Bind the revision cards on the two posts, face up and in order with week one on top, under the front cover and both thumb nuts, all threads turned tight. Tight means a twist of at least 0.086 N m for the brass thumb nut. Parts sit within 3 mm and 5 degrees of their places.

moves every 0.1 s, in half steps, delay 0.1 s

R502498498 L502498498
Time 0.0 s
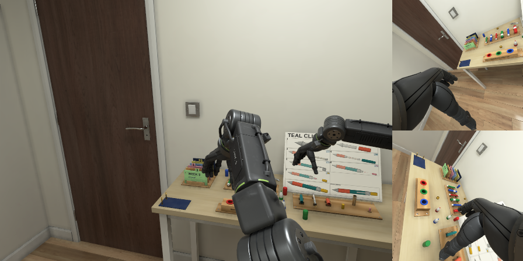C516 R602605487500600500453500588081t513490603i518589604m503590605r489590602l476588586e681575434 L517581417500600500547500412081t513510603i518411604m503410605r489410602l476412586e529570328

hold
Li501500500r500509501l500502501
Lm501500500r500536496l502520506
Li502500500m502500500r502554473l505545497
Lr502544457l506551473
Lr502520462l504532460
Ll501510469
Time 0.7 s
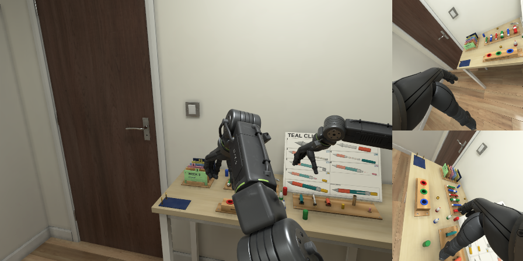C516 R602605487500600500453500588081t513490603i518589604m503590605r489590602l476588586e681575434 L517581417500600500547500412081t513510603i520411604m505410605r491464578l481458582e529569328

Ll500500488
Lr500499496l500500496
hold
Ri501500500r500491501l500498501
Rm501500500r500464495l502480506
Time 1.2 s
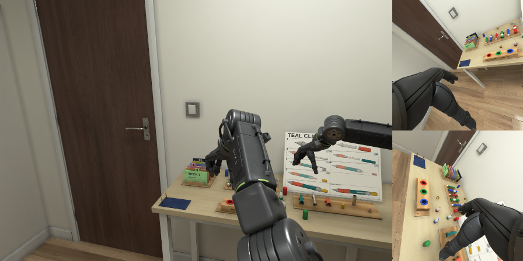C516 R602605487500600500453500588081t513490603i518589604m503590605r489590602l476588586e681575434 L517581417500600500547500412081t513511603i520411604m505410605r491466556l482468551e529569328

Ri502500500m502500500r502446473l505455497
Rr502457456l506449473
Rl503468461
Rl502490471
hold
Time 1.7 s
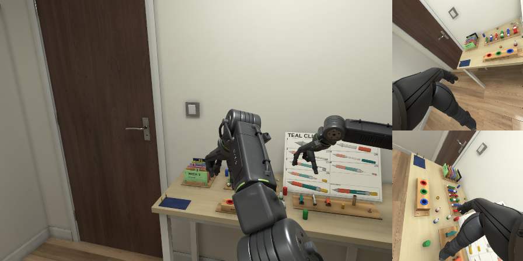C516 R602605487500600500453500588081t513490603i520589604m505590605r491533563l482532565e681575434 L517581417500600500547500412081t513511603i520411604m505410605r491466556l482468550e529569328

Rr500500496l501500495
Rr500501497l500500496
R502492498r500501497l500501498e498494502 L502492498e500494502
R502486498l500500499e498486502 L502486498e500486502
R502476498e498476502 L502476498e500476502
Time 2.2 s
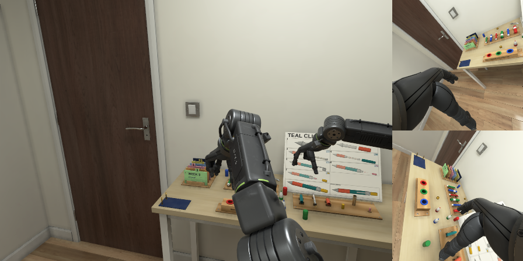C516 R602605487500600500453500588081t513489603i520589604m505590605r491534556l482533550e681575434 L517580417500600500547500412081t513511603i520411604m505410605r491466556l482468550e529569328

R502468498e498468502 L502468498e498468502
R502460500e498460502 L502458498e498460502
R500452500e498452502 L502452498e498452502
R500444500e498446500 L502444498e500446504
R502436498e496444500 L502436500e503442506
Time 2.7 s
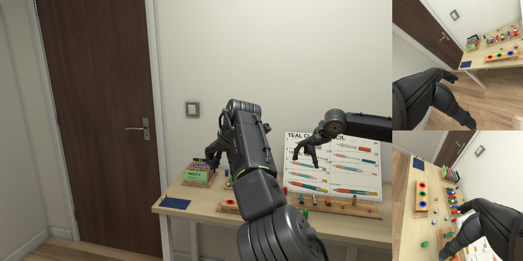C516 R602599487500600500453500588081t513489603i520589604m505590605r491534556l482533550e681569435 L517574417500600500547500412081t513511603i520411604m505410605r491466556l482468550e529563328

R502430498e496444500 L502430498e505440508
R502432498e496444500 L502434498e503442506
R502438498e496444500 L502440498e500444504
R502444498e498446500 L500444498e500444502
R502446498e498446502 L500444498e500446502
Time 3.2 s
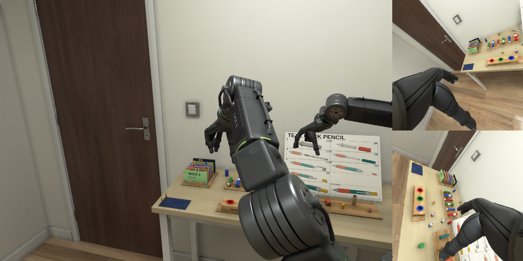C516 R602585487500600500453500588081t513489603i520589604m505590605r491534556l482533550e681557434 L517561417500600500547500412081t513511603i520411604m505410605r491466556l482468550e529551329

R502444498e498446502 L502444498e500444502
R502444498e498446502 L502442498e500444502
R502444498e498446502 L502444498e500444502
R502444498e498446500 L502442498e500444504
R502444498e498446500 L502444498e498446502
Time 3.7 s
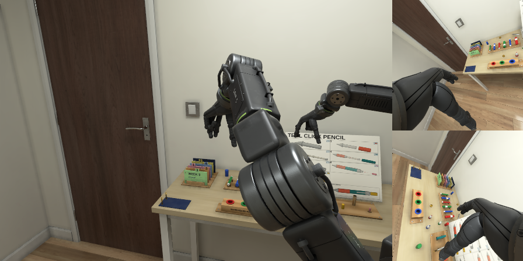C516 R602574487500600500453500588081t513489603i520589604m505590605r491534556l482533550e681546434 L517550417500600500547500412081t513511603i520411604m505410605r491466556l482468550e529540329

R502446498e498446500 L502446498e498446502
R502444498e498446502 L502444498e500446502
R502444498e498446502 L502444498e500444504
R502444498e498446502 L502444498e500444502
R502444500e498446502 L502446498e498444502
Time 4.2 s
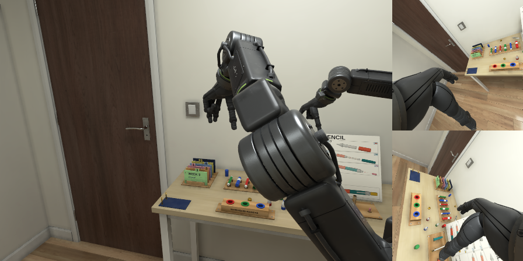C516 R602563487500600500453500588081t513489603i520589604m505590605r491534556l482533550e681535434 L517538417500600500547500412081t513511603i520411604m505410605r491466556l482468550e529529329

R502442500e496444500 L502442498e500444504
R502442498e496446500 L502442498e500444504
R502444498e498446500 L502442498e500446504
R502446498e498446502 L502446498e498446504
R502446498e498446502 L502446498e498446502
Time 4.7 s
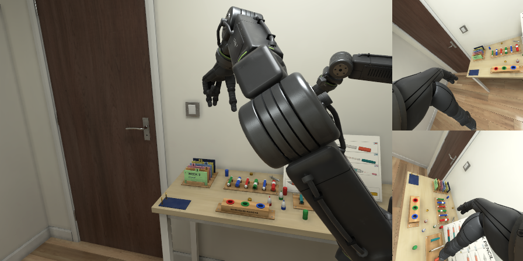C516 R602552487500600500453500588081t513489603i520589604m505590605r491534556l482533550e681524434 L517527417500600500547500412081t513511603i520411604m505410605r491466556l482468550e529517329

R502446498e498446502 L502446500e498446502
R502444498e498446502 L502444498e500444502
R502444498e498446502 L502444498e500444502
R502442498e498444502 L502442498e500444502
R502442498e498444500 L502442498e500444502
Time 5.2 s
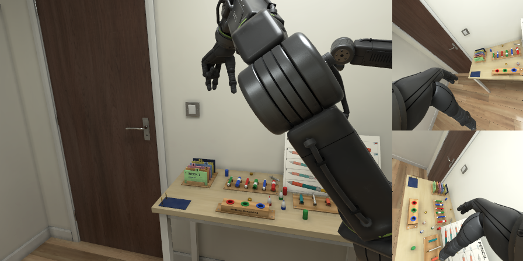C516 R602541487500600500453500588081t513489603i520589604m505590605r491534556l482533550e681512434 L517516417500600500547500412081t513511603i520411604m505410605r491466556l482468550e529506329

R502442498e496444500 L502442498e500444504
R502446498e498446502 L502446498e500446502
R502444498e496446502 L502444498e500446504
R502444498e498446502 L502444498e500446502
R502442498e496446502 L502442498e500444504
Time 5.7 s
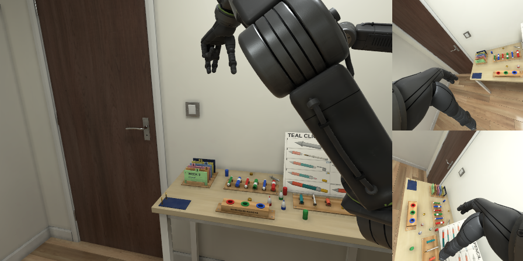C516 R602530487500600500453500588081t513489603i520589604m505590605r491534556l482533550e681501434 L517505417500600500547500412081t513511603i520411604m505410605r491466556l482468550e529495329

R502442498e498446502 L504442498e500444502
R502444498e498446502 L504444498e498444502
R502444498e498444500 L504442498e498444502
R502444498e498444500 L502442498e498444502
R502442498e498444500 L502442498e500444502
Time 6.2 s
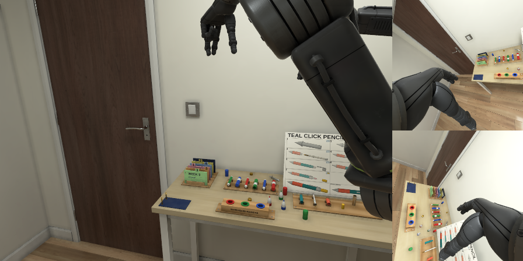C516 R602518487500600500453500588081t513489603i520589604m505590605r491534556l482533550e681490434 L517494417500600500547500412081t513511603i520411604m505410605r491466556l482468550e529484329

R502446498e498446502 L502446498e498446502
R502452498e500448502 L502452498e498448498
R502460498e500452504 L502460498e496452498
R502468498e500462502 L502470498e496462498
R502478498e498474502 L502478498e498476500
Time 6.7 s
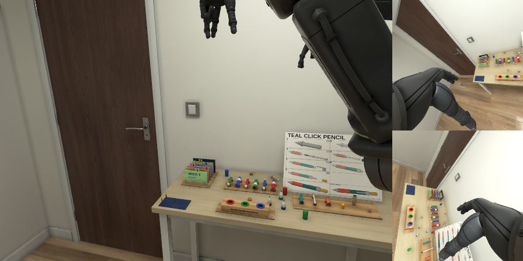C516 R602508487500600500453500588081t513489603i520589604m505590605r491534556l482533550e681479434 L517483417500600500547500412081t513511603i520411604m505410605r491466556l482468550e529473328

R502486498
hold
hold
hold
hold
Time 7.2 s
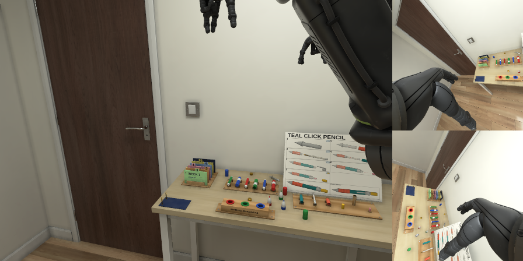C516 R602505487500600500453500588081t513489603i520589604m505590605r491534556l482533550e681475434 L517481417500600500547500412081t513511603i520411604m505410605r491466556l482468550e529470328

R502490496e498492502 L504490496e500492502
R502474498e498478502 L502474496e500476502
R502456498e498460502 L502456498e500458504
R502446498e498448502 L502446498e500448504
R502448498e498448502 L504448498e498448502
R502462498e498462502 L504462498e498462502
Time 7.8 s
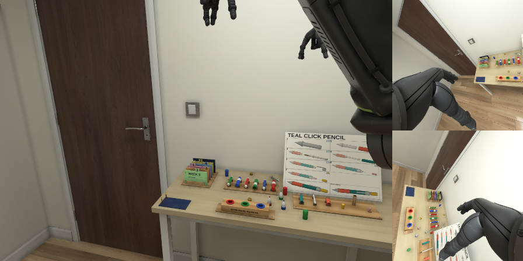C516 R602500487500600500453500588081t513489603i520589604m505590605r491534556l482533550e681470434 L517475417500600500547500412081t513511603i520411604m505410605r491466556l482468550e529464328

hold
hold
hold
hold
hold
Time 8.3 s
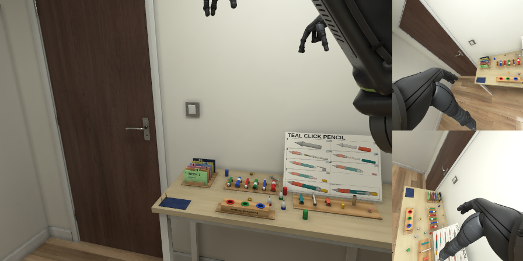C516 R602496487500600500453500588081t513489603i520589604m505590605r491534556l482533550e681465435 L517471417500600500547500412081t513511603i520411604m505410605r491466556l482468550e529460328

R504498496
hold
B501502498
B504507495
L500498498 B507512491
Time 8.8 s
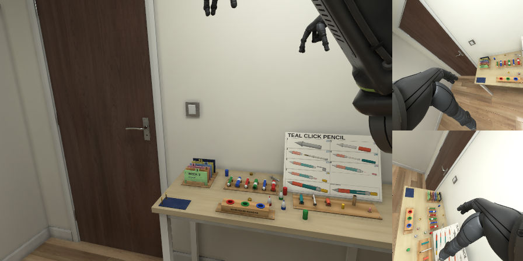C516 R603495487500600500454500589081t513489603i520589604m505590605r491534556l482533550e681465434 L517471417500600500547500412081t513511603i520411604m505410605r491466556l482468550e528460328

B510517487
B513522483
B516527479
B519531475
B521536472
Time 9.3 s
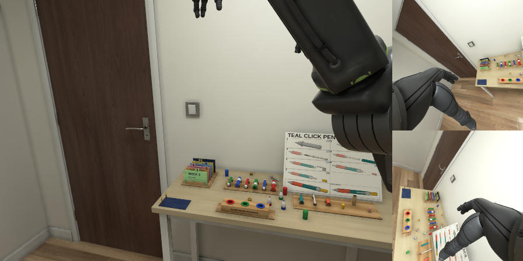C516 R598496489500600500459500591081t513489603i520589604m505590605r491534556l482533550e675466432 L509471425500600500541500409081t513511603i520411604m505410605r491466556l482468550e517460334

B524540469
B527543465
B529547462
B531550460
B533554458
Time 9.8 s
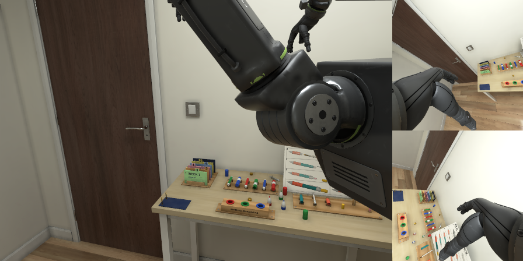C516 R591495494500600500470500595081t513489603i520589604m505590605r491534556l482533550e660466429 L494470441500600500530500405081t513511603i520411604m505410605r491466556l482468550e492460350

B535556455
B537559453
B538560452
B539562450
B540563449
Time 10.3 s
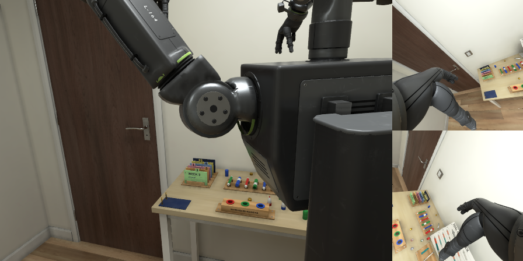C516 R581495502500600500487500599081t513489603i520589604m505590605r491534556l482533550e639466426 L477471466500600500513500401081t513511603i520411604m505410605r491466556l482468550e460460376

B541565448
B542566448
B542566448
B542565448
B541564448
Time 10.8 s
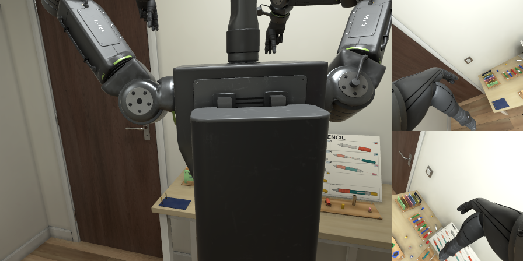C516 R572495514500600500506500600081t513489603i520589604m505590605r491534556l482533550e615466428 L463471498500600500495500400081t513511603i520411604m505410605r491466556l482468550e430460412

B540564448
B539563450
R504498496 B539561451
B538559453
B536557455
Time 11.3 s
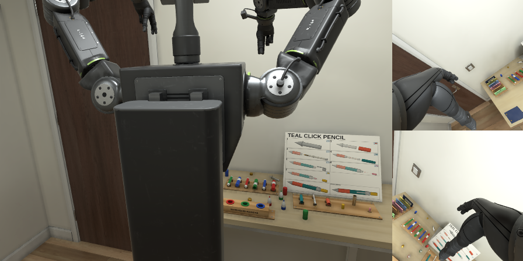C516 R566495526500600500524500597081t513489603i520589604m505590605r491534556l482533550e593465434 L456471530500600500476500403081t513511603i520411604m505410605r491466556l482468550e407460453

B533554457
B531551459
B530548461
B528545465
B525541468
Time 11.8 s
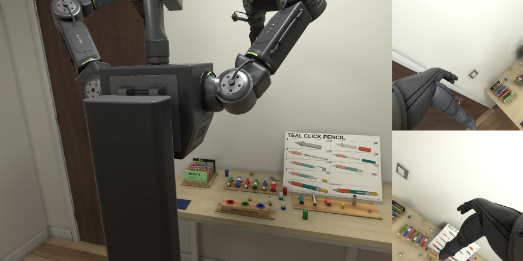C516 R562495537500600500538500592081t513489603i520589604m505590605r491534556l482533550e575465442 L454471558500600500462500407081t513511603i520411604m505410605r491466556l482468550e395460489

B522537471
B519532474
B517528478
B514523482
B511518485
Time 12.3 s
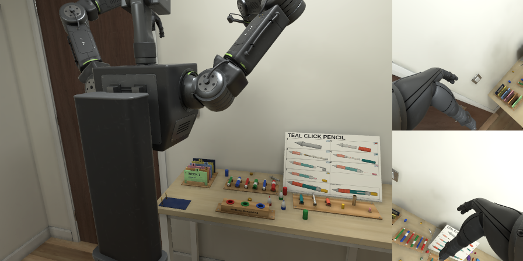C516 R561495545500600500547500588081t513489603i520589604m505590605r491534556l482533550e563465449 L455471576500600500453500412081t513511603i520411604m505410605r491466556l482468550e389460514

B507513489
B505509493
hold
hold
hold
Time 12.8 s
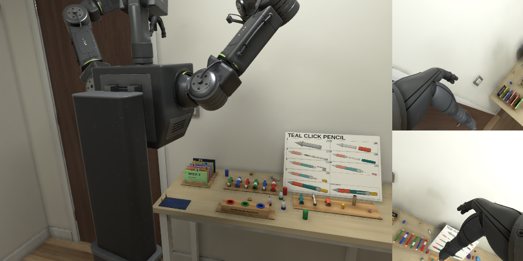C516 R561495547500600500549500587081t513489603i520589604m505590605r491534556l482533550e560465451 L456471581500600500451500413081t513511603i520411604m505410605r491466556l482468550e388460523

hold
hold
hold
hold
hold
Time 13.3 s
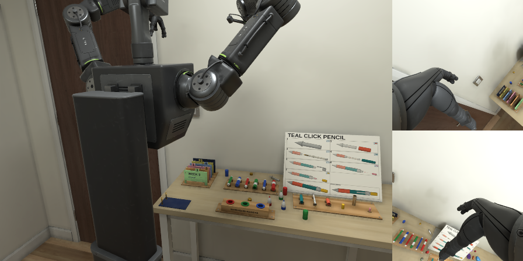C516 R561495546500600500549500587081t513489603i520589604m505590605r491534556l482533550e560465452 L457471580500600500451500413081t513511603i520411604m505410605r491466556l482468550e388460523

hold
hold
hold
hold
hold
L498500498
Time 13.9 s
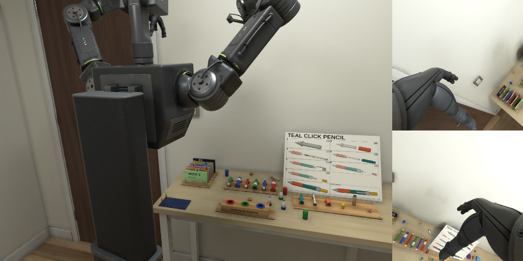C516 R561495546500600500549500587081t513489603i520589604m505590605r491534556l482533550e560465452 L457471580500600500451500413081t513511603i520411604m505410605r491466556l482468550e388460523

L490504499498496498500
L474512502494488497500
L456522506489480493500
L435538510483470487500e457518490
L417554511478460484500e442526485
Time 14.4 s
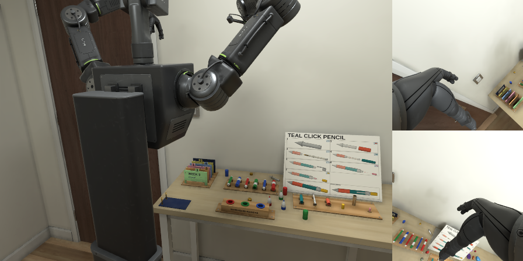C516 R561495546500600500549500587081t513489603i520589604m505590605r491534556l482533550e560465452 L453473581503600496457498410081t513511603i520411604m505410605r491466556l482468550e386461523

L403574511470452479500e430536482
L394594505462446475500e422548485
L393618497453440472500e414562485
L402642487445436469500e411578488
L419664471437436467500e411594492
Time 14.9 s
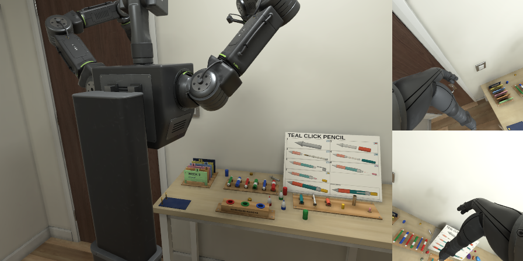C516 R561495546500600500549500587081t513489603i520589604m505590605r491534556l482533550e560465452 L433491582524594477489479403081t513511603i520411604m505410605r491466556l482468550e371469519

L442680455431438466500
L468678455437442467500e422634509
L492646481463450469500e438650522
L516596521497458470500e459658536
L543548556526466472500e487656555
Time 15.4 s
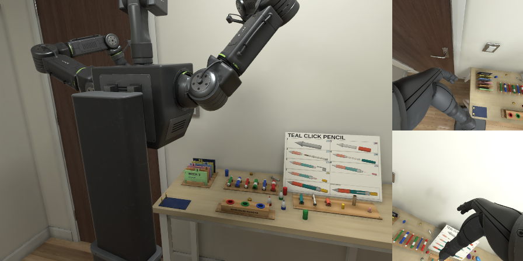C516 R561495546500600500549500587081t513489603i520589604m505590605r491534556l482533550e560465452 L425523577559571462517443420081t513511603i520411604m505410605r491466556l482468550e353493519

L581534575536476473500e523656582
L623560571526490478500e560652609
L657604552509504487500e586626615
L683634524496518498500e608596613
L700646492493530511500e624564607
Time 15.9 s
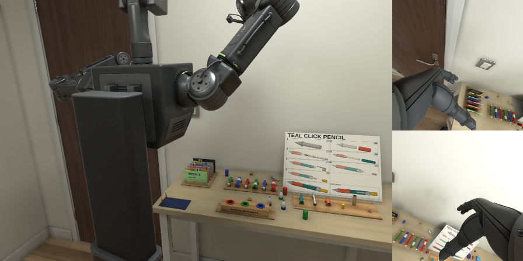C516 R561495547500600500549500587081t513489603i520589604m505590605r491534556l482533550e560465452 L445537590573565478517451414081t513511603i520411604m505410605r491466556l482468550e358524535

L704640464498536520500e642544602
L698630442506540528500e649522591
L682618428515542533500e654502579
L662608423523544536500e650482565
L638598428531544537500e649470551
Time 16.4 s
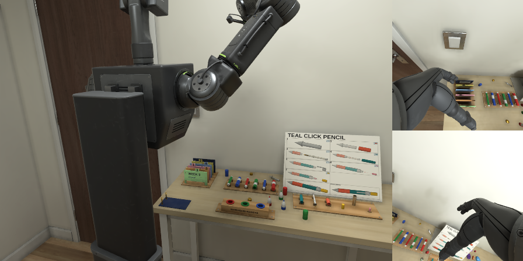C516 R561495546500600500549500587081t513489603i520589604m505590605r491534556l482533550e560465452 L484565582554575462502453412081t513511603i520411604m505410605r491466556l482468550e385533555

L611588438538542539500e642458538
L586576450542540538500e631450525
Re500496504 L565564464543536536500e622444513
Re498496504 L546552478545534532500e609442504
L533542489543530528500e596444498
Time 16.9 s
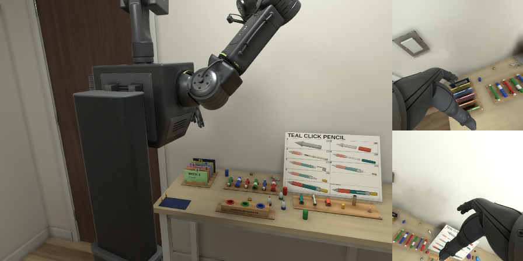C516 R561495546500600500549500587081t513489603i520589604m505590605r491534556l482533550e560465451 L504582572522594473485476404081t513511603i520411604m505410605r491466556l482468550e413525563

L520530500540526527500e582450493
L513520507534520521500e567458490
L507512509528516518500e549470492
L503508508521512512500e536476493
L501504506515508509500e528484494
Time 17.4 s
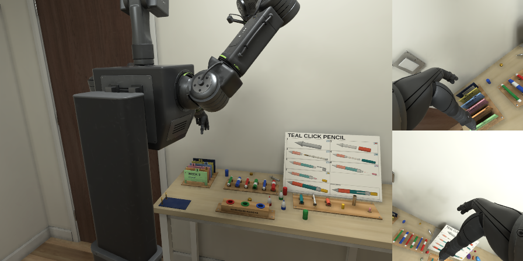C516 R561495546500600500549500587081t513489603i520589604m505590605r491534556l482533550e559466451 L508588573503600495472496404081t513511603i520411604m505410605r491466556l482468550e429515562

hold
hold
hold
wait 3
L496498496
hold
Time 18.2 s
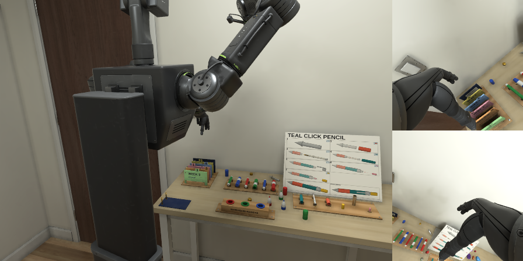C516 R561495546500600500549500587081t513489603i520589604m505590605r491534556l482533550e559466451 L508588574500600500469500405081t513511603i520411604m505410605r491466556l482468550e432512561

L496498496
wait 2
R498500498
R498510502500498498500
R497528508498496498500e514512517
R495552514494492497500e520524526
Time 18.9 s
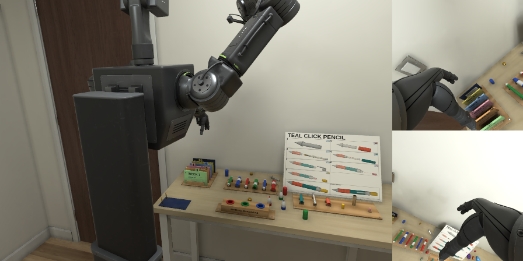C516 R561496546500600500549500587081t513489603i520589604m505590605r491534556l482533550e559466452 L508588574500600500469500405081t513511603i520411604m505410605r491466556l482468550e432512561

R494578523492488495500e529538536
R491602529491482493500e534552543
R485626533491478491500e538566549
R477646532491474491500e543582552
R464664529493468491500e545598554
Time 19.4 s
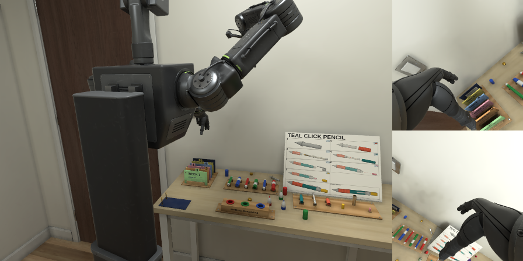C516 R561512551504600495541503591081t513489603i520589604m505590605r491534556l482533550e565473458 L508588574500600500469500405081t513511603i520411604m505410605r491466556l482468550e432512561

R452676524495464494500e547614550
R441684517498460496500e544628546
R428686506502458500500e542642538
R415682495508456503500e538654525
R404672482515456507500e531662511
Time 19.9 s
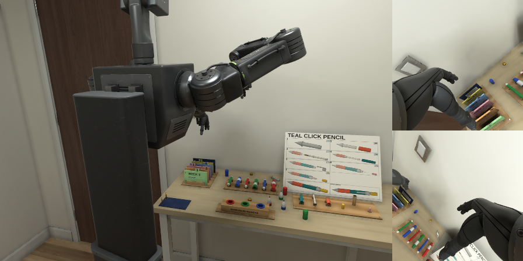C516 R552547557511599493517505598081t513489603i520589604m505590605r491534556l482533550e574495467 L508588574500600500469500405081t513511603i520411604m505410605r491466556l482468550e432512561

R393658471519458510500e524668496 Le502502500
R388640460525460514500e514668481
R387620450529464515500e507670461
R390598441532468517500e497664446
R398576435534474519500e490652433
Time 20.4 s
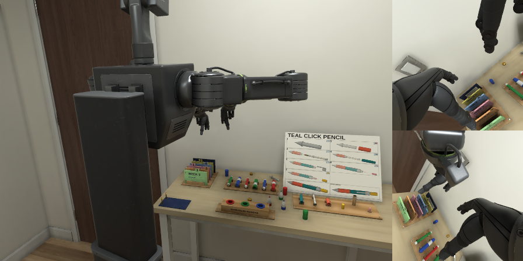C516 R531579552505600508488492599081t513489603i520589604m505590605r491534556l482533550e579528466 L508588574500600500469500405081t513511603i520411604m505410605r491466556l482468550e432512561

R405556430536478519500e483636421
R415538427538484519500e476622412
R427520426536488517500e472606406
R440506429535492513500e469590404
R452496432533496511500e470574406
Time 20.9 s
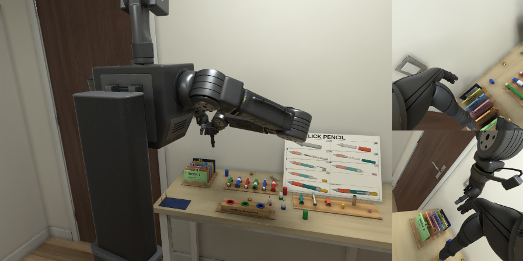C516 R512590539489594532476466591081t513489603i520589604m505590605r491534556l482533550e576556451 L508588574500600500469500405081t513511603i520411604m505410605r491466556l482468550e432512561

R460490435531498507500e470560412
R469486441527498506500e471546418
R475482448522500504500e473536426
R482482455520500502500e476526438
R487484463516502501500e481518449
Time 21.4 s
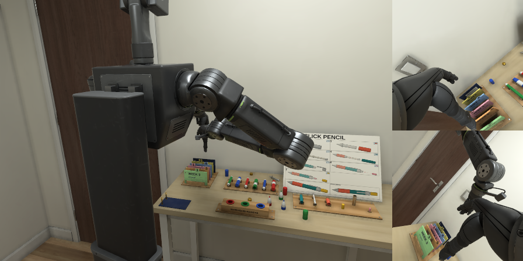C516 R504588527483585550477447582081t513489603i520589604m505590605r491534556l482533550e570568433 L508588574500600500469500405081t513511603i520411604m505410605r491466556l482468550e432512561

R489486471512502501500e487512461
R492490481e490506475
R495494488504500500500e495504486
Re497502494
hold
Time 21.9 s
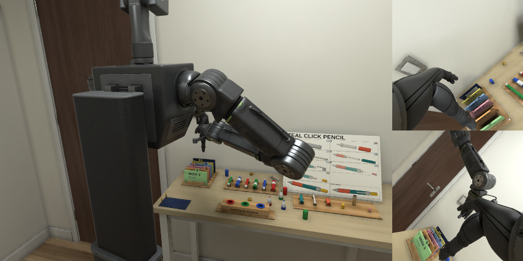C516 R502585522483580557478441577081t513489603i520589604m505590605r491534556l482533550e567571425 L508588574500600500469500405081t513511603i520411604m505410605r491466556l482468550e432512561

hold
L498498498
hold
hold
R496498498
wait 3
R498510496 L498510498t500496501i500507501m500504500
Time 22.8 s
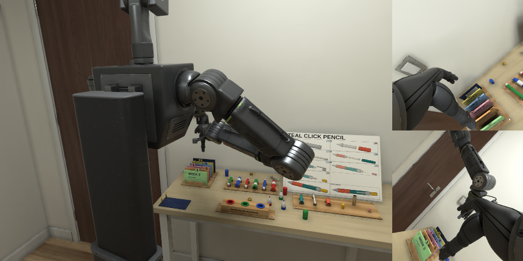C516 R502585522484580557478440577081t513489603i520589604m505590605r491534556l482533550e566571425 L508588574500600500469500405081t513511603i520411604m505410605r491466556l482468550e432512561

R498520496 L498522498t500491501i500512501m500509500
R498530496 L498532498t500489501i500514501m500512500
R498534498 L498534498t500487500i500512500m500512500
R498534498 L498536498t500488500i500511500m500512500
R498534498 L498536498t500488500i500511500m500512500
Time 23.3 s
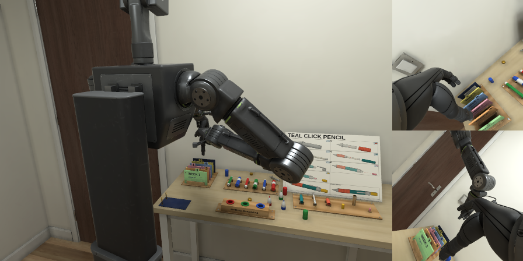C516 R502590522484580558478440577081t513489603i520589604m505590605r491534556l482533550e565572423 L508593574500600500469500405058t513497605i520428606m505424605r491466556l482468550e433515562

R498534498 L498536498t500487500i500512500m500512500
R498534498 L498536498t500488500i500512500m500512500
R498534498 L498536498t500490500i500509500m500512500
R498532498 L498536498t500490500i500506500m500508500
R498532498 L498536498t500497500i500504500m500505500
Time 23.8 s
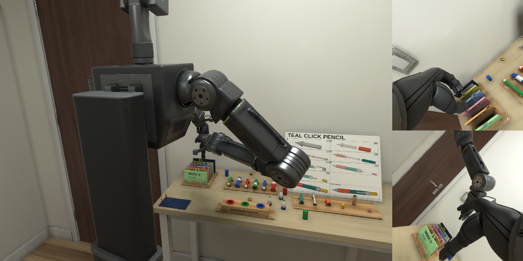C516 R502597521484580557478440577081t513489603i520589604m505590605r491534556l482533550e562574421 L508601574500600500469500405023t513480605i520445606m505443605r491466556l482468550e434520562

R498532498 L498534498t500496500m500503500
R498534498 L498536498t500497499i500503499m500503499e510520497
R500534498e490508495 L498534498t501488497i499506498m500506498r500500498l501499498e512518497
R498534498e490508495 L498536498t500499500i500499500m500501500r500500499l501500500
R498532498 L498534498i500498501r500500501
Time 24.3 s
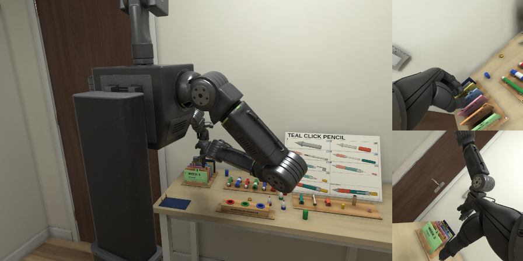C516 R502604522484580557478440577081t513489603i520589604m505590605r491534556l482533550e560577419 L508608574500600500469500405007t513470603i519451604m505450604r492466555l482467549e436525561

R498534498 L498536498r500500501l500500501
R498532498 L498536498
R498532498 L498536498
R500532500 L498536498
R498532500 L498536498
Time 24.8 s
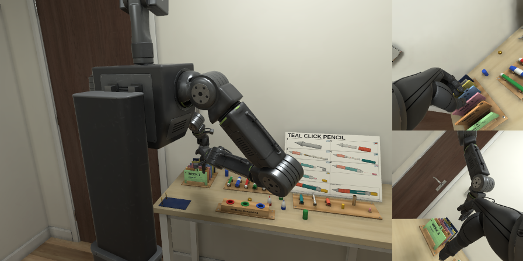C516 R502610521483580557478440577081t513489603i520589604m505590605r491534556l482533550e556579417 L507616574500600500469500405013t513474605i520448606m505448605r492466556l482467550e437530560

R498534498 L498534498
R498534498 L498536498
R498534498 L500536498e511520493
R498532498 L500540498
R498532498 L498540498
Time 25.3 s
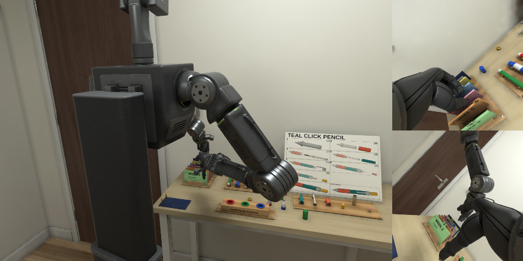C516 R502617522484580557478440577081t513489603i520589604m505590605r491534556l482533550e552582416 L508624573500600500469500405013t513474605i520448606m505448605r492466556l482467550e439535559

R500528498 L498538498
R500522498 L498532498
L498520498
R498506498 L498510498
hold
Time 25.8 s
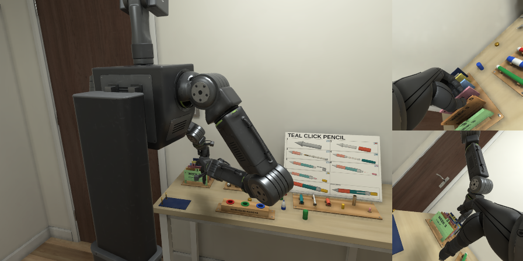C516 R502622521483580557478440577081t513489603i520589604m505590605r491534556l482533550e549584414 L507630573500600500469500405013t513474605i520448606m505448605r492466556l482467550e440540557

hold
hold
L498516500
L498534500
L498550500e500548482
L498552498
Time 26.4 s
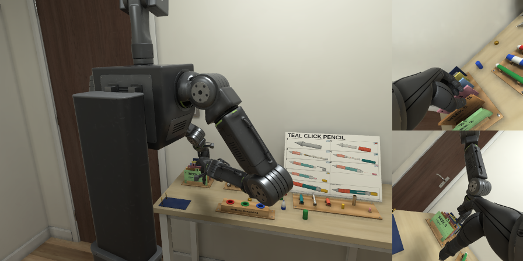C516 R502623521484580557478440577081t513489603i520589604m505590605r491534556l482533550e548584414 L507634574500600500469500405013t513474605i520448606m505448605r492466556l482467550e441542557

L498548498
L498542498t500497500i500504500m500503500
L498532498t500495500i500506500m500505500
L498520500t500495500i500507500m500505500
Lt500495500i500507499m500505500
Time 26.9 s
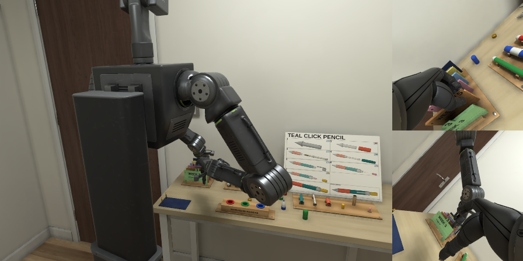C516 R502623522484580557478440577081t513489603i520589604m505590605r491534556l482533550e548584414 L507643574500600500469500405006t513471605i520452606m505452605r492466556l482467550e442550553

Lt500495500m500505500
L498500498t500498499i500503499m500501499
Lt502483493i498509496m499506496r500500498l500500499
Lt504469484i496515493m499512492l500500498
Lt506462475i494520489m499517489r500500497l501500498
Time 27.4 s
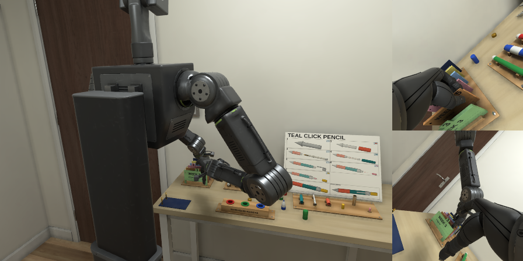C516 R502623521484580557478440577081t513489603i520589604m505590605r491534556l482533550e548584414 L507644574500600500469500405000t513468604i520456606m505455605r492466555l482467550e442551553

Lt506464476l501500498
Lt506465477i495521489r500500498l501500498
Lr500500498l500500498
Lr500500498l500500498
L498478498
L500444498r500500498l500499498
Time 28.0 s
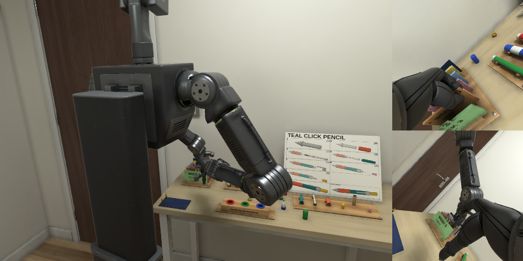C516 R502623522484580557478440577081t513489603i520589604m505590605r491534556l482533550e548584414 L507644574500600500469500405000t513467604i521456606m504455604r492466551l482467546e442551553

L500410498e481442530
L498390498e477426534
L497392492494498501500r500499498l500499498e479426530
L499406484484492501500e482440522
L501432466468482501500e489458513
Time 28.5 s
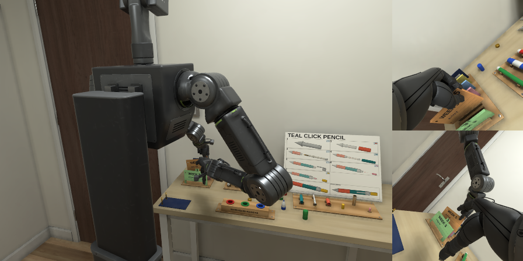C516 R502623521484580557478440577081t513489603i520589604m505590605r491534556l482533550e548584414 L508626573500600499470499405000t512466604i521456606m504455605r492466548l482466543e438541558

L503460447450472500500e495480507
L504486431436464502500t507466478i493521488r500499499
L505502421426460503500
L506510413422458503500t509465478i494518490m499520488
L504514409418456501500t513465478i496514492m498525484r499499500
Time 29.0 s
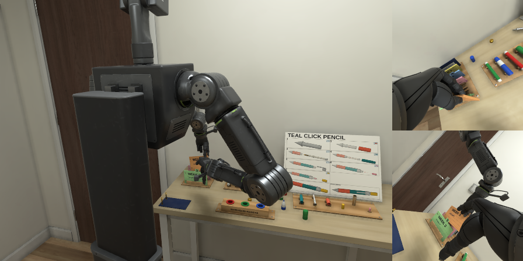C516 R502623522484580557478440577081t513489603i520589604m505590605r491534556l482533550e548584414 L509620561504593463490463407000t505465602i519463603m506449607r492465547l482465543e436537559

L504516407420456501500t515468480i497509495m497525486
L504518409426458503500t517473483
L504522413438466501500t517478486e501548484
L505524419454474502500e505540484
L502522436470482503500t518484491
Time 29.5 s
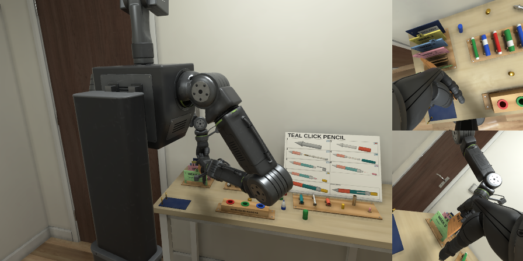C516 R502623522484580557478440577081t513489603i520589604m505590605r491534556l482533550e548584414 L511623542519565426511424436000t497449593i515475596m509452606r491464547l482465543e435546557

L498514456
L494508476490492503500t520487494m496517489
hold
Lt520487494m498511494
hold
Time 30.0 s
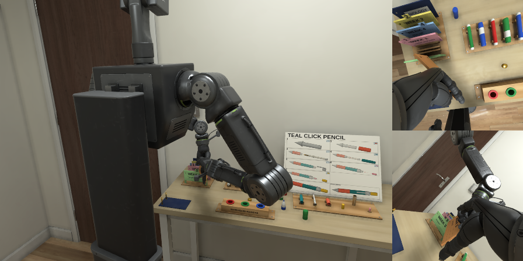C516 R502623522484580557478440577081t513489603i520589604m505590605r491534556l482533550e548584414 L512625536521558421513418444000t495447592i515475596m506461601r491464547l482465543e436550555

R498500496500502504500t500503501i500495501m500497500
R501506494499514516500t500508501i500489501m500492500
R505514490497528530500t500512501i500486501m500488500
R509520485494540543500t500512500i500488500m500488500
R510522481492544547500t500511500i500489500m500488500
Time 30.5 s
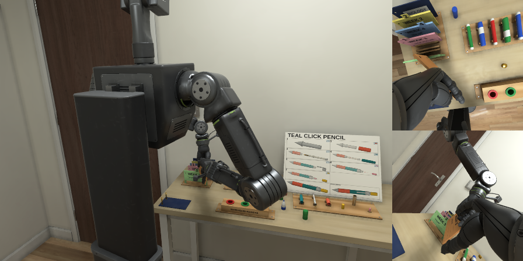C516 R503624521480579558491439579066t513499605i520576606m505580605r491534556l482533550e543586411 L512625536521557421513418444000t495447592i515475596m506461601r491464547l482465543e436550555

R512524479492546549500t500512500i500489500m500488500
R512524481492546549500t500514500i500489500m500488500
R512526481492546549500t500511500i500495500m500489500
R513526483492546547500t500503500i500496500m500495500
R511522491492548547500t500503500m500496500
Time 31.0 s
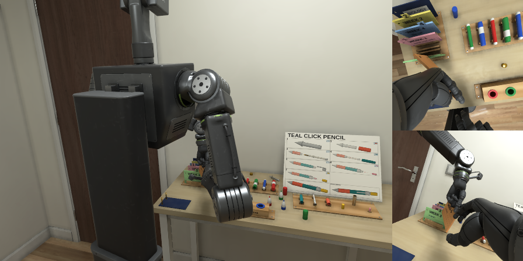C516 R505629518472574561536449578033t513517605i520562606m505562605r491534556l482533550e520589402 L512625536521557421513418444000t495447592i515475596m506461601r491464547l482465543e436550555

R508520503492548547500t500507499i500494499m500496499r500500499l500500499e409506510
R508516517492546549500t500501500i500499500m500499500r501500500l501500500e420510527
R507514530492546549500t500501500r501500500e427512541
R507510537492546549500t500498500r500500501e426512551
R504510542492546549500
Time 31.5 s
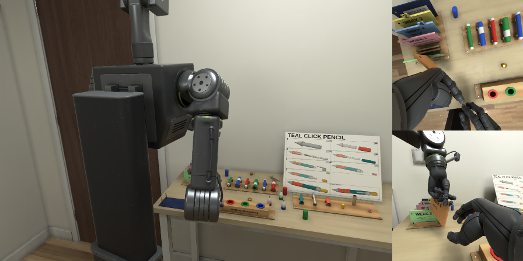C516 R507632520468567567573472563028t513519604i520559606m505560605r492534555l483533550e501591403 L512625536521557421513418444000t495447592i515475596m506461601r491464547l482465543e436550555

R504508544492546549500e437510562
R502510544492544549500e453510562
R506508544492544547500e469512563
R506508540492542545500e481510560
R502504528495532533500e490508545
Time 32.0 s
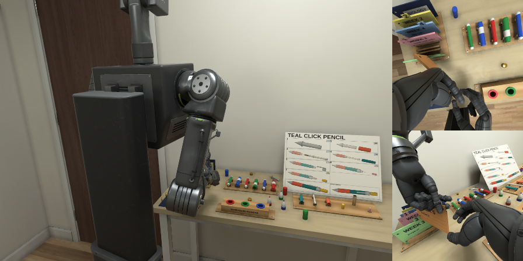C516 R509635530468560573593504537029t513519604i520560606m505560605r492534556l483533550e489593415 L512625536521557421513418444000t494447592i515475596m506462601r491464547l482465543e436550555

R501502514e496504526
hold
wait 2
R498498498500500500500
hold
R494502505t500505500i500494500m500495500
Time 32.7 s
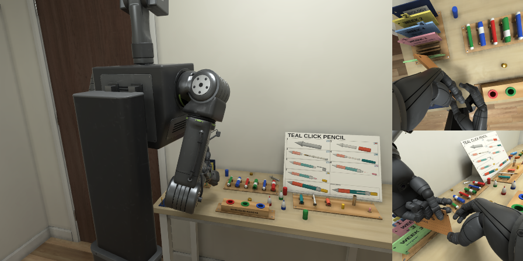C516 R509635533470558576595515526029t513519604i520560606m505560605r492534556l483533550e488593420 L512625536521557421513418444000t494447592i515475596m506462601r491464547l482465543e436550555

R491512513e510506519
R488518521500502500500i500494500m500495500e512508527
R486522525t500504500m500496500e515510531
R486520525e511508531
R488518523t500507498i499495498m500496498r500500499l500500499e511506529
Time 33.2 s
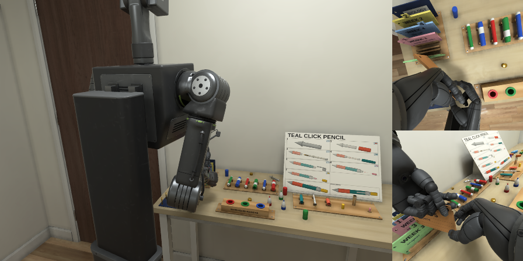C516 R507638537471558576596516525016t513524604i520553606m505553605r492534556l483533550e489594423 L512625536521557421513418444000t494447592i515475596m506462601r491464547l482465543e436550555

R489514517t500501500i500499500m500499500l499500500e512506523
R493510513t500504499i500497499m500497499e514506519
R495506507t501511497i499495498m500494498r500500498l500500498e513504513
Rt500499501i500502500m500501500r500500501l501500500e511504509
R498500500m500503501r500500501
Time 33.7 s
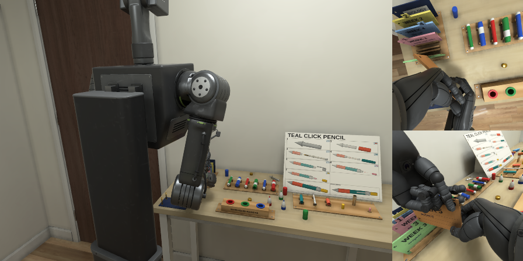C516 R506641540471558576596516525003t513532603i519548604m505548604r492534554l482533549e491595427 L512625536521557421513418444000t494447592i515475596m506462601r491464547l482465543e436550555

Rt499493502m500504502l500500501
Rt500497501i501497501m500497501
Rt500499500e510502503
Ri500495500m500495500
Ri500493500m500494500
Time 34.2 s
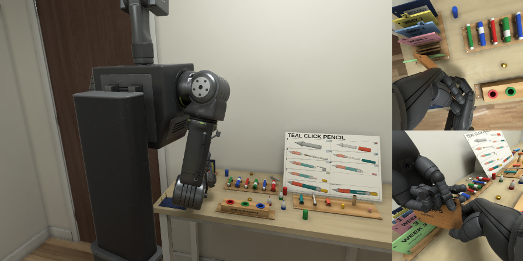C516 R506641540471558576596516525010t513526605i520549606m505548605r492534556l482533550e492596428 L512625536521557421513418444000t494447592i515475596m506462601r491464547l482465543e436550555

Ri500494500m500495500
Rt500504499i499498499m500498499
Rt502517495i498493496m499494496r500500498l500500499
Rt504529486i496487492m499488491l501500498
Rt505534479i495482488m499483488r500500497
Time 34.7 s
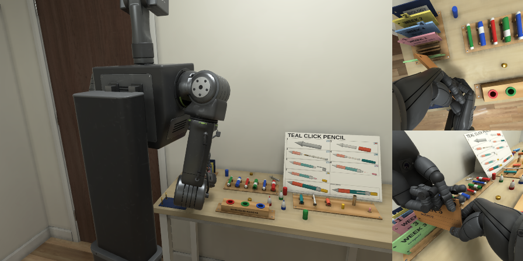C516 R506641540471558576596516525001t513531604i520544606m505544605r492534555l482533549e493596427 L512625536521557421513418444000t494447592i515475596m505463601r491464547l482465543e436550555

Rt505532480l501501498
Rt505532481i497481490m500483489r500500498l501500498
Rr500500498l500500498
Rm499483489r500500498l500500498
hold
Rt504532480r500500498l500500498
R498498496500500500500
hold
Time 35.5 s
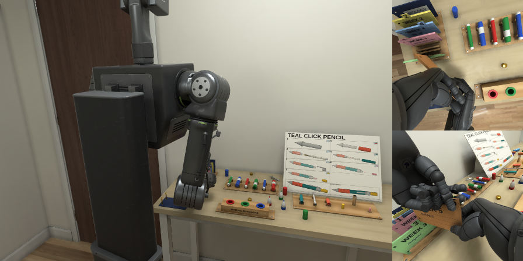C516 R506641540471558576596516525000t513532603i520544605m505544604r492534550l482533545e492596428 L512625536521557421513418444000t494447592i515475596m505463601r491464547l482465543e436550555

Rr500501498l500501499
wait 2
L496500496t520489495i501498502m499508495l500500501
Rr499501499l500501499 L496498496t516501503i503488506m499499500r500501503l500500502
L496496496t517520511i505476508m500488503r501502507l501502506
L498492496t517527512i504474507m501484505r500501505l500501504
L498486496t519527510m500484504
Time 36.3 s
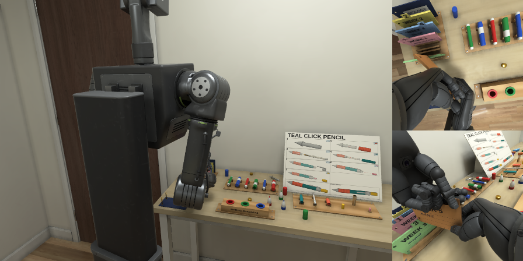C516 R506641540471559576596516525000t513533603i520544605m505544604r491535547l482535543e492596428 L512624536521557420513418445000t495458597i519459603m506457602r492466552l482467547e436550555

L500482498t521519506m499486503r500500502l500500501
L502480498t507506501m499491501
L504478498t501499500m498495500l501500501
Re514504503 L506470495m499499500r500500501l500500501
L508460495t498497500m499501500l500500501
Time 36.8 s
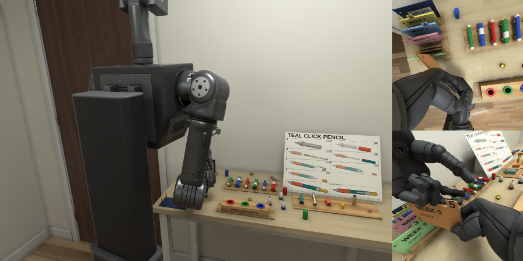C516 R506641540471558576596516525000t513532603i520543605m505544604r491535547l482535542e492596428 L513621535522557421516418445023t514478605i520446606m505440606r492466554l482467548e435548556

R501496494e524504496 L507450493502502500500m500503500
R501496488e525504490 L506446495506506499500m501505500
R502494480500498500500e533504483 L496450502516518499500l501500501
R504492476498494500500e542504476 L483460512528532496500
R508490475496486500500e570504476 L470472521542548494500
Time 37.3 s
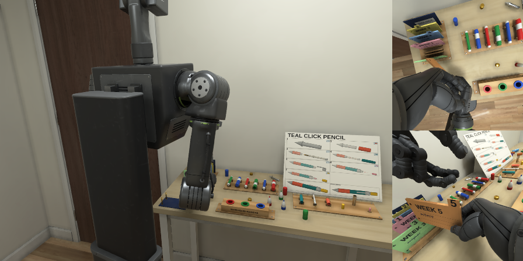C516 R506641538471559575596516525000t513532603i520543605m505544604r491535547l482535542e496596426 L513611535519561423512421440018t513476605i520446606m505444606r492466555l482467550e435543558

R510490477494474499500e596502477 L458482528549560492500
R512490481492462499500e617498484 L451488532555566491500
R513490483490452499500e632492490 L447490533559568491500
R515488485490446499500e647482501 L447492531559568491500
R515488485488444499500e656472514 L448494529557564491500
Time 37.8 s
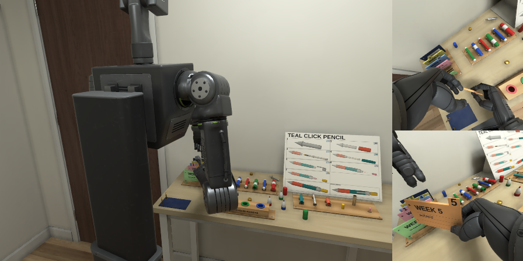C516 R508639534456562564588517544000t513532603i520543605m505544604r491535547l482535542e514596422 L504609542495585447478448418018t513476605i520446606m505445606r492466555l482467550e431534561

R515488485488444499500e657460526 L454504522548556494500
R515488487486444499500 L461514513538544495500
R515488487488446499500 L472522504524528498500
R515490489488448499500 L484524497
R511490489490458501500 L492520497
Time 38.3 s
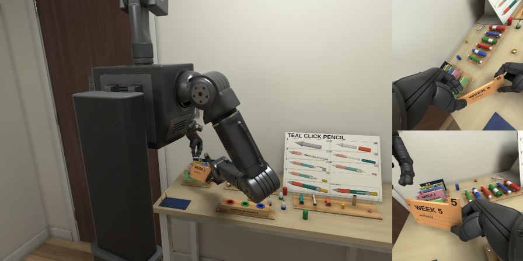C516 R510637531437567538566521572000t513532603i520543605m505544604r491535547l482535542e544589426 L495611547486596477448473419018t513476605i520446606m505445606r492466555l482467550e425530562

R509492491492468501500 L495514494
R505494493496480500500
hold
hold
hold
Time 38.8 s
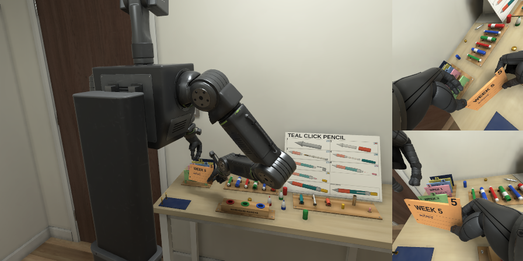C516 R511636529431569523552524582000t513532603i520543605m505544604r491535547l482535542e557581432 L495614547486597478448474419018t513476605i520446606m505445606r492466555l482467550e425532562

hold
hold
hold
L495512492502496500500
L491526487502492500500
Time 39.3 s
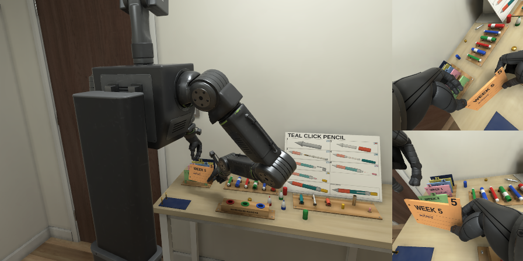C516 R511636529431569523551524582000t513532603i520543605m505544604r491535547l482535542e557581432 L495614547486597478448474419018t513476605i520446606m505445606r492466555l482467550e425532562

L486536483504490500500
L486538483e508522495
L489536487502494500500
L493532489t500497500i500504500m500504500
L495526492t500495500i500507500m500506500
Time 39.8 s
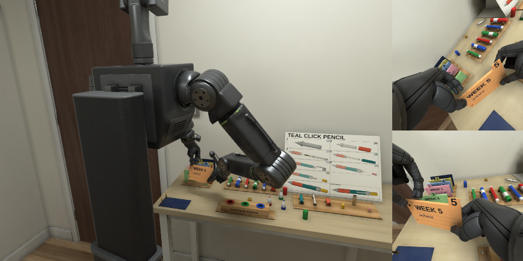C516 R511636529431569523552524582000t513532603i520543605m505544604r491535547l482535542e557581432 L493621544487597479452475416018t513476605i520446606m505445606r492466555l482467550e426536561

L495516494t500494500m500507500
L498508496t500494499i500507499m500507499
L498502498t500495499i500507499m500507499
Lt500495500m500506500
Lt501492497i499504498m499503498
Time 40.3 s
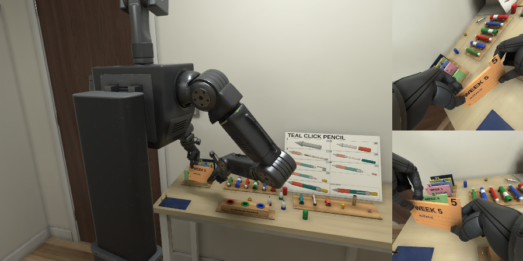C516 R511636529431569523551524582000t513532603i520543605m505544604r491535547l482535542e557581432 L493624543487597479452475416002t513470605i521455606m506455606r492466555l482467550e427538561

Lt503477489i497510495m499509494r500500498l500500498
Lt505465478i495516491m498515489
Lt506464477i495518490m498517488r500500498
Li494519490m498518489r500500498l500500498
Lr500500498
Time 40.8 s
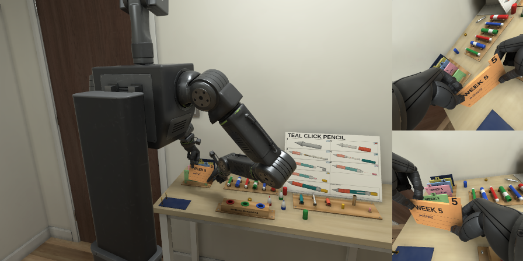C516 R511636529431569523551524582000t513533603i520544605m505544604r491535547l482535542e557581432 L493624543487597479452475416000t513467604i520455605m506455605r492466553l482467548e427538561

Li495519490r500500498l501500498
Lr500500498l501499498
hold
Li495520489m499518488r500500498l500500498
Rt502518492i497491496m499491495
Rt500499500i500499500m500499500 Lt505466478r500499498l500500498
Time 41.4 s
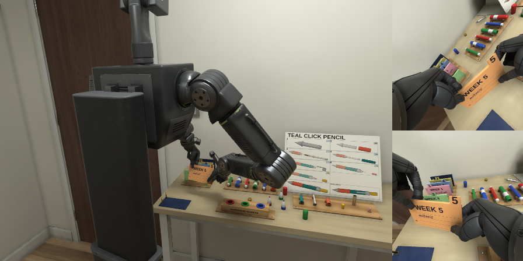C516 R511636529431569523551524582000t513533603i520544605m505544604r491535547l482535542e557581432 L493624543487597479452475416000t513466603i520455605m505455605r492466550l482466545e427538561

Ri500501500m500501500
Rt500499500i501501500m500501500
Rt500499499i500502499m500502499
Rt500498499i500503499m500502499 Lr500499499l500499500
Rt500491501i500510500m500509500r500500502l500499503
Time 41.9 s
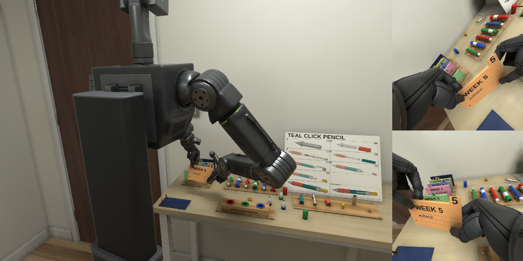C516 R511636529431569523551524582004t513530603i521546605m505547605r491535547l482535542e557581432 L493624543487597479452475416000t513466603i520455605m505455605r492465548l482466543e427538561

Rt500486502i500515501m500515501r500499503
Rt500483502i500518501m500518501r500499506l501498505
Rt500482500i499518500m500519500l500499502
Rt500482500i499518500m500518500l500500501
Rt500481500i500518500m500518500r500500502l500500501
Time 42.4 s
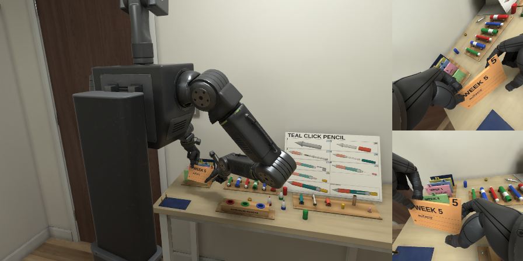C516 R511636529431569523551524582048t513509605i520569606m505569605r491534553l482533547e557581432 L492624543487597479452475416000t513466603i520455605m505455605r492464547l482465543e427538561

Rt500483499i500517499m500517500r500500502
hold
Rl501500501
Rm500502500r500500501l501500501
Rl500500501
Rl500500501
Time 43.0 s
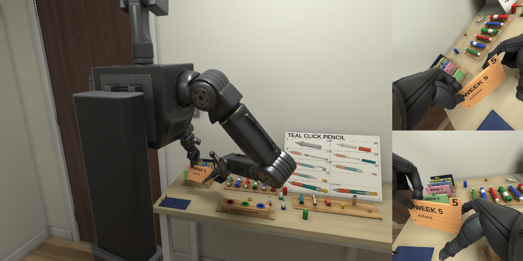C516 R511636529431569523551524582081t513489603i520588605m505590605r491534555l482533549e557581432 L493624543487597479452475416000t513466603i520455605m505455605r492464547l482465543e427538561

Rl500500501
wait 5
R500498498
R504498498
R513492493
R527486486
R540478478
R554472471502498498500
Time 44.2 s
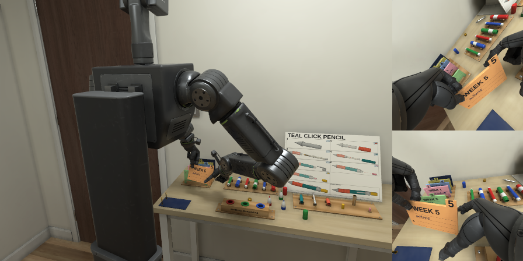C516 R514635528431569523552524582081t513489603i520588605m505590605r491534555l482533550e559580432 L492624543487597479452475416000t513466603i520455605m505455605r492464547l482465543e427538561

R549466464507494491500 L498498498498498500500
R534462457515488483500 L498498496496496500500
R512458449522482472500 L497500492490488501500
R489456445529476463500 L495500486480480502500
R473456442534472457500 L492502483472470502500
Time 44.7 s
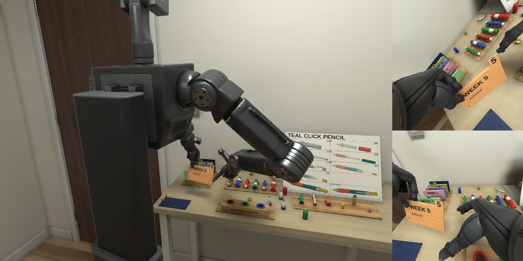C516 R522628520437574524548512587081t513489603i520588605m505590605r491534555l482533550e565572423 L493624543487596475456472415000t513466603i520455605m505455605r492464547l482465543e426539561

R465458443538470452500 L492502479464462503500
R462462453538470452500 L492504477460458504500t505466479i495521488
R461470467538470452500e478504456 L492504477458456504500
R461476485538470454500e475512472 L492504477456454504500
R460484500538470454500e473520486 L490504475456454506500
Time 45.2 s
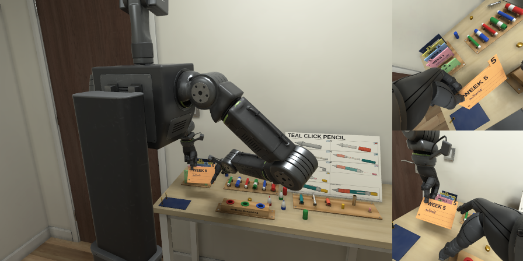C516 R516621511457584534527476593081t513489603i520588605m505590605r491534555l482533550e562571411 L491624537495586449480450416000t512466603i519455605m505455605r492464547l482465543e423542560

R461488510536472455500 L490504475456454506500
R461490515536472455500 L490504475458456504500
R461492517534472457500 L490504475460458504500e475520494
R461494517535472459500 L490504477462460503500e477518494
R464500519529476463500 L492504479468466503500e482514496
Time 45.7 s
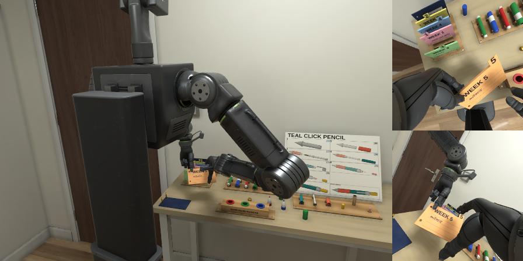C516 R509618514475584549496449586081t513489603i520588605m505590605r491534555l482533550e556576409 L490625532512568427506426433000t512466603i519455605m505455605r492464547l482465543e418546559

R468506521524482472500 L495502484476476502500
R472514523516488480500 L497500490486486501500
R476520524
R480522522 L498500498
R483518518 L498500498
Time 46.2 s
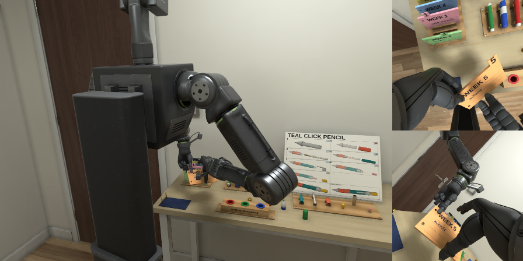C516 R503621519483580558478440577081t513489603i520588605m505590605r491534555l482533550e550582411 L490625529522558421516418445000t512466603i519455605m505455605r492464547l482465543e416548558

R489512511
hold
hold
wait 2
R497506506492502503500
R495514512486502503500
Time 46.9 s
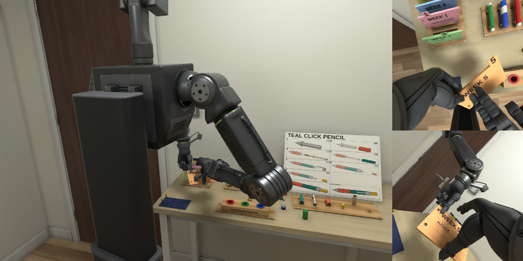C516 R502623521483580558478440577081t513489603i520588605m505590605r491534555l482533550e548584414 L490625529522558421516418445000t512466603i519455605m505455605r492464547l482465543e415548558

R496522518482502504500
R496526518484500501500
R497524514488500501500
R497518508 Lt504467480
R496512504
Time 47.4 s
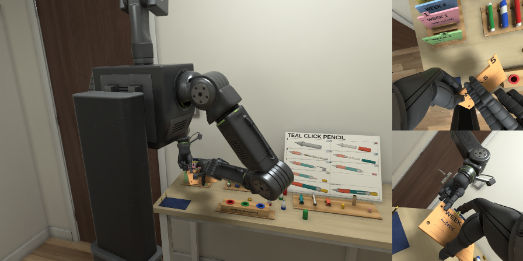C516 R501627524482585550480447582081t513489603i520588605m505590605r491534555l482533550e551584421 L490625529522558421516418445000t512466603i519455605m505455605r492464547l482465543e416548558

hold
hold
hold
Rt500507502i500497501m500497500
Rt500513502i500492501m500492500
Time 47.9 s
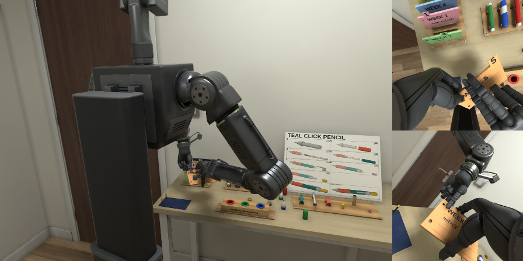C516 R500629525482585549480448583081t513490603i520587605m505590605r491534555l482533550e551584423 L490625529522558421516418445000t512467603i519455605m505455605r492464547l482465543e415548558

Rt500515501i500489500m500488500
Rt500507500i500495500m500488500
Rt500501500i500504499m500501500
Rt500506501i500503500m500499500r500500499l501500499
Rt500509502i500500501m500498500r500500497l501500498
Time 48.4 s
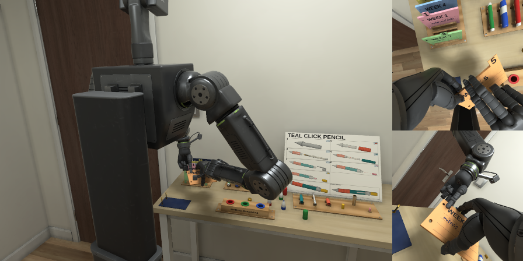C516 R500629525482585549480448583075t513496604i520585606m505583605r491534555l482533550e551584423 L490625529522558421516418445000t512467603i519455605m505455605r492464547l482465543e415548558

Rt500510501i500497501m500495500
Rt500508501i500497501l500500498
Rm500494500r500500498l500500498
Rr500500498
Rt501508501r500500498l501501498
hold
Rr500500498l500501498
hold
Lt502482492i498511495m500509495
R500500498r500501499 L500500496t499500500i500501500m500501500
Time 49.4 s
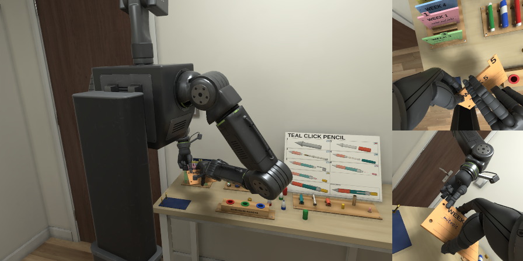C516 R501629525482585549480448583073t513498605i520584606m506582605r492534549l482534544e551584422 L490625529522558421516418445000t512467603i519455605m505455605r492464547l482465543e415548558

R500500496 Lt500501500i500499500m500499500
R499502494 Lt500501500i500498500m499498500
R501504490 L498496504t500501499i500498499m500498499
R501508486500502500500 L495490514t500502500i500498500m500498500
R489516485494508501500 L493484537506504499500t500505500i499495500m500495500r500500501l500501501
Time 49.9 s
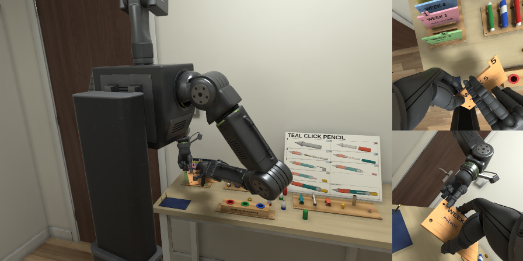C516 R501629524482585549480448583073t513497605i520584606m506582605r492535549l482534544e551584422 L490625530522558421516418445005t512470604i520452605m505453605r492464547l482465543e416548558

R469524489484518499500e472518506 L495482559516508499500i500495500r500502505l500502505
R442538497472532498500e444536529 L497484585530516499500i500497500l500501504
R412548508458546498500e404554551 L502486608544524498500r500501503l500500502
R391556516447554497500 L503490624556532499500r500500502l500500501
R377560519441560495500 L506490632562534499500t501500501l500500501
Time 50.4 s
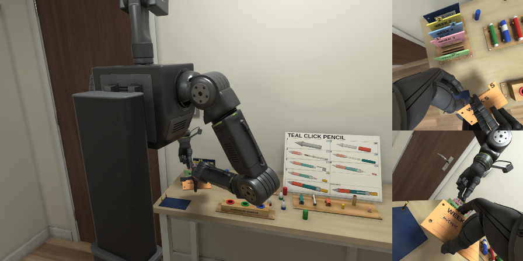C516 R492637523491592537497463593073t513497605i520584606m506582605r492535549l482534544e543589424 L489622545516570430509429430014t512474604i520448605m505448605r492466552l482466547e415543560

R383554516443556495500 L506492636566536498500r500500502
R401544513453548496500 L506494634566536498500r500500503l501501503e519474506
R430528508466534497500 L506494634568536498500
R462516503 L508494634568536498500l500500501
R484506499 L509500626564536498500
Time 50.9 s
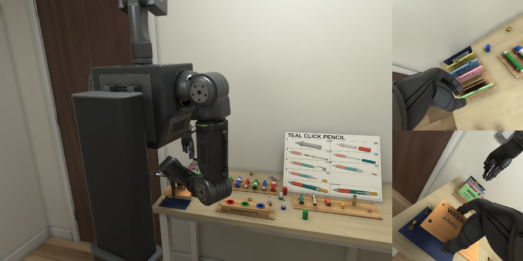C516 R472647526501600506529494596073t513497605i520584606m506582605r492535549l482534544e511598438 L490622574503594465488466407014t513474605i520448605m505448605r492466556l482468550e418538561

R496502498498502500500 L508512612558532499500
L504532586546524500500e522522494
L501552558532516499500
L501554530l501500501
Rt499509501i500499500r500501499 L501538512
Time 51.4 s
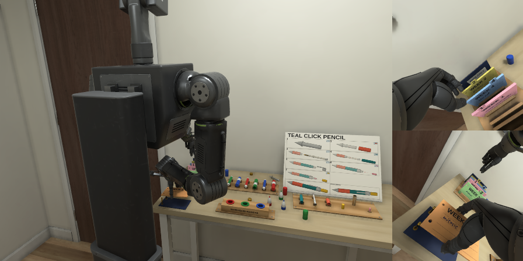C516 R471647526501600503531497595073t513497605i520584606m506582605r492535549l482534544e507598439 L490628595500600498470498405014t513474605i520448605m505448605r492466556l482467550e421540561

L500518500504502500500
L502504498
hold
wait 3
R502498498 L502498496
R504498496
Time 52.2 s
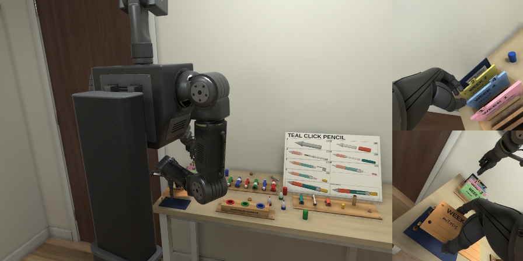C516 R471647526501600503530496595073t512497605i520584606m506582605r492536548l482534544e507598439 L491631596500600500469500405014t513474605i520448605m505448605r492466556l483467550e423543560

hold
L502498498
hold
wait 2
R492508499501502508500 L500516496
R486518497503504514500t501509501 L500532496
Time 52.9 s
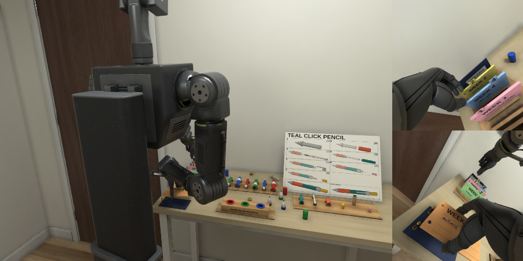C516 R471647526501600503530496595073t512497605i520584606m506582605r492536548l482534544e507598439 L491631596500600500469500405014t513474605i520448605m505448605r492466556l483467550e423543560

R482522498506504518500 L500546496
R486520497505502516500 L500548498
R490514499 L502546496
R496510498 L502540496t500496500i500502500m500503500
R498508498 L502530496502498498500t500494500i500505500m500505500
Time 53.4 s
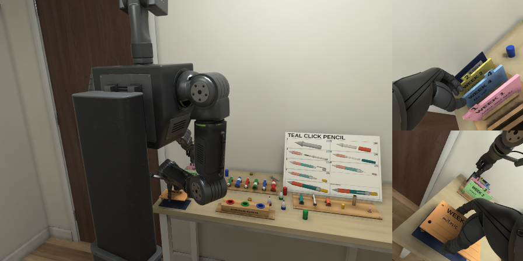C516 R468651526492599506532497595073t513497605i520584606m506582605r492536548l482534544e507598438 L491640596500600500469500405014t513474605i520448605m505448605r492466556l483467550e426549557

R500506498 L500520498t500494500
R500506498 Lt500494500i500505500m500505500
R500506498 L500502498500500500500t500494500i500505500m500505500
Lt500499500i500505500m501500500
Lt501490496i499504498m500504498r500500499l500500499
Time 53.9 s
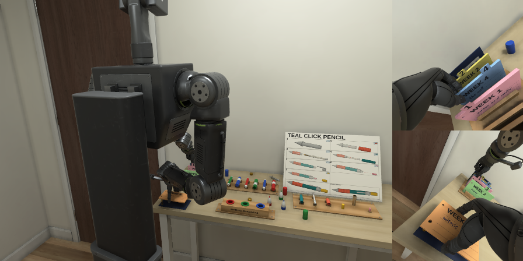C516 R468653526491599506532497595073t513497605i520584606m506582605r492536548l482534544e506598438 L491644596501600500470501405002t513468606i520453606m505453606r492466556l483467550e427552556

Lt503474488i497510495m499510494r500500497l500500498
R502500498 Lt505462477i496516491m498517490
Lt506462475i496519490m499518488l500500498
Li496520490m499519488r500500498l500500498
Lr500500498
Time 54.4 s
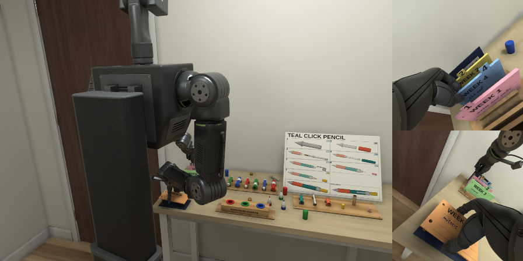C516 R468653526491599506532497595073t513497605i520584606m506582605r492536548l482534544e506598438 L491644596500600500470500405000t513465604i519454605m505454605r492466553l482467548e427552556

Li496520489r499500498l500500498
R500504498 L500484496m499519488r499500498
R500512498 L500460496e491470515
R500520498 L500436498r500500498l500499498e480454520
R500524498 L500420498e478446522
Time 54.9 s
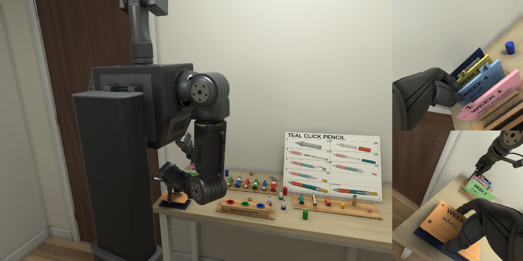C516 R468654526491599506532497595073t513497605i520584606m506582605r492536548l482534544e506598438 L491642596501600500470500405000t513465604i519454605m505454605r491466550l482467546e426551557

R500524498 L500416498e476446520
R500520498 L500414498t506464476r500499498l500499498e476446518
R502514496t500504501i499500500m500498500 L500416498e477448516
Rt500499500i500501500m500499500 L502416496
R502494498m500501500 L499420492498498500500
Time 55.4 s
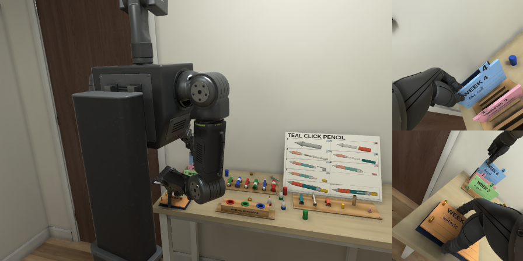C516 R468659526491599506532497595074t513497605i520584606m506582605r492536548l482534544e506597439 L491626596501600500470501405000t513465604i519454605m505454605r492466548l482465543e421540561

R500480498t500499500i500502499m500502500 L500426482494496501500r500499500
R502460498t500498500i500501500m500503500e512502497 L499444462484492501500
R508440495504498500500t500497500m500503500e521502490 L498468436470484501500
R523426490512490497500t500495499i500502500m500505500r500500501l500499502 L496492408456476502500
R545420484524480496500t500496499i500502499r500497503l501498502 L496510386444470501500e502502500
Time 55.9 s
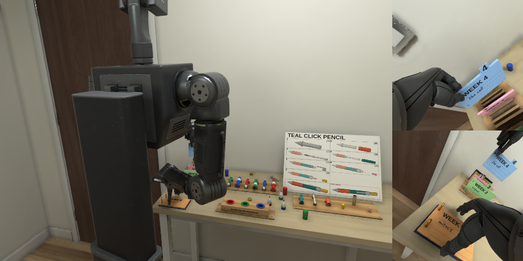C516 R468654526491599506532497595080t513494604i520586605m506585605r492536548l482534544e507598438 L490613591501600493474494404000t513465604i519454605m505454605r492465547l482465543e417532562

R572422474536468493500i500502499r500498505l500499504 L497522370438466501500e502512498
R597424467547458492500i500503499 L496528364436466502500e500522496
R613428462557450489500r500500503l500500502 L496532360434464502500e499532494
R621428461561446489500r500500503l500500501 L494534360434464502500
R613430466559446489500r500500502l500500501 L492532362434464502500
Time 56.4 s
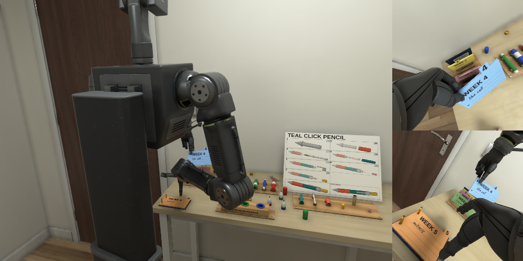C516 R483638522492595529511472595081t513490603i520587605m506589605r492534553l482533548e529595426 L490616565506589455495455411000t513465604i519454605m505454605r492465547l482465543e417535562

R600432475553452489500l500500501 L492534364436466502500
R573442489541462490500l501500501 L494534366442470501500
R545454504528474494500 L501536371452474500500
R521468510l500500501 L503532397466482501500e507540487
R507480509 L504520435
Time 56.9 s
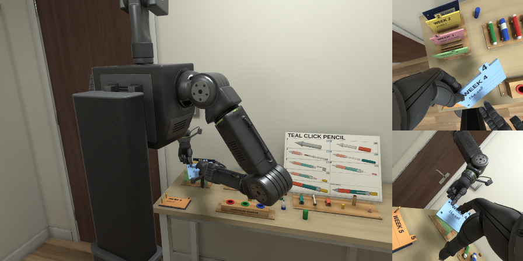C516 R501625519485582556481442579081t513490603i520588605m506589605r492534555l482533549e548583414 L490623537519564426513423437000t513465604i519454605m505454605r492465547l482465543e415545559

R502492504502498500500
L499502490
L498500496
R498498498
hold
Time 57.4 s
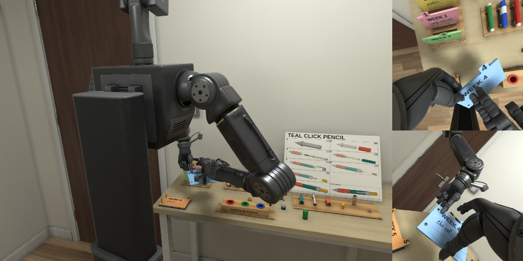C516 R502623521484580557478440577081t513490603i520588605m506589605r492534555l482533550e550583415 L490625529522558421516418445000t513465604i519454605m505454605r492465547l482465543e416548558

hold
hold
L498500500
Lt505464477r500499499
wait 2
R497508508496500500500
R495518516490500501500
R494524523488500501500
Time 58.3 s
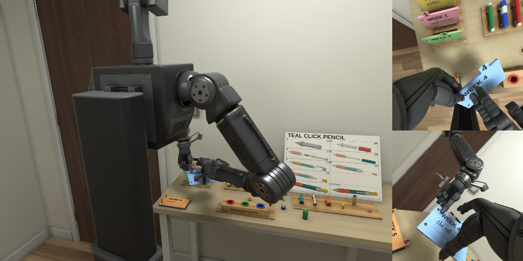C516 R502623521484581557479441578081t513490603i520588605m506589605r492534555l482533550e551583415 L490625529522558421516418445000t513465604i519454605m505454605r492464547l482465542e416548558

R494526521488500503500
R493522517
R495518510
R494512505
hold
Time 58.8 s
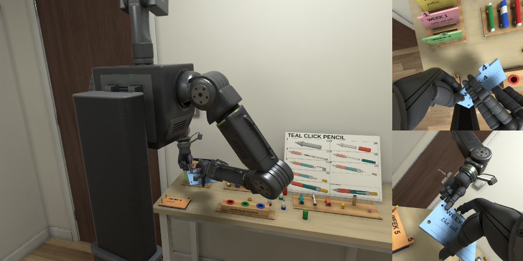C516 R501628525482584552479445581081t513490603i520588605m506589605r492534555l482533550e552584422 L490625529522558421516418445000t513465604i519454605m505454605r492464547l482465542e416548558

hold
hold
Rt500502501i500497501m500497500
Rt500508501i500492501m500492500
Rt500512501i500488500m500488500
Rt500511501m500488500
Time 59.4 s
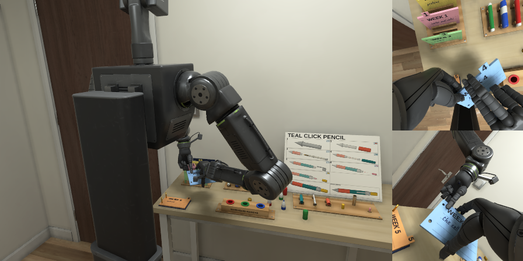C516 R501629525482584552479445581081t513492604i520584606m506586605r492534555l482533550e551584422 L490625529522558421516418445000t513465604i519454605m505454605r492464547l482465542e416548558

Rt500500501i500504499m500501500
Rt500504501i500504500m500501500r500500499l501500499 L498498498
Rt500506501i500502501m500499500r500500497l501500498
Rt500507502i500497501m500495500
Rl501500498
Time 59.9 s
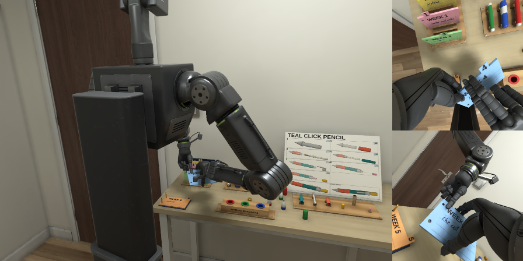C516 R501629525482584552479445581075t512496605i520584606m506582605r492534554l482533549e551584422 L490625529522558421516418444000t513465604i519454605m505454605r492464547l482465542e416548558

Ri500497500r500500498l500500498
Rr500500498
Rm499495500r500500498l500500498
Ri500499500r500501498
Rl500501498
hold
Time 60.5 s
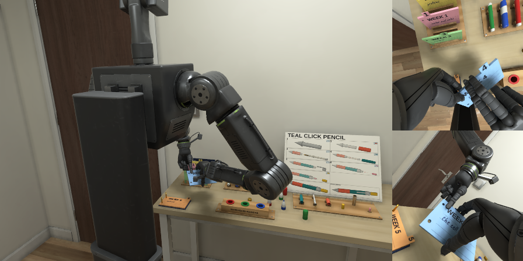C516 R501629525482584552479446581073t512496605i520582606m505581605r492534550l482533545e551584422 L490625529522558421516418444000t513465604i519454605m505454605r492464547l482465542e416548558

hold
R500500498m500495500r499501499l500501499 L500500498t503472485i497516493m499515492
R500500496 L500500496t501490497i499506498m500505498
R499502494 Lt500501500i499499500m500499500
R499504492 L498498498
R499506490500502500500 L497492508t499501500i499498500m500498500
R497510486496504498500 L494488523504502500500t500501500i499498500m500498500
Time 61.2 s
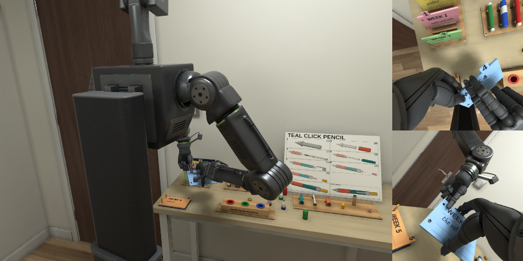C516 R501629525482584552479445581073t513496605i520582606m505581605r491535548l482534544e551584422 L490625529522558421516418445003t513468605i520452606m505453605r492464547l482465542e416548558

R481518488488512499500 L492484543514508499500t500506499i500494499m500494499r500501501l500500501
R459530492478524500500e474520522 L489484561528516500500i500495500m500494500l501502502
R428542500464538499500e438540546 L487486577546526498500i501497500m500497500r500501504l500501503
R404552508452550498500e397558563 L486490592562534499500t500502500i501500500r500501503l501501505
R387556514442558497500e356564577 L485494600572540498500r500501506
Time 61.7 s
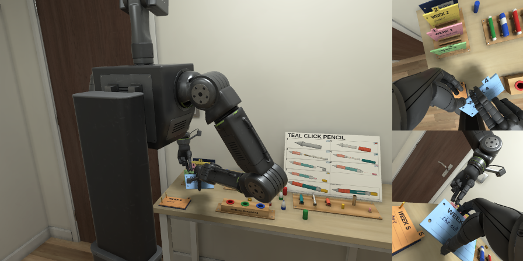C516 R496634523488589545489454588073t513496605i520582606m505581605r491535548l482534544e546587424 L488623538517567428511426434014t513473604i519447605m505447605r492465548l482466544e415544560

R383558514440560497500e333556583 L485498602578544499500r500501504l500501503
R395548513446554497500 L485500602580544499500r500501504l500501502
R417538509456542498500 L487502600580544499500r500500502l500500501
R446522505470528499500 L488510589574540497500l500500501
R472512500 L491520575564536498500
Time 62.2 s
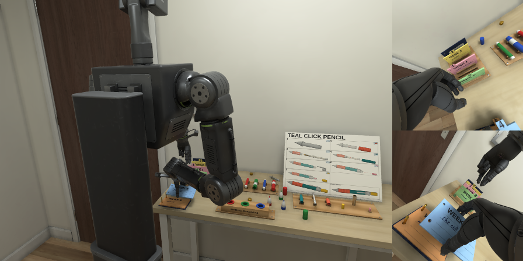C516 R475646525500599511525490596073t513496605i520582606m505581605r491535548l482534544e517597438 L485624561502595468486469406014t513474604i520447605m505447605r492466555l482467549e415538561

L494536551546526498500e508520495
R498500498498502500500 L497544530530516499500e511526493
L499536512
Rt499505501i500498501 L498522504
hold
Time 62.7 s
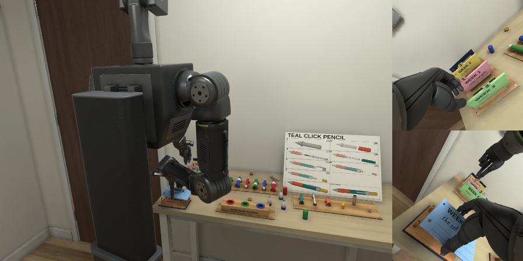C516 R472647525501600503531497595073t513496605i520582606m505581605r491535548l482534544e510597441 L483630573500600499470499405014t513474604i520447605m505447605r492466555l482467550e416542560

hold
hold
hold
hold
hold
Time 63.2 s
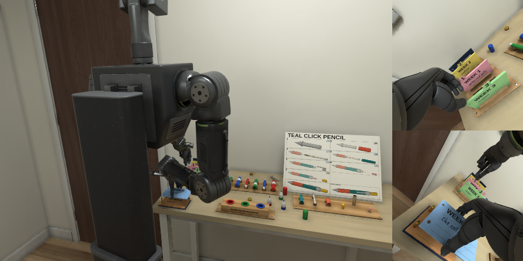C516 R472647525501600503531497595073t512495605i520582606m505580605r491535548l482534544e510597441 L483631573500600500469500405014t513474604i520447605m505447605r492466555l482467550e416542560

L502498496
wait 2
R492508499496498500500 L502514496
R482514502492498503500 L502530496
R478518504492498503500 L502544496
R482516504492498503500 L502546498
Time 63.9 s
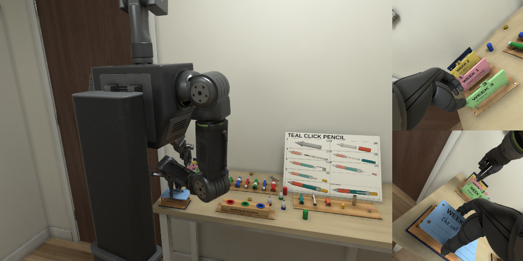C516 R470649526500600501531499595073t512495605i520582606m505580605r491535548l482534544e509597442 L483634573500600500469500405014t513474604i520447605m505447605r492466555l482467550e416544560

R490510501496498502500 L500546496
R496508498 L502540496t500498500i500502500m500502500e515524491
R500506498 L500530496t500496500i500504500m500504500e514514495
R500508498 L500518498t500496500i500504500m500504500e510510497
R500506498 L500508498t500496500i500505500m500504500
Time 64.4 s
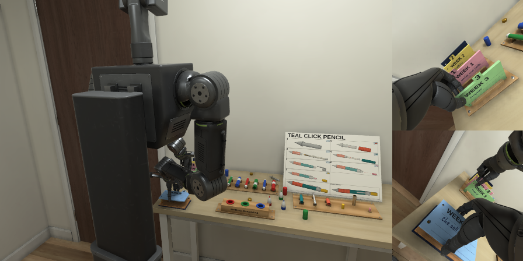C516 R468651526499600498530502595073t512495605i520582606m505580605r491535548l482534544e507597444 L484643572500600500469500405009t513472604i520450605m505450605r492466555l482467550e419549558

R500506498 Lt500496500i500505500m500504500
R500504498 L500500498t500496500i500505500m500504500
Lt500501500i500504500m500505500
Lt500493497i499504498m500503498
Lt502477490i497510495m499509495r500500498l501500499
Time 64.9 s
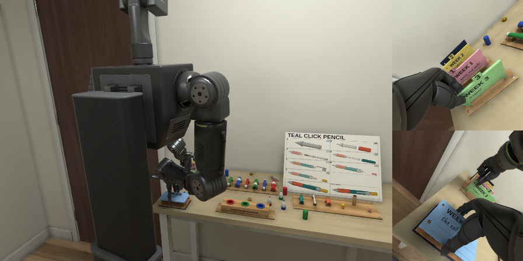C516 R468652526499600498530502595073t512495605i520582606m505580605r491535548l482534544e507597444 L483643573500600500469500405003t513470605i521455606m505455606r492466555l482467550e420550558

Lt505464479i496515491m499514490l501500498
Lt506463477i495518491m499516490r500500497
Li496519490m499516489l501500498
Lm500517489r500500498l500500498
R502504496 L502492498r500500498
R502512496 L502480496r500500498l500500498
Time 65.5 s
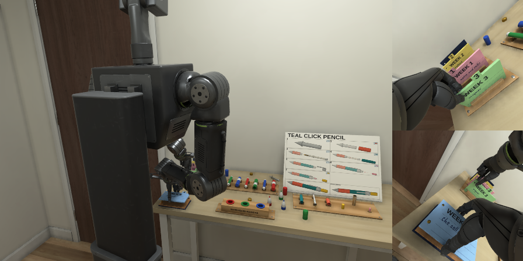C516 R468653526499600498530502595073t512495605i520582606m505580605r491535548l482534544e507597444 L483644573500600500469500405000t513467604i519455605m505455604r492466552l483467547e419550558

R502520498 L502470496
R500524498 L500462496r500500498l500499498
R500522498 L500460498
R500518498 L500460498
R500512498t500503501i500499500m500498500 L500460498r499499499l500499499e493474509
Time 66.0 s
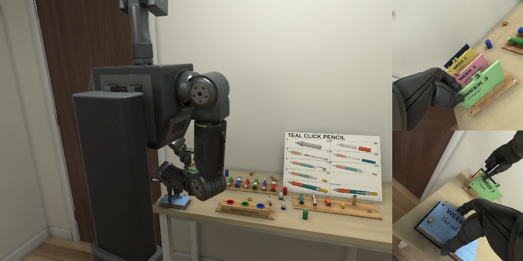C516 R468657526499600498530502595073t512495605i520582606m505580605r491535548l482534544e507597444 L484638573500600500469500405000t513467604i519455605m504455604r492466549l482466544e418547559

Rt500501500i500499500m500499500 L502460498e495472508
R500496498t500499500i500501500m500501500 L500460498
R500480498t500499500i500502500m500502500 L500460498
R504460496502498500500t500498499i500503499m500503500 L501462494498500500500t505465478r500499499l500499499
R511440493506496499500t500497499i500503499m500507500r500500502l500500501e527502486 L503464488492496501500
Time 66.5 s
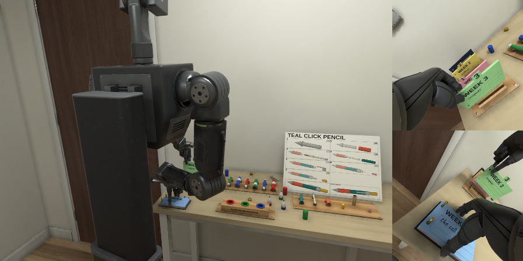C516 R468656526499600498530502595077t512494604i520583606m505582605r491535548l482534544e506597445 L483630573500600500469500405000t513467604i519455605m504455604r491465548l482465543e416542560

R529426487516486501500t500497499i500504499m500507500r500499504 L506468471480488500500
R554420479530474499500i500506498r500500503l500499504 L508476451464478501500
R580420471544462498500r500500503 L512482429446470501500e506488503
R601424461556452497500t500499500l500500503 L512488413432462502500e508494501
R613426458564444496500r500500502l500500501 L513492402424458501500e506502499
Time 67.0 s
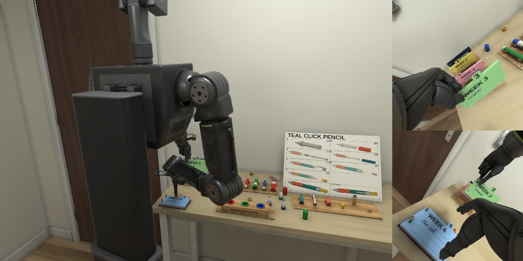C516 R477642524498599515515485598081t512490603i520586605m505589605r491535553l482533547e519597437 L485625564501598479481479404000t513467604i519455605m504455604r491465547l482464543e415539561

R619426455568440498500l500500501 L513494398420456501500
R607430462564444498500r500500501 L513496396420456501500
R588434476554450499500l501500501 L513498396422458501500
R559446491538462499500r500499501 L513504396430462502500
R533460505524476498500 L513512398444470501500
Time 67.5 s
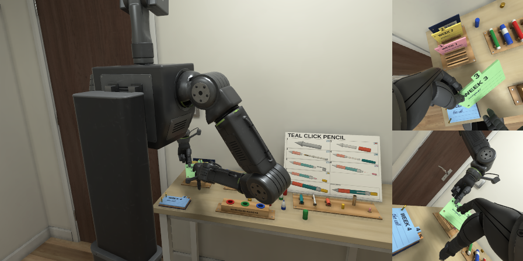C516 R498627519487584553481446582081t512490603i519586605m505589605r491535554l482533549e548585418 L488623542514573433508432427000t513467604i519455605m504455604r491465547l482464543e415542560

R513474509l500500501 L513514417462478501500
R503486508 L507510447478488500500
Rl500499501
hold
hold
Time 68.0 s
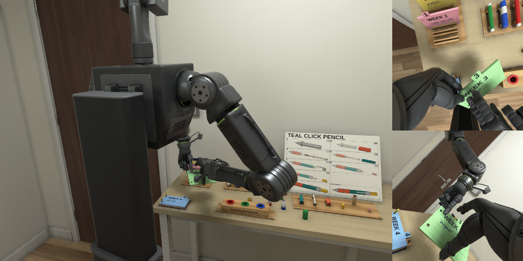C516 R501623520483580557475440576081t512490603i519586605m505589605r491534555l482533550e552582416 L490625529522557421516418445000t513467604i519455605m504455604r491465547l482464543e416548558

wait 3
R498500500
L498500500
hold
hold
R498498498
hold
hold
R497508506496500502500
R493516513492502505500 L498498498
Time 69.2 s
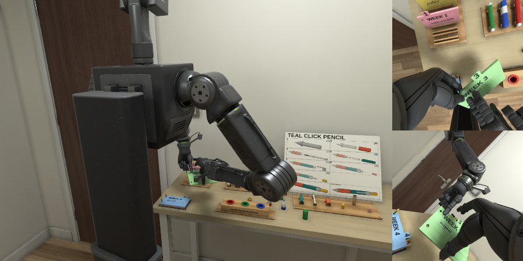C516 R501623521483580558475440576081t512490603i519587605m505589605r491534555l482533550e552582416 L490625529523557421516418445000t513467604i519455605m504455604r491465547l482464543e415548558

R492524519490502505500
R492526519490502505500 Lt504466479m499516490r500499500
R493522515
R495518510
R496512504
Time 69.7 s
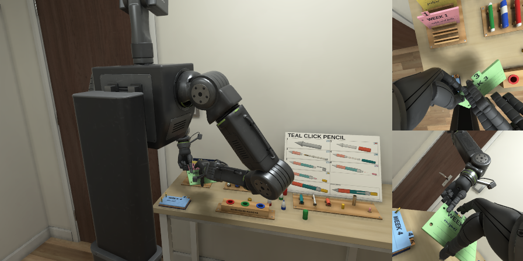C516 R499627524481582553477444579081t512490603i519587605m505589605r491534555l482533550e552584421 L490625530523557421516418445000t513467604i519455605m505455604r492464547l482464542e415548558

hold
hold
hold
Rt500502501i500498500m500497500
Rt500508501i500493500m500491500
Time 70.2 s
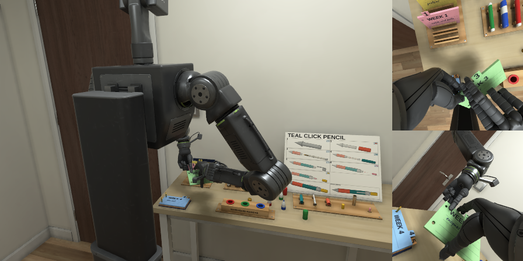C516 R499629525481583553478444580081t512490603i519586605m505589605r491534555l482533550e550584422 L490625529523557421516418445000t513467604i519455605m506455604r492464547l482464542e415548558

Rt500512501i500490500m500488500
Rt500511501i501500500m500488500
Rt501501501m500501500
Rt501505502i500499501m500499500r500500499l501501498
Rm500498500r500500497
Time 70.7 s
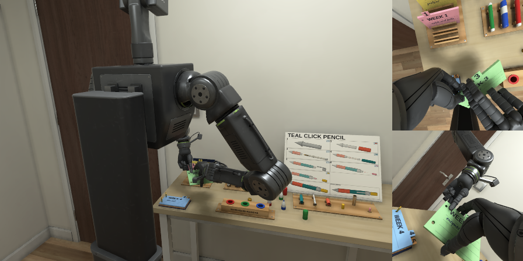C516 R499629525481583553478444580076t513495605i520584606m505582605r491534555l482533550e551584422 L490625529522557421516418445000t513467604i519455605m506455604r492464547l482464542e415548558

Rt500506501i500496500m500495500l501500498
Rl500500498
Rr500500498l500500498
Rt499506501r500500498l500500498
Rr500500498l500500498
Rr500501498
hold
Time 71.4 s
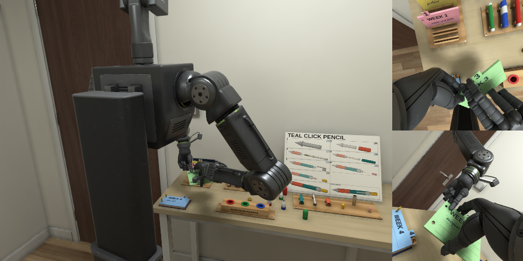C516 R499629525481583553478444580073t512495605i520582606m505581605r491534550l482533546e550584422 L490625529523557421516418445000t513467604i519455605m506455604r492464547l482464542e415548558

Rl500501499
Lt502481492i498510496m499509496
Rt501506501r500501499 L500500496t501500500i500501500m500501500
R500502496 Lt500501500i500499500m500499500
R499502494 Lt500501500i500498500m500498500
R499504490 L498496504t500501499i500498499m500498499
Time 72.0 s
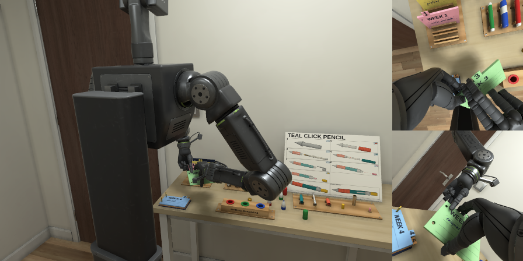C516 R499629524481583553478444580073t512495605i520581606m505581605r492535549l482534544e550584422 L490625529523557421516418445003t513469604i520454606m506454605r492464547l482464542e415548558

R499508486498502500500 L495490514502500500500t500502499i500497499m500497499
R489514487492508501500e498502502 L495484537508504499500t500505500i500495500m500495500r500502502l500501503
R471524491484518499500 L495482559516508499500r500501503
R444536499470530499500 L499482584526516500500t500502501m499497501r500502505l501502505e509466511
R417548509456544498500 L504486608538522499500r500501504l500501502e517462513
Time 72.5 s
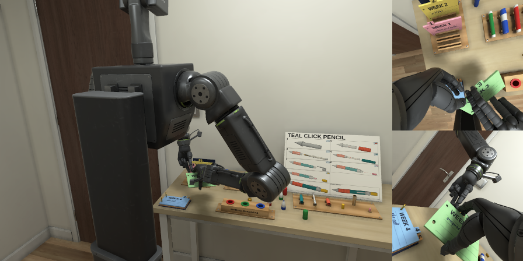C516 R497632523484585550482448584073t513495605i520582606m505581605r492535549l482534544e549585421 L490623536521561423514421441013t513474604i520448605m506449605r492465550l481466545e415546559

R395556517444554497500t499506501 L507488624548528500500i500499500l501502503
R383560520437558496500 L510490634556530499500m500499500r500500502
R387554518439554495500e337546587 L510490636558532499500l501501502
R403544515447548497500e352528579 L510492636560532499500r500500502
R429530510462536497500 L510492636560532499500
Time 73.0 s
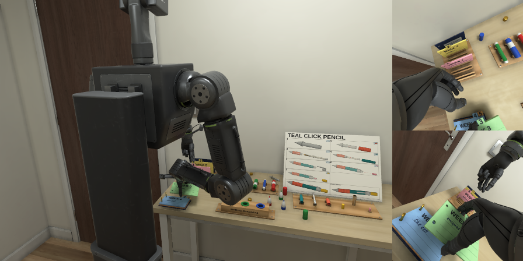C516 R477644525498598517516483597073t512495605i520582606m505581605r492535549l482534544e526596435 L491622562508583445500445416014t513474605i520447605m505447605r492466554l482468549e418539561

R458516504476522498500 L512494635560532499500l500499501e522484502
R482506500 L512496633560532499500r500500501e520490500
L511496629558532499500e524498500
R500500498 L510508618554530499500e522512496
L507526598544524498500e523526492
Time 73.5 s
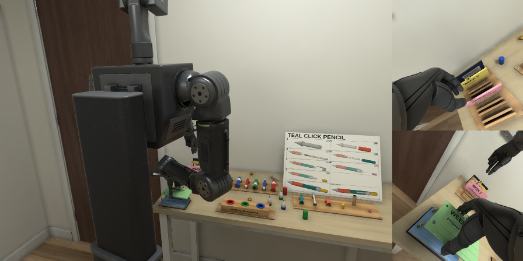C516 R470647526501600503528497596073t512495605i520582606m505581605r492535549l482534544e511597443 L492622591500598481479482404014t513474605i520447605m505447605r492466556l482467550e422537561

L504544568532518497500
L501554538520510498500
R500498498 L501548516
L502532502
hold
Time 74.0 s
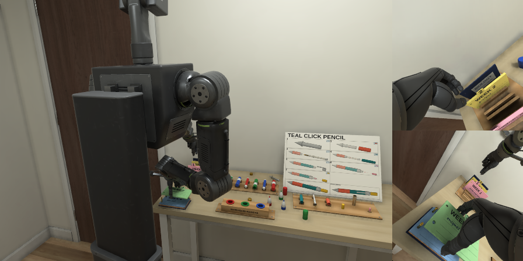C516 R470647526501600503528497596073t512495605i520582606m505581605r492535549l482534544e511597443 L493630604500600499469499405014t513474605i520447605m505447605r492466556l482467550e427543560

L500504496502500500500
hold
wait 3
L502498496
R502498498 L504496496
hold
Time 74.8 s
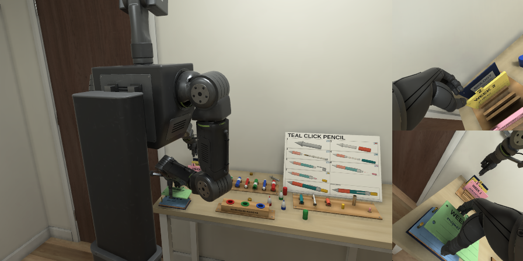C516 R470647526501600503528497596073t512495605i520582606m505581605r492535549l482534544e511597443 L493631603500600500469500405014t513474605i520447605m505447605r492466556l482467550e427544559

hold
hold
hold
R492508499498500496500 L500516498
R482516500495500494500 L498532498500502500500
R478522500495500492500 L498546498
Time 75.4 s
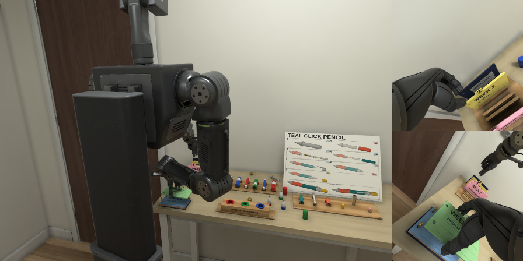C516 R470648526501600503528497596073t512495605i520582606m505581605r492535549l482534544e511597444 L493632603500600500469500405014t513474605i520447605m505447605r492466556l482467550e428545559

R480520500 L496550498
R486514499498500496500 L500546498
R494510499 L500540498t500497500i500502500m500502500
R498508498 L500528498t500495500i500505500m500505500e521518488
R500506498 L500518498t500495500
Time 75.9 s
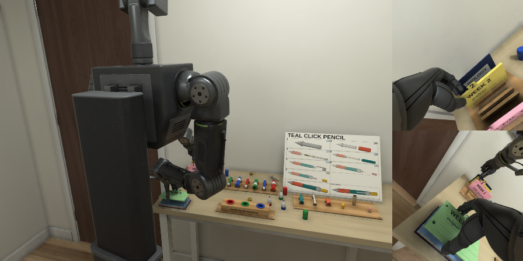C516 R466651526505600500528498596073t512495605i520582606m505581605r492535549l482534544e507597446 L493641604500600500468500405013t513473605i520448605m505448605r492466556l482467550e431551556

R500506498 L500510498t500495500i500505500m500505500
R500506498 Lt500495500i500505500m500505500
R500506498 Lt500498500i500505500m500502500
L500500496t500497499i500501500
Lt502482493i498507497m499507496r500500499l500500499
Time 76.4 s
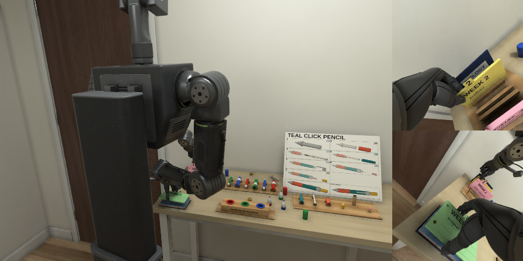C516 R466653526505600500528498596073t512495605i520582606m505581605r492535549l482534544e506597446 L493644604500600500468500405002t513469605i520454606m505454606r492466556l482467550e433553555

Lt504468483i496513493m499513492r500500497l500500498
Lt506462475i495519489m498518488
Ll501500498
Rt501505501i500497500 Lt506465477i498520490r500500498l501499498
Lr500500498
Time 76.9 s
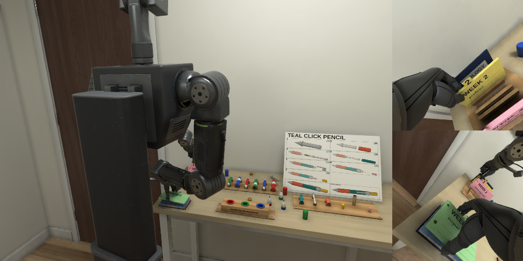C516 R466653526505600500528498596073t512495605i520582606m505581605r492535549l482534544e506597446 L493644604500600500468500405000t513465604i520454605m505454605r492466553l482467548e433553555

Lr500500498l500500498
hold
Li496520489r500500498l500500498
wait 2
R500500496 Lr500499498l500499498
hold
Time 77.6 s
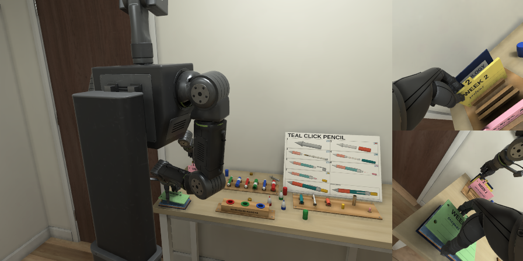C516 R466653526505600500528498596073t512495604i520581605m505581605r492535549l482534544e506597446 L493644604500600500468500405000t513466604i520454605m506454605r492466549l482466544e433553555

R502500496
R504498498
Li495519490r499499499
R502498500
R500498500
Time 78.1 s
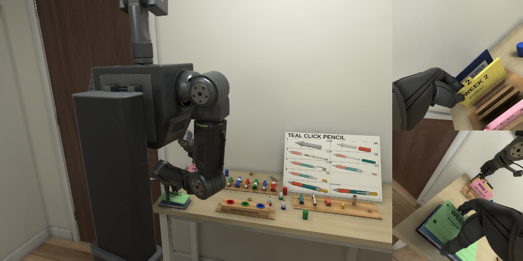C516 R466653526505600500528498596073t513495605i520581605m505581605r492535549l482534544e506597446 L493644604500600500468500405000t513466604i520454605m506454605r492465547l482465543e433553555

R498498500
hold
hold
R500500496
hold
hold
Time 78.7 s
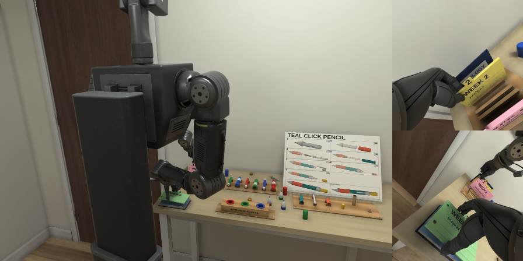C516 R466653527505600500528498596073t513495605i520581605m505581605r492535549l482534544e506597446 L493644604500600500468500405000t513466604i521454605m506454605r491465547l482465543e433553555

hold
R500498500t499506501
R498498502
R498498500
R498498496
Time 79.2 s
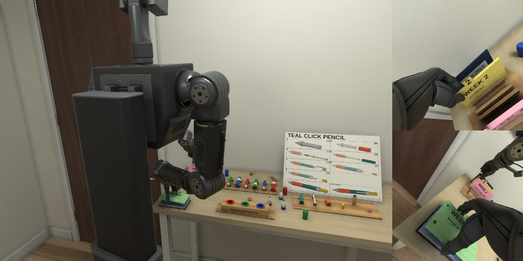C516 R466653527505600500528498596073t512495604i520581605m505581605r492535549l482534544e506597446 L493644604500600500468500405000t513466604i521454605m506454605r491465547l482465543e433553555

hold
R499498492
R501498494
R503498494
R506500495
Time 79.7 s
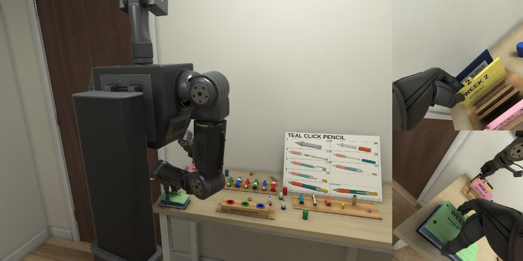C516 R466653526505600500528498596073t512495604i520581605m505581605r492535549l482534544e506597446 L493644604500600500468500405000t513466604i521454605m506454605r491465547l482465543e433553555

R506500497
R506500499
R504498502
R500498504
Rt501506502
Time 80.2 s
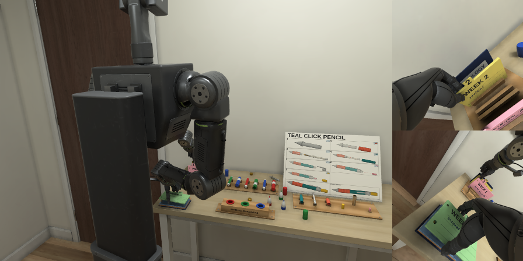C516 R467653526505600500528498596073t512495604i520581605m505581605r492535549l482534544e507597446 L493644604500600500468500405000t513466604i521454605m506454605r491465547l482465543e433553555

R496498502
R496498500
R498498496
R499498494
hold
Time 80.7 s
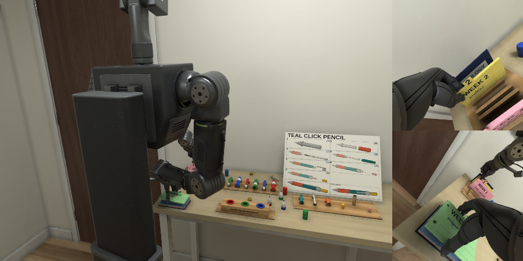C516 R466653527505600500528498596074t512495605i520581605m505581605r492535549l482534544e506597447 L493644604500600500468500405000t513466604i521454605m506454605r491465547l482465543e433553555

hold
hold
R502494498
R502486498
R502482498
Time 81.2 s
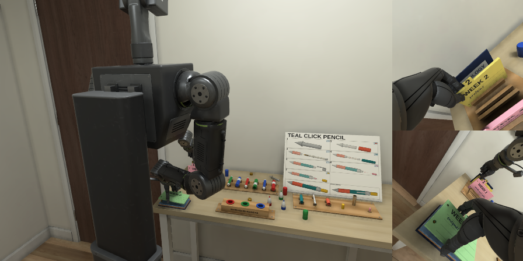C516 R466653527505600500528498596074t513495605i520581605m505581605r492535549l482534544e506597446 L493644604500600500468500405000t513466604i521454605m506454605r491465547l482465543e433553555

R500480496
hold
hold
R500496498
hold
hold
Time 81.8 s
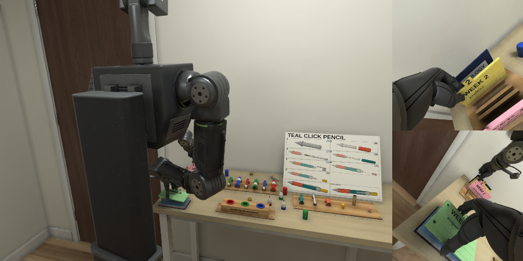C516 R466650526505600500528498596074t513495605i520581605m505581605r492535549l482534544e506597446 L493644604500600500468500405000t513466604i521454605m506454605r491465547l482465543e433553555

hold
R500502500495500494500e499498516
R498506500491498489500t499506501e499494530
R498506502491498487500e499494538 Lt504465478i495520489r500499500
R498506500493498489500
R500504500495500492500e506494528
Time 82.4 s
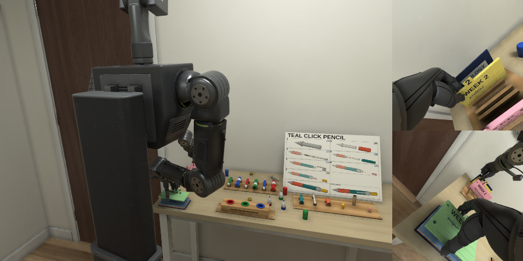C516 R466651527510599496527501596074t512495605i520581605m505581605r492535549l482534544e506596449 L493644604500600500468500405000t513466604i520454605m506454605r491464547l482465543e433553555

hold
R502504498e514494521
R502506498e514496519
R502508498e514496519
R500506498e512496517
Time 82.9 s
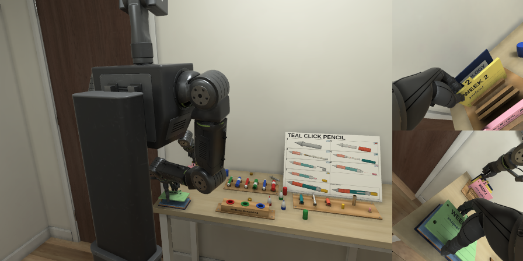C516 R466652527513599495527502596074t512495605i520581605m505581605r492535549l482534544e508595453 L493644604500600500468500405000t513466604i519454605m506454605r491464547l482465543e433553555

R500504498
hold
hold
hold
hold
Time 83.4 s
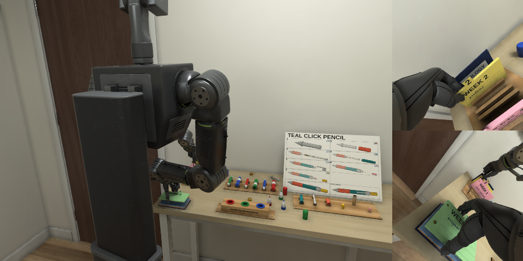C516 R466653527513599495527502596074t512495605i520581605m505581605r492535549l482534544e509595455 L493644604500600500468500405000t513466604i519454605m506454605r491464547l482465543e433553555

R500498500e507496513
R498498498
hold
R499500494
R501498494
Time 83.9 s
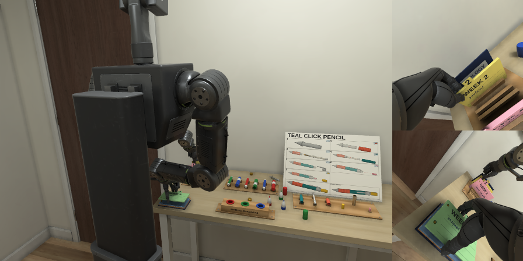C516 R466653527513599495527502596074t512495605i520581605m505581605r492535549l482534544e510595456 L493644604500600500468500405000t513466604i519454605m506454605r491464547l482465543e433553555

R504498496
R504498498
R504500500t501506501m499496500
R502500502e507496513
R500500502
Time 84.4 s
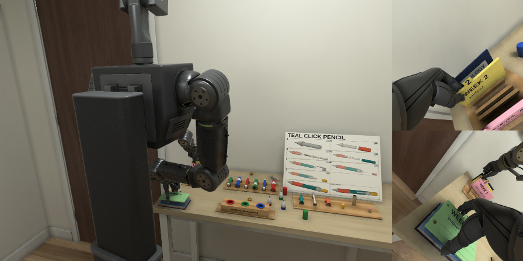C516 R466653527513599495527502596073t512495605i520581605m505581605r492535549l482534544e510595456 L493644604500600500468500405000t513466604i519454605m506454605r491464547l482465543e433553555

R498498500
hold
R500498496
hold
hold
Lt504466479i496520489m498519488
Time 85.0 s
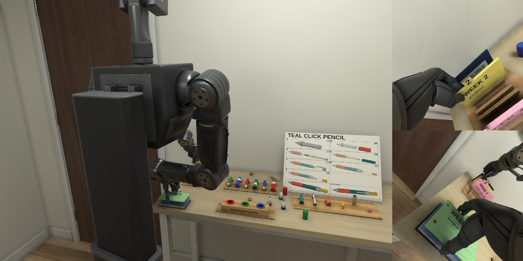C516 R466653527513599495527502596073t513495605i520581605m505580605r492535549l482534544e511594458 L493644604500600500468500405000t513466604i519454605m506454605r491464547l482465543e433553555

hold
hold
R500506498 L500468496
R500516498t499506501m500496500 L500440496
R500522496 L500414498
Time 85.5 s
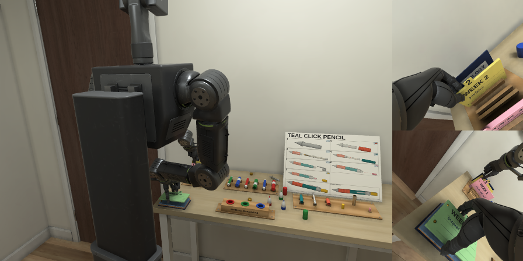C516 R466654527513599495527502596073t513495605i520581605m505580605r492535549l482534544e511594458 L493642603500600500468500405000t513466604i520455605m505455605r491464547l482465543e432552555

R500522496 L500406498
R500518496 L500404498e470436525
R502514498t500504501i500498501m500497500 L500406498e472436521
R502506498t500501500i500499500m500499500 L500408496e476438518
R502498498t500499500i500501500m500501500 L501412490496500500500
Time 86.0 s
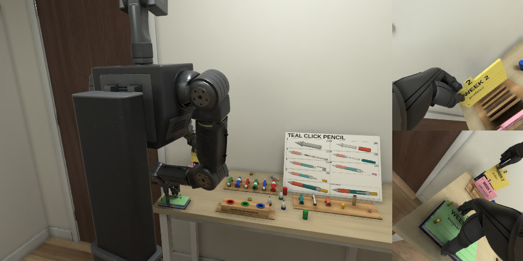C516 R466658527513599495527502596074t512495605i520581605m505581605r492535549l482534544e510594458 L493624604500600500468500405000t513466604i520455605m505455605r491464547l482465543e425540560

R500482498t500499500 L500426472488494501500
R502466496t500498500i500502500m500502500 L498446450480490502500
R510444495504496502500i500503500m500503500e518504480 L495474418466482501500
R523430492510492501500t500497499i500506499m500508500r500500502l500500501e526510456 L493498394456474502500
R551424485522482504500i500505499r500500503l500499503e560510428 L493514374448470501500
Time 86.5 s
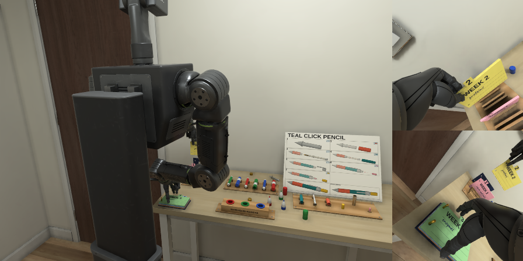C516 R466652527512599496526501596080t512492604i520585605m505584605r492535549l482534544e511595457 L492612595500599488475489404000t513466604i520455605m505455605r491464547l482465543e420532563

R578426477535474507500r500500503 L492524364444468503500
R606430471547464510500r500500503l500500502 L492528360442468503500
R622434467553458511500t501499500l500500501 L490528360440468503500e494524497
R631436464557456511500m501500500l501500501 L490530360440468501500
R632436466559456513500r500500501l501500501 L488530361440466501500
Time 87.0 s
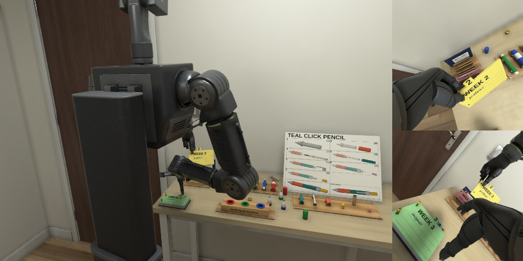C516 R484638524504597524507476597081t512490603i520589604m505590605r492535553l481534548e532594440 L491617567506588452496453412000t513466604i520455605m505455605r491464547l482465543e418534562

R622438471557456513500l500500501 L488530361442466501500
R606440477551458512500r500500501l500500501e593424411 L488530361444468503500
R577450489537466507500r500499501 L491530370450472502500
R550460502524476504500 L496530384460478502500
R525472510l500500501 L500526412472484500500
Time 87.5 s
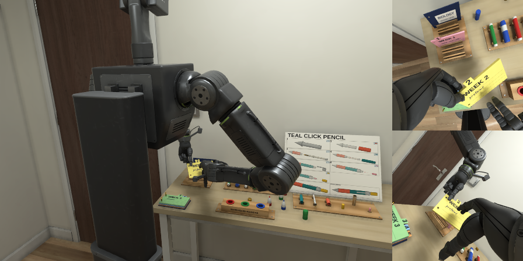C516 R505625521487583555485444581081t513489603i520589604m506590605r492535554l482533549e557580421 L489622539519565426513424437000t513466604i520455605m505455605r491464547l482465543e415542560

R511482511506494501500r500499501 L503518438
L503510466
R500496502l501499500
L499502494
hold
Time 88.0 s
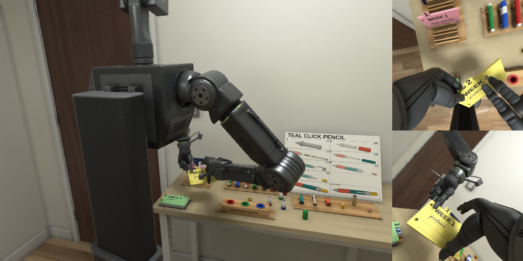C516 R508623522484580557482440578081t513489603i520589604m506590605r492533556l482533550e559578420 L490625529523558421516418445000t513466604i520455605m505455605r491464547l482465543e416548558

L498500498
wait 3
R496500498 L496500500
Lt503466479m499518488
hold
R498498500
hold
hold
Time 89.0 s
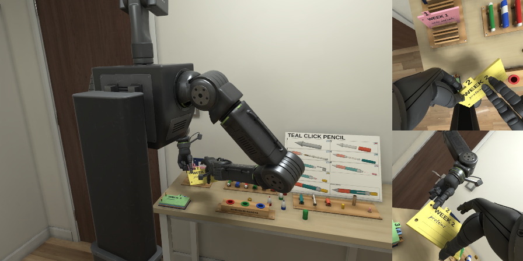C516 R507623522484580557482440578081t513489603i520589604m506590605r492533556l482533550e559578420 L490625529523557421516418445000t513466604i520455605m505455605r491464547l482465543e416548558

hold
R499508506496502500500
R497516512492502501500
R496522518488504501500
R494524519490502499500
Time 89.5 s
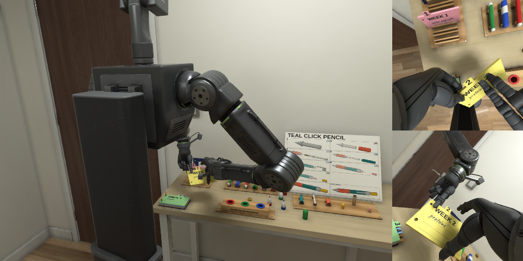C516 R507624524484582555483442580081t513489603i520589604m506590605r492533556l482533550e559578422 L490625529523558421516418445000t513466604i520455605m505455605r491464547l482465543e416548558

R495522514492502499500
R497520510
hold
hold
hold
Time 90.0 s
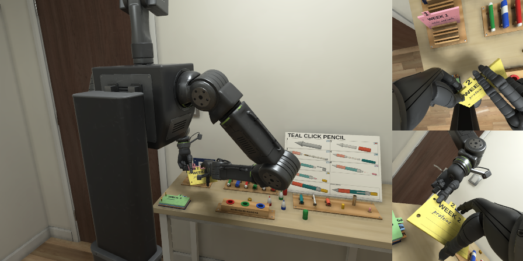C516 R506628527485584552484446583081t513489603i520589604m506590605r492533556l482533550e558579427 L490625529523558421516418445000t513466604i520455605m505455605r491464547l482465543e416548558

R498500498
Rt500505501i500491501m500494500
Rt500511501i500486501m500489500
Rt500511501i500486501m500488500
Ri500501500m500488500
Rt500506501i499498500m500501500
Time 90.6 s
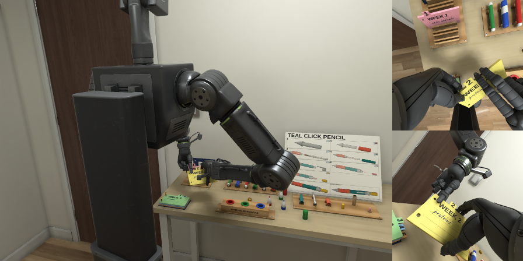C516 R506628527485584552484446583072t513495604i520580605m506581605r492533556l482533550e558580427 L490625529523557421516418445000t513466604i520455605m505455605r491464547l482465543e416548558

Rt500509502i499495501m500499500r500500498l500500498
hold
Rt500510501i500493501m499495500r500500497
Rl501500498
hold
Rm500496500r500500498l501500498 Li495521488
hold
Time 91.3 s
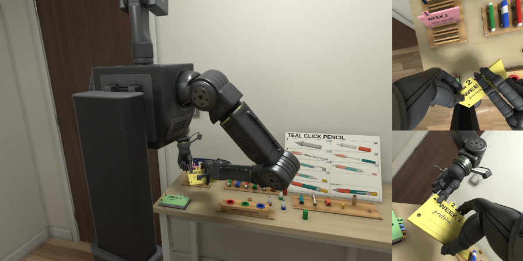C516 R506628527485584552484446583072t513496604i520580605m505581605r492533552l483533546e558580427 L490625529523557421516418445000t513466604i520455605m505455605r491464547l482465543e416548558

hold
R500500498r500501498l500501499 L500500496t501482492i498511495m499510495
R500500496 Lt501500500i501500500m500501500
R499502494 Lt500501500i501499500m500499500
R499502492 L498498500t500501500i500498500m501498500
R499506490t501510501r500501499l500501499 L497492510t500501500i500498500m500498500
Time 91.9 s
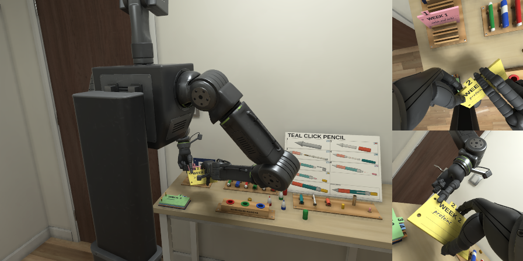C516 R506629526485584552484446583072t512496604i520580605m505581605r492534550l482534545e558580427 L490625529523557421516418445003t513469605i520453605m505453605r491464547l482465543e416548558

R497510486498502500500 L494486525504502500500t500501500i500497500m500497500e497482506
R481520486490512501500 L492482547514508499500t500505500i500495500m500495500r500502502l500500502
R459530488478524502500 L492482571526514500500m500495500r500503503l500501502
R427542494464540501500 L497484597542524498500m500498500r500501505l500502505
R402552501450552500500e410562572 L498490617556532499500m500499500r500500503l500501503
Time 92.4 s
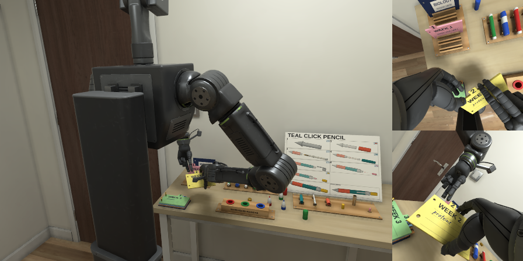C516 R503633524488587547491451587072t513496604i520580605m505581605r492535549l482535544e556581426 L489623538519564426513423437013t513473605i520448605m505447605r491466549l482466545e415545560

R384560504442558499500e373572586 L499492629566538498500r500500502
R378560505438560499500e347568588 L500494633572540500500r500500502l501500501
R390552504444552499500 L500494633576542499500l501500501
R412540502456544500500 L500496633576542499500r500500502e512478505
R444524499470528499500 L499502627574540497500r500500502l500500501e510486503
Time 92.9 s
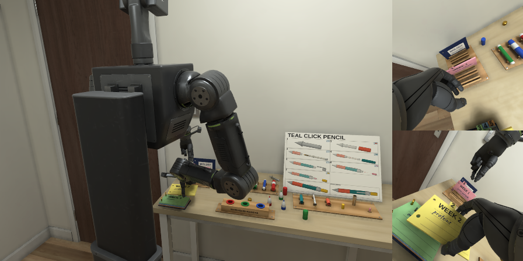C516 R482645524500599513528487595072t513496604i520580605m505581605r492535549l482535544e532594441 L488623565504591459492459409014t513474605i520447605m505447605r491466553l482467548e417538561

R470512497484516499500 L500508616568538498500l500500501e506500499
L500524592554530499500l500500501e508518495
R498500498 L502538564540522498500r500500501l500500501e511530493
L501544534
L501540514512506499500
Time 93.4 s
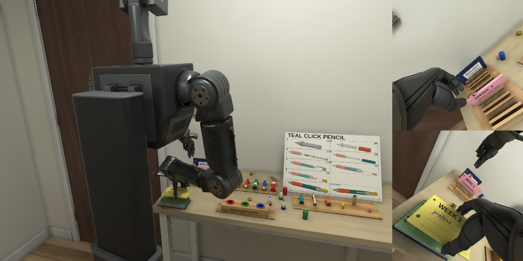C516 R476647524501600503537497593072t513496604i520580605m505581605r492535549l482535544e520596446 L488627587500600497471497404014t513474605i520447605m505447605r491466555l482467549e419538561

L500526502
L500512498
hold
hold
hold
hold
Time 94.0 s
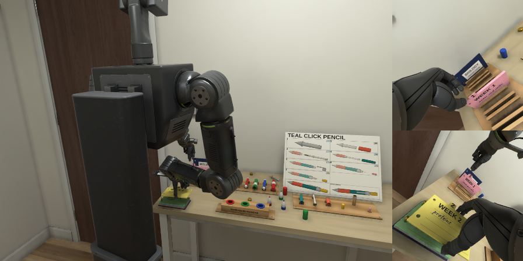C516 R476647524501600503537497593072t513496604i520580605m505581605r492535549l482535544e520596446 L488631588500600500469500405014t513474605i520447605m505447605r491466556l482467550e420542560

hold
L502498498
hold
R502498498
Rt502510501i499494500r499501499
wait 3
R490508499t499510502 L502514498
R482516500498498502500 L502530498
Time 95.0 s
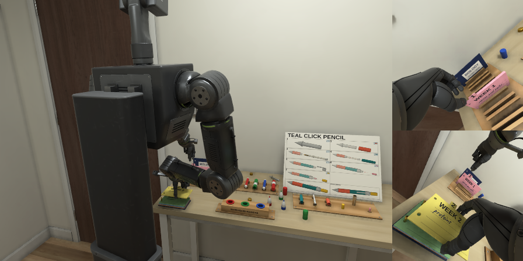C516 R477647524501600503537497593072t514496604i520580605m505581605r491536548l482535544e520596446 L488631588500600500469500405014t513474605i520447605m505447605r491466556l482467550e420542560

R478520500 L502544496
R482518502 L500548498
R488512499500498500500 L500546496
R494508499 L500540496t500497500i500503500m500503500
R498506498 L500530498t500495500i500505500m500505500
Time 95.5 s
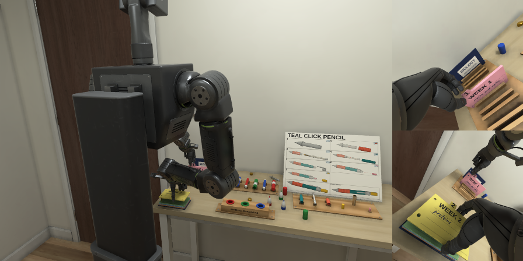C516 R473651525500600502536498593072t513496604i520580605m505581605r491536548l482535544e517597447 L488639588500600500469500405014t513474605i520447605m505447605r491466556l482467550e423547558

R500506498 L500520498t500495500i500505500m500505500
R500508498 Lt500495500i500506500m500505500
Lt500495500i500506500m500505500
R500504498 Lt500498500i500506500m500505500
R502502498 Lt500491497i498504498m500503498
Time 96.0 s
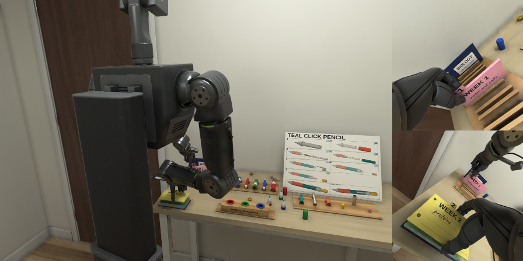C516 R473652525500600502536498593072t513496604i520580605m505581605r491536548l482535544e517597447 L488644588500600500469500405003t513469605i521454606m505453606r491466556l482467550e424551557

Lt503476489i496511495m499509494r500500498l501500499
R502500498 Lt505463478i495516491m499515490l501500498
Lt506462475i496520489m498517489r500500497
Lt506463476i495521489m499518489l501500498
Rt499510501 Lr500500498l500500498
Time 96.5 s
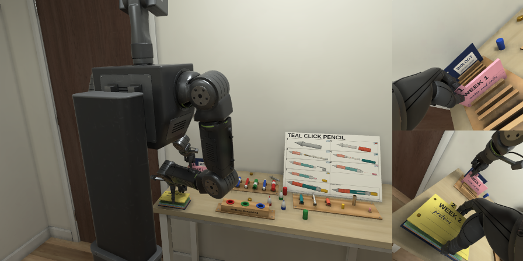C516 R473653525500600502536498593072t513496604i520580605m505581605r491536548l482535544e517597447 L488644588500600500469500405000t513466604i520455606m505454605r492466554l482467548e424551557

Lr500500498
R500502498 L500488496r500500498l500500498e502488504
R500506498 L500472496e497478508
R500508498 L500454498r500500498l500499498e491468513
R500508498 L500446498e485464513
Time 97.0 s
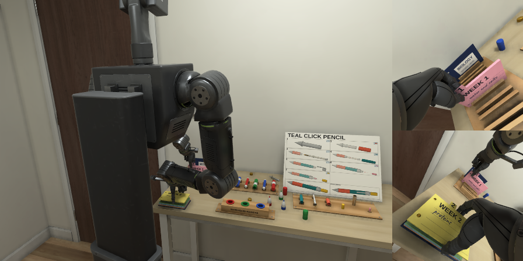C516 R473653525500600502536498593072t512496604i520580605m505581605r491536548l482535544e517596447 L488642588500600500469500405000t513466604i520455606m505455605r492466551l482467545e424549558

Rt500505501i500497501m500498500 L502442498e485462513
Rt500500501i500500501m500499500 L500440498r500499498l500499499
R500492498t500499500i500501500m500501500 L501442492498500500500
R502480498t500499500i500502500m500502500 L501446484492496501500
R510462495504494500500t500499500i500502499m500503500 L501454462480490500500
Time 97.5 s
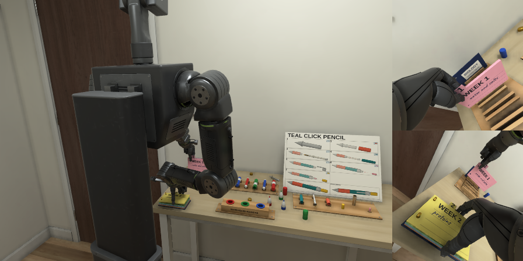C516 R473654525500600502536498593075t512494604i520581605m505582605r491536548l482535544e516596447 L488631588500600500469500405000t513466604i520455606m505455605r492466548l482465543e420542560

R525444490512488501500t500498500i500503500m500503500 L500466434464480501500
R551432485526474500500t500495499i500508499m500507500r500500501l500500501e593488464 L502476405450472500500e498482504
R578426477540460498500r500497503l500500503e634472444 L502486383438466501500e500490502
R602424473554448497500i500503499r500498505l500499503e662452427 L500492369430462502500r500499499e498500500
R616424468560442497500m500501500r500500504e669430413 L500494363424458503500e494512497
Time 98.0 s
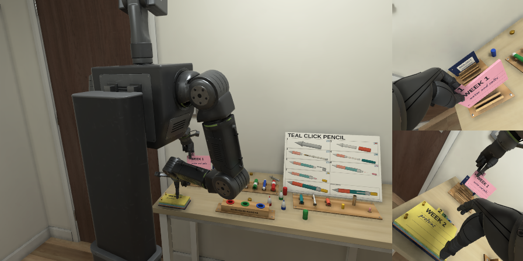C516 R479644524500599514524487596081t512490603i520590604m505589605r491535549l482535545e529595442 L488625574502597476483477404000t513466604i520455606m505455605r492465548l482465543e418537561

R616426470562440499500t501500500r500500503l500500501e654416408 L500496359424458503500e490522495
R610428472560440499500l500500501e624412409 L498496360424458503500e487530493
R589436482550448498500r500500502l500500501e586428424 L498500366430462502500e487536489
R562446495536460497500l500500501e552450451 L499504374438466501500e489540489
R535462505522474498500l500500501 L503508393452474500500e495538488
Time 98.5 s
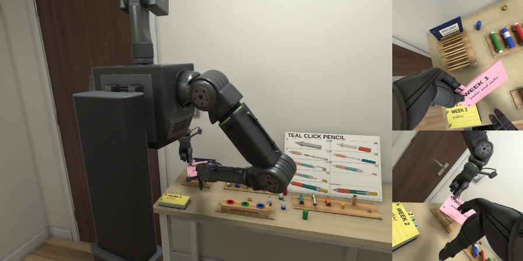C516 R501628520488585551488448585081t513489603i520589604m505590605r491534554l481534548e557580425 L489623546514574434508432427000t513466604i520455606m505455605r492465547l482465543e416541561

R517474511512486499500r500500501 L505510419470484501500
R505486510 L505510447484492499500
Rl501500501 L503508470
hold
hold
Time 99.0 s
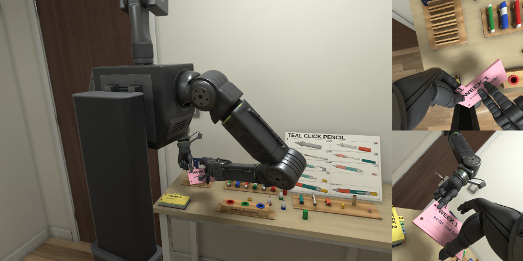C516 R506623522483580557478440577081t513489603i520589604m505590605r491534556l482534549e561577422 L490625530522558421516418445000t513466604i520455606m505455605r492465547l482465543e416547559

Rl500499500
hold
Rl500499500
Rl500500501
L496500500
R498498500
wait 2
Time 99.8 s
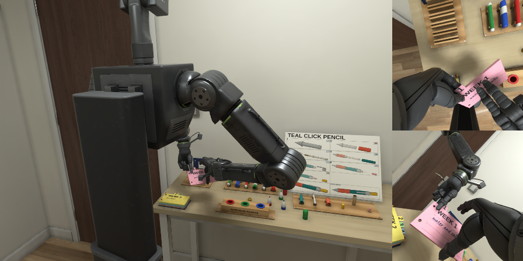C516 R506623522483580557478440577081t513489603i520589604m505590605r491534556l482533550e561577422 L490625529523557421516418445000t513466604i520455606m505455605r492465547l482465543e416547559

R498500498
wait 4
R498500500
R497506506496502500500
R495514512490502499500
R493520517488502497500
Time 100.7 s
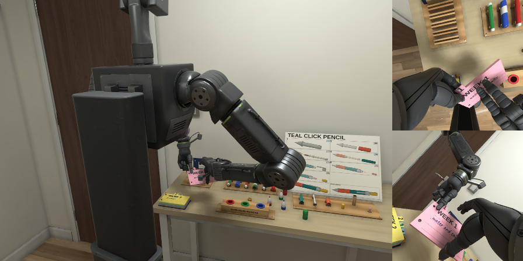C516 R505623522483580557478441577081t513489603i520589604m505590605r491534556l482533550e561577423 L490625529523557421516418445000t513466604i520455606m505455605r492465547l482465543e416547559

R493522517488502497500
R493522513
R495518508
R496512504
hold
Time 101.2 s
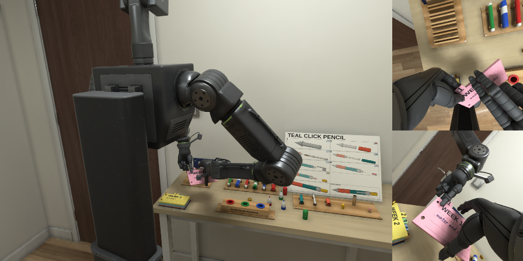C516 R504628525485584551479446582081t513489603i520589604m505590605r491534556l482533550e561578429 L490625529523557421516418445000t513466604i520455606m505455605r492465547l482465543e416547559

hold
hold
Rt500508501i500493501m500497500
Rt500513501i500487501m500491500 Lt506464477i494521488r500499500
Rt500515501i500484501m500488500
Rt500503500i500498500m500488500
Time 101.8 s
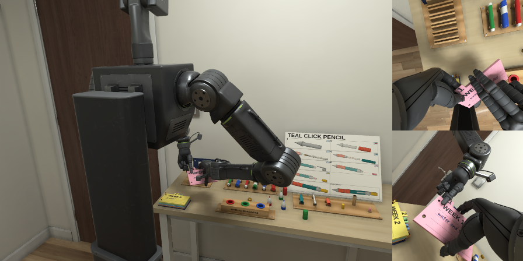C516 R504629526485584551478446582076t513496604i520582605m505586605r491534556l482533550e560578429 L490625529523557421516418445000t513466604i520455606m505455605r492464547l482465543e416547559

Rt500504501i500496501m500500501
Rt500509501i500493501m500499500r500500498l501500499
Rt499512501m500498500l501500498
Rt500512501r500500497
Rt500511501l500500498
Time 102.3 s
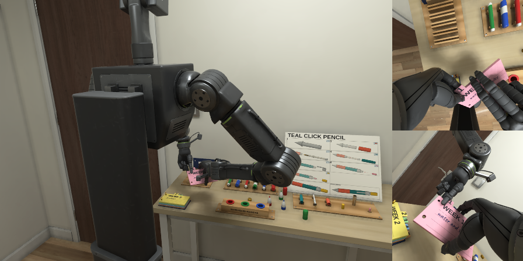C516 R504629526485584551479446582072t512497604i520581605m505583605r492534554l482533549e560578429 L490625529523557421516418445000t513466604i520455605m505455605r492464547l482465543e416547559

Rt501511501i499492501m500497500r500500498l500500498
hold
Rr500500498l501500498
hold
Rr500500498l500500498
hold
Lt503480491i497511495m499510495
R500500496 L500500496t499500500i500501500m500501500
Rr500501499l500501499 Lt500501500i500499500m500499500
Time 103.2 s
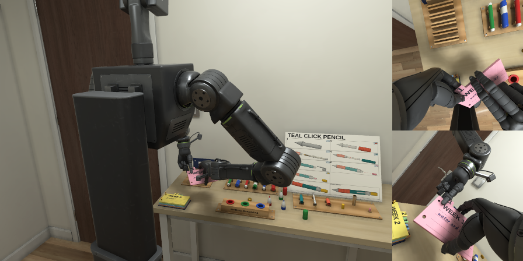C516 R504629526485584551479446582072t513498604i520581605m505583605r492533550l482533545e560578429 L490625529523557421516418445000t513467604i521455606m505454605r492464547l482465543e416547559

R499502494 Lt500501500i500498500m500498500
R499504492 L496496504t500501499i500498499m500498499
R501508486 L495490514t500502499i500498499m500498499
R491514485494508501500r500501499 L495484537506502499500t500506500i499494500m500494500r500502502l500500501
R471524487484518499500 L497480558514508501500t500505500i499495500m500495500r500502503l501502503
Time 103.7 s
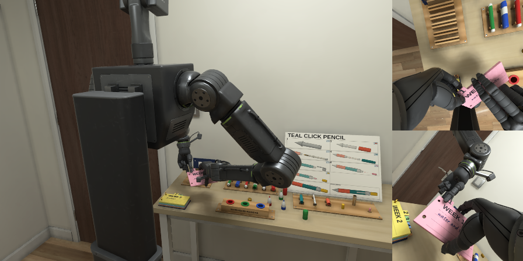C516 R504630524485584551479446582072t513498604i520581605m505583605r492534549l482534544e560578428 L490625530523557421516418445006t513470604i521452605m505451605r492464547l482465543e415547559

R441536495470532501500 L502480586524514500500r500501505l500502504
R414548504458546500500e428554571 L506482608536520499500t500501500r500501504l500501502
R392558508446556501500 L509486626544524498500l500500501
R380562511440560499500 L512486633550528500500r500500502l500500501e527464510
R384558508442558499500 L512488635552528499500r500500502e527466508
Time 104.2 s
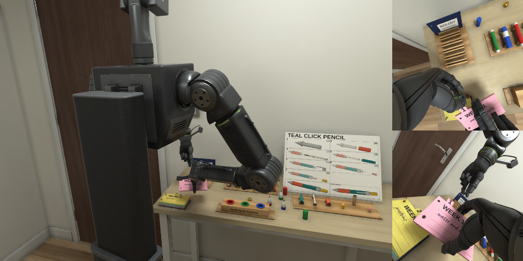C516 R491639524495595532504468595072t513498604i520581605m505583605r492535548l482534544e550586436 L490622550515572432508431428015t513474604i520447605m505447605r492466553l482467547e416542560

R400546507450550498500 L514488635554528499500l500500501e527470506
R428530504464536499500 L514488635554530499500r500500502l501500503e528478504
R458518500478522500500 L514488635554530499500e526484502
L516490635554530499500e526490500
R496502498 L516490635554528499500e530496499
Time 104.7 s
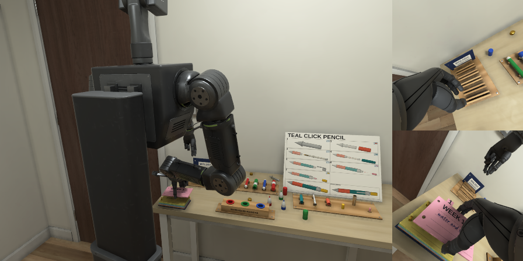C516 R475647525501600504531496595072t513498604i520581605m505583605r492535548l482534544e524595449 L492620579504592461491461408015t513474604i520447605m505447605r492466555l482467550e422536562

L514494631552528499500
L513500625550528500500
L510524608544524498500
L507558580534518499500
L504568548524512498500
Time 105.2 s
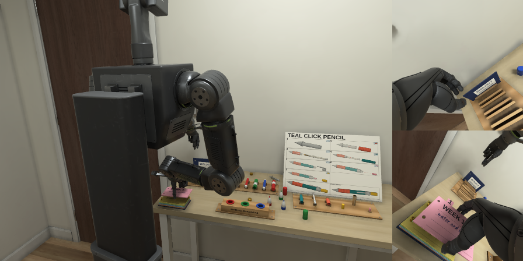C516 R474648525501600503532497595072t513498604i520581605m505583605r492535548l482534544e522595449 L495622606500600492473492404015t513474604i520447605m505447605r492466556l482467550e427537561

L504552522
hold
hold
hold
hold
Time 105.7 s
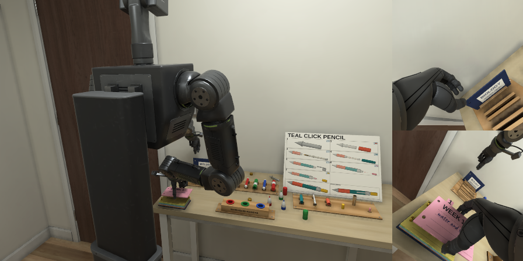C516 R474648525501600503532497595072t513498604i520581605m505583605r492535548l482534544e522595449 L495630611500600500469500405015t513474604i520447605m505447605r492466556l482467550e432545558

Rt502511501
hold
R502498498
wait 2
L502498496
hold
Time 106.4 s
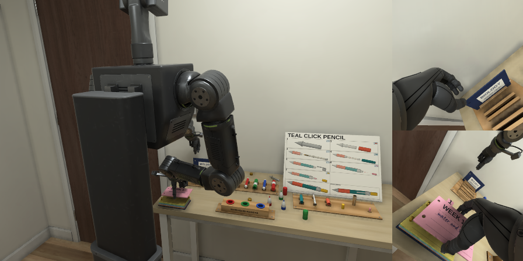C516 R475647525501600503532497595072t514497604i520581605m505582605r492535548l482534544e522595449 L495630611500600500469500405015t513474604i520447605m505447605r492466556l482467550e432545558

hold
R492508497500500502500t499511501 L500514498496500502500
R484516497498500504500 L502530500494500503500
R480520498499500506500 L502544502492498503500
R482518500 L502548502494498503500
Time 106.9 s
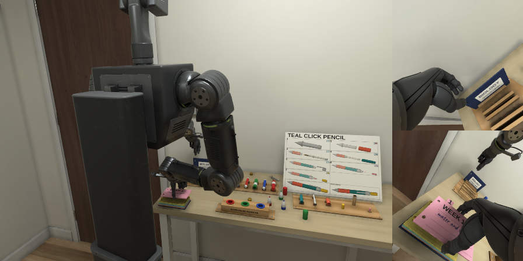C516 R473649525500600503532497595072t513498604i520581605m505582605r492535548l482534544e522596449 L496633611499600498469498405015t513474604i520447605m505447605r492466556l482467550e433546557

R488514499 L500544500
R492510499500500502500 L500540498t500498500i500502500m500502500
R498508498 L500530496t500496500i500504500m500504500
R500506498 L500518498t500496500i500504500
R500506498 L500508496500500500500t500496500i500505500m500504500
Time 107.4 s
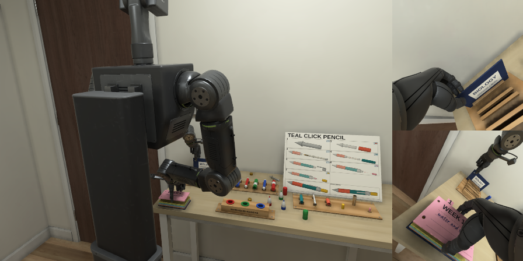C516 R471652525498600503532498595072t513498604i520581605m505583605r492535548l482534544e519596450 L496641612498600496470495405010t513472604i520450605m505449605r492466556l482467550e440554552

R500506498 Lt500496500i500505500m500504500
Lt500496500i500505500m500504500
R500504498t502511501 Lt500496500i500505500m500504500
Li500503500m500504500
Lt501493498i499504499m500502499
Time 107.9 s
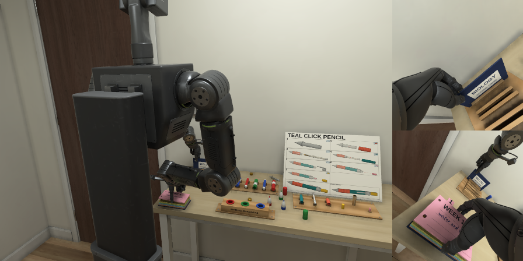C516 R471653525498600502532498595072t513498604i520581605m505583605r492535548l482534544e519596450 L496642612498600495470495405000t513468605i520455606m505455605r492466556l482467550e441555551

Lt503478490i497510495m499508495r500500498l500500498
Lt505466479i495517490m499514490
Lt506464476i495519489m499516489r500500497
Li495520489m499517489l500500498
Rt500511501 Lr500500498
Li495520489r500500498l501500498
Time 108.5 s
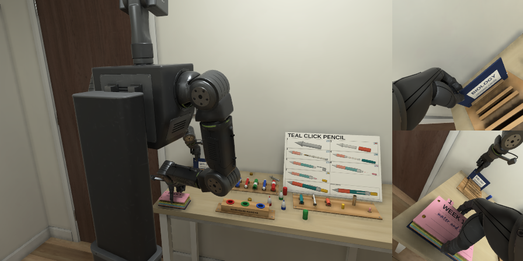C516 R471653525498600503532498595072t514497604i520581605m505582605r492535548l482534544e519596450 L496642612498600496470495405000t513465604i520456605m505456604r492466552l482467548e441555551

Lt505466478r500500498l501499498
L498496496
Lr500500498l500500498
hold
Lr499500498l500500498
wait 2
L500458496e482462524
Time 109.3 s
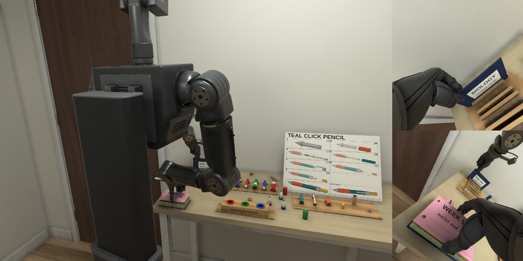C516 R471653525498600502532498595072t513497604i520581605m505582605r492535548l482534544e519596450 L496642612498600496470495405000t513465604i520456605m505456604r492466548l482466544e441555551

R500500498 L499422494r500499499l500499499e464434541
R500502498 L496398482496498500500
Rt499508501i500494501m500498500 L493404464488494501500
R500498496t500503500i500498500m500499500 L492426436478488500500
R502492496t500499500i500501500m500501500 L492450408466482501500r500499500
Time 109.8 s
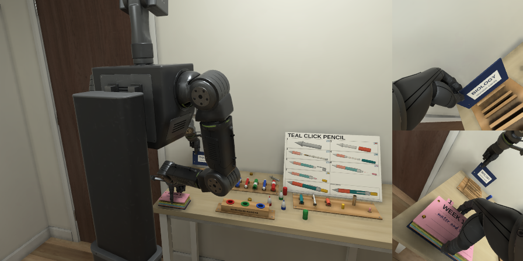C516 R471654525498600503532498595072t513497604i520582605m505583605r492535548l482534544e519596450 L495630610498600494471494405000t513465604i520456605m505456604r492466547l482465543e433544558

R506478495502498500500t501499500i500501500m500501500 L488472383458476502500e465472513
R512462495506496499500t500498500i500502500m500502500 L486486369452472502500e471482509
R531444491516486499500t500498500i500502500m500503500 L486494361450472500500e472490506
R555434485528476498500t500495500i500506500m500506500r500500502l500500501 L485496357448470501500
R584428476542462496500t500494499e635468442 L485496357448470501500
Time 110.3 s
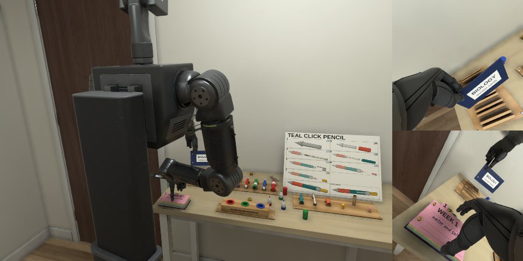C516 R472649525498600505530495595077t513495604i520584604m505585605r492535548l482534544e522595448 L493623588502595468486469406000t513465604i520456605m505456604r492465547l482465543e425538561

R606428471554452497500r500499505l500499504e660446426 L485498357448470503500
R622428467562444497500r500500503e665424413 L483498357448472503500
R623430465562442497500r500500503l500500503e648412405 L485500355448472503500
R610432472558446495500t499500500r500500502l500500501e614416410 L483500357448472501500
R591438482550452496500l500500501e580430425 L483502359450472500500
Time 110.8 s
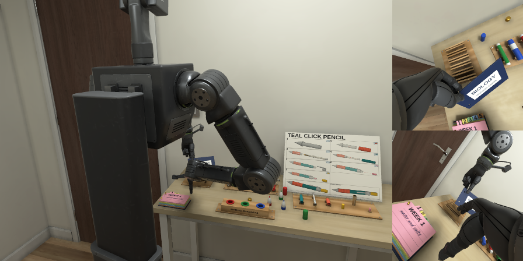C516 R493634521493592539500461592081t513489603i520589604m505590605r492535553l482533548e551585434 L491623559511578439504438421000t513465604i520456605m505456604r492465547l482465543e419539561

R562450497534466497500r500499502l501499502e546454452 L487504371456476500500
R535464507522478498500e526474480 L492508386466480501500
R515476511e512488497 L499510416478488500500
R505486510e504496504 L503510444
R501492506502498500500e500500504 L503508468494498501500
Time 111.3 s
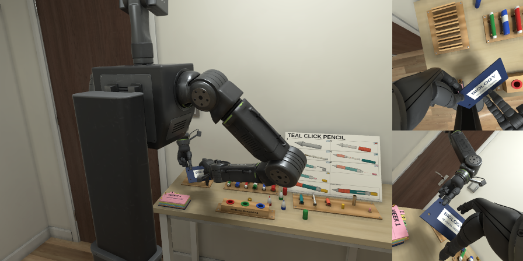C516 R505624521484580557479440578081t512489603i520589604m505590605r492534555l482533550e562576424 L489623533522559423515420443000t513465604i520456605m505456604r492465547l482465543e415545559

hold
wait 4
R500500498
L498500500
hold
L498500502
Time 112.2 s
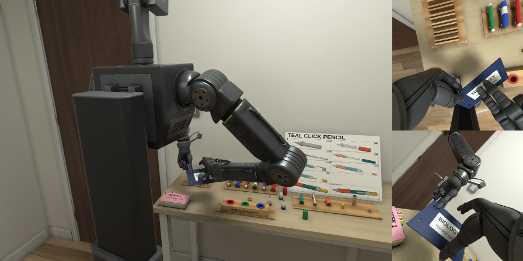C516 R506623522483580558478440577081t512489603i520589604m505590605r492534555l482533550e562575424 L490625530523557421516418445000t513465604i520456605m505456604r492465547l482465543e416546559

hold
hold
hold
hold
R496508504496500498500
R493516513492502499500
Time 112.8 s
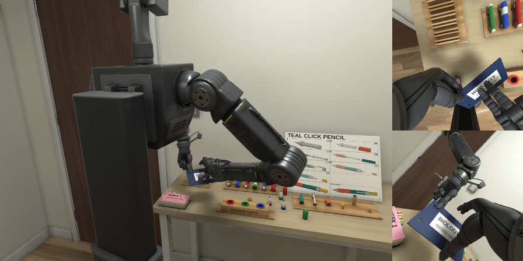C516 R506623522483580558478440577081t512489603i520589604m505590605r492534555l482533550e562575424 L490625530523557421516418445000t513465604i520456605m505456604r492465547l482465543e416546559

R491524517490502499500
R490524519490502501500
R493522515
R495518510
R496512504
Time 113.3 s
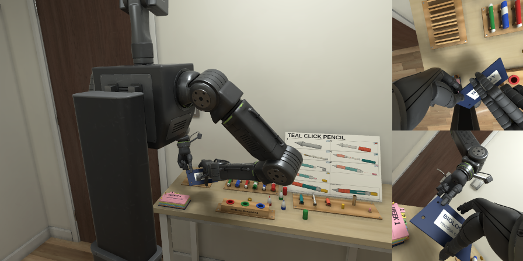C516 R504628525484583553479444580081t512489603i520589604m505590605r492534555l482533550e561577429 L490625530523557421516418445000t513465604i520456605m505456604r492465547l482465543e416546559

R498506502
hold
Lm498516490r500499499
hold
Rt500505501i500495501m500494500
Rt500511501i500489501m500489500
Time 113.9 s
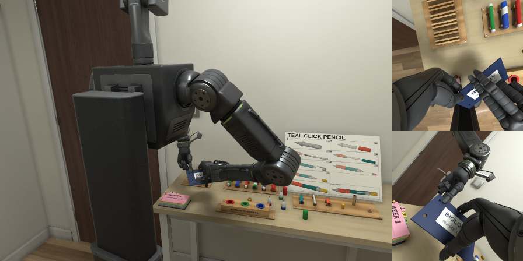C516 R504629526484583553479445581081t512489603i520589604m505590605r492534555l482533550e560578430 L490625530523557421516418445000t513465604i520456605m506456604r492464547l482465543e416546559

Rt500511501i500488501m500488500
Rt500503501i500501500m499500500
Rt500507502i500501501m500499501r500500499l500500499
Rt500511502i499498501m500497500r500500497l500500498
Rt501510502
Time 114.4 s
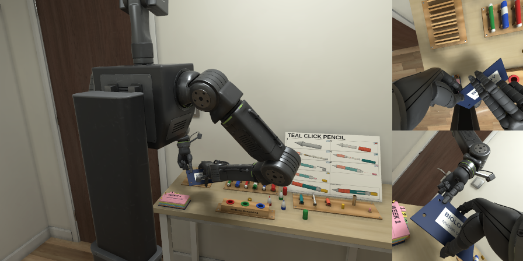C516 R504629526484583553479445581080t512493604i520587605m505585605r492534555l482533550e560578430 L490625530523557421516418445000t513465604i520456605m506456604r492464547l482465542e416546559

Ri499495501m500495500l501500498
Rr500500498l501500498
Rr500500498
hold
Rt500509502r500500498l500500498
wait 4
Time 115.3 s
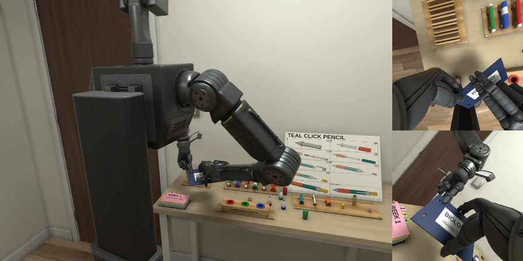C516 R504629526484583553479445581079t512494604i520586605m505585605r492534549l482533545e560578430 L490625530523557421516418445000t513465604i520456605m506456604r492464547l482465542e416546559

R498500498i500497501r499501499l500501500
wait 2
L500500496t502481491i497511495m499509495
R498500496t500508501i500496501r500501499l500501499 Lt500501500i500501500m500501500
R497502494 Li500499500m500499500
R499502492 L498498498t500501500i501498500m499498500
R499506488 L497492508t500500499i500498500m500497500
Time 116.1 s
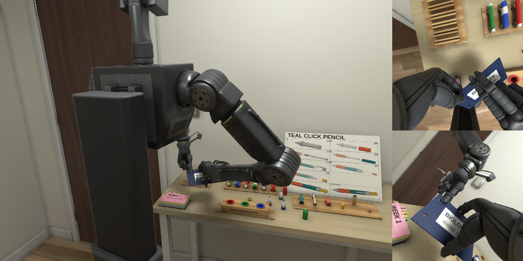C516 R504629526484583553479445581079t511494604i520586605m505585605r491535548l482534544e560578430 L490625530523557421516418445000t513468604i520455606m507455605r492464547l482465542e416547559

R497510486496504500500 L490486519504502500500t500499500i500500499m499500500
R481520488488512501500 L477476532512510497500t500505500i500495500m500495500r500501501l500500501
R459530492478524500500 L460470542524522494500t500511500i500489500m500489500l500501503
R430542498464538499500 L438466550539536492500t500513500i500487500m500488500r500500504l500502505
R404552504450550498500e414560576 L420464553553548489500m499491501r500501503l500501503
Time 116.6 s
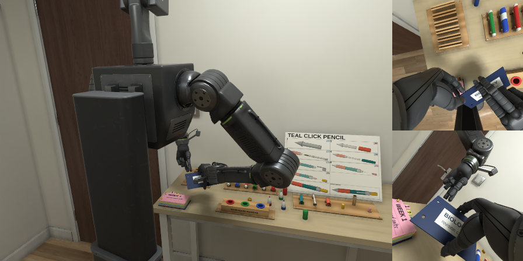C516 R502632524486586550484449584079t512494604i520586605m505585605r491535548l482535544e558580430 L487622534520561424512421440010t513472604i520449605m506449605r492465547l482465543e412544560

R386560506440558499500e377570587 L408462554561554489500r500501506
R380560507438560499500e351568589 L402462555565558488500l500500501
R392552506444554499500 L400462553567560488500r500501504
R414538506454544498500 L402462551567560488500r500500502l500500501
R444524503470530499500 L404462549567560486500l501500501e377470451
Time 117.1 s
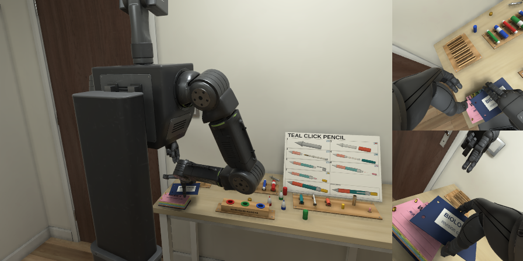C516 R482645525499598517519483597079t512494604i520586605m505585605r491535548l482535544e535592445 L469616547502587451480452414029t513481604i520440605m505440605r492466554l482467547e395533559

R470512501482516500500 L408464546565558488500l501500503e372472439
L417468541559552489500l500500501e384478432
R500502498498502500500 L431474532549544492500l500500501
R502500498 L456484520532528495500l500500501
hold
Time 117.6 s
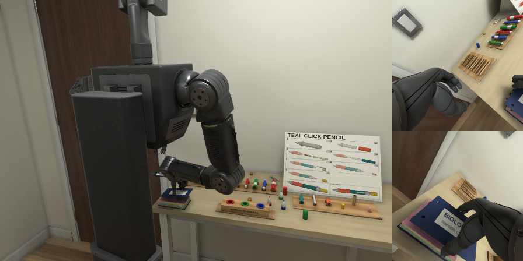C516 R474648525501600503532497595079t512494604i520586605m505585605r491535548l482535544e523595451 L450609558499600493444493417029t513481604i520440605m505440605r492466555l482467549e371528547

L492496503506504499500
L500498500502502500500
hold
hold
hold
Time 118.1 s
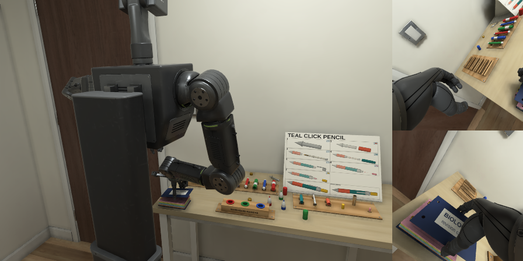C516 R474648525501600503532497595079t512494604i520586605m505585605r491535548l482535544e523595451 L447608560500600500438500421029t513481604i520440605m505440605r492466555l482467550e366528544

hold
hold
R502498498
L504498498
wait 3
R492508497503500508500
R484516497503498516500t501507502i500495502
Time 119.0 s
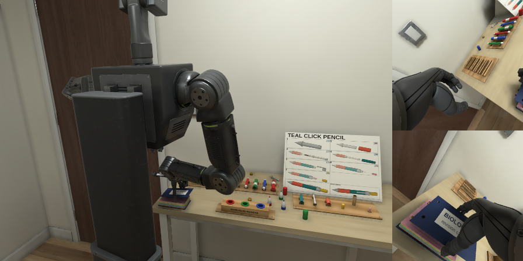C516 R475648525501600503532497595079t512494604i520586605m505585605r491535548l482535544e523595450 L447608560500600500438500421029t513481604i520440605m505440605r492466555l482467550e367528544

R482522496506498520500
R484520497503498516500
R490514497503500512500
R496510498
R500508498
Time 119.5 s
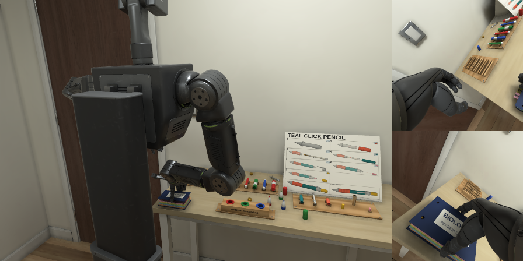C516 R471652525491599505531498595079t512493604i520585606m505584605r491535548l482535544e523595449 L447608560500600500438500421029t513481604i520440605m505440605r492466555l482467550e367528544

R500508498
R500506498
R500506498
hold
hold
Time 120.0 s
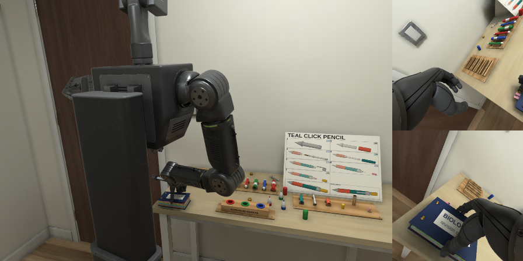C516 R471653525490599506532498595079t512493604i520585606m505584605r491535548l482535544e523595449 L447608560500600500438500421029t513481604i520440605m505440605r492466555l482467550e367528544

hold
Rt500506501i500497500m500497500
Rt500502500i500499500m500499500
Rt500499500i500501500m500501500
Rt500499500i500501500m500502500
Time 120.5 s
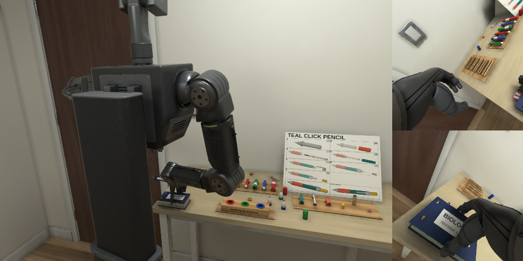C516 R471654525490599506532498595080t512493604i520585605m505584605r491535548l482535544e523595449 L447608560500600500438500421029t513481604i520440605m505440605r492466555l482467550e367528544

Rt500498500i500501500m500502500
Rt500498500m500503500
Rt500498499i500501500m500504500r500500502l500500501
Ri500501499
Rr500499505l500498505
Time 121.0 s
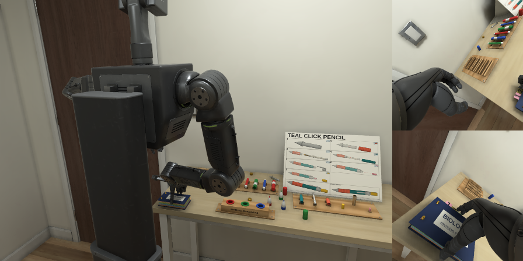C516 R471654525490599506532498595081t512489603i520587605m505588605r492535548l482535544e523595449 L447608560500600500438500421029t513481604i520440605m505440605r492466555l482467550e367528544

Ri500502499r500500503
Rr500500503l500500503
R502496498r500500502l501500501
R502490498l501500501
R502472498
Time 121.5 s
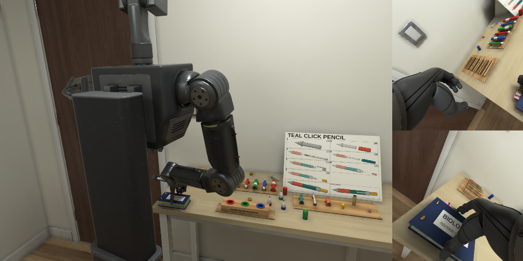C516 R471654525490599506532498595081t512489603i520585606m505590605r492535553l482533549e523595449 L447608560500600500438500421029t513481604i520440605m505440605r492466555l482467550e367528544

R506452497r500500501l500500501e516494503
R522438496500500498500e530492501
R544434498
R576448499r500499501
R606464499498500496500t500505502i500499500m500497500
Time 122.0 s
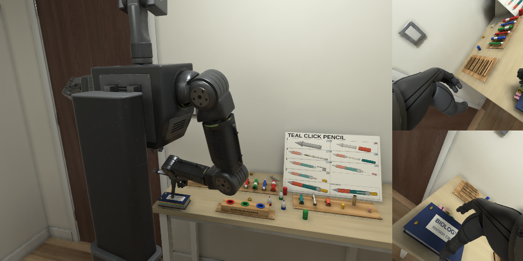C516 R474645525490599506532498595081t512489603i520585606m505590605r492534555l482533550e527594448 L447608560500600500438500421029t513481604i520440605m505440605r492466555l482467550e367528544

R628480499497500494500t500510502i500494500m500491500e593470480
R639486500497500494500t500513501i500491499m500488500
R643490499497498494500t500511500i500493499m500488500
R643492499t500509499i500492499m500488500
R644492499497500494500t500510500i500489500m500488500
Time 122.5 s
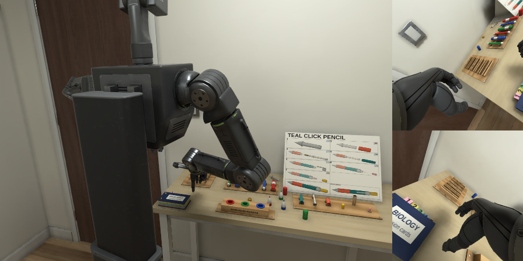C516 R498640525493600504531498595062t512503605i520576605m505578605r492533556l482533550e544589444 L448608560500600500438500421029t513481604i520440605m505440605r492466555l482467550e367528544

R644492499497500494500t500513500i500488500m500488500e580446477
R645492501497500494500t500502500i500499500m500499500e576442479
R644492499497500494500t501506499i500499499m500498499r500500499l500500499e570440480
R644492499498500496500t500501500i500496500m500496500r500501500l501500500
R643494499497500494500t500504500i500495500m500495500
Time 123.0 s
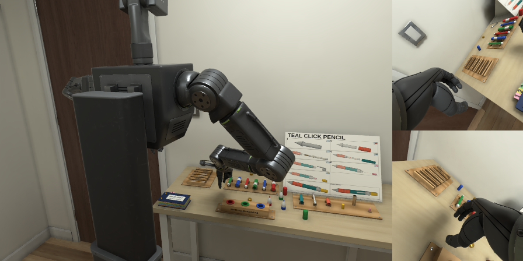C516 R527639526497600502531499595041t513513604i520567605m505567605r492533556l482533550e561578439 L448608560500600500438500421029t513481604i520440605m505440605r492466555l482467550e367528544

R634500498t500503500i500496500m500496500l500500501
R618508500498500496500t500504500i500499500m500499500
R590528500t500501500i500499500m500499500
R560546499t500502500i500498500m500499500
R530554499500500498500t500507498i500496499m500496499r500500498l500500498
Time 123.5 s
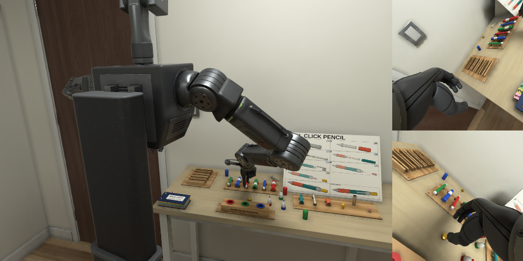C516 R553640526499600500530500595031t513518604i520561605m505561605r492534556l482533550e569569436 L448608559500600500438500421029t513481604i520440605m505440605r492466555l482467550e367528544

R512550497t500499500i500499500m500499500r500499500l501500500
R502534498t500498500i500501500
Rm500502501r500500501l500500501
hold
hold
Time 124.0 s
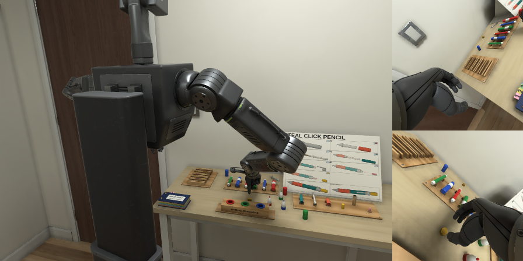C516 R557649526500600500530500595029t513519604i520560605m505560605r492534556l482533550e567572437 L448608559500600500438500421029t513481604i520440605m505440605r492466555l482467550e367528544

hold
R500514496
R500530496
R499540494
R499542494e485516513
R497540494e485514513
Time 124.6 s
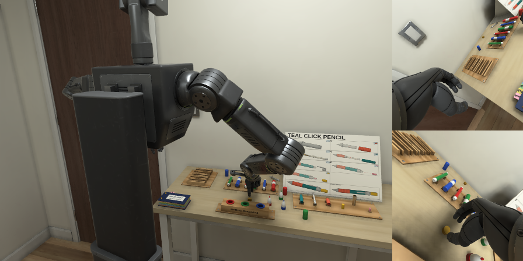C516 R557652526500600500530500595030t513518604i520560605m505561605r492534556l482533550e565573438 L448608559500600500438500421029t513481604i520440605m505440605r492466555l482467550e367528544

R500534496
R498526498
R498518498
hold
hold
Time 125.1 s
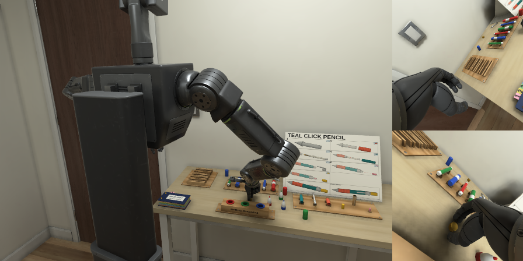C516 R557659525500600500530500595030t513518604i520560605m505561605r492534556l482533550e562576440 L448608559500600500438500421029t513481604i520440605m505440605r492466555l482467550e367528544

hold
Rt500502500i500498500m500497500
Rt500504500i500496500m500495500
Rt500504500m500495500
Rt500504500i500496500m500495500
Rt500503500i500496500m500495500
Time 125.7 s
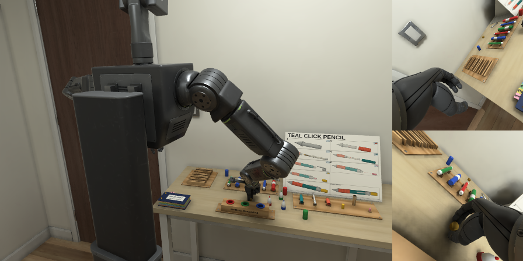C516 R557660525500600500530500595022t513522604i520557605m505556605r492534556l482533550e562576440 L448608559500600500438500421029t513481604i520440605m505440605r492466555l482467550e367528544

Rt500503500i500496500m500495500
Rt500503500i500496500m500495500
Rt500503500i500496500m500495500
Rt500504500i500496500m500495500
Rt500499500i500496500m500500499
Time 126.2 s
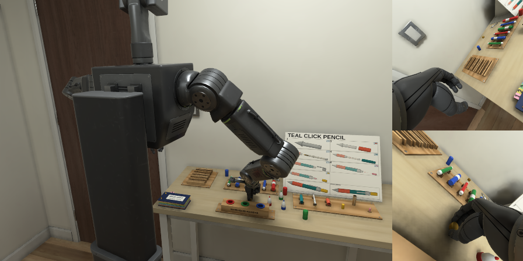C516 R557660525500600500530500595014t513524604i520551605m505550606r492534556l482533550e562576440 L448608559500600500438500421029t513481604i520440605m505440605r492466555l482467550e367528544

Rt500502500i499500500m500498499
Rt500507498i499499499m500496498r500500499l501500499
Rt501512497i499497499m500494498r500500497l501500498
Rt501513496i500495498
Rl501500498
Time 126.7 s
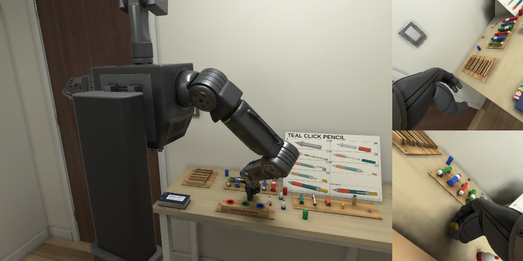C516 R557660525500600500530500595011t513526604i520550605m506549605r492534554l482533549e562576440 L448608559500600500438500421029t513481604i520440605m505440605r492466555l482467550e367528544

Ri499494498m499494498r500500498l500500498
Rr500500498l500500498
Rr500500498l500500498
hold
Rr500500498l500500498
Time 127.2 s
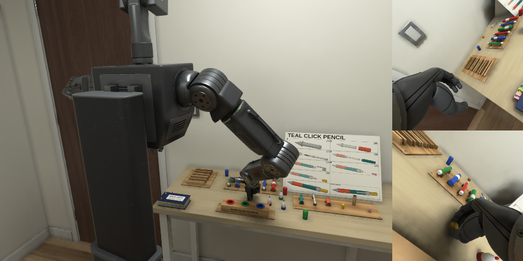C516 R557660525500600500530500595010t513526604i520550605m505548605r492534551l482533546e562576440 L448608559500600500438500421029t513481604i520440605m505440605r492466555l482467550e367528544

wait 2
R500466498t500511497r500501498l500501499
R500434498
R499404494500502500500
R493398487
R481408470500502500500r499501499l500501499
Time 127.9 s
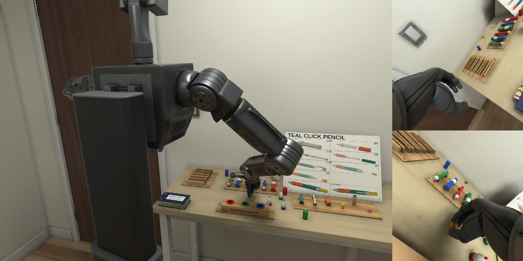C516 R557652525500600500531500595010t513526604i520550605m505548605r492535548l482534544e566573437 L448608560500600500438500421029t513481604i520440605m505440605r492466555l482467550e367528544

R468424451500502500500
R460450437500504500500e518476450
R458470435
R470486452
hold
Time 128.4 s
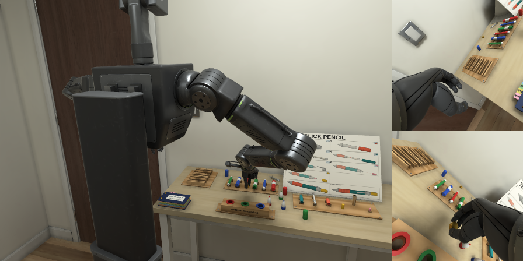C516 R551637516501600500533499594010t513526604i520550605m505548606r491535547l482535543e570567428 L448608559500600500438500421029t513481604i520440605m505440605r492466555l482467550e367528544

hold
hold
hold
hold
B500500502
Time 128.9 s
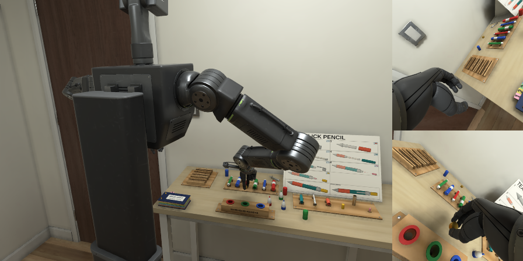C516 R549637513500600500533500594010t513526604i520550605m505548606r491535547l482535543e571566426 L448608560500600500438500421029t513481604i520440605m505440605r492466555l482467550e367528544

B499498507
B498496515
B496494523
L500498496 B495492531
B494490539
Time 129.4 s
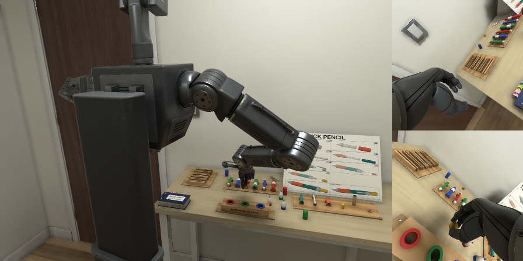C516 R548637516500600500529500596010t513526604i520550605m505548606r491535547l482535543e572566429 L444608558500600500441500419029t513481604i520440605m505440605r492466555l482467550e364528539

B494488547
B493486553
B492484559
B491483565
B491482571
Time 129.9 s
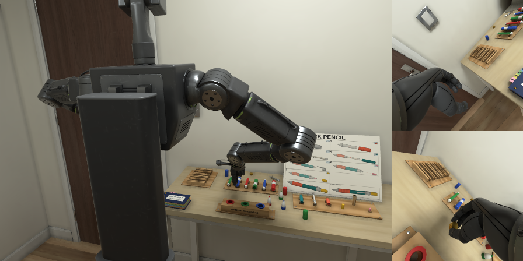C516 R538637525500600500512500599010t513526604i520550605m505548606r491535547l482535543e577566444 L429608548500600500456500410029t513481604i520440605m505440605r492466555l482467550e353528516

B490480575
B489479579
B489478582
B489478584
B489477586
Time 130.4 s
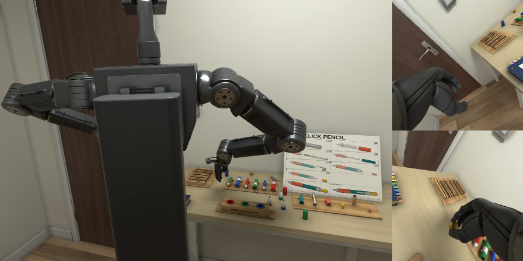C516 R520637535500600500485500599010t513526604i520550605m505548606r491535547l482535543e580566468 L409608528500600500483500402029t513481604i520440605m505440605r492466555l482467550e345528476

B489477587
B489477587
B489478586
Rt499511497i499493498r500501499 B489478585
B489478583
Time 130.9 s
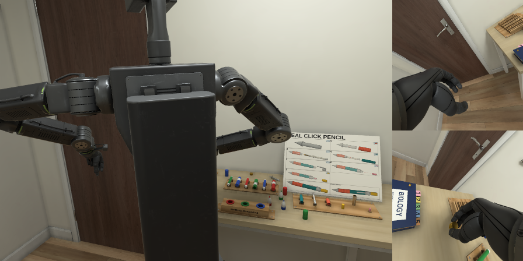C516 R498637541500600500455500589010t513526604i520550605m505548606r491535547l482535543e575566495 L394608500500600500514500401029t513481604i520440605m505440605r492466555l482467550e349528430

B489479580
B490480576
B491481571
B491483566
B491484561
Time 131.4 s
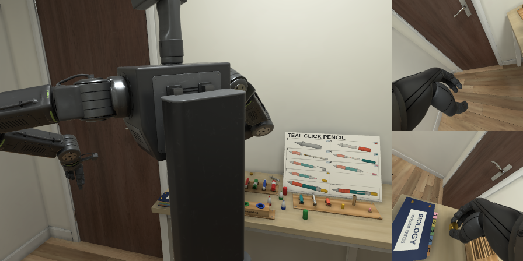C516 R477637540500600500432500573010t511526604i520549605m505548606r491536547l482535543e564566518 L388608471500600500541500409029t513481604i520440605m505440605r492466555l482467550e365528392

B492486555
Rt502511497i498495498 B494488548
B495490540
B495491533
B496493525
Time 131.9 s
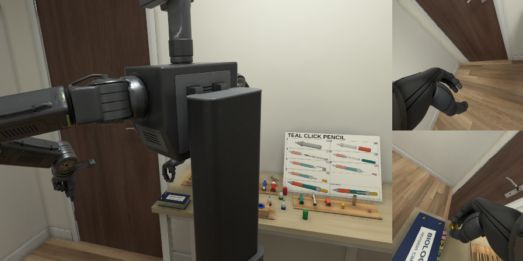C516 R463637535500600500419500559010t512526604i519549605m505548606r491536547l482535543e552566531 L389608451500600500558500418029t513481604i520440605m505440605r492466555l482467550e381528369

B497496517
B499498509
hold
hold
hold
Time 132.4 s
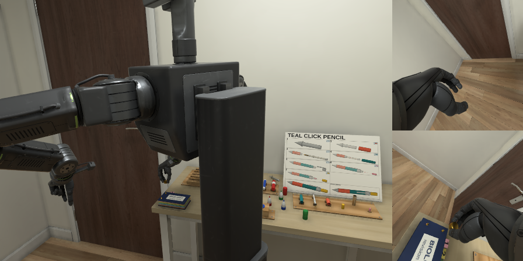C516 R459637534500600500416500554011t512526604i519550605m505548605r491536547l482535543e549566534 L390608445500600500562500422029t513481604i520440605m505440605r492466555l482467550e387528363

hold
hold
R501522506
R497546510
R497556510
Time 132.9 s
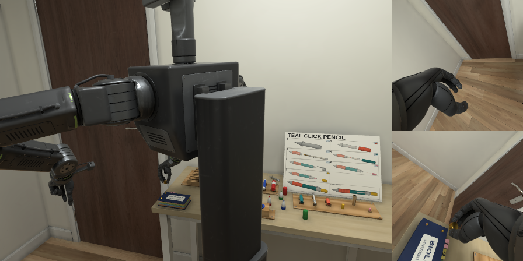C516 R459637534500600500416500554011t512526604i519550605m505548605r491536547l482535543e549567534 L390608445500600500562500422029t513481604i520440605m505440605r492466555l482467550e387528363

R499546506
R502528502
hold
hold
hold
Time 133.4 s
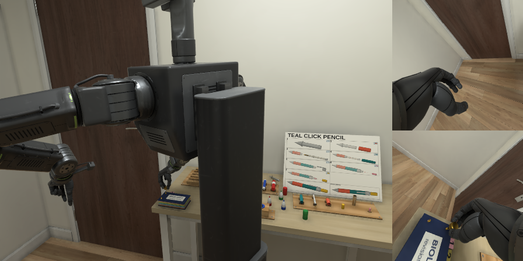C516 R458646536500600500416500554011t512526604i519550605m505548605r491536547l482535543e547570532 L390608446500600500562500422029t513481604i520440605m505440605r492466555l482467550e387528363

hold
hold
hold
R500498500
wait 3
R500508498
R498518498
R498522498
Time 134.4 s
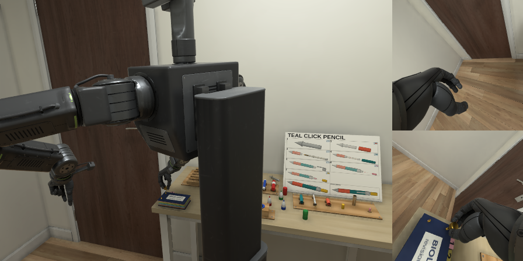C516 R458646536500600500416500554011t512526604i519550605m505548605r491536547l482535543e546570532 L390608445500600500562500422029t513481604i520440605m505440605r492466555l482467550e387528363

R498520498
R500512498
R500508498
R502504500
R502504500
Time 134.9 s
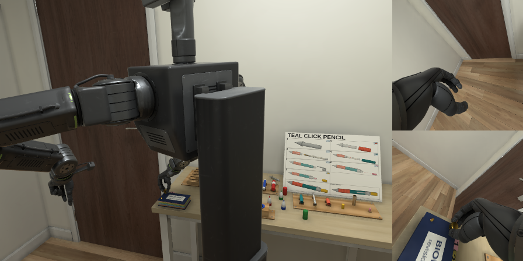C516 R458650535500600500416500554011t512526604i519550605m505548605r491536547l482535543e545572530 L390608445500600500562500422029t513481604i520440605m505440605r492466555l482467550e387528363

R502506500
R502506500
hold
hold
hold
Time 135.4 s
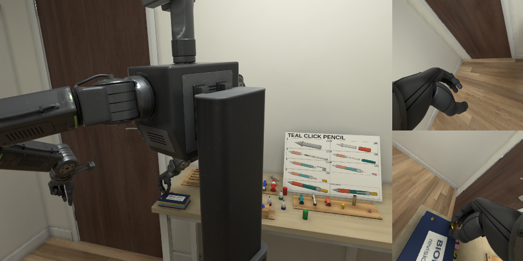C516 R458651535500600500416500554010t513526604i519550605m505548605r491536547l482535543e545573530 L390608445500600500562500422029t513481604i520440605m505440605r492466555l482467550e387528363

Rt500509497i500496498m500496498
Rt500503499i500498499m500499499
Rt500499500i500501500m500501500
Rt500499500i499501500m500501500
Rt500498500i499502500m500502500
Rt500498500i500503500m500502500
Rt500495500i500506500m500508500r500499501l500500501
Rt500494500i500508500m500510500
Rt500496500i500506500r500500504l501498504
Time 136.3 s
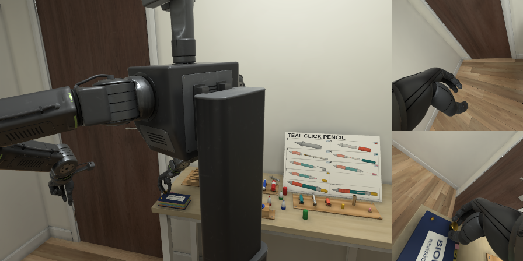C516 R458651535500600500416500554021t512521604i519555605m505555606r491535547l481535543e545573530 L390608445500600500562500422029t513481604i520440605m505440605r492466555l482467550e387528363

Rr500499503l501497504
Rm501501500r500499506l501499504
Ri501501500r500499504l500500503
Rr500501503
R502494498r500500502
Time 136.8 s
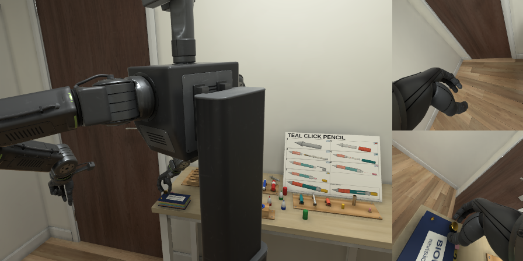C516 R458651535500600500416500554030t512518604i520560605m505561606r492534554l482533549e545573530 L390608445500600500562500422029t513481604i520440605m505440605r492466555l482467550e387528363

R502488498l500500501
R502472500
R506456501500504500500
R523446510500512500500
R544444520500526500500
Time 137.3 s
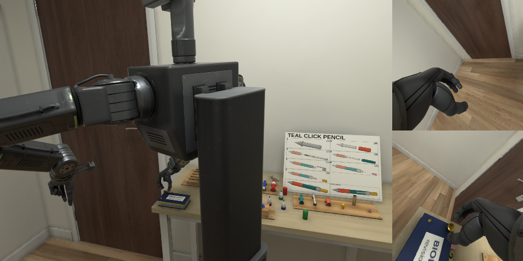C516 R458647536500600500416500555030t512518604i520561605m506561606r492534555l482533550e546571531 L390608445500600500562500422029t513481604i520440605m505440605r492466555l482467550e387528363

R575456535500542500500e555462509
R601472547500556500500
R619486556500566500500
R628494559500572500500
R632496561500574500500
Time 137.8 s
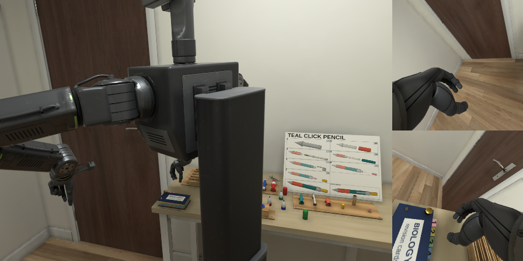C516 R475640544500600500439500579030t512518604i520561605m506561606r492534555l482533550e557564532 L390608445500600500562500422029t513481604i520440605m505440605r492466555l482467550e387528363

R632498561500576500500
R632498563500576500500
R632498563500576500500e537448505
R632496563500576498500
R632496563502576498500
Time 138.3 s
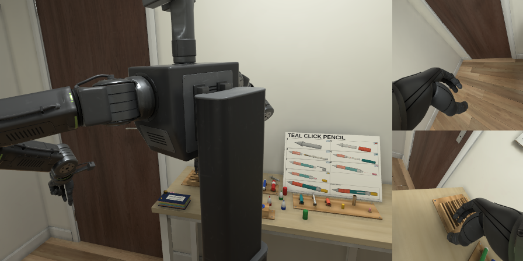C516 R501639557499600499487500599030t512518604i520561605m506561606r492534555l482533550e568555531 L390608446500600500562500422029t513481604i520440605m505440605r492466555l482467550e387528363

R632496563502576498500
R632498563500574498500
R634498562500576498500
R634498560500576498500
R632496561500576498500
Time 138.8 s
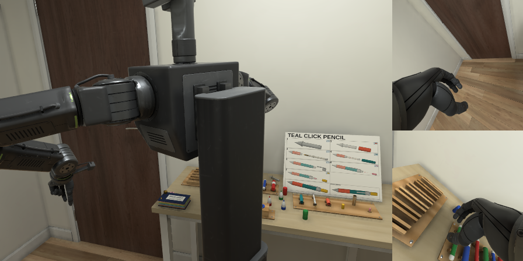C516 R528639570499600500539501592030t512518604i520561605m506561606r492534555l482533550e573545532 L390608446500600500562500422029t513481604i520440605m505440605r492466555l482467550e387528363

R632496561500576500500
R632496563500576500500
R630496561502574500500
R622500558502568498500
R611506552500560498500
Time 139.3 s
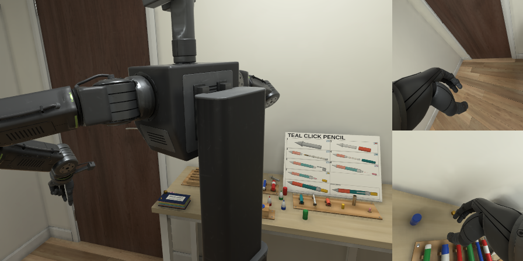C516 R554638582499600500580501560030t512518604i520561605m506561606r492534555l482533550e574540533 L390608446500600500562500422029t513481604i520440605m505440605r492466555l482467550e387528363

R588518546500544498500
R566528538500528500500
R545538532
R535542527
R526540524
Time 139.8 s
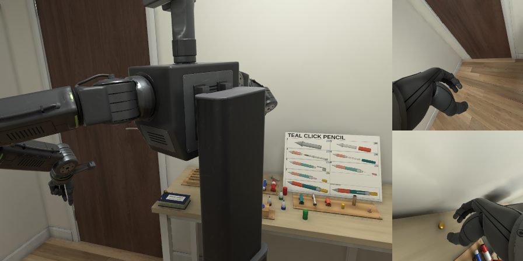C516 R570643592499600500593501538030t512518604i520561605m506561606r492534555l482533550e572546533 L390608446500600500562500422029t513481604i520440605m505440605r492466555l482467550e387528363

R520534518
R511522511
hold
R502504500
hold
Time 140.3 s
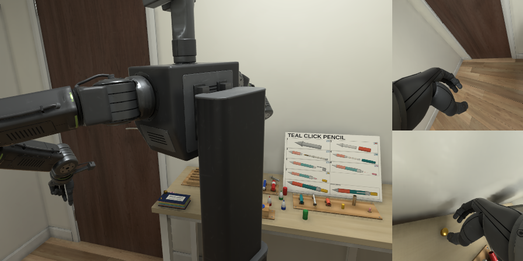C516 R573649595500600500593501538030t512518604i520561605m506561606r492534555l482533550e568554532 L390608446500600500562500422029t513481604i520440605m505440605r492466555l482467550e387528363

hold
hold
R498514496
R497530494
R497540492
R497542494
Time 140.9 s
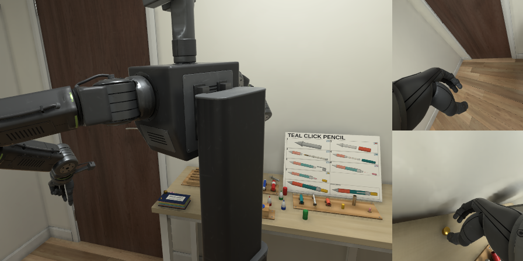C516 R573652595499600500593501538030t512518604i520561605m506561606r492534555l482533550e566556531 L390608446500600500562500422029t513481604i520440605m505440605r492466555l482467550e387528363

R499538494
R500534496
R502526496
R500518498
hold
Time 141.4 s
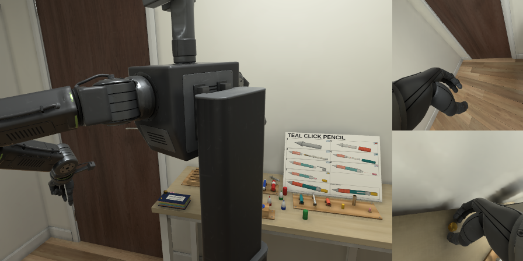C516 R572659594499600500593501538030t512518604i520561605m506561606r492534555l482533550e561563530 L390608446500600500562500422029t513481604i520440605m505440605r492466555l482467550e387528363

hold
hold
Rt500503500i500498500m500497500
Rt500505500i500496500m500495500
hold
Rt500505500i500496500m500495500
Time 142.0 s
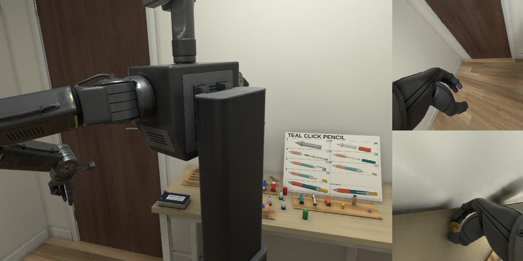C516 R572660594500600500593500538026t512520605i520559605m506558605r492534555l482533550e560565530 L390608446500600500562500422029t513481604i520440605m505440605r492466555l482467550e387528363

Rt500505500i500496500m500495500
Rt500505500i500496500m500495500
Rt500506500i500496500m500495500
Rt500506500i500496501m500495500
R502500498500500498500t500503499i500496500m500499499
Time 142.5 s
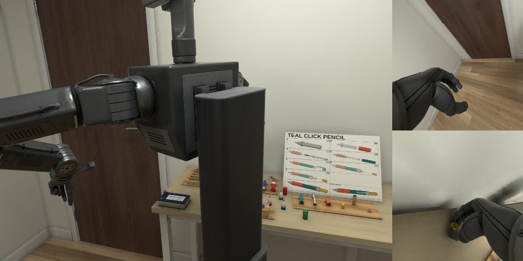C516 R572660594499600500593501538015t512524605i520553605m506551606r492534555l482533550e560565530 L390608445500600500562500422029t513481604i520440605m505440605r492466555l482467550e387528363

Rt500502499i500495500m500500499
Rt500505499i500498499m500498499
Rt501510498i499497499m499495499
Rt501514496i499496498m499493498r500500498l501500498
Rt501516495i498494498m499493497
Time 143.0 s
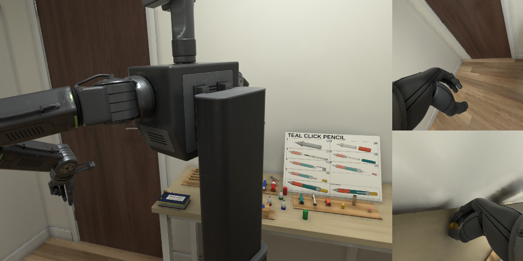C516 R572659594500600500593500538012t512525605i521550605m506550605r492534555l482533550e560565530 L390608446500600500562500422029t513481604i520440605m505440605r492466555l482467550e387528363

Rr500500498
Rt501514496i498493498r500500498l501500498
Rr500500498
Rr500500498l500500498
hold
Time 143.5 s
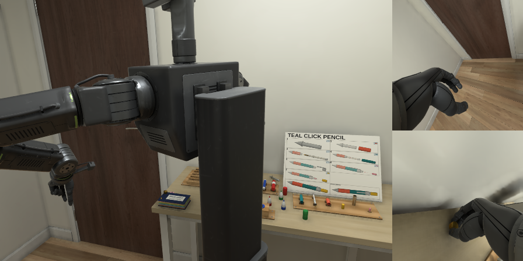C516 R572660594500600500593500538010t513527605i520550606m505549605r492534552l483533546e560565530 L390608446500600500562500422029t513481604i520440605m505440605r492466555l482467550e387528363

Rr500500498l500500498
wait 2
R502468500t500513496r500501498l500501499
R502436500e549436514
R498406498
R491398491500496500500
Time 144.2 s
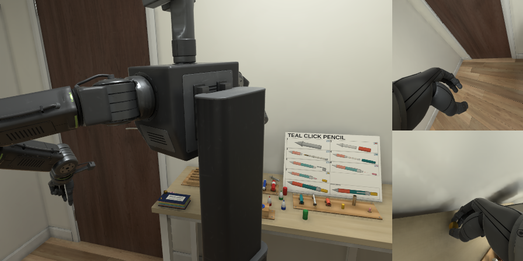C516 R572654595500600500593500538010t512527605i520550606m505549605r492535548l482534544e563561530 L390608446500600500562500422029t513481604i520440605m505440605r492466555l482467550e387528363

R470408477500484500500i499492497r500501499l500501499
R444428463500472500500
R415456447498456500500
R396478435498446502500
R383492426498438502500
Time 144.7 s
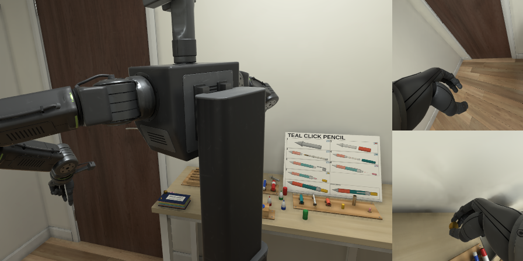C516 R563639589501600501585499553010t512527605i520550605m505549605r492536547l482535543e573542533 L390608446500600500562500422029t513481604i520440605m505440605r492466555l482467550e387528363

R377498423498434502500
R375498423498432502500
R375500423500432502500
R375500423500434502500
R373500423500434502500
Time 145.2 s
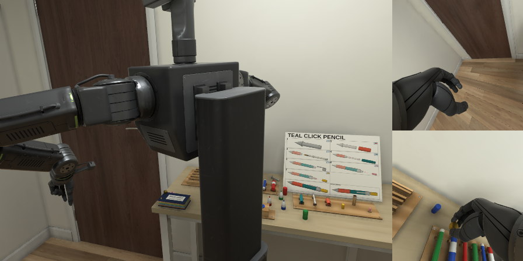C516 R539639574501600500553500585010t512527605i520550605m505549605r492536547l482535543e574540533 L390608446500600500562500422029t513481604i520440605m505440605r492466555l482467550e387528363

R373500423500434502500
R375500425500434502500
R375500425500432500500
R375500425500432500500
R375500425500434502500e469552495
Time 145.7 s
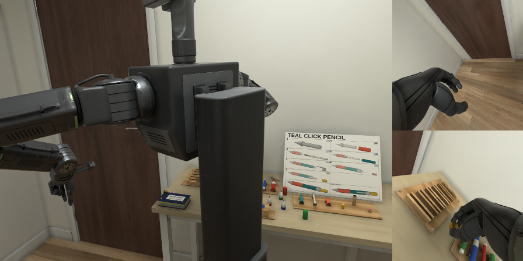C516 R513639559501600500509500600010t512527605i520550605m505549605r492536547l482535543e572549531 L390608446500600500562500422029t513481604i520440605m505440605r492466555l482467550e387528363

R377500425500434502500
R377498425500434502500
R377500425500434500500
R377500425498434502500
R377500427498434502500
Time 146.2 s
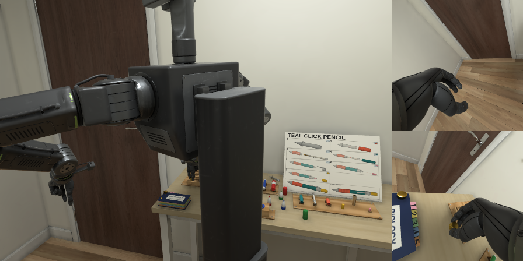C516 R488639544501600501463500593010t512527605i520550605m505549605r492536547l482535543e565560530 L390608446500600500562500422029t513481604i520440605m505440605r492466555l482467550e387528363

R377500427498434502500
R379500426500434500500e428542504
R385502430500438500500e424536505
R396508437500444502500e426532505
R422520453498458502500
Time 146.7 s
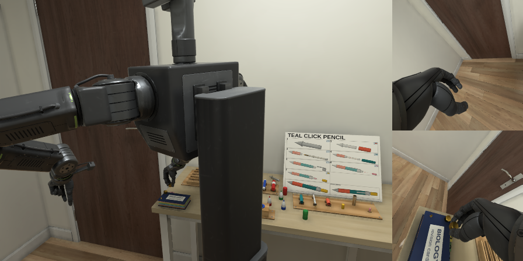C516 R463640529501600500426500568010t512527605i520550605m505549605r492536547l482535543e552570529 L390608445500600500562500422029t513481604i520440605m505440605r492466555l482467550e387528363

R449528468498472502500
R474530482
R491526491500492500500
R500516496
R502508500
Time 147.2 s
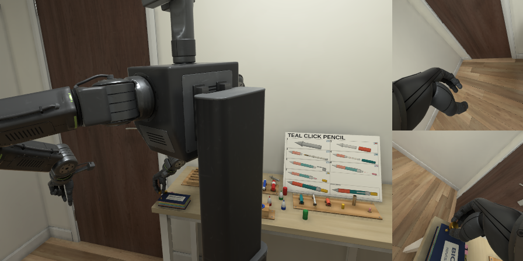C516 R454645524500600500416500554010t512527605i520550605m505549605r492536547l482535543e543575528 L390608445500600500562500422029t513481604i520440605m505440605r492466555l482467550e387528363

hold
hold
R502500500
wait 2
R502508500
R504516500
R504522500
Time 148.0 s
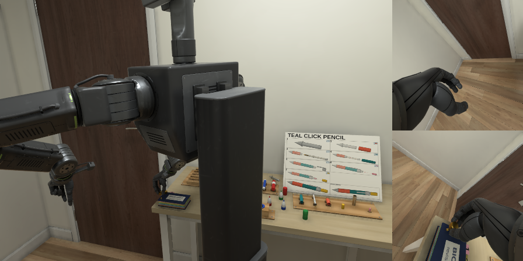C516 R454646524500600500416500554010t512527605i520550605m505549605r492536547l482535543e543575528 L390608445500600500562500422029t513481604i520440605m505440605r492466555l482467550e387528363

R504518502
R502512502
R502508502
R502506500
R502506500
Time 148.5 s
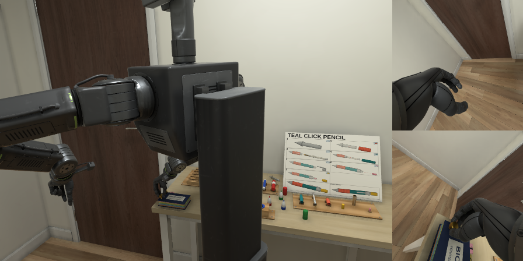C516 R454650524500600500416500554010t512527605i520550605m505549605r492536547l482535543e542577527 L390608445500600500562500422029t513481604i520440605m505440605r492466555l482467550e387528363

R502506500
R502506500
hold
hold
hold
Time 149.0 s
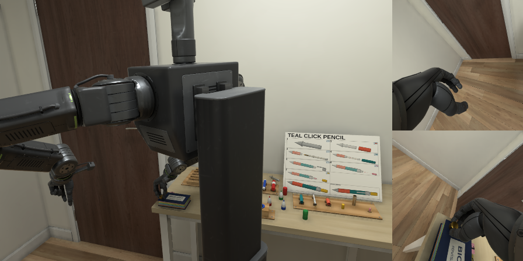C516 R454651524500600500416500554010t511527605i520550605m505548605r492536547l482535543e542577526 L390608445500600500562500422029t513481604i520440605m505440605r492466555l482467550e387528363

Rt501510497i498494498m500496499
Rt500503499i499498499m500499499
R502498498t500499500i500501500m500501500
Rt500499500m500501500
Rt500498500i500502500m500502500
Rt500498500i500502500m500502500
Rt500495500i500506500m500506500r500500501l500500501
Rt501493500i500508500m500511500r500499504
Rm501508500r500499503l500498504
Rt501497500r500499506l500499503
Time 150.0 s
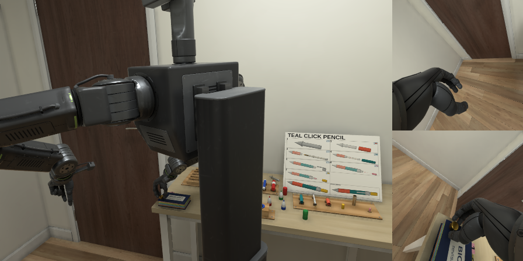C516 R454651524500600500416500554023t511521605i520557605m505556605r492535549l482535544e542577526 L390608445500600500562500422029t513481604i520440605m505440605r492466555l482467550e387528363

Rr500499504l501499504
Rr500499504l501499503
hold
R502496500
R502490500l500500501
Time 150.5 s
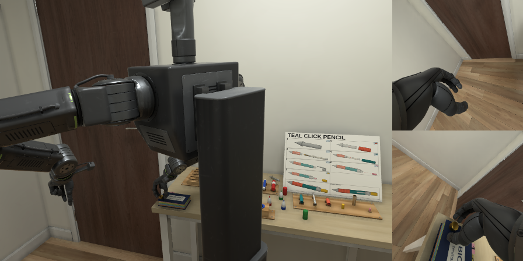C516 R454651524500600500416500554030t512518605i520561605m505561605r492533555l482533549e542577526 L390608445500600500562500422029t513481604i520440605m505440605r492466555l482467550e387528363

R500474498
R497460492498498500500
R488450473494490503500
R477452450492482503500
R463462419486470505500e473498510
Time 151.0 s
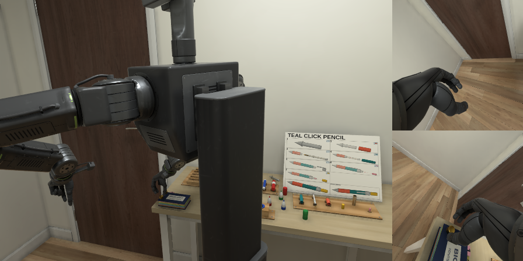C516 R453645522500600499414500552030t512518605i520561605m505561605r492533555l482533550e543576528 L390608445500600500562500422029t513481604i520440605m505440605r492466555l482467550e387528363

R451474396482462506500e458506506
R441482383478456506500e446510501
R439488377478454506500e437514496
R439490373479454508500e429516492
R439490373479454508500
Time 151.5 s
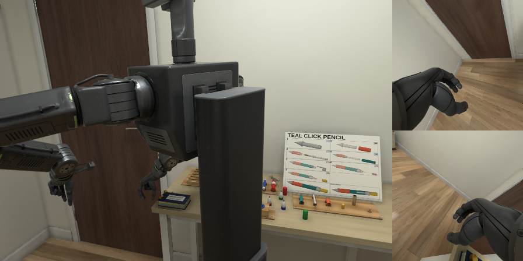C516 R442640500498599486404502527030t512518605i520561605m505561605r492533555l482533550e535577528 L390608445500600500562500422029t513481604i520440605m505440605r492466555l482467550e387528363

R439488373477454508500
R439488373477452508500
R437488373477452508500
R439490377479454508500
R444490389480460506500
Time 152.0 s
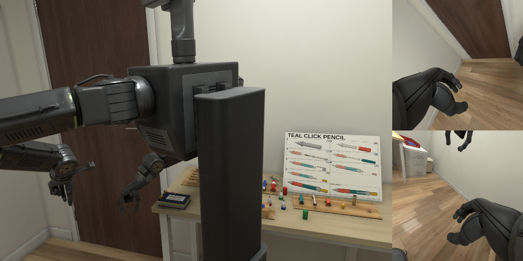C516 R430638474501596471400499494030t512518605i520561605m505561605r492533555l482533550e518579526 L390608445500600500562500422029t513481604i520440605m505440605r492466555l482467550e387528363

R454492408484466505500
R470494438488478503500
hold
hold
hold
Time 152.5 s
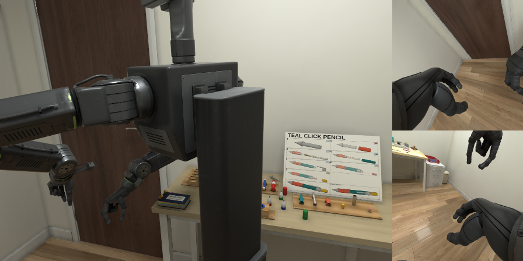C516 R422637459504593463403495476030t512518605i520561605m505561605r492533555l482533550e503579522 L390608445500600500562500422029t513481604i520440605m505440605r492466555l482467550e387528363

hold
R502498500
R502494500e494490505 L502494500
R502482500e494478505 L502484500e500484502
R502470500e496466502 L502470500e498472502
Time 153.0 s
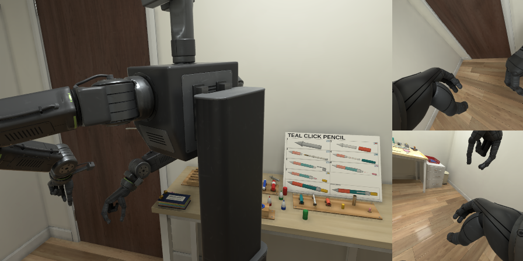C516 R422637458504593462403495476030t512518605i520561605m505561605r492533555l482533550e502578522 L390608445500600500562500422029t513481604i520440605m505440605r492466555l482467550e387528363

R504466500e498464500 L504466500e498466502
R504476500 L504474500
hold
hold
hold
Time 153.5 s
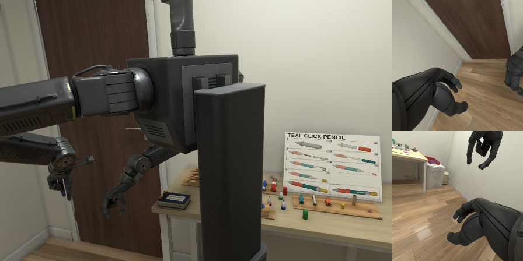C516 R422632458504593462403495476030t512518605i520561605m505561605r492533555l482533550e502573522 L390603445500600500562500422029t513481604i520440605m505440605r492466555l482467550e387523363

hold
B500501497
B501502492
B502504484
B503506476
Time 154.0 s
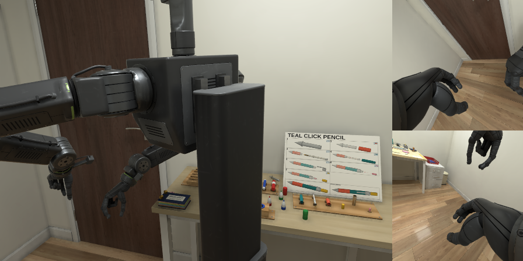C516 R422632459504593462403495477030t512518605i520561605m505561605r492533555l482533550e503573522 L390603447500600500561500421029t513481604i520440605m505440605r492466555l482467550e386523364

R500498502 B503508469
B504510462
B505512456
B505513449
B506514443
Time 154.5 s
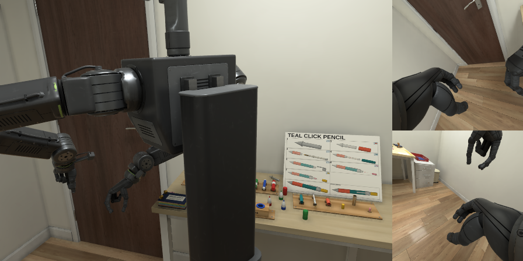C516 R422632468499593462401495490030t512518605i520561605m505561605r492533555l482533550e509573520 L389603459500600500550500414029t513481604i520440605m505440605r492466555l482467550e375523376

B507516437
B508517433
B508518428
B509519424
B509520420
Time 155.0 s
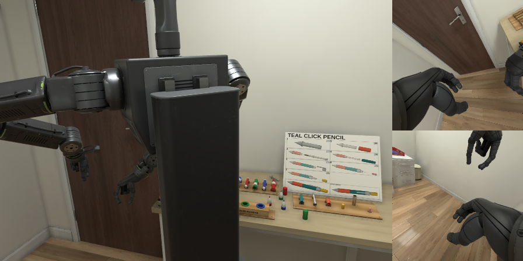C516 R426632483490593463401495514030t512518605i520561605m505561605r492533555l482533550e522573512 L391603482500600500528500404029t513481604i520440605m505440605r492466555l482467550e358523404

B510521417
B510522415
B510522414
B510522413
B510522412
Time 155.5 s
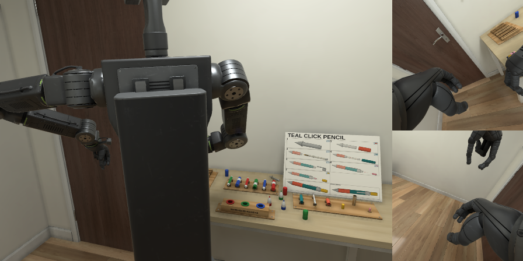C516 R435632500479593468410495543030t512518605i520561605m505561605r492533555l482533550e536573499 L402603510500600500498500400029t513481604i520440605m505440605r492466555l482467550e347523444

B510522412
B510521413
B510521415
B510521418
B509521421
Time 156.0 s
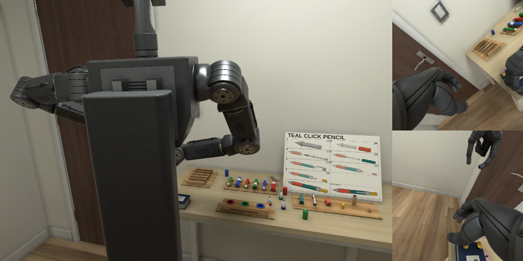C516 R449632513470592476428495569030t512518605i520561605m505561605r492533555l482533550e545573481 L421603533500600500467500406029t513481604i520440605m505440605r492466555l482467550e349523488

B509519424
B508518427
B508517432
B507516437
B506514443
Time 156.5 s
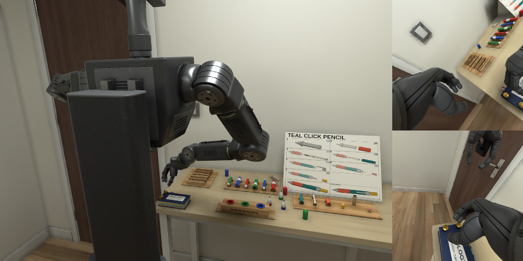C516 R464632521465593485449495586030t512518605i520561605m505561605r492533555l482533550e548573464 L442603547500600500443500418029t513481604i520440605m505440605r492466555l482467550e361523524

B505513449
B505512456
B504510462
B503508469
B503506476
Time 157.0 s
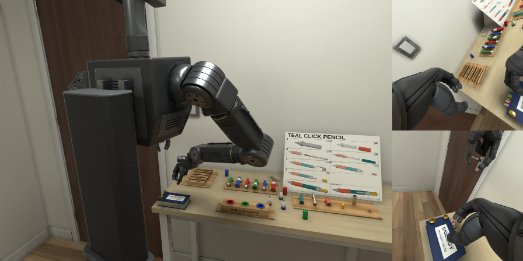C516 R474632524463593491464495593030t512518605i520561605m505561605r492533555l482533550e548573453 L457603553500600500430500428029t513481604i520440605m505440605r492466555l482467550e374523545

B502504484
B501502491
hold
hold
hold
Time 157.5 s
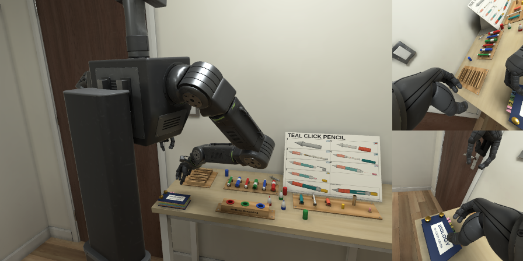C516 R477632524463593492468495594030t512518605i520561605m505561605r492533555l482533550e547573450 L461603554500600500427500431029t513481604i520440605m505440605r492466555l482467550e379523551

hold
hold
R501538494t500499500i500502500m500502500
R503574492
R501594490
R501588492
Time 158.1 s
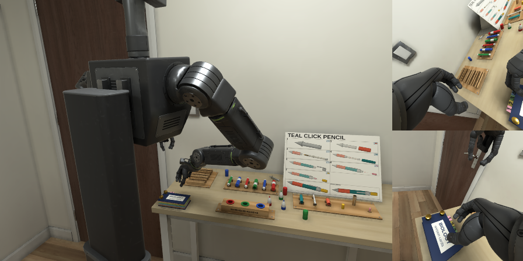C516 R477637524463592492467495594032t512517605i520562605m506562605r492533555l482533550e546574450 L461603555500600500427500431029t513481604i520440605m505440605r492466555l482467550e379523551

R501570494
R502554496
R502532498
hold
hold
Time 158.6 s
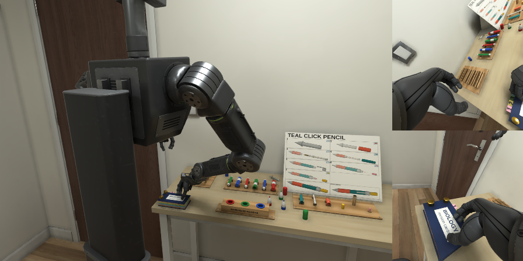C516 R477651523463592492467495594033t512517605i520563605m506563605r492533555l482533550e541576452 L461603555500600500427500431029t513481604i520440605m505440605r492466555l482467550e379523551

R500500496
hold
Rt501499500
R500504498
R500508498
R500514498t500499499
R502520496
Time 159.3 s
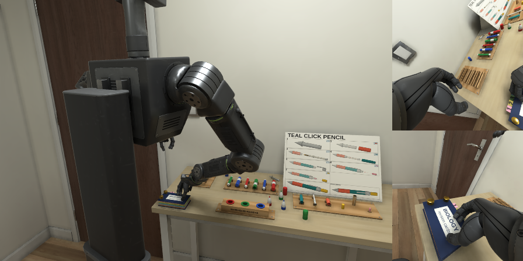C516 R477652523463592492468495594034t513516605i520563605m506562605r492533555l482533550e540576452 L461603554500600500427500431029t513481604i520440605m505440605r492466555l482467550e379523551

R500522496
R499524494m499501501
R499524494t499503501i500498500m499499501
Rt499510499i499494499m499496500r500501498l500500499
Rt500517497i499491498m499493499r500500497l500500498
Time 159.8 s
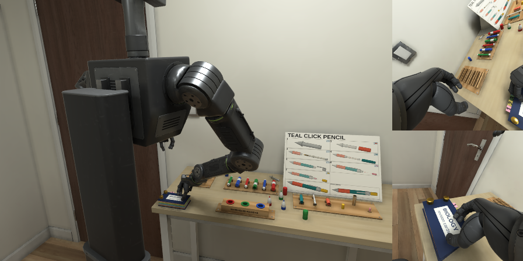C516 R478652523463592493467494594034t515515604i520562605m507562604r492533555l482533550e540576453 L461603554500600500427500431029t513481604i520440605m505440605r492466555l482467550e379523551

Rt499519496i499492498m498492499l501500498
Rt498513498i500497499m498493500r500500498l501500498
Rt498501501i500502501m499497502r500500498l501500498
Rt498493503i501505501m499501504r500500498l500500498
R503520490t498490503i500505501m499503504r500500498l500500498 L503510494502504500500
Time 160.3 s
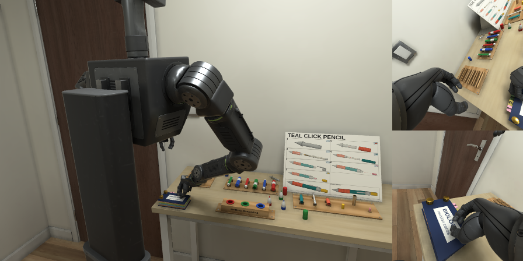C516 R477653524462592494467493594011t515532601i519555604m506557601r492534552l483533546e540576453 L461603555500600500427500431029t513481604i520440605m505440605r492466555l482467550e379523551

R503524490t498489503i500504501m499504504l500501499 L505540490504512500500
R503526490t498488503r499501499l500501500 L506584477506526499500
Rt497487503i500502500m499505504r499501501l500501501 L502624454506542499500e548550520
Rl500500502 L493650424502556500500e560564519
R503526490r500500502 L483650401496562500500e553568511
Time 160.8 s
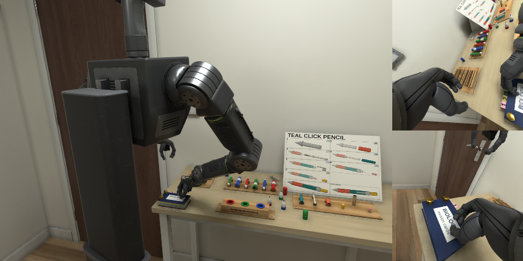C516 R477653524462592494468493594014t515532601i519560605m506556600r491534551l482534546e539576454 L462617550500600503418502443029t513481604i520440605m505440605r492466555l482467550e383527553

Rt497486503i500501500r500500502l500499502 L477624400494556503500e543562504
Rm499506505r500500502 L479582426494538503500e526544500
L486540457e514522499
Rr500500501l500500501 L495514484498508500500
hold
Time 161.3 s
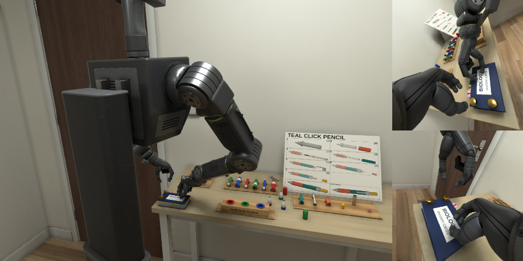C516 R477653524462592494468493594016t516530601i519561605m506556600r491534553l482533548e539576454 L458637535500600501405500470029t513481604i520440605m505440605r492466555l482467550e391538554

Rt496487504r500500501 L502500500
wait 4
L502500502
hold
hold
hold
L500526502e499522492
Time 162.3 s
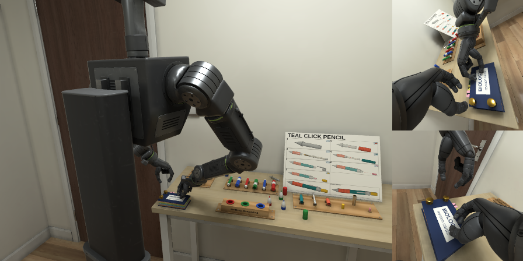C516 R477653524462592494468493594015t516531601i519561605m506556600r492534554l482533549e539576454 L458637535500600500404500470029t513481604i520440605m505440605r492466555l482467550e392538554

L500552502e499544484
L498568502e498556478
L498566502e502552480
L498552502
L500538500
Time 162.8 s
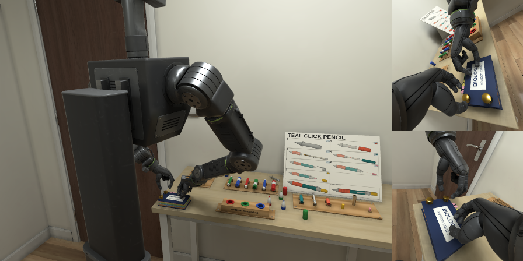C516 R477653524462592494468493594015t516531601i519561605m506556600r492534554l482533549e539576454 L458647536500600500404500471029t513481604i520440605m505440605r492466555l482467550e392546551

L500524500
L502514500
hold
hold
hold
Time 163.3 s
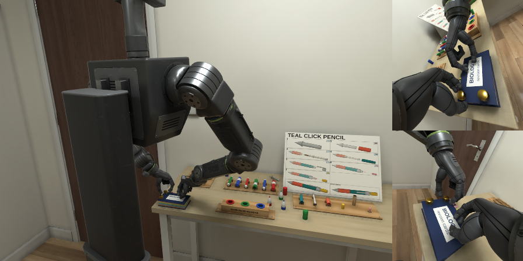C516 R477653524462592494468493594015t516531601i519561605m506556600r492534554l482533549e539576454 L458651536500600500404500470029t513481604i520440605m505440605r492466555l482467550e393550550

Lt500498500i500502500m500503499
Lt500493500i500508500m500509499
Lt500489500i500511500m500511500
Lt500497500i500502500m500501500
Lt501491498i499504499m500504499r500500499l500500499
Lt502482493i498508497m500507496r500500497l500500498
Lt503476490i498512496m499512495l501500498
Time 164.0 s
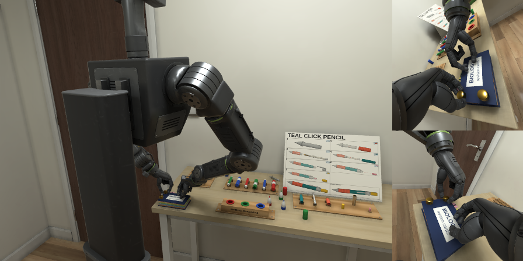C516 R477653524462592494468493594015t516531601i519561605m506556600r492534554l482533549e540576454 L458651536500600500404500470014t513474604i520447605m505447605r492466555l482467550e393550550

Lm499509496l501500498
L502500500t502485495i499509497m500506498r500500498l501500498
Lr500500498
Lr500500498l500500498
L502500498t502483494r500500498l500500498
Lt502484494r500500498
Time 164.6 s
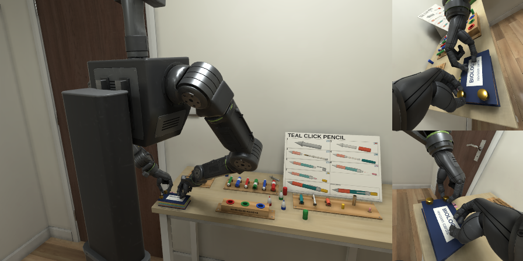C516 R477653524462592494468493594015t516531601i519561605m506556600r492534554l482533549e540576454 L458651536500600500404500470010t513472604i520448605m505451604r492466551l483467546e393550550

Lt502482493i498510497r500500498l500500498
Lt503480492i498511496m500507497
Lt503477490i498513495m500508496r499499499l500499499
Ll500499499
L502502498500528500500r500499499
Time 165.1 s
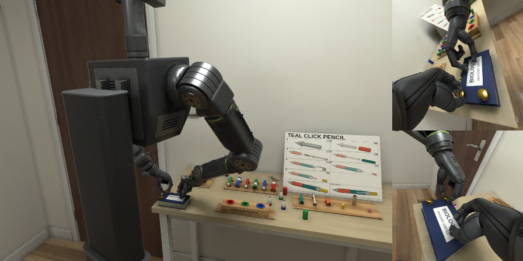C516 R477653524462592494468493594015t516531601i519561605m506556600r492534554l482533549e540576454 L458651536500600500405500470009t512471604i519448605m505451604r492466548l482466544e393550550

L504502496500576500500r500499499l500499499
L504502496500620500500
L504502498498646500500
L502502498498658502500
L500500500500660502500t507476489i499510496r500499500e570506518
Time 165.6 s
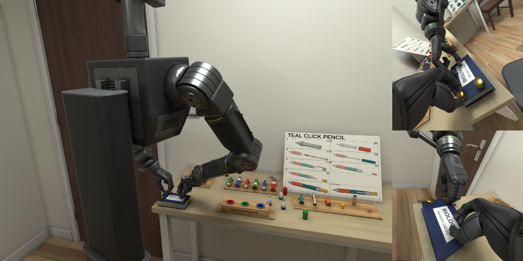C516 R477653524462592494468493594015t516531601i519561605m506556600r492534554l482533549e540576454 L458652536501600500405501532009t510472604i519450604m505451604r492465547l482465543e395547552

L500500500500662502500
L500500500500662502500
L500500500500662502500
L500500500500660502500
L500500500500660502500
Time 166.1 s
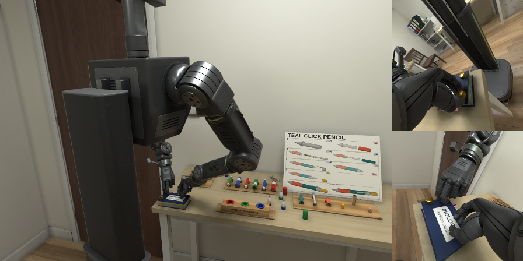C516 R477653524462592494468493594015t517530601i519561605m506556600r492534554l482533549e539576454 L458652536501600500488500599009t511471603i521449605m506450604r492464547l482465543e412549556

L500500500500660502500e612508490
L500500502500636502500t503488496i498506498m499505498
L500500502500588502500t499500500i500501500m500501500
L498500502500516502500t500501500i500499500m500499500
L498500502502440500500t499502500i500499500m501498500
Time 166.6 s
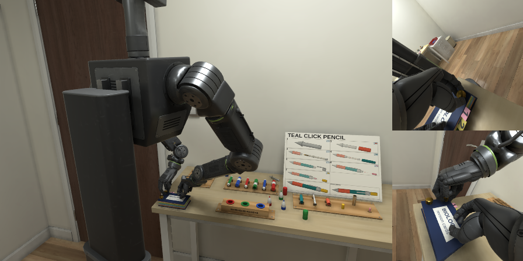C516 R477653524462592494468493594015t517531601i519561605m506556600r492534554l482533549e539576454 L458652535500600500571500570011t512472604i521448605m505450605r492464547l482465543e432550554

L498502502500384500500t500502500i500498500m500498500
L498502502500354500500t500502500i500498500m500497500
L498500502500342500500t501502500i500498500m500497500
L498500502500338500500i500499500
L500498502500336500500m500499500
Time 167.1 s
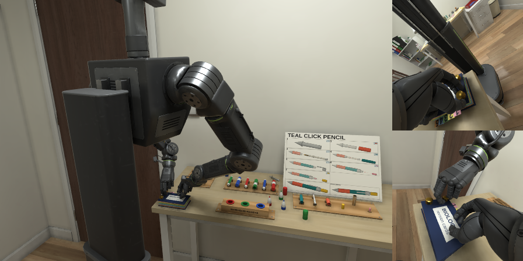C516 R477653524462592494468493594015t517531601i519561605m506556600r492534554l482533549e539576454 L458652535500600500499500600018t511476604i521445605m506446605r492464547l482465543e418551555

L500498502500336500500t500501500r500500501l500500501
L500498502500336498500t500501500m500499500l500500502
L500498502500336498500i499499500r500500501l500500502
L500498500500336496500t501497501i499504501m500504501r500502508l501502506e470482499
L502496500500336496500m500504501r500502507e477502490
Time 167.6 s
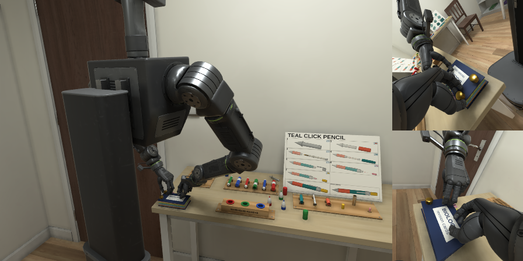C516 R477653524462592494468493594015t517531601i519561605m506556600r492534554l482533549e539576454 L458652535499600500409499542019t512477604i521445605m506445605r492464549l482465545e398548553

L496498502500364500500t501501500i500505500m500504500
L492500501500412502500t502495499i500502499m500501499
Lt502487497i499505498m499504498r500500499l500500499
L498502500500488502500t502478493i498509496m499509496r500500497l500500498
L500502502500524500500t503474489i498513495m499513494
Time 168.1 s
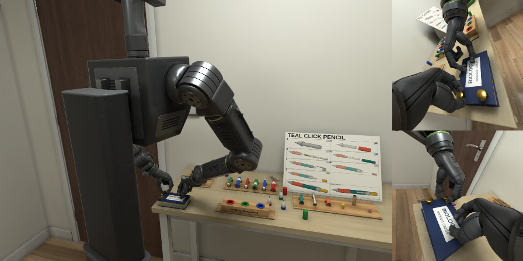C516 R477653524462592494468493594015t517531601i519561605m506556600r492534554l482533549e539576454 L458652535500600500404500473011t513473604i520450605m505449605r492466554l482467549e395549551

L502500502500572500500t502479492i498511496m500511495r500500498l501500498
L502500502500616498500t501483493i498509497m500509496r500500498l501500498
L502500502500644500500t501480492m500509496r500500498
L500500504500656500500t501476490i498509497m500510496r500500498l500500498
L500500504502660502500t501475489i498509496m500510495r500500498l500500498
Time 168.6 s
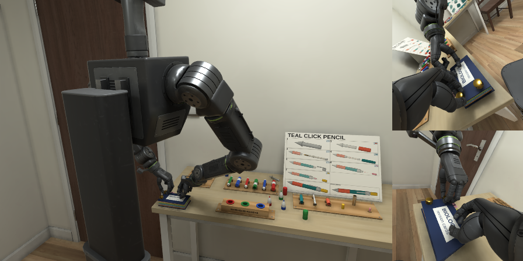C516 R477653524462592494468493594015t517531601i519561605m506556600r492534554l482533549e539576454 L458652535501600500406501533009t514473604i520452604m505451604r492466551l483467546e396547552

L500500504500660502500i498510496r500500498
L502500504500660500500r500499498l500499498
L502500504500660500500
L504500504500662500500
L504500504500662502500
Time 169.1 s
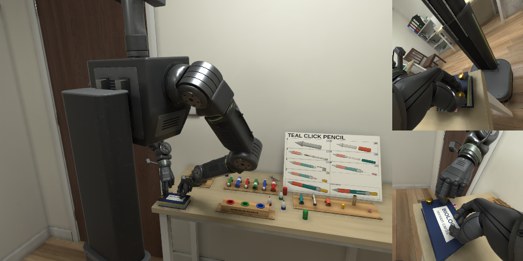C516 R477653524462592494468493594015t517531601i519561605m506556600r492534554l482533549e539576454 L458652535501600500488500599009t514472604i520452605m506450605r492465548l482466543e411550555

L504498502500662502500t499476490r499499499l500499500
L506498501500634502500t499488496i499505498m499506498r500500499
L504498502500588502500t500501500i500501500m500501500r500501500l500501500
L504500502500516502500i500499500m500499500r500500501l500501500
L502500500502442502500t500502500
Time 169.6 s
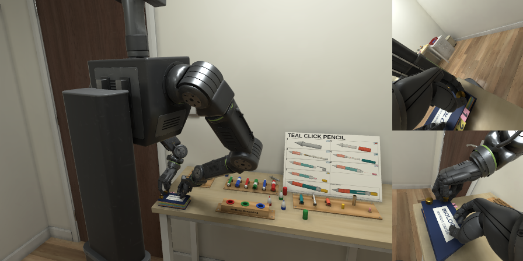C516 R477653524462592494468493594015t517531601i519561605m506556600r492534554l482533549e539576454 L458652535501600499571500571012t514473604i520450605m506449605r492466548l482466543e431550554

L500500502502386502500t500502500i499499499m500498499
L498500502500354500500t500503500i499499499m500498499
L498500502500344500500t500503500i499497500m500496500
L498500502500340500500i500498500m500498500
L498500500500340500500
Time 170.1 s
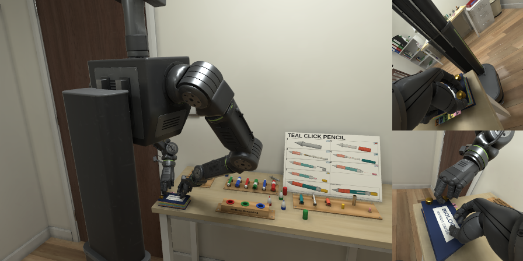C516 R477653524462592494468493594015t517531601i519561605m506556600r492534554l482533549e539576454 L458652535500600501497499600019t514477604i520446605m506445605r492465548l482466543e418551555

L498500500500338498500t499501500i500498500m500499500r500501502l500500502
L498500500500338498500r500501504
L500498498500338498500r500501503l501501505
L502496498500340496500t499496501i500504501m499504501r500500505l501501505e478478504
L502496498500340496500i500503501r500500504e484500495
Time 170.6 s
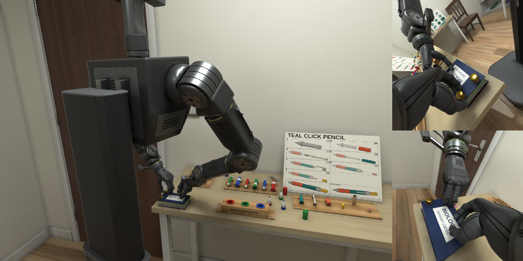C516 R477653524462592494468493594015t517531601i519561605m506556600r492534554l482533549e539576454 L458652535499600500409499541021t513478604i520445605m506444605r492466552l482467547e398548553

L496500500500366500500t500495500i500505500m499504500l500500502
L490502499500416504500t501496499m500503499
Lt502490497i500504498m500503498
Lt502483494i499508497m500506497r500500498l500500498
L502500498500500500500t502482494i498510497m500507497l501500498
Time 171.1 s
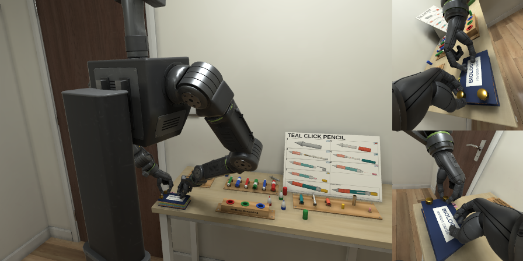C516 R477653524462592494468493594015t517531601i519561605m506556600r492534554l482533549e540576454 L458652536500600500404500472012t513473604i520449605m505449604r492466555l482467550e395549552

L502500498r500500497
Ll501500498
Li499510496r500500498
Lm499507497r500500498l500500498
hold
Li498509497r500500498l500500498
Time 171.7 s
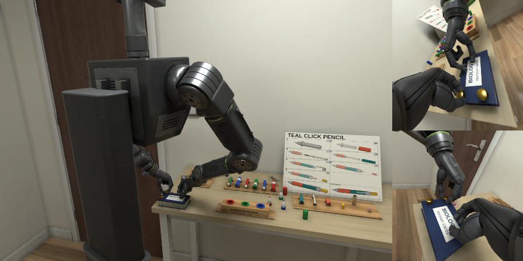C516 R477653524462592494468493594015t517531601i519561605m506556600r492534554l482533549e540576454 L458652535500600500404500473010t512472604i521450605m505450604r492466551l483467546e395549551

hold
L502500500500526500500r500500498l500499498
L502500500500570500500
L502500500500614500500
L500500502500642500500t503482493r499499499l500499499
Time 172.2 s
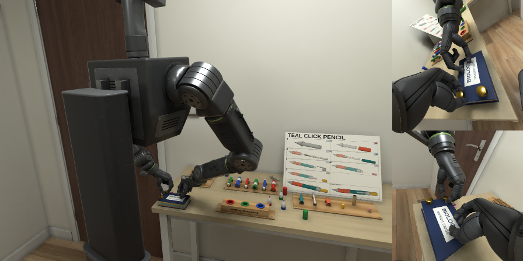C516 R477653524462592494468493594015t517531601i519561605m506556600r492534554l482533549e540576454 L458652535500600500400500493010t512472604i520450605m505450604r492466549l482466544e395548552

L500500502500656500500t503479491i498510496m500507497
L498500502500660500500t504476490i498511496m500508497
L500500502500660500500t504475489i498512495m500508496r500499499l500499500
L500500502500660500500t503476490m500509496
L502500502500660502500t503477490r500499499
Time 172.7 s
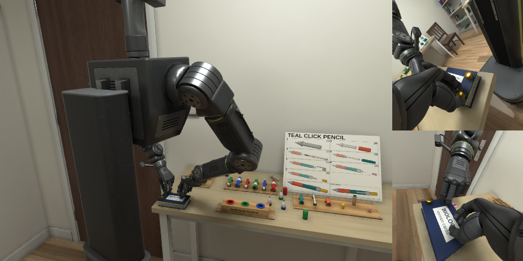C516 R477653524462592494468493594015t517530601i519561605m506555600r492534554l482533549e540576454 L458652536501600500446500584009t513472604i521450605m505450604r491465548l482465543e402549554

L502500500500662502500
L502500502500662502500
L500498502500662502500
L500498502500634502500t502488496i498506498m500505498
L500498502500588502500t501500500i500500501m500501500
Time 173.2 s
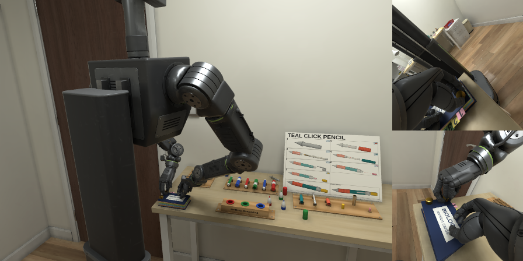C516 R477653524462592494468493594015t517530601i519561605m506556600r492534554l482533549e539576454 L458652535501600500553500585008t511471604i521450605m505450604r491464547l482465543e425551555

L500500502500516502500t500501500i500499500m500499500
L500500502500440500500t500501500i500499500m500499500
L498502502500384500500t500502500i500498499m500498499
L498500502500352500500i500498499m500498499
L498500502500340500500t501504500i500496500m500497500
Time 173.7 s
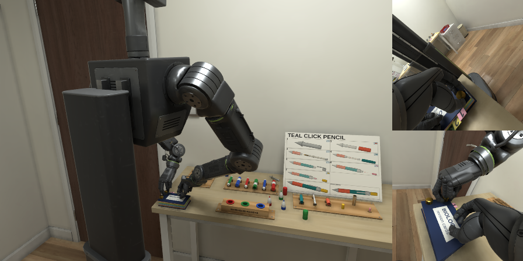C516 R477653524462592494468493594015t517531601i519561605m506556600r492534554l482533549e539576454 L458652536500600500541500591014t511474604i521448605m505447605r491464547l482465543e427551555

L498500502500338500500r500501501l500501501
L500500502500336500500r500502502l500500502e381486488
L500500502500336500500i499499500m500499500r500501505l500502504
L500500502500336500500i499499500
L500498500500336498500l501501502
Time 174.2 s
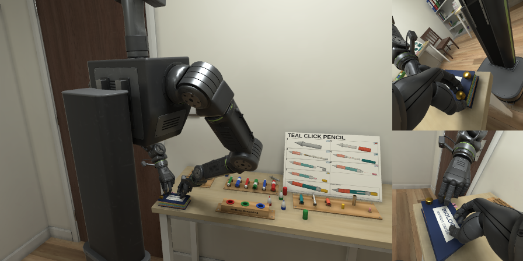C516 R477653524462592494468493594015t517531601i519561605m506556600r492534554l482533549e540576454 L458652535499600501437499577021t512478604i521445605m505445605r492466551l482466546e404550554

L500498500500336498500t501496500i499504500m500504500r500500504l501501504
L500498500500336496500i500504500e475504488
L496498502500364500500i500505500
L492500501500412502500t501500500i500504500m500504500
Lt501497500i499500500m501500500
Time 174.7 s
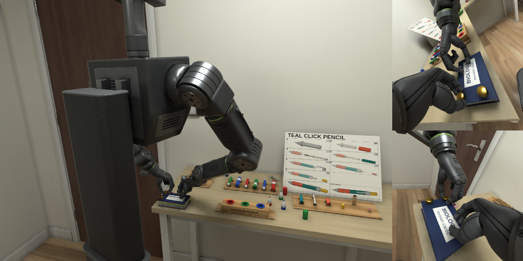C516 R477653524462592494468493594015t517531601i519561605m506556600r492534554l482533549e539576454 L458652535501600499402500483015t512476604i520449605m505448605r492466555l482468550e396548552

L498502500502488500500t501489497i499504498m500504498r500500499l500499499
L500502502500524500500t502479493i498509496m500509496r500500497l501500498
L500500502500572500500t503476490i498513495m499512495
L502500502500616500500m499511495l501500498
L500500502500644500500t502477490m499511495r500500498l501500498
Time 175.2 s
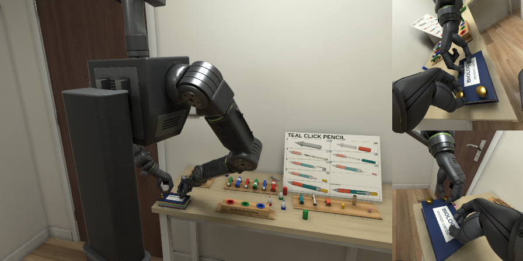C516 R477653524462592494468493594015t517531601i519561605m506556600r492534554l482533549e539576454 L458652535500600500400500493009t513472604i519450605m505450604r492466553l483468548e395548552

L500500504500656500500r500500498l500500498e524512504
L500500504500660500500r500500498l500500498
L500500504500660502500
L500498504500660502500r500500498l500500498
L502498502500660502500
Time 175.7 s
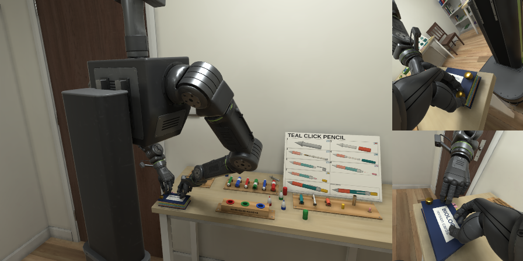C516 R477653524462592494468493594015t517530601i519561605m506555600r492534554l482533549e539576454 L458652535501600500446500584009t514472604i519450605m504451604r492466550l482467546e402549553

L502498502500660500500
L502500502500660502500t500478490i498513495r500499498l500499499
L502500502500660502500e624498497
L502498502500634502500t500488496i499506498m500505498r500500499
L502498502500588502500t501500500i500499500m500500501r500501501l500501501
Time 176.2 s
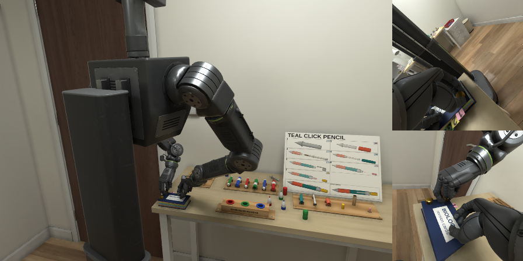C516 R477653524462592494468493594015t517530601i519561605m506555600r492534554l482533549e539576454 L458652535501600500552499586009t513472604i519450605m504451604r492465548l482466544e424551555

L502498502500518502500t501501500i500499500m500499500
L500500502500442502500t500502500i500499500m500499499
L500500502500386500500t500502500i500499500m500498499
L498502500500354500500t500503500i500498500m500498500
L498500502500342500500t500503500i500497500m500497500
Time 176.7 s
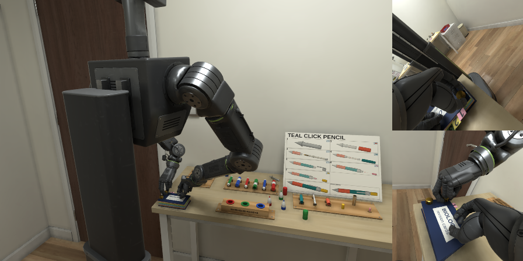C516 R477653524462592494468493594015t517531601i519561605m506556600r492534554l482533549e539576454 L458652536500600500541500591015t514475604i520447605m504448605r492466549l482468545e427551555

L498500502500338500500r500500501
L498498502500338500500t499501500m500498500r500500502l501500501
L498500500500338498500i500499500r500500503l500500502e390482484
L500500500500338498500r500500502l500500502
L500500500500338498500m501499500
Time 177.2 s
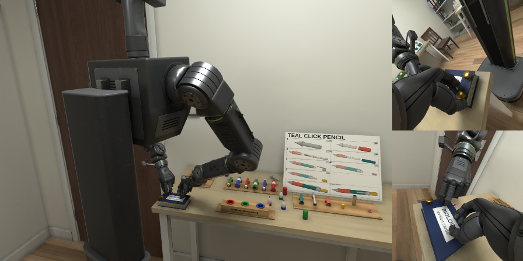C516 R477653524462592494468493594015t517530601i519561605m506556600r492534554l482533549e540576454 L458652536499600501436499577020t513477604i520445605m504445605r492467551l482468546e403550553

L502498500498336498500t499497500i500504500m501504500r500500504l500500504
L502498500500336498500e481502494
L496498500500364500500i500504500
L492500499500414502500t501501500i500504500m500504500
Lt502496500i500501500m500501500l501499500
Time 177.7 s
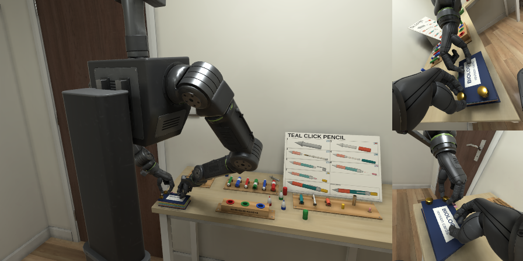C516 R477653524462592494468493594015t517530601i519561605m506555600r492534554l482533549e539576454 L458652536500600499402500481015t511477604i520449605m505448605r492467555l482468550e396548552

L498502500502490500500t502488497i499505498m500504498r500499498l501499498
Lt502478493i498510496m500509496r500500497
Lt502476490i498512495m499511494l500500498
L500500500t502478491i498512495r500500498l500500498
Lt502478491i498514495m499512495r500500498l500500498
Lr500500498
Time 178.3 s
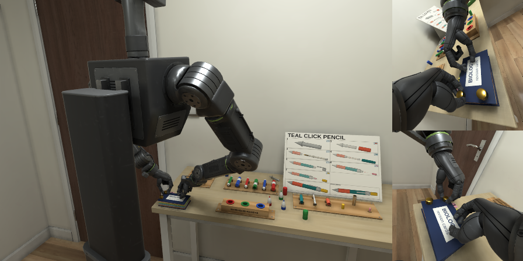C516 R477653524462592494468493594015t517531601i519561605m506556600r492534554l482533549e539576454 L458652535500600500404501472009t513471604i520449605m504450604r492466552l482467547e395549551

Lt502478490m501511495r500500498l500500498
L500500500500508502500
L500500502500548500500r500500498l500499498
L502500500498594500500
L500500500498632500500
L500502502500650502500t502477490i497512495r500499499l500499498
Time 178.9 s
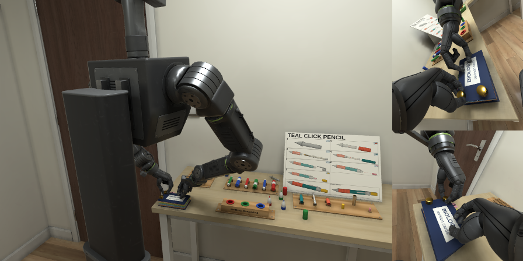C516 R477653524462592494468493594015t517530601i519561605m506555600r492534554l482533549e540576454 L458652536501600500400501493009t513472604i521451605m506450605r492466549l482466544e395548552

L498502502500658502500
L498500502500660502500
L498500504500660500500t504476490r499499499
L500500504500660500500
L500500504500660500500
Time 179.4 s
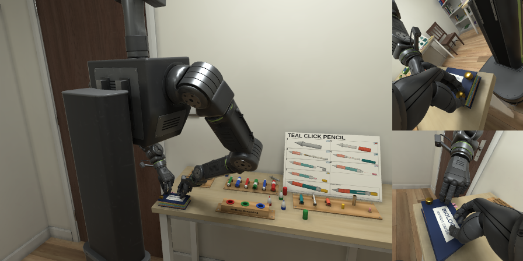C516 R477653524462592494468493594015t517530601i519561605m506555600r492534554l482533549e539576454 L458652535500600500446500584009t512472603i521451605m506450605r492465548l482465543e404549554

L502500502500660502500
L502500502500660502500
L502500502500652502500t503483494i497509497m499510496r500499499
L500500502500612502500t501494498i499503499m500503499r500499500
L500500502500556502500t499500500i500499500m500499500r500501500
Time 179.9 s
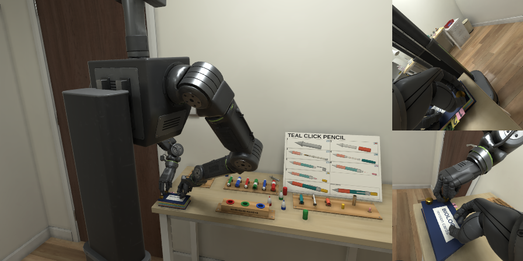C516 R477653524462592494468493594015t517530601i519561605m506556600r492534554l482533549e539576454 L458652536501600500552500585008t513472604i521451605m506450605r491465547l482465543e427551555

L500500502500476502500t499501500i500499500m500499500r500501500
L498500502500408500500t500502500i500499500m500498500
L498500502500364500500t500502500i500498500m500498500
L498500502500344500500t501504499i500496499m501496499
L498500502500338500500
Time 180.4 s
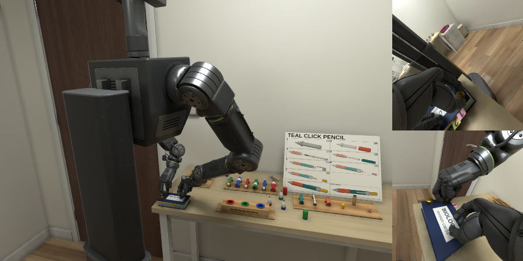C516 R477653524462592494468493594015t517531601i519561605m506556600r492534554l482533549e539576454 L458652536500600500541500591014t512474604i522449605m505446605r491465547l482465542e425551555

L500500502500336500500t500502500i500497500m500498500r500500501
L500500502500336500500i499498501r500501503l500500502
L500498502500336500500l500501503
L500500502500336498500t500500501i499498501l500501502
L502500500500334498500t500499501i499502501m499502501r500500506l501502506e462476499
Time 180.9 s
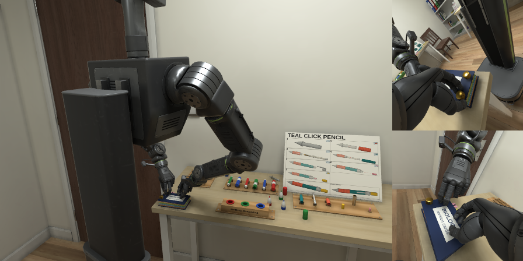C516 R477653524462592494468493594015t517531601i519561605m506556600r492534554l482533549e540576454 L458652536499600501437499578020t513477604i521445605m506444605r492466550l482465544e401550553

L502498500500334496500t500497500i499504500m500504500
L498500502500342500500t500495500i500505500m500505500
L492500503500386502500t500499500i500505500m500506500
Lt501498500i500501500m500501500
Lt502492497i499503498m500502498r500500499l500500499
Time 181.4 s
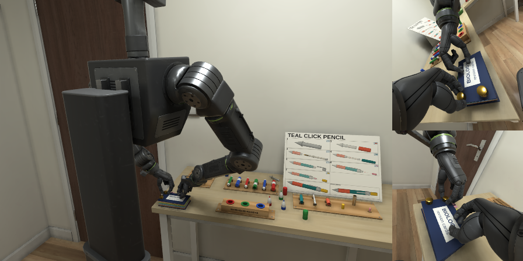C516 R477653524462592494468493594015t517530601i519561605m506555600r492534554l482533549e540576454 L458652535500600500402500482014t512476605i520450606m505449605r492466556l482467550e395548552

L496502502500502500500t502482494i498508496m499507496r500500497l500500498
L498500502500548500500t503476490i497513495m499511494
L500500504500594500500l501500498
L502498504500632500500i498514495m500511495r500500498l501500498
L500500504500650500500t501478491r500500498e516504505
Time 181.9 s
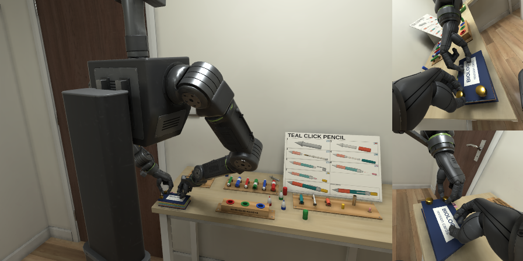C516 R477653524462592494468493594015t517530601i519561605m506555600r492534554l482533549e539576454 L458652535500600500400500493009t514472603i519450605m505450604r492466553l482467548e395548552

L500500504500658500500r500500498l500500498
L498500504500660500500t501477490r500500498l500500498
L500498504500660500500
L500500504500660500500i497511495r500500498l500499498
L502500504500662502500
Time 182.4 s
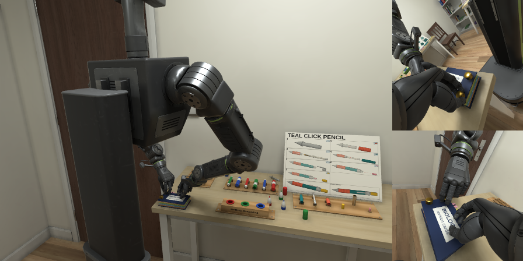C516 R477653524462592494468493594015t517530601i519561605m506555600r492534554l482533549e540576454 L458652535501600500446500584008t513472604i521451605m505450605r492466550l482467545e403550553

L502498504502662502500
L502498502502662502500r500499499l500499499
L502498502500652502500t501483494i498509497m500508496e616496496
L502498502500612502500t500494498i499503499m500503499r499500500
L502498502500556502500t500501500i500499500m500499500r500501501l500501501
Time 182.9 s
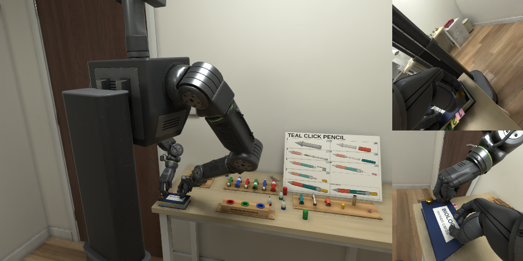C516 R477653524462592494468493594015t517530601i519561605m506555600r492534554l482533549e540576454 L458652536501600500552499586009t513472604i520451605m505450605r492466548l482466543e426552555

L500500502500478502500t500501500i500499500m500499500
L498500502500410500500t500502500i500499500m500499500
L498500502500366500500t500502500i500499500m500498500
L498500502500346500500t500503500i500497500m500497500
L498500502500340500500i500497499m500497499
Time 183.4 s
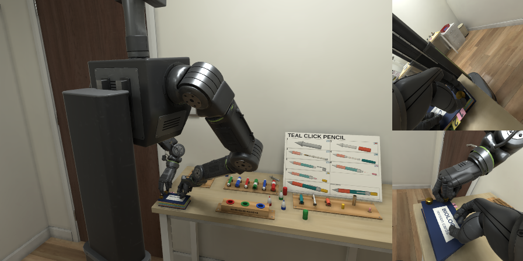C516 R477653524462592494468493594015t517530601i519561605m506555600r492534554l482533549e539576454 L458652536500600500540500591015t513474604i521448605m505447605r492467549l482467544e424551555

L498500502500338500500i500497499
L500500502500338500500m500499500
L498498500500338498500i500499500r500500501l500500501e398480483
L498498500500338498500i500499501r500500502
L500498500500338498500t500499501i499500501m500501501r500500506l501501506
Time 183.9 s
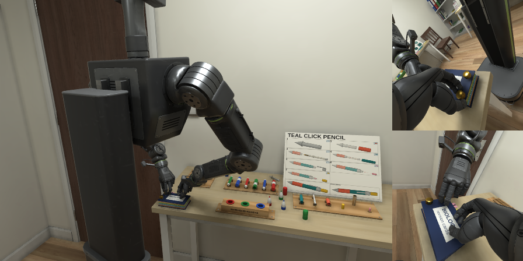C516 R477653524462592494468493594015t517530601i519561605m506555600r492534554l482533549e540576454 L458652536499600501436499577020t513477604i521445604m505444605r492467549l482467544e401550553

L502498500500338498500t500497501i499503501m500504501e482488500
L500498500500346498500t500496500i499504500m500504500
L492500501500388502500t500499500i500505500m500506500
Lt501496499i500501499m500501499
Lt501490498i500503499m500503499r500499499l500499499
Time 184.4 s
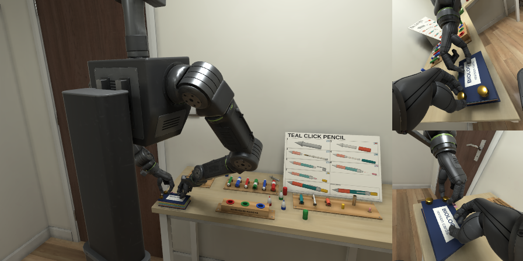C516 R477653524462592494468493594015t517530601i519561605m506555600r492534554l482533549e539576454 L458652536500600500402500482015t512476605i520448605m505448605r492467555l482468550e395548552

L500502500502496500500t502481494i499508497m499507496r500500498l500500498
Lt503475489i498513495m499512494r500500497
Li498513495l501500498
Li497513495m500511495r500500498l501500498
Lr500500498
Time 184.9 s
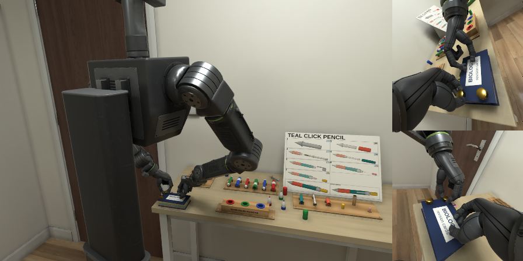C516 R477653524462592494468493594015t517530601i519561605m506555600r492534554l482533549e539576454 L457652535500600500404500472009t513471604i520448605m505450604r492467553l482467548e395549551

Lr500500498l500500498
Lr500500498l500500498
L502500500498526500500
L502500500498572500500t502477490r500500498l500499498
L504500500500616500500
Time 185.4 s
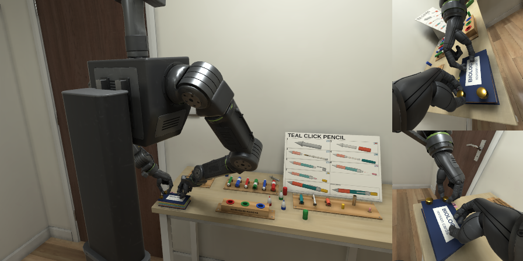C516 R477653524462592494468493594015t517530601i519561605m506555600r492534554l482533549e539576454 L458652536500600500402500479009t513471604i519448605m505450604r492467550l483467545e395549551

L502500500500644500500
L500500500500654502500t502476489i499512496r499499499l500499499
L500500502500658502500e551520508
L500500502500660502500
L500500502500660500500
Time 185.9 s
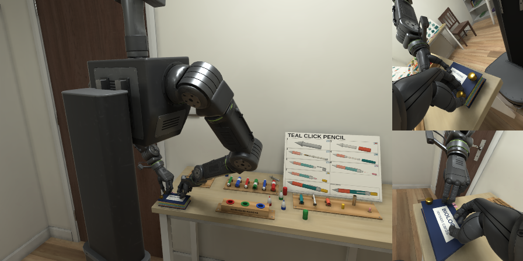C516 R477653524462592494468493594015t517530601i519561605m506555600r492534554l482533549e539576454 L458652536500600501429500570009t512472604i520449605m505450605r491466548l482466543e399548553

L500500500498662500500r500499499l500499499
L500500500500662502500
L502500500500662502500
L502500500500660502500e626498497
L502500502500634502500t502487496i499506498m500506498
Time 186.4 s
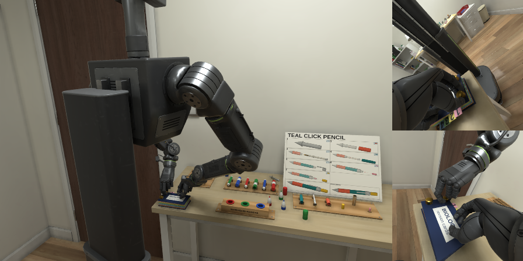C516 R477653524462592494468493594015t517530601i519561605m506555600r492534554l482533549e539576454 L458652536501600500532500595009t511471604i520450605m505449605r492465547l482465542e420551555

L500500502500588502500t501500500i500499500m500500501
L500500502500518502500t500501500m500499500
L498500502500440502500t500502500i500499500m500499499
R499526490 L498502502500384500500t500502500i500498500m500498499
L498502502500354500500t500502500i500498500m500498500
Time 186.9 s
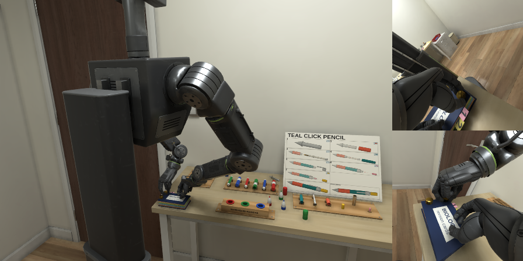C516 R477653524462592494468493594015t517531601i519561605m506556600r492534554l482533549e539576454 L458652535500600500558500582014t511473604i521448605m506447605r492465547l482465542e430551554

L498500502500342500500t500503500i500496500m500496500
L498500502500338500500m500498500
L498500500500338500500i500496500
L498500500500338500500
L498500500500338498500
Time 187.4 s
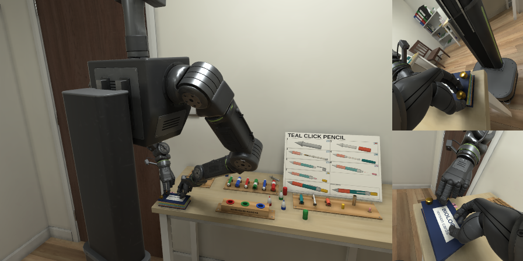C516 R477653524462592494468493594015t517530601i519561605m506555600r492534554l482533549e539576454 L458652535499600501455499589020t511477604i521444605m506444605r492465547l482465542e408551554

L500500500500336498500
L502498500500336496500t502496501i499504501m500504501r500501509l501503508e476478502
L502498502500336496500i499508501e483500493
L496500502500364500500t502500500i499504500m500505500
L490502501500414504500t502496499i500502499m500501499r500500502
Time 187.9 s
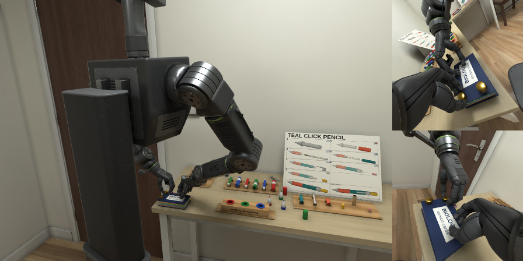C516 R477653524462592494468493594016t517530601i519561605m506555600r492534554l482533549e539576454 L459652536501600500400501498017t511477605i520448606m506448606r492466555l482468549e397547553

Lt502489497i500502498m500503498r500500499l500499499
L498502498500490500500t502481494i499507498m499507497r500500497l500500498
L500502500500524500500t502481493i498509497m499509496
L502500500500572498500t502483494i498509497r500500498l501500498
L502500502500616500500t502483494i498509497r500500498l501500498
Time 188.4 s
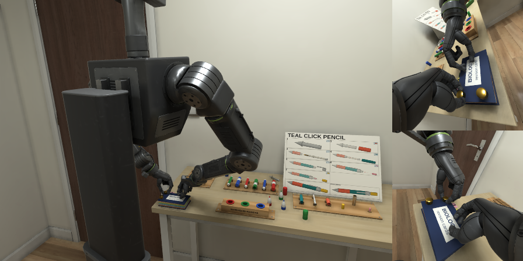C516 R477653524462592494468493594015t517530601i519561605m506555600r492534554l482533549e539576454 L458652535500600500402500478010t512472604i520449605m505450604r492466553l482468548e395549551

L502500502500644500500t502481493i499510497r500500498
L500500502500656502500t503478491i499510496m500509496r500500498l500500498
L500500502500660502500t503475489i498511496m500509496r500500498l500500498e549520506
L500500502500660502500r500500498
L500500502500660500500m500510495r500500498l500499498
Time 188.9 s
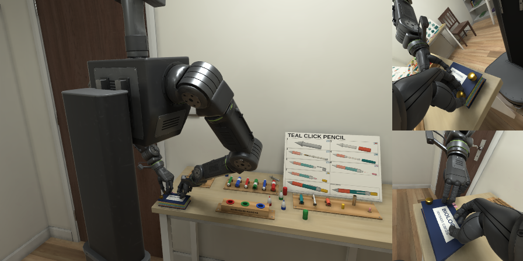C516 R477653524462592494468493594016t517530601i519561605m506555600r492534554l482533549e539576454 L458652536500600501429500570009t512472604i520450605m505450604r492466550l482467545e399548553

L500500502498660500500i498512495r500499498
L500500502498662502500
L500500502500662502500
L500500502500662502500
L500500502500634502500t501487496i499506498m499506498e600494495
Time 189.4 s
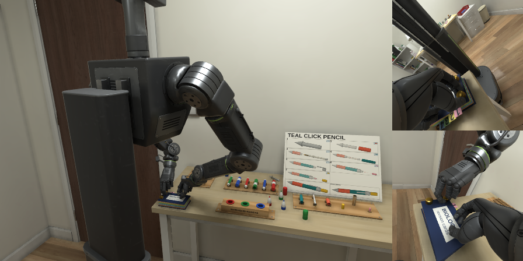C516 R477653524462592494468493594016t517530601i519561605m506555600r492534554l482533549e539576454 L458652535501600500532500595010t512472604i519449605m506450605r492465548l482466544e420552555

L500500502500588502500t501500500i500500501m500501500
L500500502500516502500t500501500i500499500m500499500
L500500502500440500500t500502500i500499500m500498500
L498502502500384500500i500498499m500498499
L498500502500354500500t500502500i500498500m500497500
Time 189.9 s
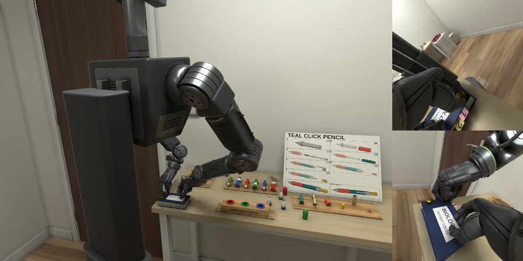C516 R477653524462592494468493594015t517530601i519561605m506555600r492534554l482533549e539576454 L458652535500600500558500582014t512474604i519447605m505447605r492465548l482466544e430551554

L498500502500342500500t500503500i500497500m501497500
L498500502500338500500i500496500
L498500502500338500500m500499500
L498500502500336500500
L498500502500336498500
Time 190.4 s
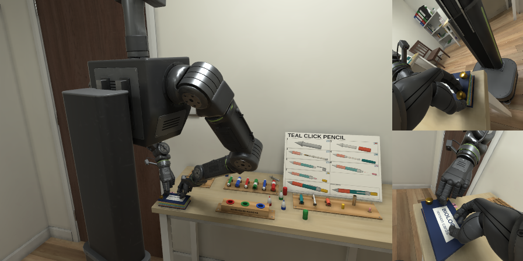C516 R477653524462592494468493594015t517530601i519561605m506555600r492534554l482533549e539576454 L458652535499600500455499589021t512477604i519443605m506444605r492465548l482466544e407551554

L500500500500336498500i499499500
L502498498500338496500t501495501i501503501m499504501r500501508l500501506e480476504
L502498500500338498500i501508501e490498497
L496500502500364500500t501498500i501506500m500504500r500500506
L490502501500414504500t501499499i500506500m500505500
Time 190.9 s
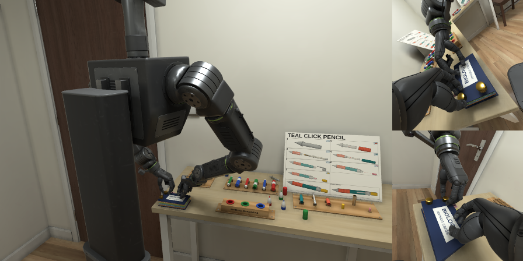C516 R477653524462592494468493594016t517530601i519561605m506555600r492534554l482533549e539576454 L459652535501600500400501498017t511477606i520448606m505448606r492467555l482467549e397547553

Lt502489497i499501499m500503499
Lt502481494i499506497m500506497r500500498l500499498
L500502500500498500500t503475490i498510495m499510494l501500498
Lt503476490i498512495m499512494r500500497l501500498
Ll501500498
Lr500500498
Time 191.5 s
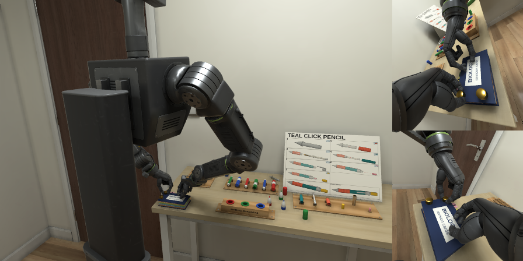C516 R477653524462592494468493594016t517530601i519561605m506555600r492534554l482533549e539576454 L458652535500600500404500472009t513471604i520449605m504450605r492466553l483467548e395549551

Lm500511495r500500498l500500498
hold
Lt502477490r500500498l500500498
hold
L500500502r500500498l500499498
L500502502
hold
Lr499499499l500499499
Lt502476489i497512495m500511494
hold
Lr500499499
L500500502500508500500
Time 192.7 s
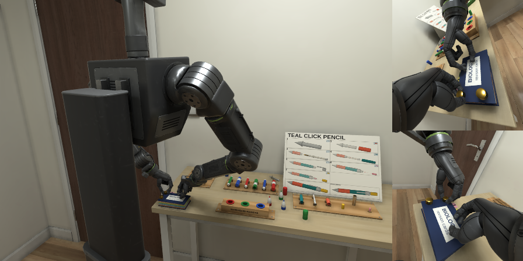C516 R477653524462592494468493594015t517530601i519561605m506555600r492534554l482533549e539576454 L458652535500600500404500472009t512471604i519449605m504450605r491466548l482465543e395549551

L502500504500548500500
L502500504500594500500
L502500504500632500500
L502500504500652500500e516506503
L500500504500658500500
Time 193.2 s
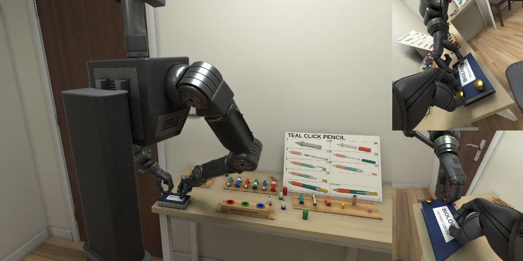C516 R477653524462592494468493594016t517530601i519561605m506555600r492534554l482533549e539576454 L458652535500600500402500522009t513471604i519449605m504451604r492465547l482465543e395547552

L500500504500660502500t501475489i499512496m501509496r500499499
L500500504500660502500
L502500504500662500500
L502500502500662500500m500511494
L502500502500662500500
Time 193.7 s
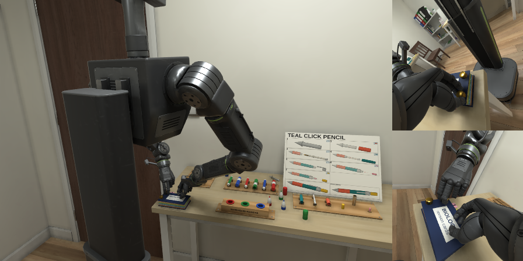C516 R477653524462592494468493594016t517530601i519561605m506555600r492534554l482533549e539576454 L458652536501600500477500597009t512471604i520449605m505449605r492464547l482465543e408551554

L502500502500660502500
L502500502500652502500t502482493i499509497m499509496e618496496
L502500502500612502500t501494498i500503499m500504499
L500500502500558502500t501501500i500499500m500499500
L498500502500478502500i499499500
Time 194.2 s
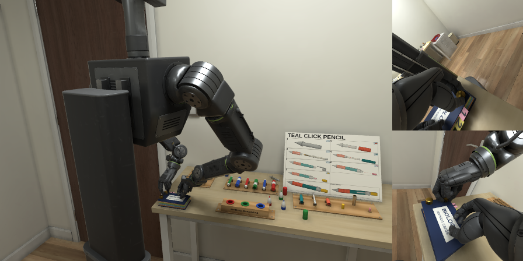C516 R477653524462592494468493594015t517530601i519561605m506555600r492534554l482533549e539576454 L458652536501600500568500573010t511471604i521448605m505448605r492464547l482465543e430551554

L498500502500412502500t500502500i499498500m500498500
L496502502500366500500t500502500i500498500m500498500
L498500502500348500500t500504500i500496500m500496500
L498500502500340500500t500503500
L498500502500338500500i500497500m500497500
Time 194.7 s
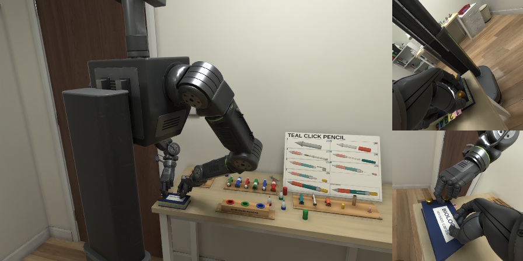C516 R477653524462592494468493594015t517530601i519561605m506555600r492534554l482533549e539576454 L458652536500600500509500600018t512475604i520445605m505444605r492464547l482465543e420552555

L498502500500338500500
L498502500500338500500
L498500500500338498500
L500500500500338498500t501498500i500501500m500501500r500502509l500502508
L502500500500338496500t501496501i500503501m500504501e482488500
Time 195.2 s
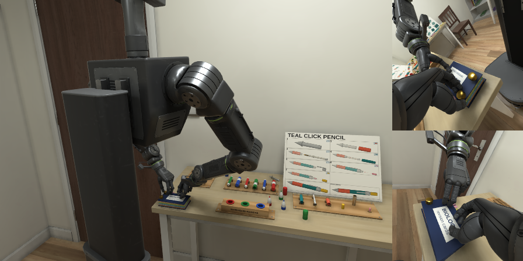C516 R477653524462592494468493594015t517530601i519561605m506555600r492534554l482533549e539576454 L458652536499600501414499551021t512476604i520443605m505442605r492464547l482465543e398549552

L500500500500346498500
L492502501500388502500t501501500i500504500m500505500
Li500506499m500506499
Li500506500m500506500
L500502500500496500500t501495499i500501499m500501499
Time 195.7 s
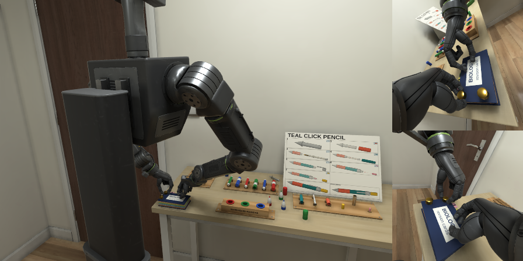C516 R477653524462592494468493594015t517530601i519561605m506555600r492534554l482533549e539576454 L458652536500600500404500473016t512477605i520448606m505449605r492466555l482467550e395549551

Lt501487497i499505498m499503498r500500499l501500498
Lt502478493i498509496m499507496r500500497
Lt503475490i497513495m499510495
Ll501500498
Lt501484494i498511496m500506497r500500498
Lt502482493i498512496m500507497r500500498l500500498
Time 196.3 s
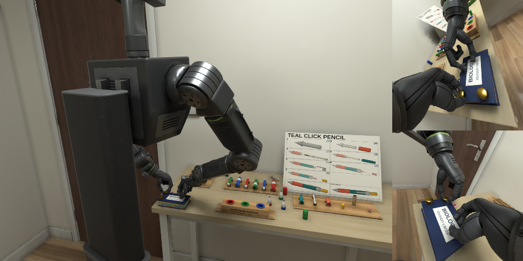C516 R477653524462592494468493594016t517530601i519561605m506555600r492534554l482533549e539576454 L458652536500600500404500472009t513471604i520448605m504451604r492466553l483467548e395549551

L502500500500516500500t502478491i498514495m500509496r500500498l500500498
L502500500500546500500t501484494i498511497m501505498r500500498l500500498
L502500500500574500500r500500498l500500498
L502500498500590500500r500500498
L502500498500596502500t502481493i498512496m500507497r500499498l500499498
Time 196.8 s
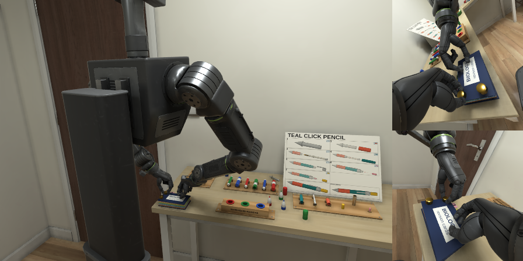C516 R477653524462592494468493594016t517530601i519561605m506555600r492534554l482533549e539576454 L458652536501600500400501498009t512472604i520449606m505451604r492466550l482467545e395548552

L500500498500598502500t503478491i498513495m500508496
L500500500500598502500t504476489i498514494m499509495
L498500500500598500500r499499499l500499499e522516500
L498500500500596500500
L500500500500596500500
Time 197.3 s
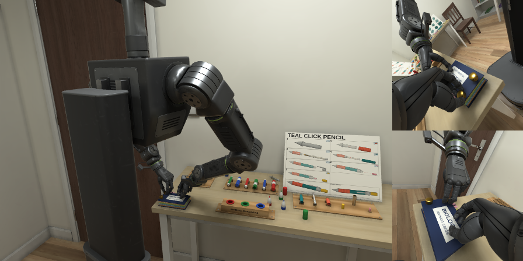C516 R477653524462592494468493594016t517530601i519561605m506555600r492534554l482533549e539576454 L458652536500600500421500562008t512471604i521449605m504451604r492465548l482466543e398548553

L500500500500596502500
L500500500500598502500t503481492i497512495m501508496r500499499
L500500500500598502500t503485495i497510496m501505498
L500500500500598502500
L498500500500598502500i498512496
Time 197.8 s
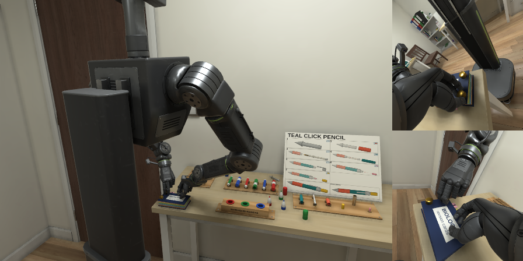C516 R477653524462592494468493594016t517530601i519561605m506555600r492534554l482533549e539576454 L458652536501600500478500598009t512471604i520448605m504451604r491464547l482465543e409551554

L498500502500596502500t502481493i498513495m500506497
L498500502500596500500t501484494i498512496m501505498
L498500502500596500500t502482492i498513495m501506497
L498500502500598500500t502480491i498514494m500508496
L498500502500598502500t502477490i497516494m500509496
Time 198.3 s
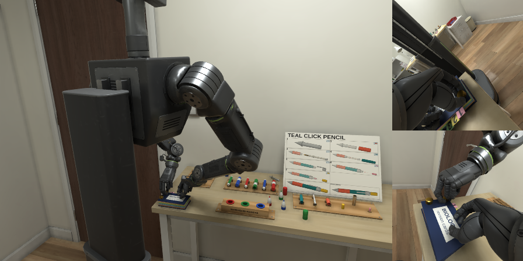C516 R477653524462592494468493594015t517530601i519561605m506555600r492534554l482533549e539576454 L459652535501600500545500589009t513471604i521448605m505451604r491464547l482465542e424552555

L498500502500598502500
L498500502500598500500
L498500504502580500500i497515494e552490493
L498500504502552500500
hold
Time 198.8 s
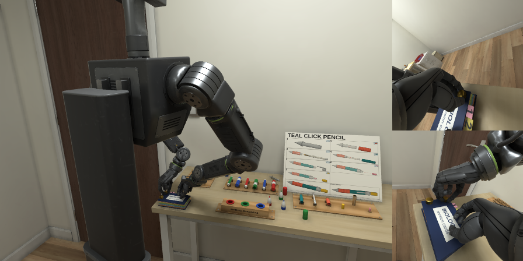C516 R477653524462592494468493594015t517531601i519561605m506556600r492534554l482533549e539576454 L459652535500600500590500544007t511470604i520448606m504453604r491464547l482465542e437551553

hold
R499528490 Lt504478490i498517493m500506496
hold
L498500502500500500500
hold
hold
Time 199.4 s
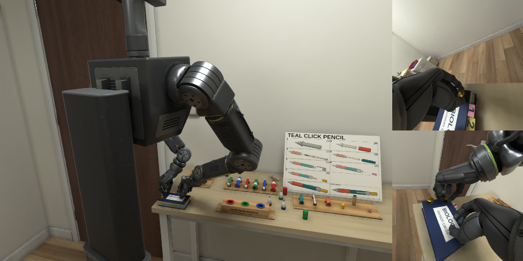C516 R477653524462592494468492594015t517531601i519561605m506556600r492534554l482533549e539576454 L459652535500600500593500538007t512470604i521448606m504453604r491464547l482465542e439550553

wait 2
Lt503481492i496515494m500505498
L496500504500494500500t501492497i498506498m500502499
L494500505500458500500t500501500i500499500m500499500
L494500505500414500500t500501500
L494502505500380498500t500501500i501498500m500498500
L496502504500364498500t501501500i501497500m500498500
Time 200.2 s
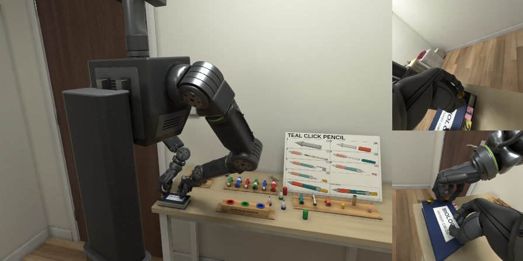C516 R477653524462592494468492594015t517531601i519561605m506556600r492534554l482533549e539576454 L458652535499600500580501560012t511474604i521447606m504451604r491464547l482465542e436551553

L496502504500358500500t501503500i500495500m500495500
L498500502500356500500t502500500i498504500m501498501r500502509l501502508
L500500502500356500500m501498501
R501526488 L500500500500364500500t501500501i499506500m501499501l500501506
L500500502500402498500t501495499i499502499m500502499
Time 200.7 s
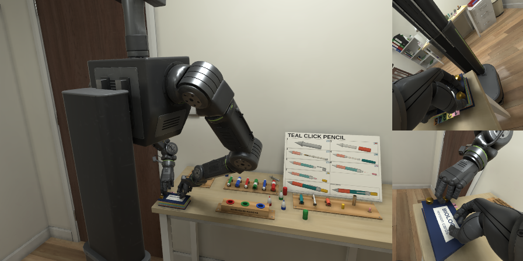C516 R477653524462592494468493594015t517530601i519561605m506555600r492534554l482533549e539576454 L458652536499600500497500600015t512475604i520449606m505447605r491466554l482467549e417552555

L500500502500444498500t502485495i499506497m500507497r500500499l500500499
L502500502500478498500t503476491i498510496m499512495r500500497l501500498
Lt502480492i498510496
Lt501486495i498507497m500510496r500500498l501500498
L504500502500500500500t501483493i498508497m500511495r500500498l501500498
Lt501481492i498509497m500512495r500500498
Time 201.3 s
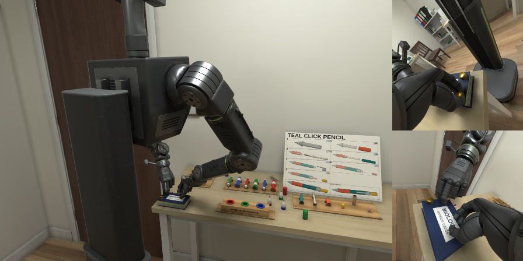C516 R477653524462592494468493594015t517530601i519561605m506555600r492534554l482533549e539576454 L457652536500600500465500594009t514471604i519451604m505448605r492466552l483467548e407551554

Lt501478491i498511496m499513494r500500498l500500498
Lr500500498l500500498
Lr500500498
L506498501500510500500r500499498l500499498
L508498501500532500500e533498507
L510498501500552500500
L510498501500566500500
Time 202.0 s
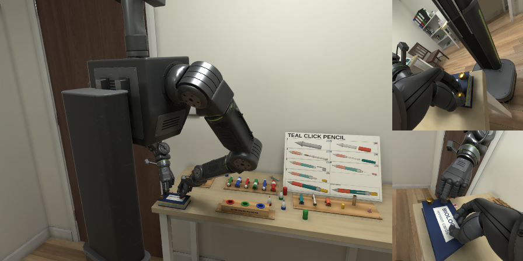C516 R477653524462592494468493594015t517530601i519561605m506555600r492534554l482533549e539576454 L457652536500600499471500596008t514471604i519451605m505448605r492466549l482466544e409551554

L508498501500570500500t498479490r500499499l500499499
L508498501500572500500
L508498501500570500500
L508498501500572500500t493480491r500499499
L506498501500572500500
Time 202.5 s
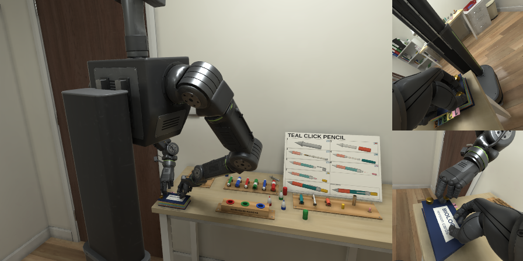C516 R477653524462592494468493594015t517530601i519561605m506555600r492534554l482533549e539576454 L458652536500600499518501598006t519469603i519451605m504450604r492465548l482465543e420552555

L508498501500572498500t490482492i499512495
L506498499500560500500
L506498499502538500500t489481491
hold
Lt488482492i497510496
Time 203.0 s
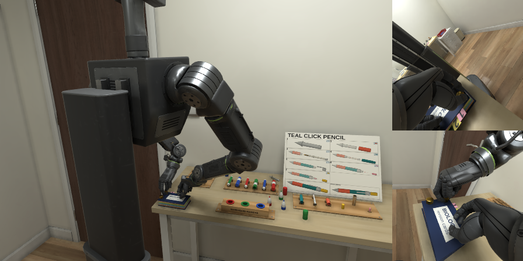C516 R477653524462592494468493594015t517530601i519561605m506555600r492534554l482533549e539576454 L458652536500600499558501582005t519469603i521452605m504450605r492464547l482465543e429552554

hold
Lt487482491m501512494
Lt494487495i499508497m501509496
L508498497500502500500t496495498i500503499m500503498
L508498495500496500500t500501500i500499500m499500500
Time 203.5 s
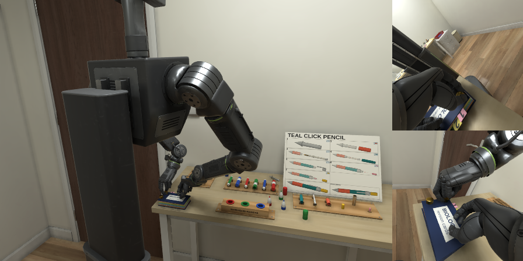C516 R477653524462592494468493594015t517530601i519561605m506555600r492534554l482533549e539576454 L458652536499600500560500580006t518469603i520451605m504449605r492464547l482465543e429552554

L508498495500466498500m499499500
L506498495500426498500t499502500i499499500m500498500
L504498498500396500500t499502500i499499500m500498500
L500500500500382500500t493502501i499501500m502502501r500502509l500502507e416494503
L498500500500380500500t493502501m502504501
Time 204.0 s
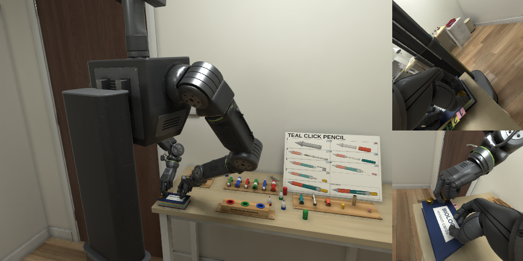C516 R477653524462592494468493594015t517530601i519561605m506555600r492534554l482533549e539576454 L459652536500600500533500594013t520473604i520447606m503447605r492464547l482465543e423552555

L498500500500384500500m501505500
L500500500500416500500t499494498i500503499m500502498r500500502
Lt501484494i499508497m500505496r500500498l501500499
L500500500500486498500t503475490i498512495m500508495l501500498
Lt504475489i498513495m499509495r500500497
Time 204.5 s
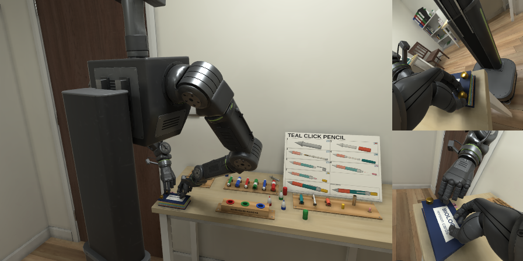C516 R477653524462592494468493594015t517530601i519561605m506555600r492534554l482533549e539576454 L459652536499600500466500594011t512474604i520449605m505452604r492466555l482467549e409551554

Lm499509496l501500498
Lt505476490r500500498l501500498
Li497514494m500506497r500500498
Lr500500498l500500498
hold
Lm500505498r499500498l500500498
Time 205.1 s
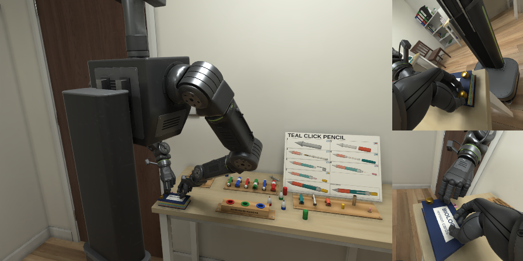C516 R477653524462592494468493594015t517530601i519561605m506555600r492534554l482533549e539576454 L459652536500600500465500594007t511472604i521449605m504455603r492466550l483467545e408551554

L498498498500514502500
L496500496500534502500t506476490r500500498l500499499
L496500496500554502500
L496500496500566500500
L496500496500572500500
L496500498500574500500i497516494m501502499r500499499l500499499
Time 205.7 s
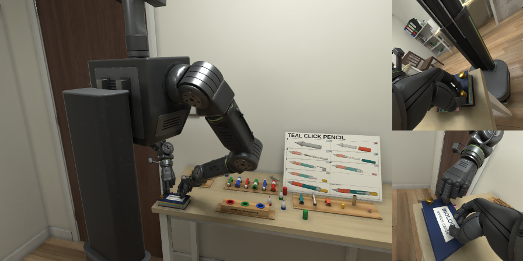C516 R477653524462592494468493594015t517530601i519561605m506555600r492534554l482533549e539576454 L459652536500600500487500599007t514472604i521449605m504456603r492466548l482466544e413551555

L496500498500574502500
L494500499500572502500t500477489i496517493
L494500499500572502500
L494500499500572502500t496478490m500499500r499499499l500499500
L494500501500562502500
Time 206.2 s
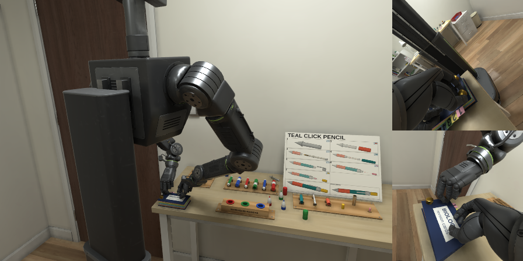C516 R477653524462592494468493594015t517531601i519561605m506555600r492534554l482533549e539576454 L459652536500600500536500593006t518471604i520447606m505458602r492465547l482465543e424552555

L494500501500540502500
Lt495477490m501497502r500499500
L494500503500508500500
Lt494477489i498519492m501496502
L498500500500500500500
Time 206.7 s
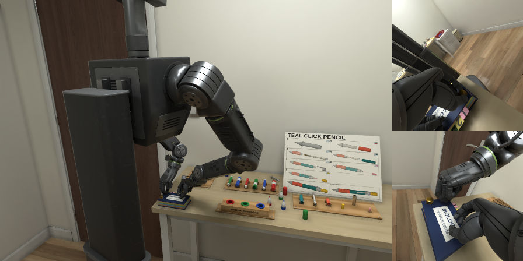C516 R477653524462592494468493594015t517531601i519561605m506555600r492534554l482533549e539576454 L459652535500600500559500581006t518471604i519447606m504458602r491464547l482465543e429552554

Lt493477489
Lt499479490
L498500504t509483493i498516495m500506497
Lt508491497
Lm499511494
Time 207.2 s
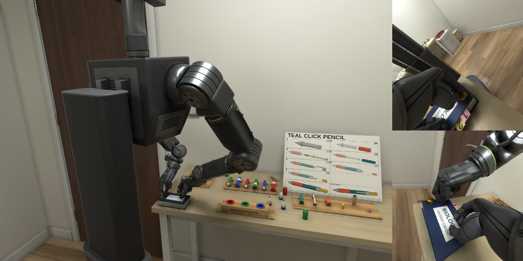C516 R477653524462592494468493594015t517531601i519561605m505556600r492534554l482533549e539576454 L458652534500600500559500581000t507456597i520452605m506452604r491464547l482465543e429552554

L503490508t506498500i497508497m498508496r500501501l500500501
R499528488 L501478508502496500500t505512504i498498499m499499499r500502503l501502504
L500470504500474500500t504523506i499491500m500491500r500502506
L498472498500444500500t503524506i501489500m500489500r500501504l501502505
L495478488500410500500t501516503i500490501
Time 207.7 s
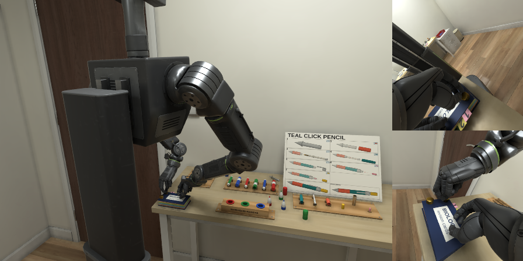C516 R477653524462592494468493594015t517531601i519561605m506556600r492534554l482533549e539576454 L459649535500600500556500583003t512465601i520450605m506449604r492466550l482466546e427550555

L492484483500384500500i500496500r500500502l500500503
L492486481500368500500
L490486481500360500500r500500502l500500501
L490486481500358500500r500500502e386474488
L490486481500358498500e400470487
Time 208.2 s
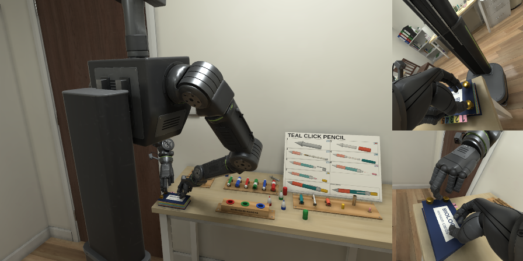C516 R477653524462592494468493594015t517531601i519561605m506556600r492534554l482533549e539576454 L458646532500600501483499599028t513481604i520441605m506440605r492466554l482467550e408547556

L492488483498376498500
L495490486498400498500
L501492484498422498500
L501492488498432498500e551452532
L499490490500428498500e536468521
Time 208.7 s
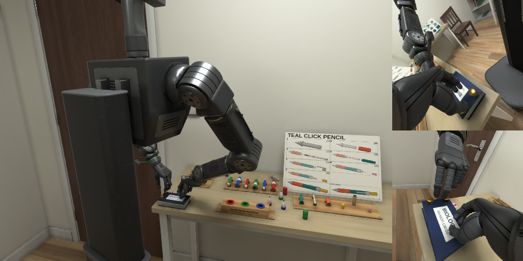C516 R477653524462592494468493594015t517531601i519561605m506555600r492534554l482533549e539576454 L456644528499600500416499555028t513481604i520441605m506440605r492466556l482467550e397540556

R501528488 L493490491500404500500e483502493
L487492489502390502500e445530473
L485494487502392504500e430546460
R499526488 L487496491502414504500e436548459
L492498495500448502500
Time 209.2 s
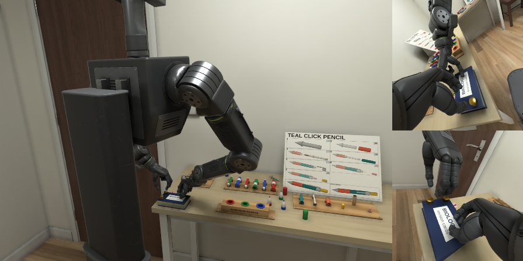C516 R477653524462592494468493594015t517531601i519561605m506555600r492534554l482533549e539576454 L456641526501600499400501494028t513481604i520441605m506440605r492466556l482467550e396540555

hold
L500498500500492500500
hold
L502500500
hold
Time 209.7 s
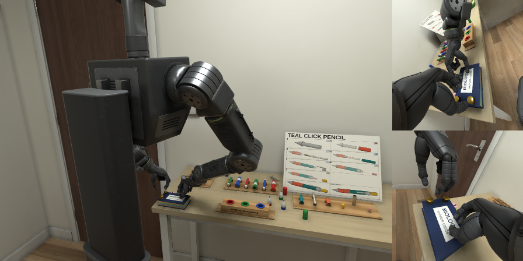C516 R477653524462592494468493594015t517531601i519561605m506555600r492534554l482533549e539576454 L454641525500600500404500471028t513481604i520441605m506440605r492466556l482467550e390544552

hold
L500514498
L500530496e497526486
L498544496
L498546496
L498540498
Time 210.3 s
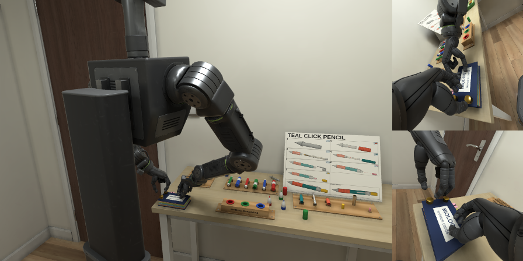C516 R477653524462592494468493594015t517531601i519561605m506555600r492534554l482533549e539576454 L454645525500600500404500471028t513481604i520441605m506440605r492466556l482467550e391547550

L500532498
L500524500
L502516500
hold
hold
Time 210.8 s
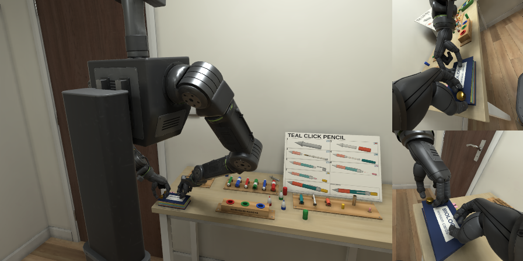C516 R477653524462592494468493594015t517531601i519561605m506555600r492534554l482533549e539576454 L454651524500600500404500471028t513481604i520441605m506440605r492466556l482467550e392552548

L500502500
Lt500496500i500504500m500504500
Lt500490500i500510500m500510500
Lt500498500i500501500m500501500
Lt501490498i499504499m499504499r500500499l500500499
Lt500498500i500504500m500503500r500501500l500500501
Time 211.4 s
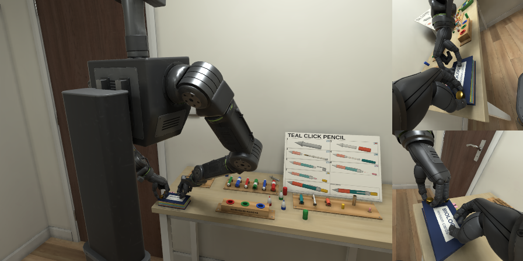C516 R477653524462592494468493594015t517531601i519561605m506555600r492534554l482533549e539576454 L454652524500600500404500471016t513475605i520447605m506446605r492466556l482467550e392552548

Lt500499500i500504500r500501500
Lt500503500m500504500l500500501
Lt501492498i499503499m499502499r500499499l500500499
Lt502482494i498508497m499507496r500500498l500500498
Lt503474489i498512495m499511494r500500497l501500498
Ll501500498
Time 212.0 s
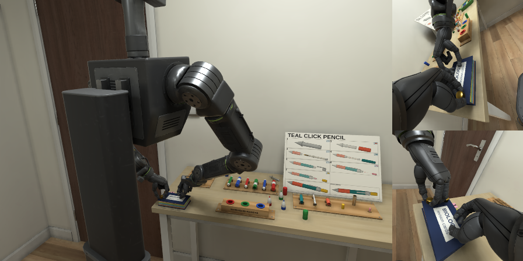C516 R477653524462592494468493594015t517531601i519561605m506555600r492534554l482533549e539576454 L454652524500600500404500471011t513473604i520449605m505449605r492466555l482467550e392552548

Li498512495r500500498l501500498
Lt502477490r500500498
Li498513495r500500498l500500498
hold
Lr500500498l500500498
hold
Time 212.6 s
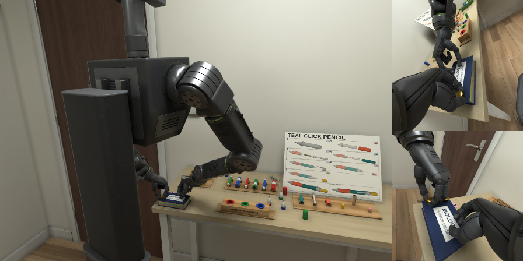C516 R477653524462592494468493594015t517531601i519561605m506555600r492534554l482533549e539576454 L454652524500600500404500471008t512471604i521450605m504450604r492467551l482467546e392552548

hold
L502498500500550500500r500499498l500499498
L504498500500600500500
L504498502500640498500
L502498502500656498500
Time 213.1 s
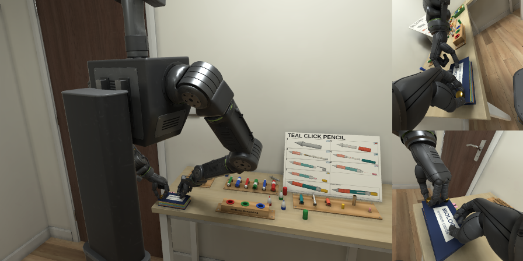C516 R477653524462592494468493594015t517530601i519561605m505555600r492534554l482533549e539576454 L454652524500600500400500491008t512472604i521451605m504450604r492466548l482466544e393550550

L502498502500660500500t504475489m501508496r500499500l500499499
L502498502500662502500e587490528
L502498502500662502500
L502496502500662502500r499499499e595512512
L502496502500660502500
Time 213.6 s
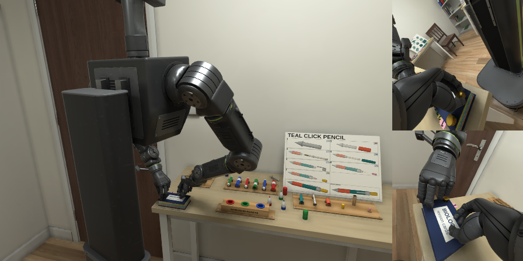C516 R477653524462592494468493594015t517530601i519561605m505555600r492534554l482533549e539576454 L454652524501600500446500584009t512472604i521452605m506451604r492465548l482465542e406546556

L502498502500660502500e604522497
L502498502500662502500e603524489
L502498502500654502500t503481493i497509496m499507497r500499500e593524484
L502498502500612502500t501494498i499503499m500503499r500499500
L502498502502556502500t500501500i500500499m501500500r500501500
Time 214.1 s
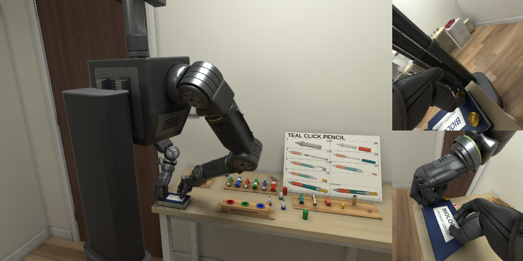C516 R477653524462592494468493594015t517530601i519561605m506555600r492534554l482533549e539576454 L455652525501600499552500586009t512471604i521451605m506450604r491464547l482465542e425551555

L500498500502478502500t499502500i500500499m500499500r500501500
L500498500500412500500t499502500i500499500m500499499
L498500502500366500500t500503500i500499500m500499499
L498500502500346500500t500504500i500497500m500497500
L496500502500340500500m500498500
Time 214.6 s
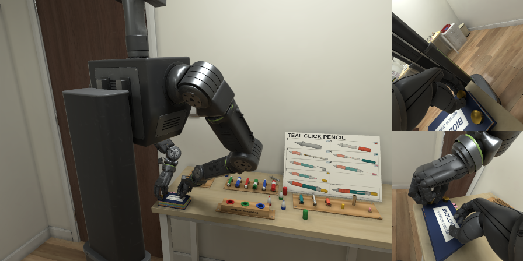C516 R477653524462592494468493594015t517530601i519561605m506555600r492534554l482533549e539576454 L455652524500600500540500591014t512474604i522448605m506447604r491465547l482465542e421552555

L498500502500340500500m500498500r500500501l500500501
L498500502500340500500i499498500m500499500r500500503l500502504
L498500502500342498500m500498501r500499504l500501503e421474489
L500498498498352498500t501501501i498499501r500501505l501501505
L500496498500366496500r500500503e503468516
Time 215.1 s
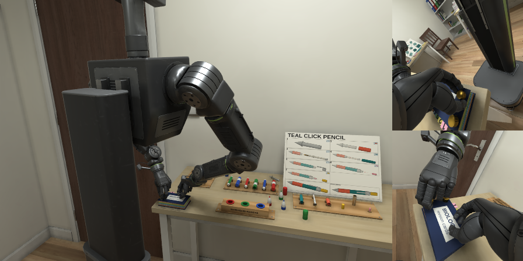C516 R477653524462592494468493594015t517530601i519561605m506555600r492534554l482533549e539576454 L454652525499600500436499577021t512477604i521444605m506444605r491465550l481466545e399549552

L500496498500372498500t501497500i499503500m499504500r500501504l501501504e492494501
L498500500500366500500t500494500i500506500m499505500r500501503e460526473
L492502501500370504500t500498500i500506500m500505500
L492502499502406504500t501499500i500505500m500505500
L494500499502450502500t502493498i499501499m500501499
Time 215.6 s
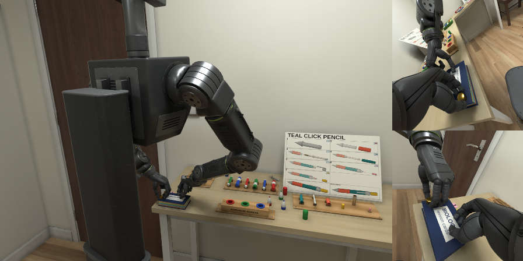C516 R477653524462592494468493594015t517530601i519561605m506555600r492534554l482533549e539576454 L455651525501600499400501493017t511477605i520448606m505448605r492466555l482467550e394549551

L498502498502484500500t502484495i499506497m500506497r500500498l500500498
L500502500500512500500t503476491i498511496m499510495
L502500502500558500500t503475490i498513495m499513494r500500497
L502500502500604500500t502481493i498510496m499510495l501500498
L502500502500638500500t502483494i498509497m500508497r500500498
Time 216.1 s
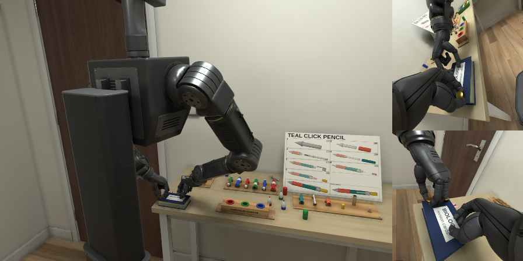C516 R477653524462592494468493594015t517530601i519561605m505555600r492534554l482533549e539576454 L454652524500600500402500480009t513472604i520450605m505450605r492466553l482467548e392551549

L502500502500654500500t502480492m500508496r500500498l501499498e547476528
L500498502500660500500t502477490i498510496m500509496r500500498l500500498e558490525
L500500504500662502500t502474489i498511496r500500498l500500498
L500500504500662502500t501474489r500500498l500500498
L502500504500662502500i499512495r500499498
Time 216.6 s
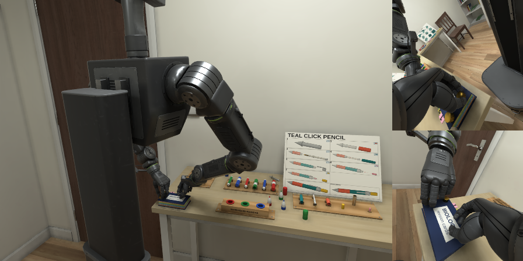C516 R477653524462592494468493594015t517530601i519561605m505555600r492534554l482533549e539576454 L454652524501600500432500573009t514473604i519451605m504451604r492467550l482467545e401547554

L502500502500662502500t500476489m500510495l500499499e615516506
L502498502500662502500
L502498502500662502500e605524489
L502498502500646502500t501484494i498507497m500507497
L504500502500602502500t501496499i499502499m500502499
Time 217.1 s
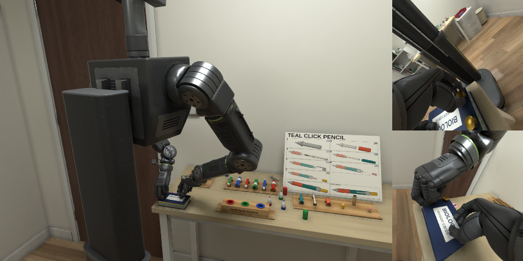C516 R477653524462592494468493594015t517530601i519561605m506555600r492534554l482533549e539576454 L454652524501600500536500593009t512472604i521451605m505450605r492466548l482466544e423549556

L502500502500542502500t501501500i500499500m500500499
L502500502500464502500t501502500i500499500m500499500
L500500500500400500500t500503500i500499500m500499500
L498500502500360500500t500503500i500499500m500499500
L498500502500346500500t500504500i500497500m500497500
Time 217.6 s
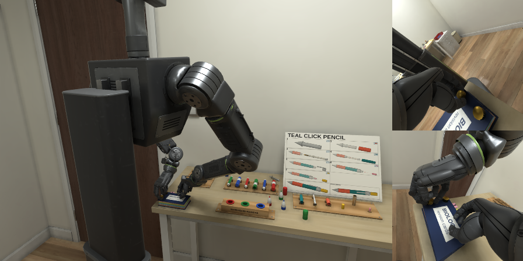C516 R477653524462592494468493594015t517530601i519561605m506555600r492534554l482533549e539576454 L455652524500600500554500584014t513474604i522448605m505448605r492466548l482466544e426551555

L498500502500342500500i500497500m500497500
L498500502500340500500i499497500m500497500r500500502l500500502
L498500500500338500500r500500503l500501503
L498498500500342500500t500500501i499499500
L500496498498352498500m501499500l501502503e479464510
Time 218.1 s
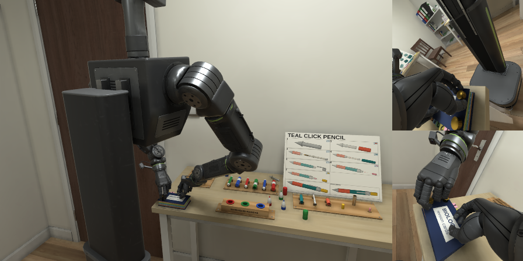C516 R477653524462592494468493594015t517530601i519561605m506555600r492534554l482533549e539576454 L455652525499600500451499587021t513478604i521444605m505444605r492466550l482466545e401550553

L502496498500364496500i499501500m501500500r500500505l500500504e497476510
L502498498500364498500t500495500i500505500m501505500e477506488
L496502500502356502500t500498500i500505500m500505500r500500503l500499502
L490502499502380504500t500498499i500505500m500505500
L490502499502424504500t502496499i500501500m499500500
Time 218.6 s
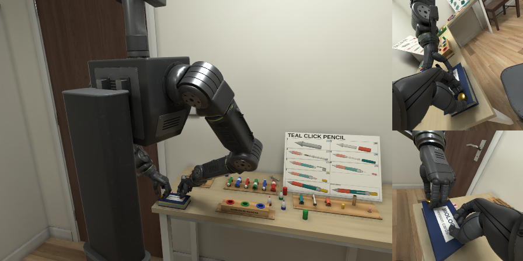C516 R477653524462592494468493594015t517530601i519561605m506555600r492534554l482533549e539576454 L455651524501600499400501504019t511479605i520448605m506448605r492466556l482467550e395548552

Lt502489498i499503499m500503499r500500499l500500499
L500500500500492500500t502481494i498508497m499507496r500500497l500500498
Lt503475490i498512495m499512494l501500498
Li498513495l501500498
L502500500t502480492i498511496m500509496r500500498l501500498
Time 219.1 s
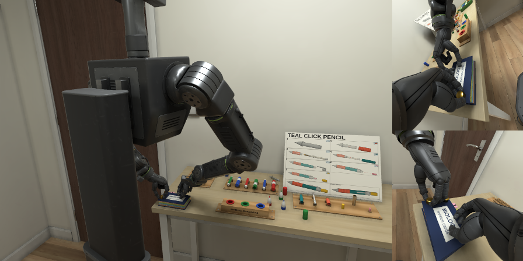C516 R477653524462592494468493594015t517530601i519561605m505555600r492534554l482533549e539576454 L454652524500600500404500472010t513472604i520449605m504450604r492466553l482467549e392551549

Lt502484494i498509497m501507497r500500498
Lr500500498l500500498
Lr500500498l500500498
Lr500500498
hold
L502500500500530500500r499499498l500499498
L502502500500576500500
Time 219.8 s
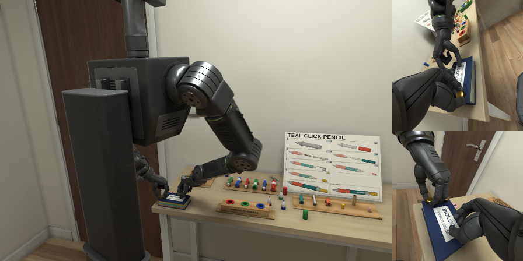C516 R477653524462592494468493594015t517530601i519561605m505555600r492534554l482533549e539576454 L454652524500600500404500473010t513472604i520450605m505450604r492466549l482467545e392551549

L502502500500620500500
L502502500500646500500t502481493m500508497r500499499l500499499
L500500502500656500500t502477491i498510496m500508496
L500500502500660500500t503475489i498511496m499509496r500499499e568494524
L500500502500660502500
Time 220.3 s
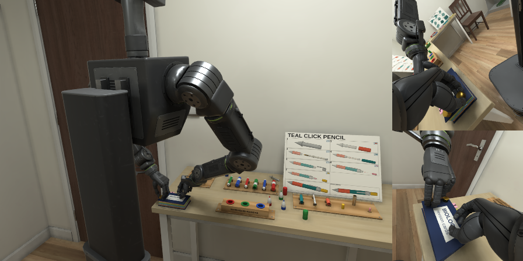C516 R477653524462592494468493594015t517530601i519561605m505555600r492534554l482533549e539576454 L454652524501600500416500554010t513473604i519451605m506451604r492465547l482465543e397547553

L500500502500662502500
L502500502500662502500e609516508
L502500502500662502500e606524499
L502500502500660502500
L502500500500660502500t501477490e601526485
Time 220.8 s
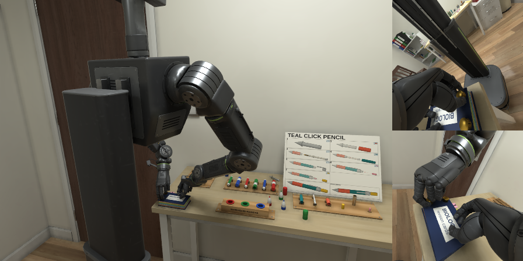C516 R477653524462592494468493594015t517530601i519561605m506555600r492534554l482533549e539576454 L454652524501600500513500599009t513472604i519450605m504451604r492464547l482465543e416548556

L502500502500630502500t500489496i499506498m500504498
L502500502500584502500t500501500i500499500m500501500
L500500500502508502500m500499500
L500500500502434500500t500502500i500499500m500499500
L500502500500380500500t500502500i500499500m500498500
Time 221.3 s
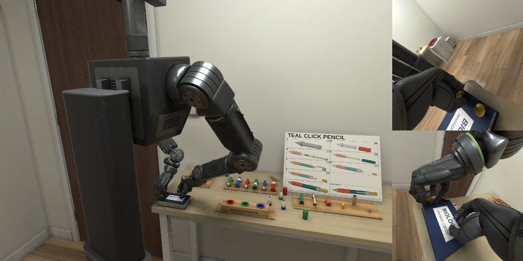C516 R477653524462592494468493594015t517530601i519561605m506555600r492534554l482533549e539576454 L455652524500600500568500573013t513473604i520447606m504449605r492464547l482465543e430551554

L498502502500352500500t500503500i500497500m500497500
L498500502500342500500t500503500m500497500
L498500502500340500500i500497500
L498500502500338500500m501498500r500502502l501502502
L498500502500338498500m501498500r500502505l500502505e404480484
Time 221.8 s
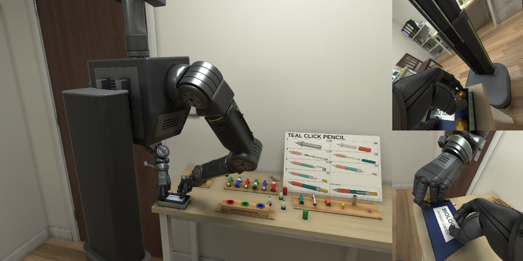C516 R477653524462592494468493594015t517530601i519561605m506555600r492534554l482533549e539576454 L455652524499600501474499596020t513477604i520444606m504446605r492464547l482465543e408551554

L500498498500344498500r500501505l500501504
L500498498498354496500i500499500l500500503e493468513
L502498500500360496500t500498501i500503500m501503501r500500504l500500503e492488503
L500498500500356498500t500497501i500506500m501504501e460524473
L492502501500362504500t500501500m500505500
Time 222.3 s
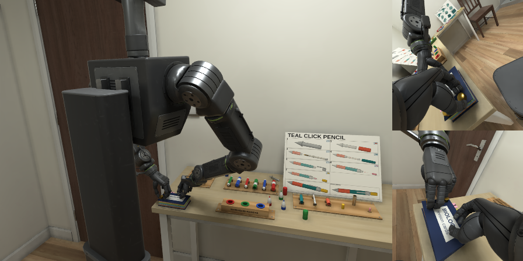C516 R477653524462592494468493594015t517530601i519561605m506555600r492534554l482533549e539576454 L455651524501600499403502525021t513479605i520445606m505445606r492466554l482467549e399546554

L490502501500400504500t500497499i500502499m500501499
Lt501490497i500502498m500503498l501500500
L498502500t502480494i499507497m500508496r500500498l501500498
L500502500502508500500t503474490i498512496m499512495
L502500500500554500500t502480493i498511497m499510496r500500497e512478517
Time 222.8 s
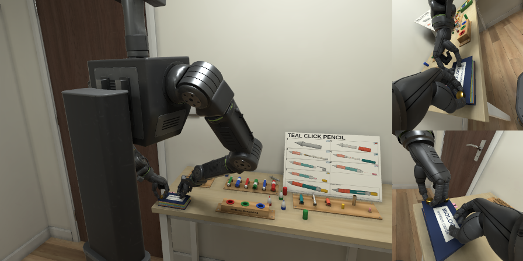C516 R477653524462592494468493594015t517530601i519561605m505555600r492534554l482533549e539576454 L454652524500600500404500472010t513472603i520450604m506449604r492466554l482467549e392552549

L502500500500600500500l501500498
L502500502500636500500t502479491i498511496m500510495r500500498
L500500502500652500500t503476490m500510495r500500498l500500498
L500500502500658500500r500500498l500500498e550494520
L500500502500660502500r500500498
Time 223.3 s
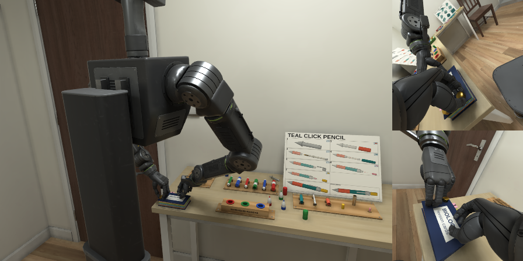C516 R477653524462592494468493594015t517530601i519561605m505555600r492534554l482533549e539576454 L454652524501600500411501545009t513473604i520451605m505451604r492466551l482467546e396547553

L500500502500662502500r500500498l500499498
L500500504500662502500
L502500504500662500500e615514508
L502500502500662500500r500499499l500499499e616518500
L502500502500662502500e612522490
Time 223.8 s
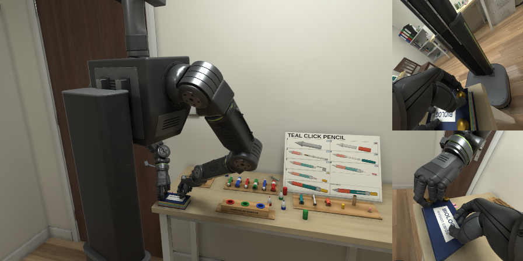C516 R477653524462592494468493594015t517530601i519561605m505555600r492534554l482533549e539576454 L454652524501600500501500600009t513472604i520450605m505450604r492466549l482466544e413548556

L502500502500650502500t501483494i498508497m499507497e593524484
L502500502500608502500t500495498i500502499m500502499r500501500
L502500502502548502500t500501500i500499500m500499500r500501501l500501501
L500500502502470502500t500502500
L500500500500406500500t500502500i500499500m500499500
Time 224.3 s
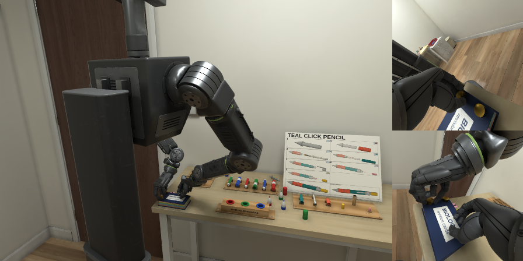C516 R477653524462592494468493594015t517530601i519561605m506555600r492534554l482533549e539576454 L455652524500600500570500571012t513473604i520448605m505448605r492467548l482466543e429552554

L498502502500364500500t500503500i500499500m500498500
L498500502500346500500t500504500i500497500m500497500
L498500502500340500500t500503500
L498500502500338500500m500498500r500500502l500500501
L498500500500338500500i500498500r500500503l500500503
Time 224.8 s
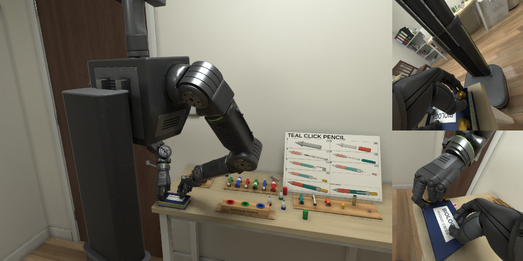C516 R477653524462592494468493594015t517530601i519561605m506555600r492534554l482533549e539576454 L454652524499600500484500599020t513478604i520445605m505445605r492467549l482466544e410552554

L498500500500342498500t500500501m500499500
L500498498500358498500m500499500e479464512
L502496498500376496500r500500503l501501503e514466521
L500498502500386498500t500497500i499502500m500502500r500500504l501501503e507486509
L498500502500376500500t500494500i500505500m500504500e466522477
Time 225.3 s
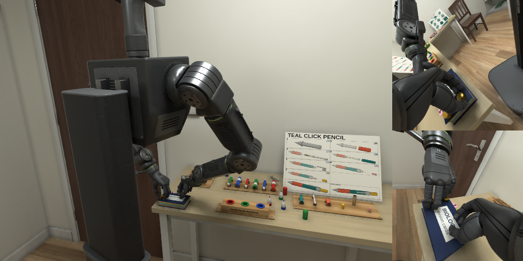C516 R477653524462592494468493594015t517530601i519561605m505555600r492534554l482533549e539576454 L455652524500600499408501539022t513478605i520444605m505444605r492467553l482467548e398547554

L494502501500370502500t500498500i500505500m500504500
L492502499500400504500i500505500m500504500
Lt501496499
Lt501490498i499503499m500502499r500499499
L500500502502496500500t502482494i498507497m500507497r500500498l500500498
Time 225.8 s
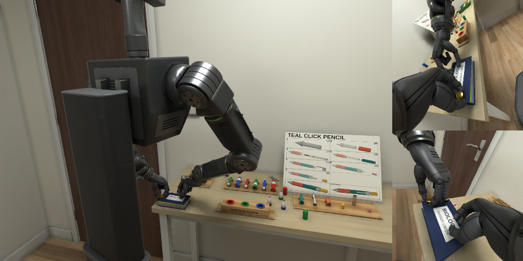C516 R477653524462592494468493594015t517530601i519561605m505555600r492534554l482533549e539576454 L454652524500600499404499473014t512475605i520449606m505448605r492467556l482467550e393551549

Lt503476490i498511495m499511494r500500497
L500500502t503475489i498512495m499512494
Li498513495r500500498l501500498
L502500502r500500498
Lt502477490r500500498l501500498
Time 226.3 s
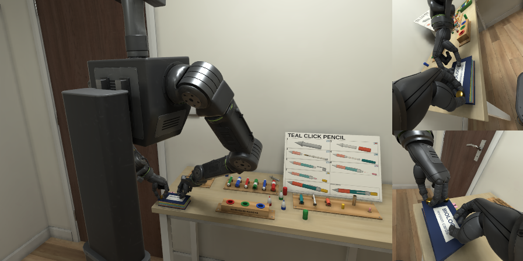C516 R477653524462592494468493594015t517530601i519561605m505555600r492534554l482533549e539576454 L454652524500600500404500472009t513471604i520450605m504449605r492467552l483467547e393552549

Lr500500498l500500498
L502500502500526500500e494494501
L502500504500572500500r499500498l500500498
L505500506500616500500
L505500506500644498500
L503500506500656500500
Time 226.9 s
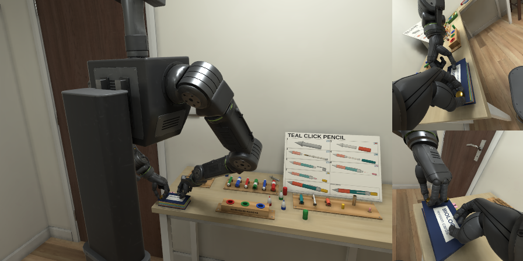C516 R477653524462593494468493594015t517530601i519561605m505555600r492534554l482533549e539576454 L454652524500600500400500502009t513471604i520451605m504449604r492467549l482467544e393549550

L502500504500660500500t501475489i498511496m500510496r500499499l500499500e573490528
L502500504500662502500
L502500504500662502500
L504500504500662502500e607516509
L504500504500662502500
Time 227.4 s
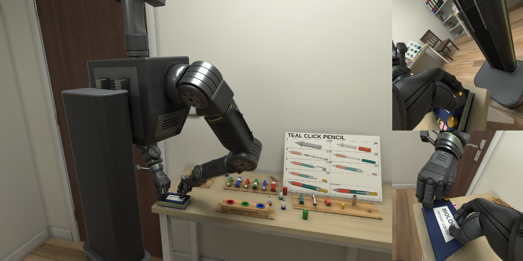C516 R477653524463592494468493594016t517530601i519561605m505555600r492534554l482533549e539576454 L454652524501600500456500590008t514471604i521451605m504450605r492466548l482466544e407547556

L504500502500662502500t500476489i497510496m500510495r500499499l500499499e604526491
L504500502500662502500
L504500502500634502500t500488496i498505498m500505498e583522485
L504500502500588502500t501500500i501500500m500501500r500501501l500501501
L502500502502516502500t500501500i501500500m500499500
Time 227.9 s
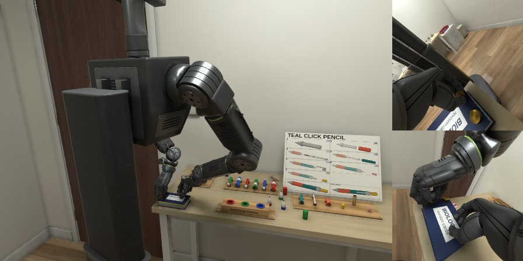C516 R477653524462592494468493594015t517530601i519561605m505555600r492534554l482533549e539576454 L454652525501600499560500580008t514471604i521450605m504450605r492465547l482465543e428551555

L500500502502442502500t500502500i500499500m500499500
L498500502500386500500t499502500m500498500
L498500502500356500500t499503500i499498500m500498500
L498500502500344500500t499505500i499496499m500496499r500500502l500500501
L498500502500340500500i499495500m501497500r500499504l501501503
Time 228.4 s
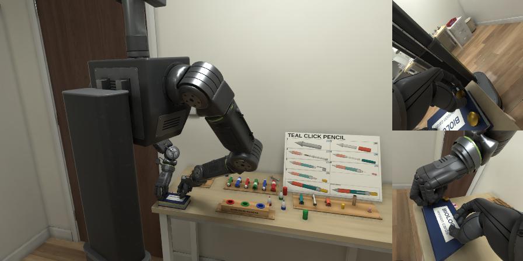C516 R477653524462592494468493594015t517530601i519561605m506555600r492534554l482533549e539576454 L455652525500600500530500595015t514474604i521447605m504447605r492466548l482466544e419552555

L498500502500338500500i499497500r500500504
L496500500500338500500r500501503
L498500498500342498500r500501502l500500501
L500498498498350496500r500500502l500500501e489468511
L502498500500352496500t499497500i500503500m500504500r500499502l500500503e490486503
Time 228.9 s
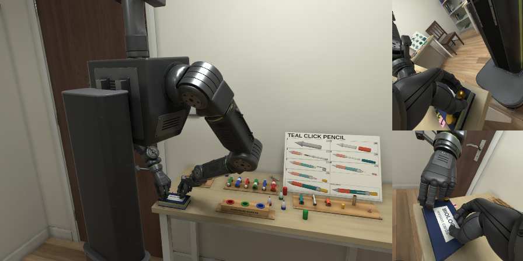C516 R477653524462592494468493594015t517530601i519561605m505555600r492534554l482533549e539576454 L454652525499600501427499569022t513478604i520443605m505444605r492467553l482467547e398549552

L500500500500350498500t499496500i500504500m500505500e466522475
L492502501502360504500t499500500i500504500m500505500
L488504499500404504500t501499500i500504500m500505500
L492502499i500504500
Lt501498500i499500500m500501500
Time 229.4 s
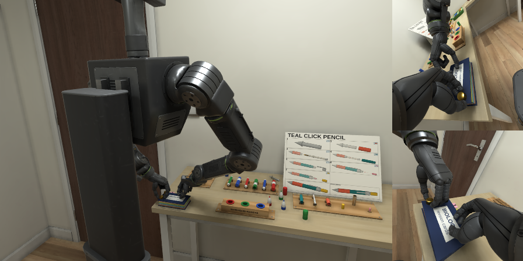C516 R477653524462592494468493594015t517530601i519561605m505555600r492534554l482533549e539576454 L454652525501600500402500479017t512478604i520448605m505449605r492466555l482467550e393551549

L502500500500512502500t501490498i499503499m500503498r500500499l500500499
L502500500500558500500t502481494i498508497m500507496r500500498l500500498
L502500500500604500500t503475490i498512495m499511494l501500498
L500500500500638498500r500500498l501499498
L500498502500654500500i499512495m500511495r500500498l501499498
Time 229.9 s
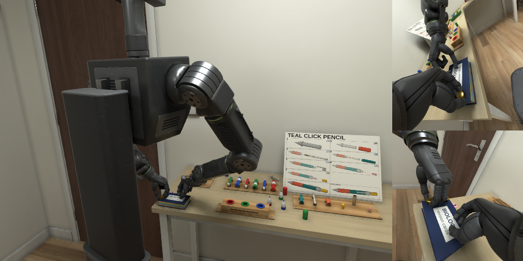C516 R477653524462592494468493594015t517530601i519561605m505555600r492534554l482533549e539576454 L454652525500600500400500496010t513473604i519449605m505452604r492466553l482467548e393550550

L500498502500658500500t502477490r500500498e558490525
L500498502500660502500m500510495r500500498l500500498
L500498502500660502500i497512496r500500498l500500498
L498498502500662502500
L500498502500662500500t502478491r500500498l500500498e613514506
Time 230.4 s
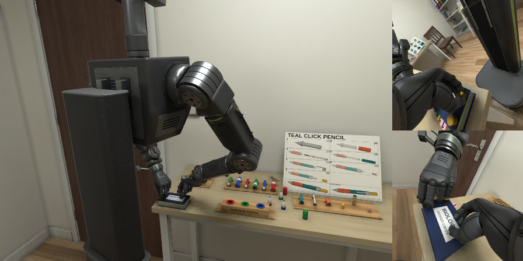C516 R477653524462592494468493594016t517530601i519561605m506555600r492534554l482533549e539576454 L455652525501600500450500587008t513472603i521450605m505452605r492466551l482467545e405547555

L500498502500660500500
L500498502500660500500e605520489
L500498502502644502500t501486495i498509497m500508496e587522484
L500498504502600502500t500497499i500502499m500502499
L500498504502538502500t500501500i500499500m500499500r500500501l500500501
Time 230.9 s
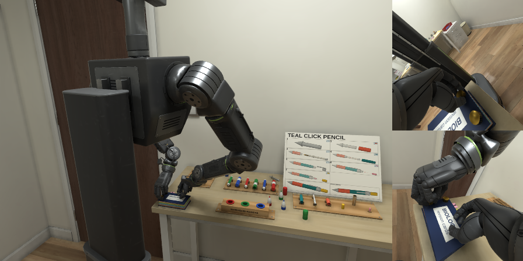C516 R477653524462592494468493594015t517530601i519561605m506555600r492534554l482533549e539576454 L455652524501600499556500583009t513471603i520449605m504452605r492466549l482467543e427551555

L498500504500460500500t500501500i500499500m500499500
L498500502500398500500t500502500i500499500m500499499
L498502502500358500500t500503500i500498500m500499499
L498500502500342500500t501504500i500496500m500497499
R499528488 L498500502500338500500t501502500i500498500
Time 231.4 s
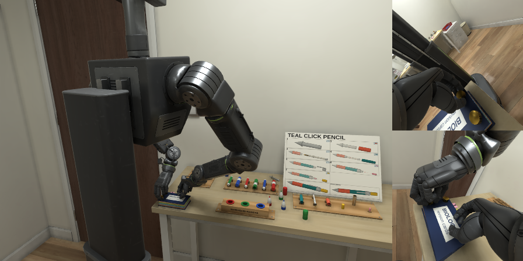C516 R477653524462592494468493594015t517530601i519561605m506555600r492534554l482533549e539576454 L455652525500600500538500593015t513474604i520446605m504448605r492466550l482467544e420552554

L498500502500336500500t500501500i500498500
L498500502500334500500e392480483
L500500502500338498500i500498500
L502498500498348498500m500501500e481464512
L502498502498360496500m501500500r500500502l500500501e501476512
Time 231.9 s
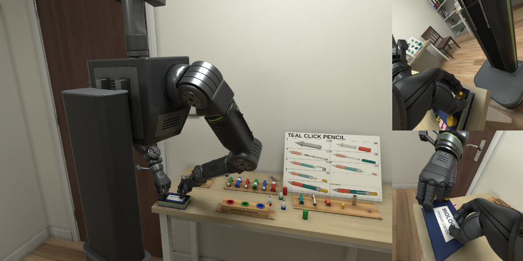C516 R477653524462592494468493594015t517530601i519561605m506555600r492534554l482533549e539576454 L454652524499600501434499575019t513476604i520445605m504446605r492466550l482467544e398549552

L502498502500360498500t499497501i500503501m501503501r499500506l500501506e483502493
L496500502500354500500t500502501m501503501
L490502503500376504500i500505500m500504500
L490502501500420504500t502496499i500502499m500501499r500500501
R501526488 Lt501488497i499504498m500503498r500500499l500499499
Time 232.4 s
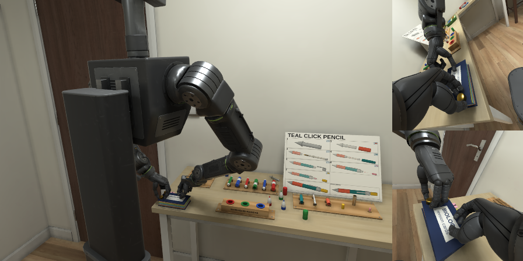C516 R477653524462592494468493594015t517530601i519561605m506555600r492534554l482533549e539576454 L455652524501600499401501487018t512479605i520447606m505449605r491466555l482468550e394550550

L498500502502490502500t502480494i498508497m500507496r500500497l501500498
Lt502475490i498512496m499512495l501500498
Li498512496m499512495l501500498
Lr500500498l501500498
Lr500500498
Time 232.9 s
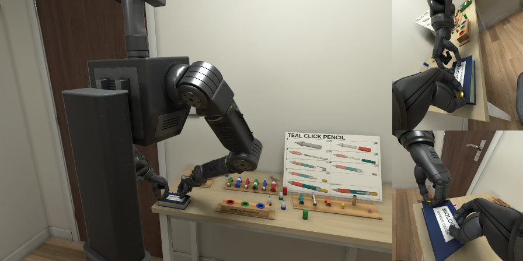C516 R477653524462592494468493594015t517530601i519561605m506555600r492534554l482533549e539576454 L454652524500600500404500473009t513472603i520450605m505450605r491466553l482467548e393552549

Lr500500498l500500498
Li498512495r500500498l500500498
L500500502500510500500
L500502502498552500500r500499498l500499498e494486505
L502502500498598500500
L502500500500636500500
L500500502500652498500r500499498l500499499
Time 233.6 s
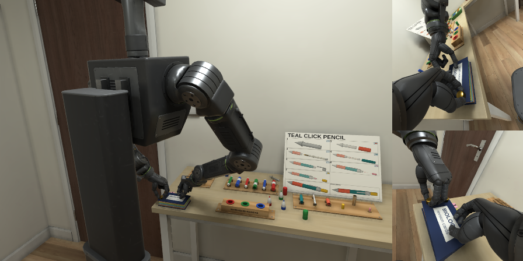C516 R477653524462592494468493594015t517530601i519561605m506555600r492534554l482533549e539576454 L454652524500600500400500494009t513472604i520450605m505451604r492466549l482466544e393550550

L500500502500660500500e565486528
L500500502500660502500
L500500502500662502500
L500500502500662502500
L500498502500662502500e607518505
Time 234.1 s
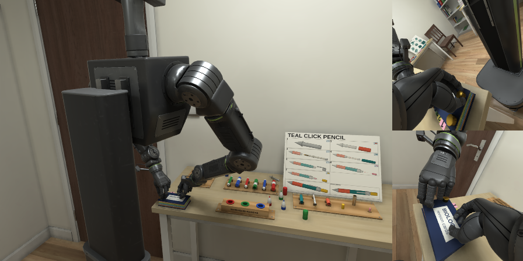C516 R477653524462592494468493594015t517530601i519561605m506555600r492534554l482533549e539576454 L454652524501600500448500585009t513472603i520450604m505451604r492465547l482465543e405547555

L500498502500660502500
L500500502500660502500e601524489
L502500504500650502500t502484494i498508497m500507496r500499500e587526482
L502498504502608502500t501495499i499502499m500502499r500499500
L500498504502548502500t500501500i500499500m500499500r500501500
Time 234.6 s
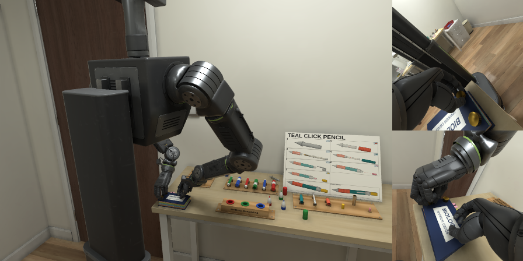C516 R477653524462592494468493594015t517530601i519561605m506555600r492534554l482533549e539576454 L454652524501600499554500584009t512472603i520450605m505451605r492465547l482465543e426551555

R499526490 L500500502502468502500t500502500i500499500r500501500
L498500502500404502500t500502500i500499500m500499500
L498502502500362500500t500503500i500499500
L498500502500344500500t500504500i500497500m500497500
L498500502500338500500t500502500i500498500
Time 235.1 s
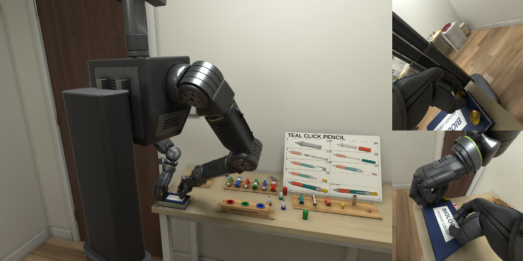C516 R477653524462592494468493594015t517530601i519561605m506555600r492534554l482533549e539576454 L455652524500600500539500592015t512474604i520447605m505448605r492465547l482465543e421552554

L498500502500338500500i500499500m500498500
L498500502500336500500
L498500502500340498500
L500500500498356498500
L500498500498374496500e512468521
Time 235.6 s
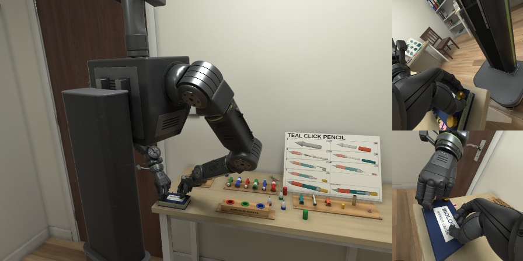C516 R477653524462592494468493594015t517530601i519561605m506555600r492534554l482533549e539576454 L454652524499600501435499576018t512477604i520446605m505446605r492465547l482465543e398550551

L502498502498386496500t500500501i500500501m501501500r500501508l501502507e511486511
L500500504500378500500i500504500m501504500e472516482
L494502503502368504500t501501500l500501506
L490502501500394504500t501500500i500505500m500504500
Lt501494499i499500500m499500500
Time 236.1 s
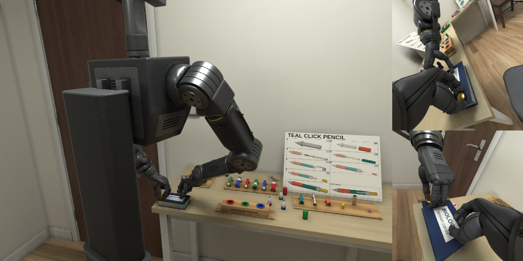C516 R477653524462592494468493594016t517530601i519561605m506555600r492534554l482533549e539576454 L455652524501600499400501498018t512479605i520449605m506448605r492466555l482467550e395549551

L496502502500476502500t501487497i499503499m499503498r500500499l500500499
L500502502502500500500t502479493i498508496m499508495r500500497l501500498
L502500502500544500500t503476490i498512495m500511494
L502500502500590500500t502484495i498508497m500507497l501500498e518470524
L502500502500630500500i498508497r500500498l501500498
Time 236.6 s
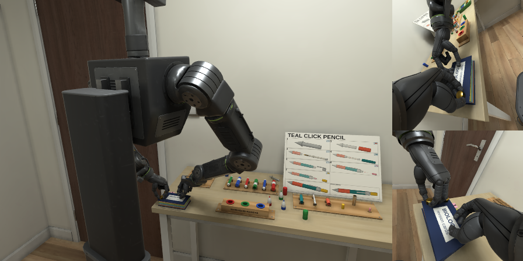C516 R477653524462592494468493594015t517530601i519561605m505555600r492534554l482533549e539576454 L454652524500600500403500477010t513472603i520450605m505450604r492466553l482467549e393551549

L500500502500650500500t502481493i498509497m500508497r500500498
L500500504500658500500t502478491i499510497m500508497r500500498l500500498e540492517
L500500504500662500500t502477490i499511496m500509496r500500498l500500498
L500500504500662502500r500500498l500500498
L500500504500662502500t501477490r500500498
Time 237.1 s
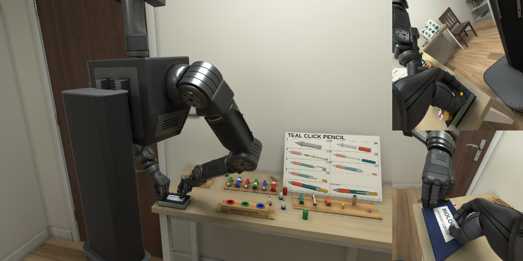C516 R477653524462592494468493594016t517530601i519561605m505555600r492534554l482533549e539576454 L454652524501600500427501568009t514472604i520450605m505450604r492466550l483467546e400547554

L500500504500660502500
L500500502500660502500e619514504
L500500502500660502500r499499499l500499499
L502500502500656502500t502482493i498509497m499508496r500499499e607516488
L502500504500618502500t501493498i499503499m500503499
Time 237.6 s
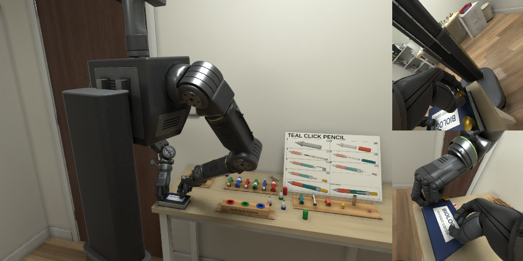C516 R477653524462592494468493594016t517530601i519561605m506555600r492534554l482533549e539576454 L454652524501600500530500595009t513472603i521450605m506450605r492466548l482467544e421550556

L502500504500564502500t500501500i500499500m500499500r500501501l500501501
L500500502502486500500i500499500r500501501
L498500502502416500500t500502500i500499500m500499500
L498500502500370500500t500503500i500499500m500498500
L498500502500348500500t500504500i500497500m500497500
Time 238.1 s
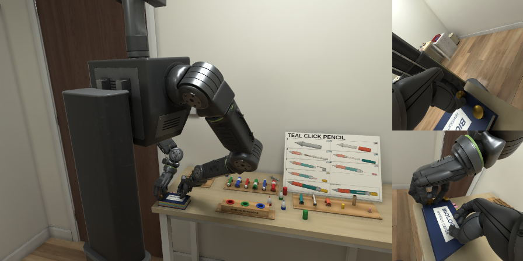C516 R477653524462592494468493594015t517530601i519561605m506555600r492534554l482533549e539576454 L455652524500600500559500581013t513474604i521448605m506447605r492467549l482467545e427551555

L498500502500340500500t500503500
L498500502500338500500t500501500i500497500
L498500502500338500500e388484482
L498500502500338498500
L500500498498338498500
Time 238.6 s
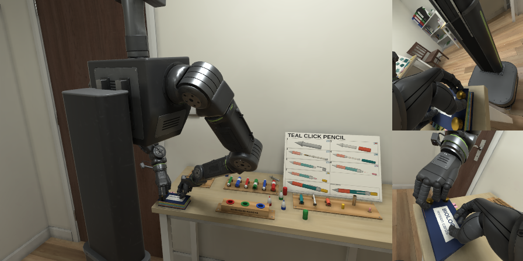C516 R477653524462592494468493594015t517530601i519561605m506555600r492534554l482533549e539576454 L454652525499600501457499590020t513477604i521445605m506444605r492467549l482467545e403550553

L502498498498338496500t500500501i499501500m500502500r500499507l500500505e484482503
L502498500500338496500t500497501i499504500m500504500e471510485
L496502502500344502500t500501500m500505500
L488504501502384504500i500504500m500505500
Lt501497499m500502500
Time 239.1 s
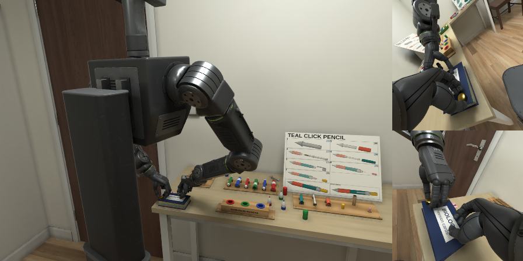C516 R477653524462592494468493594016t517530601i519561605m506555600r492534554l482533549e539576454 L455652524502600499400502500018t511479605i520448605m506448605r492466555l482467549e395549551

L496500500502476502500t501491499i499501500m499501499r500500499
L500500500t502483496i498506498m499505497r500500497l500499498
Lt503476492i498510496m499510495l501500498
Lt503477490i498512495m500511495l501500498
Lt503477490i498513495m500511495r499500498l501500498
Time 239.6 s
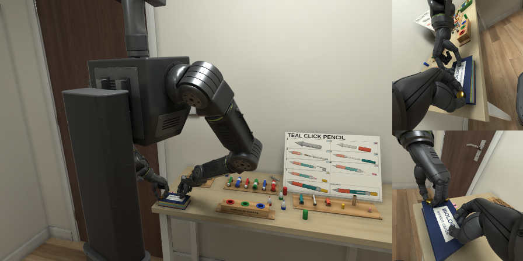C516 R477653524462592494468493594016t517530601i519561605m505555600r492534554l482533549e539576454 L454652524500600500404500472010t513472604i520449605m505450604r492466553l482467548e393552549

Lt502483494i498510497m500509497r499500498
Lt501485495m499508497r500500498l500500498
Lt501484494r500500498l500500498
Lr500500498
L500502500500506500500
L500502500500544500500r500499498l500499499
L500502500500590500500
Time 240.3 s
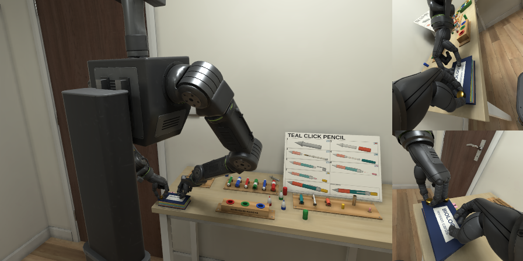C516 R477653524462592494468493594016t517530601i519561605m505555600r492534554l482533549e539576454 L454652524500600500403500474010t512472604i519449605m505450605r492466549l482467545e393552549

L502502502498630500500
L500500502498650500500t502482493r500499499l500499499
L500500502500656502500t502479492i499510496m500509496
L498500502500660502500t503476490i499511495m500509495
L500502502500660502500t503475489i498512495m500510495e588506518
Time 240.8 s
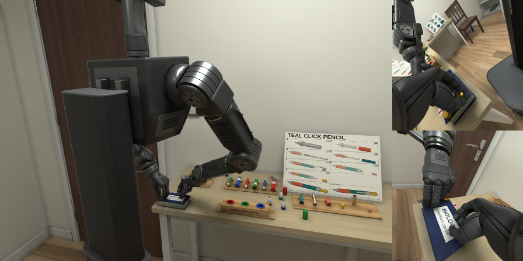C516 R477653524462592494468493594016t517530601i519561605m505555600r492534554l482533549e539576454 L454652524501600500420500560009t512472604i520450605m505451605r492465548l482465543e398547553

L500500502500660502500
L500500502500660502500i498511496e607518507
L500500502500660502500
L500500502500660502500e606522491
L500500502500656502500t503481493i498509497m499509496
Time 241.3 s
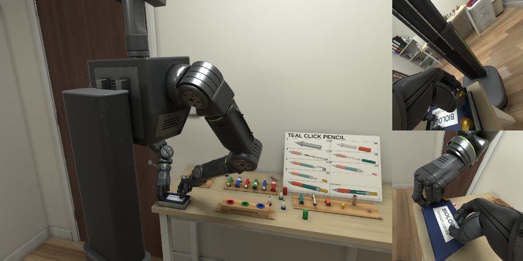C516 R477653524462592494468493594016t517530601i519561605m506555600r492534554l482533549e539576454 L454652524501600500519500598009t511472604i520450605m505450605r492464548l482465543e417549556

L500500502500616502500t501493498i499503499m500504499e569518486
L500500502500562502500t501500500i500499500m501500500
L500500502500482500500t500501500i500499500m501499500
L500502502500416500500t500502500i500498500m500498500
L498502502500368500500t500502500i500498500m500498500
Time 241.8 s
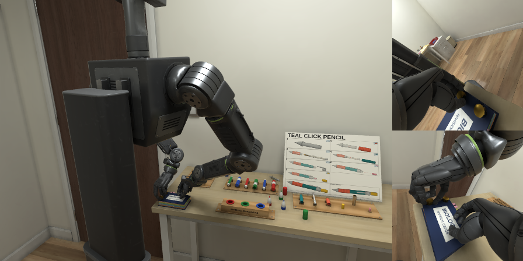C516 R477653524462592494468493594015t517530601i519561605m506555600r492534554l482533549e539576454 L455652524500600500566500576013t511474604i520448605m506448606r492464548l482465543e429552554

L498502502500346500500t500504500i500496500m500496500
L498502502500338500500m500496500
L498500502500336500500i500496500
L498500502500336500500m499498500
L498502504500338500500e415476487
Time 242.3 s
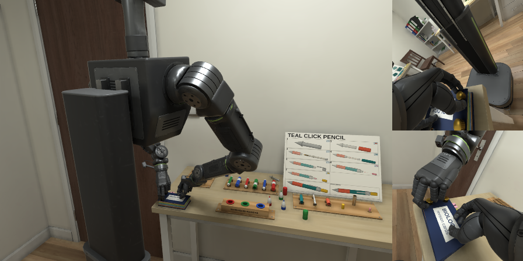C516 R477653524462592494468493594015t517530601i519561605m506555600r492534554l482533549e539576454 L454652524500600500468500595021t511477604i520444605m505444605r492464548l482465543e407551553

L502500502500344498500
L502500502500352498500e497472512
L502500502500354498500t501496500i500503500m501504500r500502508l501502507e479500492
L498500502500348500500i500504500m501504500e453534464
L490502503500370504500t502500500i500504500m501504500
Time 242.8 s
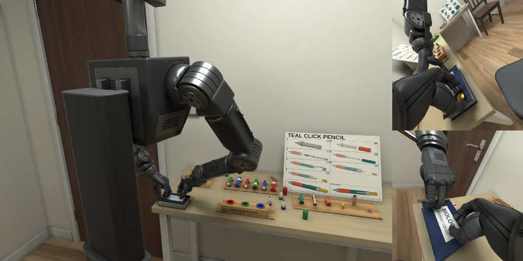C516 R477653524462592494468493594016t517530601i519561605m506555600r492534554l482533549e539576454 L455652524501600499402501519021t511478604i520445605m505445605r492466552l482467547e398547553

L488502501502416504500t502500500i500504500m500504500l500500502
Li500504500m500505500
L498502502i500504500m500502500
L500502502500498500500t500496499i499501499
Lt501488497i498504498m499505497r500500498l500500499
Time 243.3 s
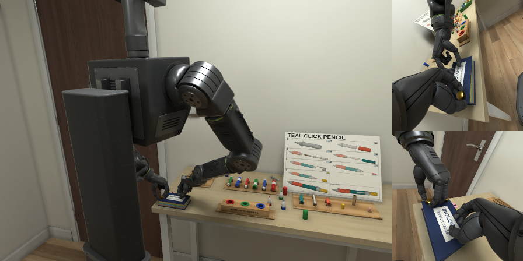C516 R477653524462592494468493594016t517530601i519561605m506555600r492534554l482533549e539576454 L454652524500600500404500472016t512478604i521450605m506449606r492466555l482467550e392552548

Lt502479493i498508496m499509495l500500498
Lt503477491i498511496m499512494r500500497
Li498512496l501500498
Lr500500498l501500498
L500500500500504500500i498513495r500500498
L498500502500530500500t502479491r500500498l500500498
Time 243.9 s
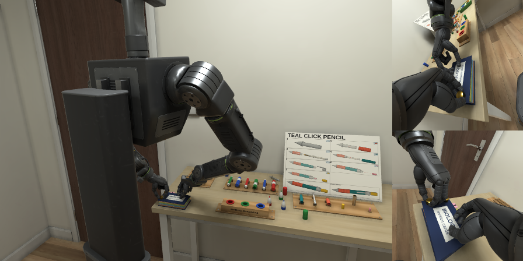C516 R477653524462592494468493594016t517530601i519561605m506555600r492534554l482533549e539576454 L454652524500600500404500473009t513472603i520450605m505450605r492466552l483467547e392552548

L498498502500560500500r500500498l500500498
L498498502500584500500
L498498502500594500500m500512494r500500498l500500498
L498500502500598500500
L500500502500598502500
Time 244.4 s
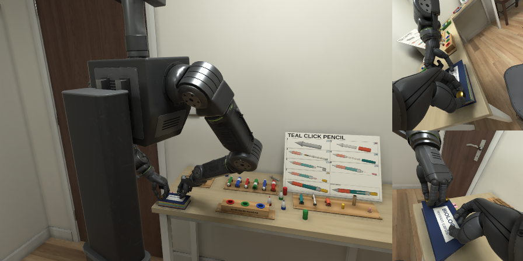C516 R477653524462592494468493594016t517530601i519561605m506555600r492534554l482533549e539576454 L454652524501600500401501511009t513472603i520450605m505450605r492467549l482467545e393549550

L498500502500598502500
L498500502500598502500r500499499l500499499e546496516
L498500502500598500500
L498500502500598500500
L500500502500598502500
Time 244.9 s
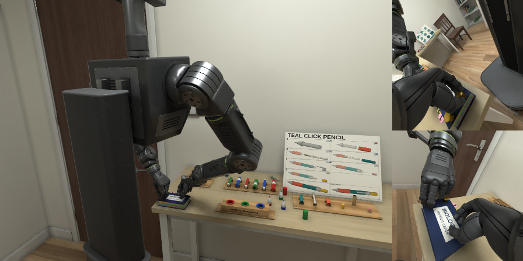C516 R477653524462592494468493594016t517530601i519561605m506555600r492534554l482533549e539576454 L454652524501600500430500572009t512472603i520450605m506449605r492466548l482466543e401547554

L500498502500596502500m498513494r499499500l500499500
L500498502500596502500e565510506
L500498502500596500500
L502498502500598500500
L502500502500598500500r500499499e566514496
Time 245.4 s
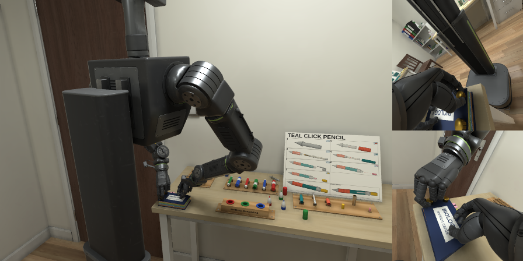C516 R477653524462592494468493594016t517530601i519561605m506555600r492534554l482533549e539576454 L454652524500600500492500600009t512472603i520451605m504450605r491465548l482465543e413549556

L502500502500598502500
L502500502500596502500
L502498500500596500500e559512489
L502498500500596500500
L502498500502596500500
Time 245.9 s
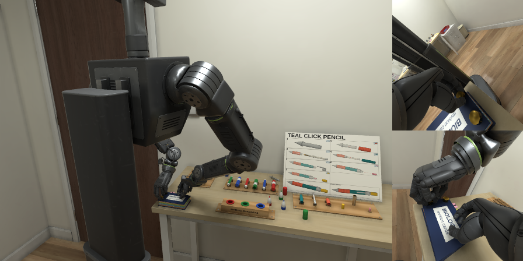C516 R477653524462592494468493594016t517530601i519561605m506555600r492534554l482533549e539576454 L454652525500600499557500582009t513472603i520451605m504450605r491464547l482465543e427551555

L500498500502592500500
L500498500502566500500
L500498500500538500500
hold
hold
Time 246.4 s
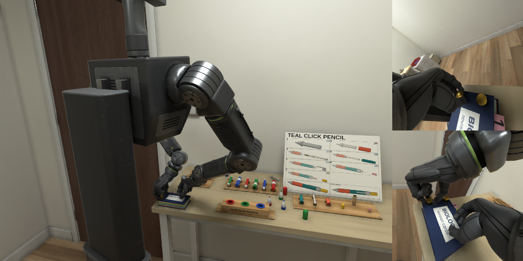C516 R477653524462592494468493594016t517530601i519561605m506555600r492534554l482533549e539576454 L454652524500600500592500540009t514472603i520451605m504450605r491464547l482465543e437551553

hold
Lt500484494i498509496m500509496
L502498500500494500500t500495499i499503499m500503499
L500498500500458500500t500501500i500499500m500499500
L500498500500416500500t500501500i500499500m500499500
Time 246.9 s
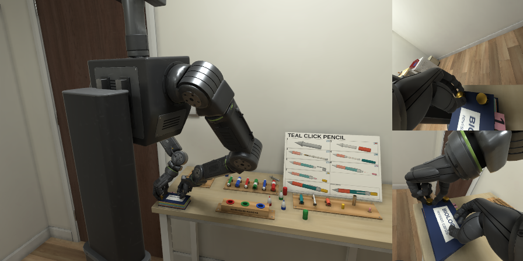C516 R477653524462592494468493594016t517530601i519561605m506555600r492534554l482533549e539576454 L454652524500600500592500540010t514473604i520450605m504450605r491464547l482465543e437551553

L500500502500382500500t500502500i500499500m500498500
L500500502500368500500t500502500i500498500m500498500
L498500502500362500500t500503500i500497500m500497500
L498500502500362500500t499499501i499499500m501503500r500502509l501502507
L498500500500362500500t499497501m501505500
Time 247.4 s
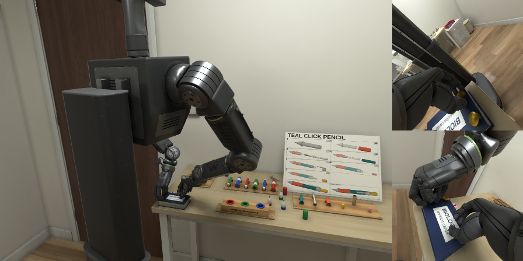C516 R477653524462592494468493594016t517530601i519561605m506555600r492534554l482533549e539576454 L454652524500600500534500594017t513476604i521446605m504446605r491464547l482465543e422552554

L498500502500368500500i499499501m501505500r500501507
L498500502500404498500t500495500i500499500m501501499l500500502
Lt501494498i500502499m500504498
L498500500500482498500t502485495i499508498m500509496r500500498l500500498
L500500500500498500500t504477490i498512496m499515493
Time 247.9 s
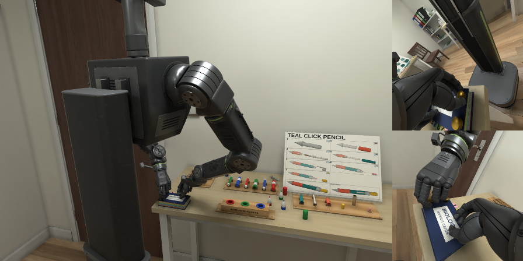C516 R477653524462592494468493594016t517530601i519561605m506555600r492534554l482533549e539576454 L454652525500600500465500594012t512472604i520446605m505449606r492466556l482467550e404551553

Lt504476489i498512496m499515492r500500497
Lt505476489i498512495m499515492l501500498
Lr500500498
Lr500500498l501500498
Lr500500498l500500498
L496500498
L496500498500516500500r500500498l500500498
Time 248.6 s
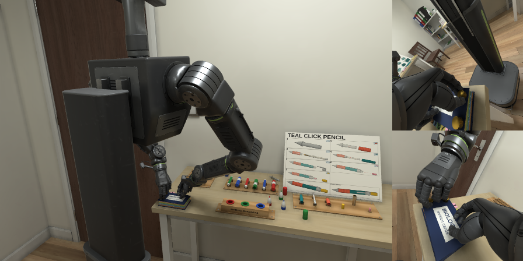C516 R477653524462592494468493594016t517530601i519561605m506555600r492534554l482533549e539576454 L455652525500600500465500594009t512471604i519448605m506450605r492466551l483467546e403551553

L494500497500542500500
L494500497500568500500
L494500497500584500500r500499498l500499499e565502510
L494500499500590502500
L494500499500590502500
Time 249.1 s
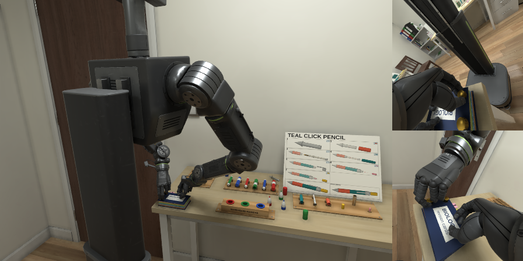C516 R477653524462592494468493594016t517530601i519561605m506555600r492534554l482533549e539576454 L455652525501600500494500600009t512471604i519448604m506450605r492466549l482467544e409552554

L494500499500590502500
L494500501500590502500
L494500501500592502500
L494500503500592502500
L492500503500592502500
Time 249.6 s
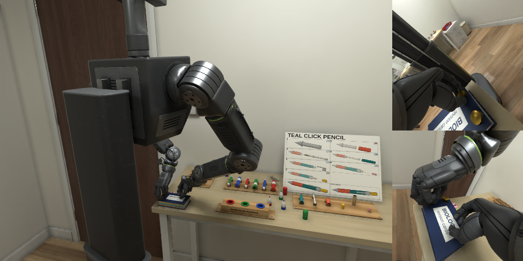C516 R477653524462592494468493594015t518530601i519561605m506555600r492534554l482533549e539576454 L455652524501600500553500585009t514472604i519448604m506452605r492466548l482466543e424552554

L492500503500590502500i499511496m498511494r500499499l500499499
L494498505500576502500
L494498503500550502500t497475488m500508495
Lt496475489i499512496m501506497r499499500
hold
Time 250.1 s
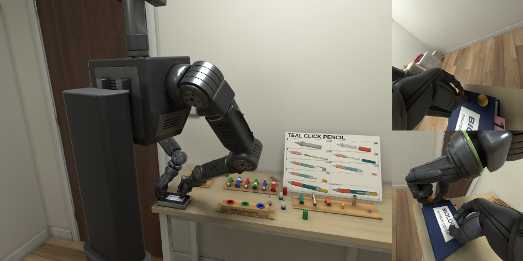C516 R477653524462592494468493594015t518530601i519561605m506555600r492534554l482533549e539576454 L455652524500600500590500544007t519471604i520448605m503456604r492465547l482465542e435552553

Lt494476489
hold
L494498503t496482493i498509497m500505497
L494486503500500500500t498494498i499503499m500502499
L494474503500494500500t500501500i500499500m500499500
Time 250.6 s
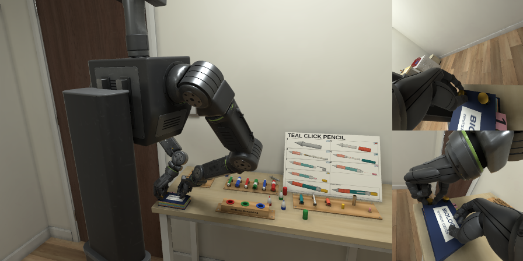C516 R477653524462592494468493594015t518530601i519561605m506555600r492534554l482533549e539576454 L455652524500600500591500541007t519471604i521448605m504455604r491464547l482465542e436552552

L496466504500468500500t500501500i500498500m500498500e476474520
L498466504500438500500t500501499i500497500
L502474504500404500500t499505500i500494500m500492500r500500501l500500501
L502478504500380500500t497508501i500492501m501488501r500500503l500501502
L502480504500366500500t496507501i500494501m501489501r500501503l501502505
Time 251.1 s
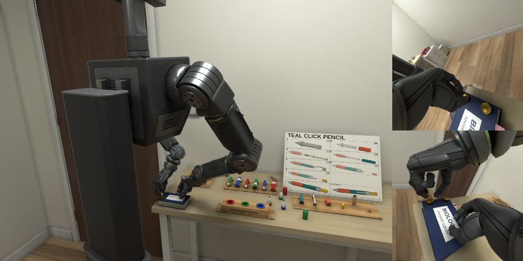C516 R477653524462592494468493594015t518530601i519561605m506555600r492534554l482533549e539576454 L454646524500600500576500565013t518474604i520445605m504452604r491464547l482465543e429548556

L503478506500360500500t496505501i500498501r500502506l500501503
L503478506500354500500t497502500
L503478506500356500500i499501500r500499503l500500501
L500484504498394500500r500500502l501500502e413478490
L500490504498440498500m501499500
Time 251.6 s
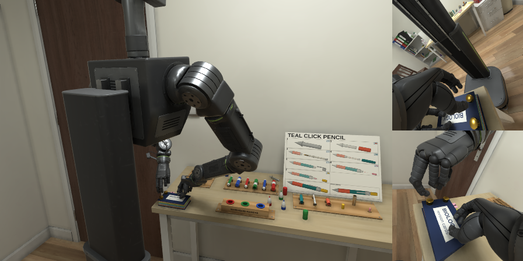C516 R477653524462592494468493594015t518530601i519561605m506555600r492534554l482533549e539576454 L455642525499600501490499599028t513481605i520440606m505441605r491466554l481466547e406545556

hold
Ll500500501
L502502500500498500500l500500501
Ll500500501
hold
L500500500
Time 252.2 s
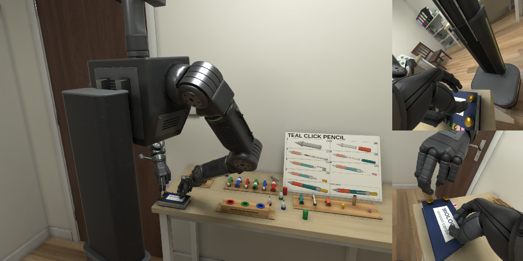C516 R477653524462592494468493594015t517530601i519561605m506555600r492534554l482533549e539576454 L455641526500600500464500593028t513481605i520440606m506440605r491466555l482467549e400544555

L500510498
L496526496
L495542494
L495548494
L496544496
L498536498
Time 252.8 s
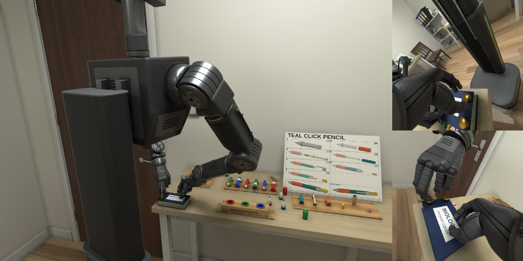C516 R477653524462592494468493594015t517530601i519561605m506555600r492534554l482533549e539576454 L454646525500600500464500593028t513481605i520440606m506440605r491466555l482467549e401547554

L500526500
L500518500
hold
hold
hold
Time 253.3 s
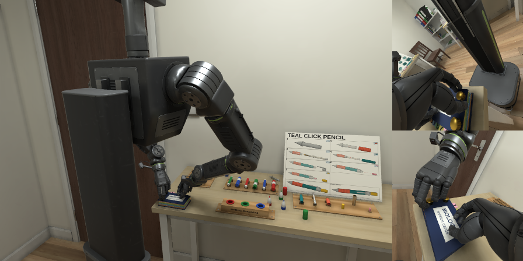C516 R477653524462592494468493594015t517530601i519561605m506555600r492534554l482533549e539576454 L454652525500600500464500593028t513481605i520440606m506440605r491466555l482467549e403551553

Lt499497500i500504500m500503500l500501501
Lt499495500i500506500m500505500
Lt500495500i500506500
Lt500495500i500507500m500505500
Lt500496500i500507500m500505500
Lt500496500m500505500
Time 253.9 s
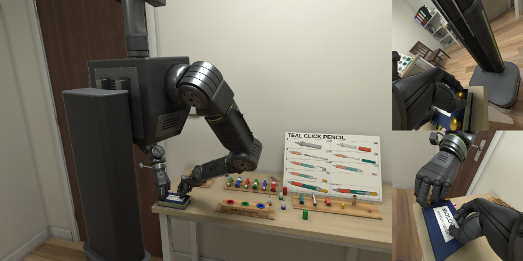C516 R477653524462592494468493594015t517530601i519561605m506555600r492534554l482533549e539576454 L454652525500600500464500593017t513475605i520447606m506445605r491466555l482468550e403551553

Lt500495500i500502499m499500500
Lt500495498i500505498m499503498
L500502502t501485494i499510496m499508496r500500498l501499498
Lt502478491i497514495m500512495
Lt502483493i497510496m500510496r500500497
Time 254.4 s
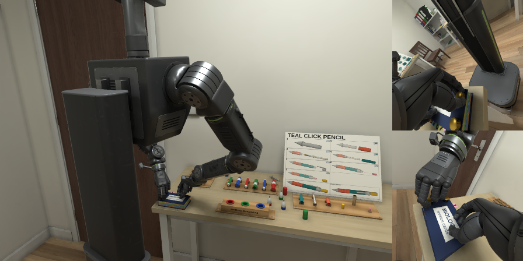C516 R477653524462592494468493594015t517530601i519561605m506555600r492534554l482533549e539576454 L453652525500600500464500593009t513471604i521452605m505447605r491466554l482467549e403551553

Lt501483494i498509497m500511496l501500498
Lt501481492i498510496m499512495r500500498
Lt501479490i498511495m499513494r500500498l500500498
Lt501477490i497512495m499513494r500500498l500500498
Lt500478490r500500498
Lm501514493r500499498l500500498
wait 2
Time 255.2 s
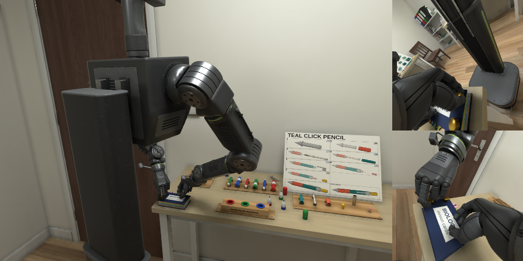C516 R477653524462592494468493594015t517530601i519561605m506555600r492534554l482533549e539576454 L453652524500600500464500593006t514470604i519454605m504448605r492466549l482467545e403551553

L506500503500522500500t499478490i498511495r500499498l500499499
L510498505500544500500
L510498505500562500500
L510498505500570500500i499510496r500499499l500499499
L510500505500572500500
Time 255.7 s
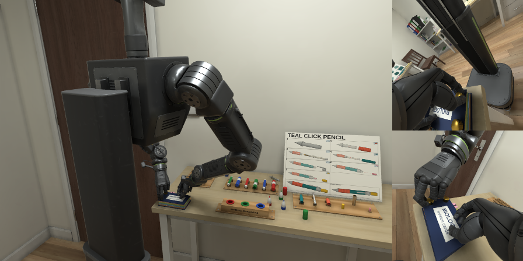C516 R477653524463593494468493594015t517530601i519561605m505555600r492534554l482533549e539576454 L453652524500600500481500598007t515470604i519454605m507448605r492465547l482466543e407551553

L510500505502572500500
L510498503500572500500t494480491
L508498503500572500500
L508498503500572500500t490483492i497508497m498513494
L508498501500568500500
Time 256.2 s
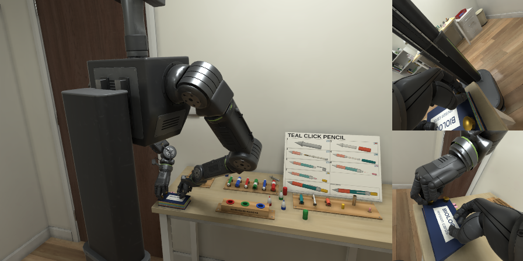C516 R477653524462592494468493594015t517530601i519561605m505555600r492534554l482533549e539576454 L454652525500600500530501595003t520467603i521455605m507448605r492464547l481465543e418552554

L510498501500550498500t497483492i497510496m498513495
hold
hold
L510498499502504500500t495490496
Lt494492497m500511496
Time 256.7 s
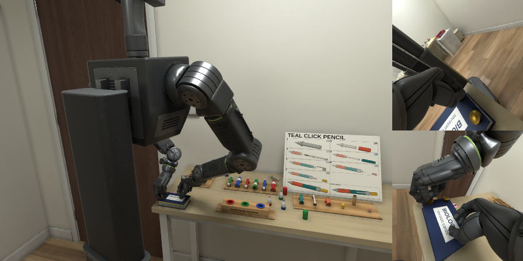C516 R477653524462592494468493594016t517530601i519561605m505555600r492534554l482533549e539576454 L453652525500600499559501581000t521460600i520456605m505449605r492464547l481465543e424553554

Lt494495498i498509497m500510496
L510500501t493497499i498508497m500509497
L510494501t494499500i499507498m499507497r500500501l500500501
L510480501500498500500t492508502i500499499m499501498r500501503l500500502e501484508
L508470501500480500500t491518503i501490499m500494499r500502507l501502505e485476513
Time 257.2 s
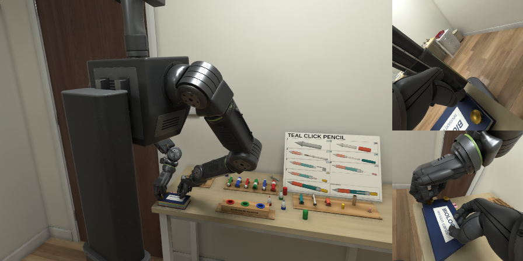C516 R477653524462592494468493594016t517530601i519561605m505555600r492534554l482533549e539576454 L454651525500600500559500581000t522460601i520453606m505448606r492464547l481465543e425552554

L508464501500452500500t491520503i501487500m500493499r500501505l501502506
L502464500500420500500t494516502i499488500m500492500l500501503
L500466500500390500500t498508501i499495500m500496500r500500502l500500501
L498468502500376498500t500503500l500500501
L498472502498374500500
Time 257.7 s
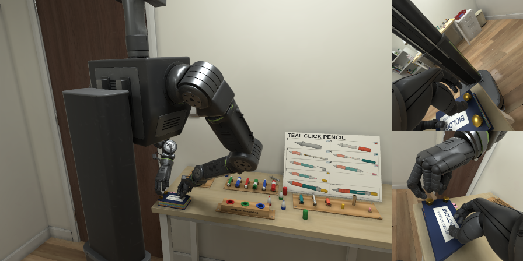C516 R477653524462592494468493594016t517530601i519561605m506555600r492534554l482533549e539576454 L455645525500600501518499598029t512481604i520440605m505440605r492466554l482467548e416548557

L498478502498398500500r500500501
L500486502498436500500l501500501
hold
hold
hold
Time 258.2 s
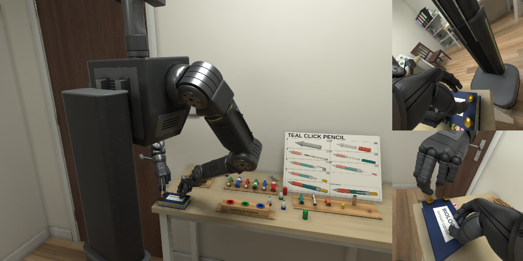C516 R477653524462592494468493594016t517530601i519561605m506555600r492534554l482533549e539576454 L455641525500600500464500593029t513481604i520440605m505440605r492466555l482467550e400544555

L500500500
hold
hold
hold
L498500500
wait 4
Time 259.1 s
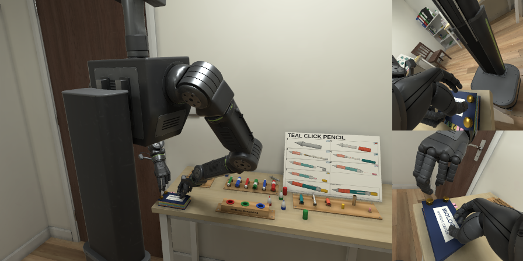C516 R477653524462592494468493594016t517530601i519561605m506555600r492534554l482533549e539576454 L454641525500600500464500593029t513481604i520440605m505440605r492466555l483467550e399544555

L500518498
L500536496
L500548496
L500548496
L500540498
L500532498
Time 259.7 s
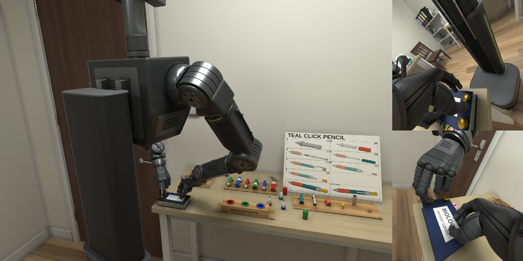C516 R477653524462592494468493594016t517530601i519561605m506555600r492534554l482533549e539576454 L454647525500600499464500593029t513481604i520440605m505440605r492466555l483467550e401548554

L500522500
L500514500
hold
hold
hold
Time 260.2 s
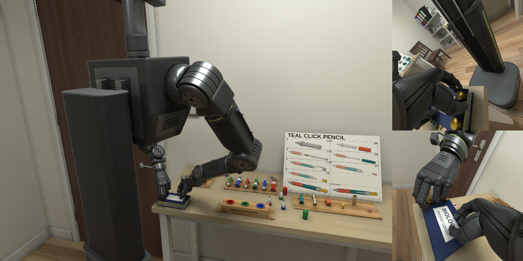C516 R477653524462592494468493594016t517530601i519561605m506555600r492534554l482533549e539576454 L454652525500600500464500593029t513481604i520440605m505440605r492466555l483467550e403551553

Lt500496500i500505500m500504500
hold
Li500505500m500504500
Lt500497500i500506500m500504500
Lt500497500i500505500m500504500
Lt500497500i500506499m500504500
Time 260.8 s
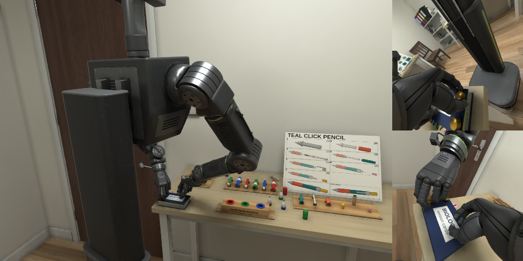C516 R477653524462592494468493594016t517530601i519561605m506555600r492534554l482533549e539576454 L454652525500600500464500593019t513477604i520446606m505445605r492466555l483467550e403551553

Lt500497500i500501499m500505500
Lt500497500i500501500m500499500
Lt499497500m500499500
Lt499498500i499500500
Lt500493498i499505498m500507498l500500499
Lt502486495i498509496m500510496r500500497l500500498
Lt502483494i498510497m500511496
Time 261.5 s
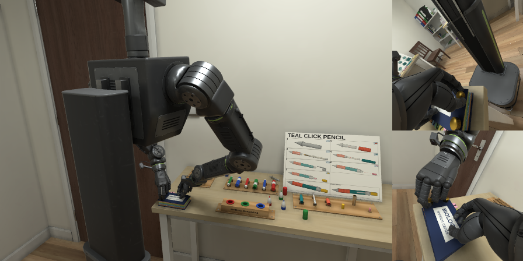C516 R477653524462592494468493594016t517530601i519561605m506555600r492534554l482533549e539576454 L454652525500600500464500593011t513472604i520449605m505448605r492466555l482467549e403551553

Ll500500498
Lt501484494i499509497r500500498l500500498
Lt501483494r500500498
Lt501483493r500500498l501499498
Lt500482493m499511495r500500498
Li498509496r500500498l500500498
Lr500500498l500500498
Lt500481492
Lm499512495r499499499l500499499
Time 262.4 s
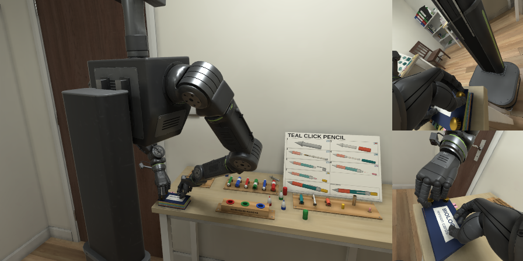C516 R477653524462592494468493594016t517530601i519561605m506555600r492534554l482533549e539576454 L454652525500600500464500593009t514471604i520451605m505448605r492466548l482466544e403551553

Lt500480492i498510497
Li498510496m499512494r500499499
L502500502500504500500t500479491r500499499l500499499
L502500502500522500500t501479491i497510496m500513494
L504500504500544500500t501477490i497510496m500513494
L504500504500560500500
L504500502500568500500t500478490i498512496e559500511
L504500502500572500500t498478490i498512495
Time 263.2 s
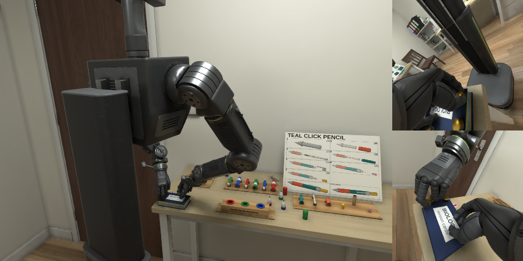C516 R477653524462592494468493594016t517530601i519561605m506555600r492534554l482533549e539576454 L454652525500600500482500598008t516471604i520451605m505449605r492464547l482465542e407552553

L502500502500572500500
L502500500500572500500
L500500502502572500500
L500500500500572500500t495479491
L500500502500568500500
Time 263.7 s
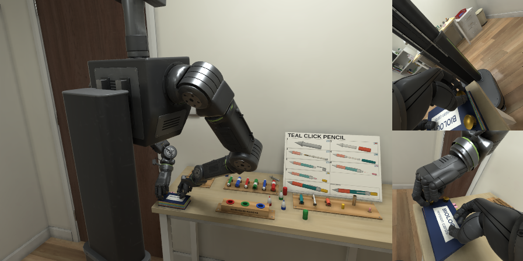C516 R477653524462592494468493594016t517530601i519561605m506555600r492534554l482533549e539576454 L454652525500600500531500595007t517470603i521450605m504450605r492464547l482465542e419552554

L500500502500548502500
Lt493479490
L498500500502510500500
L500500500500498500500
hold
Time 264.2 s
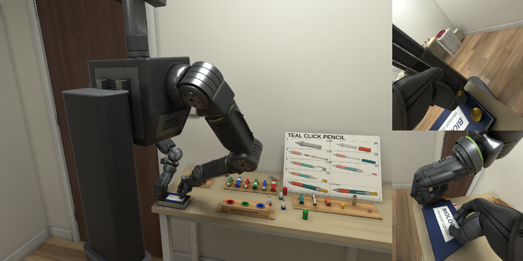C516 R477653524462592494468493594015t517530601i519561605m506555600r492534554l482533549e539576454 L455652525500600500558500581007t518470604i521450605m504450605r492464547l482465542e426552554

Lt492480490
hold
hold
L500496500t495484493i497511496m501510495
L500492500t497494498i499504499m501504499
L500482502t500501500i500499500m500499500
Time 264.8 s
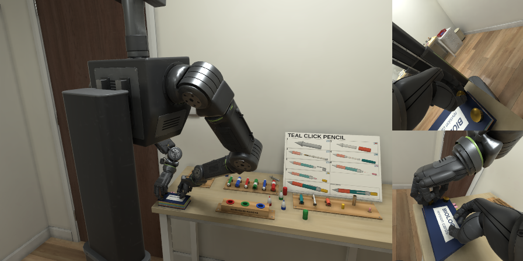C516 R477653524462592494468493594015t517530601i519561605m506555600r492534554l482533549e539576454 L455652525500600499557501582007t517470603i521450605m504450605r492464547l482465542e425552554

L500472502500496500500t500501500i500499500
L503470508500482500500t500501500i500499500m499498500
L503476514500464500500t500503500i500497500m500498500
L506484522500446500500t498509501i500492500m500492500r500502502l500501501
L508490527500434500500t497508501i499493500m501493500r500502505l501502504
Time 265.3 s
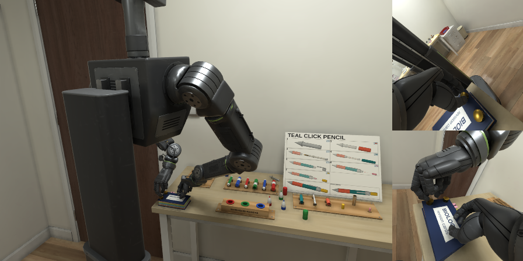C516 R477653524462592494468493594015t517530601i519561605m506555600r492534554l482533549e539576454 L455648526500600500550500587012t517472604i521448606m504448606r492464547l482465542e422549556

L509494529500428500500t497506501r500501504l500501503
L511496531500424500500t497503500m501498500r500500503l500501505
L509496531500424500500r500500502
L509496531500424500500t499501500
L508496527500430500500r500500502l501501502
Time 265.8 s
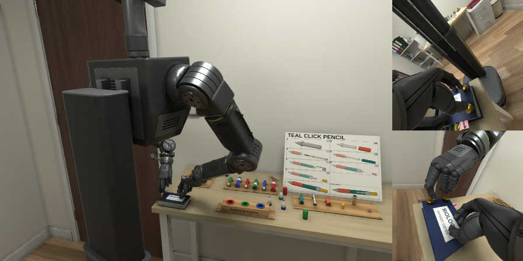C516 R477653524462592494468493594015t517530601i519561605m506555600r492534554l482533549e539576454 L457646531500600500503500600027t513480604i520441606m505441605r492466552l482467548e411548556

L508496523500440500500l501500501
L505496516500460500500r500500502
L503498510500478500500r500500502
hold
L502500502500496500500
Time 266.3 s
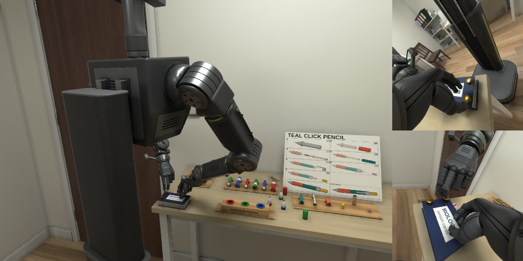C516 R477653524462592494468493594016t517530601i519561605m506555600r492534554l482533549e539576454 L458645536500600500466500594028t513481605i520441606m505441605r492466555l482467550e404547555

hold
hold
hold
L500514498
L498526498
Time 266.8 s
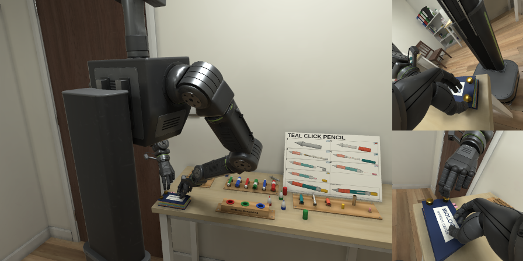C516 R477653524462592494468493594016t517530601i519561605m506555600r492534554l482533549e539576454 L458645536500600500464500593028t513481605i520441606m505441605r492466556l482467550e404547555

L498534498
L498532500t500497500i500503500m500503500
L500526500t500493499i500504499m500503499r500500499
L502518500t500498500i500502500m500502500r499500500
L502510500t500493499i499504499m500504499r500500499
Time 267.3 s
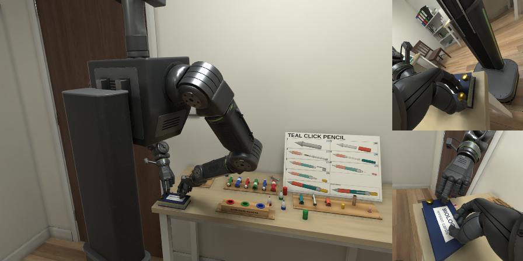C516 R477653524462592494468493594016t517530601i519561605m506555600r492534554l482533549e539576454 L458651536500600499464500593021t513477604i520444605m505443605r492466555l482467550e405551553

Lt500501500i500499500m501500500r500500501
Li500499500
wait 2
L500502502
Lt500498500i500502500m500502500
Lt500496500i500504500m499504500
Li500504500m499504500
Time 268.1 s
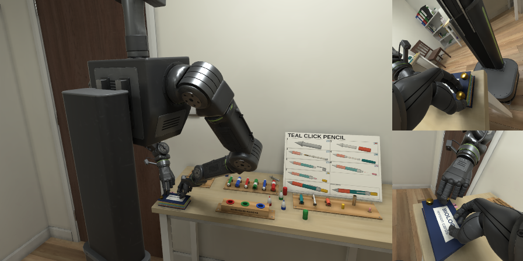C516 R477653524462592494468493594016t517530601i519561605m506555600r492534554l482533549e539576454 L458652536500600500464500593021t513477604i520444605m506444605r492466556l482467550e406552553

Lt500497500i500504500m500505500
Lt500497500i500504500m501500500
Lt500497500i500504500m500499500
Lt500497499i500502499m500503499r500500499
Lt501488496i499505498m499509497r500500498l500500499
Lt502483493i498508496m499510496r500500497l500500498
Li498508497
Lt501484494m500509496r500500498l501500498
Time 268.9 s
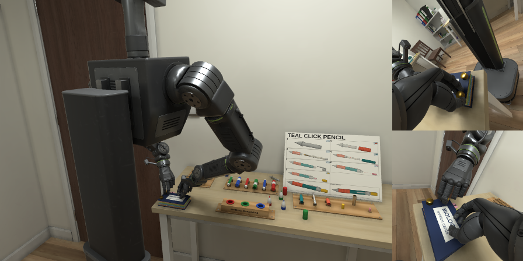C516 R477653524462592494468493594015t517530601i519561605m506555600r492534554l482533549e539576454 L458652536500600500464500593010t514471604i520450604m505448605r492466554l482467548e406552553

Li499508498r500500498l501500498
Lr500500498
Lt500485494r500500498l500500498
hold
Lr500500498l500500498
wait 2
L502500502500520500500r500499498l500499499
L502500502500538500500
L504498502500554500500
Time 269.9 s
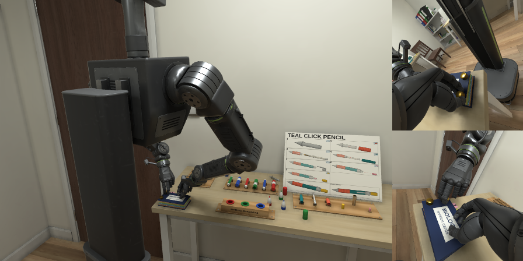C516 R477653524462592494468493594015t517530601i519561605m506555600r492534554l482533549e539576454 L458652536500600499466500594009t514471603i520450605m505448605r492466549l482466544e407552553

L504500502500558500500t499484494i498509497m499510496r500499499l500499499
L502500502500560500500t498481493i498510496m499511496
L502500500500560500500t498479491i498512495m500511495e551498506
L502500500500562500500t498478490i498513494m500511494r499499500
L502500500500562500500m500512494
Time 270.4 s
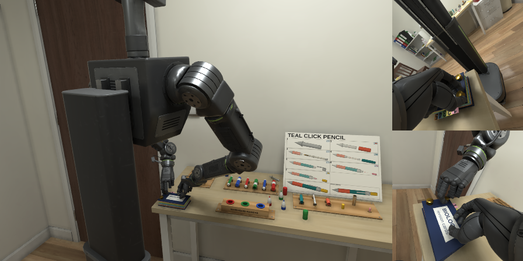C516 R477653524462592494468493594015t517530601i519561605m506555600r492534554l482533549e539576454 L458652536500600499504501600008t515470604i520450605m504449605r492465547l482465543e415553554

L500500500500562500500i497512495m500511495
L500498500500558500500
L500498500500548500500
L500500500500536500500t495479490
L500500500500526500500
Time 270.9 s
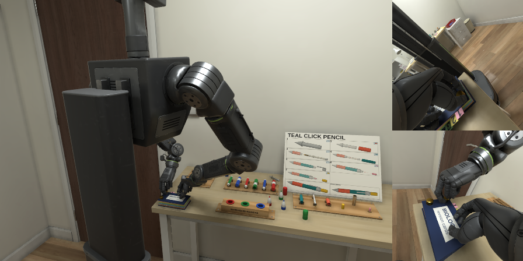C516 R477653524462592494468493594015t518530601i519561605m506555600r492534554l482533549e539577454 L458652536500600499544501590007t517470603i520450605m503450605r491464547l482465543e424553554

L500500500500522500500t494480491
L500500500500520500500
L500500500500520500500t493480491
hold
Lt492479491
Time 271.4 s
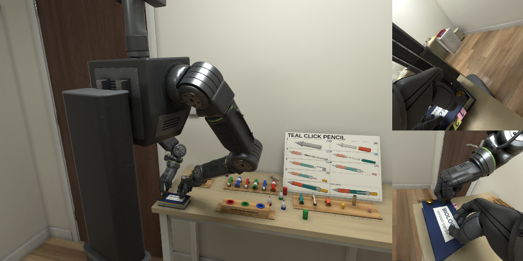C516 R477653524462592494468493594015t518530601i519561605m506555600r492534554l482533549e539577454 L458652536500600499558501582007t517470603i520450605m503450605r491464547l482465543e427553554

hold
L500500500500498500500
Lt491479490
hold
hold
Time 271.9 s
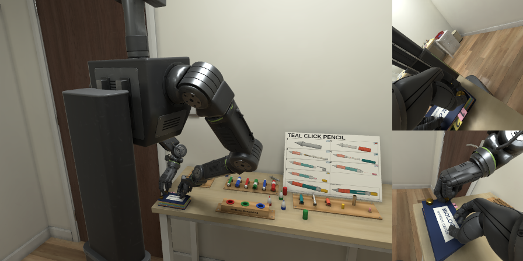C516 R477653524462592494468493594015t518530601i519561605m506555600r492534554l482533549e539577454 L458652536501600499560501580008t516470604i520450605m503450605r491464547l482465543e428553554

hold
R501522488 L500496500500502500500t495488495i499507497m501506497
R501518488 L500490500t500499500i500501500m500501500
R501506488 L498478498t500501500i500499500m500499500
R501492488 L496464496
R503474486 L489446493i500499499m500500499
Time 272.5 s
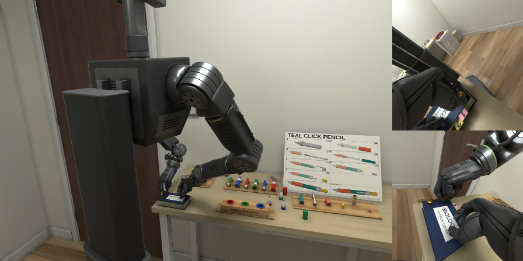C516 R478653524463593493468494594018t517528602i519561605m505556601r492534554l482533549e540577453 L458650536501600499560501580011t516472604i520448605m503448606r491464547l482465543e427552554

R509458485i500501500 L483430485t499504500i500496500m500497500r500500501l500500501
R522440478t499489501i501507502m500509502l501500501 L474414478t498510500i500490500m501490500l500501503
R535428469t500480501i501516502m500519502r500500501 L467404473t498516501i500486501m501485501r500501505l501502505
R550424457t500474499i500522500m500525500 L465404471t498518500i500483500m501483500r500501503l500501503
R558422453t500479497i500520497m500520498 L467412473t499519500i500482500m501482500
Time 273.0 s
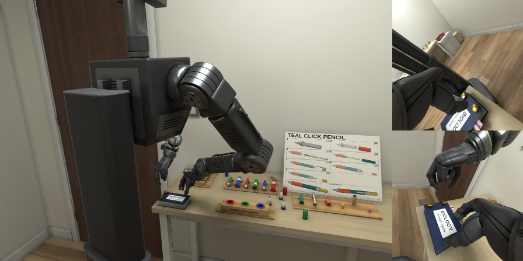C516 R482643520463593493468495595056t513505606i520573607m505574607r492534555l482533550e546576447 L454635533501600499560500580034t514483605i520437605m504437606r491465551l482466546e419542559

R556430455m500511498 L474434480t499519500i500482500m501482500r500500502l500500501
R547440462t500496499 L483456485t500518499i500484499m501482500
R532460473 Lt500513499i500490499
R519476482 L496490496i500494499r500500502l500500501
Ll500500501
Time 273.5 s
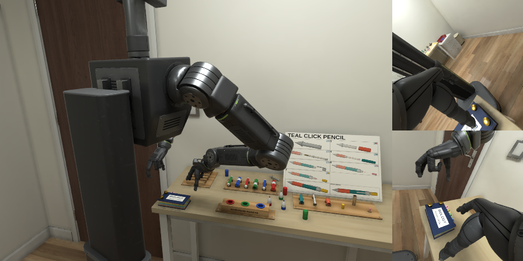C516 R491631513463593493468495595081t513489603i520586605m505590605r492534555l482533550e557569437 L450624530501600499560500580081t513509604i520412605m505412606r491465553l482467548e410535561

Ll500500501
Lr500500501l501500501
hold
Lr500501501
Ll500500501
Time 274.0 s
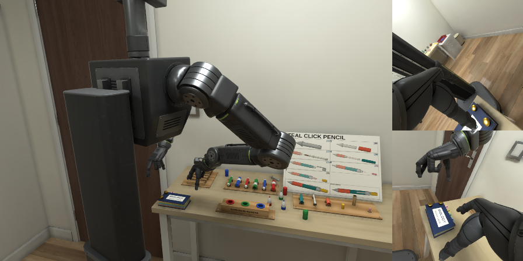C516 R492630512463593492468495594081t513489603i520586605m505590605r492534555l482533550e559568436 L450623530501600499560501580081t513510603i520410604m505411605r491466555l482467549e410534561

hold
hold
hold
L500500496
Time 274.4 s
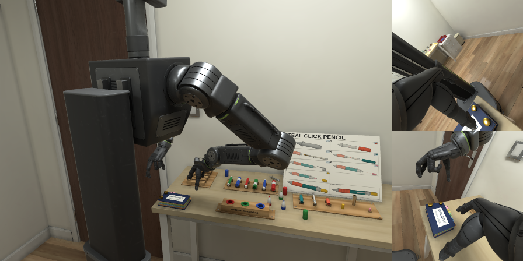C516 R492630512463593492468495594081t513489603i520586605m505590605r492534555l482533550e559568436 L450623530501600499560501580081t513510603i520410604m505411605r491466556l482467550e410534561

R500500496
L500498496
L500498496
hold
hold
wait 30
done
